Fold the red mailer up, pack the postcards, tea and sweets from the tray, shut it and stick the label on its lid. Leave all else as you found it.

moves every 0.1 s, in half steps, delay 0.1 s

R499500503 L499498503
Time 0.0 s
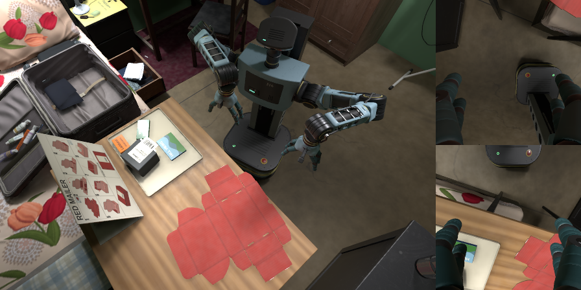C560 R501714410500600500586500449112t519434631i519566631m481566631r481434631e476675481 L575728365500600500414500551112t519566631i519434631m481434631r481566631e639694402

R499496503 L499496503
R499490503e501490497 L499488503e497490499
R499478503e499480498 L499478503e499478498
R499466503e499466498 L499466503e499466498
R500454504e499456498 L499456503e499456498
R499444503e502450499 L499444503e497448499
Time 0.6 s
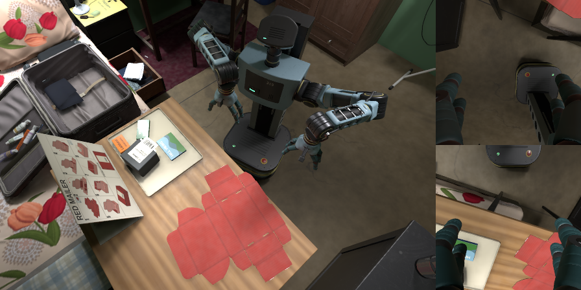C560 R501711410500600500586500449112t519434631i519566631m481566631r481434631e476672481 L575725365500600500414500551112t519566631i519434631m481434631r481566631e638691402

R499434503e504446498 L499434503e496442500
R499434503e503446496 L500432504e496440500
R499440503e501446497 L499438503e498442501
R499446503e499446498 L499444503e497444499
R499446503e499446498 L499446503e499446498
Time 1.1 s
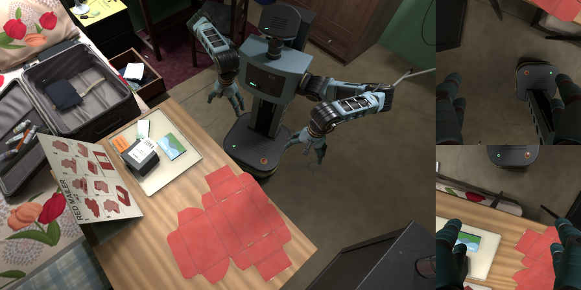C560 R501698410500600500586500449112t519434631i519566631m481566631r481434631e476660481 L575712365500600500414500551112t519566631i519434631m481434631r481566631e638680402

R499444503e500446500 L499444503e499444498
R500442504e500446500 L499442503e497444499
R500446504e500446500 L499444503e497446499
R500446504e499448498 L500444504e497446499
R499448503e499448498 L499446503e500446500
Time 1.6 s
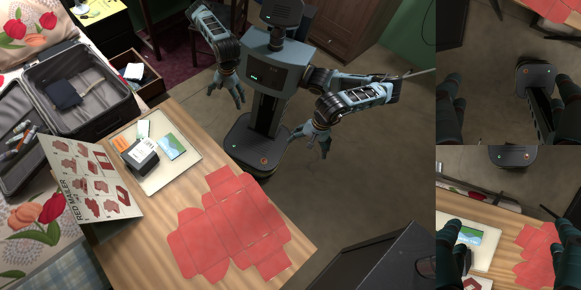C560 R501687410500600500586500449112t519434631i519566631m481566631r481434631e476649481 L575700365500600500414500551112t519566631i519434631m481434631r481566631e638668402

R499446503e499448498 L499446503e500446500
R499444503e501446497 L499444503e497446499
R499444503e502446499 L499444503e497446499
R499444503e502446499 L500444504e497446499
R499446503e499448498 L500446504e499446498
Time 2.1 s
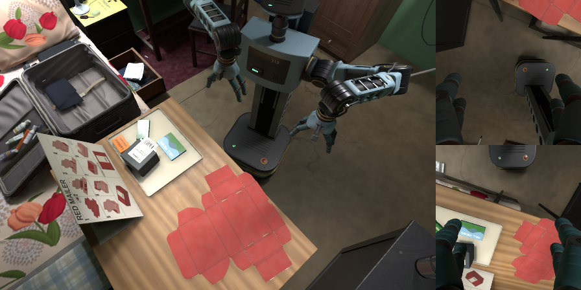C560 R501675410500600500586500449112t519434631i519566631m481566631r481434631e476637481 L575689365500600500414500551112t519566631i519434631m481434631r481566631e638657402

R497446504e499448498 L499444503e499446498
R497446504e499448498 L499444503e497446499
R498448505e499448498 L499446503e497446499
R500446504e499448498 L499446503e497446499
R500448504e499448498 L499448503e499446498
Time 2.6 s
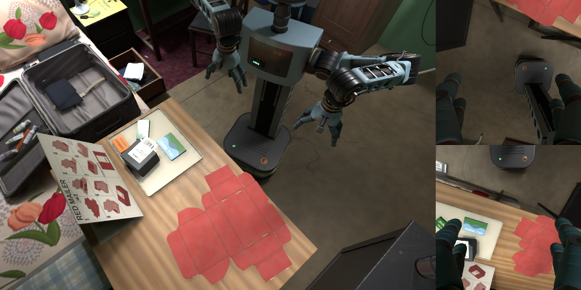C560 R500664410500600500586500449112t519434631i519566631m481566631r481434631e476626481 L575678365500600500414500551112t519566631i519434631m481434631r481566631e638645402

R499452503e499448498 L500452504e499448498
R499462503e497450499 L500460504e502452499
R499472503e497464499 L499472503e502466499
L499484503
hold
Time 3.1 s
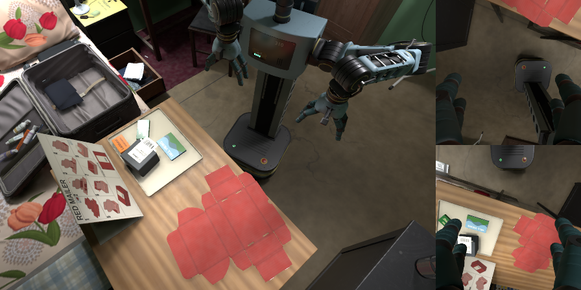C560 R501655410500600500586500449112t519434631i519566631m481566631r481434631e476616481 L575669365500600500414500551112t519566631i519434631m481434631r481566631e639635402

hold
hold
R502498504499500498500
R509502500496496493500
R526510493495492482500
R546520484490484469500e484512491
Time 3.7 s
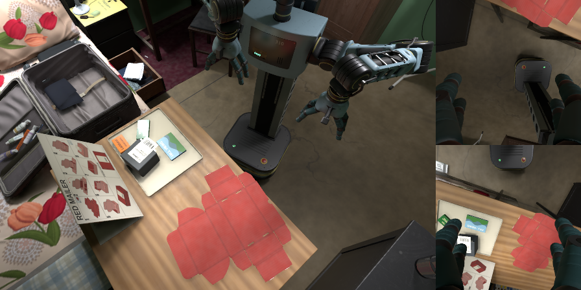C560 R501655410501600500586499450112t519434631i519566631m481566631r481434631e476615481 L575668365500600500414500551112t519566631i519434631m481434631r481566631e639635402

R570524474486480453500e476516490
R593522466480478438500e468522488
R612510462474478423500e458530486
R622492457468482411500e448540485
R624468451462492400500e442548486
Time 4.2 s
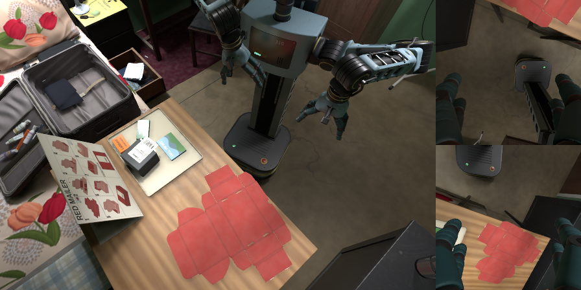C560 R518659404535593492586465464112t519434631i519566631m481566631r481434631e471618479 L575668365500600500414500551112t519566631i519434631m481434631r481566631e639634402

R610444443460508392500e437556489
R581424431461526387500e433564491
R538414418467546388500e431570494
R487422405475564395500e430576497
R437448396488584406500e432582500
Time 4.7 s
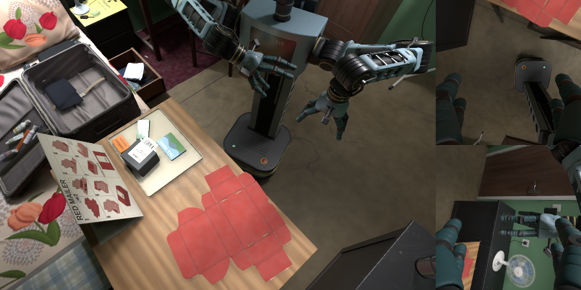C560 R540647390586540468535409478112t519434631i519566631m481566631r481434631e459629476 L575668365500600500414500551112t519566631i519434631m481434631r481566631e639635402

R391496395507596421500e435588506
R360556410531604440500e439590510
R345618436553604460500e446590513
R349672473574596476500e454582516
R366708518590582490500e464572517
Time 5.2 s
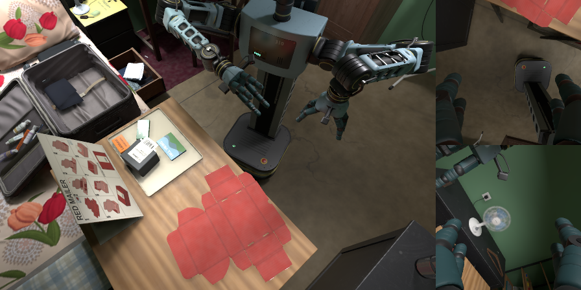C560 R520647368557504418467410472112t519434631i519566631m481566631r481434631e446645477 L575668365500600500414500551112t519566631i519434631m481434631r481566631e639634402

R393722563600568500500e474562514
R424720603609550507500e480550513
R448700635610536511500e486544508
R467672654608522514500e490540503
R481640663601510514500e494534501
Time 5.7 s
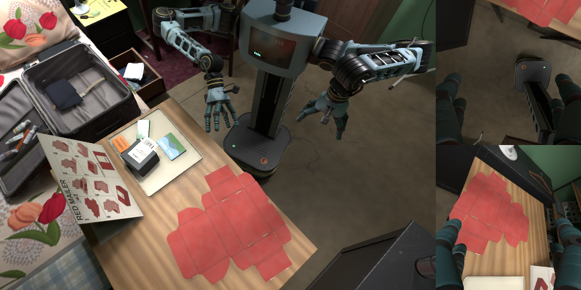C560 R497692379516562423445441441112t519434631i519566631m481566631r481434631e440659481 L575668365500600500414500551112t519566631i519434631m481434631r481566631e639634402

R490606658592502514500e496528497
R494576644579496512500e497518499
R496550623565494510500e500516496
R498532597549494507500
R499518564534496504500
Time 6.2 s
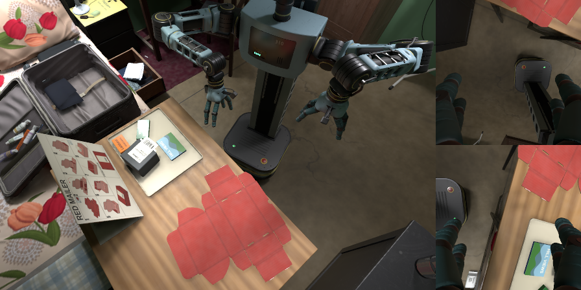C560 R493715411507596472447480418112t519434631i519566631m481566631r481434631e438665483 L575668365500600500414500551112t519566631i519434631m481434631r481566631e639634402

R499508537520498503500
hold
R499500507
hold
hold
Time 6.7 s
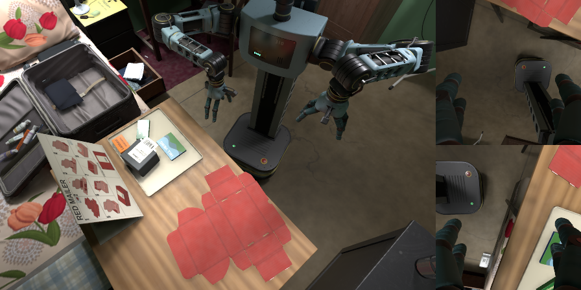C560 R493717419505599487449491414112t519434631i519566631m481566631r481434631e438665483 L575668365500600500414500551112t519566631i519434631m481434631r481566631e639634402

hold
hold
hold
R500498504
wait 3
L476520502500502500500e484508484
L447542499500504500500e469516467
L418566496500506500500e449516457
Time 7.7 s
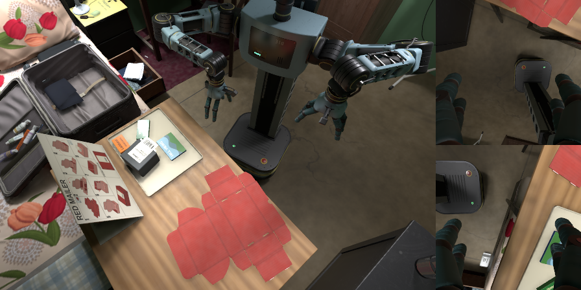C560 R493717420504599487449491414112t519434631i519566631m481566631r481434631e438665483 L573670365500600500414500551112t519566631i519434631m481434631r481566631e638635402

R499500503 L401580494498508501500
L392588495498510501500
L391590495499510503500
L391590495499510503500
L390592494499510503500
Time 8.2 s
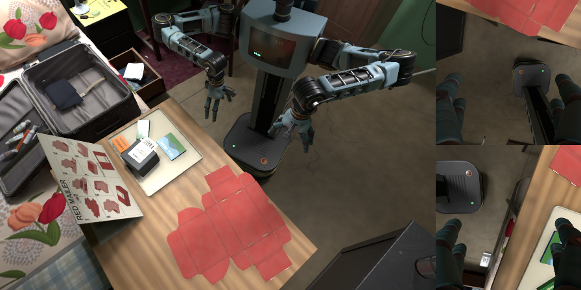C560 R493717420504599487449491414112t519434631i519566631m481566631r481434631e438665483 L553687363501600500417501556112t519566631i519434631m481434631r481566631e625636393

L390592494499510503500
L390592494499510503500e394524476
L390592494497510504500e389530480
L392590495497510504500e390538487
L405580497497508504500e402542492
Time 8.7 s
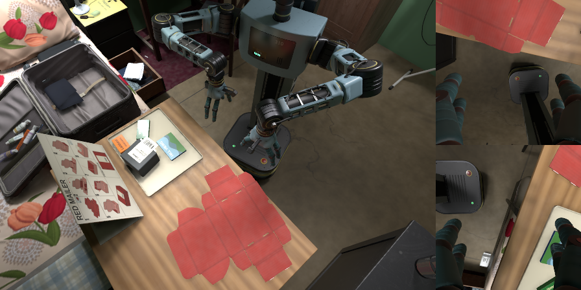C560 R493717420504599487449491414112t519434631i519566631m481566631r481434631e438665483 L532704361502600501421501562112t519566631i519434631m481434631r481566631e603640387

L421566497497506504500
L450542500497504504500
hold
hold
hold
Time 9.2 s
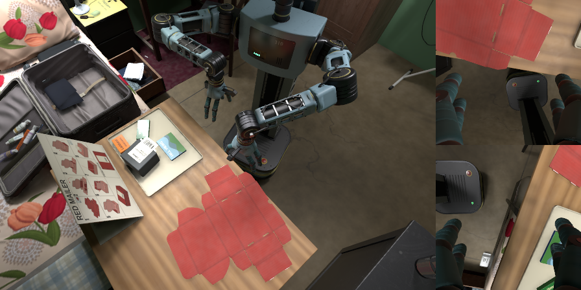C560 R493717420505599487449491414112t519434631i519566631m481566631r481434631e438665483 L517717360501600500424500565112t519566631i519434631m481434631r481566631e588647386

hold
hold
hold
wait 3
B501502499
B503508496
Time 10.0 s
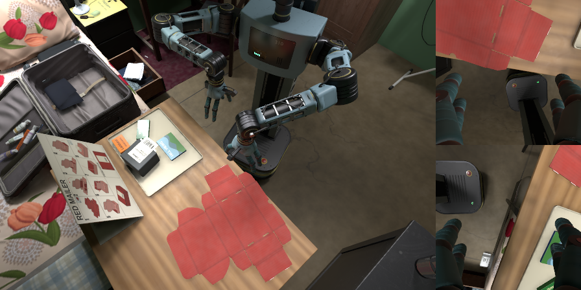C560 R493717420505599487449491414112t519434631i519566631m481566631r481434631e438665483 L517717360500600500424500565112t519566631i519434631m481434631r481566631e588647386

L503498501 B506517491
B510526486
B513535482
B516542479
B519548475
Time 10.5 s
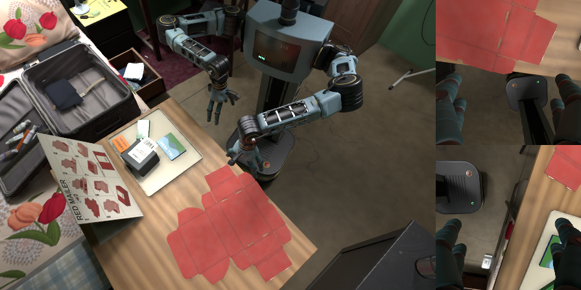C560 R497717414504599487446491417112t519434631i519566631m481566631r481434631e445665478 L518717353500600499427500568112t519566631i519434631m481434631r481566631e591647376

B521554472
B523558470
B524561468
B525563467
B525564467
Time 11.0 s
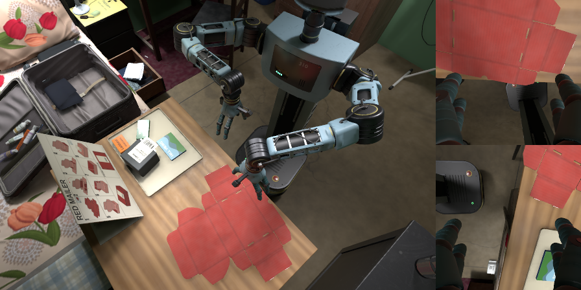C560 R508717395503599486437491423112t519434631i519566631m481566631r481434631e463666465 L523717333500600500434500575112t519566631i519434631m481434631r481566631e597647347

B525563467
B524561468
B522557470
B520552473
B518547476
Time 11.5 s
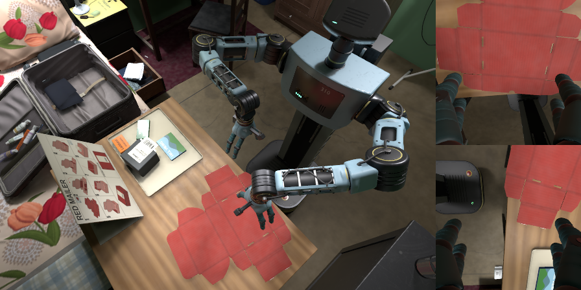C560 R518717373501599486428491431112t519434631i519566631m481566631r481434631e482665448 L525717309500600500444500583112t519566631i519434631m481434631r481566631e600647315

B516541479
B513533483
B509524487
B506515492
B503507497
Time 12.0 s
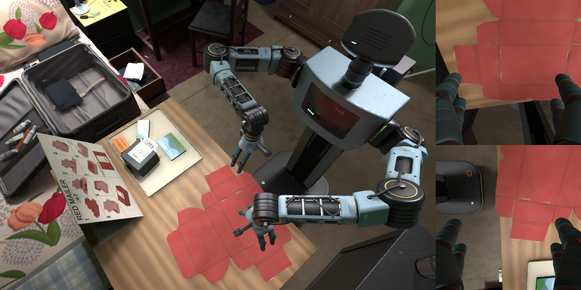C560 R523717358500599487423491437112t519434631i519566631m481566631r481434631e492665437 L525717294500600500450500587112t519566631i519434631m481434631r481566631e600647295

hold
hold
hold
R502500499
hold
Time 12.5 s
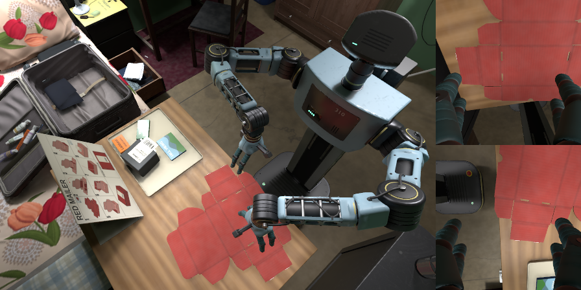C560 R522717358500599486423491437112t519434631i519566631m481566631r481434631e493665436 L524717294500600500451500587112t519566631i519434631m481434631r481566631e600647293

hold
hold
R505510504497500504500t500505500i500495500m500495500r500505500 L503534501
R507522505496500505500t500512500i500488500m500488500r500512500 L502572499
R511534508495500507500t500512500i500488500m500488500r500512500 L502614499
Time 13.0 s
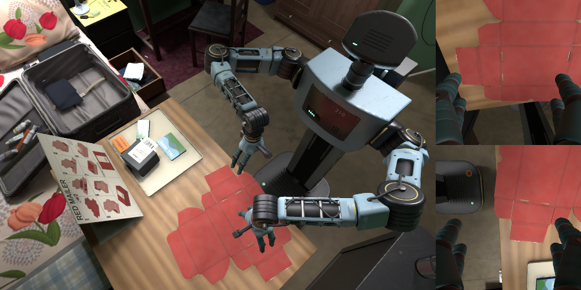C560 R523718358499599486423491437112t519435631i519565631m481565631r481435631e493666436 L524718294500600500451500587112t519566631i519434631m481434631r481566631e600647293

R514540509493500508500t500511500i500489500m500489500r500511500 L501636497e473562496
R515544510491498509500t500511500i500489500m500489500r500511500 L502646499500498500500e473578496
R515546510491498509500t500511500i500489500m500489500r500511500 L502644499e472586499
R515546510492498511500t500511500i500489500m500489500r500511500 L503626501
R516546509492500511500t500511500i500489500m500489500r500511500 L503602501
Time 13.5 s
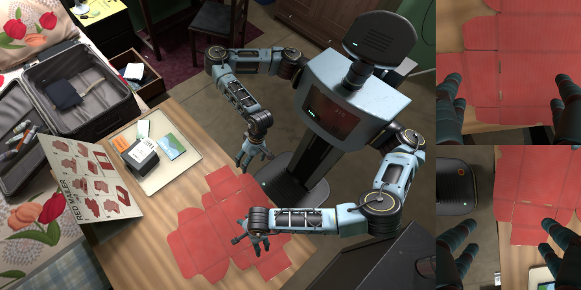C560 R525726359494598481424483437076t519455631i519547632m481547632r481453631e493669437 L524745293501600500450500587112t519566631i519434631m481434631r481566631e595661292

R516546509491500512500t500505500i500489500m500489500r500511500 L503576501
R516546509490500510500t500505500i500496500m500496500r500504500 L503552501
R515544510491498509500t500504500i500496500m500496500r500505500 L502530499
R515546510491498509500t500505499i500494499m500494499r500506499 L501514502
R515546510492498511500t500513498i500479496m500479496r500520496
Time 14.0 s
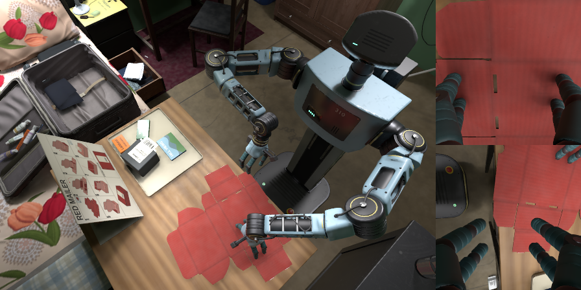C560 R527736361486596475426473439054t519466631i519536632m481536632r481464632e493673438 L524760293500600500450500587112t519566631i519434631m481434631r481566631e593671293

R514548509492500511500t500500499i500499500m500499500r500501500 L502510504
R514546509491500509500t500497500e502520492 L507510517500496500500
R514546509491500509500t500494501i500509501m500509501 L512510535500492500500
R514546509491500509500 L516510555500488500500i500502501m500502501
R515546510492498511500r500498500 L521510568499484498500
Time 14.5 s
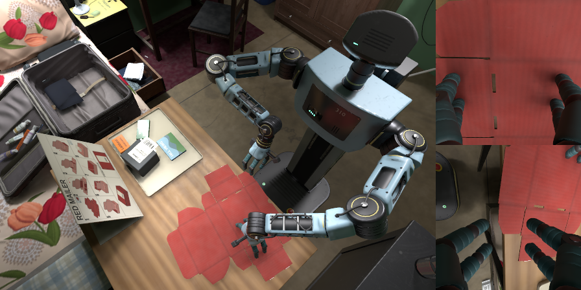C560 R530746362479593469429464440047t519468631i519531631m481531631r481469631e493679436 L524760295499600500448500586112t519566631i519432630m481432630r481566631e593670293

R513540511491498509500 L523510576501482497500m500504501
R509532509493500508500 L523510576501482497500i500504501m500504502e486486512
R506520506496500505500 L521510568501484497500m500505502e485484515
R504510503 L519510556501486497500i500504502e487486514
Li500504502m500505502e490500507
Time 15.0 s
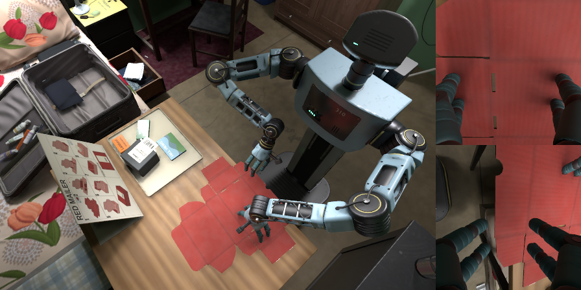C560 R532754364474590464431457442050t519467631i519533631m481533631r481467631e494684435 L528760308499600500439500579112t519566631i519433630m481432630r481566631e592666294

L508510514m500506502
Li500505502
L505510502
hold
Li500505502m500506503
Lr500499501
Lt499499501
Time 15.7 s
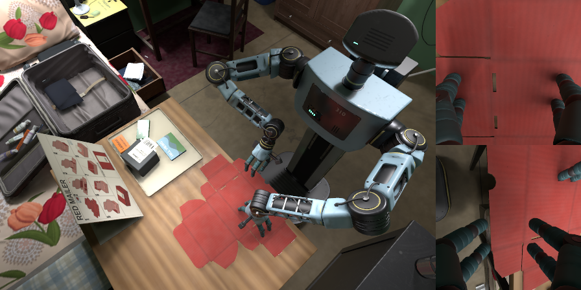C560 R532754364474589464432456442050t519467631i519533631m481533631r481467631e494684435 L529760312500600500436500577112t519567631i519433631m481433631r481567631e592665294

hold
Lm500506502r500498501
hold
R502500499
Lt499498501m500506502
Lt499498500r500497501
R500500500
Lt500497500
Li500505502
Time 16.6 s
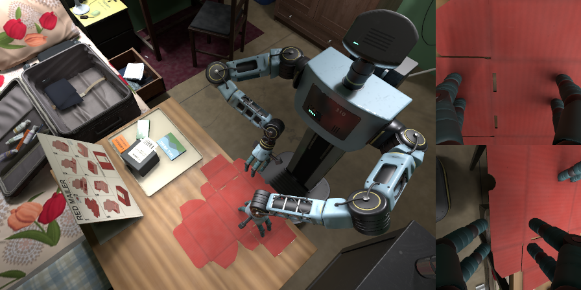C560 R532754364474589464432456442050t519467631i519533631m481533631r481467631e494684435 L529760312500600500436500577112t518567631i519434631m481433631r481567631e592665294

R500508500
R501524502500502500500 Lm500507502
R500540500
R500550500500504500500 Lt500498501
R494544497 Lr500497500
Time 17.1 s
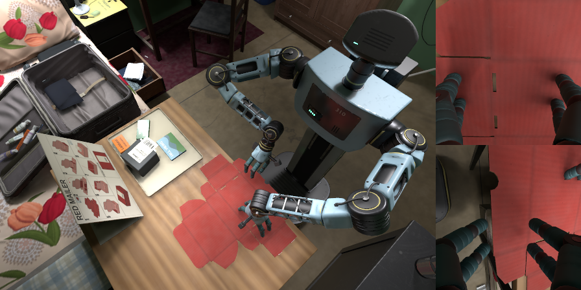C560 R532759364473590464431456442050t519467631i519533631m481533631r481467631e494686434 L529760312500600500436500577112t518566630i519433631m481434631r481567631e592665294

R487528489 Lt500498502
R483514486 Li500506502r500496501
R481504485
R485496490e496488497
R489486492501500497500 L504514503
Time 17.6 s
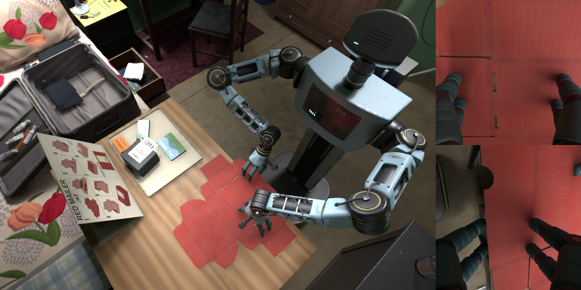C560 R529763362473589464430456443050t519467631i519533631m481530630r481467631e495689434 L529760312500600500436500577112t519567631i519434631m481434631r481566630e592665294

R493476495m500505501 Lt499497501
R494466494502498495500m500502501
R491460491502498495500m500501500 Lm500507503
R486456487502498492500 Lr500496502
R482456483502500492500
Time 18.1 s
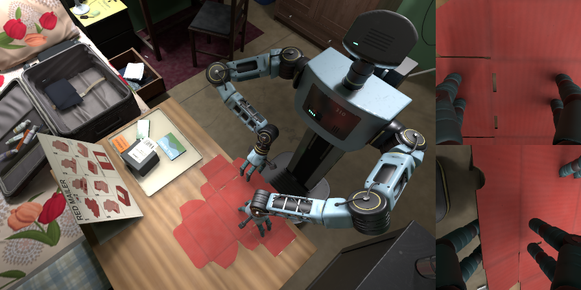C560 R527758361476591465430459442052t519465631i519533631m481533631r481466631e494685435 L529760312500600500436500577112t519566631i519434631m481434631r481566630e592665294

R478458480503500489500t500505499i500494499m500494499r500507499
R473464476507500487500t500511498i500485497m500485497r500516497
R468470474509498484500t500517496i500477494m500477494r500525494 Lt500497500
R465478469512500480500t500513498i500484496m500483496r500519496 Li500506502
R461484466514500479500t500510499i500491498m500491498r500514497e499478485
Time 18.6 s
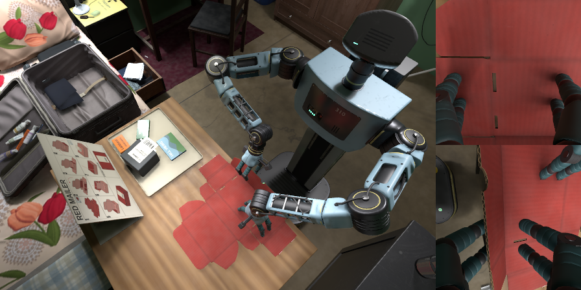C560 R522751357484594470427468440026t518475629i519517628m481517628r481477630e493680436 L529760312500600500435500576112t519566631i519434631m481434631r481566631e592665294

R460490465515500481500t500505500i500499501m500499501r500508499 Lt499497501r500496502
R460496465518500483500t500501501i500503503m500503503r500504500 Lm500508503
R465502464519502485500t500499501i500505503m500506503r500502500
R467508468521502489500t500498501i500506502m500506502r500502500 Li500506502
R470514471519502490500i500505501m500505501r500502499 Lm500507502
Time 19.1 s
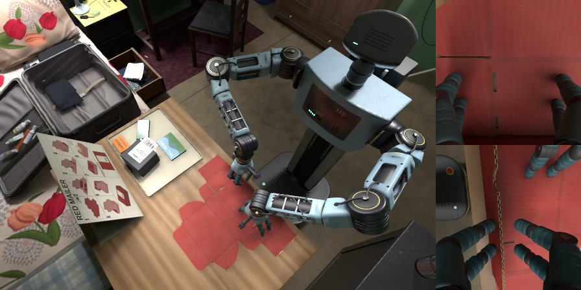C560 R515750351497598482423486438023t518477631i519516629m481516629r481476631e493677431 L529760312500600500435500576112t519566631i519434631m481434631r481567631e592665294

R472518474518500490500t500499500i500504501m500504501r500503499 Li500506502
R477518478516500491500i500503501m500503501r500504499 Lt499497502r500495502
R483518482514500492500i500503501m500503501r500504499
R488514486511500494500t500501500 Lt499497502m500506502
Rt500501500
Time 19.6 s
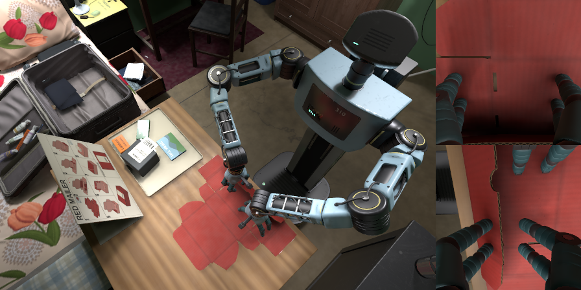C560 R511754347504600495423500437032t518473631i519521631m481521631r481471631e494679423 L529760312500600500435500576112t519566631i519434631m481435631r481567631e592665294

R499502498497500504500
R509490509487500509500i500501500m500501500 Lr500494502
R522482520478500514500r500507500
R534476529472500515500e488478559
R541478534470500516500e491482559 L505510502
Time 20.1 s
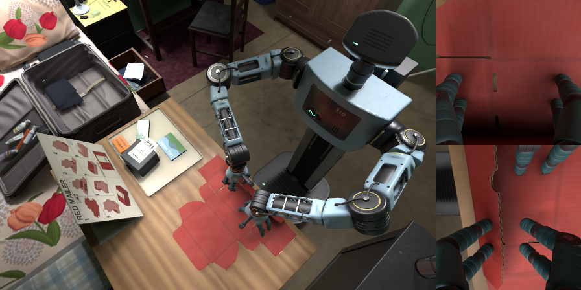C560 R512752348500599489423493437033t518473631i519522631m481523631r481473631e494679425 L529760312500600500435500576112t519566631i519434631m481434631r481566631e592665294

R547486536473498517500t500501500 L505502502m500505502
R547496536477498517500r500502499 L505486502i500505502
R545502533481498519500t500493500i500510500m500510500r500491499 L505464502t499498500e506472499
R537504526488500516500r500489499 L504456503e506470499
R525502516i500509500r500491500 Lt500502499i500498499m500498499r500502499
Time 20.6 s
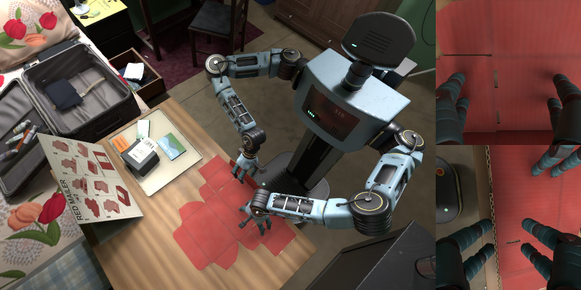C560 R520750355487595471426472439040t518471631i519527631m481527631r481472631e493677435 L529757312500600500435500576110t518564632i519438633m481438633r481562633e593664294

R514502509497500504500r500497500 L504484503t501502499i500496498m500496498r500504498
hold
Lt501501500m500497499r500503499
hold
R503500501t500505500i500495500m500495500r500505500 L503496501t500494500i500506500m500506500r500494500
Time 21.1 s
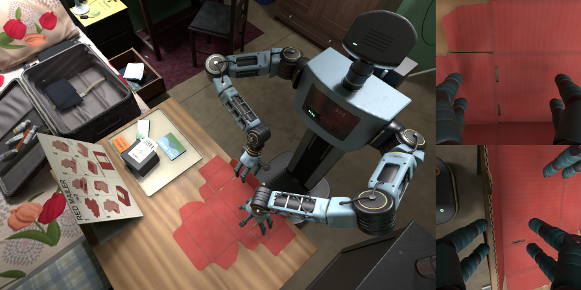C560 R522750356485594469426469440049t518467631i519533631m481532631r481466631e493677436 L529754312500600500436500577112t519566631i519435631m481435631r481566631e593661294

R511502494496498497500 L503480501t500488500i500513500m500512500r500488500
R519506485493496495500t500505500r500505500 L501464497501500502500t500489500i500512500m500512500r500488500
R525508479492494493500t500505500i500495500m500495500r500505500 L505454484506500506500t500489500i500512500m500511500r500489500
R528508476492494493500t500505500i500495500r500505500 L509456466513500511500t500489500i500512500m500511500r500489500
R528510476492494493500t500505500i500495500m500496500r500505500 L513466445521500518500t500489500i500512500m500511500r500489500
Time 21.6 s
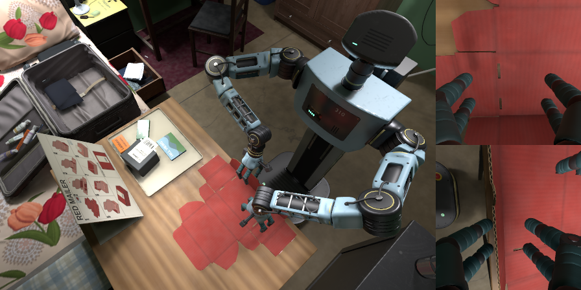C560 R524751354488593467427469440038t518473631i519528631m481527631r481471631e493678435 L529750312499600501436499577089t519553631i519448631m481447631r481553631e595659292

R531510477492494493500t500505500i500495500m500496500r500504500 L517476430528500523500t500489500i500512500m500511500r500489500
R531510477492494493500t500505500i500496500m500496500r500504500 L519482422532500526500t500489500i500512500m500511500r500489500
R529508478491494491500t500505500i500496500m500496500r500504500 L520484419533500528500t500489500i500512500m500511500r500489500
R525510479492494493500t500505500i500496500m500496500r500504500 L520486419533500528500t500488500i500512500m500511500r500489500
R522512481492494493500t500505500i500496500m500496500r500504500 L520488419533500528500t500495500i500505500m500511500r500489500
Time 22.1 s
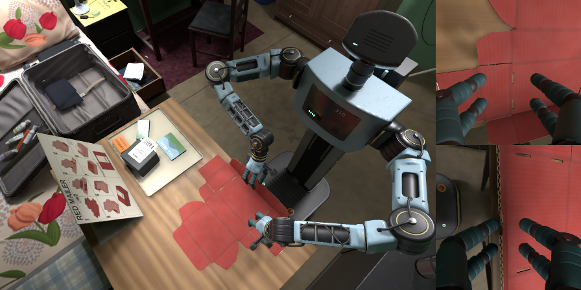C560 R531753348495592460428469438022t518482631i519521631m481521631r481478631e493681432 L532744297482596523439471573051t519533632i519467631m481464631r481536631e612663282

R513520486t500505500i500496500m500496500r500504500 L520488419533500528500t500495500i500505500m500505500r500495500e554544482
R503526489t500505500i500496500m500496500r500504500 L520486419533500528500t500499500i500501500
R499522494t500505500i500496500m500496500r500504500 L518486420531500529500t500491498i500512498m500510498r500490498
Rt500505500i500496500m500496500r500504500 L517486422531500529500t500498499i500502499m500502499r500498499
Rt500505500i500496500m500496500r500504500 L515488431528500526500m500501500r500499500
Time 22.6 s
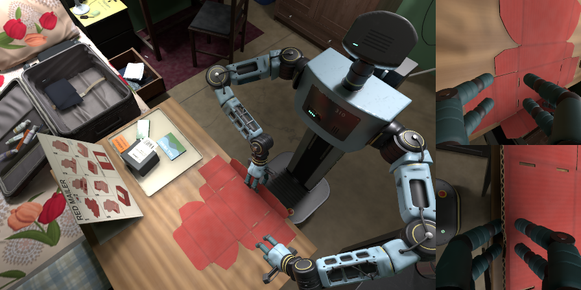C560 R533757345498591458428469437009t518490631i519515631m481515631r481484631e494685430 L536741280464582544447443563032t519524631i519476631m481475631r481525631e625672278

Rt500505500i500496500m500496500r500504500 L513490445523500522500i500497501
Rt500504500i500496500m500496500r500499500 L509494466514500513500
R502494504t500503499i500497499m500497499r500503499
R507468508503500494500t500511493i500484492m500484492r500516492
R514436513509500488500t500520487i500472482m500471482r500530483
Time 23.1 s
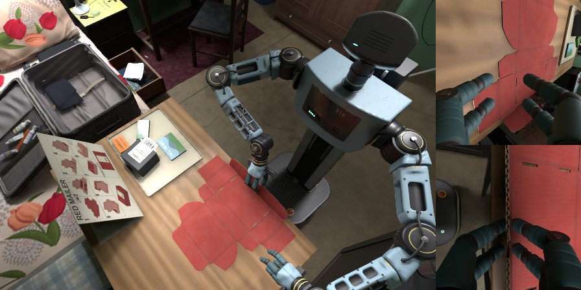C560 R533757345498591458428469437000t518494631i519511631m481511631r481488630e494685430 L537739270455571554455429555036t519526631i519474631m481474631r481526631e626679278

R523402517516500480500t500524484i500467477m500467478r500531479e493444504 L502498504500500500500
R536382519521500475500t500522485m500471480r500527481e495438498 L502500504503500501500
R544372519521502472500r500527482e496438493 L506504511518498499500
R551370518523502472500t500522486e500444487 L511510521533494498500e492540507
R553370519525502471500e504448482 L517516532550490496500e492564511
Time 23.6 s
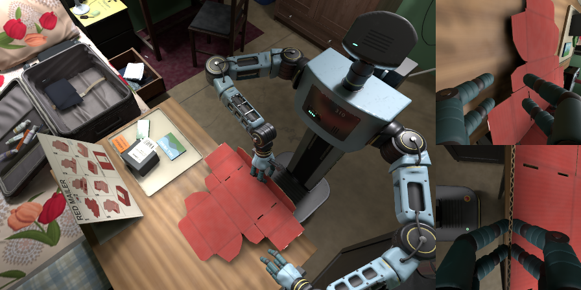C560 R539736349511594469424488436000t518496629i519509630m481507629r481495628e493675431 L538739271455568558455427551036t519526631i519474631m481474631r481526631e626680278

R553372519525502471500 L523520538563488495500e494582519
R548386517522502474500 L526524543571486496500e494588523
R542406514518502479500 L527524545572486495500e496590530
R528440510512500484500 L519524549566486496500e498584530
R515468508 L507520555557488496500e501574531
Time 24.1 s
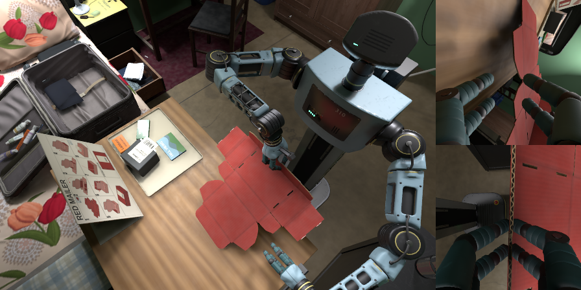C560 R549713352527595483423511437000t518496629i519509630m481507629r481495628e494665427 L542743279450538578449414509036t519526631i519474631m481474631r481526631e625695282

L485514565540492499500e498562530
L464506572524496498500e495550528
L456502569e492538523
L457498560
L472498540
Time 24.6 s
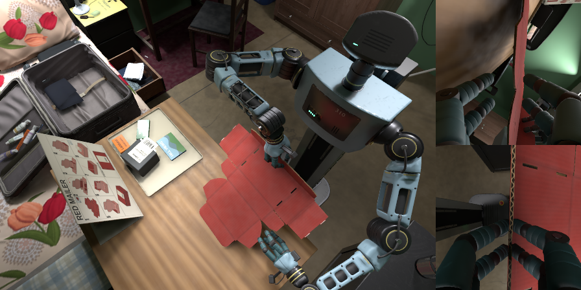C560 R550710353530594485424514437000t518496629i519509630m481507629r481495628e494664426 L537745292447520583448416487036t519526631i519474631m481474631r481526631e626707288

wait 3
L501498502
hold
hold
Rt500521487m500471481r500527481
R500500504
hold
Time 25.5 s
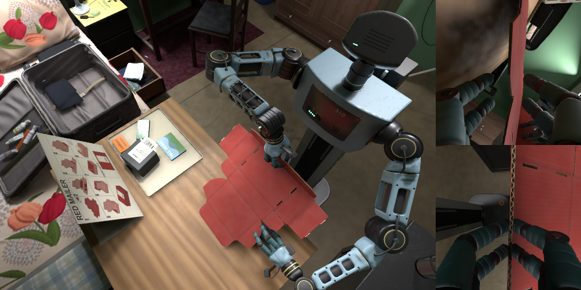C560 R550710352530594485424514437000t518496629i519509630m481507629r481495628e494664426 L534745296447520582448416486036t519526631i519474631m481474631r481526631e625709289

L500498504
hold
hold
hold
Rt500523485i500465474m500469478r500530477 L493498513t500496501i500506500m500505500r500495500
Rt500525483i500463471m500467475r500532475 L485498522
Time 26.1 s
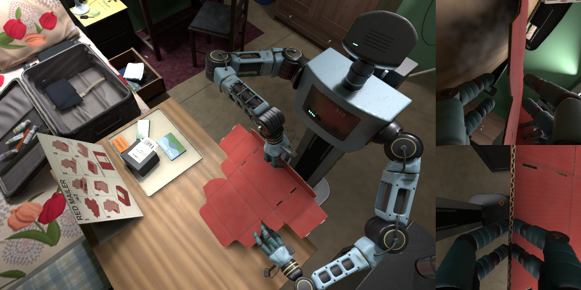C560 R550710353530594485424514437000t518496629i519509630m481507629r481495628e494664427 L534745296447520582448416487036t519526631i519474631m481474631r481526631e625709289

Ri500463470m500466474r500532474 L479498529t500496500i500506500m500505500r500495500
L477498533t500494500i500506500m500505500r500495500
L477500533t500494500i500506500m500505500r500495500
L479498532t500495500i500506500m500505500r500495500
L486498524t500494500i500506500m500505500r500495500
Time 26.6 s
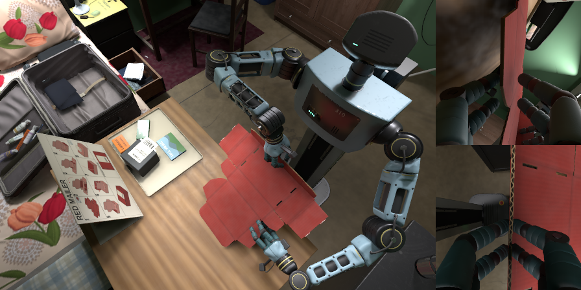C560 R550710353530594485424514437000t518496629i519508629m481507629r481495628e494664427 L530745301447520583448416487022t519519631i519482631m481480631r481520631e624710290

L493498513t500494500i500506500m500505500r500495500
Lt500495500i500506500m500505500r500495500
Lt500494500i500506500m500505500r500495500
Lt500496500i500506500m500505500r500495500
Lt500500499m500505500r500495500
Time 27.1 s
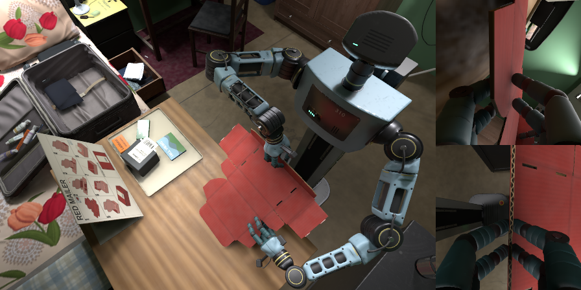C560 R550710353530594485424514437000t518496629i519508629m481507629r481495628e494664426 L528745304447520582448416487003t519510632i519491631m481488631r481512631e623710290

Lt500501499i500501499m500505500r500495500
Lm500505500r500495500
R502502504 L501498502499500503500t500487495i500518491m500515492r500484492
R504506503498500501500 L498498501495500507500t500477488i500533478m500530479r500469479
R505522504497500504500 L495498498484500520500t500471481i500542465m500540465r500460465
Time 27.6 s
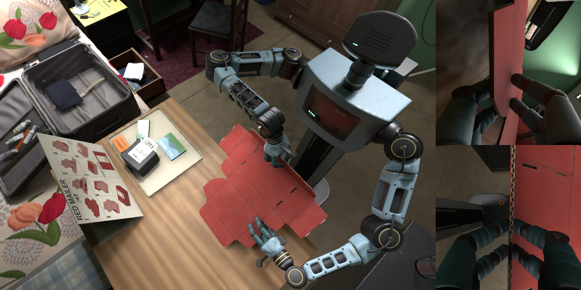C560 R550710353530594485424514437000t518496629i519508629m481507629r481495628e494664427 L528745304447519582448416487000t519509631i519494631m481493632r481508632e623710290

R506540506497500504500 L490496494471500534500r500461467
R506564506497500506500 L484494488457500551500t500474483i500541464m500538467
R503584505495500507500 L480492484449500562500r500462468
R497602499493500508500 L478496485447500565500
R491610496491500509500 L478500485448500564500
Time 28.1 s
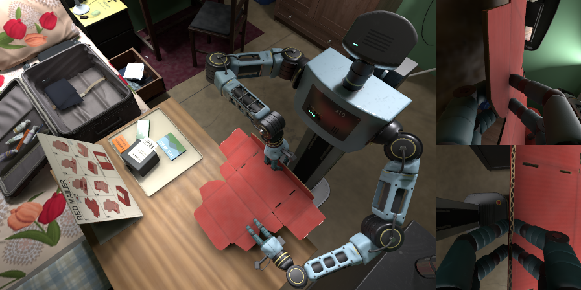C560 R551720353527595483423511437000t518496629i519508629m481507629r481495628e494668427 L525745301441522578472404506000t519506629i519494631m481494631r481506630e624711291

R483610489492500511500e501542493 L479500486449500562500e499510507
R476604481491500512500m500467475r500533473e501538490 L480498488449500562500e499510507
R468596474489500513500e506534485 L480496488449500562500
R461586469488502516500 L480494488447500563500
R453574464486504517500 L481494490451502565500
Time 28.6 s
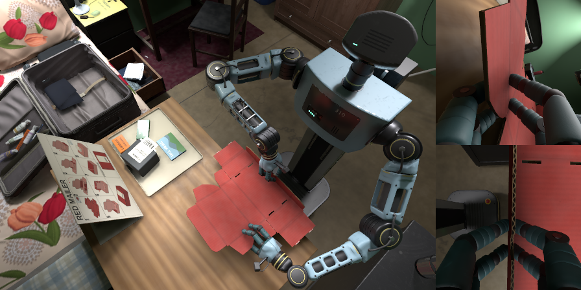C560 R547743350521595477423502436000t518496629i519508629m481507629r481495628e494677426 L520744297431520570515410541000t519506629i519494631m481494631r481506630e624714292

R448562458484504520500 L482492492452506567500
R448548458482504521500 L489490497455510568500
R455536463483504523500t500524484 L501488506455514568500
R472524477484506520500 L521488523454516570500
R487516489487506518500 L541488537451520570500
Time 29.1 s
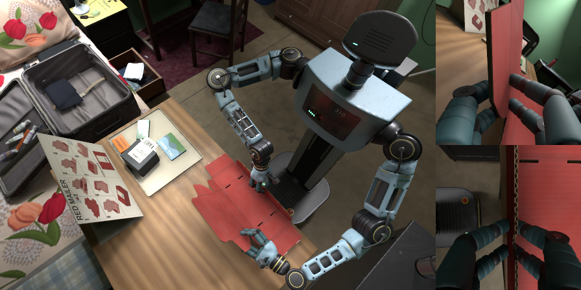C560 R537757343509594468422486439000t518496629i519508629m481507629r481495628e495683423 L516742294427509567553446565000t519506629i519494631m481494631r481506630e620717296

R496510497491504514500 L553492547452522567500e530520509
R496510497495504507500 L555498547452522562500e533518507
L553508547454518557500e539520509
L551514548456514553500e543520513
Rt500525483i500463471m500465472r500531476 L546520543458508548500
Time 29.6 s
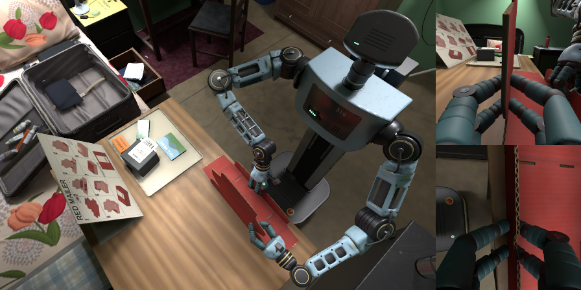C560 R536758341500592461422476442000t518497629i519509629m481507629r481495627e495684423 L526740302434500575575502566000t519507629i519495630m481493631r481506630e626721299

L542522541462506543500
L532522535468504538500r500464469
L523518526476502527500
L501504511496502502500
L481490494518502474500
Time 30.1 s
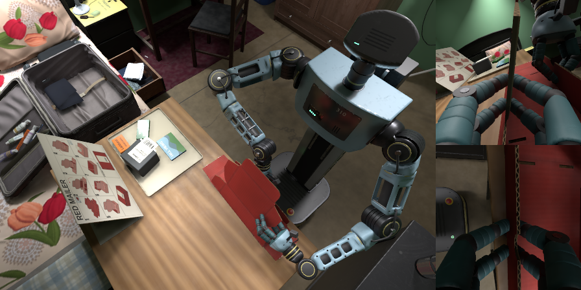C560 R536758341500592461422476442000t519497629i519509629m481507629r481495627e495684423 L534744308436499577569542558000t519507630i519495630m481493631r481505630e634725302

L461478478536502453500
L451476468542500443500
R496508497497496504500 L447482465533500448500
R497506499497494506500 L453490468519500460500
R497502499497494506500 L468500479504500470500
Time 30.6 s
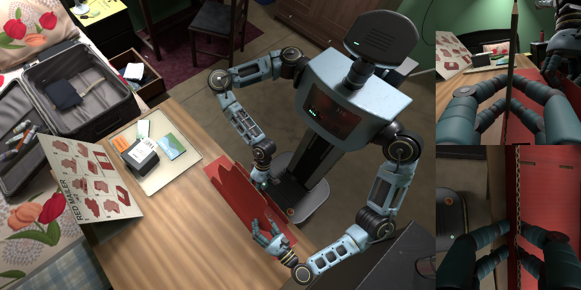C560 R536758341500592461422475442000t519497629i519509630m481507629r481495627e495685423 L528741303437499577577511563000t519507630i519495630m481493631r481506630e625722300

L484506488493498479500
R500500500 L495506496
R500500500
L501506502
hold
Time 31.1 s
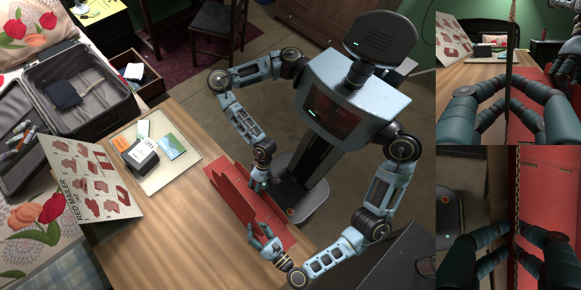C560 R536758341498591460424472441000t519497629i519509630m481507629r481495627e495685423 L523741300436505577577500564000t519507629i519495630m481494631r481506631e621719298

hold
R501500502497502504500t500513493i500478488m500480489r500518490 L496510497494500494500
R503498505497504506500t500499500i500499500m500501500r500500499e499496498 L493512495495500491500
R504496507493504508500t500498500i500502500m500502500r500498500
R504490507493502508500t500496500i500504500m500503500r500496500 L496514497
R507474510m500503499r500497500 L500514500494500494500
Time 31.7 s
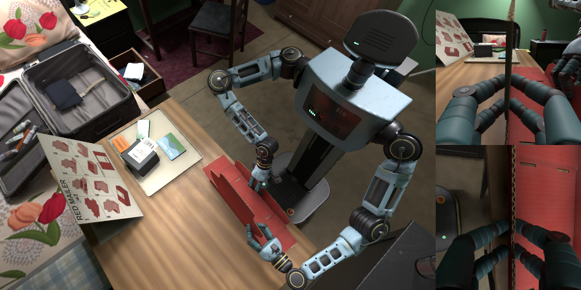C560 R536758342494590457424468443001t519494630i519511630m481510630r481493628e495684423 L522741300436506577577499564000t519507629i519495630m481494631r481506631e619718298

R513456511
R518440516498498501500i500499500m500499500r500501500 Lt500473482i500540466r500462467
R518432524496492502500r500502500
R508442544489472508500e488466561
R497460565482450512500t500497500m500499500r500501500e488466609
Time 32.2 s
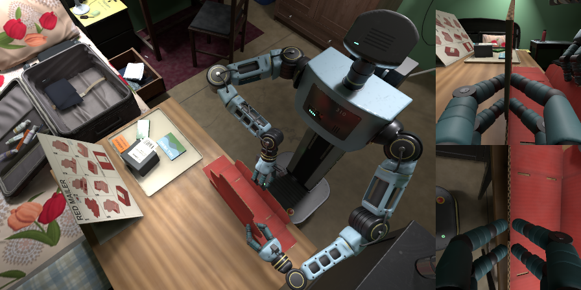C560 R539747345493589454427464442004t519492630i519512630m481511629r481492628e494681425 L522741299436505577577499564000t519507629i519495630m481494631r481506631e619718298

R485482581477426508500t500496500i500501500m500501500r500498501e500466655 Le505496493
R480494588476412502500t500495501i500502500m500503501r500495502e513454671
R473500585471408505500m500504501r500494502e532460669 Le502494495
R466504580459416517500t500497501i500502501r500495502e551488666
R461508576453426526500m500502501e566514651
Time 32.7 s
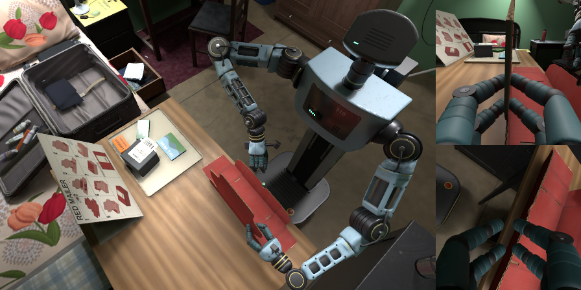C560 R536744362518580442469449420011t519487630i519513630m481513630r481488629e495673454 L522741300436505577577499564000t519507629i519495630m481494631r481506631e619718297

R457514567456434528500r500498501e565522620
R455516556463440524500m500501501e555522584
R453518548468442522500e541518555
R454518545472442520500e528514535
R456516544471440518500e514508517
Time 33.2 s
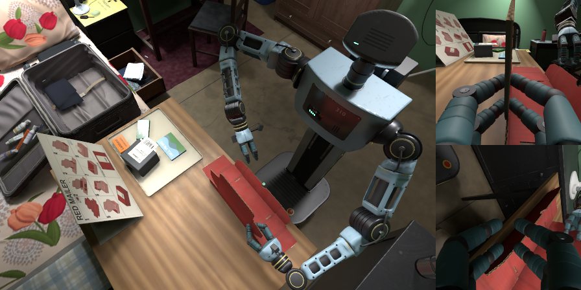C560 R527747375535567434516427434013t519485631i519515631m481515631r481486631e506676479 L522741300436505577577499564000t519507629i519495630m481494631r481506631e619718297

R465512537476450515500e506508503
R477506521484468509500
hold
hold
hold
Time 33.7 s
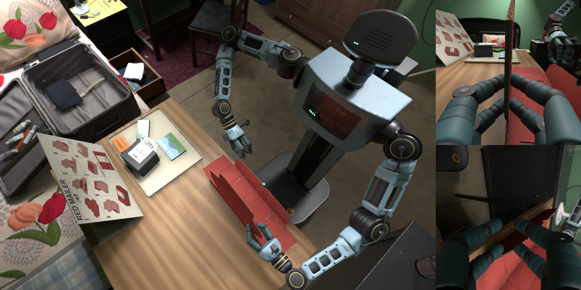C560 R522749381547561437537421451013t519485631i519515631m481515631r481485631e508678481 L522741300436505577577499564000t519507629i519495630m481494631r481506631e619718297

hold
hold
hold
R501500497
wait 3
R504522498
R503540496 L503516501
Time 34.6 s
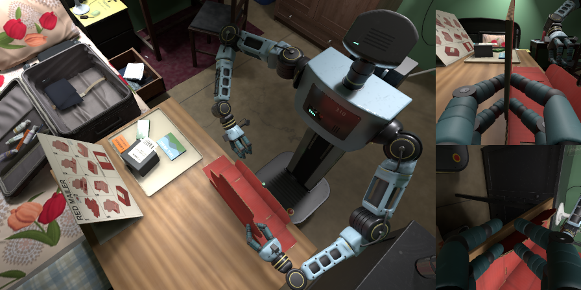C560 R522749380547562437537421451013t519485631i519515631m481515631r481485631e508678481 L522741300436505577577499564000t519507629i519495630m481494631r481506631e619718297

R491544484
R472534470
R456520453
R446510443
R445504436
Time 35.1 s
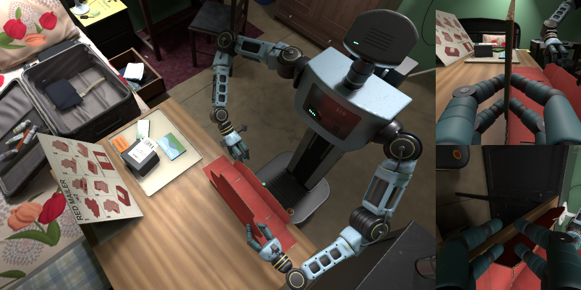C560 R518756376548561437537421451013t519485631i519515631m481515631r481485631e503680474 L522741300436505577577499564000t519507629i519495630m481494631r481506631e619718297

R446502434e468508433
R441500434
R446498438m500501500
R470498444
R500500450
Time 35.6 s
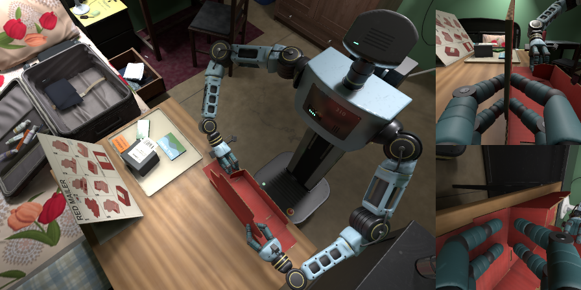C560 R507756363548561437537421451013t519485631i519515631m481514631r481485631e497683460 L522741300436505577577499564000t519507629i519495630m481494631r481506631e619718297

R524500453i500501500
R538500457
R541500462
R540500469i500503501e494496476
R535500476e494494476
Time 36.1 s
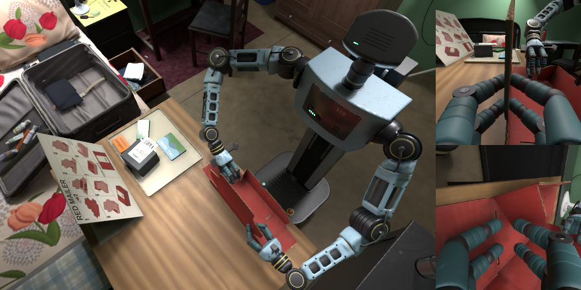C560 R510756353547562437537421451012t519485631i519513630m481515631r481485631e495684453 L522741300436505577577499564000t519507629i519495630m481494631r481506631e619718297

R529500482i500503501
R518500488i500503501
hold
hold
hold
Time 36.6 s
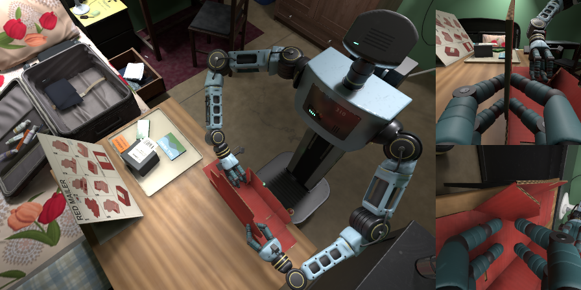C560 R515756350547562437537421451014t519485631i519516631m481515631r481485631e494683450 L522741300436505577577499564000t519507629i519495630m481494631r481506631e619718297

R483500507
R464500517
R438498533
R422496549
R406492567i500499500e509498538
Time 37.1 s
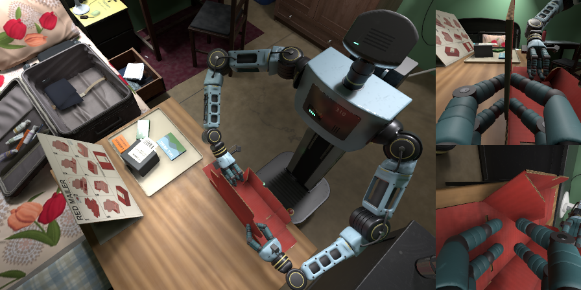C560 R510756352547562437537421451015t519485631i519517632m481515631r481485631e495684452 L522741300436505577577499564000t519507629i519495630m481494631r481506631e619718297

R398488576500502500500e510494540
R392488556500508500500e509504525
R388490524500514500500i500499499e502514499
R384494483500522500500e499532473
R388498449500530500500
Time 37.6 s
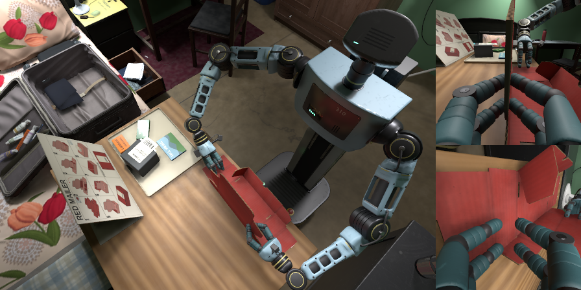C560 R489754364545561435535421450014t519485631i519516631m481515631r481485631e497684458 L522741300436505577577499564000t519507629i519495630m481494631r481506631e619718297

R416504429500528500500
R454510423501522502500e495532441
R498514426
R535514438501504502500
R559510470500492500500
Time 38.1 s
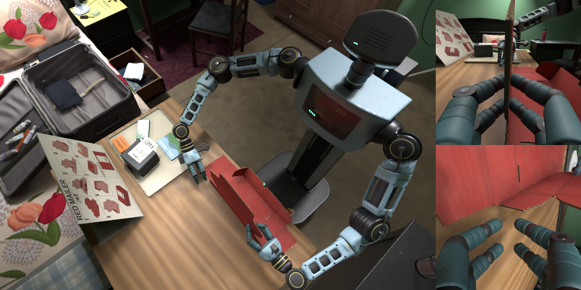C560 R473755351535562429527421445014t519485631i519515631m481515631r481485631e496691447 L522741300436505577577499564000t519507629i519495630m481494631r481506631e619718297

R570504503500480500500
R576502523500472500500
R581502527500470500500
R581502529500478500500i500500501e503490530
R577500529500486500500
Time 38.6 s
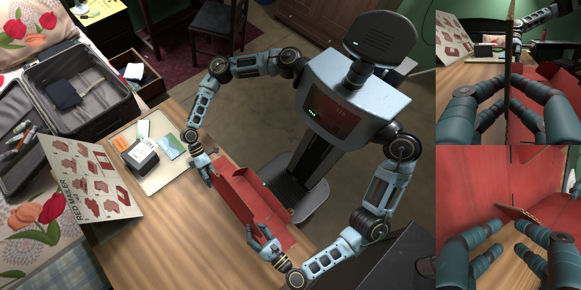C560 R487756351543562434534421448013t519485631i519515630m481515631r481485631e496692449 L522741300436505577577499564000t519507629i519495630m481494631r481506631e619718297

R567498509
R555500484
R544500463
R535500451
R525500450
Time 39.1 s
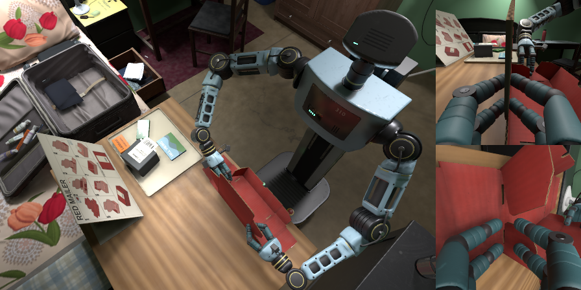C560 R501756351547562437537422450013t519485631i519515631m481514631r481485631e497691452 L522741300436505577577499564000t519507629i519495630m481494631r481506631e619718297

R513500452
R505500459m500502501
R503500467m500503501
R502500478
hold
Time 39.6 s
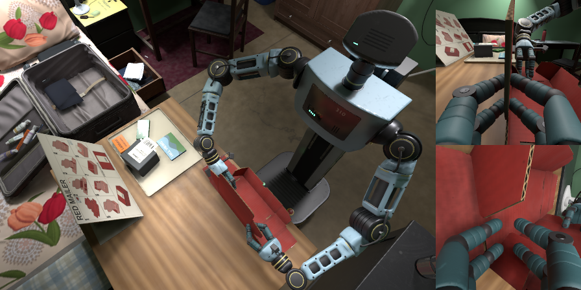C560 R504756342547562437537421450013t519485631i519515631m481514631r481485631e496692445 L522741300436505577577499564000t519507629i519495630m481494631r481506631e619718297

hold
Rm500502501
hold
hold
R500480500t500494500i500506499m500509500r500493500e496486502
R500458500i500506500m500510500e494476506 L502518499
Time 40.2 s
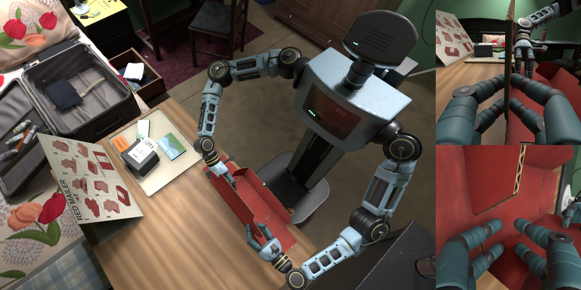C560 R504756341547562437537421450013t519485631i519515631m481516632r481485631e496693444 L522741300436505577577499564000t519507629i519495630m481494631r481506631e619718297

R500436500e493466513
R499424503m500506499e493462517
R494422519m500500499e497462531
R486426542m500497500e503464551 L503518501
R475442575499500498500m500496500r500501500e511470576
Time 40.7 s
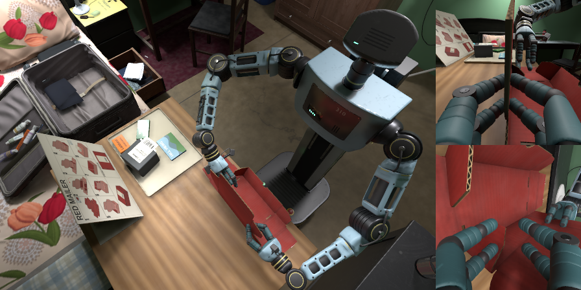C560 R504744342547562437537422450025t519479631i519520631m481525631r481478631e495686447 L522741299436505577577499564000t519507629i519495630m481494631r481506631e619718297

R465458603496498497500e522480591
R455478622494498494500e530490593
R450494630492498493500e535490590
R447504633492498493500
R448508631492500493500 L503516501
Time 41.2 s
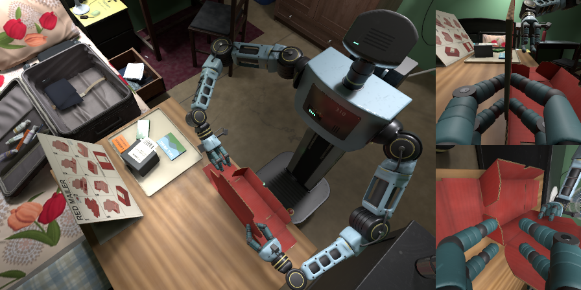C560 R496735362548559435536420452025t519479631i519520631m481522631r481479631e499681465 L522741300436505577577499564000t519507629i519495630m481494631r481506631e619718297

R450512627492502493500 L503512501501500497500
R458520616491504496500 L503508501506500503500
R482542585486514503500 L508504493517500511500
R505564552482526510500 L514502483526500518500
R522574524483532511500 L521500475530500522500
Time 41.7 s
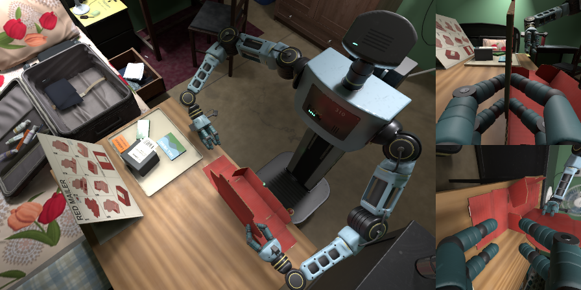C560 R487739387547553429532415458025t519479631i519520631m481522631r481479631e507679479 L522741299436499577577498564000t519507629i519495630m481494630r481506631e618719299

R526568511486532512500 L523500472531500524500e413466520
R519546506 L521500480527500520500e394444519
L518502490518500513500i500540465m500537469r500462468e411448516
L513504500e448468510
R503502496501502502500 Le481490506
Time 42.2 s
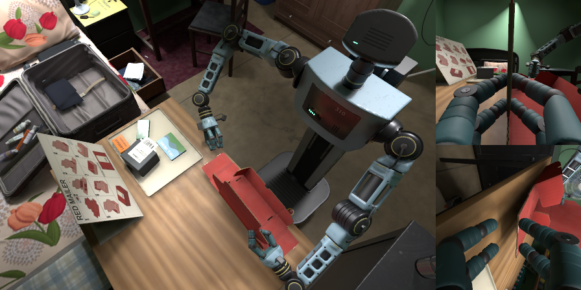C560 R490750390530548418530413460025t519479631i519520631m481522631r481479631e511679484 L525740295438476575577497563000t519507630i519495631m481495630r481506630e602713302

hold
hold
hold
Li500540464m500536471
hold
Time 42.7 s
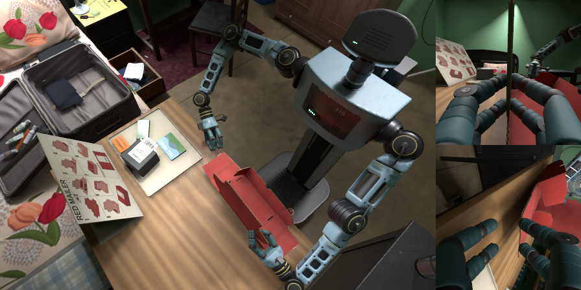C560 R490751390529548418530414460025t519479631i519520631m481522631r481479631e511679484 L525740295438476575578497563000t519507630i519495631m481495630r481506630e599710302

hold
R504498495
hold
hold
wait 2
R520498478 L512504501506500503500
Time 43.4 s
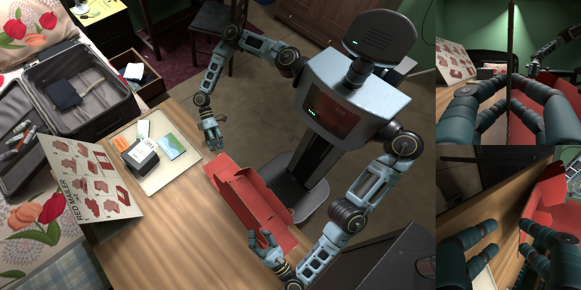C560 R490751390529548418530413460025t519479631i519520631m481522631r481479631e511679484 L525740295438476575578497563000t519507630i519495631m481495630r481506630e599710302

R536498462 Li500541463r500463469e499504503
R535498463
hold
hold
hold
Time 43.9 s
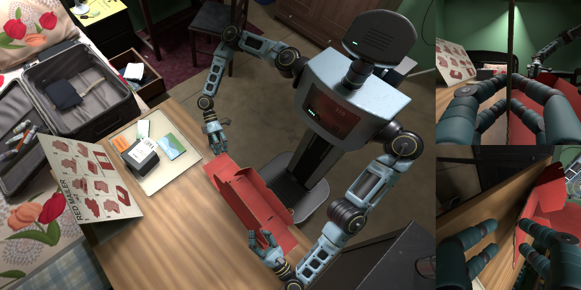C560 R495751385529549418530414460025t519479631i519520631m481522631r481479631e511680484 L525740295438475575578497563000t519507630i519495631m481495630r481506630e598710302

hold
R522500477 L510510501500500500500e538530498
R535500460 L510512506495500496500e571550493
R536498462 L509512513491500491500e587556494
R523498476500500500500 L507510517486500487500i500540465m500537469r500462469e579544494
R516498487 L501508518482500484500e561524494
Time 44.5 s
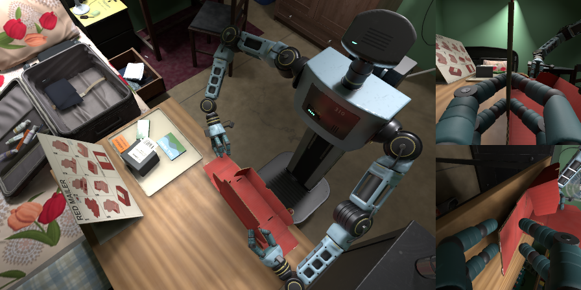C560 R499751381529548418530414460025t519479631i519520631m481522631r481479631e510680483 L525741296438480576578497563000t519507630i519495631m481495630r481507630e607716301

R513498491 L495508521477498483500
R517496489 L495510516478498485500
R518494488 L498514513481500485500
R518494488 L502518508484500488500
R515496490 L501520506487500489500
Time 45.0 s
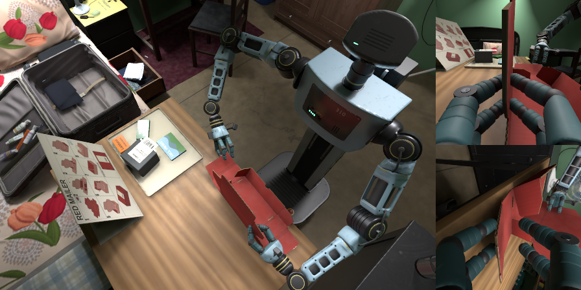C560 R502750378529548418530413460025t519479631i519520631m481522631r481478631e510681482 L524741299436499577577498564000t519507629i519495631m481494630r481507630e618719299

R511498492r500501500
L500522504493500492500
Rt500500501
Rr500502500
hold
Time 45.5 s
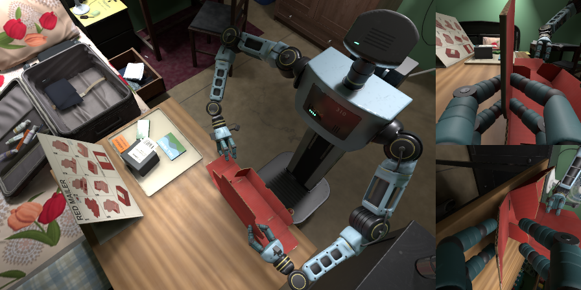C560 R504749377529548417530413460026t519478631i519520631m481522631r481478631e509681482 L524741299436503577577499564000t520507629i519495631m481494630r481507630e619719298

Rt500501500
hold
Rr500502500
hold
Re506508503
Rt500501499
Re507512505
Re510518506
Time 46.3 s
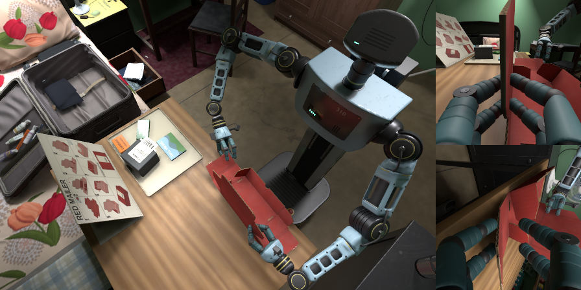C560 R504750377529548418530413460025t519479631i519520631m481522631r481479631e510682482 L524741299436503577577499564000t520506629i519495631m481494630r481507630e619719298

hold
Re511518508
Rr500502499e510518506
Re514522509
R499500498e515526508
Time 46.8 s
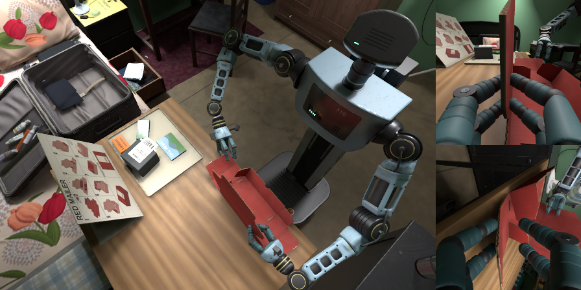C560 R504750377529548418530413460025t519479631i519520631m481522631r481479631e512685484 L524741299436503577577499564000t520506629i519495631m481494630r481507630e619719298

R499500498e518530508
Re524538510
R499500498e530548509
Rt500499500e537556510
Rr500501500e544568506
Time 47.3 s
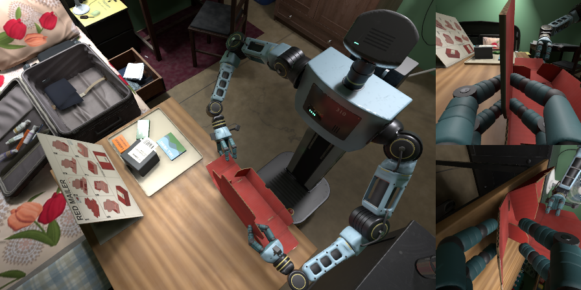C560 R504749376530548418530413460025t519479631i519520631m481522631r481479631e516692485 L524741299436503577577499564000t520506629i519495631m481494630r481507630e619719298

R499500498500500500500e553578501
Re562588493
R503502496500502500500e569592485
R522504486493510499500e572576490 L499518507
R544508472486520499500 L499516507
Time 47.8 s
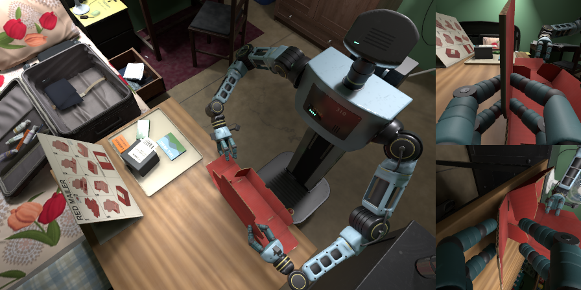C560 R505749376529548417530413460026t519478631i519521631m481522631r481479631e527708485 L524741299436503577577499564000t520506629i519495631m481494630r481507630e619719298

R560506460479526500500
R567504457477528499500
R567502457473528496500
R567500455469528494500
R556498456470526491500
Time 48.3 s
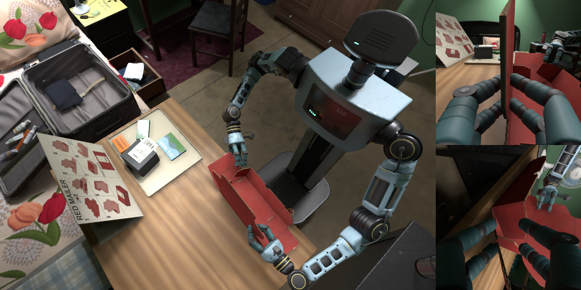C560 R517751368513534407522407469026t519478631i519521631m481522631r481478631e543718486 L524741299436503577577499564000t519506629i519495631m481494630r481507630e619719298

R544500460475520491500
R529500470483512493500
R518500479491506496500
R507494483494504497500m500499500
R498486483494502497500t500502500i500494499m500495499r500505499
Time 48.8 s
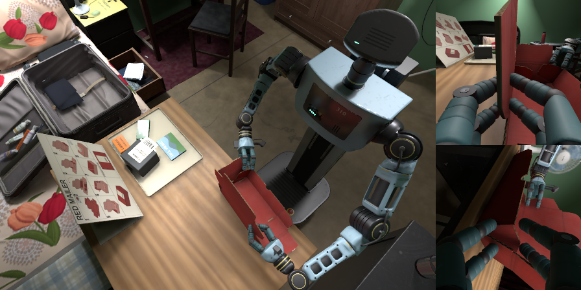C560 R524750363502521402515403479026t518478631i519521631m481522631r481478631e557724483 L524741299436503577577499564000t519506629i519495631m481494630r481506630e619719298

R492482481494502497500t500505499i500490497m500491498r500509498
R490480478496500497500
R495480478512498509500m500493498
R503478476528496523500
R508482473544496535500
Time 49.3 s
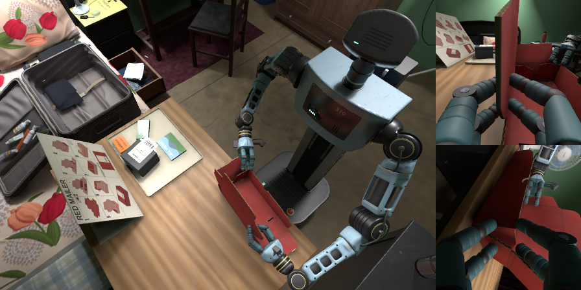C560 R522747361501525403516404476022t518478630i519516630m481516630r481477631e554723483 L524741298436503577577499564000t519506629i519494631m481493631r481505630e619719298

R508490473554496541500e488538452
R504500478565496544500e486552428
R498506480570496546500i500501500m500501500r500508498e464556408
R497508481575494546500t500500501i500503501m500503501r500506499e446552388
R494510485578494544500t500498501i500504501m500504501r500505499e431544369
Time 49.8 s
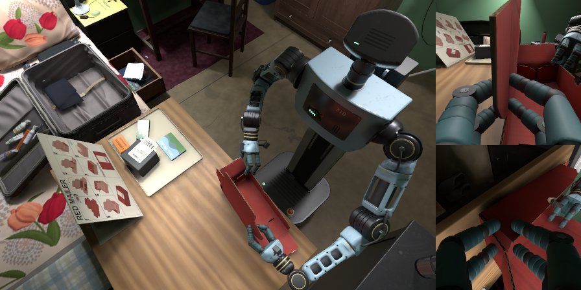C560 R524748358492563423543432440013t518483630i519512629m481514629r481478631e548729475 L524741299436503577577499564000t519506629i519494631m481493631r481506630e619719298

R495514487579494541500t500497500i500504501m500504501r500504499e430532358
R494522489578494540500t500497500i500504501m500504501r500504499e437520359
R494526494571496534500
R491530496561496528500i500501501
R492524498542498518500t500503500i500495499m500495499r500511498
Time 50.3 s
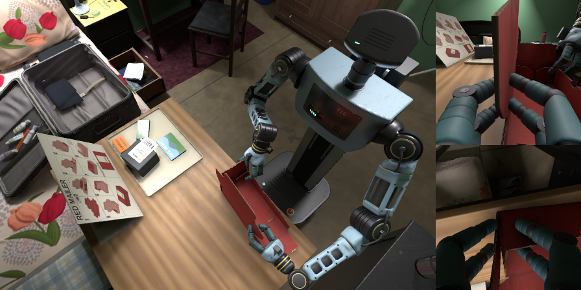C560 R524752357472589464557485419020t519480630i519516630m481519630r481476631e536736448 L524741299436503577577499564000t519506629i519494631m481493631r481506630e620719298

Rt500499501i500505502m500502501r500502501
R494508501t500499501i500507502r500502501
Ri500509502
Ri500509501
R496502500i500508501
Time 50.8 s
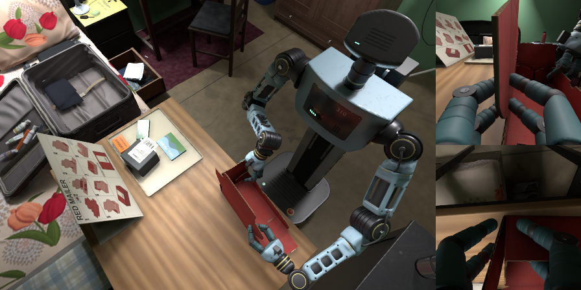C560 R523755358467591476558499419023t519479631i519518630m481520631r481478632e534736440 L524741299436503577577499564000t519506629i519494631m481493631r481506630e620719298

R496496500i500507502r500502499
R496482500504500498500r500503499
R497464499504498495500
R499446498505498493500e462482464
R505438502507498487500i500501500e407448466
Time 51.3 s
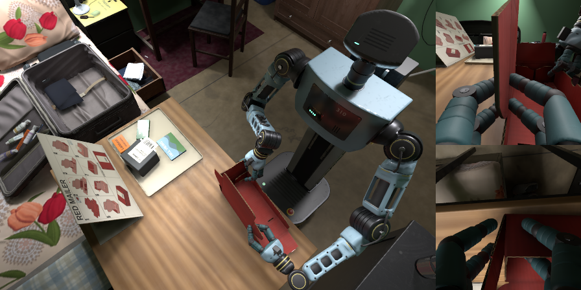C560 R523751358469592477558500419029t519479631i519525632m481521631r481477632e533735438 L524741299436503577577499564000t519506629i519494631m481493631r481506630e619719298

R518446516512500480500r500505498e378422477
R525460534515500469500i500498499e389418496
R532476551514498458500r500506498e422434524
R523486563504496448500i500497499e446446572
R494496574480494442500i500497500e473448651
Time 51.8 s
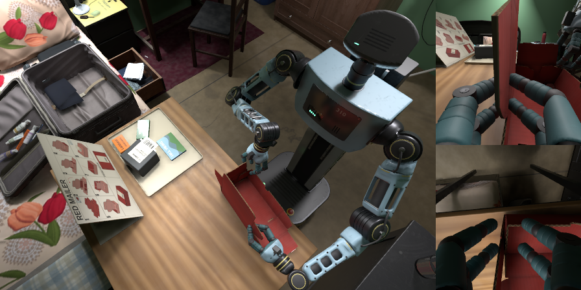C560 R528743362487598483558494419029t519479631i519524631m481521631r481480631e515723436 L524741299436503577577499564000t519506629i519494631m481493631r481506630e620719298

R468502583458494439500r500501500e510440713
R450506588442496438500i500498500r500498501e545418739
R445510584432498441500r500497501e570402717
R450518568428500450500e586420667
R453528553427506458500e599470608
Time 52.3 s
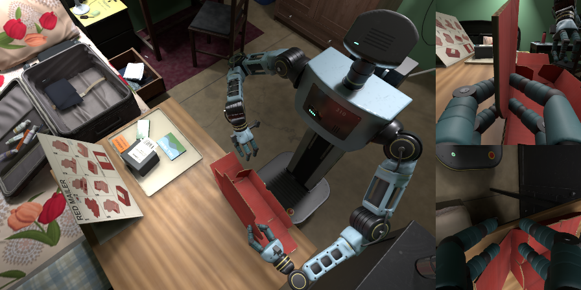C560 R524744378530583452548444433026t519479631i519521631m481521631r481480631e518710475 L524741299436503577577499564000t519506629i519494631m481493631r481506630e620719298

R458532541436510466500
R468530533449510473500
R479520520466508484500
hold
hold
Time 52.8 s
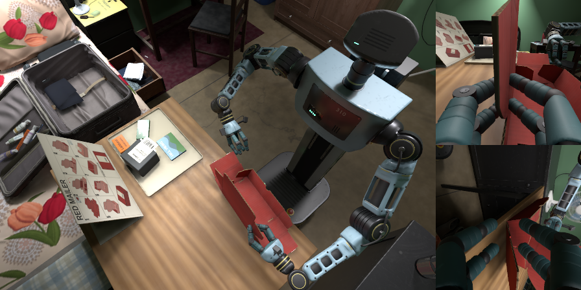C560 R517748385542551424530414459026t519479631i519521631m481521631r481479631e536711489 L524741299436503577577499564000t519506629i519494631m481493631r481506630e620719298

R498502501
hold
hold
R489506517500504500500 L498516505
R476512540499512503500 L497518504494502497500
R455516538497520506500 L496518505
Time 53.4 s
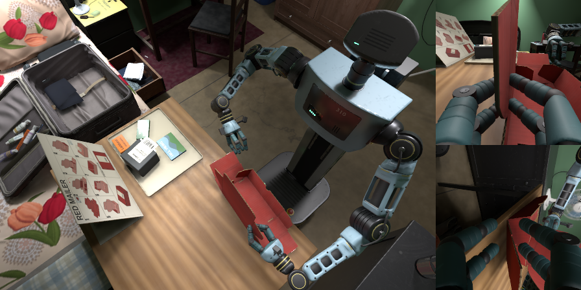C560 R516749386540550423529413459026t519479631i519521631m481521631r481479631e538711489 L524741299436503577577499564000t519506629i519494631m481494631r481506630e620719298

R434516513495524507500
R436512478495524507500
R454508452495518507500 L497518504
R485502442497512506500
R512494441
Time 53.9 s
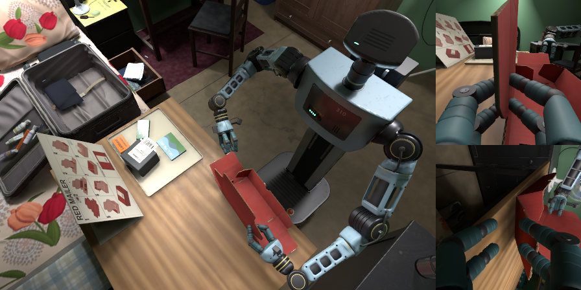C560 R505751385526548416527413458026t519479631i519521631m481521631r481479631e541714489 L523741299436503577577500564000t519506629i519494631m481494631r481506630e619719298

R526488452e486500491
R528486464
R520488478
R510494490
hold
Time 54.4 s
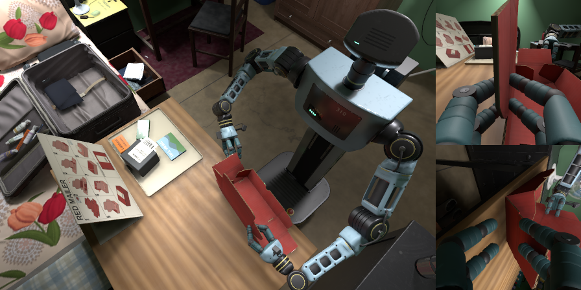C560 R510749377524548416527413458026t519479631i519521631m481521631r481479631e538715486 L523741298436503577577500564000t519506629i519494631m481494631r481506630e618718298

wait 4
R498502501
R496502502
hold
hold
R497502499
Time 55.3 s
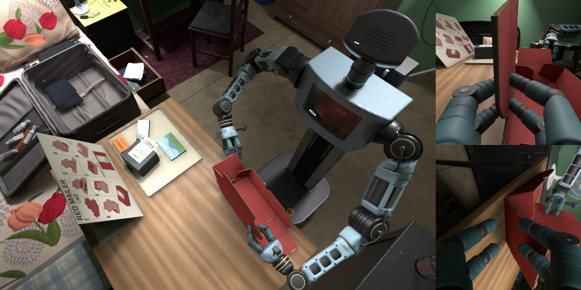C560 R510749377524548416527413458026t519479631i519521631m481521631r481479631e538715486 L523741298436503577577500564000t519506629i519494631m481494631r481506630e618718298

hold
hold
R516504484493510499500
R536508469484520500500
R551510459477526499500
R554508457475528500500 L501516506
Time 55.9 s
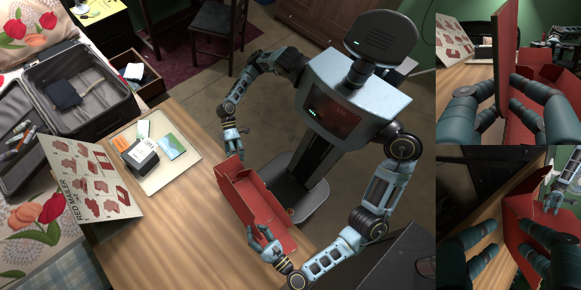C560 R513750373519544412525411461026t519479631i519521631m481521631r481479631e541716486 L523741298436503577577500564000t519506629i519494631m481494631r481506630e618718298

R553506455474528498500
R553504455473526496500m500501500
R545500457474522494500
R536500462476520493500
R526500472m500502500
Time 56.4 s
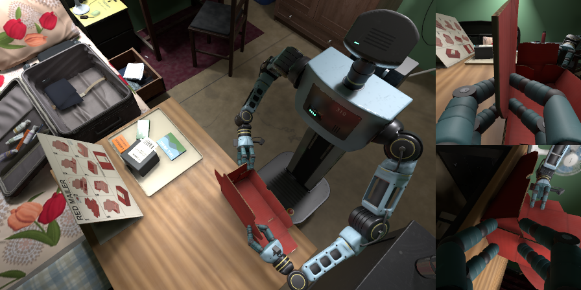C560 R523751364502526403516405475026t519479631i519521631m481520631r481479631e558724483 L523741299436503577577500564000t519506629i519494631m481494631r481506630e618718298

R515498481491506496500
R505494484495504498500m500503501
R494488485495504498500m500504501
R490484485494502497500
R487482484499500498500
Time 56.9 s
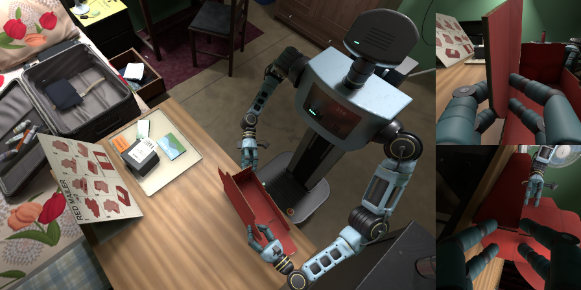C560 R525749362497519402513403480026t518479631i519521631m481521631r481479631e564726481 L524741299437503577577500564000t519506628i519494631m481493631r481506630e618718298

R491480480515500510500e460500501
R498478476534498525500e474510489
R504484473551498536500 Lt499475484m500538467r500463468
R502494474563498541500t499505500
R497506477571496543500t499506500m500508503
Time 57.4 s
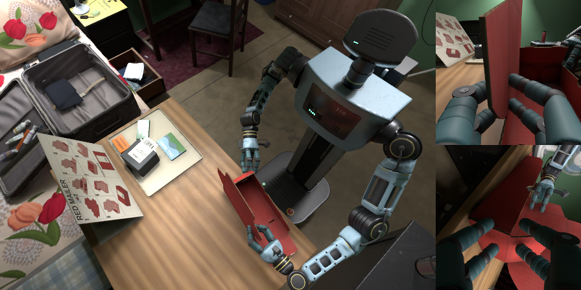C560 R526746359496538408525411462030t519475632i519521631m481517629r481479631e561727480 L523741298436504577577500564000t519505628i519494631m481493631r481506630e618718298

R492512481577494542500t499507499m500508503
R489514483581494540500t499507499m500506503e435550385
R489514488582496542500e428542371
R488520491581498540500t498503499m500501501
R490526494580498539500m500498500
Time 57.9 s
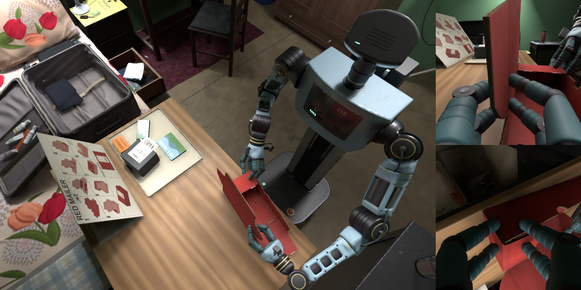C560 R526749356482578440549455426022t519483631i519521631m481526633r481479631e553737459 L524741299436504577577500564000t519505628i519494631m481494631r481506630e619718298

R488530499570500533500t499498500m500497499
R488532502558500523500t499495501m500496499
R487526505537500514500t500494501m500496499
Rt500496501
Rt501498501m500497500
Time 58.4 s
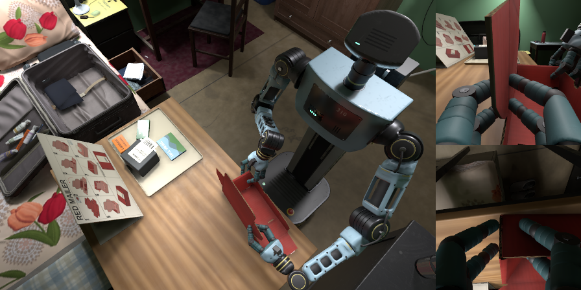C560 R525754357467591475555497416024t518480631i519521631m481523631r481479631e544739439 L524741299436503577577500564000t519506628i519494631m481494631r481506630e619719298

R491506505505502502500
Rm500497500
hold
hold
hold
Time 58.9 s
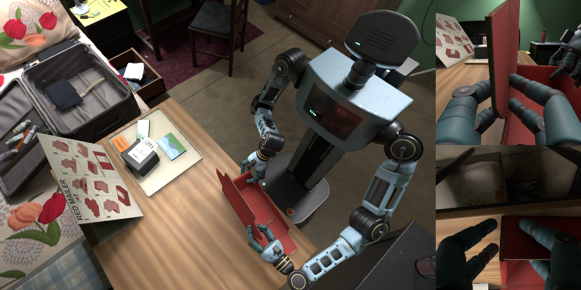C560 R525755357466591477555500417026t519479631i519521631m481522631r481479631e543739437 L524741299436503577577500564000t519506628i519494631m481494631r481506630e619719298

R488508504t500506500i500495500m500499500r500505500
R486510503
R484512504t500506500i500495500r500505500
R484512504t500506500i500494500r500499500
Rt500506500r500499500
Rt500506500i500494500
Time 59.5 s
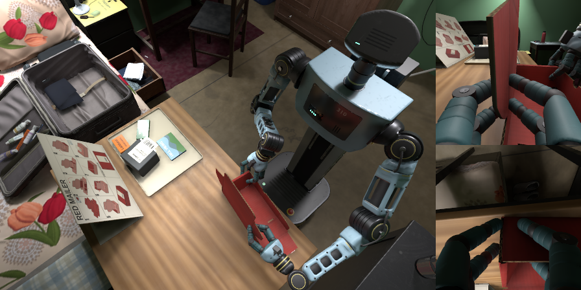C560 R525755357466591477555500417015t519486632i519518631m481522631r481482631e543739438 L524741299436503577577500564000t519506628i519494631m481494631r481506630e619719298

Rt500506500i500494500
Rt500501500i500494500r500501500
Rt500501499i500493499
Ri500492499
R490504503i500492499
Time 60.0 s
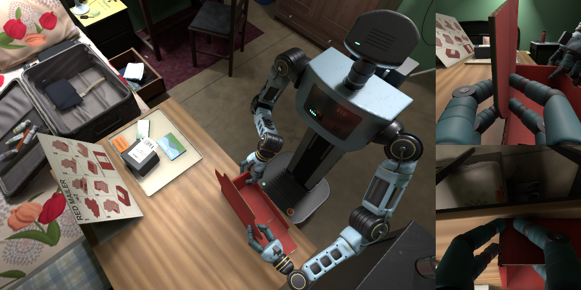C560 R524756357466591478555500417007t519490632i519513632m481522631r481481631e543739438 L524741299436503577577500564000t519506628i519494631m481494631r481506630e619719298

Ri500492499
Rt500508496i500488494m500488496r500511496
Rt500520489i500471481m500470486r500530485
R493504504500502500500t500528481i500461466m500456471r500543470
Rt500528480i500461464m500458470r500543467
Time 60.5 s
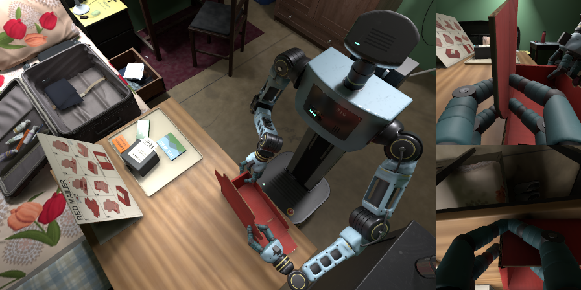C560 R524756357466591478555500416000t519495629i519505630m481516630r481484630e543739438 L524741299436503577577500564000t519506628i519494631m481494631r481506630e619719298

Rt500527481m500461471
Rt500526481
R496500500t500523484i500464469m500467477r500539472
Rt500518488i500471477m500480487r500531481
Rt500512493i500479485m500488493r500523488
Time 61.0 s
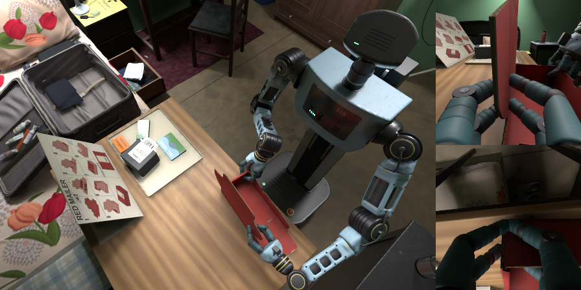C560 R523756357466592478554500416000t519496628i519505630m481506626r481487629e543739438 L523741298436503577577500564000t519506628i519494631m481493631r481506630e619719298

Rt500506497i500487492m500496498r500515494
Rt500499500i500497498m500504502r500505499
Rt500496501i500502500m500509503r500500501
Ri500503500r500501500
hold
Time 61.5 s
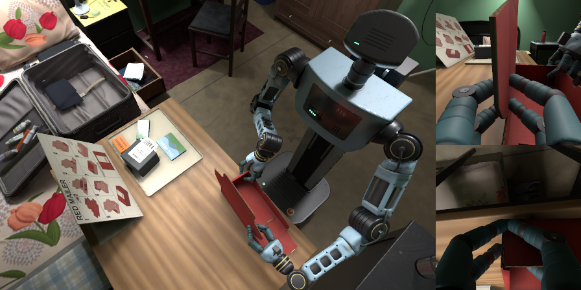C560 R523756357466591478554500416000t519492629i519506629m481512629r481486631e543739438 L524741299436503577577500564000t519506628i519494631m481494631r481506630e619719298

Rt500503498i500496497m500496498r500508496
Rt500516491i500478486m500476488r500526486
Rt500525482i500465470m500463474r500540471
Rm500469477r500539471
Rt500517489i500474480m500478486r500532480
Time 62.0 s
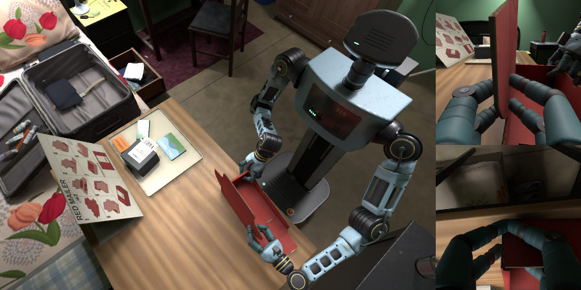C560 R523756357466591478554500416000t519495627i519504627m481507626r481488629e543739438 L523741299436504577577500564000t519506628i519494631m481494631r481506630e619719298

Rt500511494i500481487m500485492r500524487
Rt500504498i500490494m500493498r500516493
Rt500498500i500499499m500502501r500507497
Rt500494502i500506502m500509503r500500501
Rt500495502r500501500
Rt500501500i500500499m500501500r500507497
Rt500516492i500480487m500478489r500526486
Rt500527483i500466472m500463475r500540471
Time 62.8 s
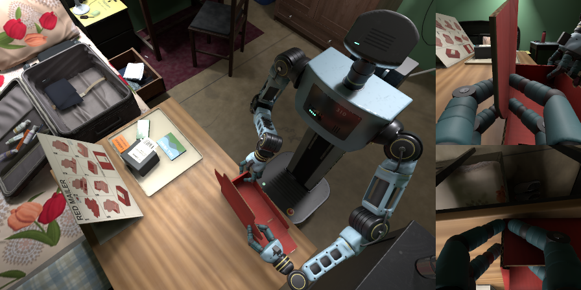C560 R523756357466591478554500416002t519489629i519507628m481514629r481485630e543739438 L524741299436503577577500564000t519506628i519494631m481494631r481506630e619719298

Rt500523484r500539471
Rt500524483i500468472m500469475r500539469 Lt499478487i500537472m500534474r500466474
Ri500467472m500469476 L498514505498500496500t500490495i500518491m500516491r500484491
Rt500525484 L498512505504500498500t500501500i500499500m500499500r500501500
Ri500466472 L498508505505500502500t500503500i500497500m500497500r500503500
Rt500526484 L498504505508500502500t500504500i500496500m500496500r500504500
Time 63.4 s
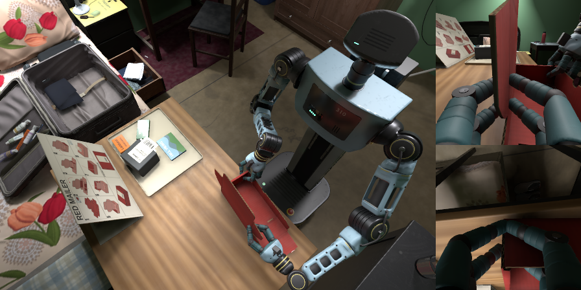C560 R523756357466591478554500416000t519494627i519503625m481507627r481488629e543739438 L523741299436503577577499564000t519507629i519493631m481492631r481507631e618719298

Ri500465472 Lt500508501i500492499m500493499r500508500
Ri500465471 L504494503t499509502m500493500
Rt500527482 L516494487495500496500t499504502i500495500m500495500
L530494463488502491500m500498500
Ri500464470 L546492439480502484500
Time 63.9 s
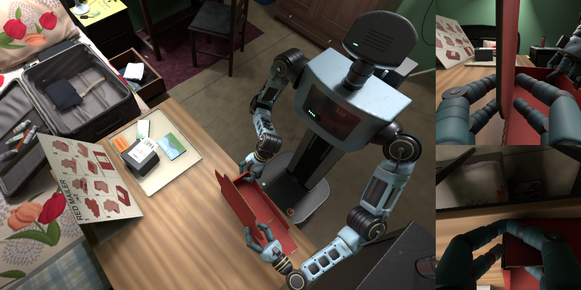C560 R523756357466591478554500416000t519494628i519503627m481507627r481488629e543739438 L524742298436500577577498564016t519516630i519484631m481484631r481515631e618719299

R501500502 L557492421473502480500
L572488427474504482500t500501500
Ri500464469 L585484443478506489500
L598478479484512500500e575482475
L598476508491516509500
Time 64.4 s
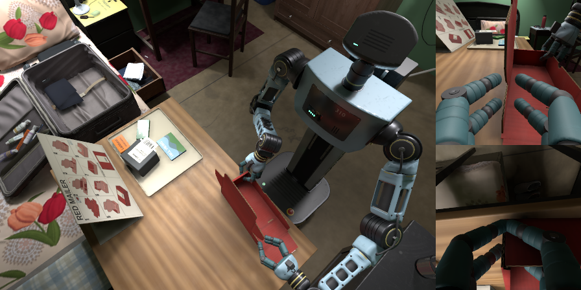C560 R523756357466592478554500416000t519494628i519503627m481507627r481488629e543739438 L536741284439519577578499563016t518516631i519484631m481484631r481516631e626713292

L568480520
hold
hold
Rt500525483i500467472m500471478r500536473 L502498504
Rt500520488i500473480m500478485r500530480
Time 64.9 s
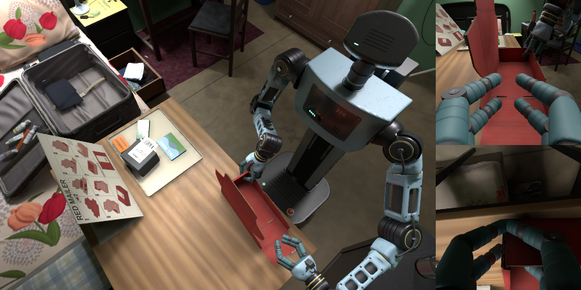C560 R523756357466592478554500416000t519494628i519503627m481507627r481488629e543739438 L549737285443520580582505557017t518516631i519484631m481484631r481516631e638712290

Rt500514493i500481488m500485492r500523488 L502498504500502500500
Rt500523485i500469475m500473481r500535476
Rt500527481i500465469m500468475r500539470
hold
Ri500465469 L505494504498500501500
R500498504t500527481 L512484509496502502500
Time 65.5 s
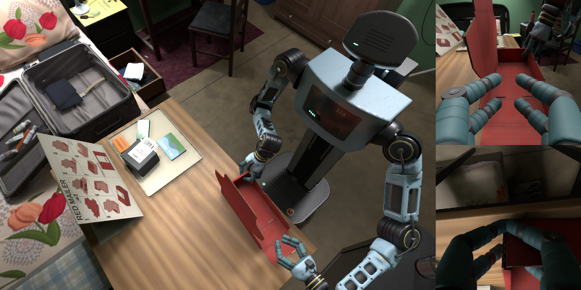C560 R523756357466591478554500416000t519494628i519503627m481508627r481489629e543739438 L549737285444520580582504556017t518516631i519484631m481484631r481516631e637712290

R501498506 L505480529496504500500
Rt500528481i500464469 L484480563498504501500
L457486596500504500500
L436490617502502499500
L423492623503502496500
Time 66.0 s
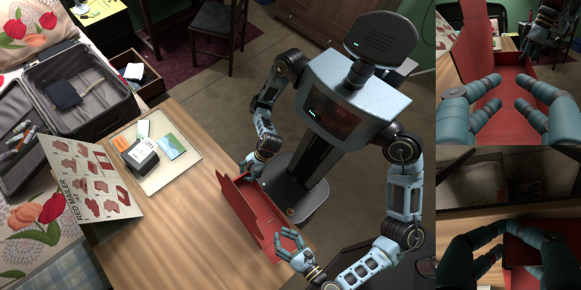C560 R523756357466591478554500416000t519494628i519503627m481508627r481489629e543739439 L547734294446521581584506555017t518516631i519484631m481484631r481516631e641713291

L418492626504500495500e464522517
L416490627504500495500
L416490627
L416494627504500498500
L414502626504498500500
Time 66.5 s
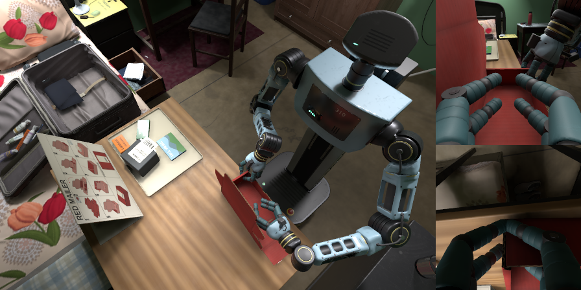C560 R523756357466591478554500416000t519494628i519503627m481508627r481489629e543739438 L530733319447521582584502554017t518516631i519484631m481484631r481516631e633718295

L413512625507498501500
L411522621509498504500
L424528603509498504500
L446532572e446514543
L470530541502498504500e469508526
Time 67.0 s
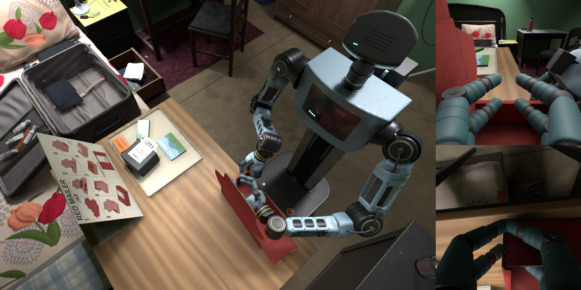C560 R523756357466591478554500416000t519494628i519503627m481508627r481489629e543739438 L512736344447516583584500554017t518516631i519484631m481484631r481516631e617724305

L487528518
L498524508
L501522502500500500500
L501518502
L501516502
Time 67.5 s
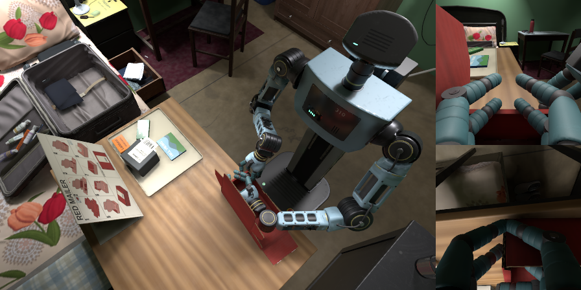C560 R523756358466592478554500416000t519494628i519503627m481508627r481489629e543739439 L508741349446514583584500554017t518516631i519484631m481484631r481516631e613726309

L501518502
Lr500501501
Lm500500501
hold
hold
L503520501
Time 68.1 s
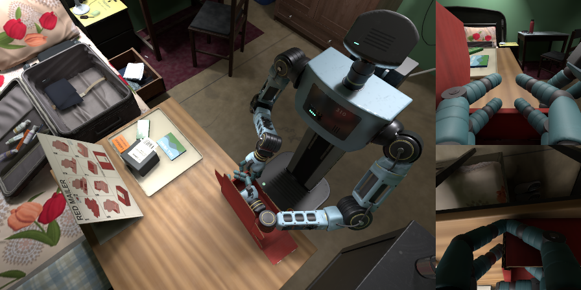C560 R523756358466592478554500416000t519494628i519503627m481508627r481489629e543739438 L508742349446513583584500554017t518516631i519484631m481484631r481516631e613726309

L503524501
L503528501
L501530502
hold
hold
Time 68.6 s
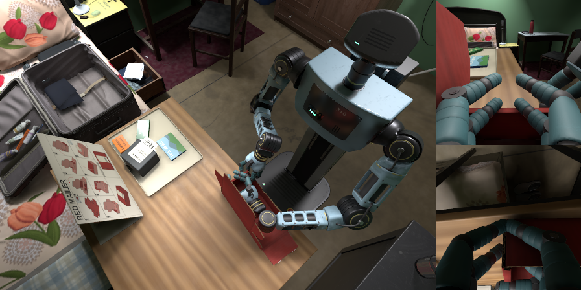C560 R523756358466591478554500416000t519494628i519503627m481508627r481489629e543739438 L508742349446513583584501554017t518516631i519484631m481484631r481516631e612726309

L503530501
hold
hold
L501532502
Lr500501500
hold
L503534501m500499500
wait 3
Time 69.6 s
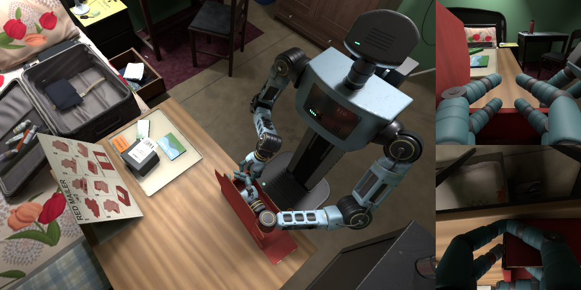C560 R523756358466591478554500416000t519494628i519503627m481508627r481489629e543739438 L508742349446513583584501554017t518516631i519484631m481484631r481516631e612726310

R497502499500500500500 L497502499500500500500
Rt500527481i500464469
Rt500526481i500465469
Ri500466469 Lr500501501
Rt500525482i500467469
Ri500466469
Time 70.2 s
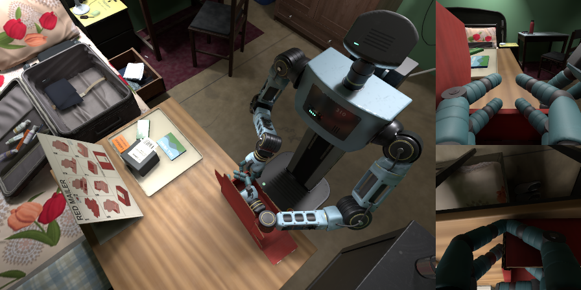C560 R523756358466592478554500416000t519494628i519503627m481508627r481489629e543739438 L507741349446513583584501554017t518516631i519484631m481485631r481517631e612726309

R500500500t500526482 L501518502499500498500
R500498500i500465469 L503536501r500499500
R500498500498500501500 L503540501m500498501
Rt500527481 L504540500
hold
hold
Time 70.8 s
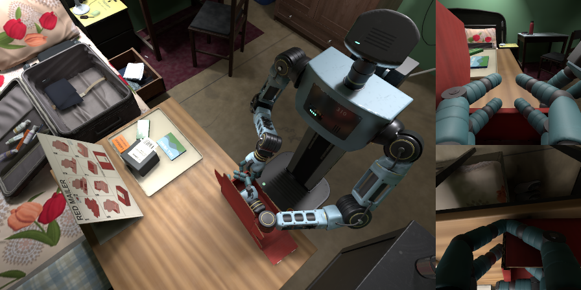C560 R523756358466591478554500416000t519494628i519503627m481508627r481489629e543739438 L507742349446512584584501554017t518516631i519484631m481484631r481516631e612726310

R497502499t500528481i500464469 L496502497500500500500r500501500
hold
Lr500502500
R497502499500500500500
Rt500527481i500465469 Lm500497500
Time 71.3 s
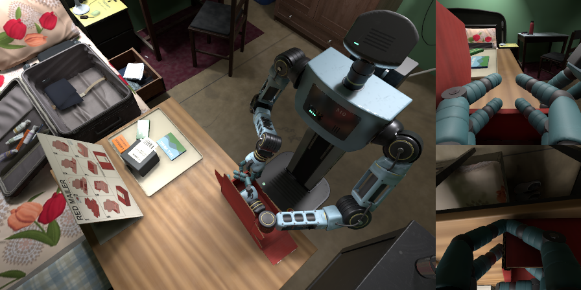C560 R523757357466591478554500416000t519494629i519503627m481508627r481489629e543739438 L507741349446512584584501554017t518516631i519484631m481485631r481517631e612726310

R500500500
Lr500499500
Rt500528481i500464469 Lm500497501
hold
R501500502t500527482i500464470m500468476r500537471 L501506502m500496501
Rt500520489i500473481m500476485r500530481 L503510501499500498500
Rt500502498i500496497m500494498r500511495 L504516503498500496500m500496501
Rt500488502i500514503m500508503r500495501 L504518503r500499500
Rt500487502i500517503m500510503r500492502 L503520501
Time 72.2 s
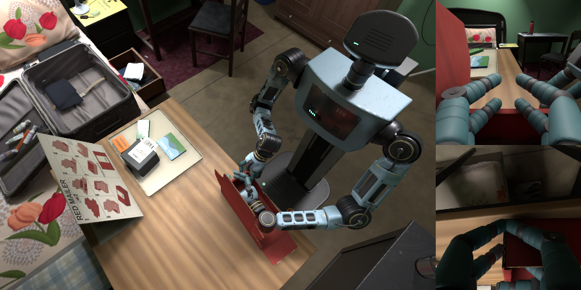C560 R523756358466591478554500416000t519492629i519504628m481509628r481489629e543739438 L507742349446512584584500554017t518516631i519484631m481483631r481516631e612726310

Rm500510503r500492502
Ri500508502m500506502 Lm500498501r500501501
Rm500502501r500499501 L502520499498500496500
Ri500500501 Lm500499501r500502501
Rt500501500m500499500r500501500
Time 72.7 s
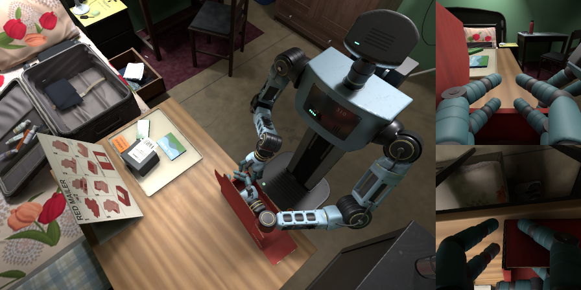C560 R523756358466591478554500416022t519480631i519519631m481519631r481481631e543739439 L508742349446513583584500554017t518516631i519484631m481482631r481515631e612726310

Ri500499500
Lm500500501r500503501
Rt500501500i500498500
hold
Lr500503500
Lm500501500
L501520502499500498500r500503500
Ri500498499 L501514502
L503504501m500500499r500503500
L503494501r500504501
L503482501m500501499
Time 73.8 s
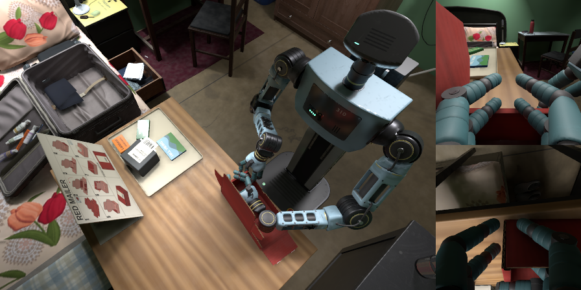C560 R523756358466591478554500416020t519482631i519518631m481518631r481482631e543739439 L507742349446513583584500554017t518516631i519484631m481483632r481516631e613726310

L503478501
Ri500499500 L501480502r500502501
Ri500501500 Lr500498500
hold
hold
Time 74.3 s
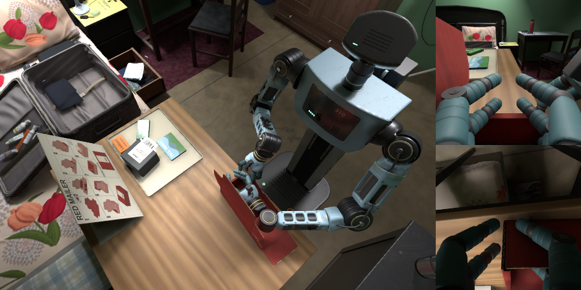C560 R523756357466591478554500416019t519482631i519517631m481518631r481482631e543739439 L507739349446514583584500554017t518516631i519484631m481484631r481519632e613726308

L503500501
hold
Re456488503
Re417470506
Re387452506
Re384440504
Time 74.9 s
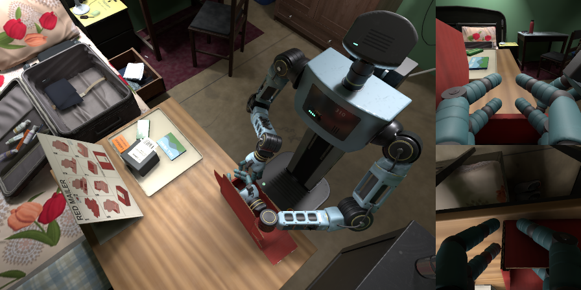C560 R523756357466591478554500416020t519482631i519518631m481518631r481482631e537737439 L508738349447514583584500554017t518516631i519484631m481484631r481517632e613726308

R499500503e388430499
Re394422494
Re403416489
Re412410484
Re419406480
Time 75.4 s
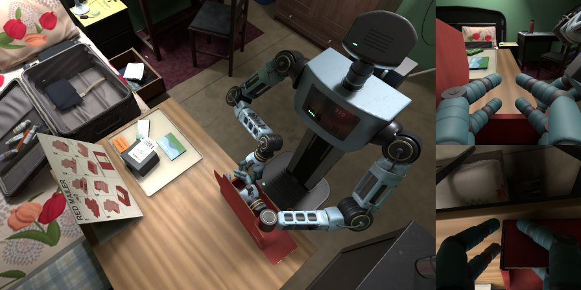C560 R523756357465591478554500416020t519482631i519518631m481518631r481482631e515723438 L508739349446514583584500554017t518516631i519484631m481484631r481517632e613726308

Re428402476
Re436400471
Re446396468
Rt500499500i500501500e458404468 L503496496t500499500i500502500m500501500r500497499
R496496502502498499500 L507490483496498497500t500495499i500508498m500507498r500491497
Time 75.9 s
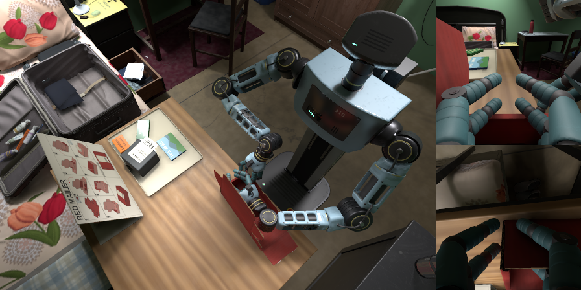C560 R523757357465591477554500416020t519482631i519518631m481518631r481482631e500703433 L508739349447514583584500554017t518516631i519484631m481484631r481517632e613726308

R496492502 L518480465490496494500t500499500i500502499m500502500r500497499
R499490503502498499500 L542464443479496486500i500499500m500500501r500501500
R504490503 L568454424470502482500
L586458410470512482500
R503488501 L594468404472522486500m500499500e542440434
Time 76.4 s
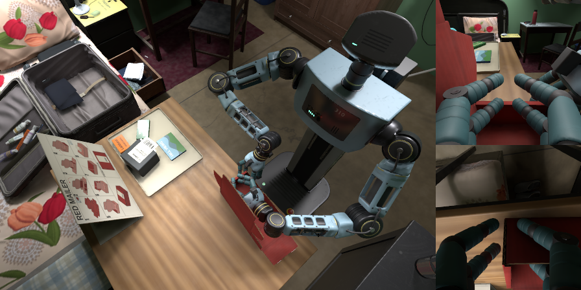C560 R522755357466591478555500417021t519481631i519519631m481518631r481482631e497695431 L513734341446525580583500556013t518515631i519486630m481486631r481514630e619721300

R503466501 L594480401475532488500e526444447
R503440501e491470496 L594488401479540491500e514448458
R504416500498504496500e489462492 L596494400480544493500e505454468
R508412493498518488500 L596498405478546498500e503458471
R516432480495548469500 L594504417475546509500
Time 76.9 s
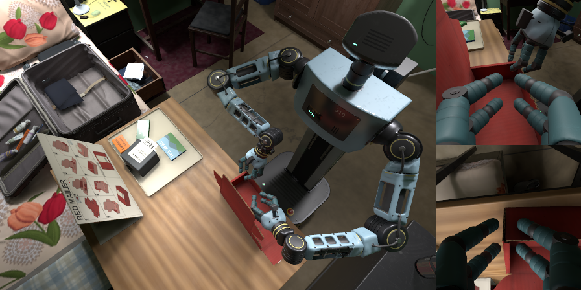C560 R523747357466591478555500416021t519481631i519519631m481518631r481482631e495691430 L533730320466544583593502537014t518515631i519485631m481485631r481515631e627710289

R523456467491578450500 L589514434469546523500
R528476455488600436500 L582528458462546548500
R531486452484610429500 L579540478457546568500
R532492451482616425500e515544499 L577550495454548584500
R532494453482616425500e518552508 L575554505453548594500
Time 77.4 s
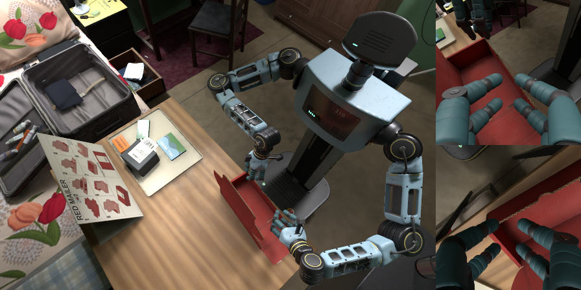C560 R528737350490598484501484401021t519481631i519519631m481518631r481482631e497693426 L551735307480558579596528503014t518515631i519485631m481485631r481515631e636706286

R530498454483614427500e521558518 L574556510453548598500
R527506458486604432500 L569556510456546595500
R521524468489582447500 L561550508461540583500
R514546479492556464500 L549538506467532565500
R509566491494530481500 L530522504481520540500
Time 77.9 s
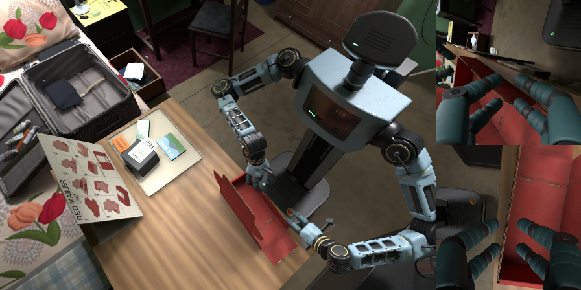C560 R534737341520594471429493430021t519481631i519519631m481518631r481482631e501704428 L565745307463563568558573463014t518515631i519485631m481485631r481515631e661703290

R504576498 L514510504490510519500
R501572502497504499500
R500558504
R500534504
hold
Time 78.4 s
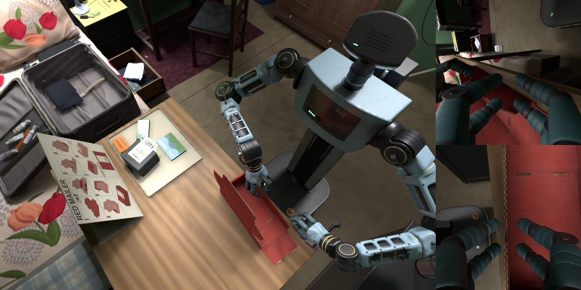C560 R536751339525590464417501445021t519481631i519519631m481518631r481482631e504711432 L569749308456562565534579449014t518515631i519485631m481485631r481515631e666701291

hold
hold
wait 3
R502498504
hold
R502498504
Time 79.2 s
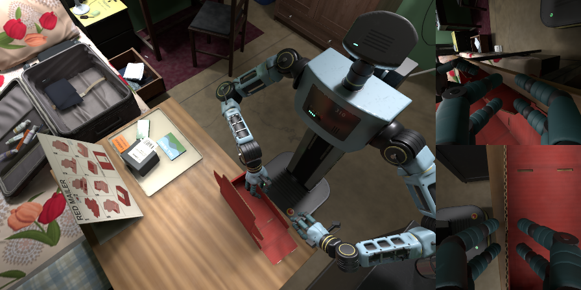C560 R536753339524590464417500445021t519481631i519519631m481518631r481482631e505712433 L569750308456562565535579449014t518515631i519485631m481485631r481515631e666701291

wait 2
Rt500505500i500496500m500495500r500506500
R499498503500498500500
Rt500505500i500496500m500495500r500506500
Rt500505500i500496500m500495500r500506500
Rt500505500i500496500m500495500r500506500
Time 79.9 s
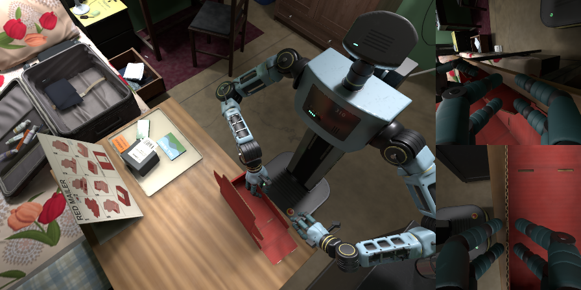C560 R536753339525590464417500444013t519486631i519515631m481514631r481487631e505712433 L569750308456562565535579449014t518515631i519485631m481485631r481515631e666701291

R501500502t500505500i500496500m500495500r500506500
Rt500505500i500496500m500495500r500506500
Rt500505500i500496500m500495500r500501499
Rt500501500i500496500m500500499
Ri500496500m500500499r500500499
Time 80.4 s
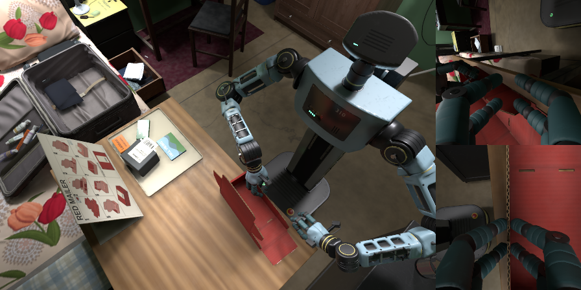C560 R536753339525590464417500444001t519493631i519510631m481509632r481493632e505712433 L569749308456562565535579449014t518515631i519485631m481485631r481515631e666701291

Rt500506497i500494497m500490496r500509496
Rt500516492i500481489m500476488r500523488
Rt500524486i500469479m500465477r500534477
R501500502t500525484i500467475m500463473r500536473
R498504501i500467476r500535474
R498508501
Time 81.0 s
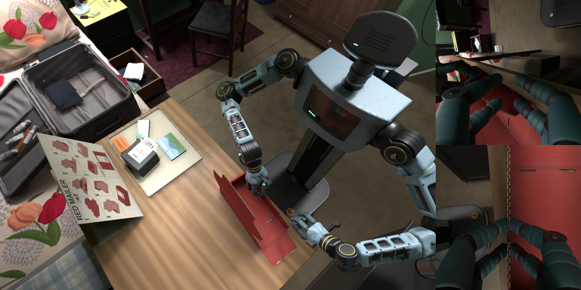C560 R536753339525590464417500444000t519495630i519507630m481507631r481495630e505712433 L569750308456562565535579449014t518515631i519485631m481485631r481515631e666701291

R498512501
R498516501
hold
hold
hold
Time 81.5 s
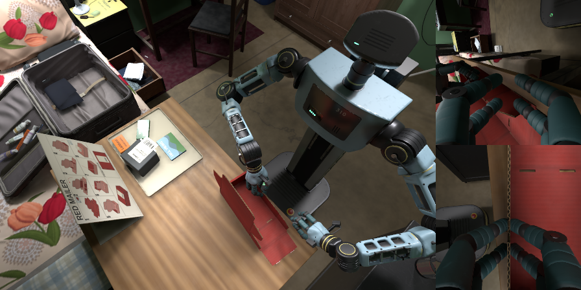C560 R536754339525590464417500444000t519495630i519507630m481507631r481495631e505712433 L570749308456562565535579449014t518515631i519485631m481485631r481515631e666701291

R498516501 L497522504
L495544503e488518504
R498518501 L476546493
L452534478
L430518472
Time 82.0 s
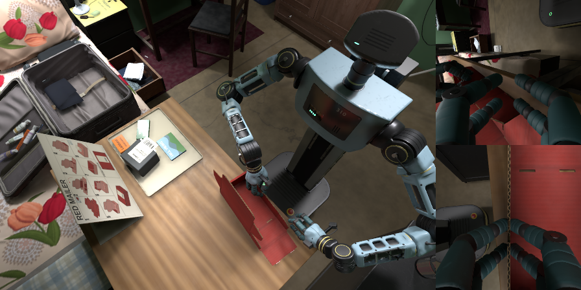C560 R536754339524590464417500444000t519495630i519507630m481507631r481495631e505712433 L568755307456561566534579449014t518515631i519485631m481485631r481515631e664704292

L416506471
L410502469
L410500469
L423500487
L436498512
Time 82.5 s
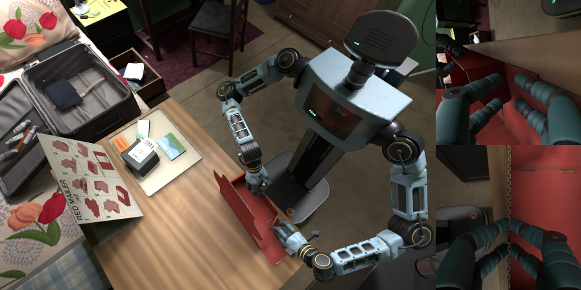C560 R536754339525590464417500444000t519495630i519507630m481507631r481495631e505712433 L551757301456561566534579449014t518515631i519485631m481485631r481515631e647713292

L451498536
L462498548
L476500552
L486500551i500498501
L495500546i500497501
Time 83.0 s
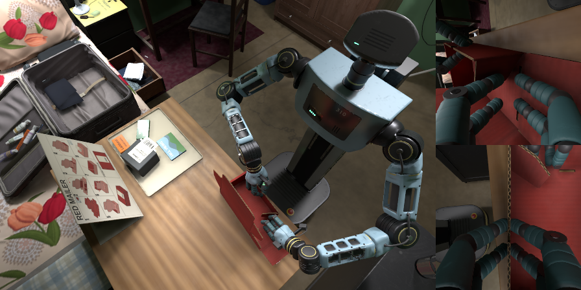C560 R536754339525590464417500444000t519495630i519507630m481507631r481495631e505712433 L542757308456562565535579449012t518515631i519487630m481485631r481515631e639716293

L499500537
L502500524i500497501
hold
Li500497501
hold
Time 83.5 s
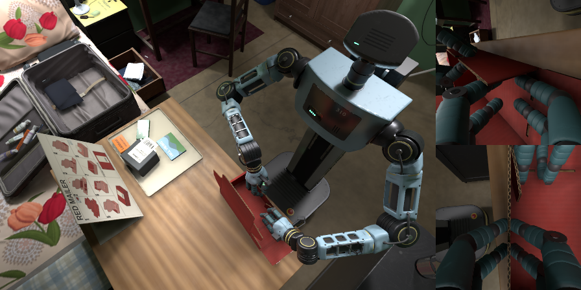C560 R536754339525590464417500444000t519495630i519507630m481507631r481495631e505712433 L542757314456562565535579449014t518515631i519486631m481485631r481515631e640717294

Li500497501
hold
Li500498501
L498500501
L497502499
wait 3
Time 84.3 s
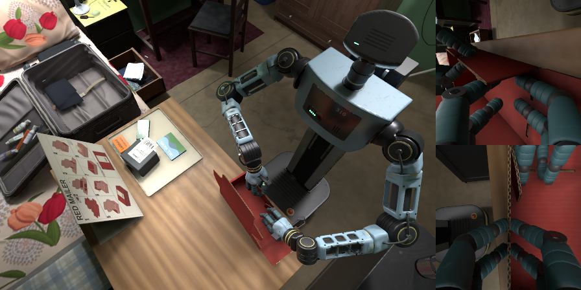C560 R536754339525590464417500444000t519495630i519507630m481507631r481495631e505712433 L541757314456562565535579449016t518515631i519483632m481485631r481515631e640717294

L492500481i500501500
L488500461
L485500438500502500500
L486498423
L501494402
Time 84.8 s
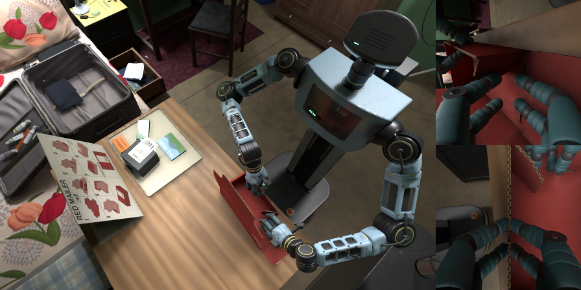C560 R536754339525590464417500444000t519495630i519507630m481507631r481495631e505712433 L540757307457561566534579449015t518515631i519484632m481485631r481515631e637717293

L518490386i500501499e477470478
L524488376500496500500
L517488375500492500500
L479490386500480500500
L439494404497472499500
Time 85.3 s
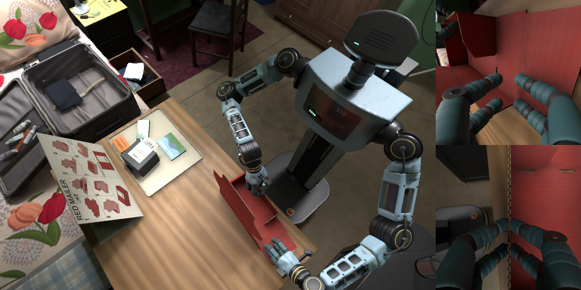C560 R536754339525590464417500444000t519495630i519507630m481507631r481495631e505712433 L542755282455561565535579450014t518515631i519485631m481485631r481515631e630712290

L415502439497470499500
L412508477497474499500
L429512520
L451514549497494499500
L490512562497508499500
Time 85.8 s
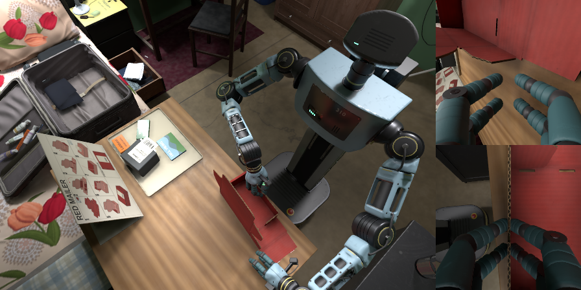C560 R536754339525590464417500444000t519495630i519507630m481507631r481495631e505712433 L527756274445561557543579456014t518515631i519485631m481485631r481515631e615708291

L525508564498518501500
L548504563500526500500e549516494
L556502565500530500500
L559500566502524499500
L555500564
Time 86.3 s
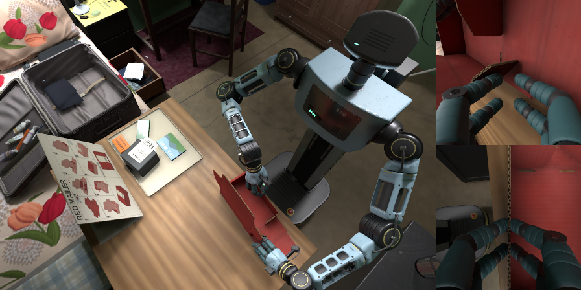C560 R536754339525590464417500444000t519495630i519507630m481507631r481495631e505712433 L533757288454562563536578450014t518515631i519486631m481485631r481515631e623712291

L532500560i500499501
L504500557
L479500554i500498501
L466500550i500499500
L460500540500502500500
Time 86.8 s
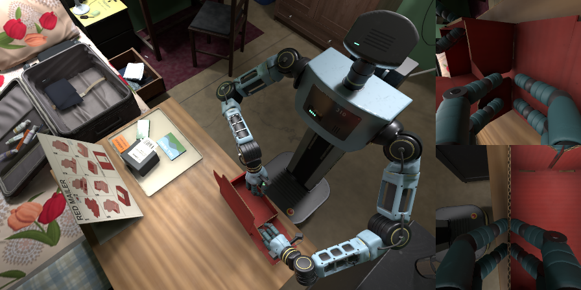C560 R536754339525590464417500444000t519495630i519507630m481507631r481495631e505712433 L537757300456562565534579449014t518515631i519485631m481486630r481515631e631715292

L459500529m500498501
L462500518m500497501
L469500514
L480500509m500497501
hold
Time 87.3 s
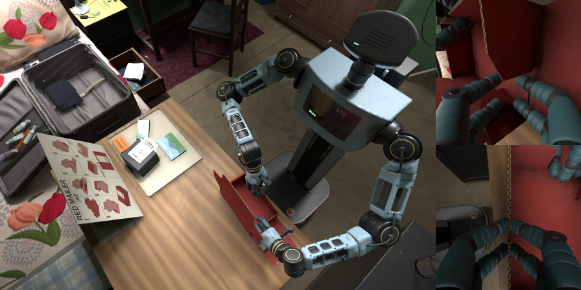C560 R536754339525590464417500444000t519495630i519507630m481507631r481495631e505712433 L529757305457562566534579449015t518515631i519485631m481486631r481515631e625716294

hold
L498500501
Lm500498501
hold
L498490501t500506500i500494500m500491500r500506500
L500470500m500490500
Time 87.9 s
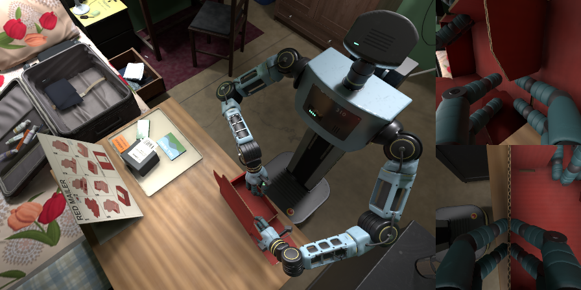C560 R536754339525590464417500444000t519495630i519507630m481507631r481495631e505712433 L529757305457562566534579449015t518515631i519484631m481484631r481515631e624716294

L500448500m500490500
L501430502i500498500
L509422495
L524422482m500502500e525470475
L549432460m500504500
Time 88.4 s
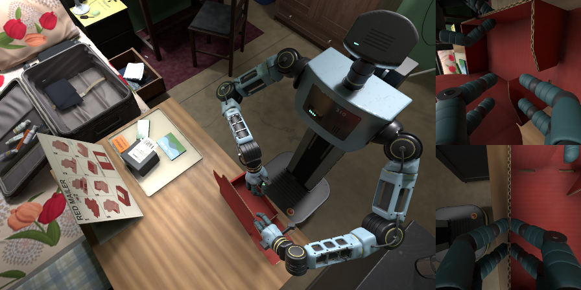C560 R536754339525590464417500444000t519495630i519507630m481507631r481495631e505712433 L530745305457562565534578448026t518521631i519479631m481474631r481521631e626714292

L573448438504500503500m500504500r500500501
L592470423506502503500m500503500
L602488411509502504500
L603500405509502504500
L604504403509500504500
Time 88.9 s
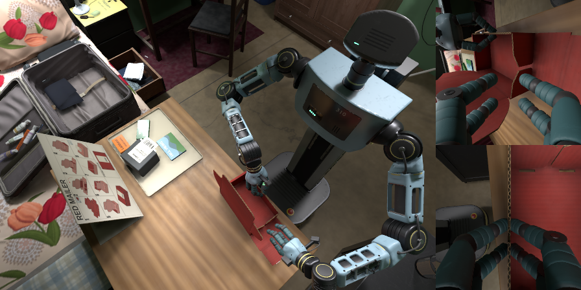C560 R536754339525590464417500444000t519495630i519507630m481507631r481495631e505712433 L546736291455559567533581451026t518521631i519479631m481479631r481521632e638708287

R499514503 L602508406507500505500r500500499
R499506503499500498500 L600514412508498507500
R498496505493500495500 L584530436506490511500e552488504
R497486511485500490500 L562556471500478516500
R495476516478500485500 L539570504494470519500
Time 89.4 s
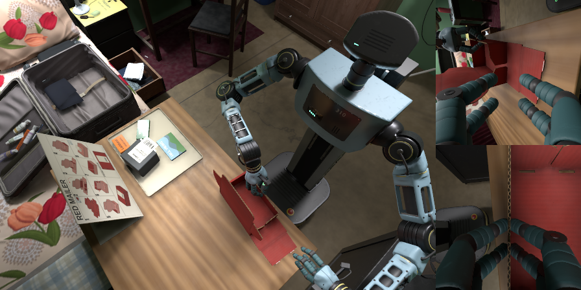C560 R536753339526589462417500444000t519495630i519507630m481507631r481495631e505712434 L566740273450552569529585456026t518521631i519479631m481479631r481521631e649705287

R493470520473500483500 L525570521493468520500
R491472521472500481500 L516554521494474515500
R490476519472502481500 L509534513
R490484515478502485500 L496514518
R494492510485500490500 L482504537
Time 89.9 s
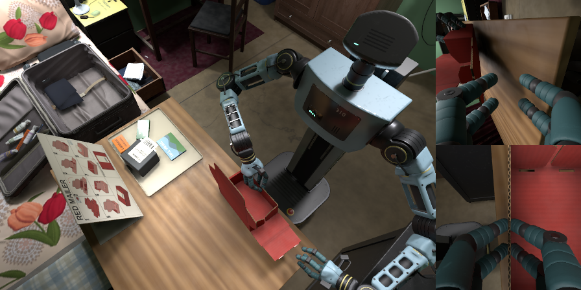C560 R534748342536577447417500444000t519495630i519507630m481507631r481495631e505711446 L570751275433548556528587458026t518521631i519479631m481479631r481521631e663706292

R499500503497500499500 L471500559
R504508495508500507500 L467500573e509500504
R509514491518500513500 L470498566
R511520487525500516500 L479498550
R510524485527500517500 L489496533
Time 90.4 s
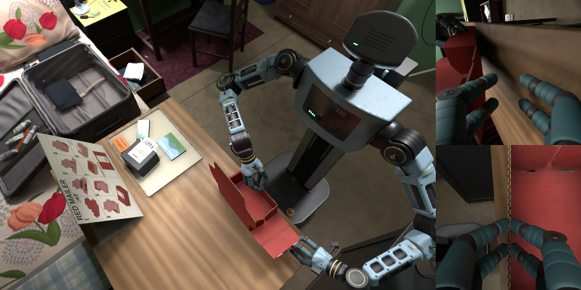C560 R534749341534579449417500444000t519495630i519507630m481507631r481495631e505712446 L564752287433549556528586458026t518521631i519479631m481479631r481521631e665706293

R510530485528500519500e495498432 L494494526
R508530489522500515500 L496494522
R503528494515500510500 L494494523
R501522497507500505500 L497496520
hold
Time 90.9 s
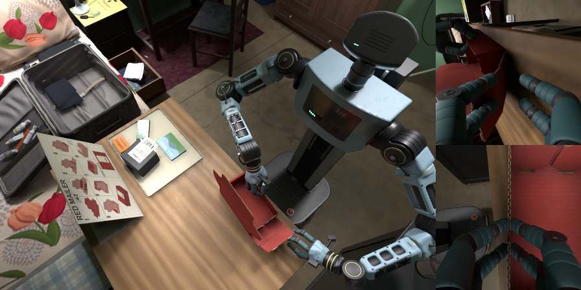C560 R536754339525589463417500444000t519495630i519507630m481507631r481495631e505712434 L562751292433548556528587458026t518521631i519479631m481480631r481521631e666706294

hold
L496500502
Lm500498499
hold
L497500504499498503500
L492502523502490508500m500498500
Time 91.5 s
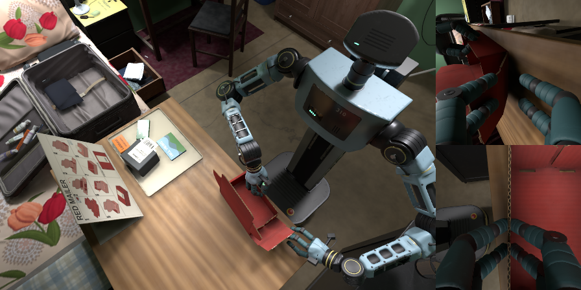C560 R536754339524590463417500444000t519495630i519507630m481507631r481495631e505711433 L562751293433548556528587458026t518521631i519479631m481479630r481521631e666706294

L487504543506482515500
L482506560509476520500m500499501
L480506568512474523500
L480504568515474524500
L480502568517474523500
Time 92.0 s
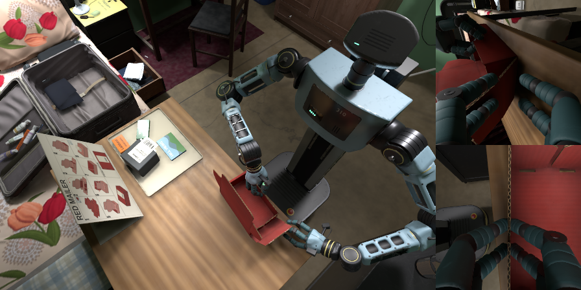C560 R536754339524590463417500444000t519495630i519507630m481507631r481495631e505711433 L559751301422538549523591465026t518521631i519479631m481479630r481521631e671709299

L480500561516476521500m500498501e520538553
L481500549516480516500
L484500534511488512500m500498501
L487500523m500498501
L490494510504496503500
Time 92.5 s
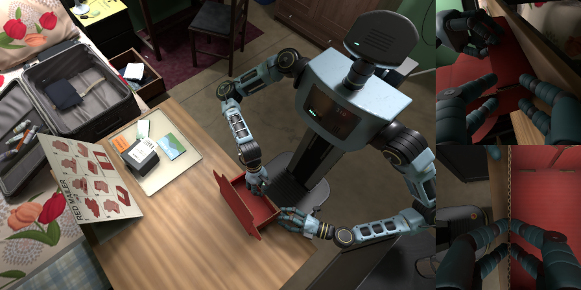C560 R536754339524590463417500444000t519495630i519507630m481507631r481495631e505711433 L555751312410522539514597479026t518521631i519479631m481480631r481521631e675716309

L488488504504498503500
L487484500504498503500m500495502
L483480498500500500500
R500516500 L482480501483500489500m500490503
L484480509464502476500m500489503
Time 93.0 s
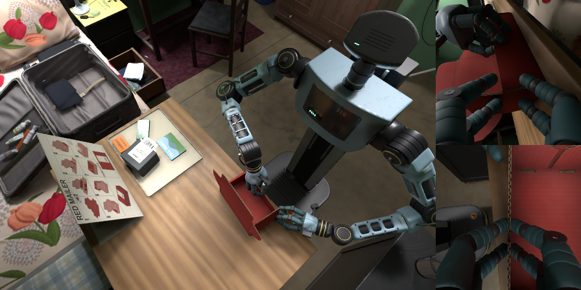C560 R536754339524590463417500444000t519495630i519507630m481507631r481495631e505711433 L553749313409518537512598482026t518521631i519479631m481485630r481521631e674717310

L488486511454504470500m500489503
L492494511453504468500m500489502
L497500506454504470500
L497504506450506466500
L494508506442506456500m500499500e461518487
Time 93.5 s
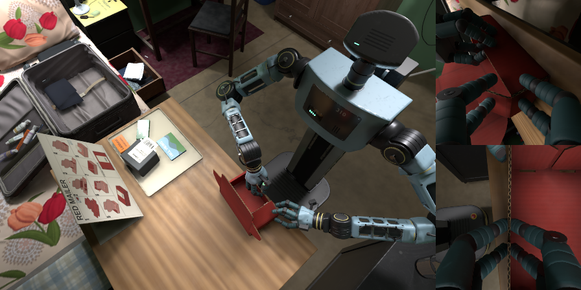C560 R536754339524590463417500444000t519495630i519507630m481507631r481495631e505711433 L551747315416545530529585456026t518521631i519479631m481474632r481521631e670699292

L489512501433506448500m500501500e438550495
L488510495430504442500m500504500e411566496
L490514494429504441500m500505500e388572499
L491520496432502441500m500507499
L495526496439502446500m500507499
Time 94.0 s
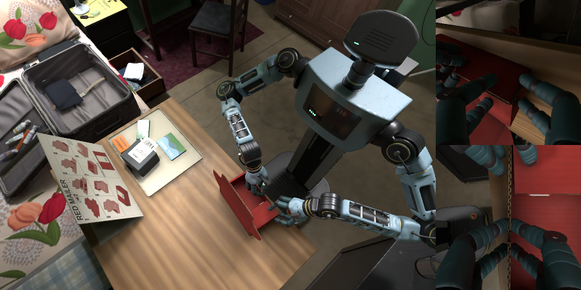C560 R536754339524590463417500444000t519495630i519507630m481507631r481495631e505711433 L550750315439579506549543424026t518521631i519479631m481472632r481521631e657707290

L497530495451500451500m500507499
L500528496468500465500m500506499
L501520497481500478500m500505499
Lm500505499
Lm500505500
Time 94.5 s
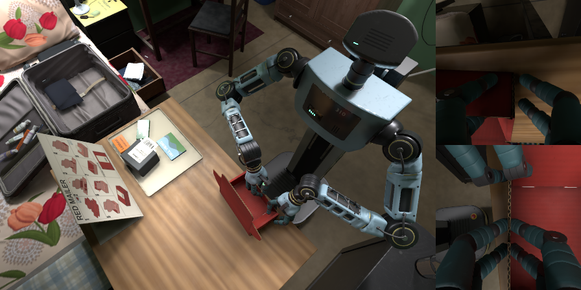C560 R536754339524590463417500444000t519495630i519507630m481507631r481495631e505712433 L550755314464591479554502416026t518521631i519479631m481478631r481521631e638716292

hold
hold
hold
hold
L502508495t500495500i500505500m500502500r500496500
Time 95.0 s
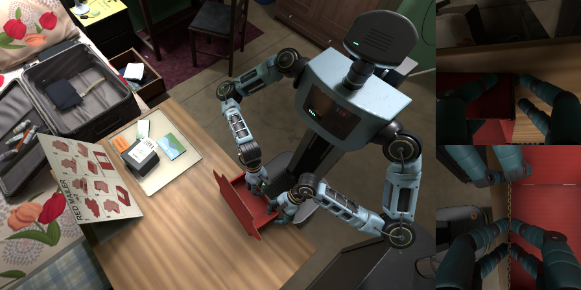C560 R536754339524590463417500444000t519495630i519507630m481507631r481495631e505712433 L550755314465591477554500416026t518521631i519479631m481480631r481521631e637716292

L501510493m500501500
L500510491t500495500i500505500r500496500
L498510492t500495500i500505500m500501500r500496501
Lt500495500i500505500r500496500
Lt500495500i500505500r500496500
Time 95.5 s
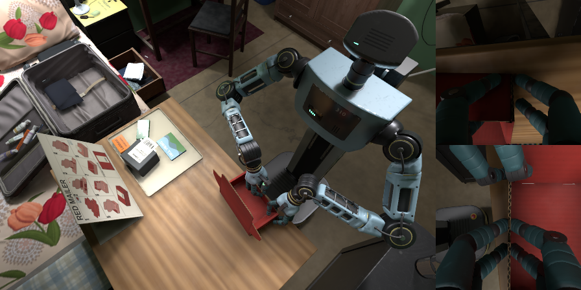C560 R536754339524590463417500444000t519495630i519507630m481507631r481495631e505712433 L550756314465591478554500416016t518515631i519484631m481479631r481517631e637716292

Lt500495500i500506500r500495500
Lt500495500i500506499r500495500
Lt500495500i500507499r500500501
Lt500495500i500507499r500501500
Li500507499m500502499
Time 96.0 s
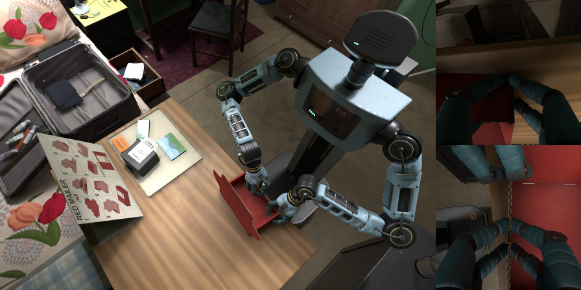C560 R536754339524590463417500444000t519495630i519508630m481507631r481495631e505712433 L550756314465591478554500416006t518508631i519486632m481478632r481513632e637716292

Li500507499
Lt500497498i500507497m500507498r500493497
Lt500487493i500522488m500523491r500477489
Lt500477485i500536474m500538479r500463476
Lt500482489i500529481m500532485r500470483
Lt500490494i500520489m500522492r500479490
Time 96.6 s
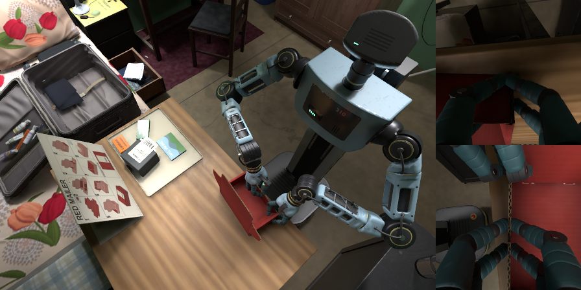C560 R536754339524590463417500444000t519495630i519508630m481507631r481495631e505712433 L550757313465591478554500416000t518502630i519492631m481481630r481511631e637716292

Lt500497498i500510495m500512497r500489496
Lt500502500i500502498m500505499r500496498
Lt500502500
hold
L502504499i500502499
Lr500495499
hold
Lt500499500
Lr500495498
Li500503499
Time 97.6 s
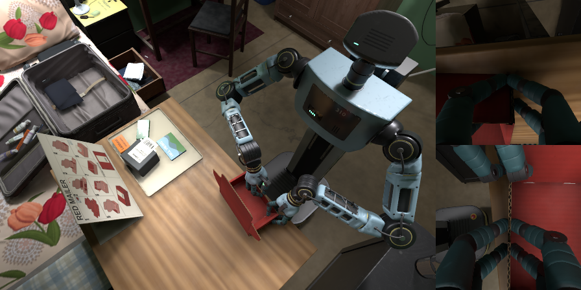C560 R536754339524590463417500444000t519495630i519508630m481507631r481495631e505712433 L550756313465591477554500416000t518505630i519491630m481479631r481512631e637716292

hold
Lt500498499
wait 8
Lt500498500
Li500504499
hold
hold
Lt500501500i500501499m500505499r500497499
L499502498t500509500i500494500m500503499r500503499
Lt500516501i500488501m500501500r500508500
L497502499501502497500t500515501i500487501m500500501r500509500
L496502500i500487501m500500501
L493502499502502499500i500489501m500501500r500503500
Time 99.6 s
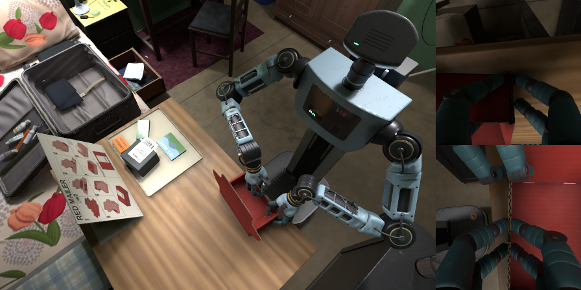C560 R536754339524590463417500444000t519495630i519508630m481507631r481495631e505712433 L550756313466591478554500416017t518518631i519485630m481478631r481518631e636716292

Lt500500499i500490501
hold
L497502499500500500500t500499500i500490502m500502499
hold
L497502499i500490502m500503499
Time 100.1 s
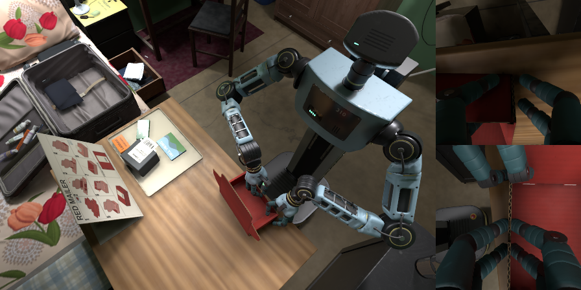C560 R535754338524590463417500444000t519495630i519508630m481507631r481495631e505711433 L549756313465591479553500415024t518521631i519481630m481478631r481521631e636716292

hold
Li500491503
Li500491503
Lt500495500i500499502m500501500r500496500
L496504497i500503501m500501500
L497506495t500495500i500504500m500501500r500496500
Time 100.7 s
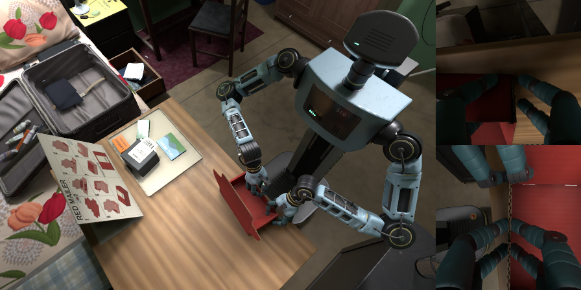C560 R535754339524590463417500445000t519495630i519508630m481507631r481495631e505711433 L549756313465591479553500415023t518518631i519480631m481477631r481519631e636716292

Lt500495500i500504500m500501500r500496500
L498508492t500495500i500505500r500496500
Lt500495500r500496500
Lt500495500r500501500
Lt500495500i500506500r500501500
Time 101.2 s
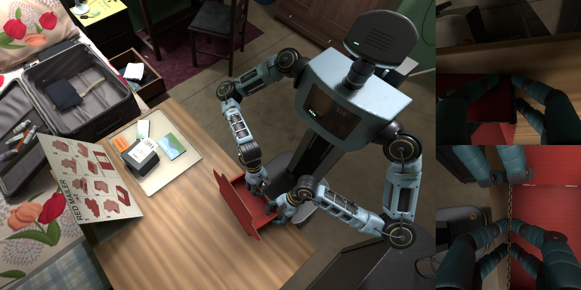C560 R535754339524590463417499445000t519496630i519508630m481507631r481495631e505712433 L549756313465591479553501415014t518511631i519481631m481477631r481515631e636716292

Lt500495500
Lt500498499i500505499m500504499r500496499
Lt500486492i500524489m500524490r500476489
Lt500476483i500540474m500540477r500462475
Lt500474480i500543466m500545469r500458466
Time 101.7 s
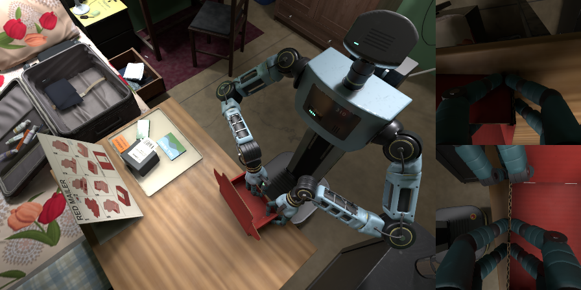C560 R535754338524590463417499445000t519496630i519508630m481507631r481495631e505712433 L549757313465591479553500415000t518501628i519490629m481480630r481512630e636716292

Lt500478484i500537471r500459467
hold
Lt501480485m500538472
Lm500533475r500463469
R500500500500500500500 L500500500t500480485
Li500536471
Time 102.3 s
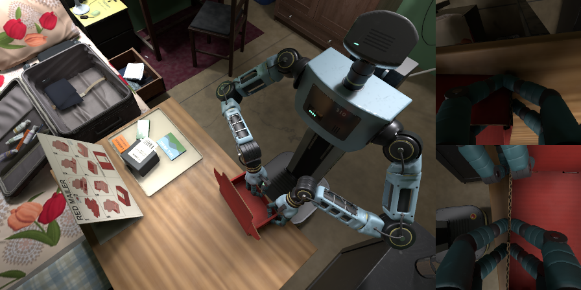C560 R535754339524590463417500444000t519495630i519508630m481507631r481495631e505711433 L549757312465591478553500415000t519499626i519490629m481490627r481509629e636716292

Lt500481485i500535471
L501500502t500482485
Li500534471
Lt500485487i500531475m500531478r500465473
Lt500490492i500523483m500524485r500471480
Lt500495496i500514490m500517491r500478487
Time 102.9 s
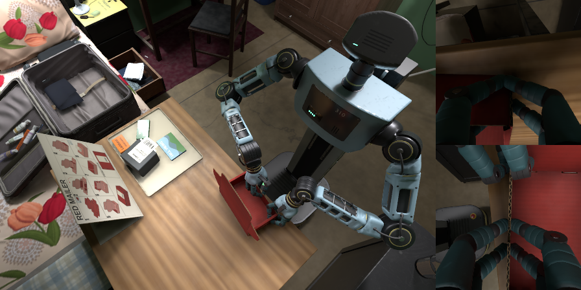C560 R535753338524590464417500445000t519495630i519508630m481507631r481494631e505711433 L549757312466591478553500415000t518501625i519492627m481490627r481509629e636716292

Lt500500499i500505496m500508496r500486493
Lt500506502i500495501m500499500r500496498
Lt500509504i500490504m500494502r500502501
hold
Lt500496499i500506498m500508497r500489495
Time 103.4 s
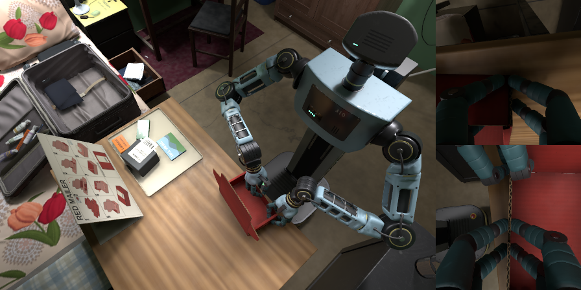C560 R535753338524590464417500445000t519495630i519508630m481507631r481494631e504711433 L549757312466591479553500415006t518509628i519486628m481486629r481511630e637716292

Lt500481489i500526484m500527485r500471482
Lt500472481i500539470m500538472r500461468
Lt500480486i500530476m500535475r500463470
Lt500486491i500522484m500528482r500469478
Lt500492495i500514491m500520489r500476485
Lt500498499i500506497m500512495r500484492
Lt500504502i500497501m500503499r500493497
Lt500509505i500488505m500494502r500502501
Li500489504
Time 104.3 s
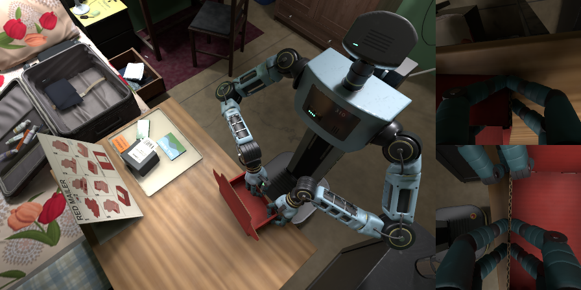C560 R535753338524590464417500445000t519495630i519508630m481507631r481494631e504711433 L549757312466591479553500415000t518504626i519491626m481488628r481509629e637716292

Lt500497499i500504498m500507497r500489495
Lt501481488i500526484m500527485r500471482
Lt501471480i500539470m500538472r500461468
Lt500479485i500530476m500535474r500463469
Lt500486491i500522485m500528482r500469478
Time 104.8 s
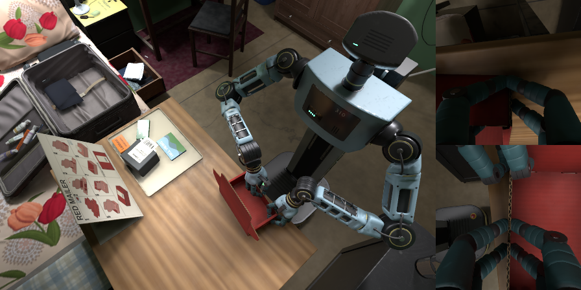C560 R535754338524590464417500445000t519495630i519508630m481507631r481494631e504711433 L549757312466591479553500415000t519502625i519493625m481489628r481508629e637716292

Lt500492496i500514492m500520489r500476486
Lt500498499i500505497m500512494r500484492
Lt500504502i500496502m500503499r500493497
Lt500509504i500488505m500494502r500502500
hold
Lt500495498i500506497m500509496r500487494
Rt500521487i500469479m500467477r500533476 Lt500480488i500527483m500528484r500470481
R502502504t500510495i500485492m500484492r500516491 Lt500472481i500538471m500538472r500461469
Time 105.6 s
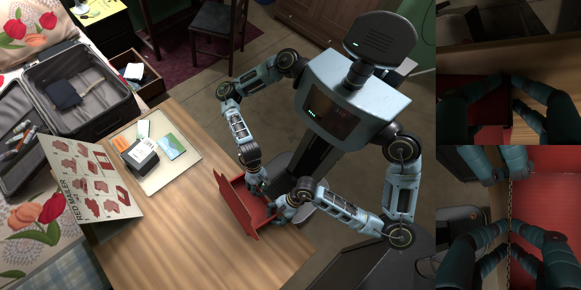C560 R535754338524590464417500445000t519495630i519508630m481507631r481494631e504711433 L549757312466591479553500415008t519509629i519485628m481486629r481510629e637716292

R505502504t500499500i500501500m500501500r500499500 Lt500480486i500529477m500535474r500463470
R507500505499498498500t500497500i500502500m500503500r500497500 Lt500486491i500522485m500528482r500470478
R508500507499496498500t500496500i500504500m500504500r500496500 Lt500492496i500514492m500520489r500477486
Rt500491500i500507500m500507500r500491500 Lt500498499i500505497m500512494r500485492
R505496504t500492501i500508500 Lt500504502i500496502m500503499r500493497
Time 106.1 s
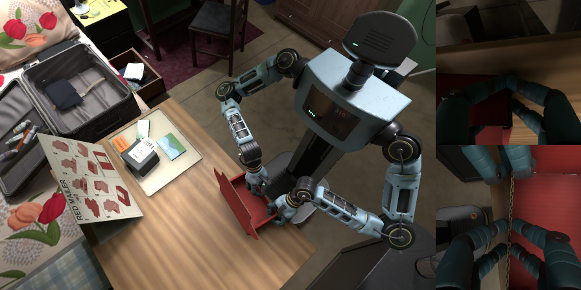C560 R536754339524590464417500444003t519492630i519511631m481510631r481491631e505712433 L549757312466591479553500415000t519503625i519493625m481489628r481508629e637716292

R504478503 Lt500509504i500488505m500495502r500502501
R501456502i500501500r500498500
R499434498496500497500i500498500 Lt500497499i500504499m500508497r500490496
R497420495493500495500 Lt500481490i500527485m500528485r500473483
R487424480472502481500 Lt500472481i500539470m500539471r500462469
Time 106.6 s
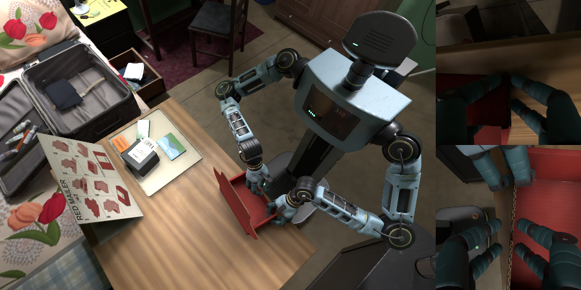C560 R536748339525589463418500443017t519485631i519517631m481516631r481484631e504710433 L549757312466591479553500415010t519510629i519484629m481485630r481509629e636716292

R476442460447502465500 Lt500480485i500530476m500537472r500465470
R462460443423504451500 Lt500486491i500522485m500530481r500471479
R453472430410506442500 Lt500492495i500514492m500522488r500478486
R454484420408508443500 Lt500498499i500505497m500514493r500486492
R467496409418510449500 Lt500504502i500496502m500505498r500495498
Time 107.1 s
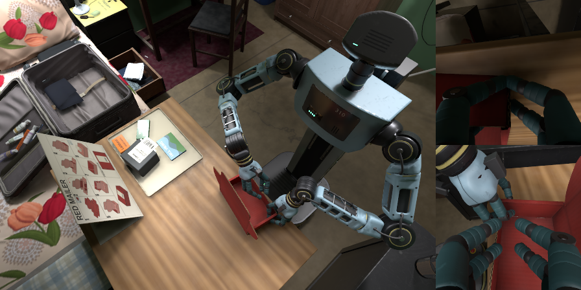C560 R532735330545561435417501444015t519485631i519516631m481516631r481484631e506714441 L549757312466591479553500415000t519503625i519493625m481487629r481506628e637716292

R493512395436510462500 Lt500509504i500488504m500496501r500504501
R524526380459508474500 Li500489504
R539532395477506487500 Lt500496499i500504499m500509497r500491496
R535534426 Lt500480489i500527485m500528485r500473483
R522526461495504498500 Lt500472480i500539470m500540471r500463469
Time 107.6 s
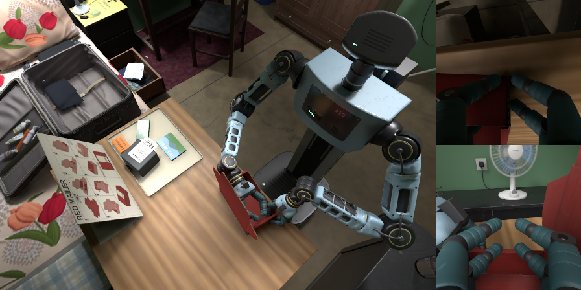C560 R532736307553515417416500446015t519485631i519516631m481516631r481484631e521728428 L549757312466591479553500415010t519510629i519484628m481485629r481509629e636716292

Lt500480486i500530476m500537473r500465471
Lt500486492i500522485m500530481r500472480
Lt500492496i500514492m500522488r500479487
Lt500498499i500506497m500514494r500487493
Lt500504502i500496502m500505498r500495498
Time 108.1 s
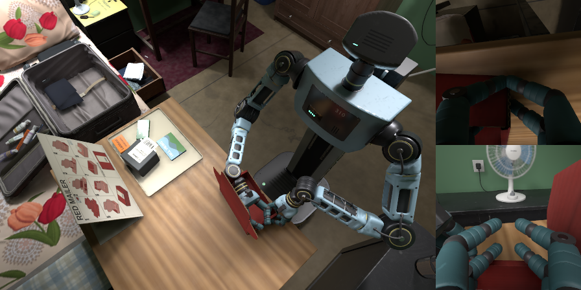C560 R534739302552513415415500448015t519485631i519516631m481516631r481484631e525729423 L549757312466591479553500415000t519503626i519492625m481487629r481506628e637716292

Lt500509504i500488504m500496501r500504501
Li500489504r500503501
Lt500498499i500503499m500507497r500493497
Lt500482490i500525486m500526486r500475485
Lt500472481i500539471m500539472r500463470
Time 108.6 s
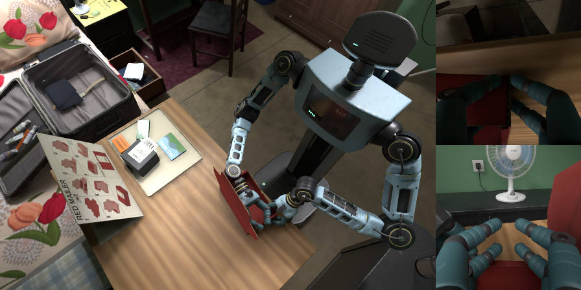C560 R534739302552513415415500448015t519485631i519516631m481516631r481484631e525729423 L549757312466591479553500415005t519508628i519487628m481486629r481508628e637716292

Lt500479485i500531476
Lt500484490i500524483m500532479r500470477
Lt500490494i500516490m500525486r500477484
Lt500496498i500508496m500517492r500484491
Lt500502501i500499500m500508497r500493496
Lt500508504i500490504m500498501r500502501
Lt500508504i500488504m500496501r500503501
Lt500501501i500497502m500503499r500497499
Lt500485493i500521490m500523489r500478488
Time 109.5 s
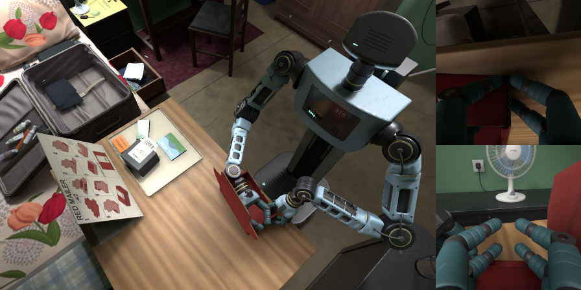C560 R534739302552513415415500448015t519485631i519516631m481516631r481484631e525729423 L549757312466591479553500415010t519510629i519484628m481484629r481509629e637716292

Lt500473483i500537475m500537475r500465473
Lt500476483i500534474m500538472r500464470
Lt500483489i500525482m500532479r500469477
Lt500489493i500517489m500525486r500476484
Lt500495497i500509495m500516492r500484491
Lt500501501i500501500m500508497r500492496
Lt500507504i500491504m500498501r500502501
Lt500508504i500489504m500496501r500503501
Lt500501501i500498501m500503499r500497499
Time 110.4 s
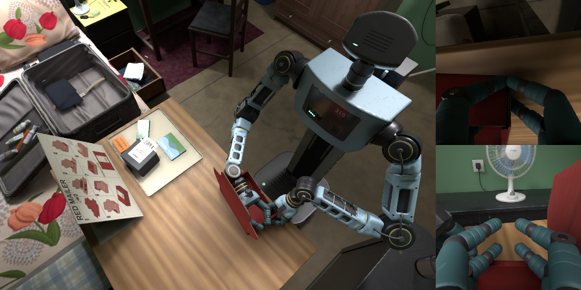C560 R534739302552513415415500448015t519485631i519516631m481516631r481484631e525729423 L549757312466591479553500415000t519505628i519490626m481486629r481508629e637716292

Lt500485492i500520489m500523489r500478487
Lt500474482i500537474m500537475r500465473
Lt500477483i500533474m500538472r500464470
Lt500484489i500525483m500532479r500469477
Lt500490494i500517490m500525486r500476485
Lt500496497i500509495m500517492r500484491
Lt500501501i500500501m500508497r500492496
Lt500507504i500490504m500498501r500502501
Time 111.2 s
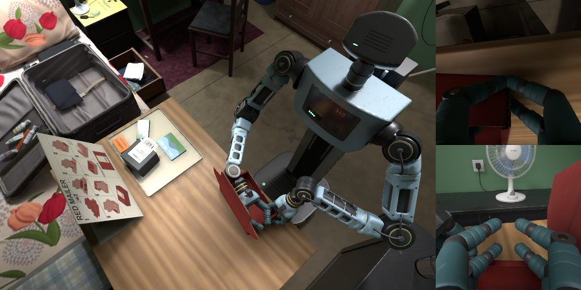C560 R534739302552513415415500448015t519485631i519516631m481516631r481484631e525729423 L549757312466591479553500415000t519504626i519492625m481487629r481507628e637716292

Lt500508504i500489504m500496501r500503501
Lt500502501i500496501m500501499r500499499
R501500502 Lt500486492i500519490m500521489r500480488
R500506504500504500500 Lt500474483i500536476m500536476r500466474
R499512507500506500500 Lt500476482i500535473m500538472r500464470
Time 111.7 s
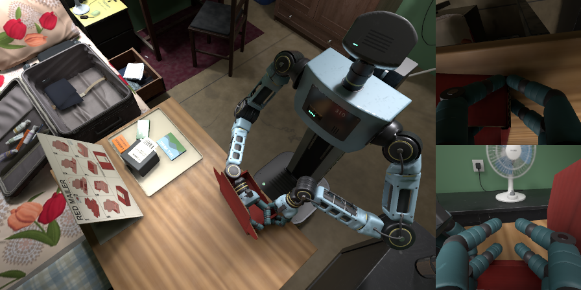C560 R534740302552513415415500448015t519485631i519516631m481516631r481484631e525729423 L549757312466591479553500415000t519503626i519492625m481487628r481507628e637716292

R499516507 Lt500482488i500527481m500533478r500468476
R498516505 Lt500488493i500519488m500526485r500475484
R499516503 Lt500494497i500511494m500518491r500483490
R499520503 Lt500500501i500502499m500509496r500491496
R501522502 Lt500506503i500492503m500500501r500500501
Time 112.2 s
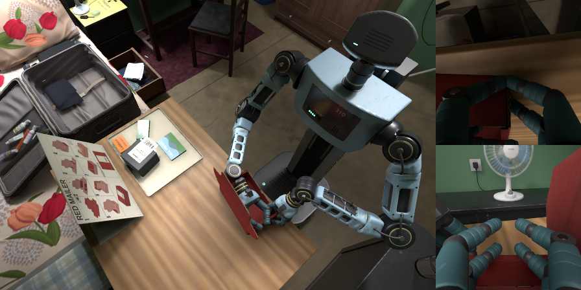C560 R534741303550513414413500450015t519485631i519516631m481516631r481484631e526730424 L549757312466591479553500415000t519503626i519492625m481487629r481507628e636716292

R501526502 Lt500508503i500489504m500496501r500503501
Lt500505502i500493503m500499500r500501500
Lt500489494i500516492m500519491r500481490
Lt500476484i500534477m500535478r500466475
Lt500474482i500536472m500537472r500463469
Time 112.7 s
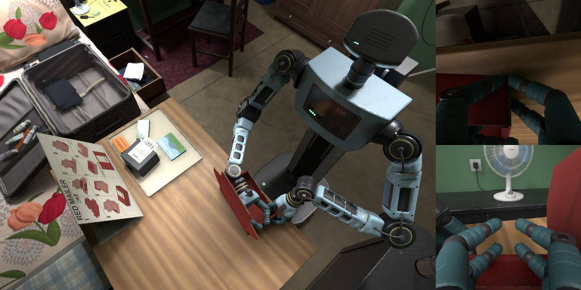C560 R534742303550512414413500450015t519485631i519516631m481516631r481484631e526730424 L549757313466591478553500415000t519503626i519492626m481487629r481507629e636716292

Lt500482488i500526481m500533477r500467474
Lt500488493i500518489m500526485r500474483
Lt500494497i500510495m500517491r500482489
Lt500500501i500501499m500509496r500490495
Lt500506503i500492503m500499500r500499499
Rr500499501 Lt500508504i500489505m500496502r500503501
Li500491504m500496501
Lt500491495i500512494m500515493r500485492
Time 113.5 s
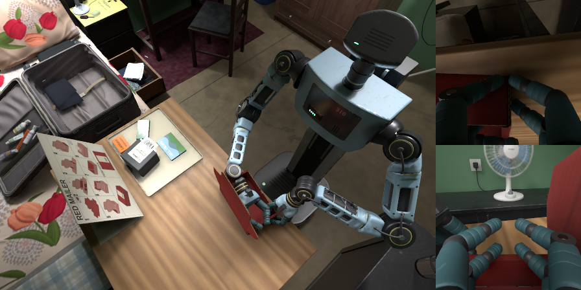C560 R534742303549512414413500450015t519485631i519516631m481516631r481484631e526730424 L549757313466591478553500415009t519509629i519485628m481485629r481510629e636716292

Lt500477485i500532479m500532480r500468478
Lt500473480i500538470m500538472r500463469
Lt500482488i500527480m500533477r500467474
Lt500489493i500519488m500526484r500474482
Lt500494497i500511494m500518491r500481489
Lt500500501i500502499m500510496r500489495
Lt500506503i500493503m500501500r500498499
Lt500509504i500489505m500496502r500503501
Lt500507503m500496501
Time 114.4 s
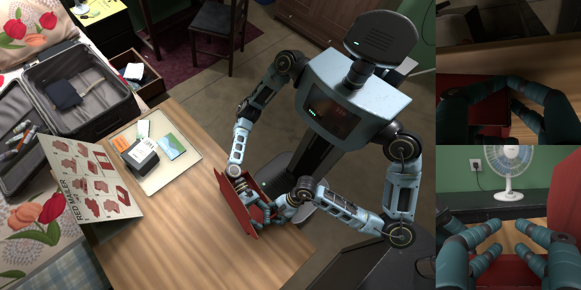C560 R534742303550512414413500450015t519485631i519516631m481516631r481484631e526730424 L549757313466591478553500415001t519506628i519489626m481486629r481508629e636716292

Lt500490495i500513493m500516492r500483491
Lt500476485i500533478m500533479r500467477
Lt500473481i500538471m500538472r500463469
Lt500482488i500527481m500533477r500467474
Lt500488493i500519488m500526484r500474482
Lt500494497i500511495m500518491r500481489
Lt500500501i500502499m500510496r500489495
Rr500499500 Lt500506503i500493503m500501500r500498499
Lt500509504i500488505m500496502r500503501
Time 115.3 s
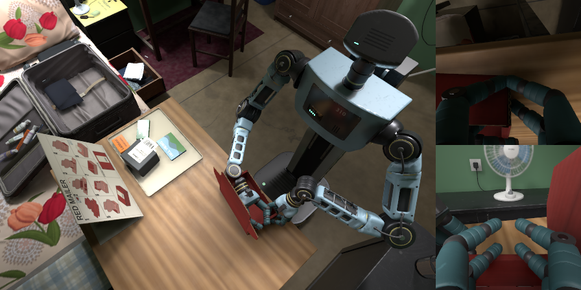C560 R534742303550512414413500450015t519485631i519516631m481516631r481484631e526730424 L549757313466591478553500415000t519503626i519492625m481487628r481507628e636716292

Lt500507503i500490504m500496501
Lt500490495i500513494m500516493r500483491
Lt500476485i500534478m500533479r500467477
Lt500473481i500538471m500538472r500463470
Lt500482487i500527480m500534476r500467474
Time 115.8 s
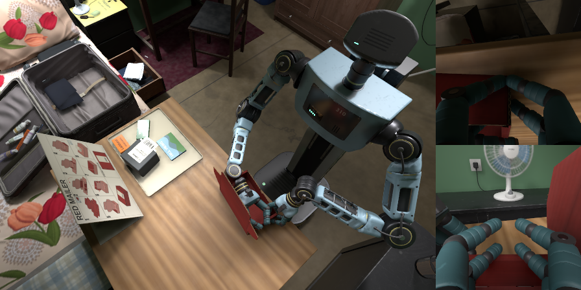C560 R534742303550512414413500450015t519485631i519516631m481516631r481484631e526730424 L549757313466591478553500415000t519503626i519492625m481487629r481507628e636716292

Lt500488493i500519488m500527484r500474482
Lt500494497i500511494m500519491r500481489
Rr500499501 Lt500501500i500502499m500510496r500489495
Lt500506503i500493503m500501500r500498499
Lt500508504i500488505m500496501r500503501
hold
Lt500492495i500511494m500515493r500485492
Lt500477485i500532479m500532480r500469478
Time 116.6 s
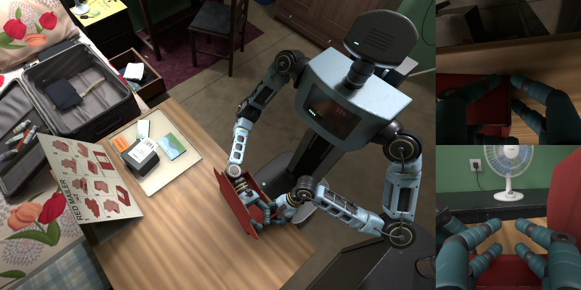C560 R534742303550512414413500450015t519485631i519516631m481516631r481484631e526730424 L549757313465591478553500415011t519510630i519483629m481485630r481510629e636716292

Lt500473481i500539470m500538472r500463469
Lt500482487i500528479m500535475r500466472
Lt500488493i500520487m500528483r500472481
R498520501 Lt500493497i500512494m500520490r500479488
R499508503 Lt500499500i500504499m500511495r500487494
R498498505 Lt500505503i500495503m500502500r500496499
R497492511r500499500 Lt500509504i500488504m500496501r500503501
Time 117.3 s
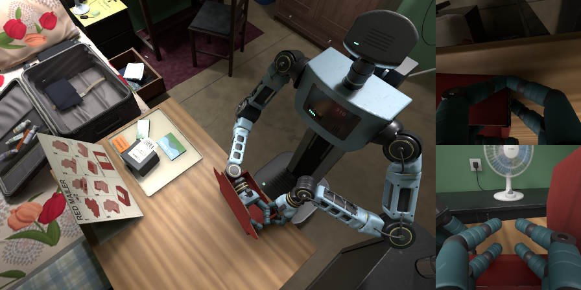C560 R534742303550513414413500450015t519485631i519516631m481516631r481484631e526730424 L549757313466591479553500415000t519504626i519492625m481487629r481508628e636716292

R494490515 Li500489504
R493492517e488496516 Lt500491495i500512493m500517492r500484491
R493498517 Lt500476485i500533478m500534479r500468477
R498506513r500501500 Lt500473481i500538471m500538472r500464470
R499514507 Lt500482488i500526481m500534477r500468475
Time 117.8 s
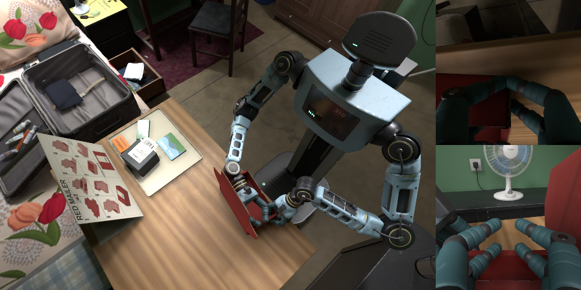C560 R532741305549513414413500450015t519485631i519516631m481516631r481483631e524730427 L549757312466591479553500415000t519503625i519493624m481487628r481506628e636716292

R501518502 Lt500488493i500518489m500527484r500474483
R501520502 Lt500494497i500510494m500519490r500482489
R499522503 Lt500500501i500502500m500511496r500490495
R499524503r500501499 Lt500506504i500492504m500501500r500499500
Lt500509504i500488505m500496501r500504501
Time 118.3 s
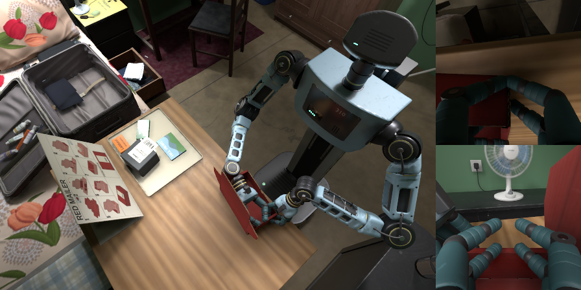C560 R532741306550512414413500450015t519485631i519516631m481516631r481483631e525730427 L549757313466591478553500415000t519504626i519491625m481486629r481507628e636716292

Lt500507503i500490504r500503501
Lt500490495i500513493m500517492r500483491
Lt500476485i500534478m500534479r500467477
Lt500473481i500538471m500538472r500464470
Rr500502500 Lt500482488i500526481m500534477r500468475
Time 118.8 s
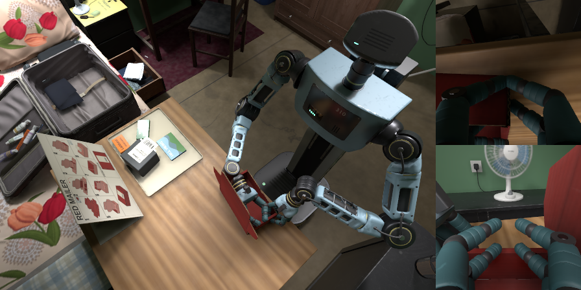C560 R532742306549511414413500450015t519485631i519516631m481516631r481483631e525731426 L549757313466591478553500415000t519502625i519493624m481487628r481506628e636716292

Lt500488493i500519488m500527484r500474482
Lt500494496i500511494m500519490r500482489
Lt499500500i500502500m500511496r500490495
Lt500506503i500493504m500501500r500499500
Lt500508504i500488505m500496501r500504501
Rr500503499 Lm500497501r500503501
Lt500490495i500513493m500517492r500484491
Lt500476485i500533478m500534479r500468477
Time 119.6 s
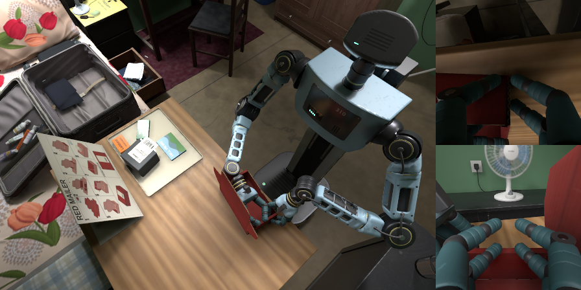C560 R532742306550511414413500450015t519485631i519516631m481516631r481484631e525731426 L549757313465591478553500415012t518510629i519483629m481484630r481509629e636716292

Lt500473481i500538471m500539472r500464470
Lt500482487i500528479m500536475r500467474
Lt500488492i500520487m500529482r500473481
Lt500493496i500512493m500521489r500481488
Lt500499499i500504498m500513494r500489494
Lt500505503i500494503m500503499r500497499
Lt500509505i500488505m500496501r500504502
Lm500497501
Lt500493497i500509496m500514495r500488494
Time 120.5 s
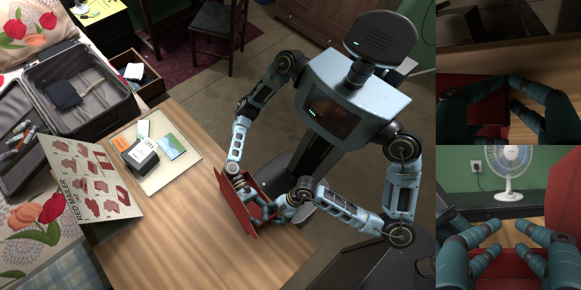C560 R532742306549511414413500450015t519485631i519516631m481516631r481484631e525731427 L549757313465591478553500415008t518509629i519485628m481484629r481508629e636716292

Lt500478486i500530481m500531482r500471480
Lt500472480i500539470m500539471r500464469
Lt500481487i500528479m500536475r500467473
Rr500504499 Lt500488492i500520487m500529482r500473481
Rr500504499 Lt500493496i500512493m500521489r500481488
Rr500504499 Lt500499499i500504498m500513494r500489494
Rr500504499 Lt500505503i500494503m500503499r500497499
Rr500504499 Lt500509504i500488505m500496501r500504501
Rr500504499 Lm500497501r500503501
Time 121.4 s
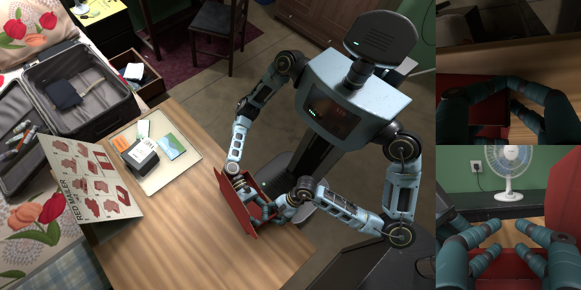C560 R532742306550511414413500450015t519485631i519516631m481516631r481484631e525731427 L549757313466591478553500415000t518505626i519491625m481486629r481507628e636716292

Rr500504499 Lt500493497i500509496m500514494r500488494
Rr500504500 Lt500478487i500530481m500531482r500471481
Lt500472481i500539471m500539472r500464471
Lt500481487i500528479m500536475r500467474
Lt500487492i500520487m500529482r500473481
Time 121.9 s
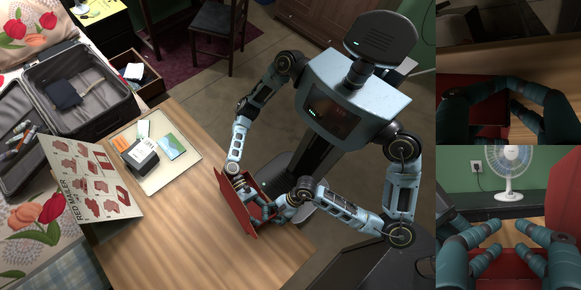C560 R532742306550511414413500450015t519485631i519516631m481517631r481484632e525731427 L549757313466591478553500415000t518502625i519493624m481487628r481506628e636716292

Rm500499500 Lt500493496i500512493m500521489r500481488
Lt500499499i500503498m500513494r500489494
Lt500505503i500494503m500503499r500498499
Lt500509504i500488505m500496501r500504501
R499518498m500498500 L500498500500502500500t500509504i500488505r500504502
R502506499r500503498 L503494505500506500500t500510503i500491503m500497501r500507502
R501490502505500502500 L504490507500508500500t500511502i500493502m500497502r500509502
R499472510506500503500 L505486509t500510501m500497502r500509502
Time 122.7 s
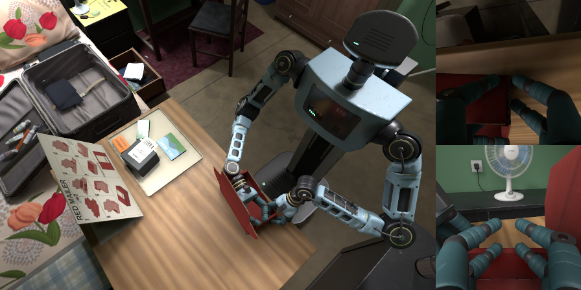C560 R532741306550512414413500450015t519485631i519516631m481517631r481484632e525731427 L549757313465591479553500415014t518512630i519482629m481483629r481510629e636716292

R490452533513500507500 L507486508t500506500i500498501m500497501
R483438566522500515500r500500501 L507490508498502501500t500502500i500500501
R473440597534500520500m500501500r500498501 L504482507t500499500m500499500r500502500
R464448615540500524500 L503464505i500501500
R457460623546500525500r500498500 L501440502i500501500
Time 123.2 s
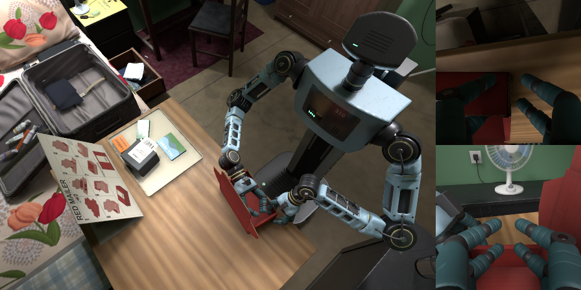C560 R530733315548526416413500450015t519485631i519516631m481515631r481486631e515724436 L550754314465591480550500413029t518523631i519477631m481480631r481520631e637715292

R455468627549498528500 L500422500501500497500t500499500i500501500
R453474628552498529500r500499500 L490426494507500487500i500501500
R453476628555498530500 L471446484516500471500i500501500
R449478625556502529500 L457474475522500461500t500499500i500502500e405478501
R443478622558504528500 L453500476523500458500e411470500
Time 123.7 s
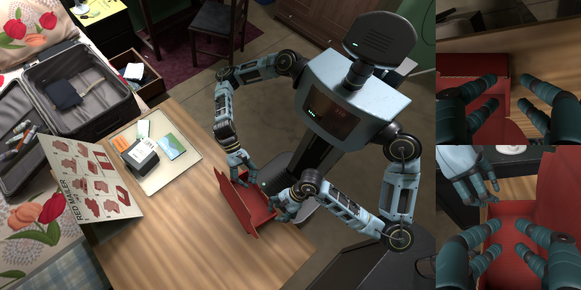C560 R520727341539562431413499451015t519484631i519516631m481516631r481484631e503706454 L548741313470594483550500413027t518521631i519479631m481480631r481520631e630712290

R435478615560510527500 L465526482519500467500i500501500e437476502
R427476608562518526500 L481548490e472492504
R416474600566526526500 L495558496
R410474594568530525500 L502558499
R411476584565532524500 L503544501
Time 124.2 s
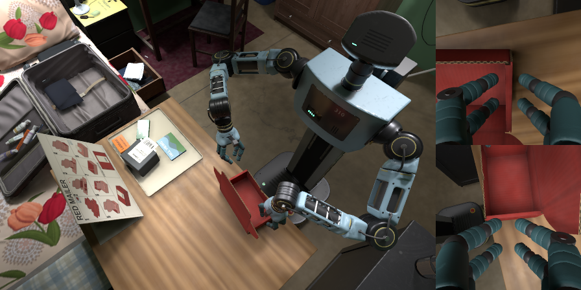C560 R505723365519590461409502459015t519484631i519516631m481516631r481484631e499693460 L542747310491599494550500413024t518520631i519480631m481480631r481520631e618709290

R421480572557528521500
R443484554543522516500 L503510501
R469490531525512509500
hold
hold
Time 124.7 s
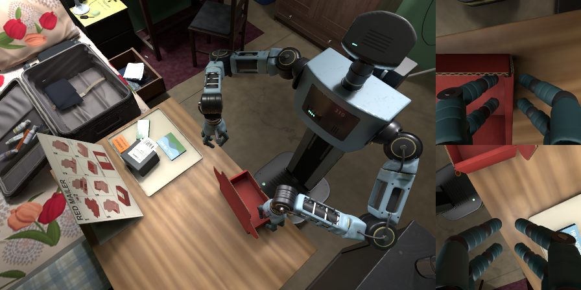C560 R490720380502600494403501477015t519484631i519516631m481516631r481484631e497688456 L542752310491599494550500413024t518520631i519480631m481480631r481520631e619710291

hold
R503500501501500502500
hold
hold
hold
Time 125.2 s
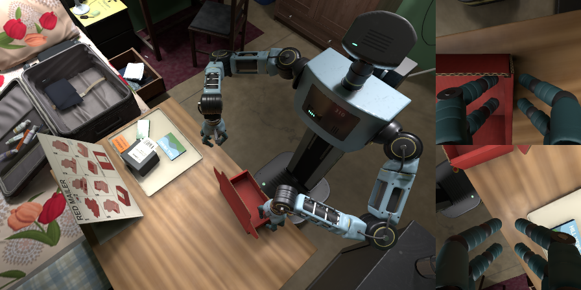C560 R489720380501600496402500478015t519484631i519516631m481516631r481484631e496688455 L542752310491599494550500413024t518520631i519480631m481480631r481520631e619711291

hold
hold
R504500498 L504498500
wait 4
Rt500488500i500512500m500512499r500488500 L504500500500498500500t500495500i500504500m500505500r500495500
Rt500477500i500522500m500522499r500478500
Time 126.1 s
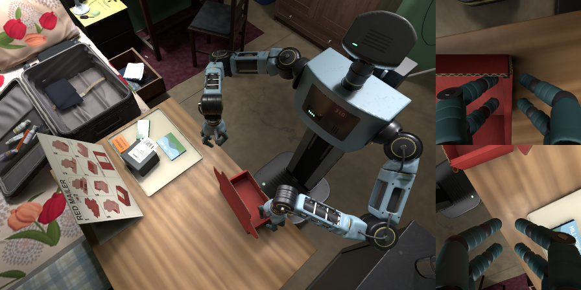C560 R489720380501600496403500478016t519484631i519516631m481516631r481484631e496688455 L542752310491599494550500413024t518520631i519480631m481480631r481520631e620710291

Ri500520500m500520500 L504500500500498500500t500495500i500504500m500505500r500495500
Lt500495500i500504500m500505500r500495500
Lt500495500i500504500m500505500r500495500
Lt500495500i500504500m500505500r500495500
Lt500495500i500504500m500505500r500495500
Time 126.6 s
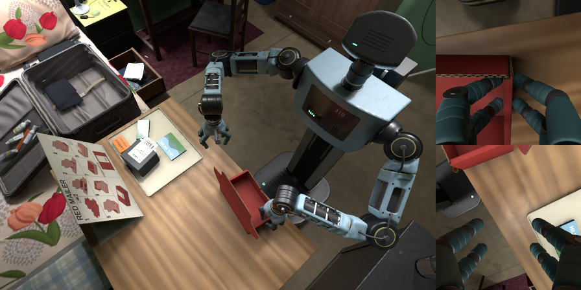C560 R489720380501600496403500478059t519462631i519537631m481537631r481463631e496688455 L543752310491599494550500414010t518512631i519486631m481487631r481512631e620711291

Lt500499500i500504500m500500499r500495500
Lt500496498i500505498m500506497r500495498
L503500501500498500500t500491495i500513494m500515493r500487493
L505498504500494500500t500485493i500521490m500523489r500479489
L509496509500490500500t500486493i500521489m500524488r500479488
L513494511500484500500m500523488
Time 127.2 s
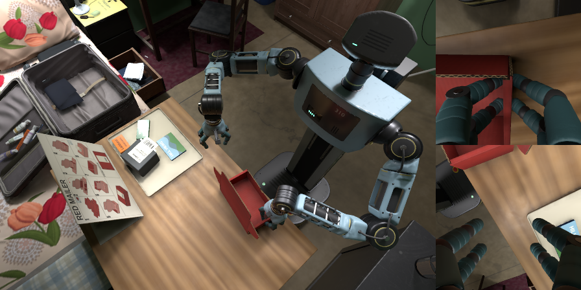C560 R489720380501600496403500478060t519462631i519537631m481538631r481462631e496688455 L543752310491599494551500414005t518509631i519489631m481489631r481509631e620711291

L515494515500482500500
L515496515500480500500
L512498514500482500500
hold
hold
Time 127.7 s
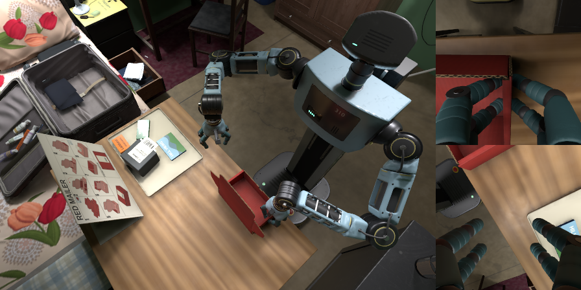C560 R489720380501600496403500478060t519462631i519537631m481538631r481462631e496688455 L545751313492599493562500421004t518509630i519489630m481489631r481509631e621712292

hold
hold
hold
B501494505
B504483513
B507470522
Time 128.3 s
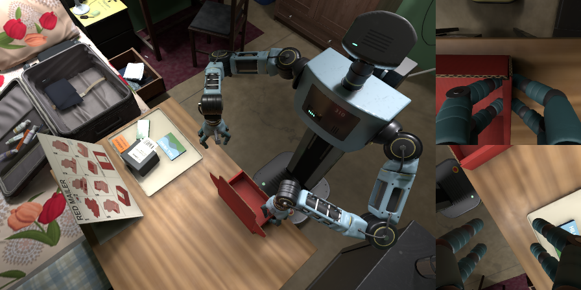C560 R489720380501600496403500477060t519462631i519537631m481538631r481462631e495688455 L546751313492599493564500423004t518509630i519489630m481489631r481509631e620712292

B509460529
B511452535
B513446540
B514442543
B515441543
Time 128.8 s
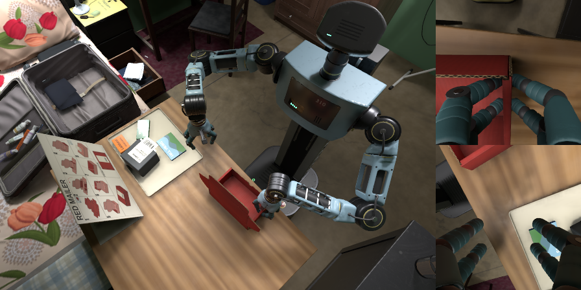C560 R474720379502600496406500466060t519462631i519537631m481538631r481462631e472688454 L537751320493599492572499431004t518509630i519489630m481489631r481509631e614712308

B514443542
B513447539
B511454534
B508463527
B505474519
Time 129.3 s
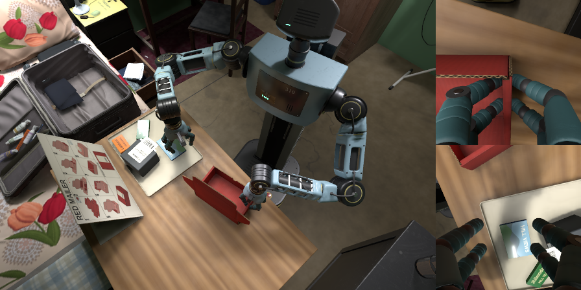C560 R453720376502600496412500452060t519462631i519538631m481538631r481462631e440688450 L525751327495599491582499443004t518509630i519489630m481489631r481509631e604712326

B503486510
hold
hold
hold
hold
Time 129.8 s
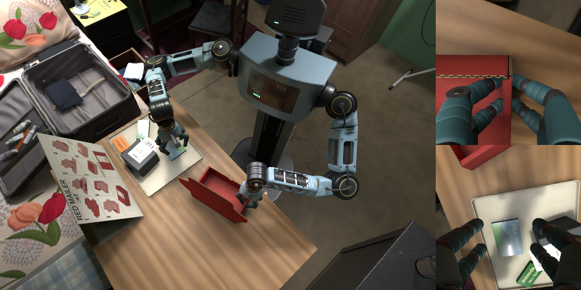C560 R449720375502600497414500449060t519462631i519538631m481538631r481462631e433688448 L523751328495599491584500446004t518509630i519489630m481489631r481509631e601712331

L497498504
hold
hold
hold
R493526529501492502500t500494500i500506500m500506500r500494500 Lt500490496i500516492m500517492r500484492
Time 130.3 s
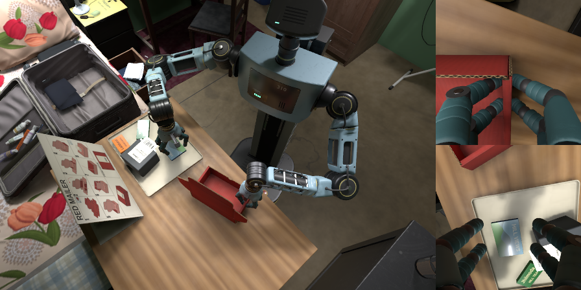C560 R449720375502600497414500449060t519462631i519538631m481538631r481462631e433688448 L523751328495599491584499446004t518509630i519489630m481489631r481509631e601712331

R481554558504482503500t500483500i500518500m500518500r500482500 Lt500497499i500506498m500506498r500494498
R471574581506476503500t500481500i500520500m500520500r500480500 Lt500501500i500499500m500499500r500501500
R471574584506474503500 L501494502t500503500i500497500m500497500r500503500
R480552561504482503500i500508500 L501476502t500505500i500495500m500495500r500505500
R490528533 L502452499t500518500i500483500m500483500r500518500e493476483
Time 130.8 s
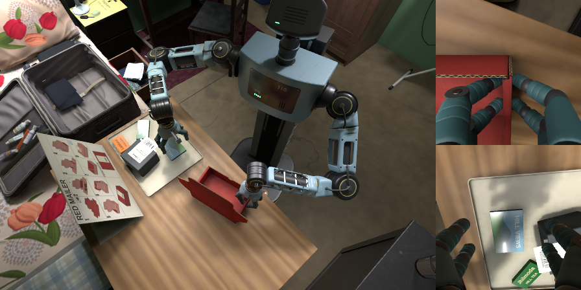C560 R445730386501600499420500439096t519443631i519556631m481556632r481444631e433687461 L523751328495599491584499446008t518511631i519487631m481487631r481511631e601712331

R499508510 L505432497504494503500t500518500i500483500m500483500r500519500e495456473
Rr500499500 L509424491511486503500i500488500r500514500e504440466
L515432481524468507500m500494500e521436468
L521448468539448513500e539454479
L528462460550432516500
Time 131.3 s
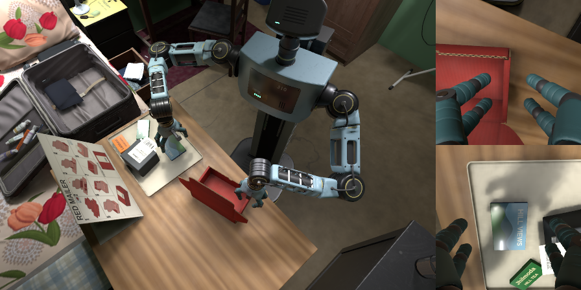C560 R443734389500600500423500436101t519442631i519559631m481558631r481441631e434686465 L523739327493600495588504452044t518530631i519470631m481470631r481530631e601703326

L530468454556424520500
R503498501 L532472453559422520500
L532472453559420520500
L532474453558420519500
L533474455558420519500
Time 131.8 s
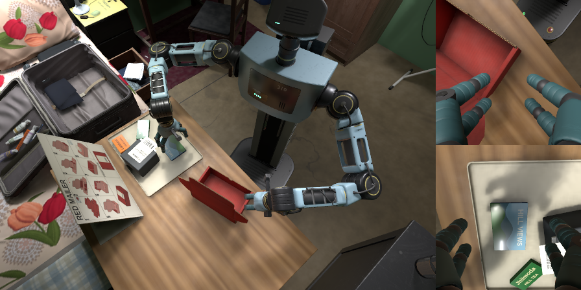C560 R443734389500600500423500436101t519442631i519559631m481558631r481441631e434686465 L529732318474593526596525509045t518530631i519470631m481469631r481530631e614701326

L533476455558422519500
L533476455559422520500e563510532
L533476457559422520500
L533476457556422520500
L528480464550430516500
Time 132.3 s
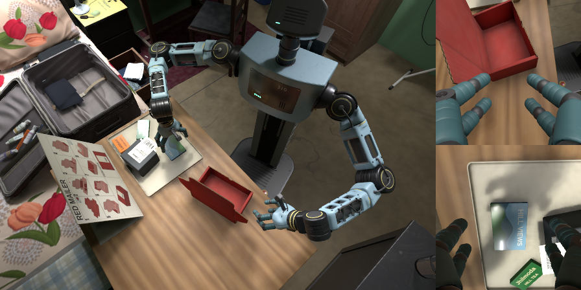C560 R443734389500600500423500436101t519442631i519559631m481558631r481441631e434686465 L534726309442573537569519570045t518530631i519470631m481469631r481530631e627703332

L523482472540444515500
L514488483525464509500
hold
hold
L501500502
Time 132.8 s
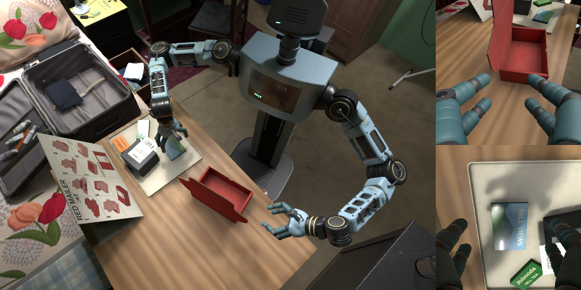C560 R443734389500600500423500436101t519442631i519559631m481558631r481441631e434686465 L538722303424557530537502593045t518530631i519470631m481469631r481530631e637702337

L501500502500500500500
hold
R500514504
R498538505
R497566506
R497590506
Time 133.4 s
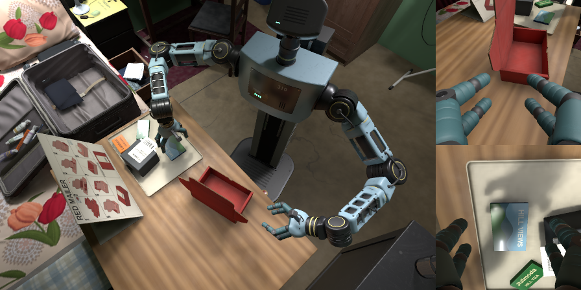C560 R443736389500600500423500436101t519442631i519559631m481558631r481441631e434686466 L538722303423557529537502593045t518530631i519470631m481469631r481530631e637702338

R498596505
R498592505
R500576504
R502556504
R504534503
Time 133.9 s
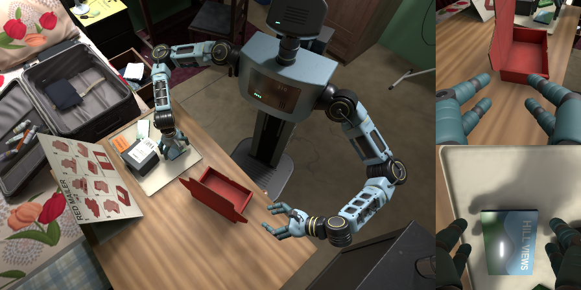C560 R442755390501600500423501436101t519442631i519559631m481558631r481441631e435691466 L538722303424557529537502593045t518530631i519470631m481469631r481530631e637702338

R501516502
hold
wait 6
R499498503
hold
hold
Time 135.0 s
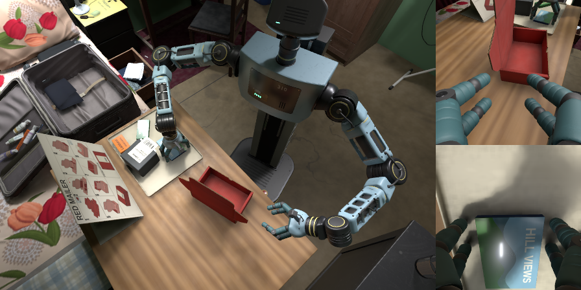C560 R443759390500600500423500436101t519442631i519559631m481558631r481441631e436692466 L538722303424557529537502593045t518530631i519470631m481469631r481530631e637702338

hold
Rt500505500i500496500m500496500r500505500
hold
Rt500505500i500496500m500496500r500505500
Rt500505500i500496500m500496500r500505500
Rt500505500i500496500m500496500r500505500
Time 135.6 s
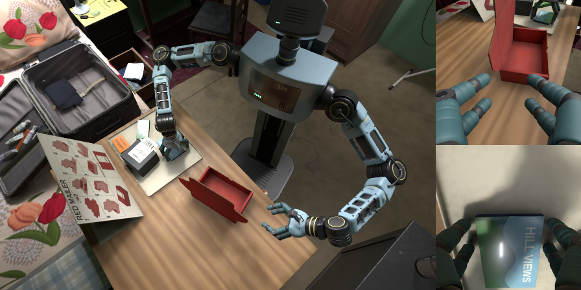C560 R442759390500600500423500436092t519447631i519555631m481555631r481446631e436692466 L538722303424557529537502593045t518530631i519470631m481469631r481530631e637702338

Rt500505500i500496500m500496500r500505500
Rt500505500i500496500m500496500r500505500
Rt500505500i500496500m500496500r500505500
Rt499500500i500501500m500501500r500505500
Rt500502500i500498500m500498500r500503500
Rt500507501i500490501m500490501r500509501
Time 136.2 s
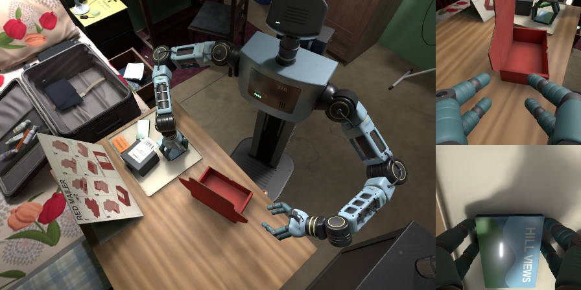C560 R442759390500600500423500436083t519452631i519552631m481552631r481453631e436692466 L538722303424557529537502593045t518530631i519470631m481469631r481530631e637702338

Rt500512500i500482500m500482500r500515500
Rt500513500i500480500m500480500r500518500
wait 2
R501468502
R501434502
R503400501
R505382497500498500500
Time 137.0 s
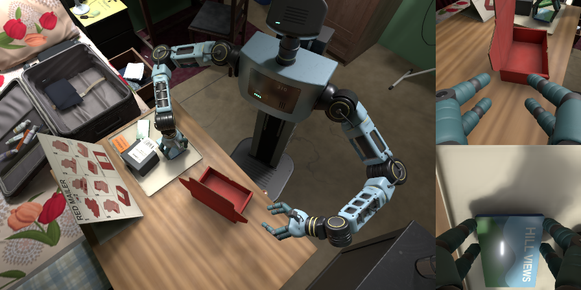C560 R442755390500600500423500436079t519454631i519550631m481550631r481454631e435691467 L538722303424557529537502593045t518530631i519470631m481469631r481530631e637702338

R518388483501496502500
R538406466503494501500e489498447
R569438438502490499500
R592466414502486499500
R610486400500484500500
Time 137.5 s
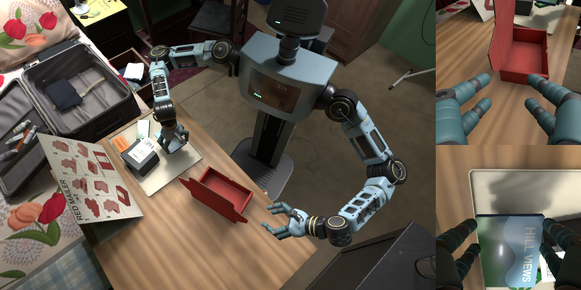C560 R448734385500600500425500434079t519454631i519550631m481550631r481454631e434689460 L538722303424557529537502593045t518530631i519470631m481469631r481530631e637702338

R617496393500482500500e522528352
R624500392498482501500e531510351
R625502394498482501500e537486355
R625504394498482501500e551482359
R625504394497482499500e565486367
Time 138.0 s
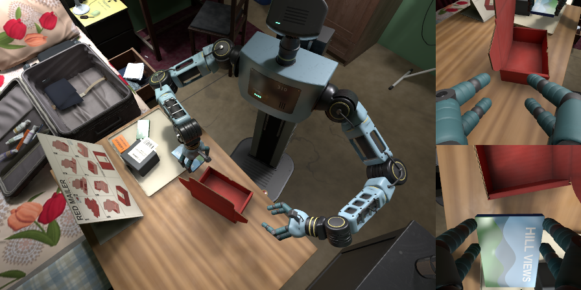C560 R472733363500600501434501425079t519454631i519550631m481550631r481454631e438694429 L538723303424557529537502593045t518530631i519470631m481469631r481530631e637702338

R623504395497482499500
R618508400497482499500
R602524411497484499500
R580544425497488499500
R552570445
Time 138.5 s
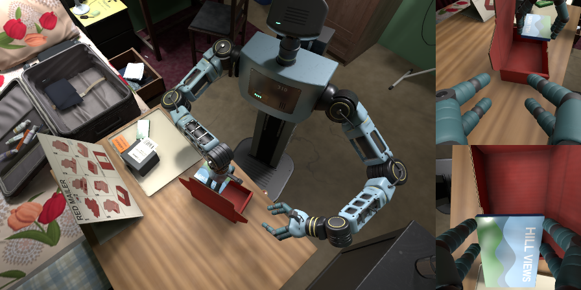C560 R497735341500600502444501417079t519454631i519550631m481550631r481454631e455692403 L538723303424557529537501593045t518530631i519470631m481469631r481530631e637702338

R528588460
R513594475
R505588484
R501572493
R497556499
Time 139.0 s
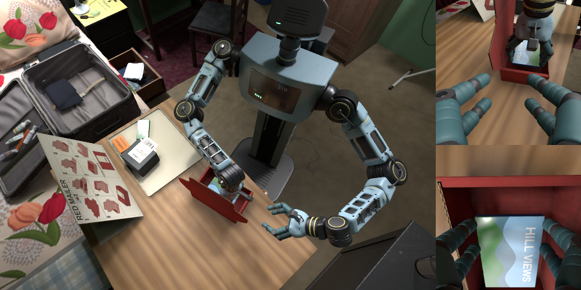C560 R505752332500600502446501416079t519454631i519550631m481550631r481454631e466697397 L538722303424557529537502593045t518530631i519470631m481469631r481530631e637702338

R496534502
hold
hold
hold
hold
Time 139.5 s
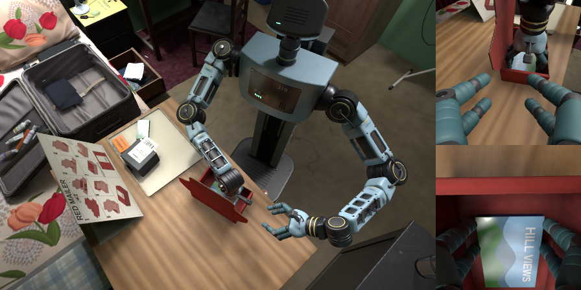C560 R505759331500600501446500416079t519454631i519550631m481550631r481454631e467700398 L538722303423557529537502593045t518530631i519470631m481469631r481530631e637702338

hold
R499500503498498501500
R498500505
hold
R497500504500500500500
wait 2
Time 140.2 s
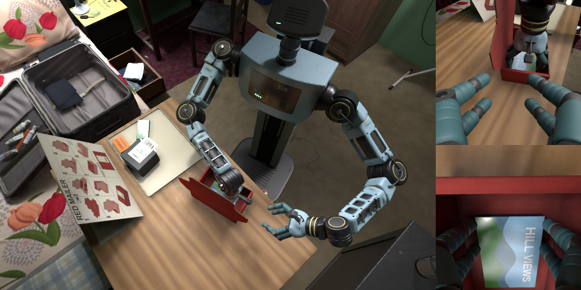C560 R505759331500600500447500415079t519454631i519550631m481550631r481454631e467700398 L538722303423557529537502593045t518530631i519470631m481469631r481530631e637702338

hold
R499500503t500506500i500490501m500490501r500509500
Rt500501500i500501500m500501500r500501500
Rt500498500i500502500m500502500r500498500
Rt500496500i500504500m500504500r500496500
Rt500492500i500506500m500506500r500492500
Rt500492500i500505500m500505500r500492500
Rt500495500i500501500m500501500r500495500
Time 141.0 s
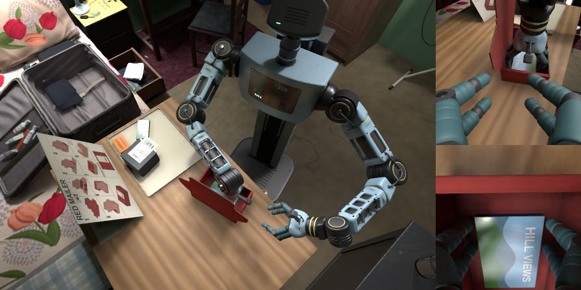C560 R504759331500600500447500415092t519447631i519555631m481555631r481448631e467700398 L538723303423557529537502593045t518530631i519470631m481469631r481530631e637702338

Rm500498500r500499500
Rt500501500m500498500r500502500
Rt500506501i500492501m500492501r500509501
R499484503t500511501i500484502m500485502r500516501e496488497
R499458503t500499500i500501500m500501500r500498500e493478495
R499428503m500505499r500493499e489468492
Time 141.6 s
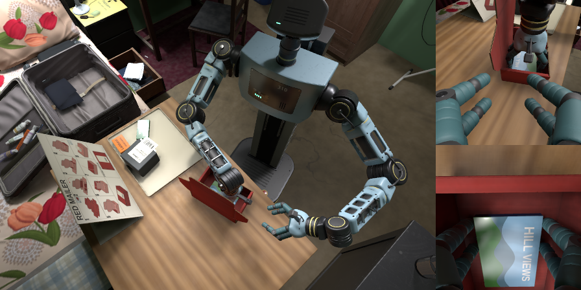C560 R504758331500600500447500415082t519451632i519549632m481549632r481452632e466700398 L538722303423557529537502593045t518530631i519470631m481469631r481530631e637702338

R499404503t500494499i500507499m500506499r500493499e490462490
R487396518t500498499i500503499r500496499e475460500
R466400546m500501500r500499500
R434418576502506499500
R403442598502516499500
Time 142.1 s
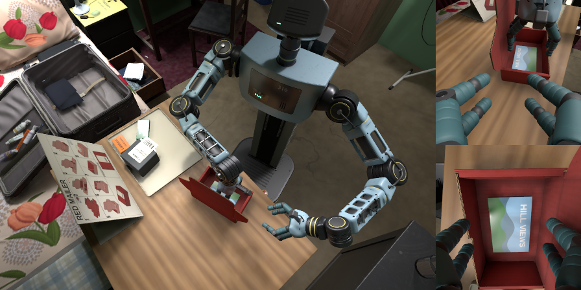C560 R501739335500600499447499415093t519445631i519555631m481555631r481445631e461693398 L539723303423557530537501593045t518530631i519470631m481469631r481530631e637702338

R379466609502528499500
R366482614503536501500
R361492614503540501500e419492632
R359496613503542501500
R359498613503542501500
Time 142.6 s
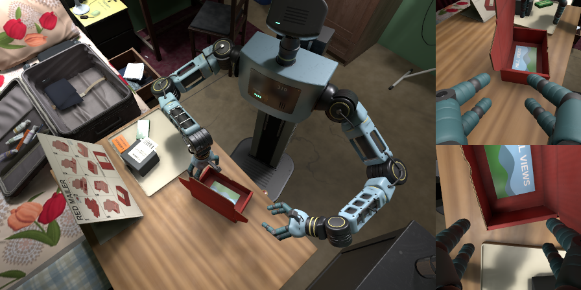C560 R476733357500600499430499429093t519445631i519555631m481555631r481445631e441692421 L538722303423557529537502593045t518530631i519470631m481469631r481530631e637702338

R360498615503542501500
R361500616503540501500
R362502618503538501500
R362502618503538501500
R364502619503536501500
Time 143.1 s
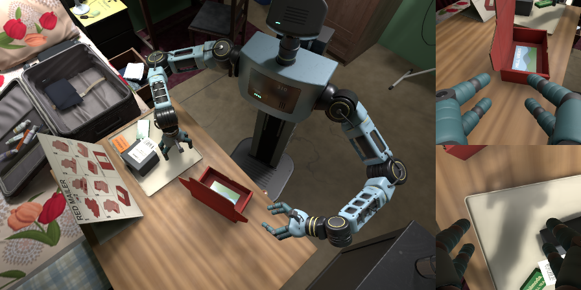C560 R446733380500600499412500452093t519445631i519555631m481555631r481445631e433687453 L538722303423557529537502593045t518530631i519470631m481469631r481530631e637702338

R364500619503536501500
R366500618503534501500
R366502618501534502500
R365502616501534502500
R375500609501532502500
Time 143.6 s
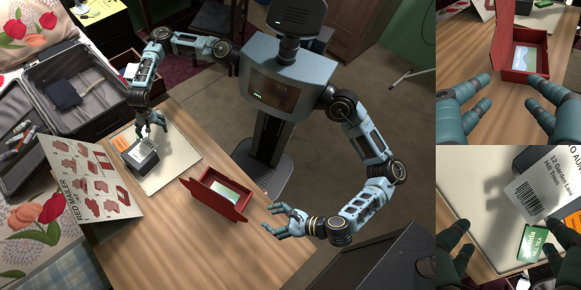C560 R417734404501600500403501476093t519445631i519555631m481555631r481445631e436677477 L538722303423557529537502593045t518530631i519470631m481469631r481530631e637702338

R392500595501528502500
R423500569501520502500
R458500541501512502500
hold
hold
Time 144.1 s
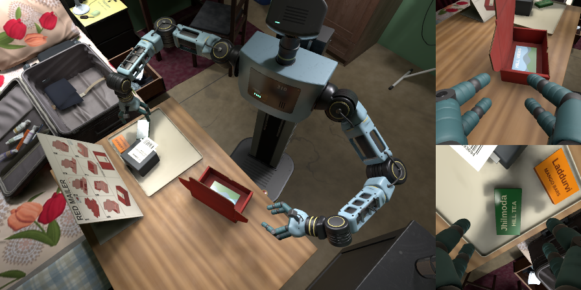C560 R399734420501600500400501492093t519445631i519555631m481555631r481445631e440672484 L538722303424557529537502593045t518530631i519470631m481469631r481530631e637702338

hold
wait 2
R502498499
R504498498
hold
R504498500
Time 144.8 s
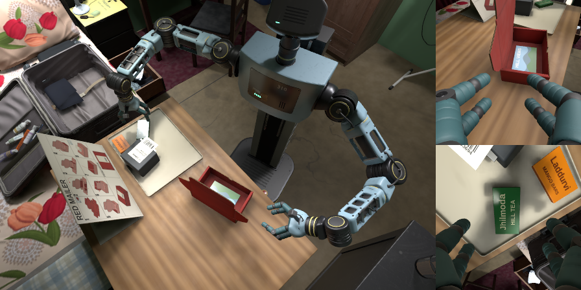C560 R399734420500600500400500492093t519445631i519555631m481555631r481445631e440672485 L538722303424557529537502593045t518530631i519470631m481469631r481530631e637702338

hold
R503498501
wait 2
R504524503t500506501i500495500m500491500r500505500
R506552503500498500500
R507580505t500506500i500495500m500496500
R506596503t500504500i500495500m500497500r500505500
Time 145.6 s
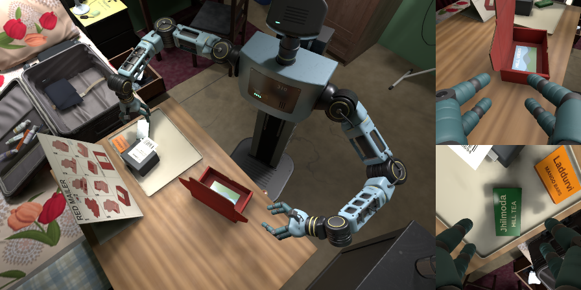C560 R399737420500600500400500492086t519449631i519552631m481549632r481448631e440672484 L538722303424557529537502593045t518530631i519470631m481469631r481530631e637702338

R504594503t500503500i500495500r500505500
R504584503t500501500i500498500m500499500r500501500
R504562503t500505500i500493501m500493500r500506501
R504542503t500499500i500499500m500501500r500501500
R501524502t500504500i500492500m500494500r500508500
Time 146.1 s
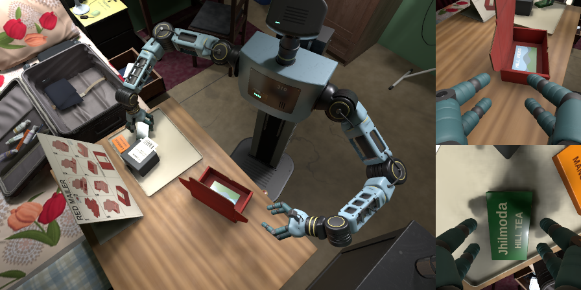C560 R400756420501600501400501491076t519454631i519546631m481546631r481453631e438676482 L538722303424557529537502593045t518530631i519470631m481469631r481530631e637702338

R501510502t500499500i500501500m500502500r500500499
Ri500502500
hold
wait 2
Rt500504500i500496500m500496500r500506501
hold
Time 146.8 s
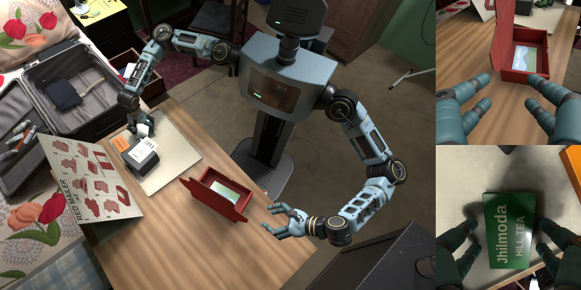C560 R400759420500600500400500491074t519455631i519545631m481546632r481455631e438677481 L538722303424557529537502593045t518530631i519470631m481469631r481530631e637702338

Rt500504500i500496500r500505500
Rt500504500i500496500m500496500r500504500
Rt500504500i500496500m500496500r500504500
Rt500505500i500495500m500496500r500505500
Rt500505500i500495500m500496500r500505500
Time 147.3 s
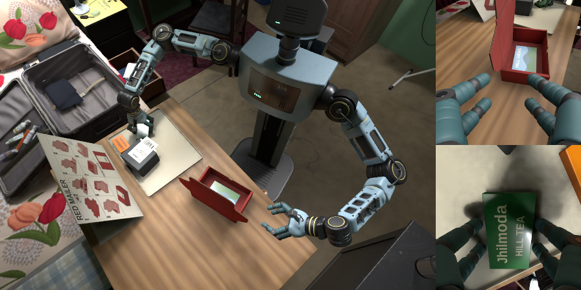C560 R400759420500600500400500491062t519461631i519539631m481540632r481462631e438677481 L538722303424557529537502593045t518530631i519470631m481469631r481530631e637702338

Rt500505500i500495500m500496500r500505500
Rt500505500i500495500m500496500r500505500
Rt500500499i500500499m500500499r500500499
Rt500504499i500493499m500493499r500506499
Rt500508499i500486498m500486498r500513498
Rt500512498i500481497m500482497r500518496
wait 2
Rr500516497
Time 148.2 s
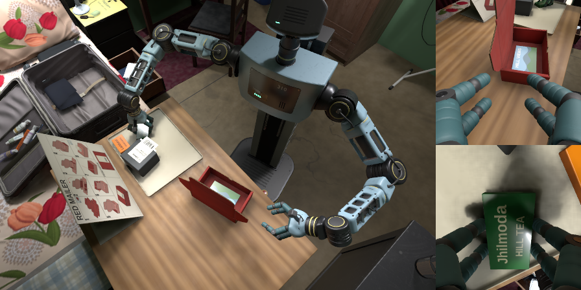C560 R400759420500600500400500491052t519467631i519535631m481536631r481467631e438677481 L538722303424557529537502593045t518530631i519470631m481469631r481530631e637702338

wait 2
R503466501
R503430501
R506396499500498500500
R510380493500496500500
R531390477500492500500
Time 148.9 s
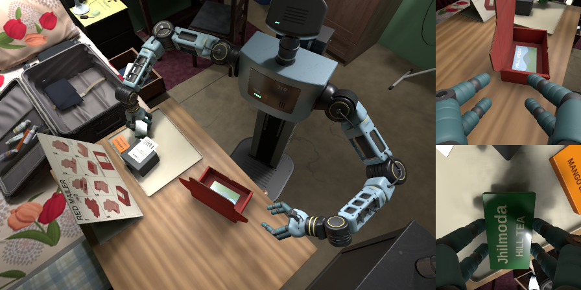C560 R400750420500600500400500491052t519467631i519535631m481536631r481467631e439674483 L538722303424557529537502593045t518530631i519470631m481469631r481530631e637702338

R551410456500486500500
R581442431500478500500
R605468409502472499500
R621486396502466499500e472538440
R629494389499464498500e471542420
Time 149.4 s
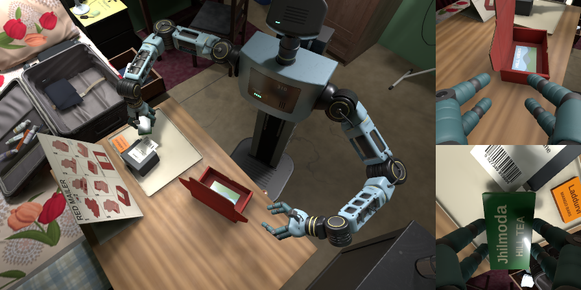C560 R412733410499600500402499480052t519467631i519535631m481536631r481467631e438674482 L538722303424557529537502593045t518530631i519470631m481469631r481530631e637702338

R631498388499464498500e472542406
R632498387499464498500
R633498389499464498500
R633500389499464498500
R635500388497464499500
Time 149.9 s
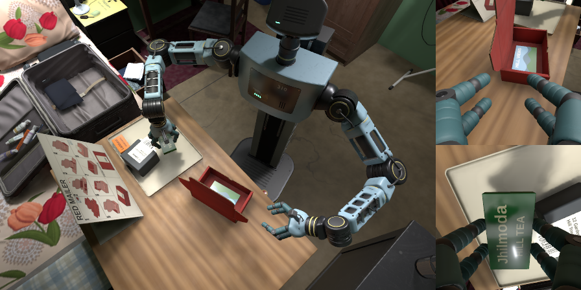C560 R439733386500600501411500455052t519467631i519535631m481536631r481467631e433684462 L538722303424557529537502593045t518530631i519470631m481469631r481530631e637702338

R636500390497462499500
R637502392498462501500e529526352
R636502394500462500500
R636504394499462498500
R635506397497462499500
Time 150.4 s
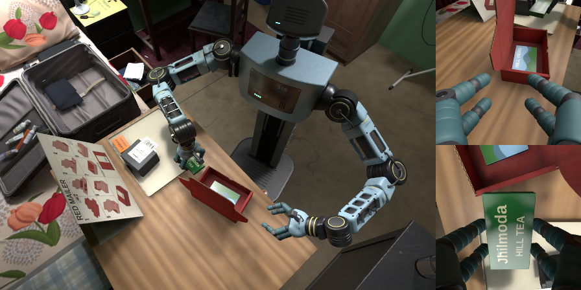C560 R468733363500600501426500433052t519467631i519535631m481536631r481467631e437691431 L538723303424557529537502593045t518530631i519470631m481469631r481530631e637702338

R628514401497464499500
R615526410497468499500
R583550426497478499500
R552574445497486499500
R526588463
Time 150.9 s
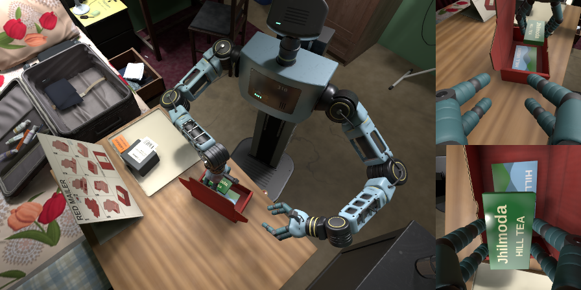C560 R493737342499600502445501417052t519467631i519535631m481536631r481467631e453693406 L539723303424557529537502593045t518530631i519470631m481469631r481530631e637702338

R511590478e525528491
R501576490e513522500
R498560496
R496536500
hold
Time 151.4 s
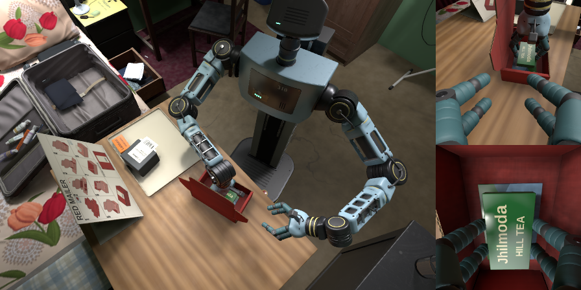C560 R497754336500600501447501415052t519467631i519535631m481536631r481467631e459699402 L538722303424557529537502593045t518530631i519470631m481469631r481530631e637702338

hold
hold
hold
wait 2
R498498505
hold
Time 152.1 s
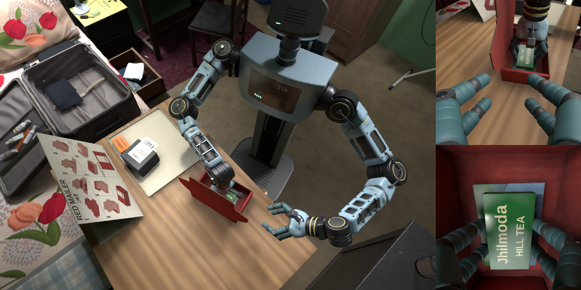C560 R497756336500600500447500415052t519467631i519535631m481536631r481467631e459700403 L538722303423557529537502593045t518530631i519470631m481469631r481530631e637702338

hold
R497498504
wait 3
Rt500505499i500491499m500491499r500508499
Rt500501500i500501500m500501500r500501500
Rt500498500i500502500m500502500r500498500
Rt500496500i500504500m500504500r500496500
Rt500489500i500508500m500509500r500489500
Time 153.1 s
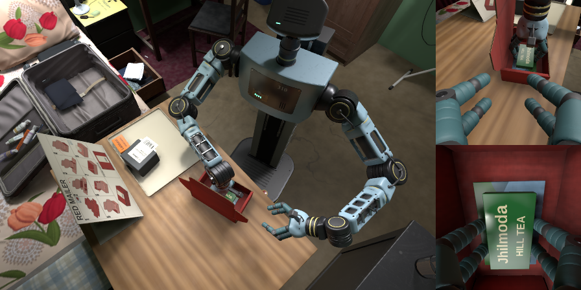C560 R496756337500600500447500415055t519466631i519538631m481538631r481466631e459700403 L538722303423557529537502593045t518530631i519470631m481469631r481530631e637702338

Rt500490500i500508500
Rt500494500i500504500m500504500r500493500
hold
Rm500499500r500499500
hold
R499484503
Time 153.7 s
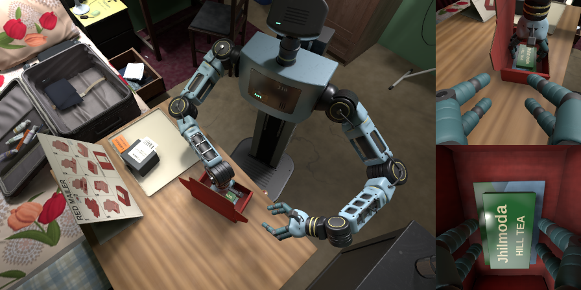C560 R496756337500600500447500415072t519456631i519544631m481545631r481456631e459699403 L538722303423557529537502593045t518530631i519470631m481469631r481530631e637702338

R499460503
R499432503
R497412506
R481404524
R455410556
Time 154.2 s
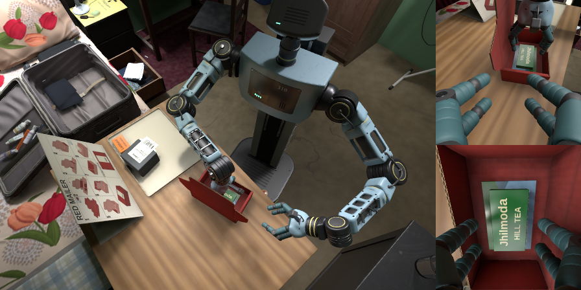C560 R496745337500600500447500415072t519456631i519544631m481544631r481456631e457696403 L538722303423557529537502593045t518530631i519470631m481469631r481530631e637702338

R422428583500502500500
R391454597500506500500e417484599
R373474601502512499500e420484614
R362488598503514501500e430482622
R357494593503516501500
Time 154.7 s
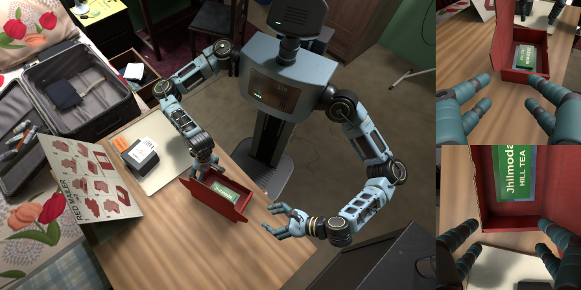C560 R477733354500600499444499417072t519456631i519544631m481544631r481456631e443692418 L538722303423557529537502593045t518530631i519470631m481469631r481530631e637702338

R353498591503516501500
R349500586503514501500
R347500583503514501500
R344502578503512501500
R342502574502512499500
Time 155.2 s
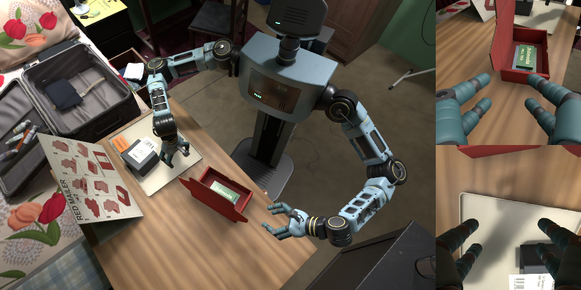C560 R446733371500600499435500424072t519456631i519544631m481544631r481456631e433688444 L538722303423557529537502593045t518530631i519470631m481469631r481530631e637702338

R343502571501512502500
R343500571501512502500
R344502573501512502500e500480538
R343502571501512502500e501480527
R343502571499512503500
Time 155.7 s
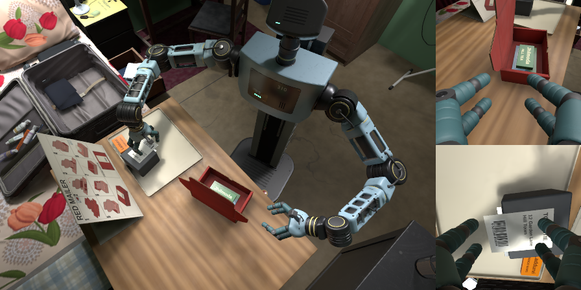C560 R413733385501600500429501429072t519456631i519544631m481544631r481456631e432684459 L538722303423557529537502593045t518530631i519470631m481469631r481530631e637702338

R343502571499512503500
R356502566499510503500
R377502558502510504500
R411500541
R449500523502504504500
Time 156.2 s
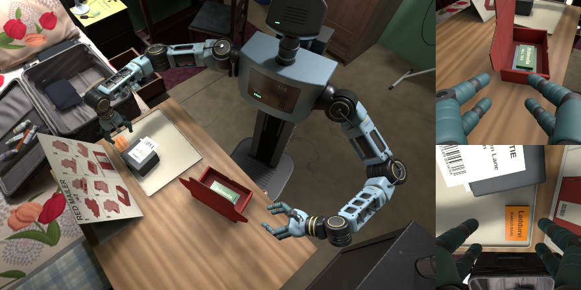C560 R382734399502600500424501435072t519456631i519544631m481544631r481456631e432682457 L538722303424557529537502593045t518530631i519470631m481469631r481530631e637702338

R481498510
hold
R501498502
hold
R502500499498496501500t500494500i500505500m500505500r500494500
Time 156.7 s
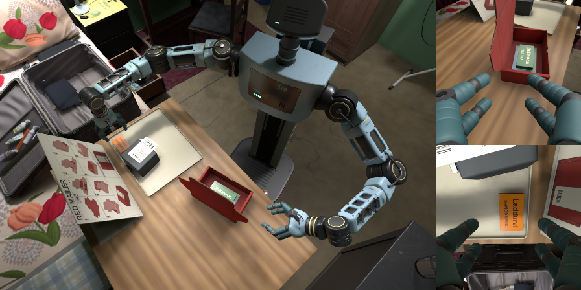C560 R378734401500600500423501436072t519456631i519544631m481544631r481456631e432682455 L538722303424557529537502593045t518530631i519470631m481469631r481530631e637702338

R502504499500476500500t500486500i500514500m500514500r500486500
R500506500500452500500
R500510500500426500500t500492500r500491500
R500514500500408500500
R500516500500398500500
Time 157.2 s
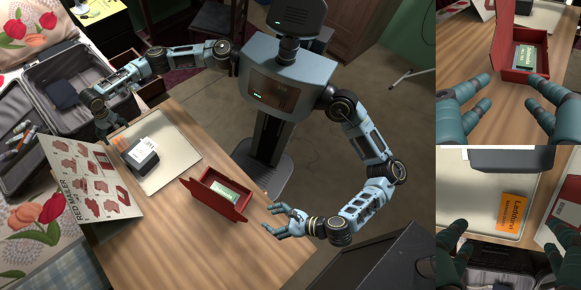C560 R377735400500600500445500416099t519442631i519557631m481557631r481443631e432682454 L538722303424557529537502593045t518530631i519470631m481469631r481530631e637702338

R498516501500396500500
R498516501500394500500
R498516501500394500500e501500493
R500516500500394500500e501500493
R500518500500398500500e501500493
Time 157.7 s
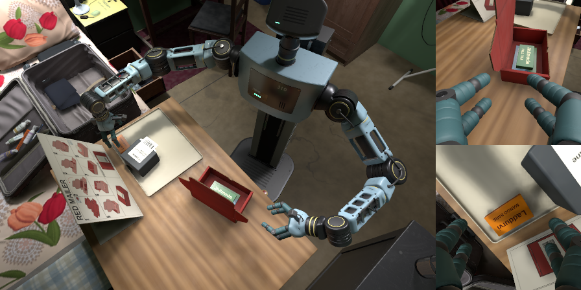C560 R377739400500600500519500402100t519441631i519558631m481558631r481441631e432683453 L538722303424557529537502593045t518530631i519470631m481469631r481530631e637702338

R500540500500416500500
R500562500498440501500
R501580502498466501500
R501584502
R501570502
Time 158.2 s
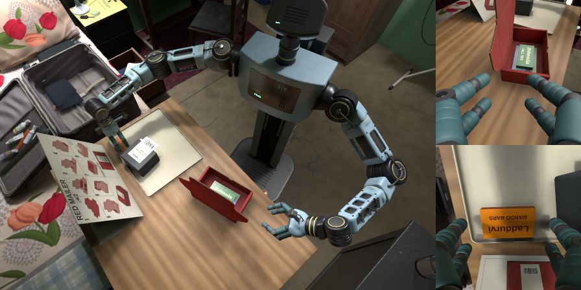C560 R376750400500600500563500423100t519441631i519558631m481558631r481441631e432686452 L538722303424557529537502593045t518530631i519470631m481469631r481530631e637702338

R501548502
R503526501
R504510503
hold
hold
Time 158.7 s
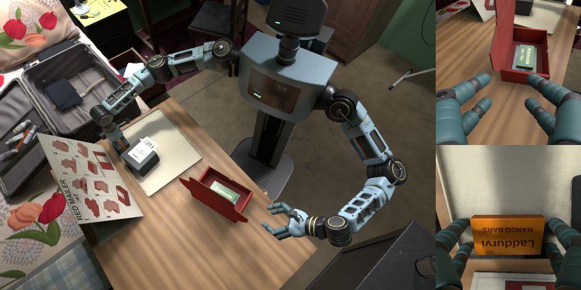C560 R376759400500600500564500423100t519441631i519558631m481558631r481441631e433689450 L538722303424557529537502593045t518530631i519470631m481469631r481530631e637702338

hold
hold
hold
R503498501
R504498500
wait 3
Rt500505500i500495500m500495500r500505500
hold
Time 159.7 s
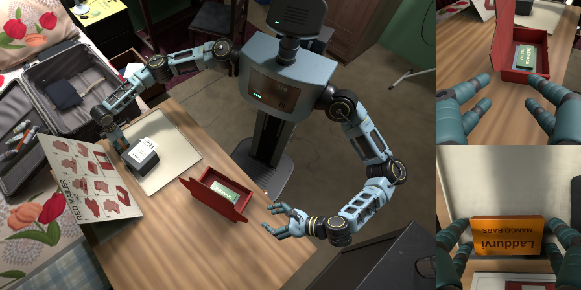C560 R377759400500600500564500423100t519441631i519558631m481558631r481441631e433689450 L538722303424557529537502593045t518530631i519470631m481469631r481530631e637702338

Rt500505500
Rt500505500i500496500m500496500r500504500
Rt500505500i500496500m500496500r500504500
Rt500505500i500496500m500496500r500504500
Rt500500501i500501500m500501500r500500499
Rt500505501i500493501m500493501r500506501
Rt500510501i500485501m500486501r500513501
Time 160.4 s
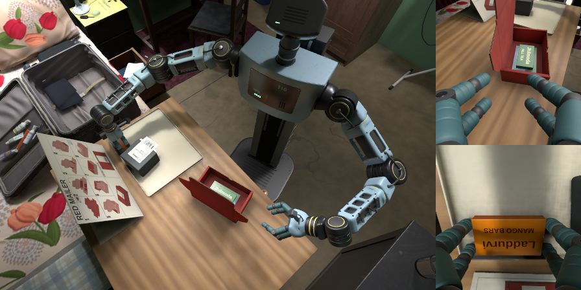C560 R377759400500600500564500423087t519449631i519552631m481552631r481448631e433689450 L538722303424557529537502593045t518530631i519470631m481469631r481530631e637702338

Rt500514500i500480501m500480501r500519501
hold
hold
Ri500480501
R503498501
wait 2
R503464501
R503428501
R506394499
R514380497
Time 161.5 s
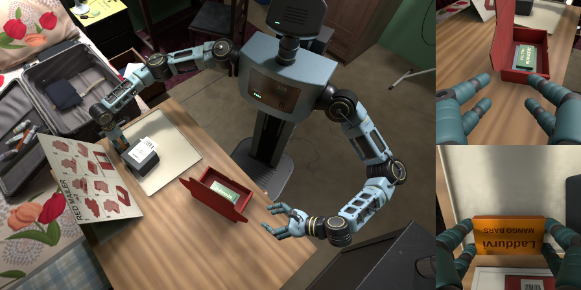C560 R377754399500600500564500423084t519451631i519551631m481551631r481450631e433688451 L538722303424557529537502593045t518530631i519470631m481469631r481530631e637702338

R538390486502498499500
R568410475502494499500
R605442459502492499500e500482530
R634470446499490498500e501488527
R656488439501490497500
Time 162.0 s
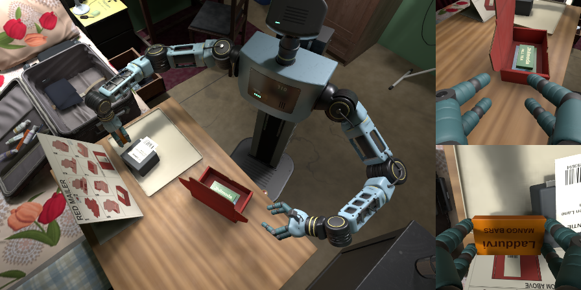C560 R386734395499600500566501425084t519451631i519551631m481551631r481450631e432682458 L538722303424557529537502593045t518530631i519470631m481469631r481530631e637702338

R663496437501488497500
R667498435501488497500
R668500432500488496500
R668500432500488496500
R668500432498488496500
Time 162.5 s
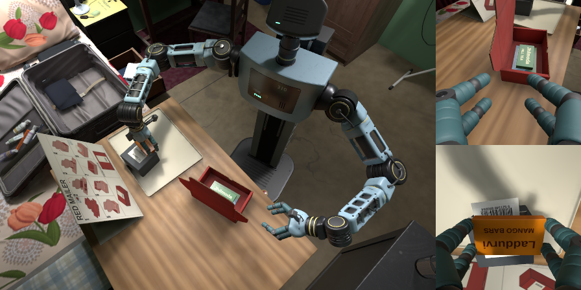C560 R419732382499600501572501430084t519451631i519551631m481551631r481450631e432683457 L538722303424557529537502593045t518530631i519470631m481469631r481530631e637702338

R667500430499488498500e505522417
R666500428499486498500e511522403
R663502423499486498500e520520387
R658504419499486498500e531520376
R656504414499488498500
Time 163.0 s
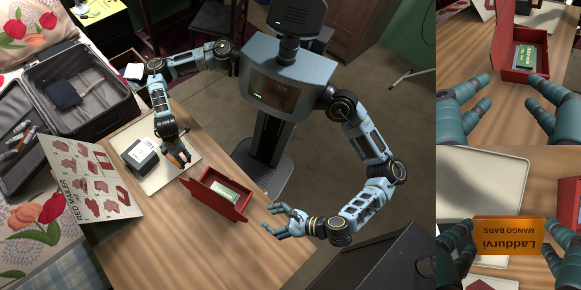C560 R453732367499600500578501437084t519451631i519551631m481551631r481450631e434687440 L538722303424557529537502593045t518530631i519470631m481469631r481530631e637702338

R654504410499488498500
R652506406499488498500
R644510409499486498500
R619532417
R587556430497492499500
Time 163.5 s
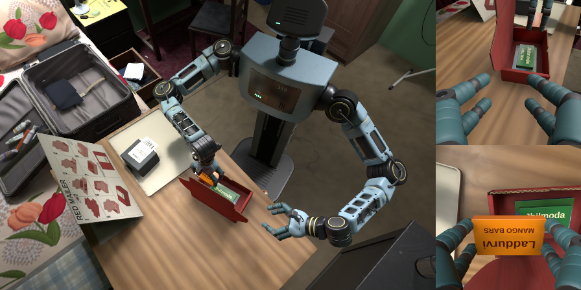C560 R485734348499600501583501444084t519451631i519551631m481551631r481450631e446690412 L538723303424557529537502593045t518530631i519470631m481469631r481530631e637702338

R550574450
R524582469
R509572484
R503558494
R500536500
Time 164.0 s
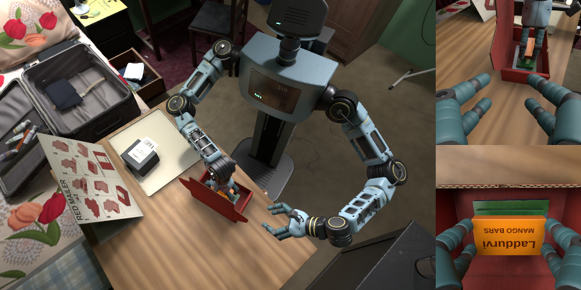C560 R497748337499600501585501447084t519451631i519551631m481551631r481450631e458696402 L538722303424557529537502593045t518530631i519470631m481469631r481530631e637702338

hold
hold
hold
hold
hold
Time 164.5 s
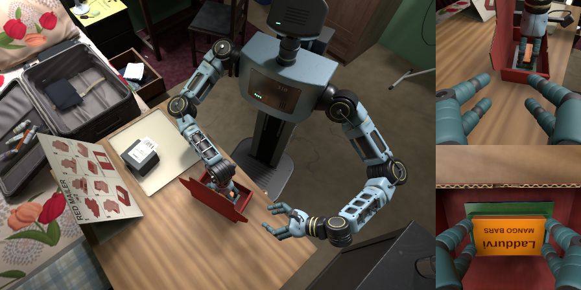C560 R497753337500600500585500447084t519451631i519551631m481551631r481450631e458698403 L538722303423557529537502593045t518530631i519470631m481469631r481530631e637702338

hold
R497500504
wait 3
Rt500506501i500490501m500490501r500508501
Rt500499500i500499500m500499500r500499500
Rt500498500i500502500m500502500r500498500
Rt500496500i500504500m500504500r500496500
Rt500493500i500507500m500507500r500493500
Ri500506500m500506500r500494500
R499498503i500502500m500503500r500497500
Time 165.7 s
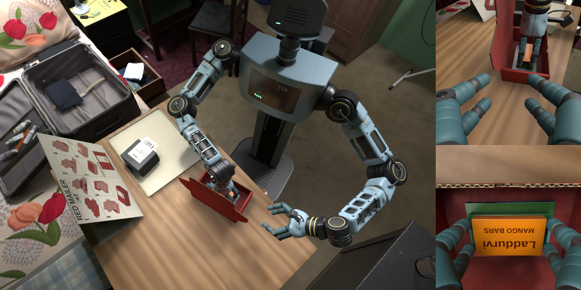C560 R497753337500600500585500447094t519445631i519556631m481555631r481445631e458698403 L538722303423557529537502593045t518530631i519470631m481469631r481530631e637702338

hold
Ri500499500
R499498503
R500482504
R502454508e492478498
R504430512e490468494
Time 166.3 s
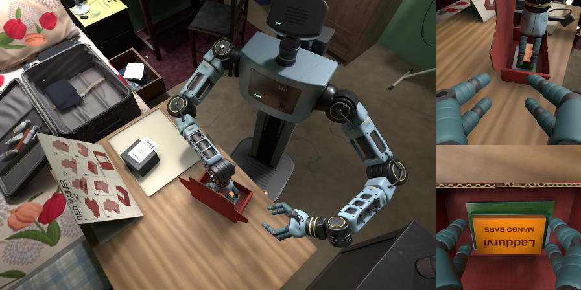C560 R497751337500600500585500447100t519442631i519558631m481559631r481442631e458697403 L538723303423557529537502593045t518530631i519470631m481469631r481530631e637702338

R507418512e490464494
R506428511
R504454507
hold
hold
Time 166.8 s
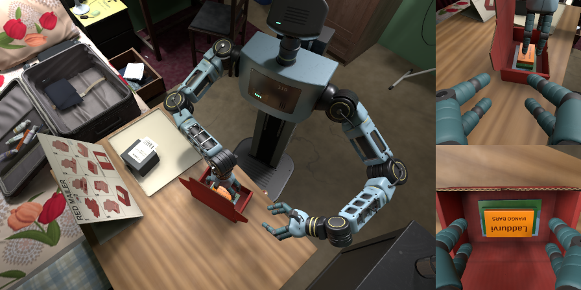C560 R498738338500600500585500447100t519442631i519558631m481559631r481442631e456691402 L538722303423557529537502593045t518530631i519470631m481469631r481530631e637702338

hold
hold
R480490522503518485500t500512500i500488500m500488500r500511500 Lt500495500i500505500m500506500r500494500
R460482544505540472500
R437474568508560457500t500511500i500489500m500489500r500511500 Lt500495500i500505500m500506500
R424468582512572446500t500511500i500489500m500489500r500511500 L494494506499500498500t500495500i500505500m500505500r500495500
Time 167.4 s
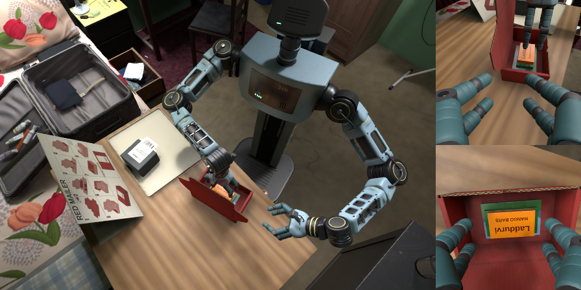C560 R495736341506600501580496440083t519451631i519550631m481551631r481449632e453692406 L539723303423557529537502593038t518527631i519473631m481473632r481527631e637702338

R416468584512580441500t500512500i500489500m500489500r500511500 L473480505494506489500t500498500i500504499m500505499r500495499
R416472580513584441500t500512500i500489500m500489500r500511500 L447460506488512477500t500493498i500511497m500512496r500488496
R414480567512586441500t500505500i500489500m500489500r500511500 L417440506481518465500t500497500i500505499m500506499r500495499
R412486557512586441500t500505500i500495500m500495500r500505500e466504639 L397430508477522458500t500493498i500511497m500511497r500489497
R412492548510586442500i500495500m500495500r500505500 L390432516478520460500t500502501i500496502m500494502r500505502
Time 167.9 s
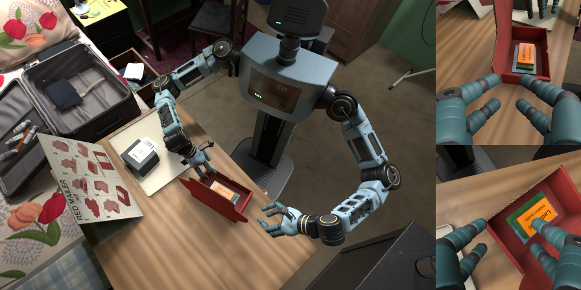C560 R480730356544589493529479407053t519466631i519535631m481536631r481464632e439698433 L531718303432566531543502590022t518520630i519482629m481483629r481517629e628701332

R413494540508586443500t500504499i500496499m500496499r500504499 L393442526482516467500m500493502
R415496537506588444500t500507499i500490498m500490498r500511498 L401462540486510478500i500493502
R420498532507586446500t499500500i500499500m500499500r500501500 L407478550
R429498529507576453500t500498500 L412492557
R442498522506562460500 L414496556
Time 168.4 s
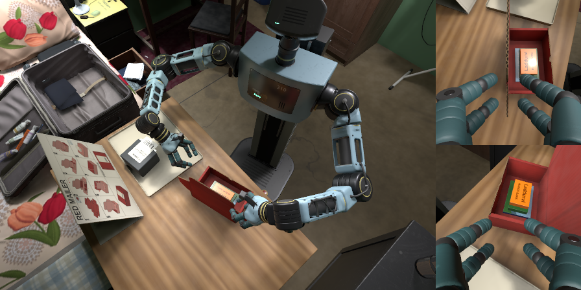C560 R462729364564567462460487409038t519473631i519527630m481528630r481473631e436696461 L510708309452583529553501585027t518521631i519479631m481479631r481521631e600694322

R465500515503540476500t500499500r500498500 L425498550
R483500507 L440500540
Ri500501500 L464500526
L484500513
hold
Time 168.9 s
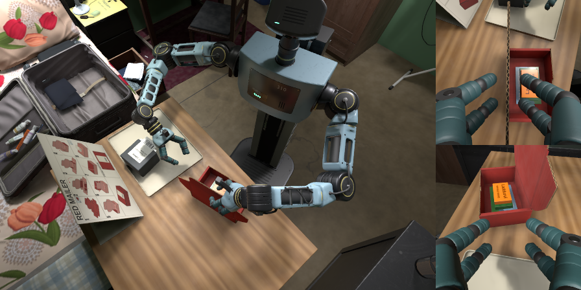C560 R454728366561557446435498424044t518470631i519530631m481531631r481470631e437692471 L494708318452583528553502585028t518522631i519478631m481478631r481521631e587694323

R504498503500500500500
hold
hold
R493500483 L499498498504500498500t500496500i500505500m500506500r500495500
R481500465502500499500 L495498496505500497500
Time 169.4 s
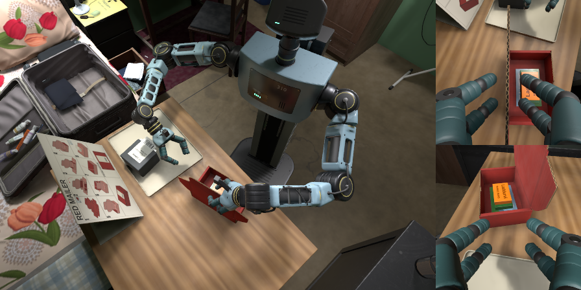C560 R454728366562557446435499424044t518470631i519530631m481531631r481470631e437691471 L493708318452583528553502585028t518522631i519478631m481478631r481521631e587694323

R470498444 L495498496505500497500t500495500i500505500r500495500
R462498434 Lt500496500i500505500m500506500r500495500
R459498429 L502500499t500496500i500505500m500506500r500495500
R458498427502502499500e500516407 Lt500496500i500505500m500506500r500495500
R457498425 Lt500496500i500505500m500506500r500495500
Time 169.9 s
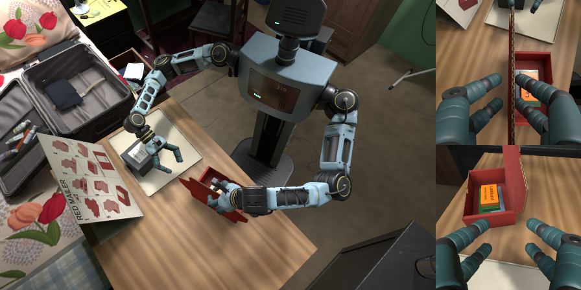C560 R447728356562557447435500424045t518470631i519530631m481531631r481470631e436698458 L492708318453583531553499585014t518515631i519485631m481486631r481514631e585693323

R456498426 Lt500495500i500505500m500506500r500495500
R457498425501502502500 Lt500495500i500505500m500506500r500494500
R464498429 L503500501t500495500i500505500r500494500
R493496440501502502500 L503504501t500501500i500505500m500501499r500500499
R525498457 L503508501t500489494i500517491m500520489r500482490
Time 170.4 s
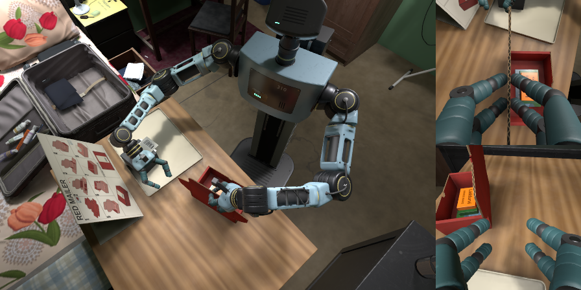C560 R438728340563557447435502424045t518470631i519530631m481531631r481470631e438699438 L492708318453583530553499585001t518509631i519492631m481492632r481509632e585693323

R547498474 L504512503t500478486i500532476m500535474r500466475
R552498488 L504514503t500470479i500540463m500543461r500456461
R546498505500498500500 L503514501r500457462
R539498522500496500500 Li500539465r500458463
R535498531500490500500
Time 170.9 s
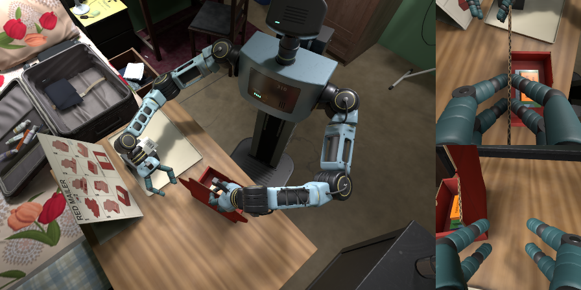C560 R445728334562558447435502424045t518470631i519530631m481531631r481470631e439700434 L493708318453583530553499585000t518507629i519495630m481495630r481507630e585694323

R538500532500484500500
R547500527500478500500
R554500521500478500500t500498501
R560498511500482500500
R561498499t500496501e501502497
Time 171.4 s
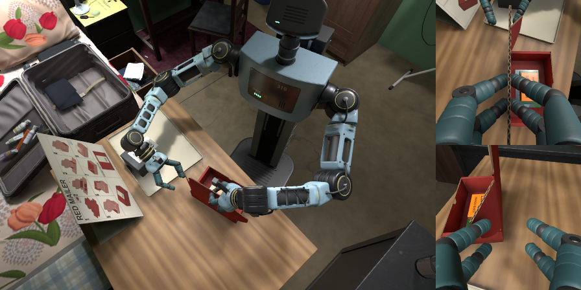C560 R453728341568558454443501418042t518472631i519530631m481531631r481470631e439701439 L492708318453583530553499585000t518507629i519495630m481495630r481507630e585694323

R559498486
R556500477t501495501
R554500469
R547500465t501496500
R534498475
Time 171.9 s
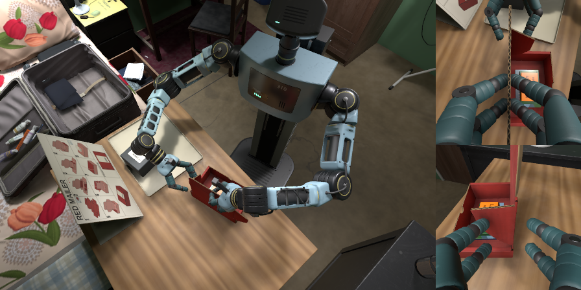C560 R465728338570558457447501415046t519468632i519530631m481531631r481470631e440702437 L492708318453583530553499585000t518507629i519495630m481495630r481507630e585694323

R519498485500500500500t500499500
Rt500501500
hold
R502500499t500502500
hold
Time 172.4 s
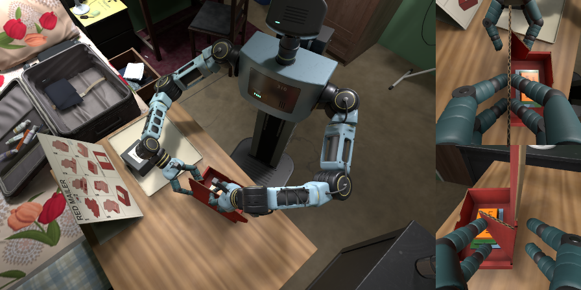C560 R469728335570557458447501415047t519467631i519530631m481531631r481470631e441703434 L492708318453583530553499585000t518507629i519495630m481495630r481507630e585694323

R506500494t500500499i500495500m500495500r500505500
R515500485
R517508482494500489500i500495500m500495500r500505500
R509522486483500473500i500495500m500495500r500505500
R500528496480502468500t500500501i500495500m500495500r500505500
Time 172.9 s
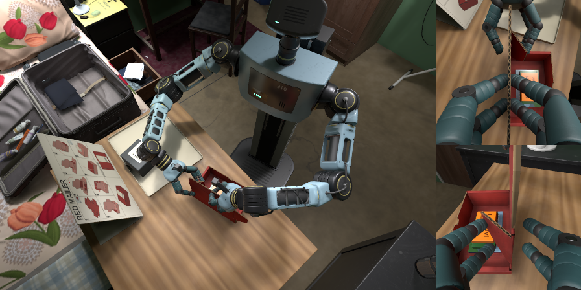C560 R471728333572554457447502415043t519467630i519526631m481526631r481474631e441704433 L492708318453583530553499585000t518507629i519495630m481495630r481507630e585694323

R496522500485502476500t500500501i500495500m500495500r500505500
Ri500495500m500495500r500505500
Rt500501500i500495500m500495500r500505500
Ri500495500m500495500r500500499 Lt500472481i500539464
Ri500495500m500495500r500499500
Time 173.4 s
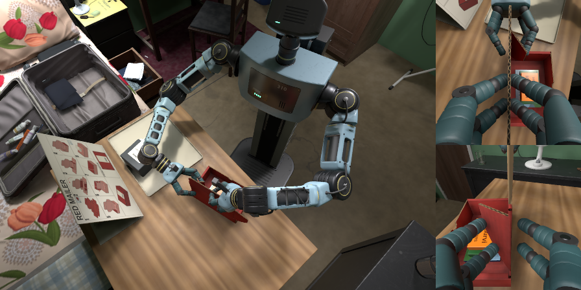C560 R470731333578541453447502415036t519466631i519518631m481519631r481479631e444709434 L492708318453583530553499585000t518507629i519495630m481495630r481507630e585694323

Ri500495500m500495500
Ri500495500m500495500
Ri500495500m500495500
Ri500495500m500495500
Ri500495500m500495500
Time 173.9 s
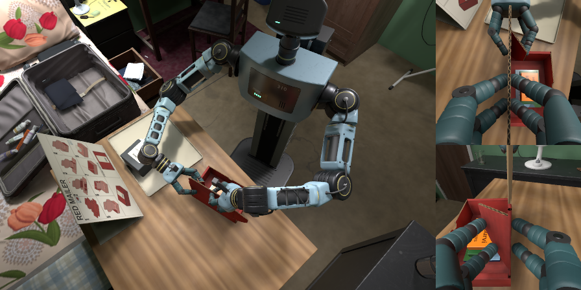C560 R470731333578541452447502415030t519466631i519511631m481512631r481478631e444709434 L492708318453583530553499585000t519507629i519495630m481495630r481507630e585694323

Ri500495500m500495500
Rt500507499i500491496m500491496r500510497
Rt500521495i500474484m500474484r500529487
Rt500517500i500492495m500492495r500512499
Rt500519499i500492494m500492494r500509499
Rt500520497i500494495m500495495
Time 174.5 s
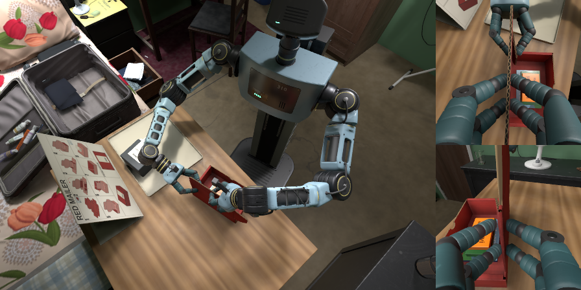C560 R471732332578541452447502415005t519481629i519503628m481502628r481485630e444709433 L492708318453583531553499585000t519507629i519495630m481495630r481507630e585694323

Rt500523493i500492494
Rt499522491i500489493m500491493
Ri500485491m500487491r500505498
Ri500483491m500483491
Rm500484492r500504499
hold
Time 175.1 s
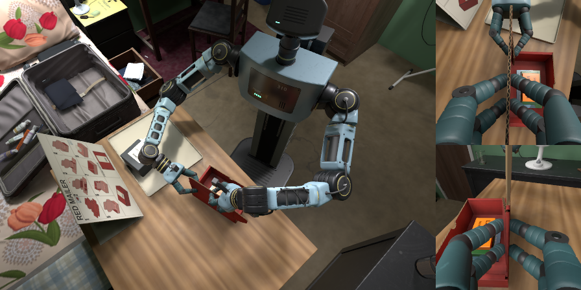C560 R471731333578541453448501415001t518489631i519507629m481506628r481489630e444709434 L492708318453583530553499585000t519507629i519495630m481495631r481507630e585694323

hold
L504508500t500485492i500523485m500525484r500475485
L504506500t500501500i500501500m500501500r500501500
L504502500t500502500i500498500m500498500r500502500
L506502499t500503500i500498500m500498500r500503500
L522512490
R498502501 L540522481t500501500
L560536468t500498500m500501499
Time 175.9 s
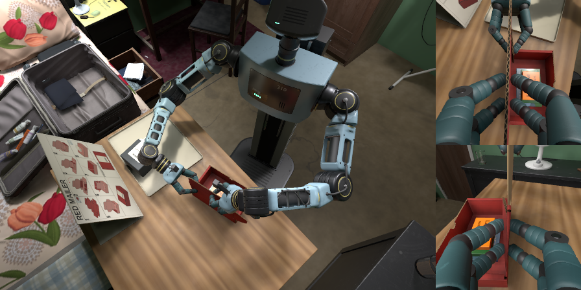C560 R471731333578541453448501415001t518490631i519507629m481505628r481489631e444709434 L494710317453583530553499585004t519510630i519491631m481490631r481510630e586694323

R501504502 L571546459t500498500i500501499
L578552455e566516501
L578552455i500502498
L571546459m500502499
L558538469500496500500m500503499
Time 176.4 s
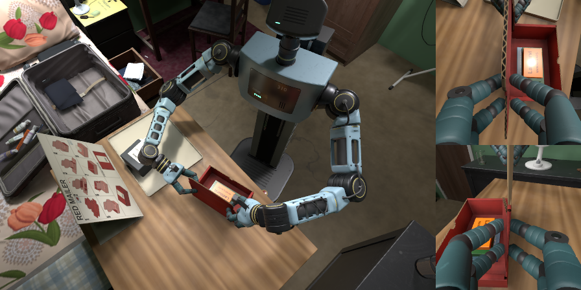C560 R471732333578541453448501415001t518490631i519507629m481505628r481489631e444709434 L509719308453583530553499585001t519509630i519491630m481490631r481510630e599698323

L542524489499470498500i500501501
L528512510499438498500i500502500m500503499
L516504530498402496500i500503500
L509500545501378497500i500503499
L498498551500366500500i500501500
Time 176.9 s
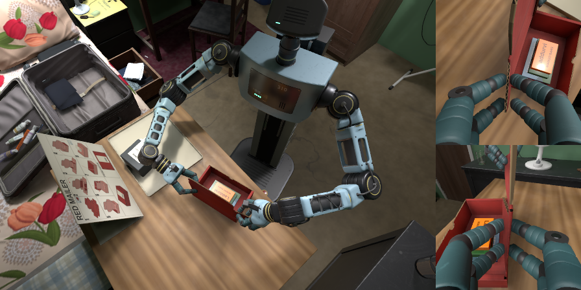C560 R471732333578541453448501415001t518490631i519507629m481505628r481489631e444709434 L516724307446584509517499599002t519509630i519491630m481490631r481510630e612701326

R498504501 L489498551501360502500m500504498
L478498548498358501500
L468498542498358501500i500501499m500505498
L463496533496366502500e345526507
L464494526496380500500e347514515
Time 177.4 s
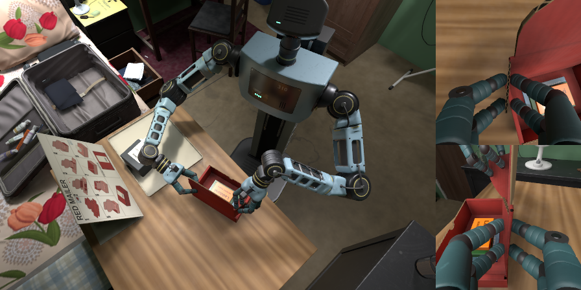C560 R471732333578541453448501415001t518490631i519507629m481505628r481489631e444709434 L513724315464585461426500567002t519509630i519491630m481491630r481510630e606706327

L471494518496408500500e376498515
L480494513497442499500t500499499m500504499e422488508
Ri500493497m500495498 L497482515497480499500e469480497
Ri500488495m500492497 L510468519498510501500e504478486
Ri500484492m500488494 L531450524500544500500e548478479
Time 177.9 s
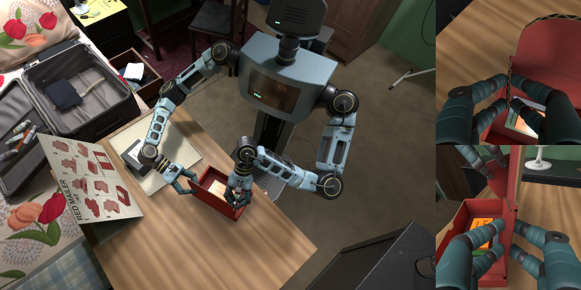C560 R470732333578540452448501415002t519491630i519509630m481506629r481489631e444709434 L510722318487584447403500524002t519509629i519492630m481491631r481510630e585706329

Rm500484492 L548438522501572502500t500498499e589476475
Rm500483491 L564440504500598500500i500500501
Rm500483490r500504498 L568452486500608500500t500500501i500498501m500499500
L551470481500584500500t500503502i500497501m500495501r500501500
Lt500504502i500497501m500494502r500502501
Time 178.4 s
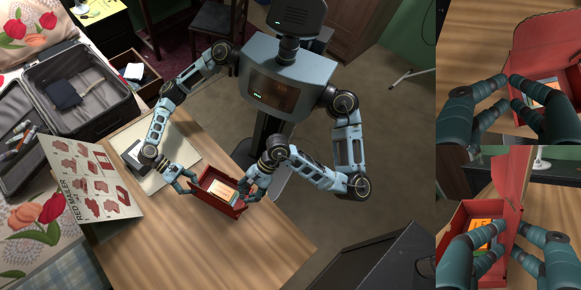C560 R470732333578541452447501415001t519492630i519509630m481506629r481489630e444709434 L519712319460584462431500573001t519508629i519491630m481494630r481510630e604702325

Li500497500m500495501
L500496500500506500500i500498500
Lt500501500r500501500
hold
hold
R503504501507500496500 L507508480503528510500t500512500i500488500m500488500r500512500
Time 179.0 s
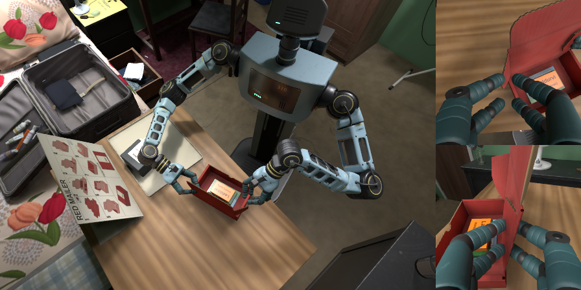C560 R470732333578541452447501415001t519492630i519509630m481506629r481489630e444709434 L521710319455584468442500581008t519512631i519488631m481488631r481512631e613700325

R503504501512500493500 L514518458507558521500t500518500i500482500m500482500r500518500
R504504500518498490500 L521526434509586534500t500516500
R507504501519498490500 L526526418509602543500i500490500m500490500
L523526408511608549500
R503504501 L516532407511606549500
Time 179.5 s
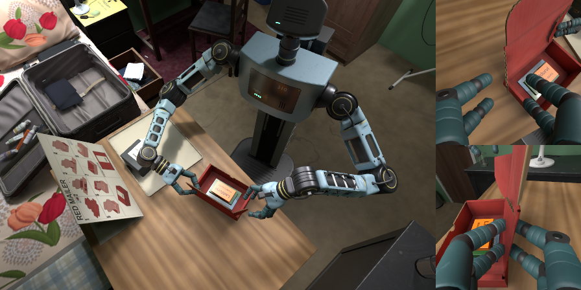C560 R471732333580540456449510415001t519492630i519509630m481505628r481489630e445709431 L523714311436577497482489598042t519530631i519471631m481471631r481529631e627700330

L495546432508590541500
L475560461506570528500
L466564487502550517500
L464558501501534506500
L469536523499522503500
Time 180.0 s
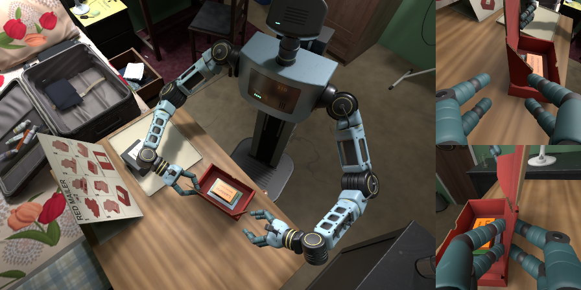C560 R471732332581540457449513415001t519492630i519509630m481505628r481488630e445709430 L522724298431557544545485588045t519531631i519470631m481470631r481530631e612706328

L475514543498514501500
L477502551
L477498546
L475498538
R502502504 L474498532
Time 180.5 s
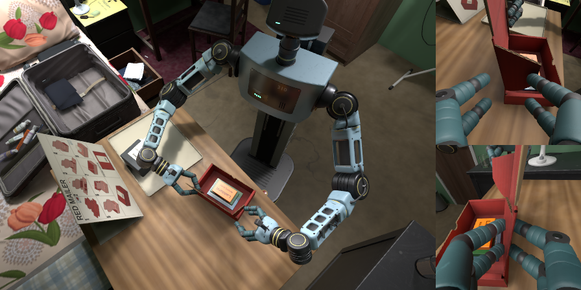C560 R471732332581540457449513415001t519492630i519509629m481505628r481488630e445709430 L516728305435557551554487583045t519530631i519470631m481470631r481530631e607708329

R505504509494500506500 L483498527491500505500t500501501
R509504516482500512500 L495500528480500513500
R514504522469500519500e491508546 L509500529468500522500
R517506527461500525500 L516504534462500527500
R518510529456500528500 L521508534457500530500
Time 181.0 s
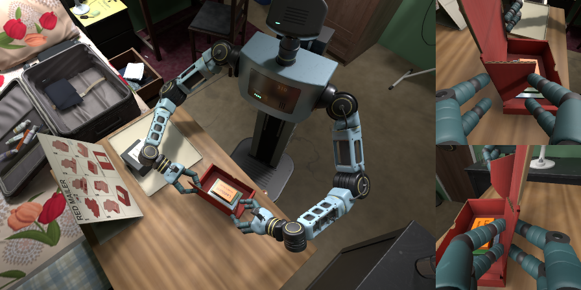C560 R472732334579540454449502414001t519492630i519509630m481504628r481488630e444710435 L513728311432557546555498584046t519531632i519470631m481470631r481530631e611711331

R517514532453500530500 L521512534454500532500e580510539
R518518533451500531500 L522516536450500534500
R518524533449500532500 L522518536448502535500
R515528533449500532500 L519522535449502532500t500500499
R513530527453500530500 L516522530454500529500
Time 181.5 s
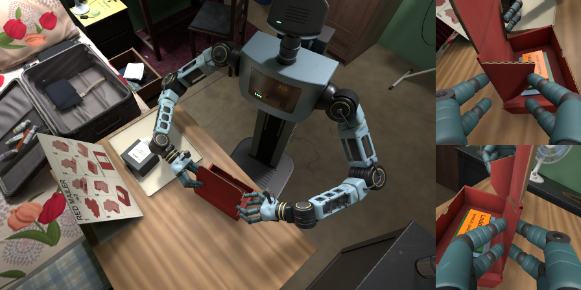C560 R476732340570537440452462421001t519492630i519510630m481504628r481488630e444712449 L518731317419553527550539577046t519531632i519469631m481469631r481530631e628713340

R509528520465500524500 L510520522465500524500
R503526514477500517500 L505514513476500518500
R499522507487500509500 L501508506487500509500
hold
Lt500499500
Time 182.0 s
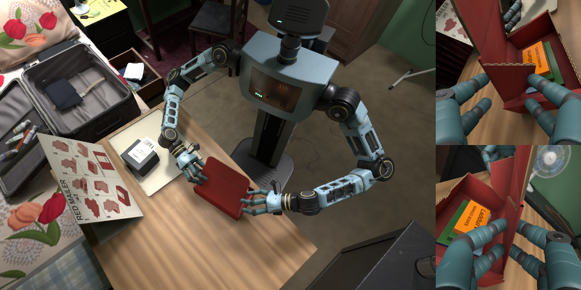C560 R478734344565531431460436434001t519493630i519510630m481505628r481488630e447716458 L521734322411544515542564564046t518531631i519469631m481469631r481530631e637715348

hold
hold
Lt500499501
hold
L493502499t500498501
L490502499
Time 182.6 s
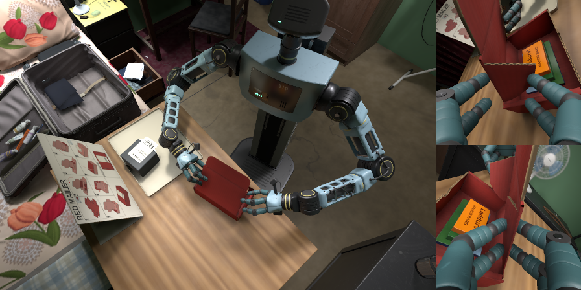C560 R478735344565531430461435435001t519493630i519510630m481505628r481488630e447716458 L521734322411544514542565564046t518531632i519469631m481469631r481530631e637715348

hold
Lt501498499
R494516501
hold
hold
R497520504496500505500 L496504502496500502500t500499500
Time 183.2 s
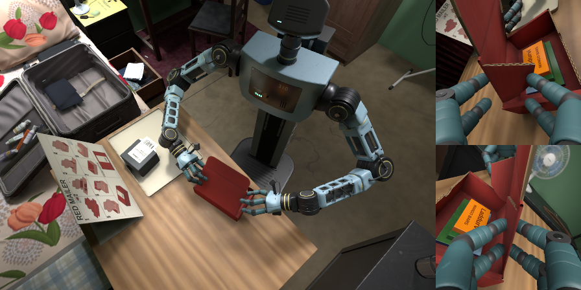C560 R478735344565530430461435435001t519493630i519510630m481505628r481488630e447716458 L520734322411544514542565564045t519530631i519469631m481469631r481530631e636715348

R499522507487500509500 L499506503494500506500
R500526509481500515500 L499508503492500507500
R500526509479500516500 L499506503492500507500
Lt500499499
R497520504494500506500 L498502501
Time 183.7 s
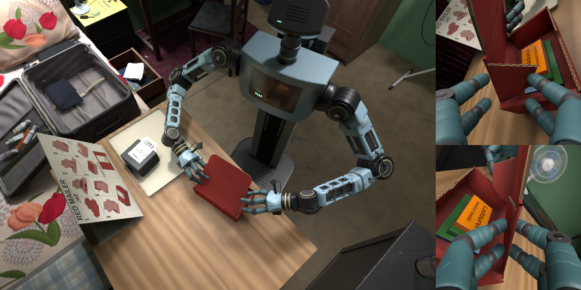C560 R479736345563527427467425443001t519493630i519511630m481505628r481489630e449718461 L520736322410541513540569561046t519531631i519469631m481469631r481530631e637716350

Lt500498499
Lt500497500
hold
Lt500496500
hold
L505494493500500500500
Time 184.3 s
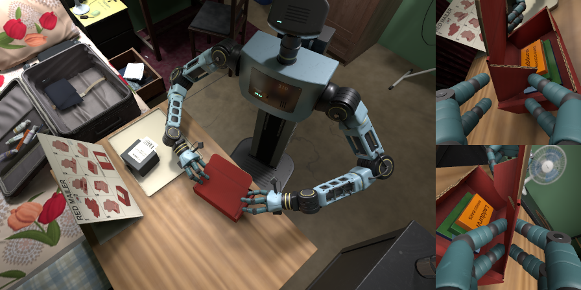C560 R479736345562527426468423445001t519493630i519511630m481505628r481489630e449718462 L521736322409541512539570560047t518531631i519469631m481469631r481530631e638716350

L518484483
L530472475501500493500
L534460470500498484500t500496500
Rm500495499 L524450478503494467500
R497514499m500492498 L510446485504490445500t500497500
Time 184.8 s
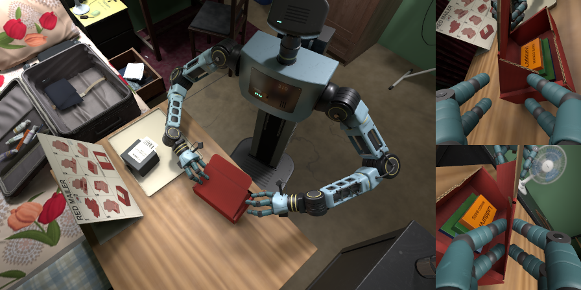C560 R479737345562527426468423445001t519493630i519510630m481506628r481489630e449718462 L526731318412545512543567560044t518529631i519469631m481469631r481530631e641712349

Rm500487496r500503499 L500444491506486431500t500501500
Rm500486494 L495444491506482422500t500503500
Rm500484492 L493444492504480418500
Rm500483491 L492442493504480418500
L488442495502480419500
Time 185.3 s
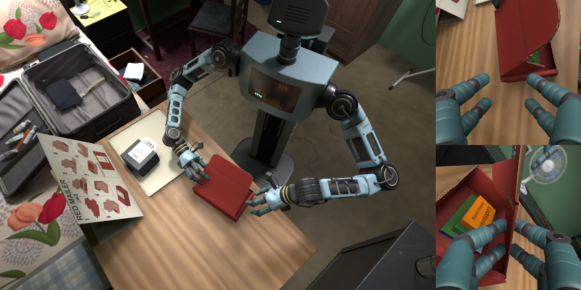C560 R479737345562527426468423445001t519493630i519510630m481507629r481490630e450718462 L527720317444582507563537568045t518530631i519469631m481469631r481530631e629703333

L486444499503482421500e351422435
L470452516503486430500e364410451
L452464537501490447500e383410468
L428478564500494466500e396416484
L409490584e404420495
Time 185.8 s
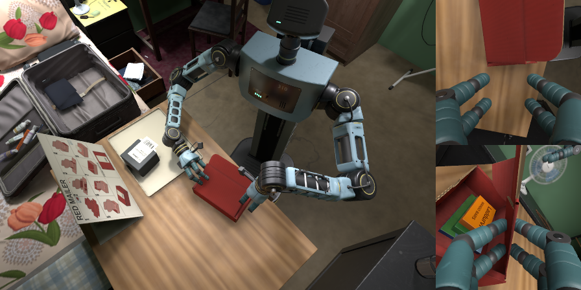C560 R479737345562527426468423445001t519493630i519510630m481507629r481490630e450719462 L522711320489599506565503576046t518531631i519469631m481469631r481530631e600689320

L404498588e413430504
L414502581e422448511
L445512566
L484526554
L513546545
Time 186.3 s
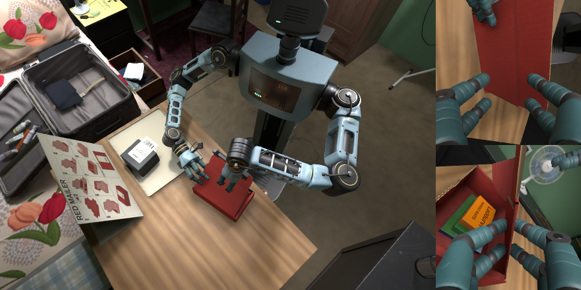C560 R479737345562527426468423445001t519493630i519510630m481507629r481490630e450718462 L505711336494600505564500577046t518531631i519469631m481469631r481530631e582676321

L527562542
L526558531
Rm500493497r500503499 L516536521
Ri500485493m500487494r500504499
Rm500483491r500506499 Lr500503501
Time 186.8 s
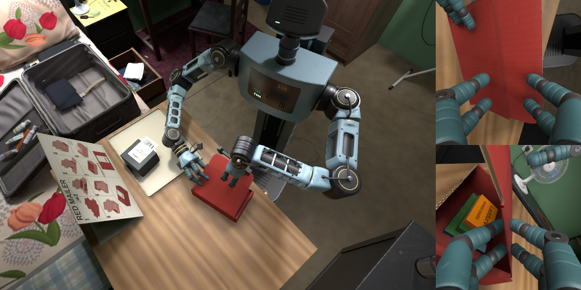C560 R478739345562527427469423445001t518490631i519508629m481509630r481491629e450719462 L509721343493600505564500577045t518530631i519469631m481469631r481528631e585681320

hold
Ri500485492 Lt500502500r500504501
Rt500519490 L505506504494500506500r500505501
L512520509467500527500
L518534516437500552500r500506501
L521538518412500573500
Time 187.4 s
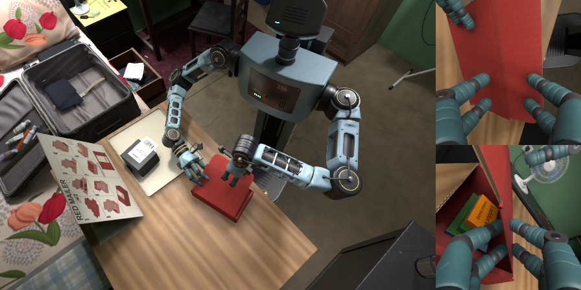C560 R478739345562528427469423444001t517490631i519507630m481509630r481493630e450719462 L509722343489599500564507577045t518531631i519469631m481469631r481529631e587681320

R502496499501502497500 L517536518408502582500r500507501e544522501
R502496499i500485492 L504532512436504562500e526520502
L490530499473504530500t500499500r500509502e512512501
Ri500484491 L477534478514502492500e500498500
L472534465541500466500
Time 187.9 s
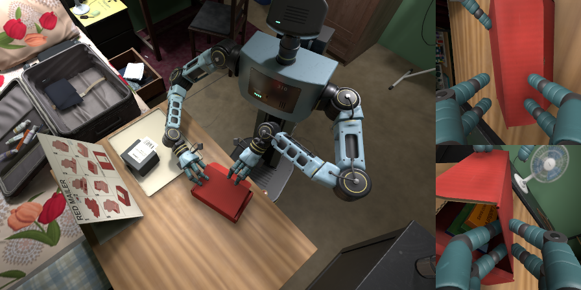C560 R478739345562528426468423445001t517489631i519507629m481509630r481493630e450719462 L511728344451574454548567557046t518531631i519469631m481469631r481530631e595685320

Rm500484492r500506498 L474524469549500460500
L481514478544500467500
L489506488528502480500r500499500
hold
Lt500496499i500506499m500506499r500495499
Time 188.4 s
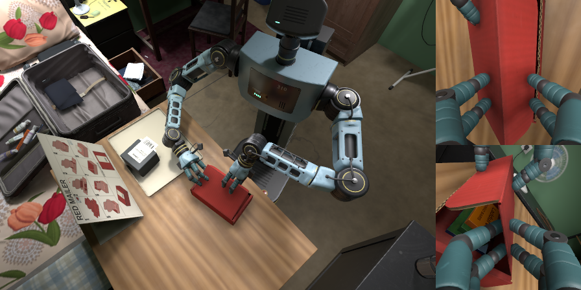C560 R478738345561528426468423445001t517490631i519507630m481508629r481492630e450718462 L506734339470592476559537571046t518531631i519469631m481469631r481537632e592683320

L497502499501500502500t500494499i500509498m500510498r500490498
Lt500494499
Li500507499
L501500502m500507499
hold
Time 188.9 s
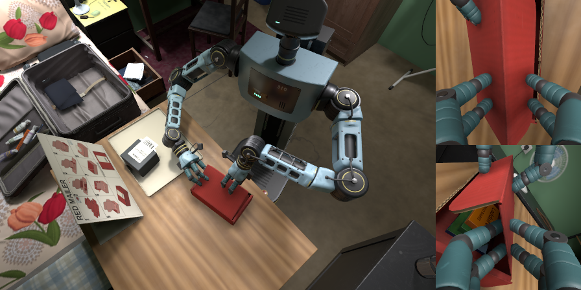C560 R478738345561528426468423445001t517490631i519507630m481508629r481492630e450718462 L506734338471593478560536572040t518528630i519472630m481472630r481534631e592683320

hold
R504498503t500515493i500487493m500488494r500505498 L495500498498500501500t500498500m500506500r500495500
R502494504t500505498i500496498m500496498r500502499 L489498497497500504500t500499500i500503500m500504500r500497500
R497494506t500499500i500501500m500501500r500499500 L493498499494500506500i500501500m500502500r500498500
R489492513t500497500i500503500m500503500r500497500 L497498504492500507500t500499500i500499500m500499500r500499500
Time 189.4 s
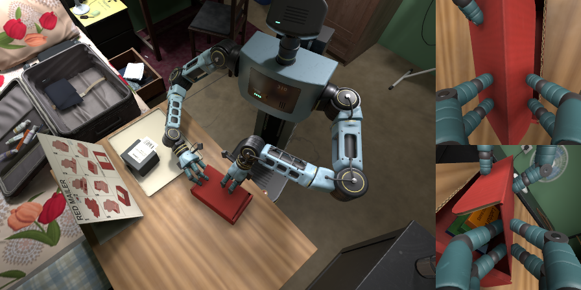C560 R478738345561528426468423445003t517490631i519508630m481509629r481492630e450718462 L505733338470593477559537572039t518529631i519474630m481473631r481534631e592683320

R472490524t500495500i500504500m500505500r500495500 L500500504494500506500t501500500i500498500
R455486538t501487500i500513501m500514501r500486500 Li500498500r500501500
R437482548502500499500t501487499m500511501e483470536 Lt500501500
R428482548506502499500t501491499m500508501
R434484525522508499500t501499500i500505500r500496500 Lm500499500
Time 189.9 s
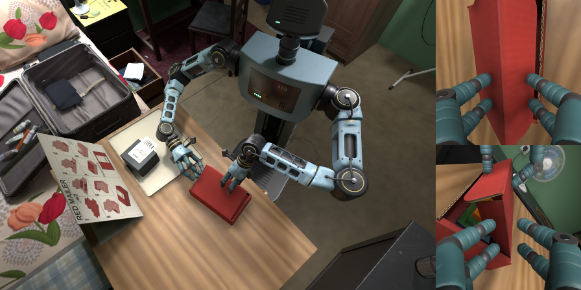C560 R470736352562528426467424444029t518475631i519520631m481521630r481479631e448715467 L505733339467591474558541571042t519529631i519471631m481471631r481535631e592683320

R447490495542514498500m500502501
R461494466559520495500 Lt500499500i500501500m500501500r500498500
R470498448568524495500t500501500 Lt500498500i500502500m500503500r500497500
R471500438573526497500 Li500503500m500504500r500496500
R474500435576528498500 Lr500497500
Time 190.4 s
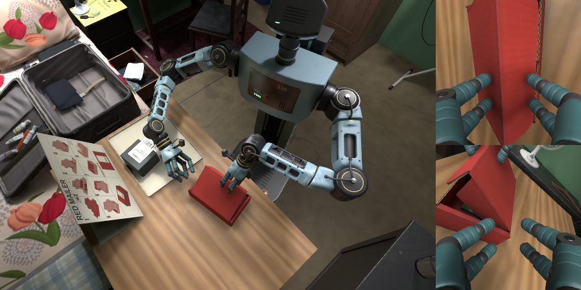C560 R460735349556547432460444428031t519476631i519523631m481523631r481476631e441707462 L505733339467591474558541570042t519529631i519472631m481471631r481535631e592684320

R475500434576528498500 Lt500499500i500501500m500502499r500498500
R482500433574528498500 Lr500499500
R496506429566522505500 Lt499500500i500499500m500501500
R516512425558514510500 Lt500501500
R546520421544504519500 Lr500499500
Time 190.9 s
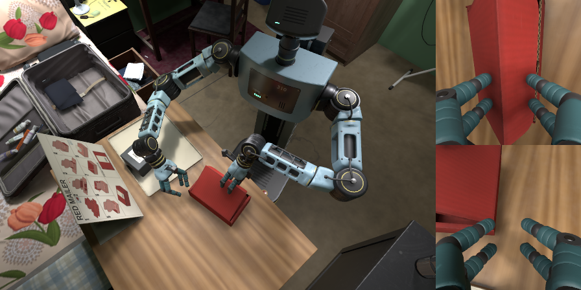C560 R455737334547579460444491418031t519476631i519523631m481523631r481476631e440702435 L505733339467591474558541570042t518529631i519471631m481471631r481535631e592684320

R569526417532496526500 Lm500501500
R585530418522488529500 Lt500499500i500501500
R590534419518486529500 Lt500498500i500502500m500503499r500497500
R581534436513488525500 Lt500497500i500503500m500504499r500496500
R567534457510490519500 Lt500498500i500502500m500503499r500497500
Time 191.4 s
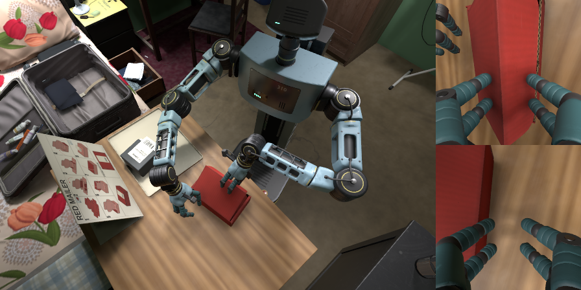C560 R469743317533592480448501415031t519476631i519523631m481523631r481476631e453695407 L505733339467591474558541570042t519529631i519472631m481471631r481535631e592684320

R549532485507494512500 Lt500499500i500501500m500502500r500498500
R532530505 Lm500501500r500499500
R522526515 L497502499504500498500t500501500i500500499
R516522516 L493506495504500495500m500501500
Rr500498501e495506507 L492508493504500495500i500499500r500500501
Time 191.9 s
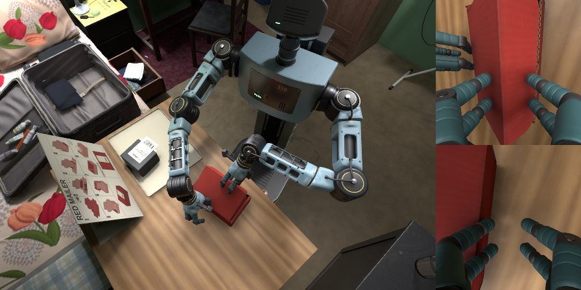C560 R477749315527595485451500413030t519477631i519523631m481523631r481480630e461695400 L505733338468591475558540571042t519530631i519472631m481471631r481535631e592684320

Rr500495502 L494510494t500499500i500500501r500499500
Rr500493503 L499514498t500495499i500505499m500505499r500493499
R506508506t500497501r500492502 L502518504497500504500t500494499i500507499m500507499r500491499
Rr500491502 L507522508494500506500
Rt500496501r500490502 L508524511490500507500t500496500i500503500m500505500r500496500e507508501
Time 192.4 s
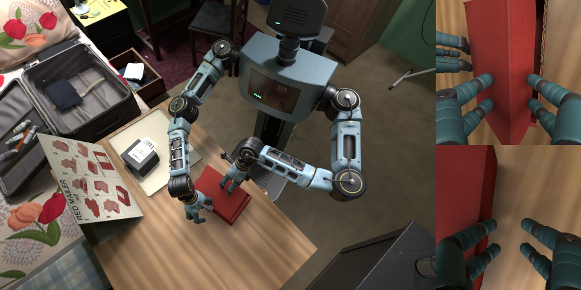C560 R478750315527595486451501413029t519478630i519523631m481523631r481482630e460695400 L504736338469592476559538571039t519529631i519474630m481473630r481533631e591684320

Rr500489502 L510526510490500507500t500498500i500501500m500502500r500499500
Rr500489502 L508526511492500507500t500499500i500499500m500501500r500501500
Rt500496501r500489502 L507520508496500505500i500498500m500500501
Rr500489502 Li500497500
Lt500498499m500500501r500499500
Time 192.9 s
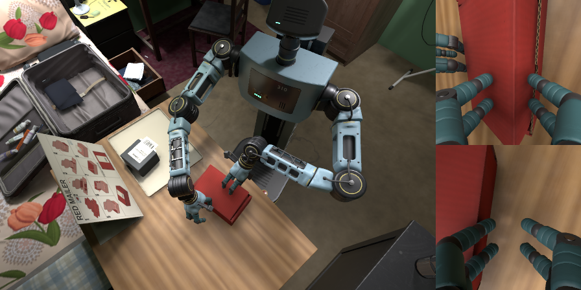C560 R478750316527595486451501413030t519477631i519523631m481523631r481478631e460695400 L506740340465589471557545568042t519531631i519473630m481472631r481534631e593686320

Rr500489501 Lt500498500i500499501m500501500
Lt500497499i500502500m500502499
Rt499497501 Lt500495499i500505499m500506499r500497500
L498504501511500492500t500494499i500506499m500507499r500496500
Rr500490501 L500508504528502476500
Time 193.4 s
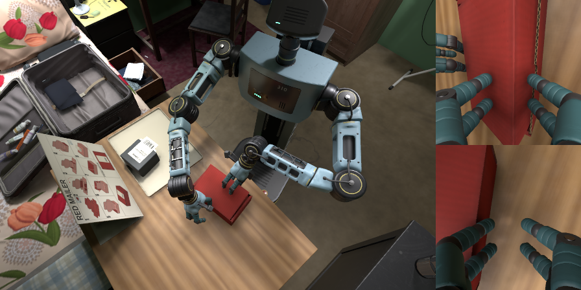C560 R478750316527595486451501413032t518476631i519523631m481523631r481476631e460695400 L506740340465589471557545569042t519530630i519473630m481472630r481534631e593686320

L502510508544502463500t500495500i500503500m500505500
Rt500499500 L502512508551502459500t500497500i500499500m500502500r500499500
Rr500493500 L499514507546502464500t500499500m500501500
Rt501501499r500496500 L498516505536502474500m500500501r500501500
Rt501502499r500498500 L500518504523500483500t500498500i500500501m500502501r500499500
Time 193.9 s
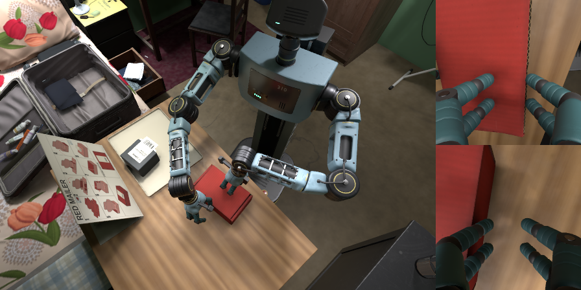C560 R478751316527595486451501413033t518474632i519523631m481523631r481471632e460696400 L507743341488599498565509576038t519528631i519474630m481474630r481531631e588687321

Rr500499500 L502516504t500502500i500495501m500495501
Rr500501500 L502512504
Rr500502500 Lm500494501
Rr500503500 L501510502m500494501
Rr500503500
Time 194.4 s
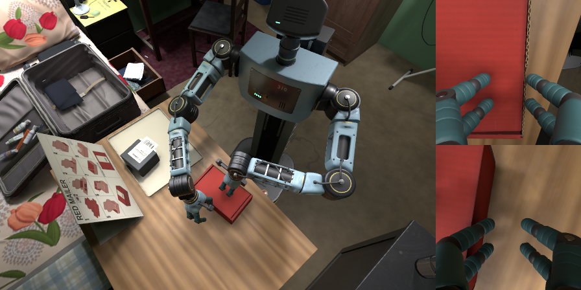C560 R478751316527595485451501413031t519476631i519523631m481523631r481472632e460696401 L507745342493600505565501576044t519530631i519470631m481472630r481531631e585688322

Rr500503500 L500500500500500500500m500493502
hold
R498498501r500502500 Lm500492502
hold
Lm500493502
hold
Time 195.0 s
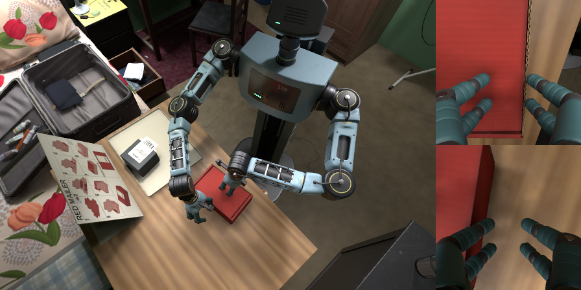C560 R478751316527595485451500413031t519476631i519523631m481523631r481476631e460696401 L507744342493600504565501576045t519530631i519469631m481470631r481531631e585688322

R501500502 L497508504502496499500
L496512505504492500500m500494501
hold
Lm500494501
hold
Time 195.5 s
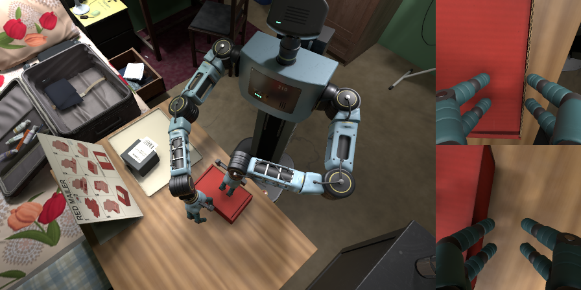C560 R478751316527595485451500413031t519476631i519523631m481523631r481476631e460696401 L507744342493600504562501579045t519530631i519469631m481469631r481531631e585688322

hold
R500498500 L497510504
R500488500e502488499 L497500504e496494502
R498472501e502472499 L497484504e498478501
R499454503e500456500 L498462501e498462501
R500438504e500446500 L501440502m500500501e500448500
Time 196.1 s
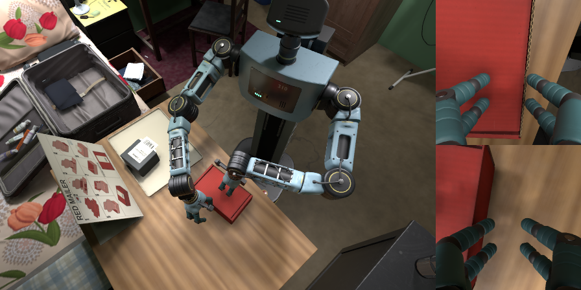C560 R478748315527595485451501413031t519476631i519523631m481523631r481476631e460694401 L506743342493600505562500579045t519530631i519469631m481465632r481531631e584687322

R503436505e502444499 L504434503m500504499e500444500
R502438504e504444498 L504438503m500505499e498444501
R501444502e504446495 L501444502e496446502
R501450502e504448495 L500450500e496448502
R501450502e504448498 L501450502e496450502
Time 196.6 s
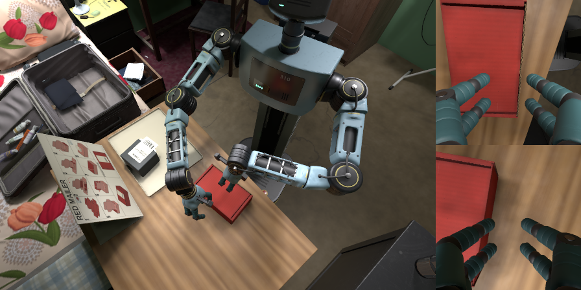C560 R478736316527595485451500413031t519476631i519523631m481523631r481476631e459683401 L506730342493600506562500578045t519530631i519469631m481469631r481531631e585675322

R502454504e504450498 L501454502e496452502
R502466504e505458497 L502466504e496460502
hold
hold
hold
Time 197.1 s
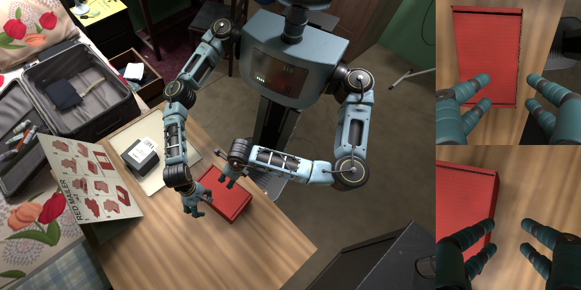C560 R478729316527595485451500413031t519476631i519523631m481523631r481476631e460674401 L506723342493600506562499578045t519530631i519469631m481469631r481531631e585666322

hold
R480494531490504510500t500505500i500496500m500496500r500505500 L513500473t500496500i500505500m500505499r500495500
R462488564481508519500 L525504441500502500500
R440484599471510530500t500503499i500495499m500494498r500506498 L539506408t500496500i500505500m500505500
R429482620467512536500t500512496i500481494m500480493r500520493 L545508389497502499500t500496500i500505500m500505500r500495500
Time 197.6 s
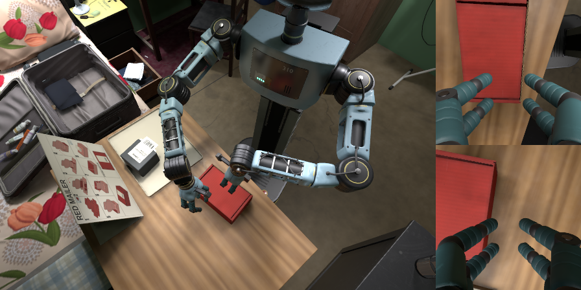C560 R474728321520596478449491414024t519480631i519520631m481520631r481480631e454675407 L509724336493600506563499578038t519527631i519473631m481473631r481527631e587666321

R423484630465514540500t500504499i500493498m500492498r500508498 L551508379497502499500t500496500i500505500
R422484633463514541500t500509497i500486495m500486495r500514495 L551508377497504499500t500496500i500505500m500505500r500495500
R425488634463514541500t500494502i500509503m500510503r500490503 L546508388t500496500i500505500m500505500r500496500
R426494636464514538500 L539506408t500496500i500505500r500496500
R429502638464514538500t500493503 L526504443t500496500i500505500m500504500r500496500
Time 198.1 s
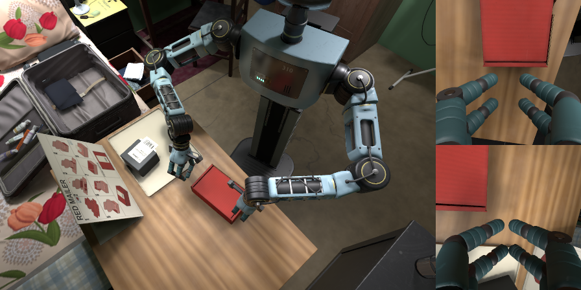C560 R456725347489587452449454428009t519485629i519511629m481511629r481489629e437675442 L518726312494600506564500577025t519521631i519480631m481479631r481521631e597665320

R432506639465514540500 Lt500496500i500505500m500504500r500496500
R435514640465514540500 Lt500496500i500505500m500504500r500496500
R437518641466514539500 Lt500496500i500505500m500504500r500496500
R442524641466514539500 Lt500496500i500505500m500504500r500496500
R445526641466512539500 Lt500496500m500504500r500496500
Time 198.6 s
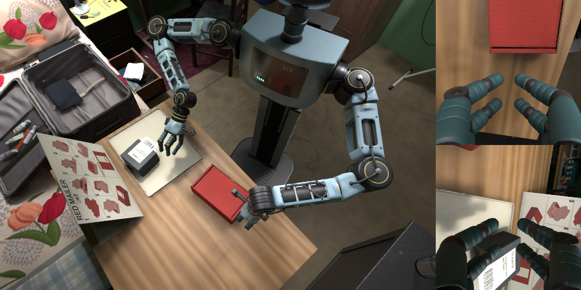C560 R440727375461565435459425449022t519481631i519519631m481519631r481481631e437664476 L521726307494600506564500577012t519514631i519487631m481485631r481515631e599665320

R444528640466512539500 Lt500496500m500504500r500496500
R448530635467510536500 Lt500498500i500505499m500504499r500496499
R461540605472508529500 Lt500489495i500518491m500517492r500483492
R476546570481504519500 Lt500497499i500506498m500506498r500494498
R490538537490502510500 Lt500491496i500513493m500514494r500486494
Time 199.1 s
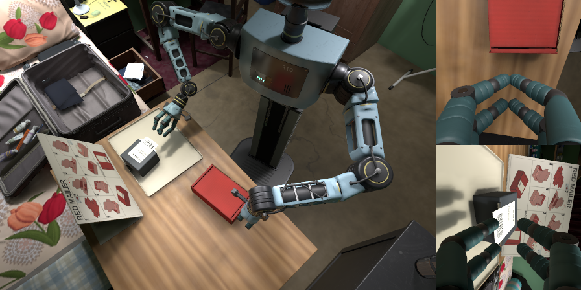C560 R429733401443538427476407471022t519481631i519519631m481519631r481481631e441653487 L521726307494600505564500577000t519508629i519496629m481494628r481506628e599665320

Lt500502501i500497501m500497502r500503502
R499506507 Lt500500501i500499500m500500501r500500501
Lt500502502i500495502m500496502r500504502
Lt500501501
L503498501
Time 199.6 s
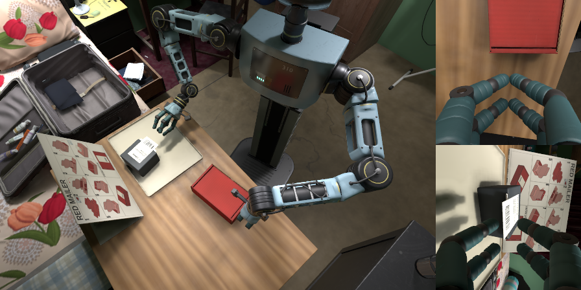C560 R428737404441534426479406474022t519481631i519519631m481519631r481481631e441657487 L521726306494600505564500577000t519509631i519493630m481492630r481508630e599665320

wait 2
R504498500 L505498502
R506498499 L508498502i500499500
hold
L505498502
hold
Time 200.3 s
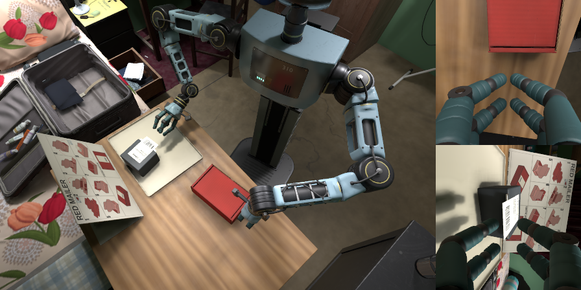C560 R428737404441534426479406474022t519481631i519519631m481519631r481481631e441657487 L521726307494600505564500577004t519510631i519490631m481490631r481510631e600665320

hold
R490510490
R480520479
R469530469
R467532463
R468524463
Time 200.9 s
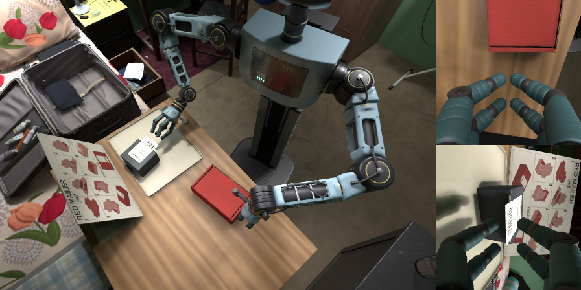C560 R424741400441534426479406474022t519481631i519519631m481519631r481481631e441660485 L521726307494600505564500577004t519510631i519490631m481490631r481510631e600665320

R472512465
R478504471
R484502479
R491500487
hold
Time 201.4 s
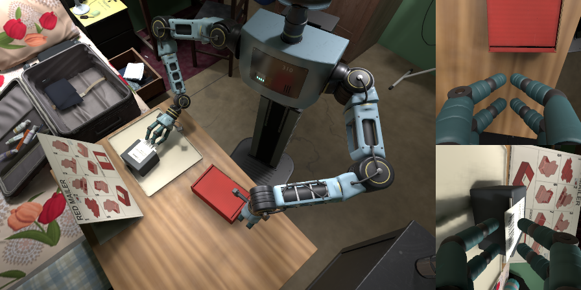C560 R419743394441534426479406474022t519481631i519519631m481519631r481481631e440666482 L521726307494600505564500577004t519510631i519490631m481490631r481510631e600665320

hold
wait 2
Rt500506499i500495500m500496500r500504500
hold
Rt500505500m500496500r500504500
Rt500504500i500495500m500496500r500504500
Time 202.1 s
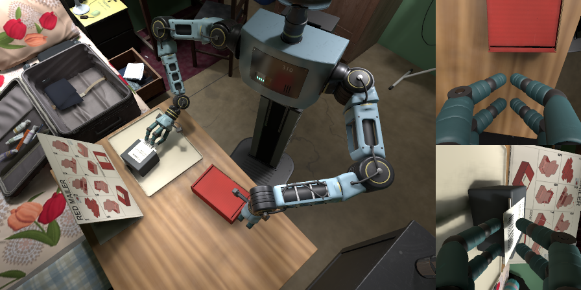C560 R418744393441534426479406474015t519485631i519516631m481517631r481484631e440666482 L521726307494600505564500577004t519510631i519490631m481490631r481510631e600665320

Rt500504500i500495500m500496500r500504500
Rt500505500i500495500m500496500r500504500
Rt500504500i500495500m500496500r500504500
Rt500504500i500495500m500496500r500504500
Rt500505500i500495500m500496500r500504500
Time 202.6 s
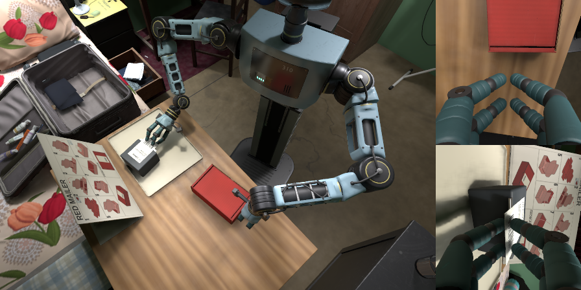C560 R418744393441534426479406474002t519491631i519509631m481511631r481489631e440666482 L521726307494600505564500577004t519510631i519490631m481490631r481510631e600665320

Ri500499500m500496500r500504500
Ri500500499m500496500r500504500
Rt500503499i500495498m500498499r500502499
Rt500505497i500488495m500493496r500506497
Rt500508496i500484493m500488494r500511495
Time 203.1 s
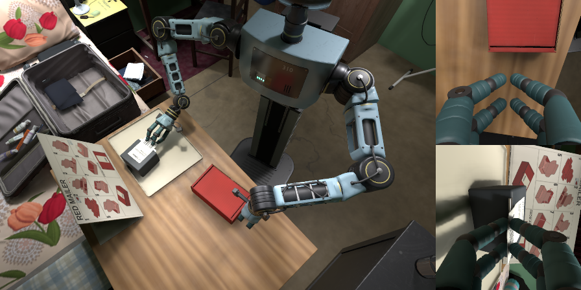C560 R418743393441534426479406474000t519494632i519509632m481508631r481493631e440666482 L521726307494600505564500577004t519510631i519490631m481490631r481510631e600665320

Rt500509495i500484493m500487494r500511494
Ri500485493
Rt500508496i500486494
R504500503r500510495
hold
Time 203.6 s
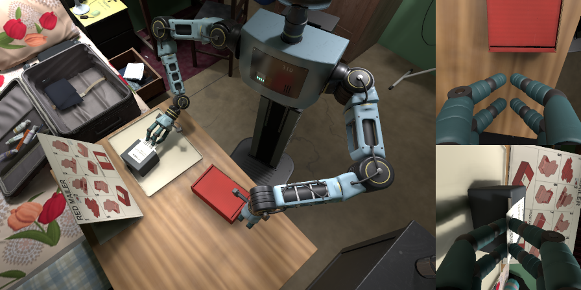C560 R418743393441534426479406474000t519495631i519507631m481507630r481494630e440666482 L521726307494600505564500577004t519510631i519490631m481490631r481510631e600665320

hold
hold
hold
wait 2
R504488503
R503474501
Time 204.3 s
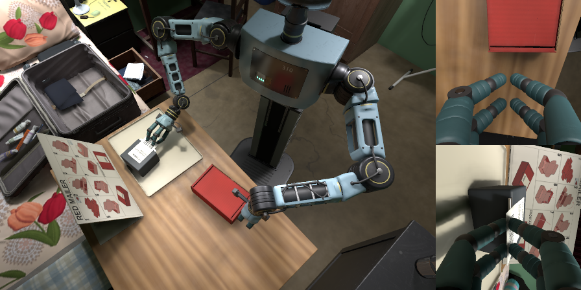C560 R418743393441534426479406474000t519495631i519507631m481507630r481494630e440666482 L521726307494600505564500577004t519510631i519490631m481490631r481510631e600665320

R499456498
R498444496
R497434495
R497430495
R500428496
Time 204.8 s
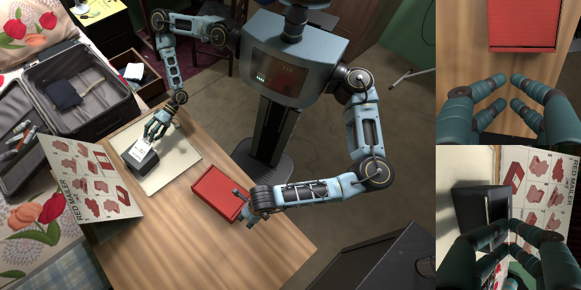C560 R418734393441534427478406473000t519495631i519506631m481506630r481494630e440660484 L521726307494600505564500577004t519510631i519490631m481490631r481510631e600665320

R503430501
R508446507
R520464507
R555484484
R595498453
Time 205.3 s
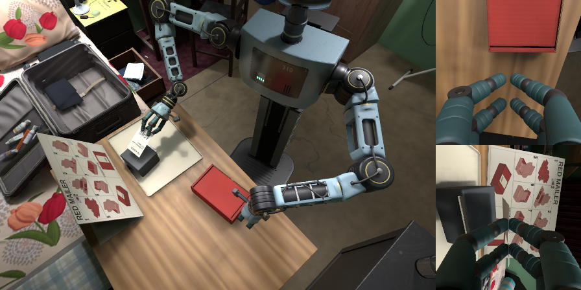C560 R419722393441534427479406473000t519495631i519506631m481506630r481495630e441650488 L521726307494600505564500577004t519510631i519490631m481490631r481510631e600665320

R623506429e484598450
R635508418500502500500e485620431
R640508415e493630411
R641508417e508634398
R641508417e523632387
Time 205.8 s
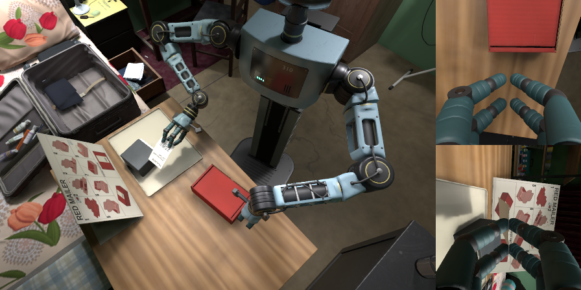C560 R445724378441534427478406474000t519495631i519506631m481506630r481495630e439669477 L521726307494600505564500577004t519510631i519490631m481490631r481510631e600665320

R640508418500500500500e543628381
R641508417e560620376
R642508418500500500500e576608375 L497498504
R642506418e589594375 L472492524496500497500e468492499
R641506417500500500500e600578378 L442486545494500494500
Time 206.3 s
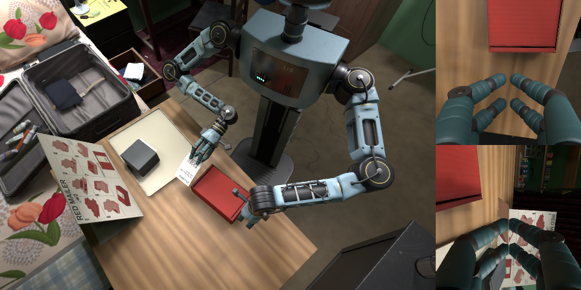C560 R474726360440534428479406474000t519495631i519506631m481506630r481495630e448695453 L521726307494600505564500577004t519510631i519490631m481490631r481510631e600665320

R640508418e610562384 L418482563491500491500
R632506424499500498500e611544394 L414482565492500489500
R594502447 L438486549493500492500
R552500474 L468492529
hold
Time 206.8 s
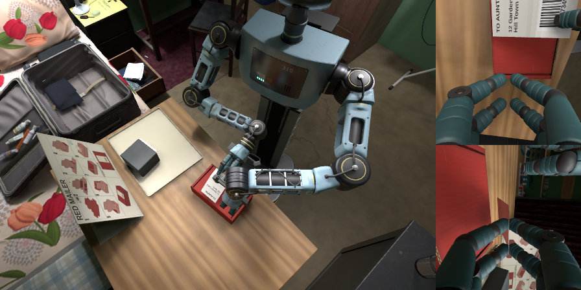C560 R499727345439533428478406474000t519495631i519506631m481506630r481495630e470708430 L507723317500600500564500577004t519510631i519490631m481490631r481510631e584663321

hold
hold
Ri500486493r500509496
R500500500500500500500
hold
R501498502
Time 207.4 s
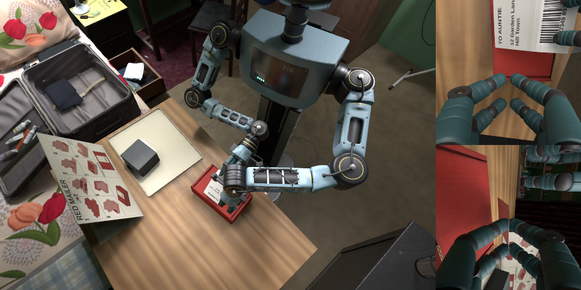C560 R500727344440534428478406474000t519495631i519506631m481506630r481494630e472709428 L506723318500600500564500577004t519510631i519490631m481490631r481510631e582663322

hold
L499498503
hold
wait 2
R501516502 L479510520
R502532504 L459522538
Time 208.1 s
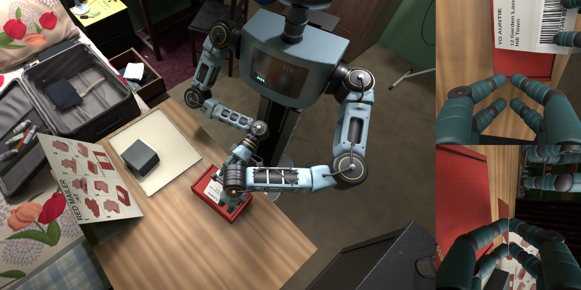C560 R500727344439534428478406474000t519495631i519506631m481506630r481494630e472709428 L506723318500600500564500577004t519510631i519490631m481490631r481510631e582663322

R504544507504500498500 L442532552
R506544511506500494500 L435534556
R507542512509500491500 L436536555
R508536511510500490500 L443540551
R507526508511500492500 L461556537
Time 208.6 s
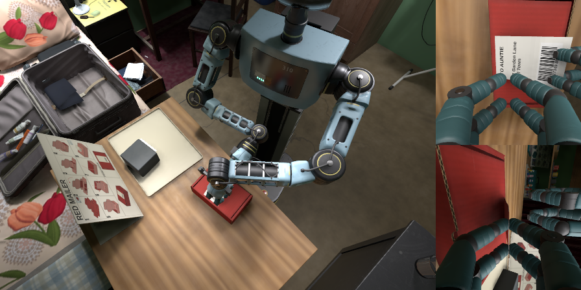C560 R501736346440538429475408471000t519495631i519506631m481506630r481494630e473710430 L493730328501600500564499577004t519510631i519490631m481490631r481510631e571666327

R505518504508500493500 L478568523
L491566509
L499556503e491518512
L501540502e496514509
L503530501e497508506
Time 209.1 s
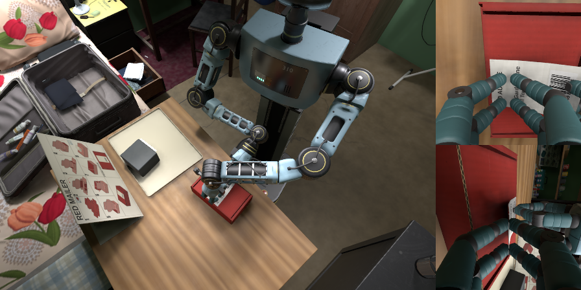C560 R502740346442543431472410467000t519495631i519506631m481506630r481494630e474711431 L489743331501600500564499577004t519510631i519490631m481490631r481510631e564672332

L503520501
L503516501
L503516501
Li500499501
hold
hold
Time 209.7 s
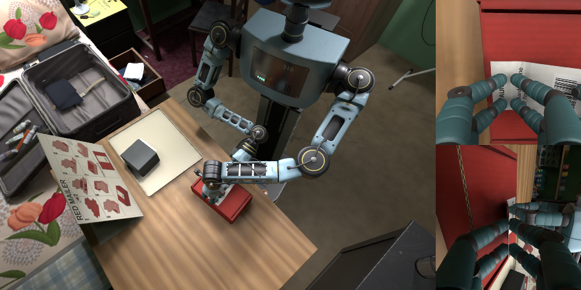C560 R502740346442543431472410467000t519495631i519506631m481506630r481494630e474711431 L489744331500600500564500577003t519510631i519491630m481491630r481510631e564672333

Rt500504498i500493496m500494497r500504498
R501496502t500499500i500499500m500499500r500499500 Lm500498501r500499500
Rt500498500i500502500m500502500r500498500 Li500498502m500498502
R500494500t500496500i500504500m500505500r500496500
Rt500489500i500512500m500511500r500490500 Lm500497502
R499496498t500480500i500517500m500517501r500479500 L504516503r500499501
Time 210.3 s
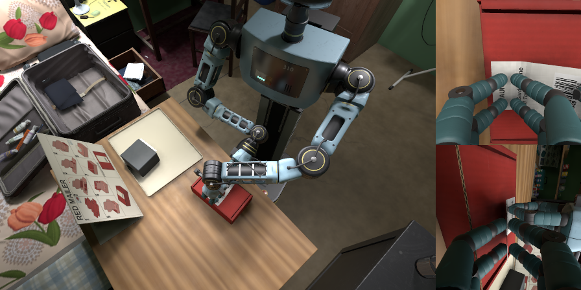C560 R502739346442543431472410467002t519491631i519509631m481509630r481491631e474711431 L489744331499600500564501577003t519510631i519491631m481491630r481510631e564672333

R499496498t500480499r500479500
Rt500484498r500482499 Li500497502m500496502
Rr500488499
Ri500497499m500498499r500496499 Li500497502m500496502r500501500
Rt500504501i500491498m500491498r500508500
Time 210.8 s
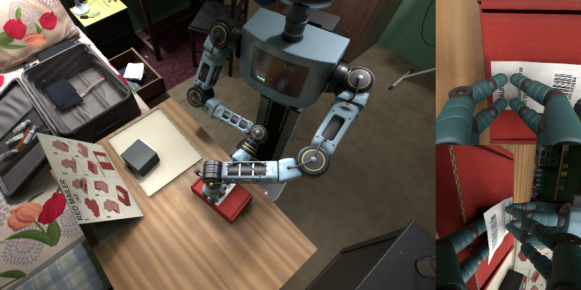C560 R501738346442543431472410467040t519468630i519524631m481525631r481469630e474710431 L489744331500600499564501577003t519510631i519491631m481491631r481509631e564672333

Rt500509500i500487496m500487496r500514498 Li500496502
R501500502t500510500i500487496m500487496r500516498 Lm500495502
Rt500507499 Lm500495503
R502498504502500499500t500505499i500495499m500495499r500507499
R506498506504500498500t500501501i500501502m500501502r500500501 Li500495503m500494503
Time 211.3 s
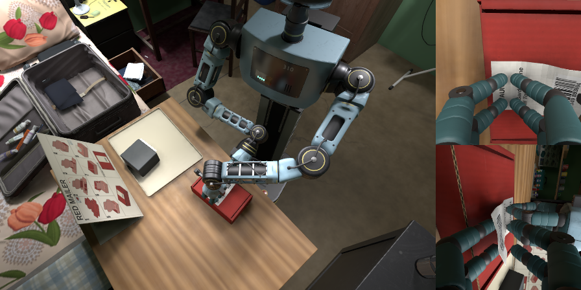C560 R502738346442543431472410467015t519479629i519510627m481510627r481482629e474710431 L489744331499600499564501577003t519510631i519491631m481491631r481510631e564672333

R507500510r500498501
R511500512
R511500512t500501500i500501501m500501501e499500498 Li500494503m500493503
R512498514i500501501r500501500
R513496516501500497500m500501501 Li500493503m500492503r500501500
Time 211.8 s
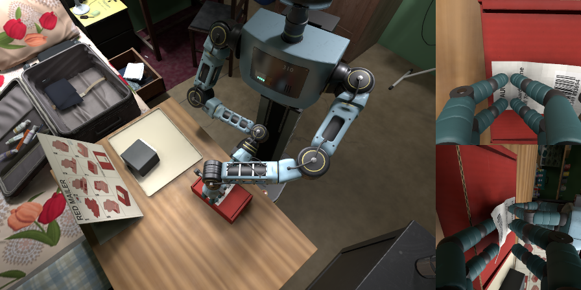C560 R502739347442544432472410466017t519478631i519512629m481512629r481480631e474711431 L489744331499600500564501577002t519510631i519492631m481492631r481510631e564672332

R514496517503500496500 Li500492503m500491503
R517496518504500495500
R517496518506500494500 Li500491503r500500501
R517496518506500494500 Lr500499500
R517496518506500494500
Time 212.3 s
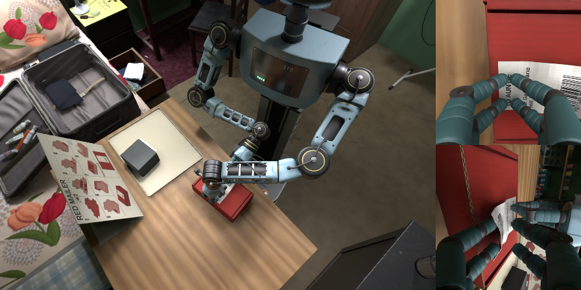C560 R504738349443547433470412465018t519479631i519512630m481513630r481480631e474711432 L489744332500600500564500577002t519510631i519492631m481491630r481511631e564673332

R521496523 Li500491503m500491503r500499500
R526494527506500494500 Li500490503
R527494529 Lm500490504
R528492530506500494500 Lr500498500
R520494521t500497500i500511501m500511501r500496500 Lm500491503
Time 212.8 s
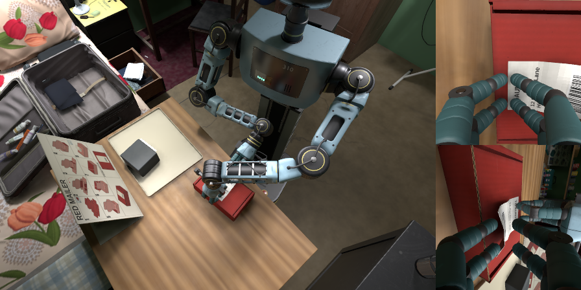C560 R508738354444551434467414462016t519480631i519512630m481513630r481481631e476712433 L489744332500600500564500577003t519510631i519491631m481491631r481510631e564673333

R509498509504500498500t500495501i500513501m500512501r500494501
Lt500501500
Rt500498500
Rr500498500 Li500491503
L499502498
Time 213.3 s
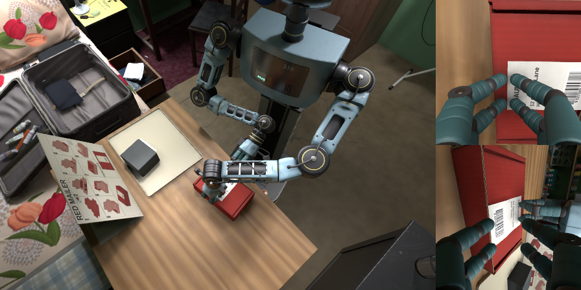C560 R510737356445552435466415460033t519475631i519525631m481524631r481476632e477712434 L489744332500600500564500577003t519510631i519490631m481490631r481510631e564673333

Lr500500501
hold
Lr500501501
Li500494502
R502498504 L500502500t500504500i500490501m500490502r500506500
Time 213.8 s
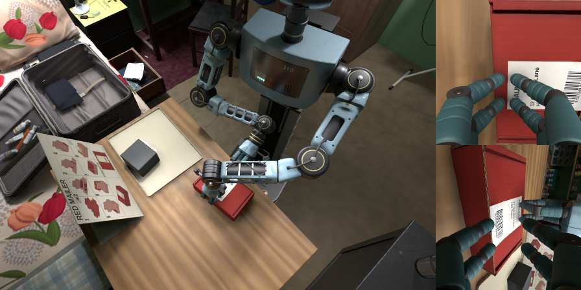C560 R510737356445552435466415460034t519475631i519525631m481525631r481475631e477713434 L489744332500600500564500577007t519510631i519488632m481488632r481510632e563672333

R508494511503500496500 L500494500
R513490520508500493500 L500490500i500490501m500490501r500507499
R520484528511500492500 Li500499500m500497500r500502500
R525480534513500491500 L500496504i500505499m500504498
R527478538512500489500e520510516 L501508506500502500500i500507498m500507498r500499500
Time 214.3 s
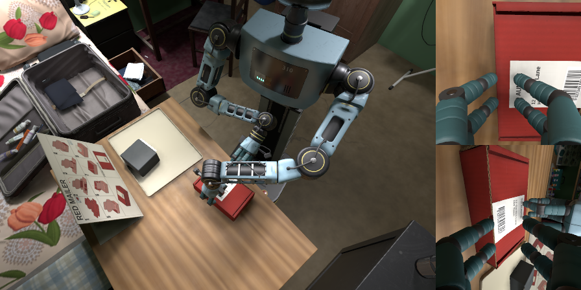C560 R512736359447557437463418456034t519475631i519525631m481525631r481475631e477713434 L489743332500600500564500577019t519514631i519479633m481479633r481516631e564672332

R526480536512500489500e529514525 L500516504
R522484532512500489500e530516527 L501520502i500503499
R518488524510500493500e528512521 L501518502r500499500
R510492515
L501520502500500500500
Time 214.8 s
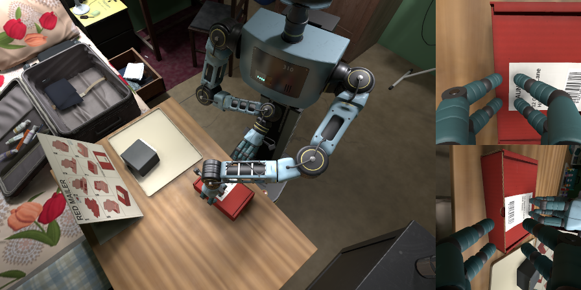C560 R517732366452566442457425449034t519475631i519525631m481525631r481475631e482716439 L488744332500600500565500576013t519514631i519485631m481484631r481515631e563673333

Lm500502499
Li500502500r500498500
Li500501501
Lt500497499i500505498m500507497r500494498
Lt500493498i500511496m500513495r500488496
Lt500489496i500517493m500519492r500482493
Lt500490495i500518492m500520491r500484492
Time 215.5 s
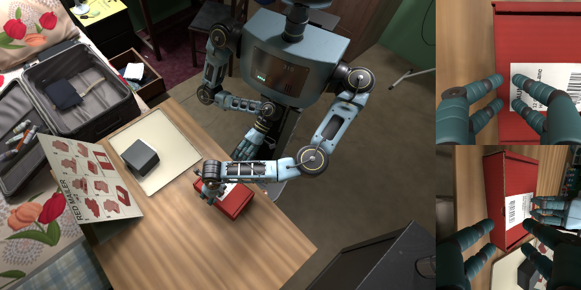C560 R517732366452567443457425449034t519475631i519525631m481525631r481475631e483716440 L488744332499600500565501576007t519510629i519487629m481487630r481509629e563673333

Lt500507503i500496503m500497502r500508504
R499500503 L506512506i500491505
Li500490506m500493503
Lt500509504i500490505m500494502r500510504
Lt500510504i500497501m500493502r500511504
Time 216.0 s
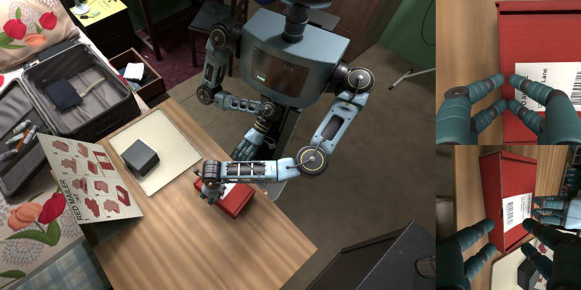C560 R517732366452566443457425449034t519475631i519525631m481525631r481475631e483716440 L488745332499600500564501576006t519508628i519486631m481491629r481506628e563673333

Lt500511504i500501499m500492502r500513504
Lt500512505m500498501r500514505
Lt500513505r500515505
L504510503t500514505r500515505
L502502499t500515505m500501500r500516505
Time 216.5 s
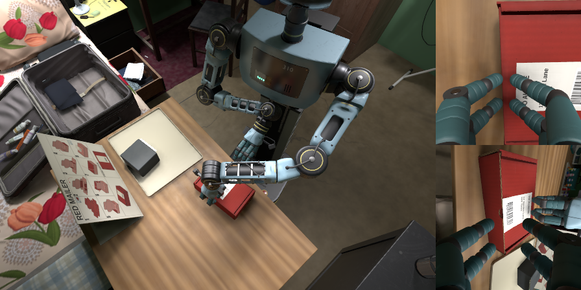C560 R517732366452567443457425449034t519475631i519525631m481525631r481475631e483716440 L488744331499600500565501576008t518510629i519485631m481485631r481509629e563673333

L503494501499498498500t500515505r500516505
L508488502500496500500t500512504
L513488511t500507502
L518490517t500502500r500503501
L517500518t500495498r500493498
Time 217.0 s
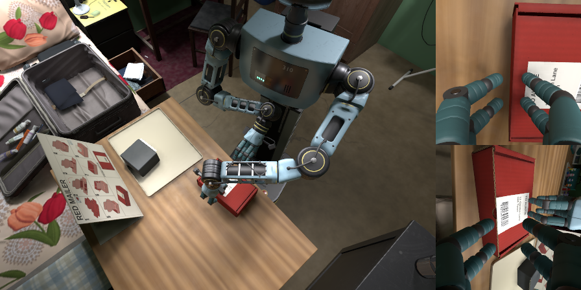C560 R517732366452567443457425449034t519475631i519525631m481525631r481475631e483716440 L489743332500600500563500577024t518525635i519485631m481485631r481525634e564672332

L511510512t500491497r500490497
L504518507t500491497r500491497
L501518502
R501500502 L501516502r500497499
L500518500t500498500
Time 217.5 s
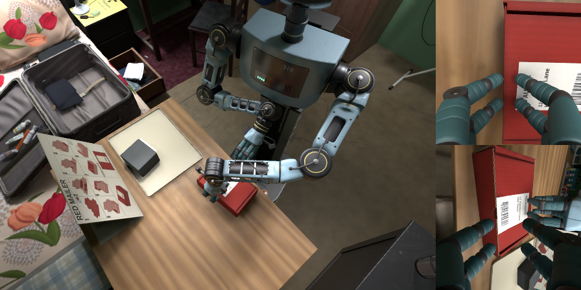C560 R517732366452566443457425449034t519475631i519525631m481525631r481475631e483716440 L491744334500600500563500577014t518515631i519485631m481485631r481516631e565673332

L499518498
L499518498r500499501
L499518498498498501500
hold
hold
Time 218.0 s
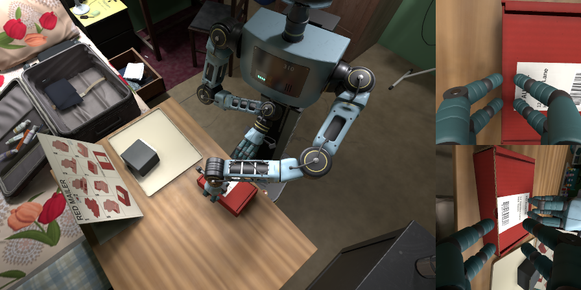C560 R517732366452566443457425449034t519475631i519525631m481525631r481475631e483716440 L491744334500600501563499578012t518514630i519485631m481485631r481514630e565674332

hold
L495518496r500500502
L493518492
L493518490t500501502
L490518490
L489520488498500501500
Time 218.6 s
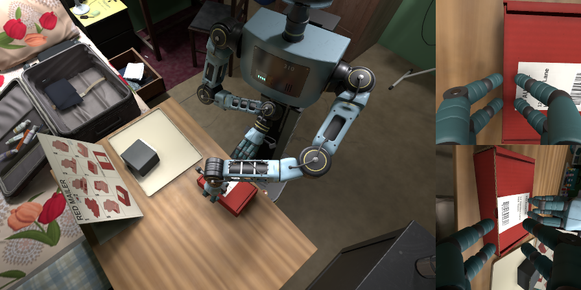C560 R517732366452566443457425449034t519475631i519525631m481525631r481475631e483716440 L490744334500600501563499578014t518515632i519485631m481485631r481516631e565673332

L489520488
L488522486t501497499r500496500
L488522486t501495499
L488522486t501494498r500493499
L489522488t500498499r500490498
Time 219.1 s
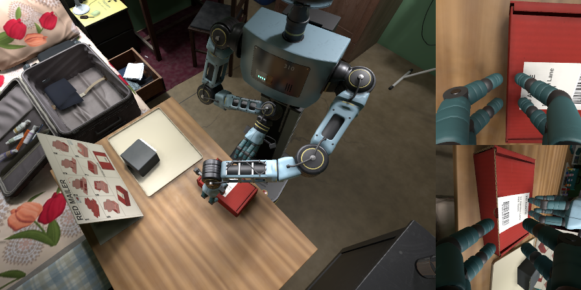C560 R517732366452566443457425449034t519475631i519525631m481525631r481475631e483716440 L489744332501600501563498578013t519514632i519485631m481485631r481522633e563673334

Lt499500500r500486498
Lt499501500r500484497
Lr500481497
Lt500501500r500479496
Lr500477495
Lr500476494
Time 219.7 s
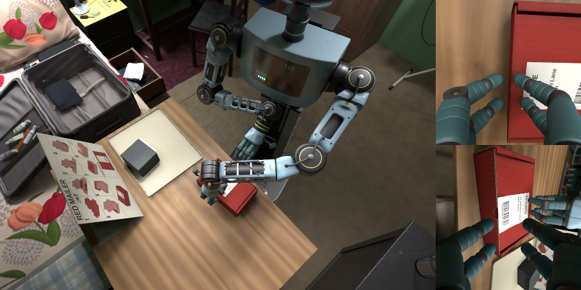C560 R517732366452566443457425449034t519475631i519525631m481525631r481475631e483716440 L489744332502600501563498578013t518514631i519485631m481485631r481524633e561673334

L497518495r500474493
L500514500r500475493
L505502504r500486496
L508490507r500507502
L508476507r500513504
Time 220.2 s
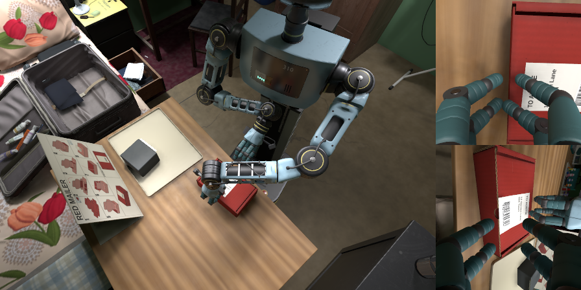C560 R517732366452567443457425449034t519475631i519525631m481525631r481475631e483716440 L489744332500600501563499578014t518516631i519485631m481485631r481500627e563673333

L507462508t500499500r500513504e509478486
L520458524498502501500r500508502
L539468552500504500500
L560482572500504500500
L566496580
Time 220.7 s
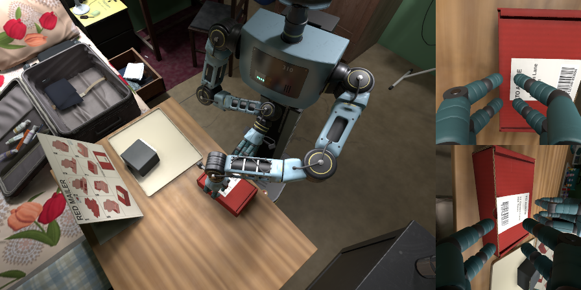C560 R517732366452567443457425449034t519475631i519525631m481525631r481475631e483716440 L493737337499600500564501577013t518514631i519485631m481485631r481513631e567670330

L556504565
L535506540
hold
hold
L502500504
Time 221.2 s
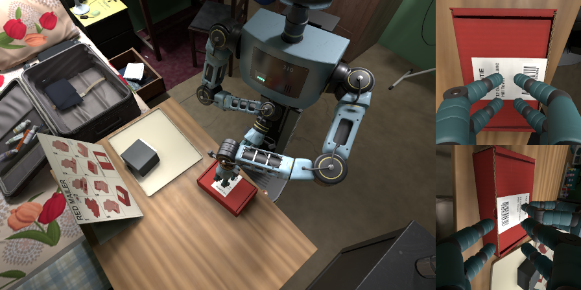C560 R517732366452567443457425449034t519475631i519525631m481525631r481475631e483716440 L501738347499600500565501576013t518514631i519485631m481485631r481514631e575672327

hold
L502502504
L502514504500502500500
L499528503501502497500
L499536503e492508507
L499536503
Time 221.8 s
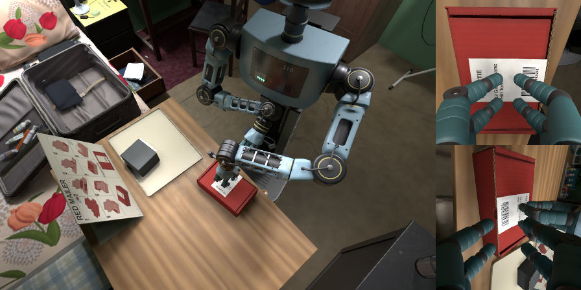C560 R517732366452567443457425449034t519475631i519525631m481525631r481475631e483716440 L501740347500600500565500576013t518514631i519485631m481485631r481514631e574673327

L501532502
L502526504
L504518503
L504514503
L502502504
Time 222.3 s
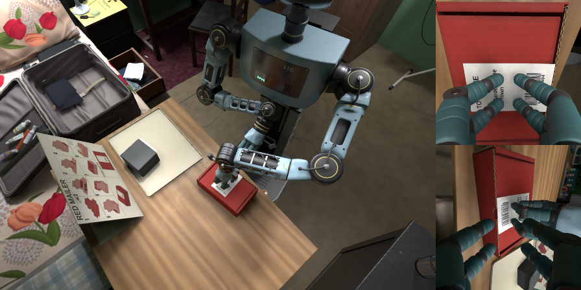C560 R517732366452566443457425449034t519475631i519525631m481525631r481475631e483716440 L501744347500600500565500576012t518514631i519487630m481486630r481514631e573674328

L502490504502500499500
R500500500 L505476504m500499501
L506464506i500499501m500499501
L514464517
L524476528
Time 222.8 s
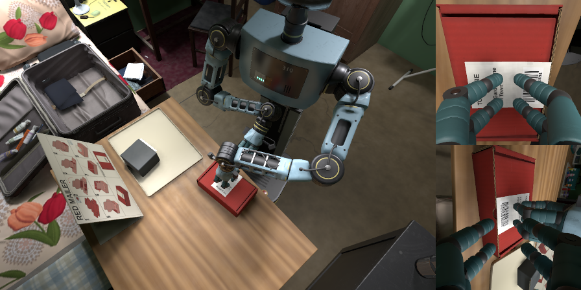C560 R517732366452567443457425449034t519475631i519525631m481525631r481475631e483716440 L501742348500600500565500576013t518514631i519485631m481485631r481514631e574673327

L530492534m500501500
L529506532i500501500
L521520525
Rm500505501 L514530517t500502500r500502500
Ri500508502m500509502 L508534511r500503500
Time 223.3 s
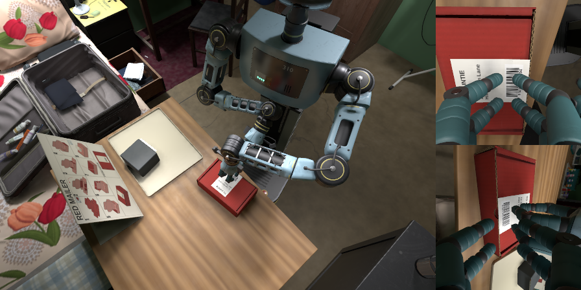C560 R517732366452567443457425449027t519475631i519519629m481518629r481475631e484716440 L506740353500600500565500576011t518512631i519486631m481486632r481512631e577673326

Ri500510503m500512503 L505532509r500504501
Ri500511503m500513503 L504528507t500503501r500504501
Ri500511503m500513503 L504522507r500504501
Ri500512502m500513502 L504522507
Ri500512502m500513502 Lt500503501
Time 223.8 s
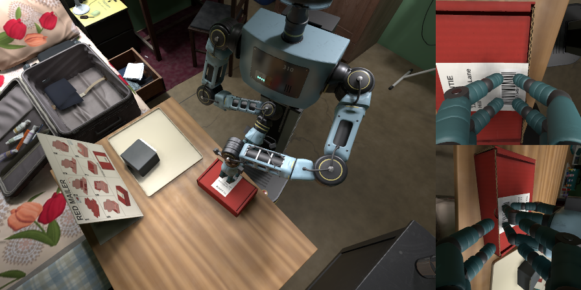C560 R518732367452566443457425449030t519475631i519521630m481521630r481475631e483716440 L507744353501600501565499576011t518513631i519486631m481486631r481513630e577676327

Rm500513502 L503522505t500504501r500505502
Ri500511502m500513502
Ri500511502 Lm500499500r500505502
Ri500511502 Li500499500
Ri500511502m500513503 Lt500504502r500506502
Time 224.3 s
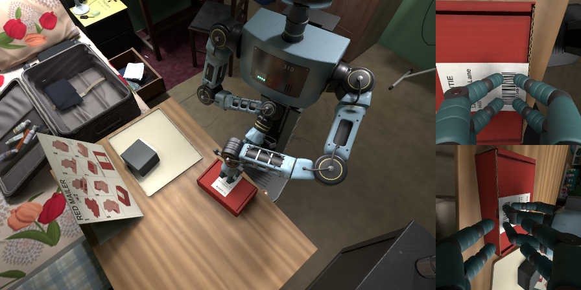C560 R518732367452566443457425449032t519475631i519524631m481524630r481475631e483716440 L507745353501600502565498576011t518513630i519486631m481486631r481513630e576676327

Li500499500
Ri500512502 L503522505t500505502
R494500497m500513502 L502522504r500507502
L501522502
Ri500510501
Lt501505502r500507503
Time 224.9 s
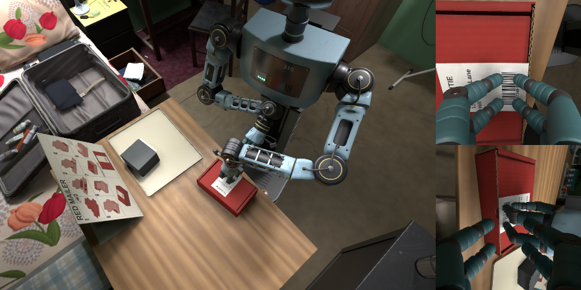C560 R518732367452566442457425449036t519475631i519527632m481527632r481475631e484716440 L506745353501600502565497576012t518514631i519486631m481486631r481514630e576676328

Lm500498501
Ri500506500m500509501 Lt501505502r500507503
hold
R491502496t500505500i500497500m500498501r500507500
R483506502t500512500i500489500m500488500r500513500 L501522502
R476510511t500512500i500488500m500487500r500513500e491502530 L497522499m500497501r500508503
R467514523t500505500i500488500m500488500r500506500e488502550 L495522496i500499501
R460514531496500502500t500504500i500495500m500494500r500504500e487502568 L494522494t501506502
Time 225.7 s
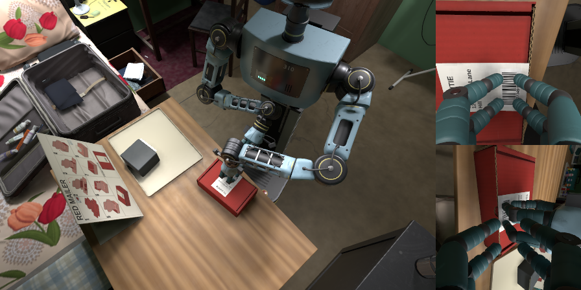C560 R516732367452566442457425450019t519485631i519520631m481518632r481485632e482716441 L506745353501600502565498576012t519514631i519486631m481486631r481514630e576676328

R450506545484502516500i500494500m500496500e473494581 L492522493
R439498556470502528500t500502499i500496498m500496498r500505498e452482583 L492522493t501504502m500498501r500506503
R430492560463500533500t500505498i500491497m500490496r500510496e433470577 L492522493t501502502
R420488557464500531500t500501500i500498500m500499500r500500499 Lr500503503
R412488552470500525500t500499501m500502501r500497501 L494524494t501500502
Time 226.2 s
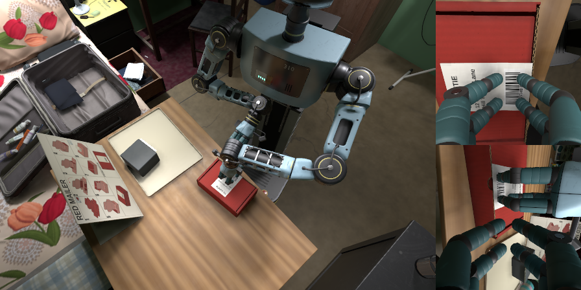C560 R506733377445552435466415460005t519490630i519511630m481509630r481492630e475714457 L506744352501600502565498576017t519518632i519485631m481484632r481518632e576675328

R408488545476500520500 Lt501498501m500501500r500501502
R416492539482500517500r500498501 Lt501497500i500500499r500499501
R429494529487500514500 Lt501496500m500502499r500498501
R455496518491500509500 Lt501495500r500497501
R476498506 Lt501494499r500497500
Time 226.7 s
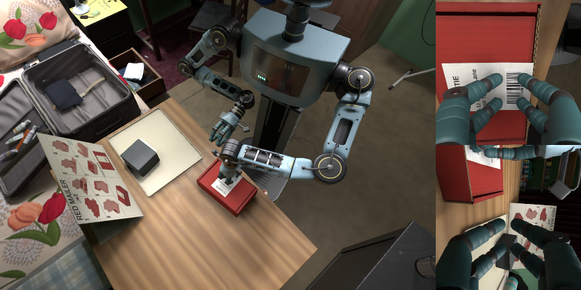C560 R489730386439531427480405476006t519489631i519511631m481510631r481489631e460703470 L505744352501600502566498575017t519519633i519485631m481485632r481519633e575675328

Lr500496500
R494502497500502500500 Lt500494498
Lt500495499r500495500
Lr500494499
R486502483t500488500i500512500m500513500r500488500 L496520497t500501500r500493500
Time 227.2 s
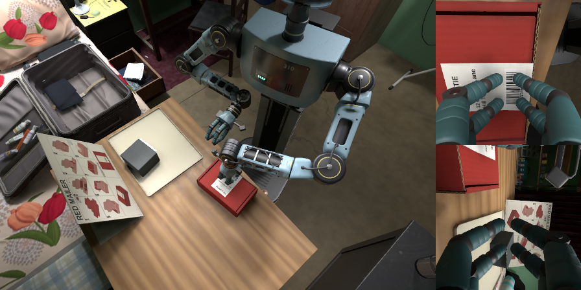C560 R486729387438529427482404478006t519489631i519511631m481510631r481489631e458701471 L505744352502600501565498576011t519512631i519485631m481486631r481518632e575675328

R465502460i500513500r500487500e482492480 L500514500r500492500
R441502432e472486470 L502504504t500503500r500492500
R421502409503500496500r500495500e466482462 L503490505t499503500r500492499
R416500400510496485500e461474462 L506474506499500510500r500493499e516484487
R422496401521492468500e453462464 L510456515500502516500r500498499
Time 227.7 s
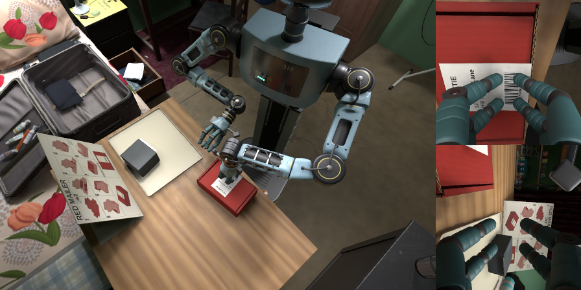C560 R477730378438529427481404478029t519477631i519523631m481523631r481477631e455700467 L506744353502600501565499576013t519514631i519485631m481486631r481513631e576675328

R432492412538488448500e445446466 L516458521500502534500r500503500
R442490418550484428500e440434460 L518476529503504555500t500499500
R455492417558482414500e444436444 L517492527504504557500
R470494411561480408500 L510498519503504539500r500502500
R493502399562480405500
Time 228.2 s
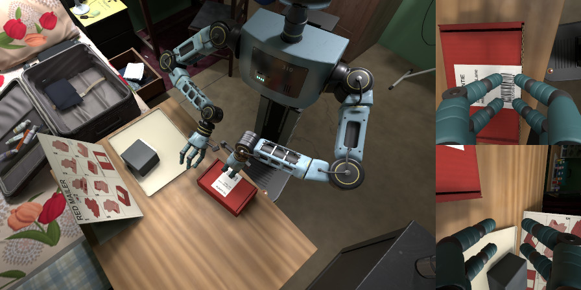C560 R462732359461567437452427451031t519477631i519524631m481524631r481477631e444690458 L507738357475597501565516575013t518514631i519485631m481486631r481513631e589674323

R520512385563480407500
R546522379555480418500 L501502502
R566530382545478439500
R577536395530478463500
R581542406516478484500
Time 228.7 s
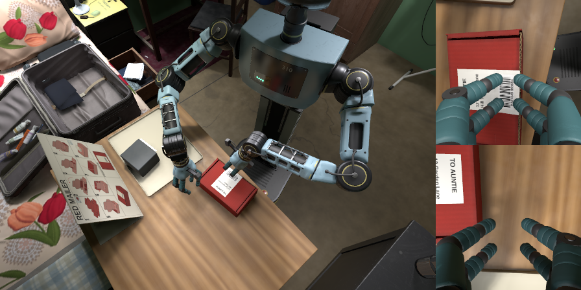C560 R465736338514594470434486426031t519477631i519524631m481524631r481477631e448688427 L507738358468595502564520574013t518514631i519485631m481486631r481514631e593675323

R574544426508480498500
R562546446502484504500
R546544471500488504500
R531544495499494503500
R521538509
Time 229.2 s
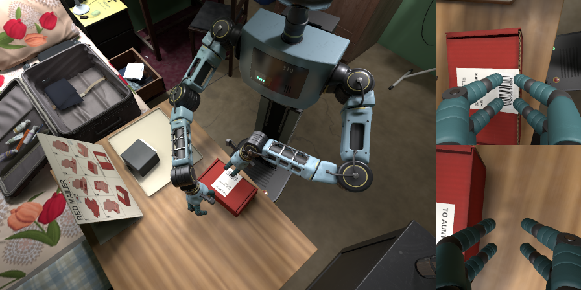C560 R481745321527595484445502416031t519477631i519524631m481524631r481477631e463686406 L508738358468595502564520574013t518514631i519485631m481486631r481514631e593675323

R515532515
R509524513
hold
hold
hold
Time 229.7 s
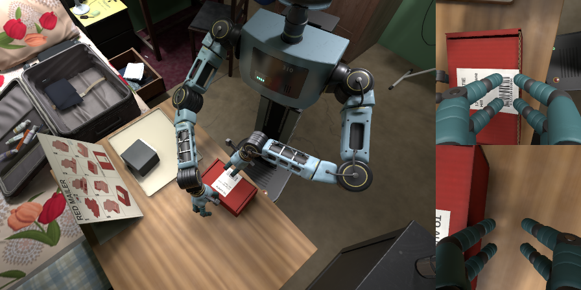C560 R484752322526595484446501416031t519477631i519524631m481524631r481477631e465689407 L507738358468595502564520574013t518514631i519485631m481486631r481514631e593675323

hold
hold
hold
R502498504
R503498505
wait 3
L503500501t501507500i500494500m500493500r500506500
L504500500499500503500t501514500i500487500m500486500r500514500
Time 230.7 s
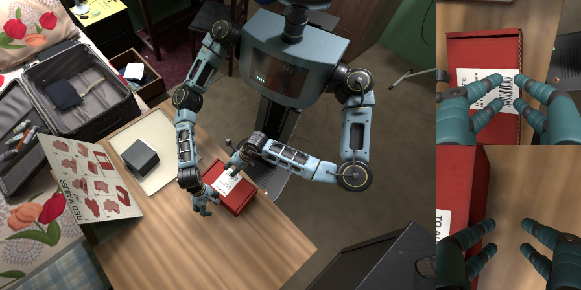C560 R484752323526595484446501416031t519477631i519524631m481524631r481477631e464689407 L507738358468595502564520574013t518514631i519485631m481486631r481514631e593675323

Lt500513500
Rr500499500 L504502500
L504508503i500496500
L504514503
L501520502
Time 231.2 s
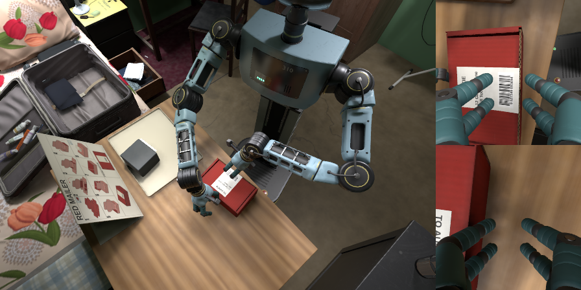C560 R484752323527595484446501416031t519477631i519524631m481524631r481477631e464689407 L508739357467594502564521574039t518528631i519473631m481473631r481528631e594675323

L500522500
L497520499
Rr500498500 L497516499
hold
hold
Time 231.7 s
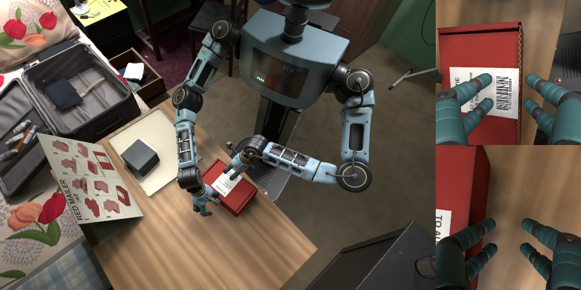C560 R484752323527595484446501416031t519477631i519524631m481524631r481477631e464689407 L508743357467594502564521574040t518528631i519472631m481472631r481528631e594677324

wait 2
L500500500
L496500497
L494500494
L493498495
L493498492
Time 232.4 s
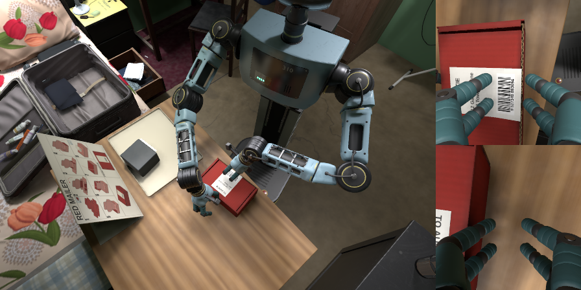C560 R484752323527595484446501416031t519477631i519524631m481524631r481476631e464689407 L507744356467594502564521574040t518528631i519472631m481472631r481528631e594677324

L493498492
L493498492
Rr500499501 L492500493r500498500
Rr500499501 L492500493r500496500
L491500491r500494499
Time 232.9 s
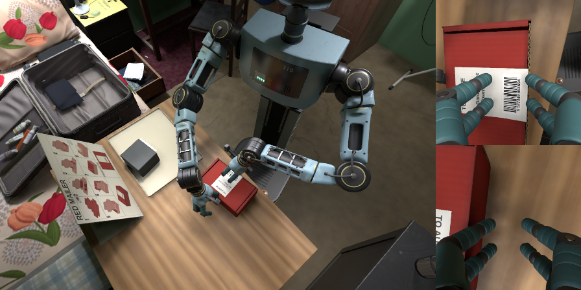C560 R484752323526595484446501416031t519477631i519524631m481524631r481477631e464689407 L506743354467594502564521574040t518528631i519472631m481472631r481533631e593677324

L493500490r500492499
L493500490r500490499
Rt500499500 L491500491r500487499
L490500490r500485498
Rr500496500 L490500490r500482498
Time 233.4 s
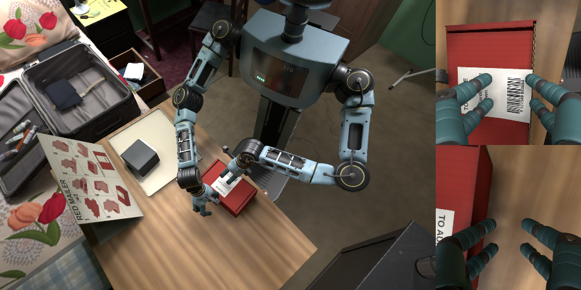C560 R484752323527595484446501416030t519478631i519524631m481524631r481479631e464689407 L504743353467594502564520574040t518528631i519472631m481472631r481537632e592677324

Rr500495500 L493500492498500501500r500480497
Rt500497501r500494500 L494498494r500477497
R501500502500500500500t500496501r500493501 L501500502t500494499i500510498m500510498r500485498
Rr500492501 Lt500486496i500522493m500523493r500475495
Rt500496501r500492501 L501500502t500479493i500531487m500532487r500464490
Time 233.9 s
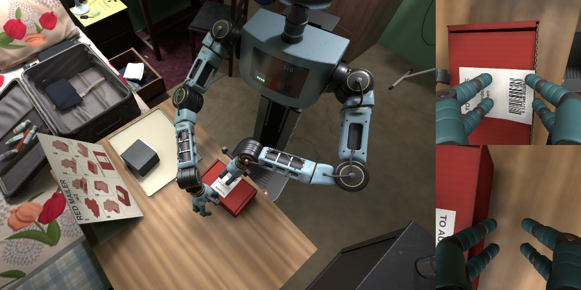C560 R484752322527595485446502416029t519478631i519524631m481524631r481479630e465689407 L504743352467594502564520575037t518527630i519474630m481474631r481538632e592677324

Rt500496501r500493501 Li500524489m500524489
Rr500493501 Lt500486496i500518493m500518492r500466489
Rt500495501r500492501 Lt500489497m500509497
Lt500519506i500474509m500468512r500504503
Rt500494501 Lt500520505i500473508r500506503
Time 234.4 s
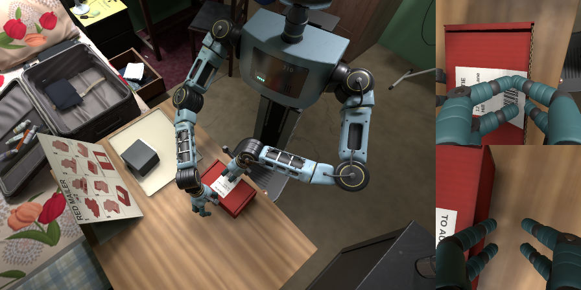C560 R483751322527595485446502416029t519478631i519524631m481524631r481478631e465688406 L505743353468595502563520575000t518509626i519498623m481507618r481523629e592677324

Rr500491501 Lm500469509r500506502
Lt500512502i500488502m500486502
Rt500496500 Lt500511502i500496500r500495500
Rr500496500 L502504504500500500500t500512502r500492500
Rr500497500 Lt500513502r500490500
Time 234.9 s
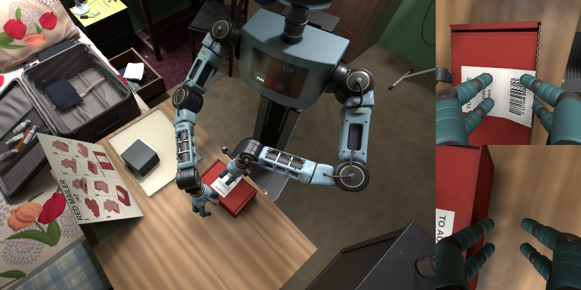C560 R483751322527595485446502416033t519475631i519524631m481524631r481473631e465689407 L504743352467594502563521575034t518522630i519472631m481473631r481536632e592677324

Rt500502499i500497499m500497499r500503499 Lt500513502r500488499
R502500504t500506499i500492498m500491498r500510498 Lt500514502r500486499
Rt500509497i500487496m500487496r500514496 Lt500514502r500484498
Rt500508498i500489497r500512497 Lt500515502r500483497
Rt500497502i500506502m500507502r500496502 Lt500516502r500481497
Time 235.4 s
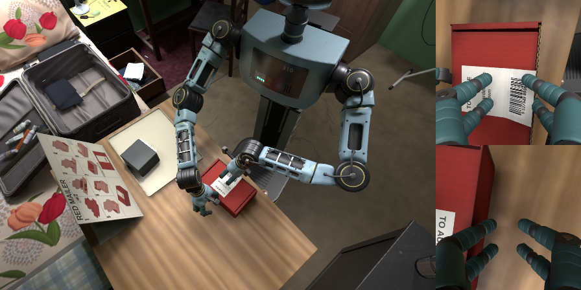C560 R484752323527595485446502416021t519480630i519517629m481517629r481481630e465689407 L504743352467594502563520575036t519524630i519472631m481472631r481536632e592677324

Rt500494502 L499504503497502499500t500517502r500480496
Rt500494502 Lt500509501r500479496
Lt500520500
Rr500498500 Lt500531499
Rt500498500 Lt500536499
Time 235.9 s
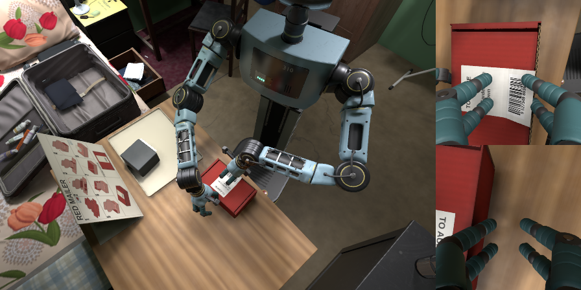C560 R484752322527595485446501416028t519478631i519522631m481523631r481478631e465689407 L504743352467594502563521575036t519524629i519472631m481472631r481535632e592677324

Rt500498500i500501500 Lt500535499
Lt499535496
Rt500497501 Lt500502500
Rt500496501 Lt500486503
Rr500498500 Lt500481503
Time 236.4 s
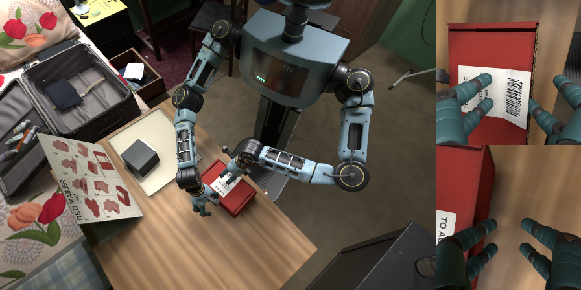C560 R483751322527595485446502416029t519478631i519523631m481523631r481478631e465689407 L504743353467595502563520575073t518561627i519472631m481472631r481529631e592677324

Rt500496501 Lt500486501
Rt500495501
hold
hold
R500482500498500501500t500499501i500498500m500497500r500501501 L499496498502506508500
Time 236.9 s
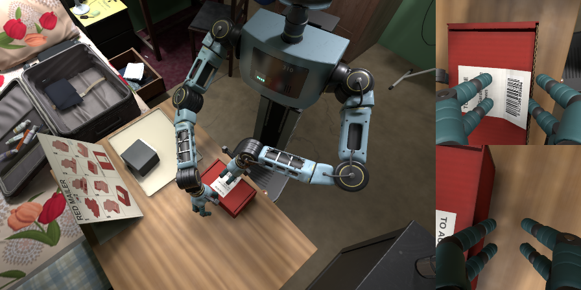C560 R483751322527595485446502416030t518478631i519524631m481523631r481477631e465689407 L504743353468595502564520575053t518541630i519472631m481472631r481529631e592677324

R495462496498502501500t500504500i500495500m500495500r500504500 L501490497508510514500
R491440496496504500500t500505500m500495500r500505500 L503486496513512520500
R484432504495506498500t500506500i500495500m500495500r500505500 L503486496516510521500
R471438534486510487500t500503499i500497499m500497499r500503499 L503486496515508519500t500501501
R455450568479512475500t500506498i500492497m500491497r500508497 L500490496513506516500t500502500
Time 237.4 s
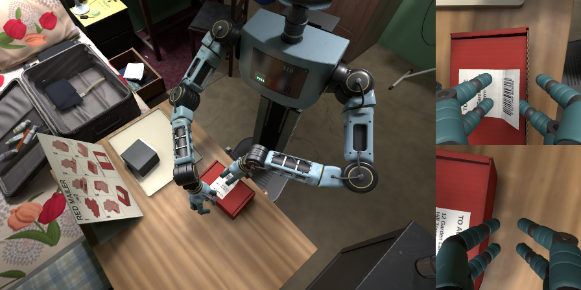C560 R481742322527594481444500417019t518483631i519518631m481518631r481482631e462687408 L504741352458590511566522572053t518541630i519472631m481472631r481516629e598677324

R438462600470516462500t500501500i500498500m500499500r500501500 L499492498t500502500
R432470619466516455500r500500501 L498496501t500502500
R444478624462514450500t500498501
R472484615458512448500 L501500502501500502500
R525496596453508443500e512526653
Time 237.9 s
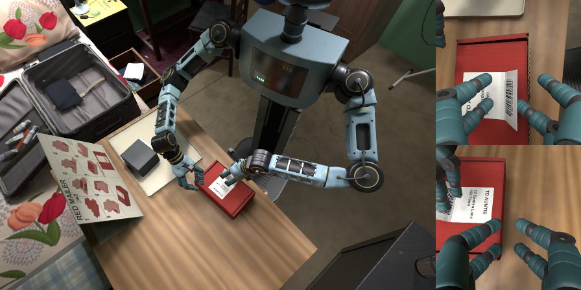C560 R470735342548577458435499424015t518484631i519516631m481516631r481484631e448694438 L503740352454587516566522572056t518544631i519472631m481472631r481515628e602677324

R570508576450504441500
R590520556454502448500
R585528543462502459500
R564534527477502474500
R545534516
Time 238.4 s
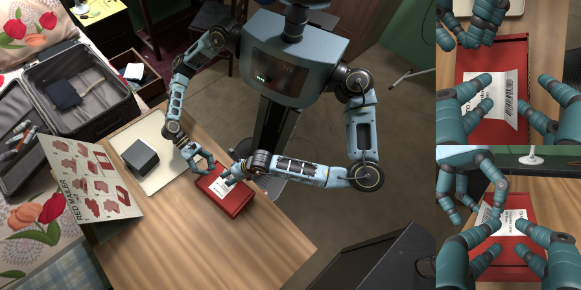C560 R484736355568539438433499426016t518484631i519516631m481516631r481484631e455701464 L504740351453587517566522572056t518544631i519472631m481472631r481515628e602677324

R524532507
R513530502
R505526502
R503520501
R504518503
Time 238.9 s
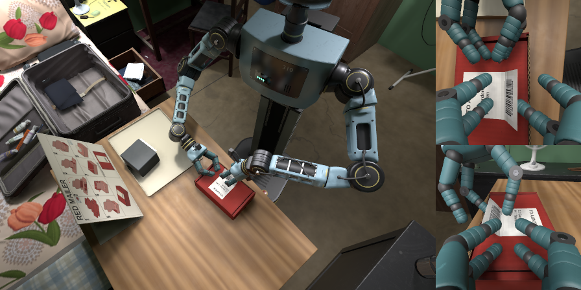C560 R488742356569534436432499426016t518484631i519516631m481515630r481484631e461705465 L504740351453587516566522572056t518544631i519472631m481472631r481515628e602677324

hold
Rm500501501
hold
Rm500501502
hold
Rm500502502
hold
L499500498
hold
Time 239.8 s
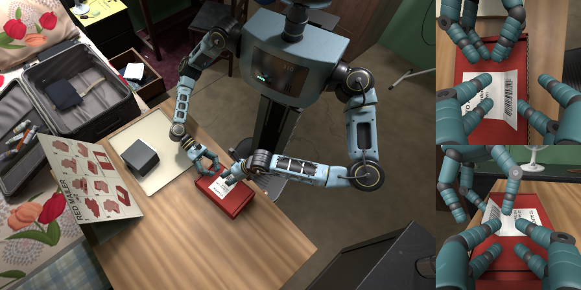C560 R488742356569533436432498426016t518484631i519516631m481515630r481484631e461705465 L504740352453587516566522572056t518544631i519472631m481472631r481515628e602677324

Rm500503502
hold
hold
L498498496
L495496496
Rm500504503 L493494495500502500500
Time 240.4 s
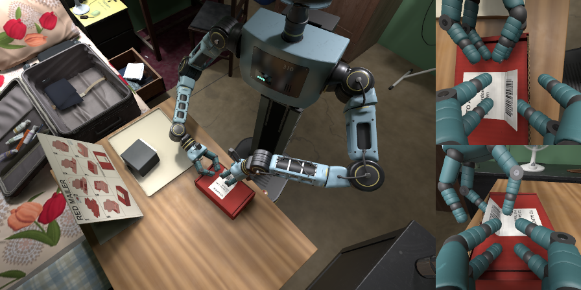C560 R488742356569533436432498426016t518484631i519516631m481515631r481484631e461705465 L504740351453587516566522572056t518544631i519472631m481472631r481515628e602677324

L493494495
hold
L498498496
Rm500505502
hold
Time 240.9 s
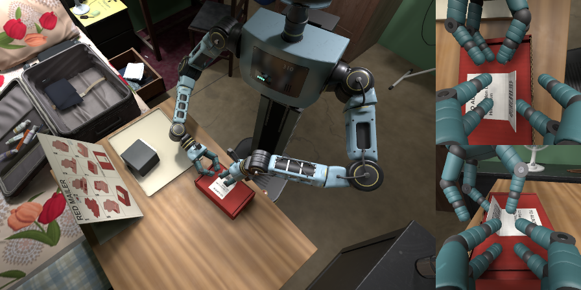C560 R488742357569533436432498426016t518484631i519516631m481515631r481484631e461705465 L502739351453587517567522571056t518544631i519472631m481472631r481515628e601677324

hold
L499500498t500481500i500510501m500510501r500492501
Rm500506502 Lt500478502m500511500
Lt500479501i500510501m500512500r500491500
Lt500480500i500511500m500513499r500494500
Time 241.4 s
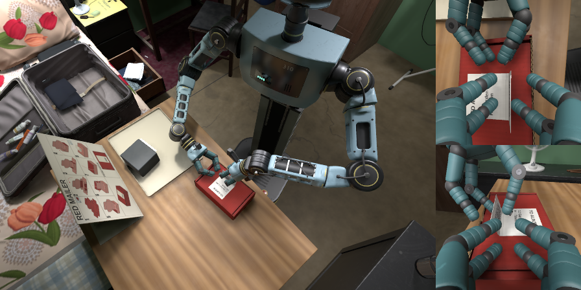C560 R488742357569533436432498426016t518484631i519516631m481515631r481484631e461705465 L502739351453587517567522571031t518527632i519480632m481480631r481509629e601677324

Li500510499m500513498
Rm500506502 Lt500491499i500507499m500510498
hold
Lm500508497
R503518501m500506502 Lm500512496r500497499
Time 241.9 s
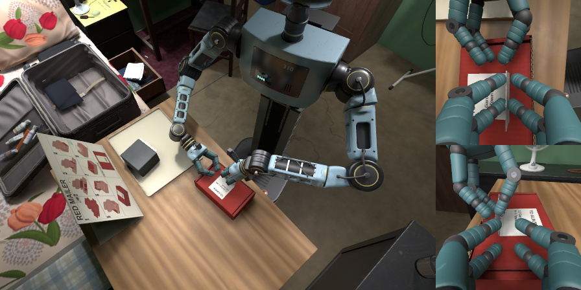C560 R488742357569533436432498426016t518484631i519516631m481516631r481484631e461705465 L502739351453587517567522571004t518510631i519490631m481491630r481506630e601677324

Lm500515494r500496498
Lm500516493r500494497
Rm500506502 Lm500516491r500491496
Lr500488495
Lm500512493r500485493
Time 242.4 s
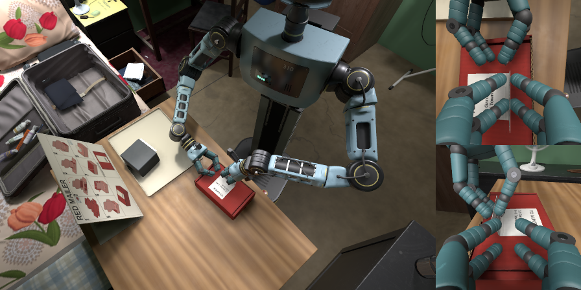C560 R488742357569533436432498426016t518484631i519516631m481516631r481484631e461705465 L502739351453587517567522571004t518510631i519490631m481496630r481508630e601676324

Lm500511493r500484492
Rm500507503 L501500497
L501494497
L501486497
L498480496m500501499r500497499
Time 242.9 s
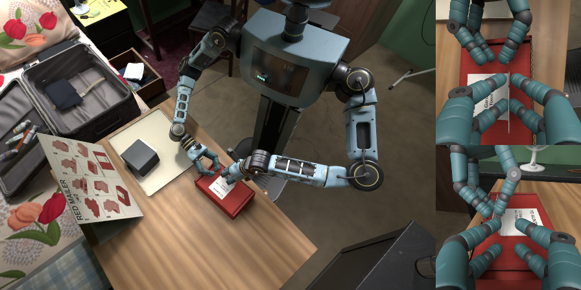C560 R488742357569533436432498426016t518484631i519516631m481516631r481484631e461705465 L502738351453587517567522571004t518510631i519490631m481495629r481506630e601676324

L497476495m500502499r500495499
L493474492m500503498r500494498
L492474489m500506498r500493497
L488476486m500508497r500492496
L487476484m500510496r500491495
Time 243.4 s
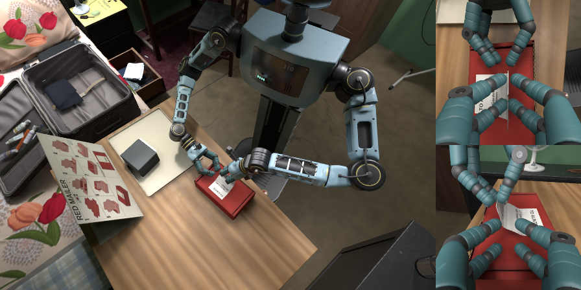C560 R488742357569533436432498426016t518484631i519516631m481516631r481484631e461705465 L501733350453587517567522571004t518510631i519490631m481493630r481506630e601675323

L487474484
L488472486
L488468486m500504499r500498499e490480494
L488466486m500505498r500497498
L486468483m500507496r500496497
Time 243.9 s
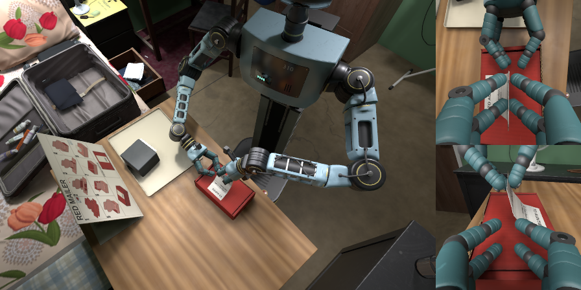C560 R488742357569533436432498426016t518484631i519516631m481516631r481484631e461705465 L499727347453587517567522571004t518510631i519490631m481494630r481506630e599672322

L483470482m500508495r500494497
L481472478m500509494r500492496
L481476478m500510494r500490496
L483476482
L487476484
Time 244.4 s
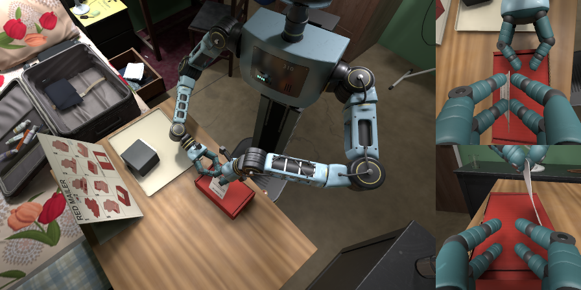C560 R488742357569533436432498426016t518484631i519516631m481516631r481484631e461705465 L495721343453587517567522571004t518510631i519490631m481494629r481506629e596669321

Rm500508502 L493482490
hold
hold
Rm500508503 L499500498
hold
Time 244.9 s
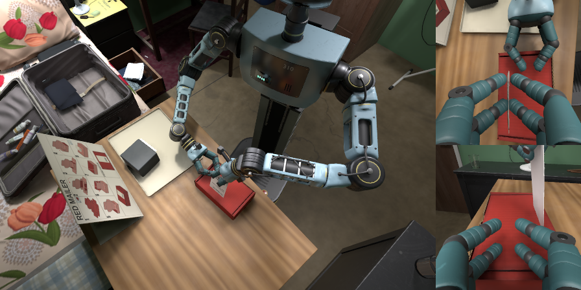C560 R488742357569533436433498426016t518484631i519516631m481516631r481484631e461705465 L494718342453587517567522571004t518510631i519490631m481494629r481506629e595668321

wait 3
L499502498
hold
hold
R503504501 L506506503490500507500
R503490501 L514508509478500519500
R502472499 L523510517469500531500
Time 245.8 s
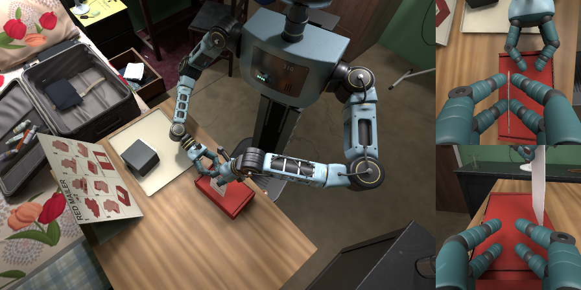C560 R488742357569533436433498426016t518484631i519516631m481516631r481484631e461705465 L494718342453587516566524571004t518510631i519490631m481494629r481506629e595668321

R501454497503500501500 L528510523462500539500
R491450500511500512500m500498499 L531514529457502542500
R481454499524500523500m500494498 L531518531455502543500
R467456493536500537500m500494498 L526524531455502543500
R459456488544502547500 L524530528456500544500e555566538
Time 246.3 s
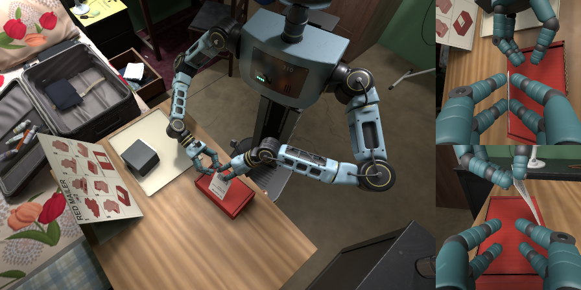C560 R487734356567542439433499426016t518484631i519516631m481520633r481484631e456701466 L498721345432573493556557559003t518510631i519490631m481494629r481506629e607674323

R462458480549502553500m500498499 L523538526456500544500
R472460474550502555500 L524542523456500544500
R492464464550502555500 L521542523460500540500
R509468454550504555500 L519540519467500531500
R523476446550502555500 L514528513479500520500
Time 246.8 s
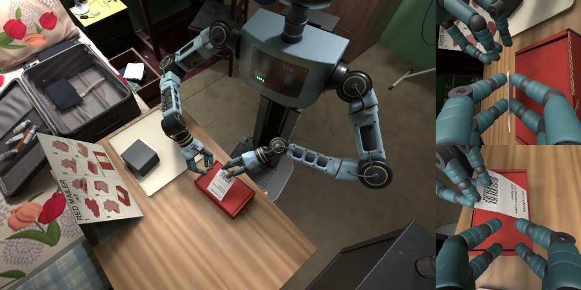C560 R480727352545580460433500426016t518484631i519516631m481516631r481484631e445692450 L502728350414544475534587537003t518510631i519490631m481494629r481506629e618688333

R535482442549502553500 L508516507
R546498441545500549500 L504506503
R554514444536500542500 L501502502498500501500
R552522449529500532500
R543524458521500525500
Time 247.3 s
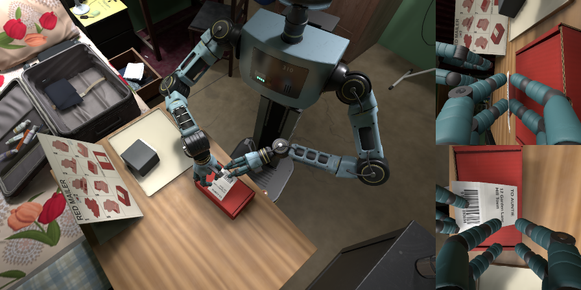C560 R486726341511599490432500427016t518484631i519516631m481516631r481484631e453686417 L504731351410534471526592528003t518510631i519490631m481494629r481506629e621693338

R530518475513500516500
R517510489
hold
hold
hold
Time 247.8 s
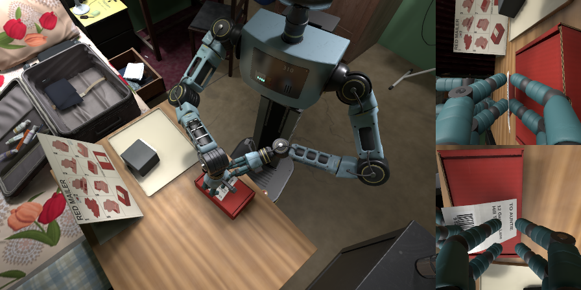C560 R491729335499600500431500427016t518484631i519516631m481516631r481484631e462683405 L504731351410534471526592528003t518510631i519490631m481494629r481506629e621693338

hold
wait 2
L500498504
L501498506
hold
hold
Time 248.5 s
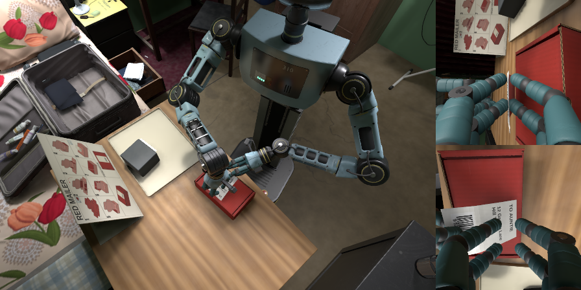C560 R491729335500600500431500427016t518484631i519516631m481516631r481484631e462683405 L504731351410534471526592528003t518510631i519490631m481494629r481506629e621693338

hold
R505504497t500501500m500499500r500501500 L503504496
R510508493t500504499i500494498m500494498r500506498 L504508491
R510514493t500501500i500499500m500499500r500501500 L505514488
R507518496t500503499i500495499m500495499r500505499 L505516493
R503526501t500499500i500501501m500501501r500499501 L506518499501500497500
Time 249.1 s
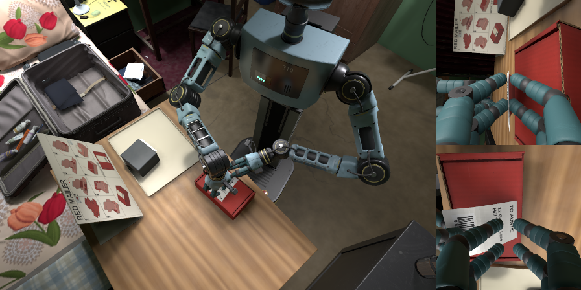C560 R492730334500600500431500427011t518486631i519514630m481514630r481487630e463684404 L504732350410534471526592528003t518510631i519490631m481494629r481506629e621693338

R502532504 L507520505504500495500
R500538504t500499501 L507522508507500492500
R499540503 L505520509509500491500
R499538503 L504516507508500493500e492496493
R499536503 L503512505506500494500
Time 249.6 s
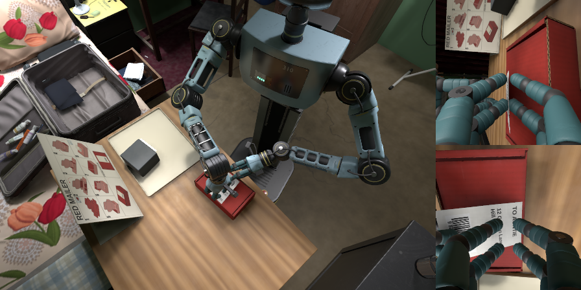C560 R493737334500600500431500427012t518486631i519514631m481514631r481486631e464686405 L506737350412538473529590531003t518510631i519490631m481494629r481506629e622693338

R501534502 L503508505
R501530502
R501526502
R499524503
R500522504
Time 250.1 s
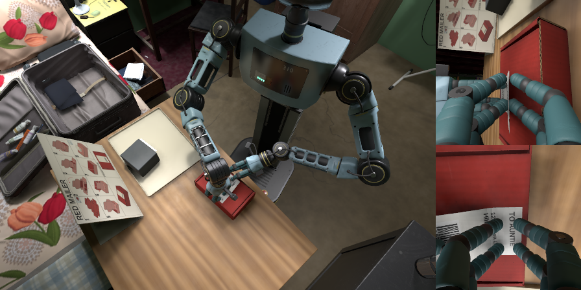C560 R493744333500600500431500427012t518486631i519514631m481514631r481486631e466688405 L506739351413541474532589534003t518510631i519490631m481494629r481506630e621693338

R499524503
R499524503
hold
Ri500501501
hold
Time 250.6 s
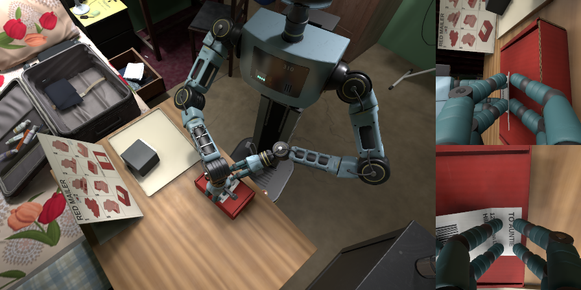C560 R493744333500600499432499427012t518486631i519513630m481513630r481486631e466688405 L506739351413541474532589534003t518510631i519490631m481494629r481506630e621692337

hold
Rt500501500m500501502 Lm500501500r500499500
Ri500502502 Lm500501500r500501500
Lt500502500i500498500m500497500r500503500
Rm500502502 Lt500505500i500495500m500496500r500504500
Lt500507500i500493500m500492501r500507500
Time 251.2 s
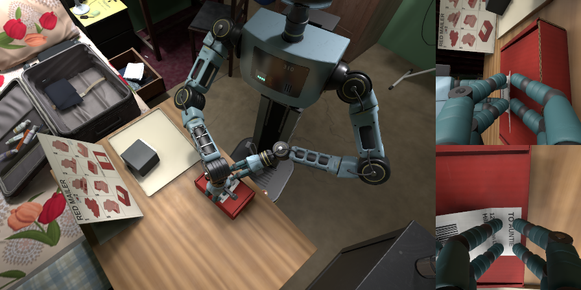C560 R493744333499600499432499427011t518485631i519513631m481513631r481486631e466688405 L506739351413541474532589534005t518511631i519490631m481493629r481509630e621692337

Lm500493501r500508500
Ri500503502 Lm500494501r500508501
Rm500503502 Lm500496501r500507501
hold
Ri500504502
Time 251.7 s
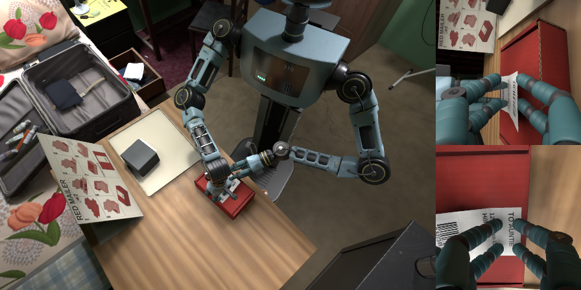C560 R493744333499600499432498427011t518485631i519513631m481513631r481486631e466688405 L506739351413541474532589534018t518517631i519483631m481484630r481518631e621692337

Rt501502499
L500500500
L501498502r500500501
Rt500499501m500504503 L502498504r500499500
Rt499499501i500505503 L504496507r500498500
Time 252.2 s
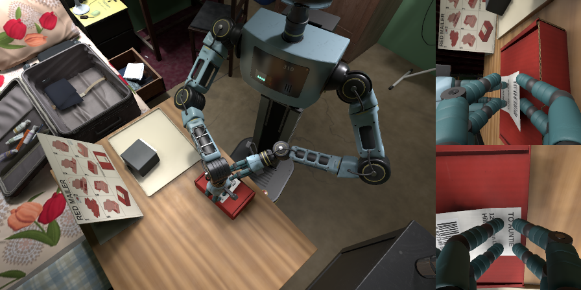C560 R493744333499600499431498427009t519487630i519513630m481513631r481486631e466688405 L507738351413541474532589534018t518517631i519483631m481484631r481520632e621692338

L507496508
Ri500506503m500505503r500501500 L507496510r500497499
Rm500506503 L510496510
Ri500507503 L511494512r500496499
R500500500500500500500t500499500i500508503m500507503 L500500500500500500500r500496498
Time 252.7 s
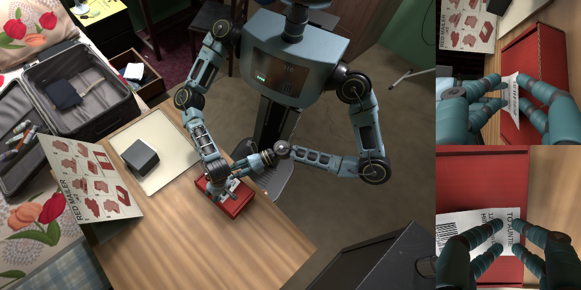C560 R493744333499600499431499427009t519486631i519512631m481512631r481485631e466688405 L507738352413541474531589533018t518517631i519483631m481484631r481520632e622692338

Rr500502500 Lr500495498
R500500500i500509503m500508503r500501500 L499502498
Lr500497499
Rt500501500i500505501 Lr500498499
Ri500502500r500499500
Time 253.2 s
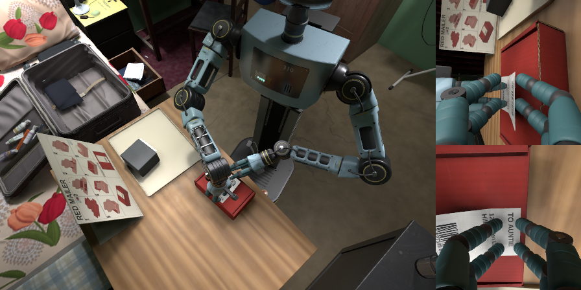C560 R493744333499600499432498427015t519485631i519517633m481515632r481487631e466688405 L507738352413541474531589534018t518517631i519483631m481484631r481515631e622693338

Rm500503500
Ri500501500m500502500 Lr500501500
Ri500500499
Ri500499499m500501500 Lr500502500
Ri500498499 Lr500502501
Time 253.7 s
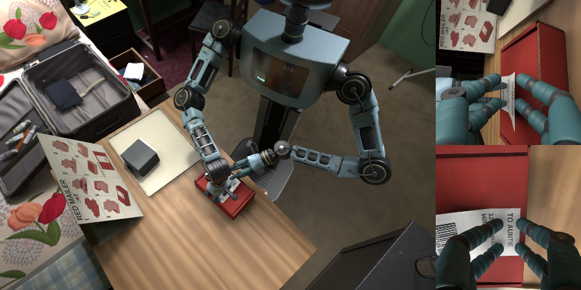C560 R493744333499600499431498427015t519486631i519517632m481516632r481486631e466688405 L507738352413541474531589534018t518517631i519483631m481484631r481515630e622692338

Ri500497500m500501500
R499506503i500498500m500500499
R499512503i500498500
R499516503m500499500
R500520504
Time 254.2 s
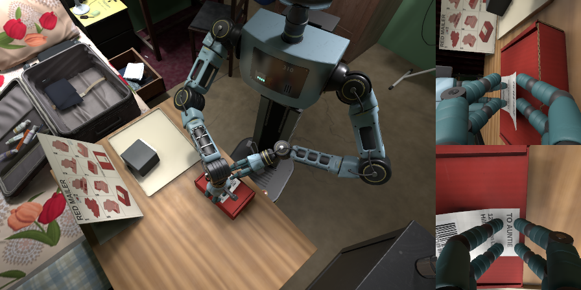C560 R493744333499600498431498427012t519486631i519514631m481516631r481486631e466688405 L507738352413541474531589533018t518517631i519483631m481484631r481517631e622692338

R500522504i500499500
R500524504m500499500
Rt500499500m500498500
hold
Rr500500501
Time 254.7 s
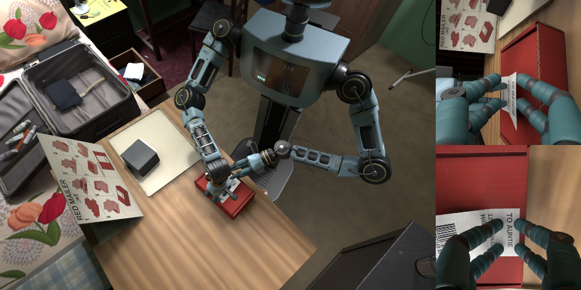C560 R493744333499600498431498427012t519486631i519515631m481516631r481486631e466688405 L507738352413541474531589533018t518517631i519483631m481484631r481517631e622692338

Rt500501500i500498500m500498500r500502500
Rt500504499i500493498m500493498r500506498
Rt500507498i500488496m500488496r500511496
R500524504t500508497i500487495m500487495r500512495 L500500500502500499500
R501524506t500505498i500489496m500490496r500508497 L501498502504500495500r500499500
R503524510t500501500i500493498m500494498r500501500 L502496504505498493500
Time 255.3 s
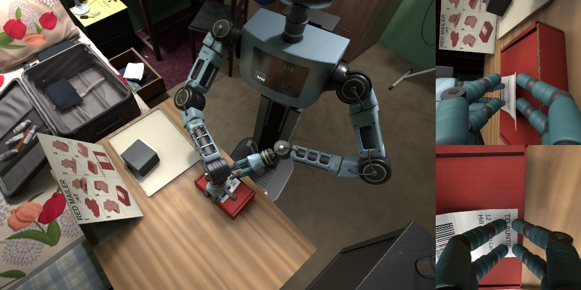C560 R492745332498600497431497427003t519492629i519511629m481511629r481494628e466688405 L507738352413541474532589534018t518517631i519483631m481484631r481517631e622692338

R506524511t500497502i500497500m500498501r500497502 L503494505509498491500
Rt500496502i500498501m500499501r500496502 L503494505510500490500
Rt500495502i500500501m500500501r500495502 L503494505512500489500
Rm500500501 L505496504512500489500r500499499
R503526510i500501501r500495502 L505494504512500489500
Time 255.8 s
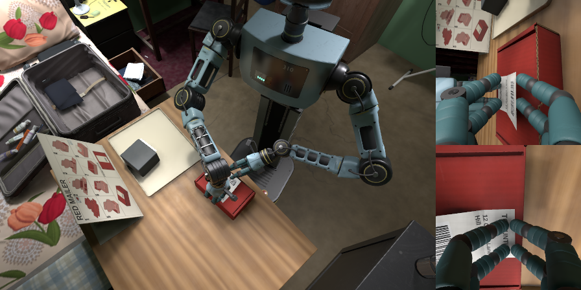C560 R492745332498600497432497427000t518493628i519509629m481511628r481494628e466688405 L508737353416548476537584539018t518517631i519483631m481484631r481517632e621691336

Ri500500501r500497502 L506494506514500488500
Rt500498501i500497500m500497500r500500501 L506494506512500489500
Rt500499501i500496499m500496500r500501500 L507494510510500490500
R502526508i500497500 L508494511507500492500
Rr500500501 L507494510505500493500
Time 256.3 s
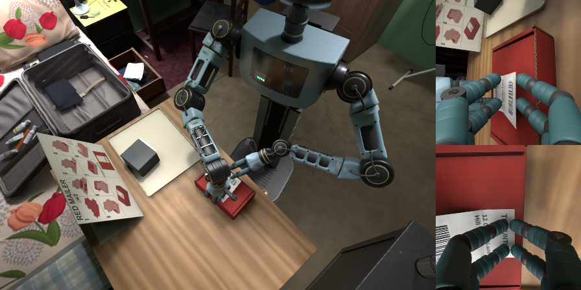C560 R493745332499600498432497427000t518493628i519509628m481510628r481494628e466688405 L508737353420556481543578546018t518517631i519483631m481484631r481517631e620688334

Rm500498500r500499501 L506496506504500495500r500501500
Rt500498502i500499501m500499501r500498502 L506496506504500495500
Rt500497502i500500501m500500501r500497502
Rt500496502i500501501r500496502
Rm500501501r500495502
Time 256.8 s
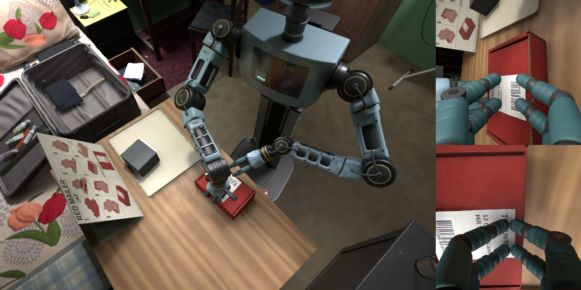C560 R493745332499600497432497427000t518493628i519509628m481510628r481495628e466688405 L510736355422560482546574549018t518517631i519483631m481484631r481517631e620687333

Rt500495503i500502502m500502502r500494503
hold
Ri500503502m500503502r500493503
Rt500494502
Rm500503502 L497500499
L496500497
hold
Rr500493503
hold
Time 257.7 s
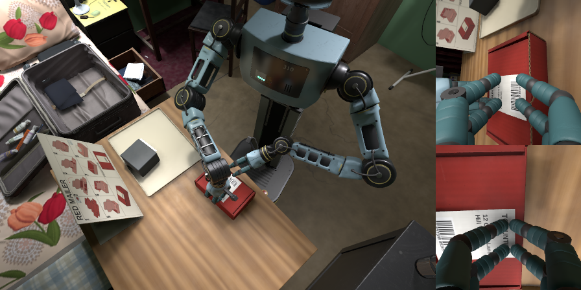C560 R493745332498600498432497427000t518493628i519509628m481510628r481494628e466688405 L510736355422560482546574549018t518517631i519483631m481484631r481517631e620687333

Rr500494503
Rm500503502
hold
R501518506 L516488496506500494500
R501506506 L538470491514500488500
R501494506 L560454472521500480500
R501480506t500496502i500502502m500502502r500495502 L569446451525500475500e561396478
R504472512502500499500i500502501r500496501 L571444430529500473500
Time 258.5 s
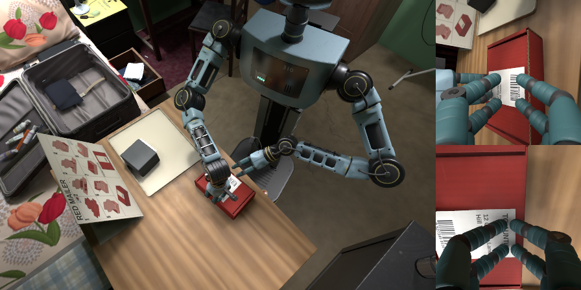C560 R493744333499600499432498427003t518490629i519510629m481511629r481492629e466688405 L515732353426565486550568553018t518517631i519483631m481484631r481517631e624681331

R510470519504500498500t500497501i500503501m500502501r500496501 L566446412529500473500
R516478525t500498501 L560448401528500476500
R517486527504500498500 L550456403525500479500
R512492518 L532470433517500486500
L513484466
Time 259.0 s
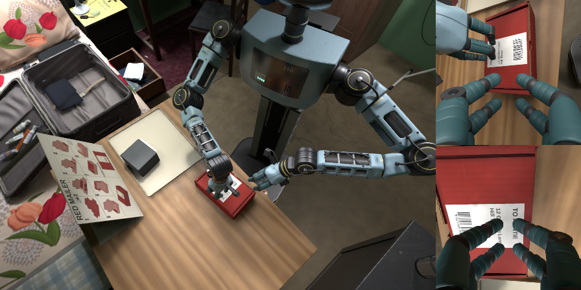C560 R495740336500600500432500427011t518486631i519513631m481514631r481487631e465688406 L529722335439579500561546564018t518517631i519483631m481483631r481517631e637661331

R501500506
hold
L499498503
hold
hold
R501486502 L504496495502500499500
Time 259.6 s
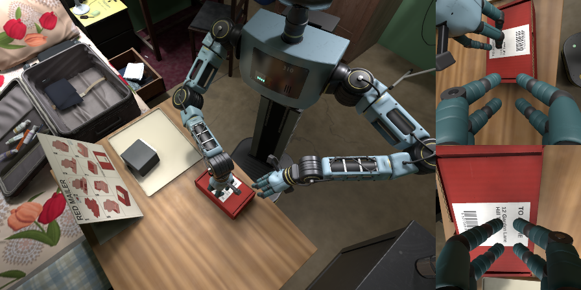C560 R496739337500600501432501427011t518486631i519513631m481514631r481487631e465689407 L531720331442581504562542566018t518517631i519483631m481483631r481517631e638659331

R502474504498500501500 L510492485504500498500
R511478512 L522486452509500491500
R518490520 L531482419513500486500
R523502526 L533480409516500484500
R521506527 L527480419516500487500
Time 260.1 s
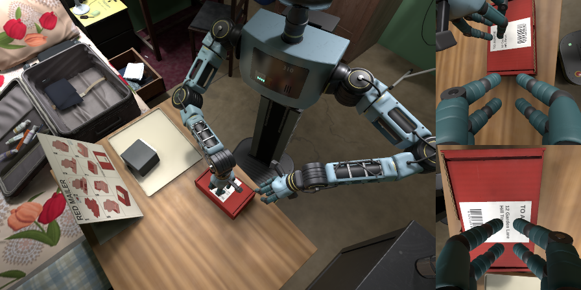C560 R497736338500600500432500427011t518486631i519514631m481514631r481487631e464689407 L534719324445583507564536568018t518517631i519483631m481483631r481517631e639657331

R516504521 L518486449
hold
hold
hold
R500500504
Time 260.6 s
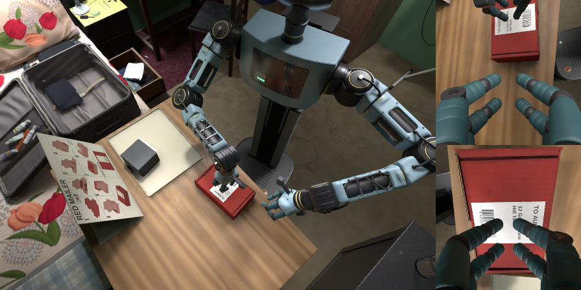C560 R500737342500600500432500427011t518486631i519514631m481514631r481487631e464690409 L538716313450585513566528570018t518517631i519483631m481483631r481517631e637656331

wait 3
L498498505
hold
hold
L500500504
hold
hold
R501512502
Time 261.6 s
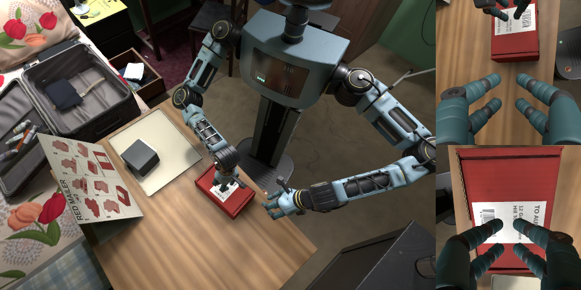C560 R500737342500600500432500427011t518486631i519514631m481514631r481487631e464690409 L538716313450586513566528570018t518517631i519483631m481483631r481517631e638656331

R502526504
R500536504
R499538503
R499534503
R500530504 L499498503
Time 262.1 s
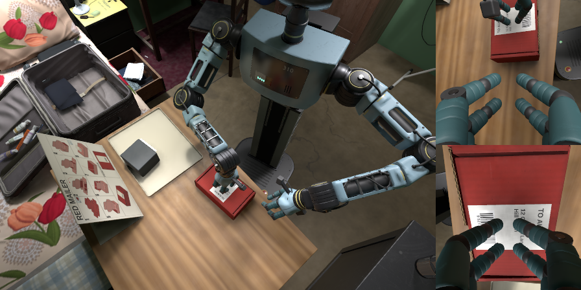C560 R500742342500600501431500427011t518486631i519514631m481514631r481487631e465692409 L539716313450586513566528570018t518517631i519483631m481483631r481517631e638656331

R500522504
R500518504
Ri500501501
Rm500500501
R499506503
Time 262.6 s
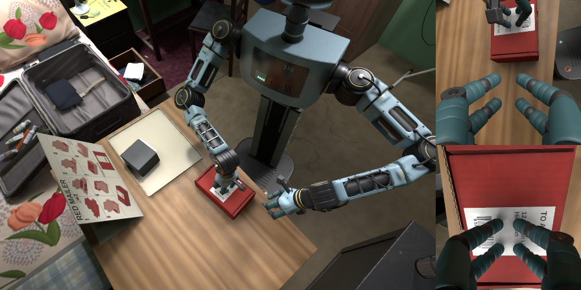C560 R501744342499600499432499427011t518486631i519513630m481514630r481487631e465693410 L539716313450586513566528570018t518517631i519483631m481483631r481517631e637656331

R500496504i500502502m500500502
R500484504t500499500
R505476509
R512472518
R522478529i500499499m500500499
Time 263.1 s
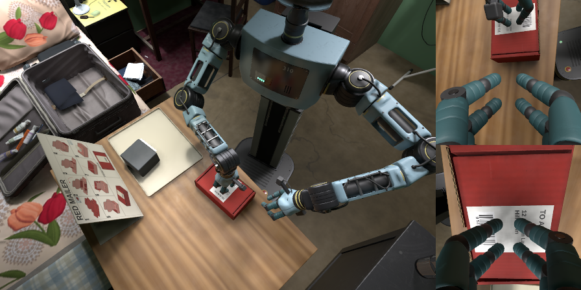C560 R501742342500600500432500427013t518486631i519515632m481514632r481486631e465692410 L538717313450586513566528570018t518517631i519483631m481483631r481517631e637657331

R530490534
R531504536t500501500
R523518526
R514528517e500508509
R506530511
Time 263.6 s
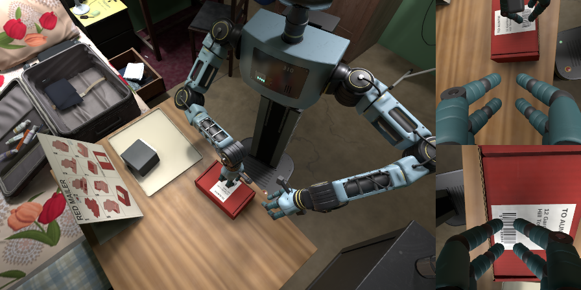C560 R506742348499600500432500427011t518486631i519514631m481514631r481486631e465694412 L539716313450586513566528570018t518517631i519483631m481483631r481517631e638656331

R501528506
R500522504
R500520504
R500520504i500501501m500501501
Rt500499500
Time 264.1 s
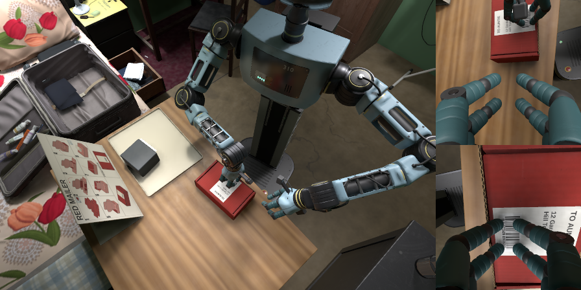C560 R507745348499600499431499427011t518487631i519513630m481514630r481487631e465695412 L539716313450586513566528570018t518517631i519483631m481483631r481517631e637656331

Ri500501502
Rt500499501m500501502r500499501
hold
Ri500502502
Ri500502502m500502502
hold
R500510504t500486500i500516502m500516502r500486500 L504496498502500499500t500512500i500488500m500488500r500512500
R500494504t500475499i500527501m500527501r500475499 L512492493503500496500t500516500i500484500m500484500r500516500
R499470503t500474498i500530500m500530500r500473498 L519488490504500495500
R499446503t500483499i500526499m500526499r500483499 L524488489504500495500m500492500
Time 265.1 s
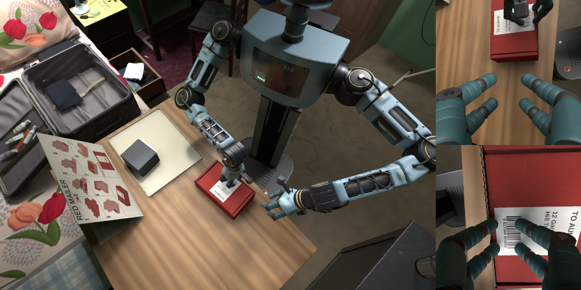C560 R507745349499600499431499427028t518476631i519521631m481521631r481477631e465695412 L539716313450586514566527570036t518527632i519475631m481475631r481526631e638656331

R493430508498500496500t500497500i500508499m500506499r500496500 L527486490504500495500
R481430519493500492500t500505501i500495500m500495500r500504501 L527486492504500495500
R465432532489500488500t500506501i500491500m500491500r500505501 L527486490504500495500
R449430541484500484500 L526486488504500495500
R437430548483500482500i500496500r500502500 L526486488504502495500
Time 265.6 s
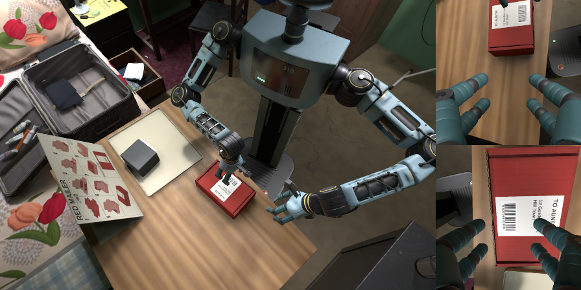C560 R505732351503600497432500427056t518465631i519537631m481537631r481465631e460693415 L545713310453587517566522571050t518533631i519467631m481468631r481533631e640655332

R427436553483500482500t500501500m500498500e431482587 L526486488504500495500
R420446559486500483500 L526486488506500494500
R415452562486500483500 L527486487506500494500
R420456557487500484500 L527486487504500495500
R429464550488500486500 L526486488504500495500
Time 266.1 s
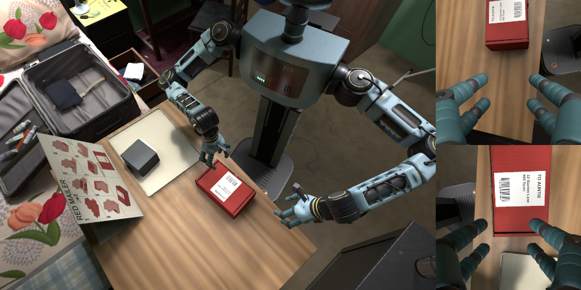C560 R490719361516597484431500427050t518467631i519533631m481533631r481466631e446690433 L551711307456587520567517572050t518533631i519467631m481468631r481533631e641654333

R449474537 L522490490
R471486522495500496500 L513494495503500496500
hold
hold
hold
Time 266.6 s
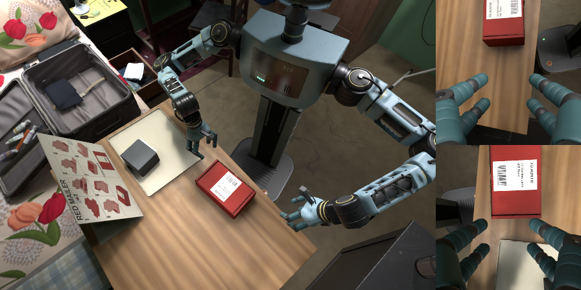C560 R480714368522595478431500427050t518467631i519533631m481533631r481466631e441686447 L555709305458588522568514572050t518533631i519467631m481467631r481533631e642654334

hold
hold
hold
hold
hold
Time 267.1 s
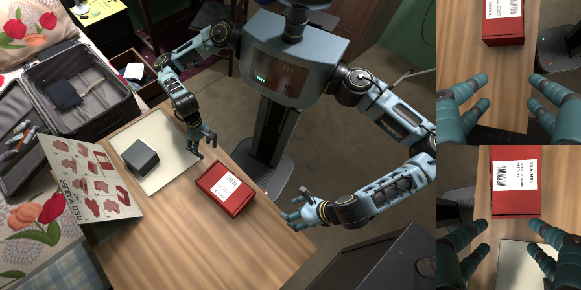C560 R480714368522595479431500427050t518467631i519533631m481533631r481466631e441686447 L555709305458588522568514572050t518533631i519467631m481467631r481533631e642654334

hold
hold
R499498503
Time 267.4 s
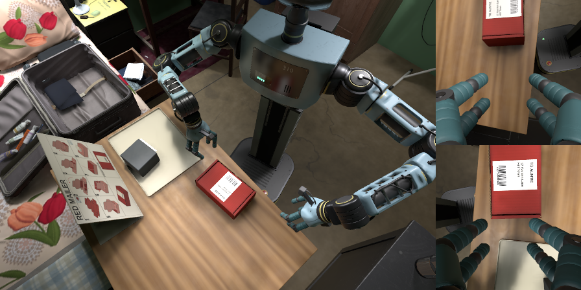C560 R480714368522595479431500427050t518467631i519533631m481533631r481466631e441686447 L555709305458588522568514572050t518533631i519467631m481467631r481533631e642654334

done
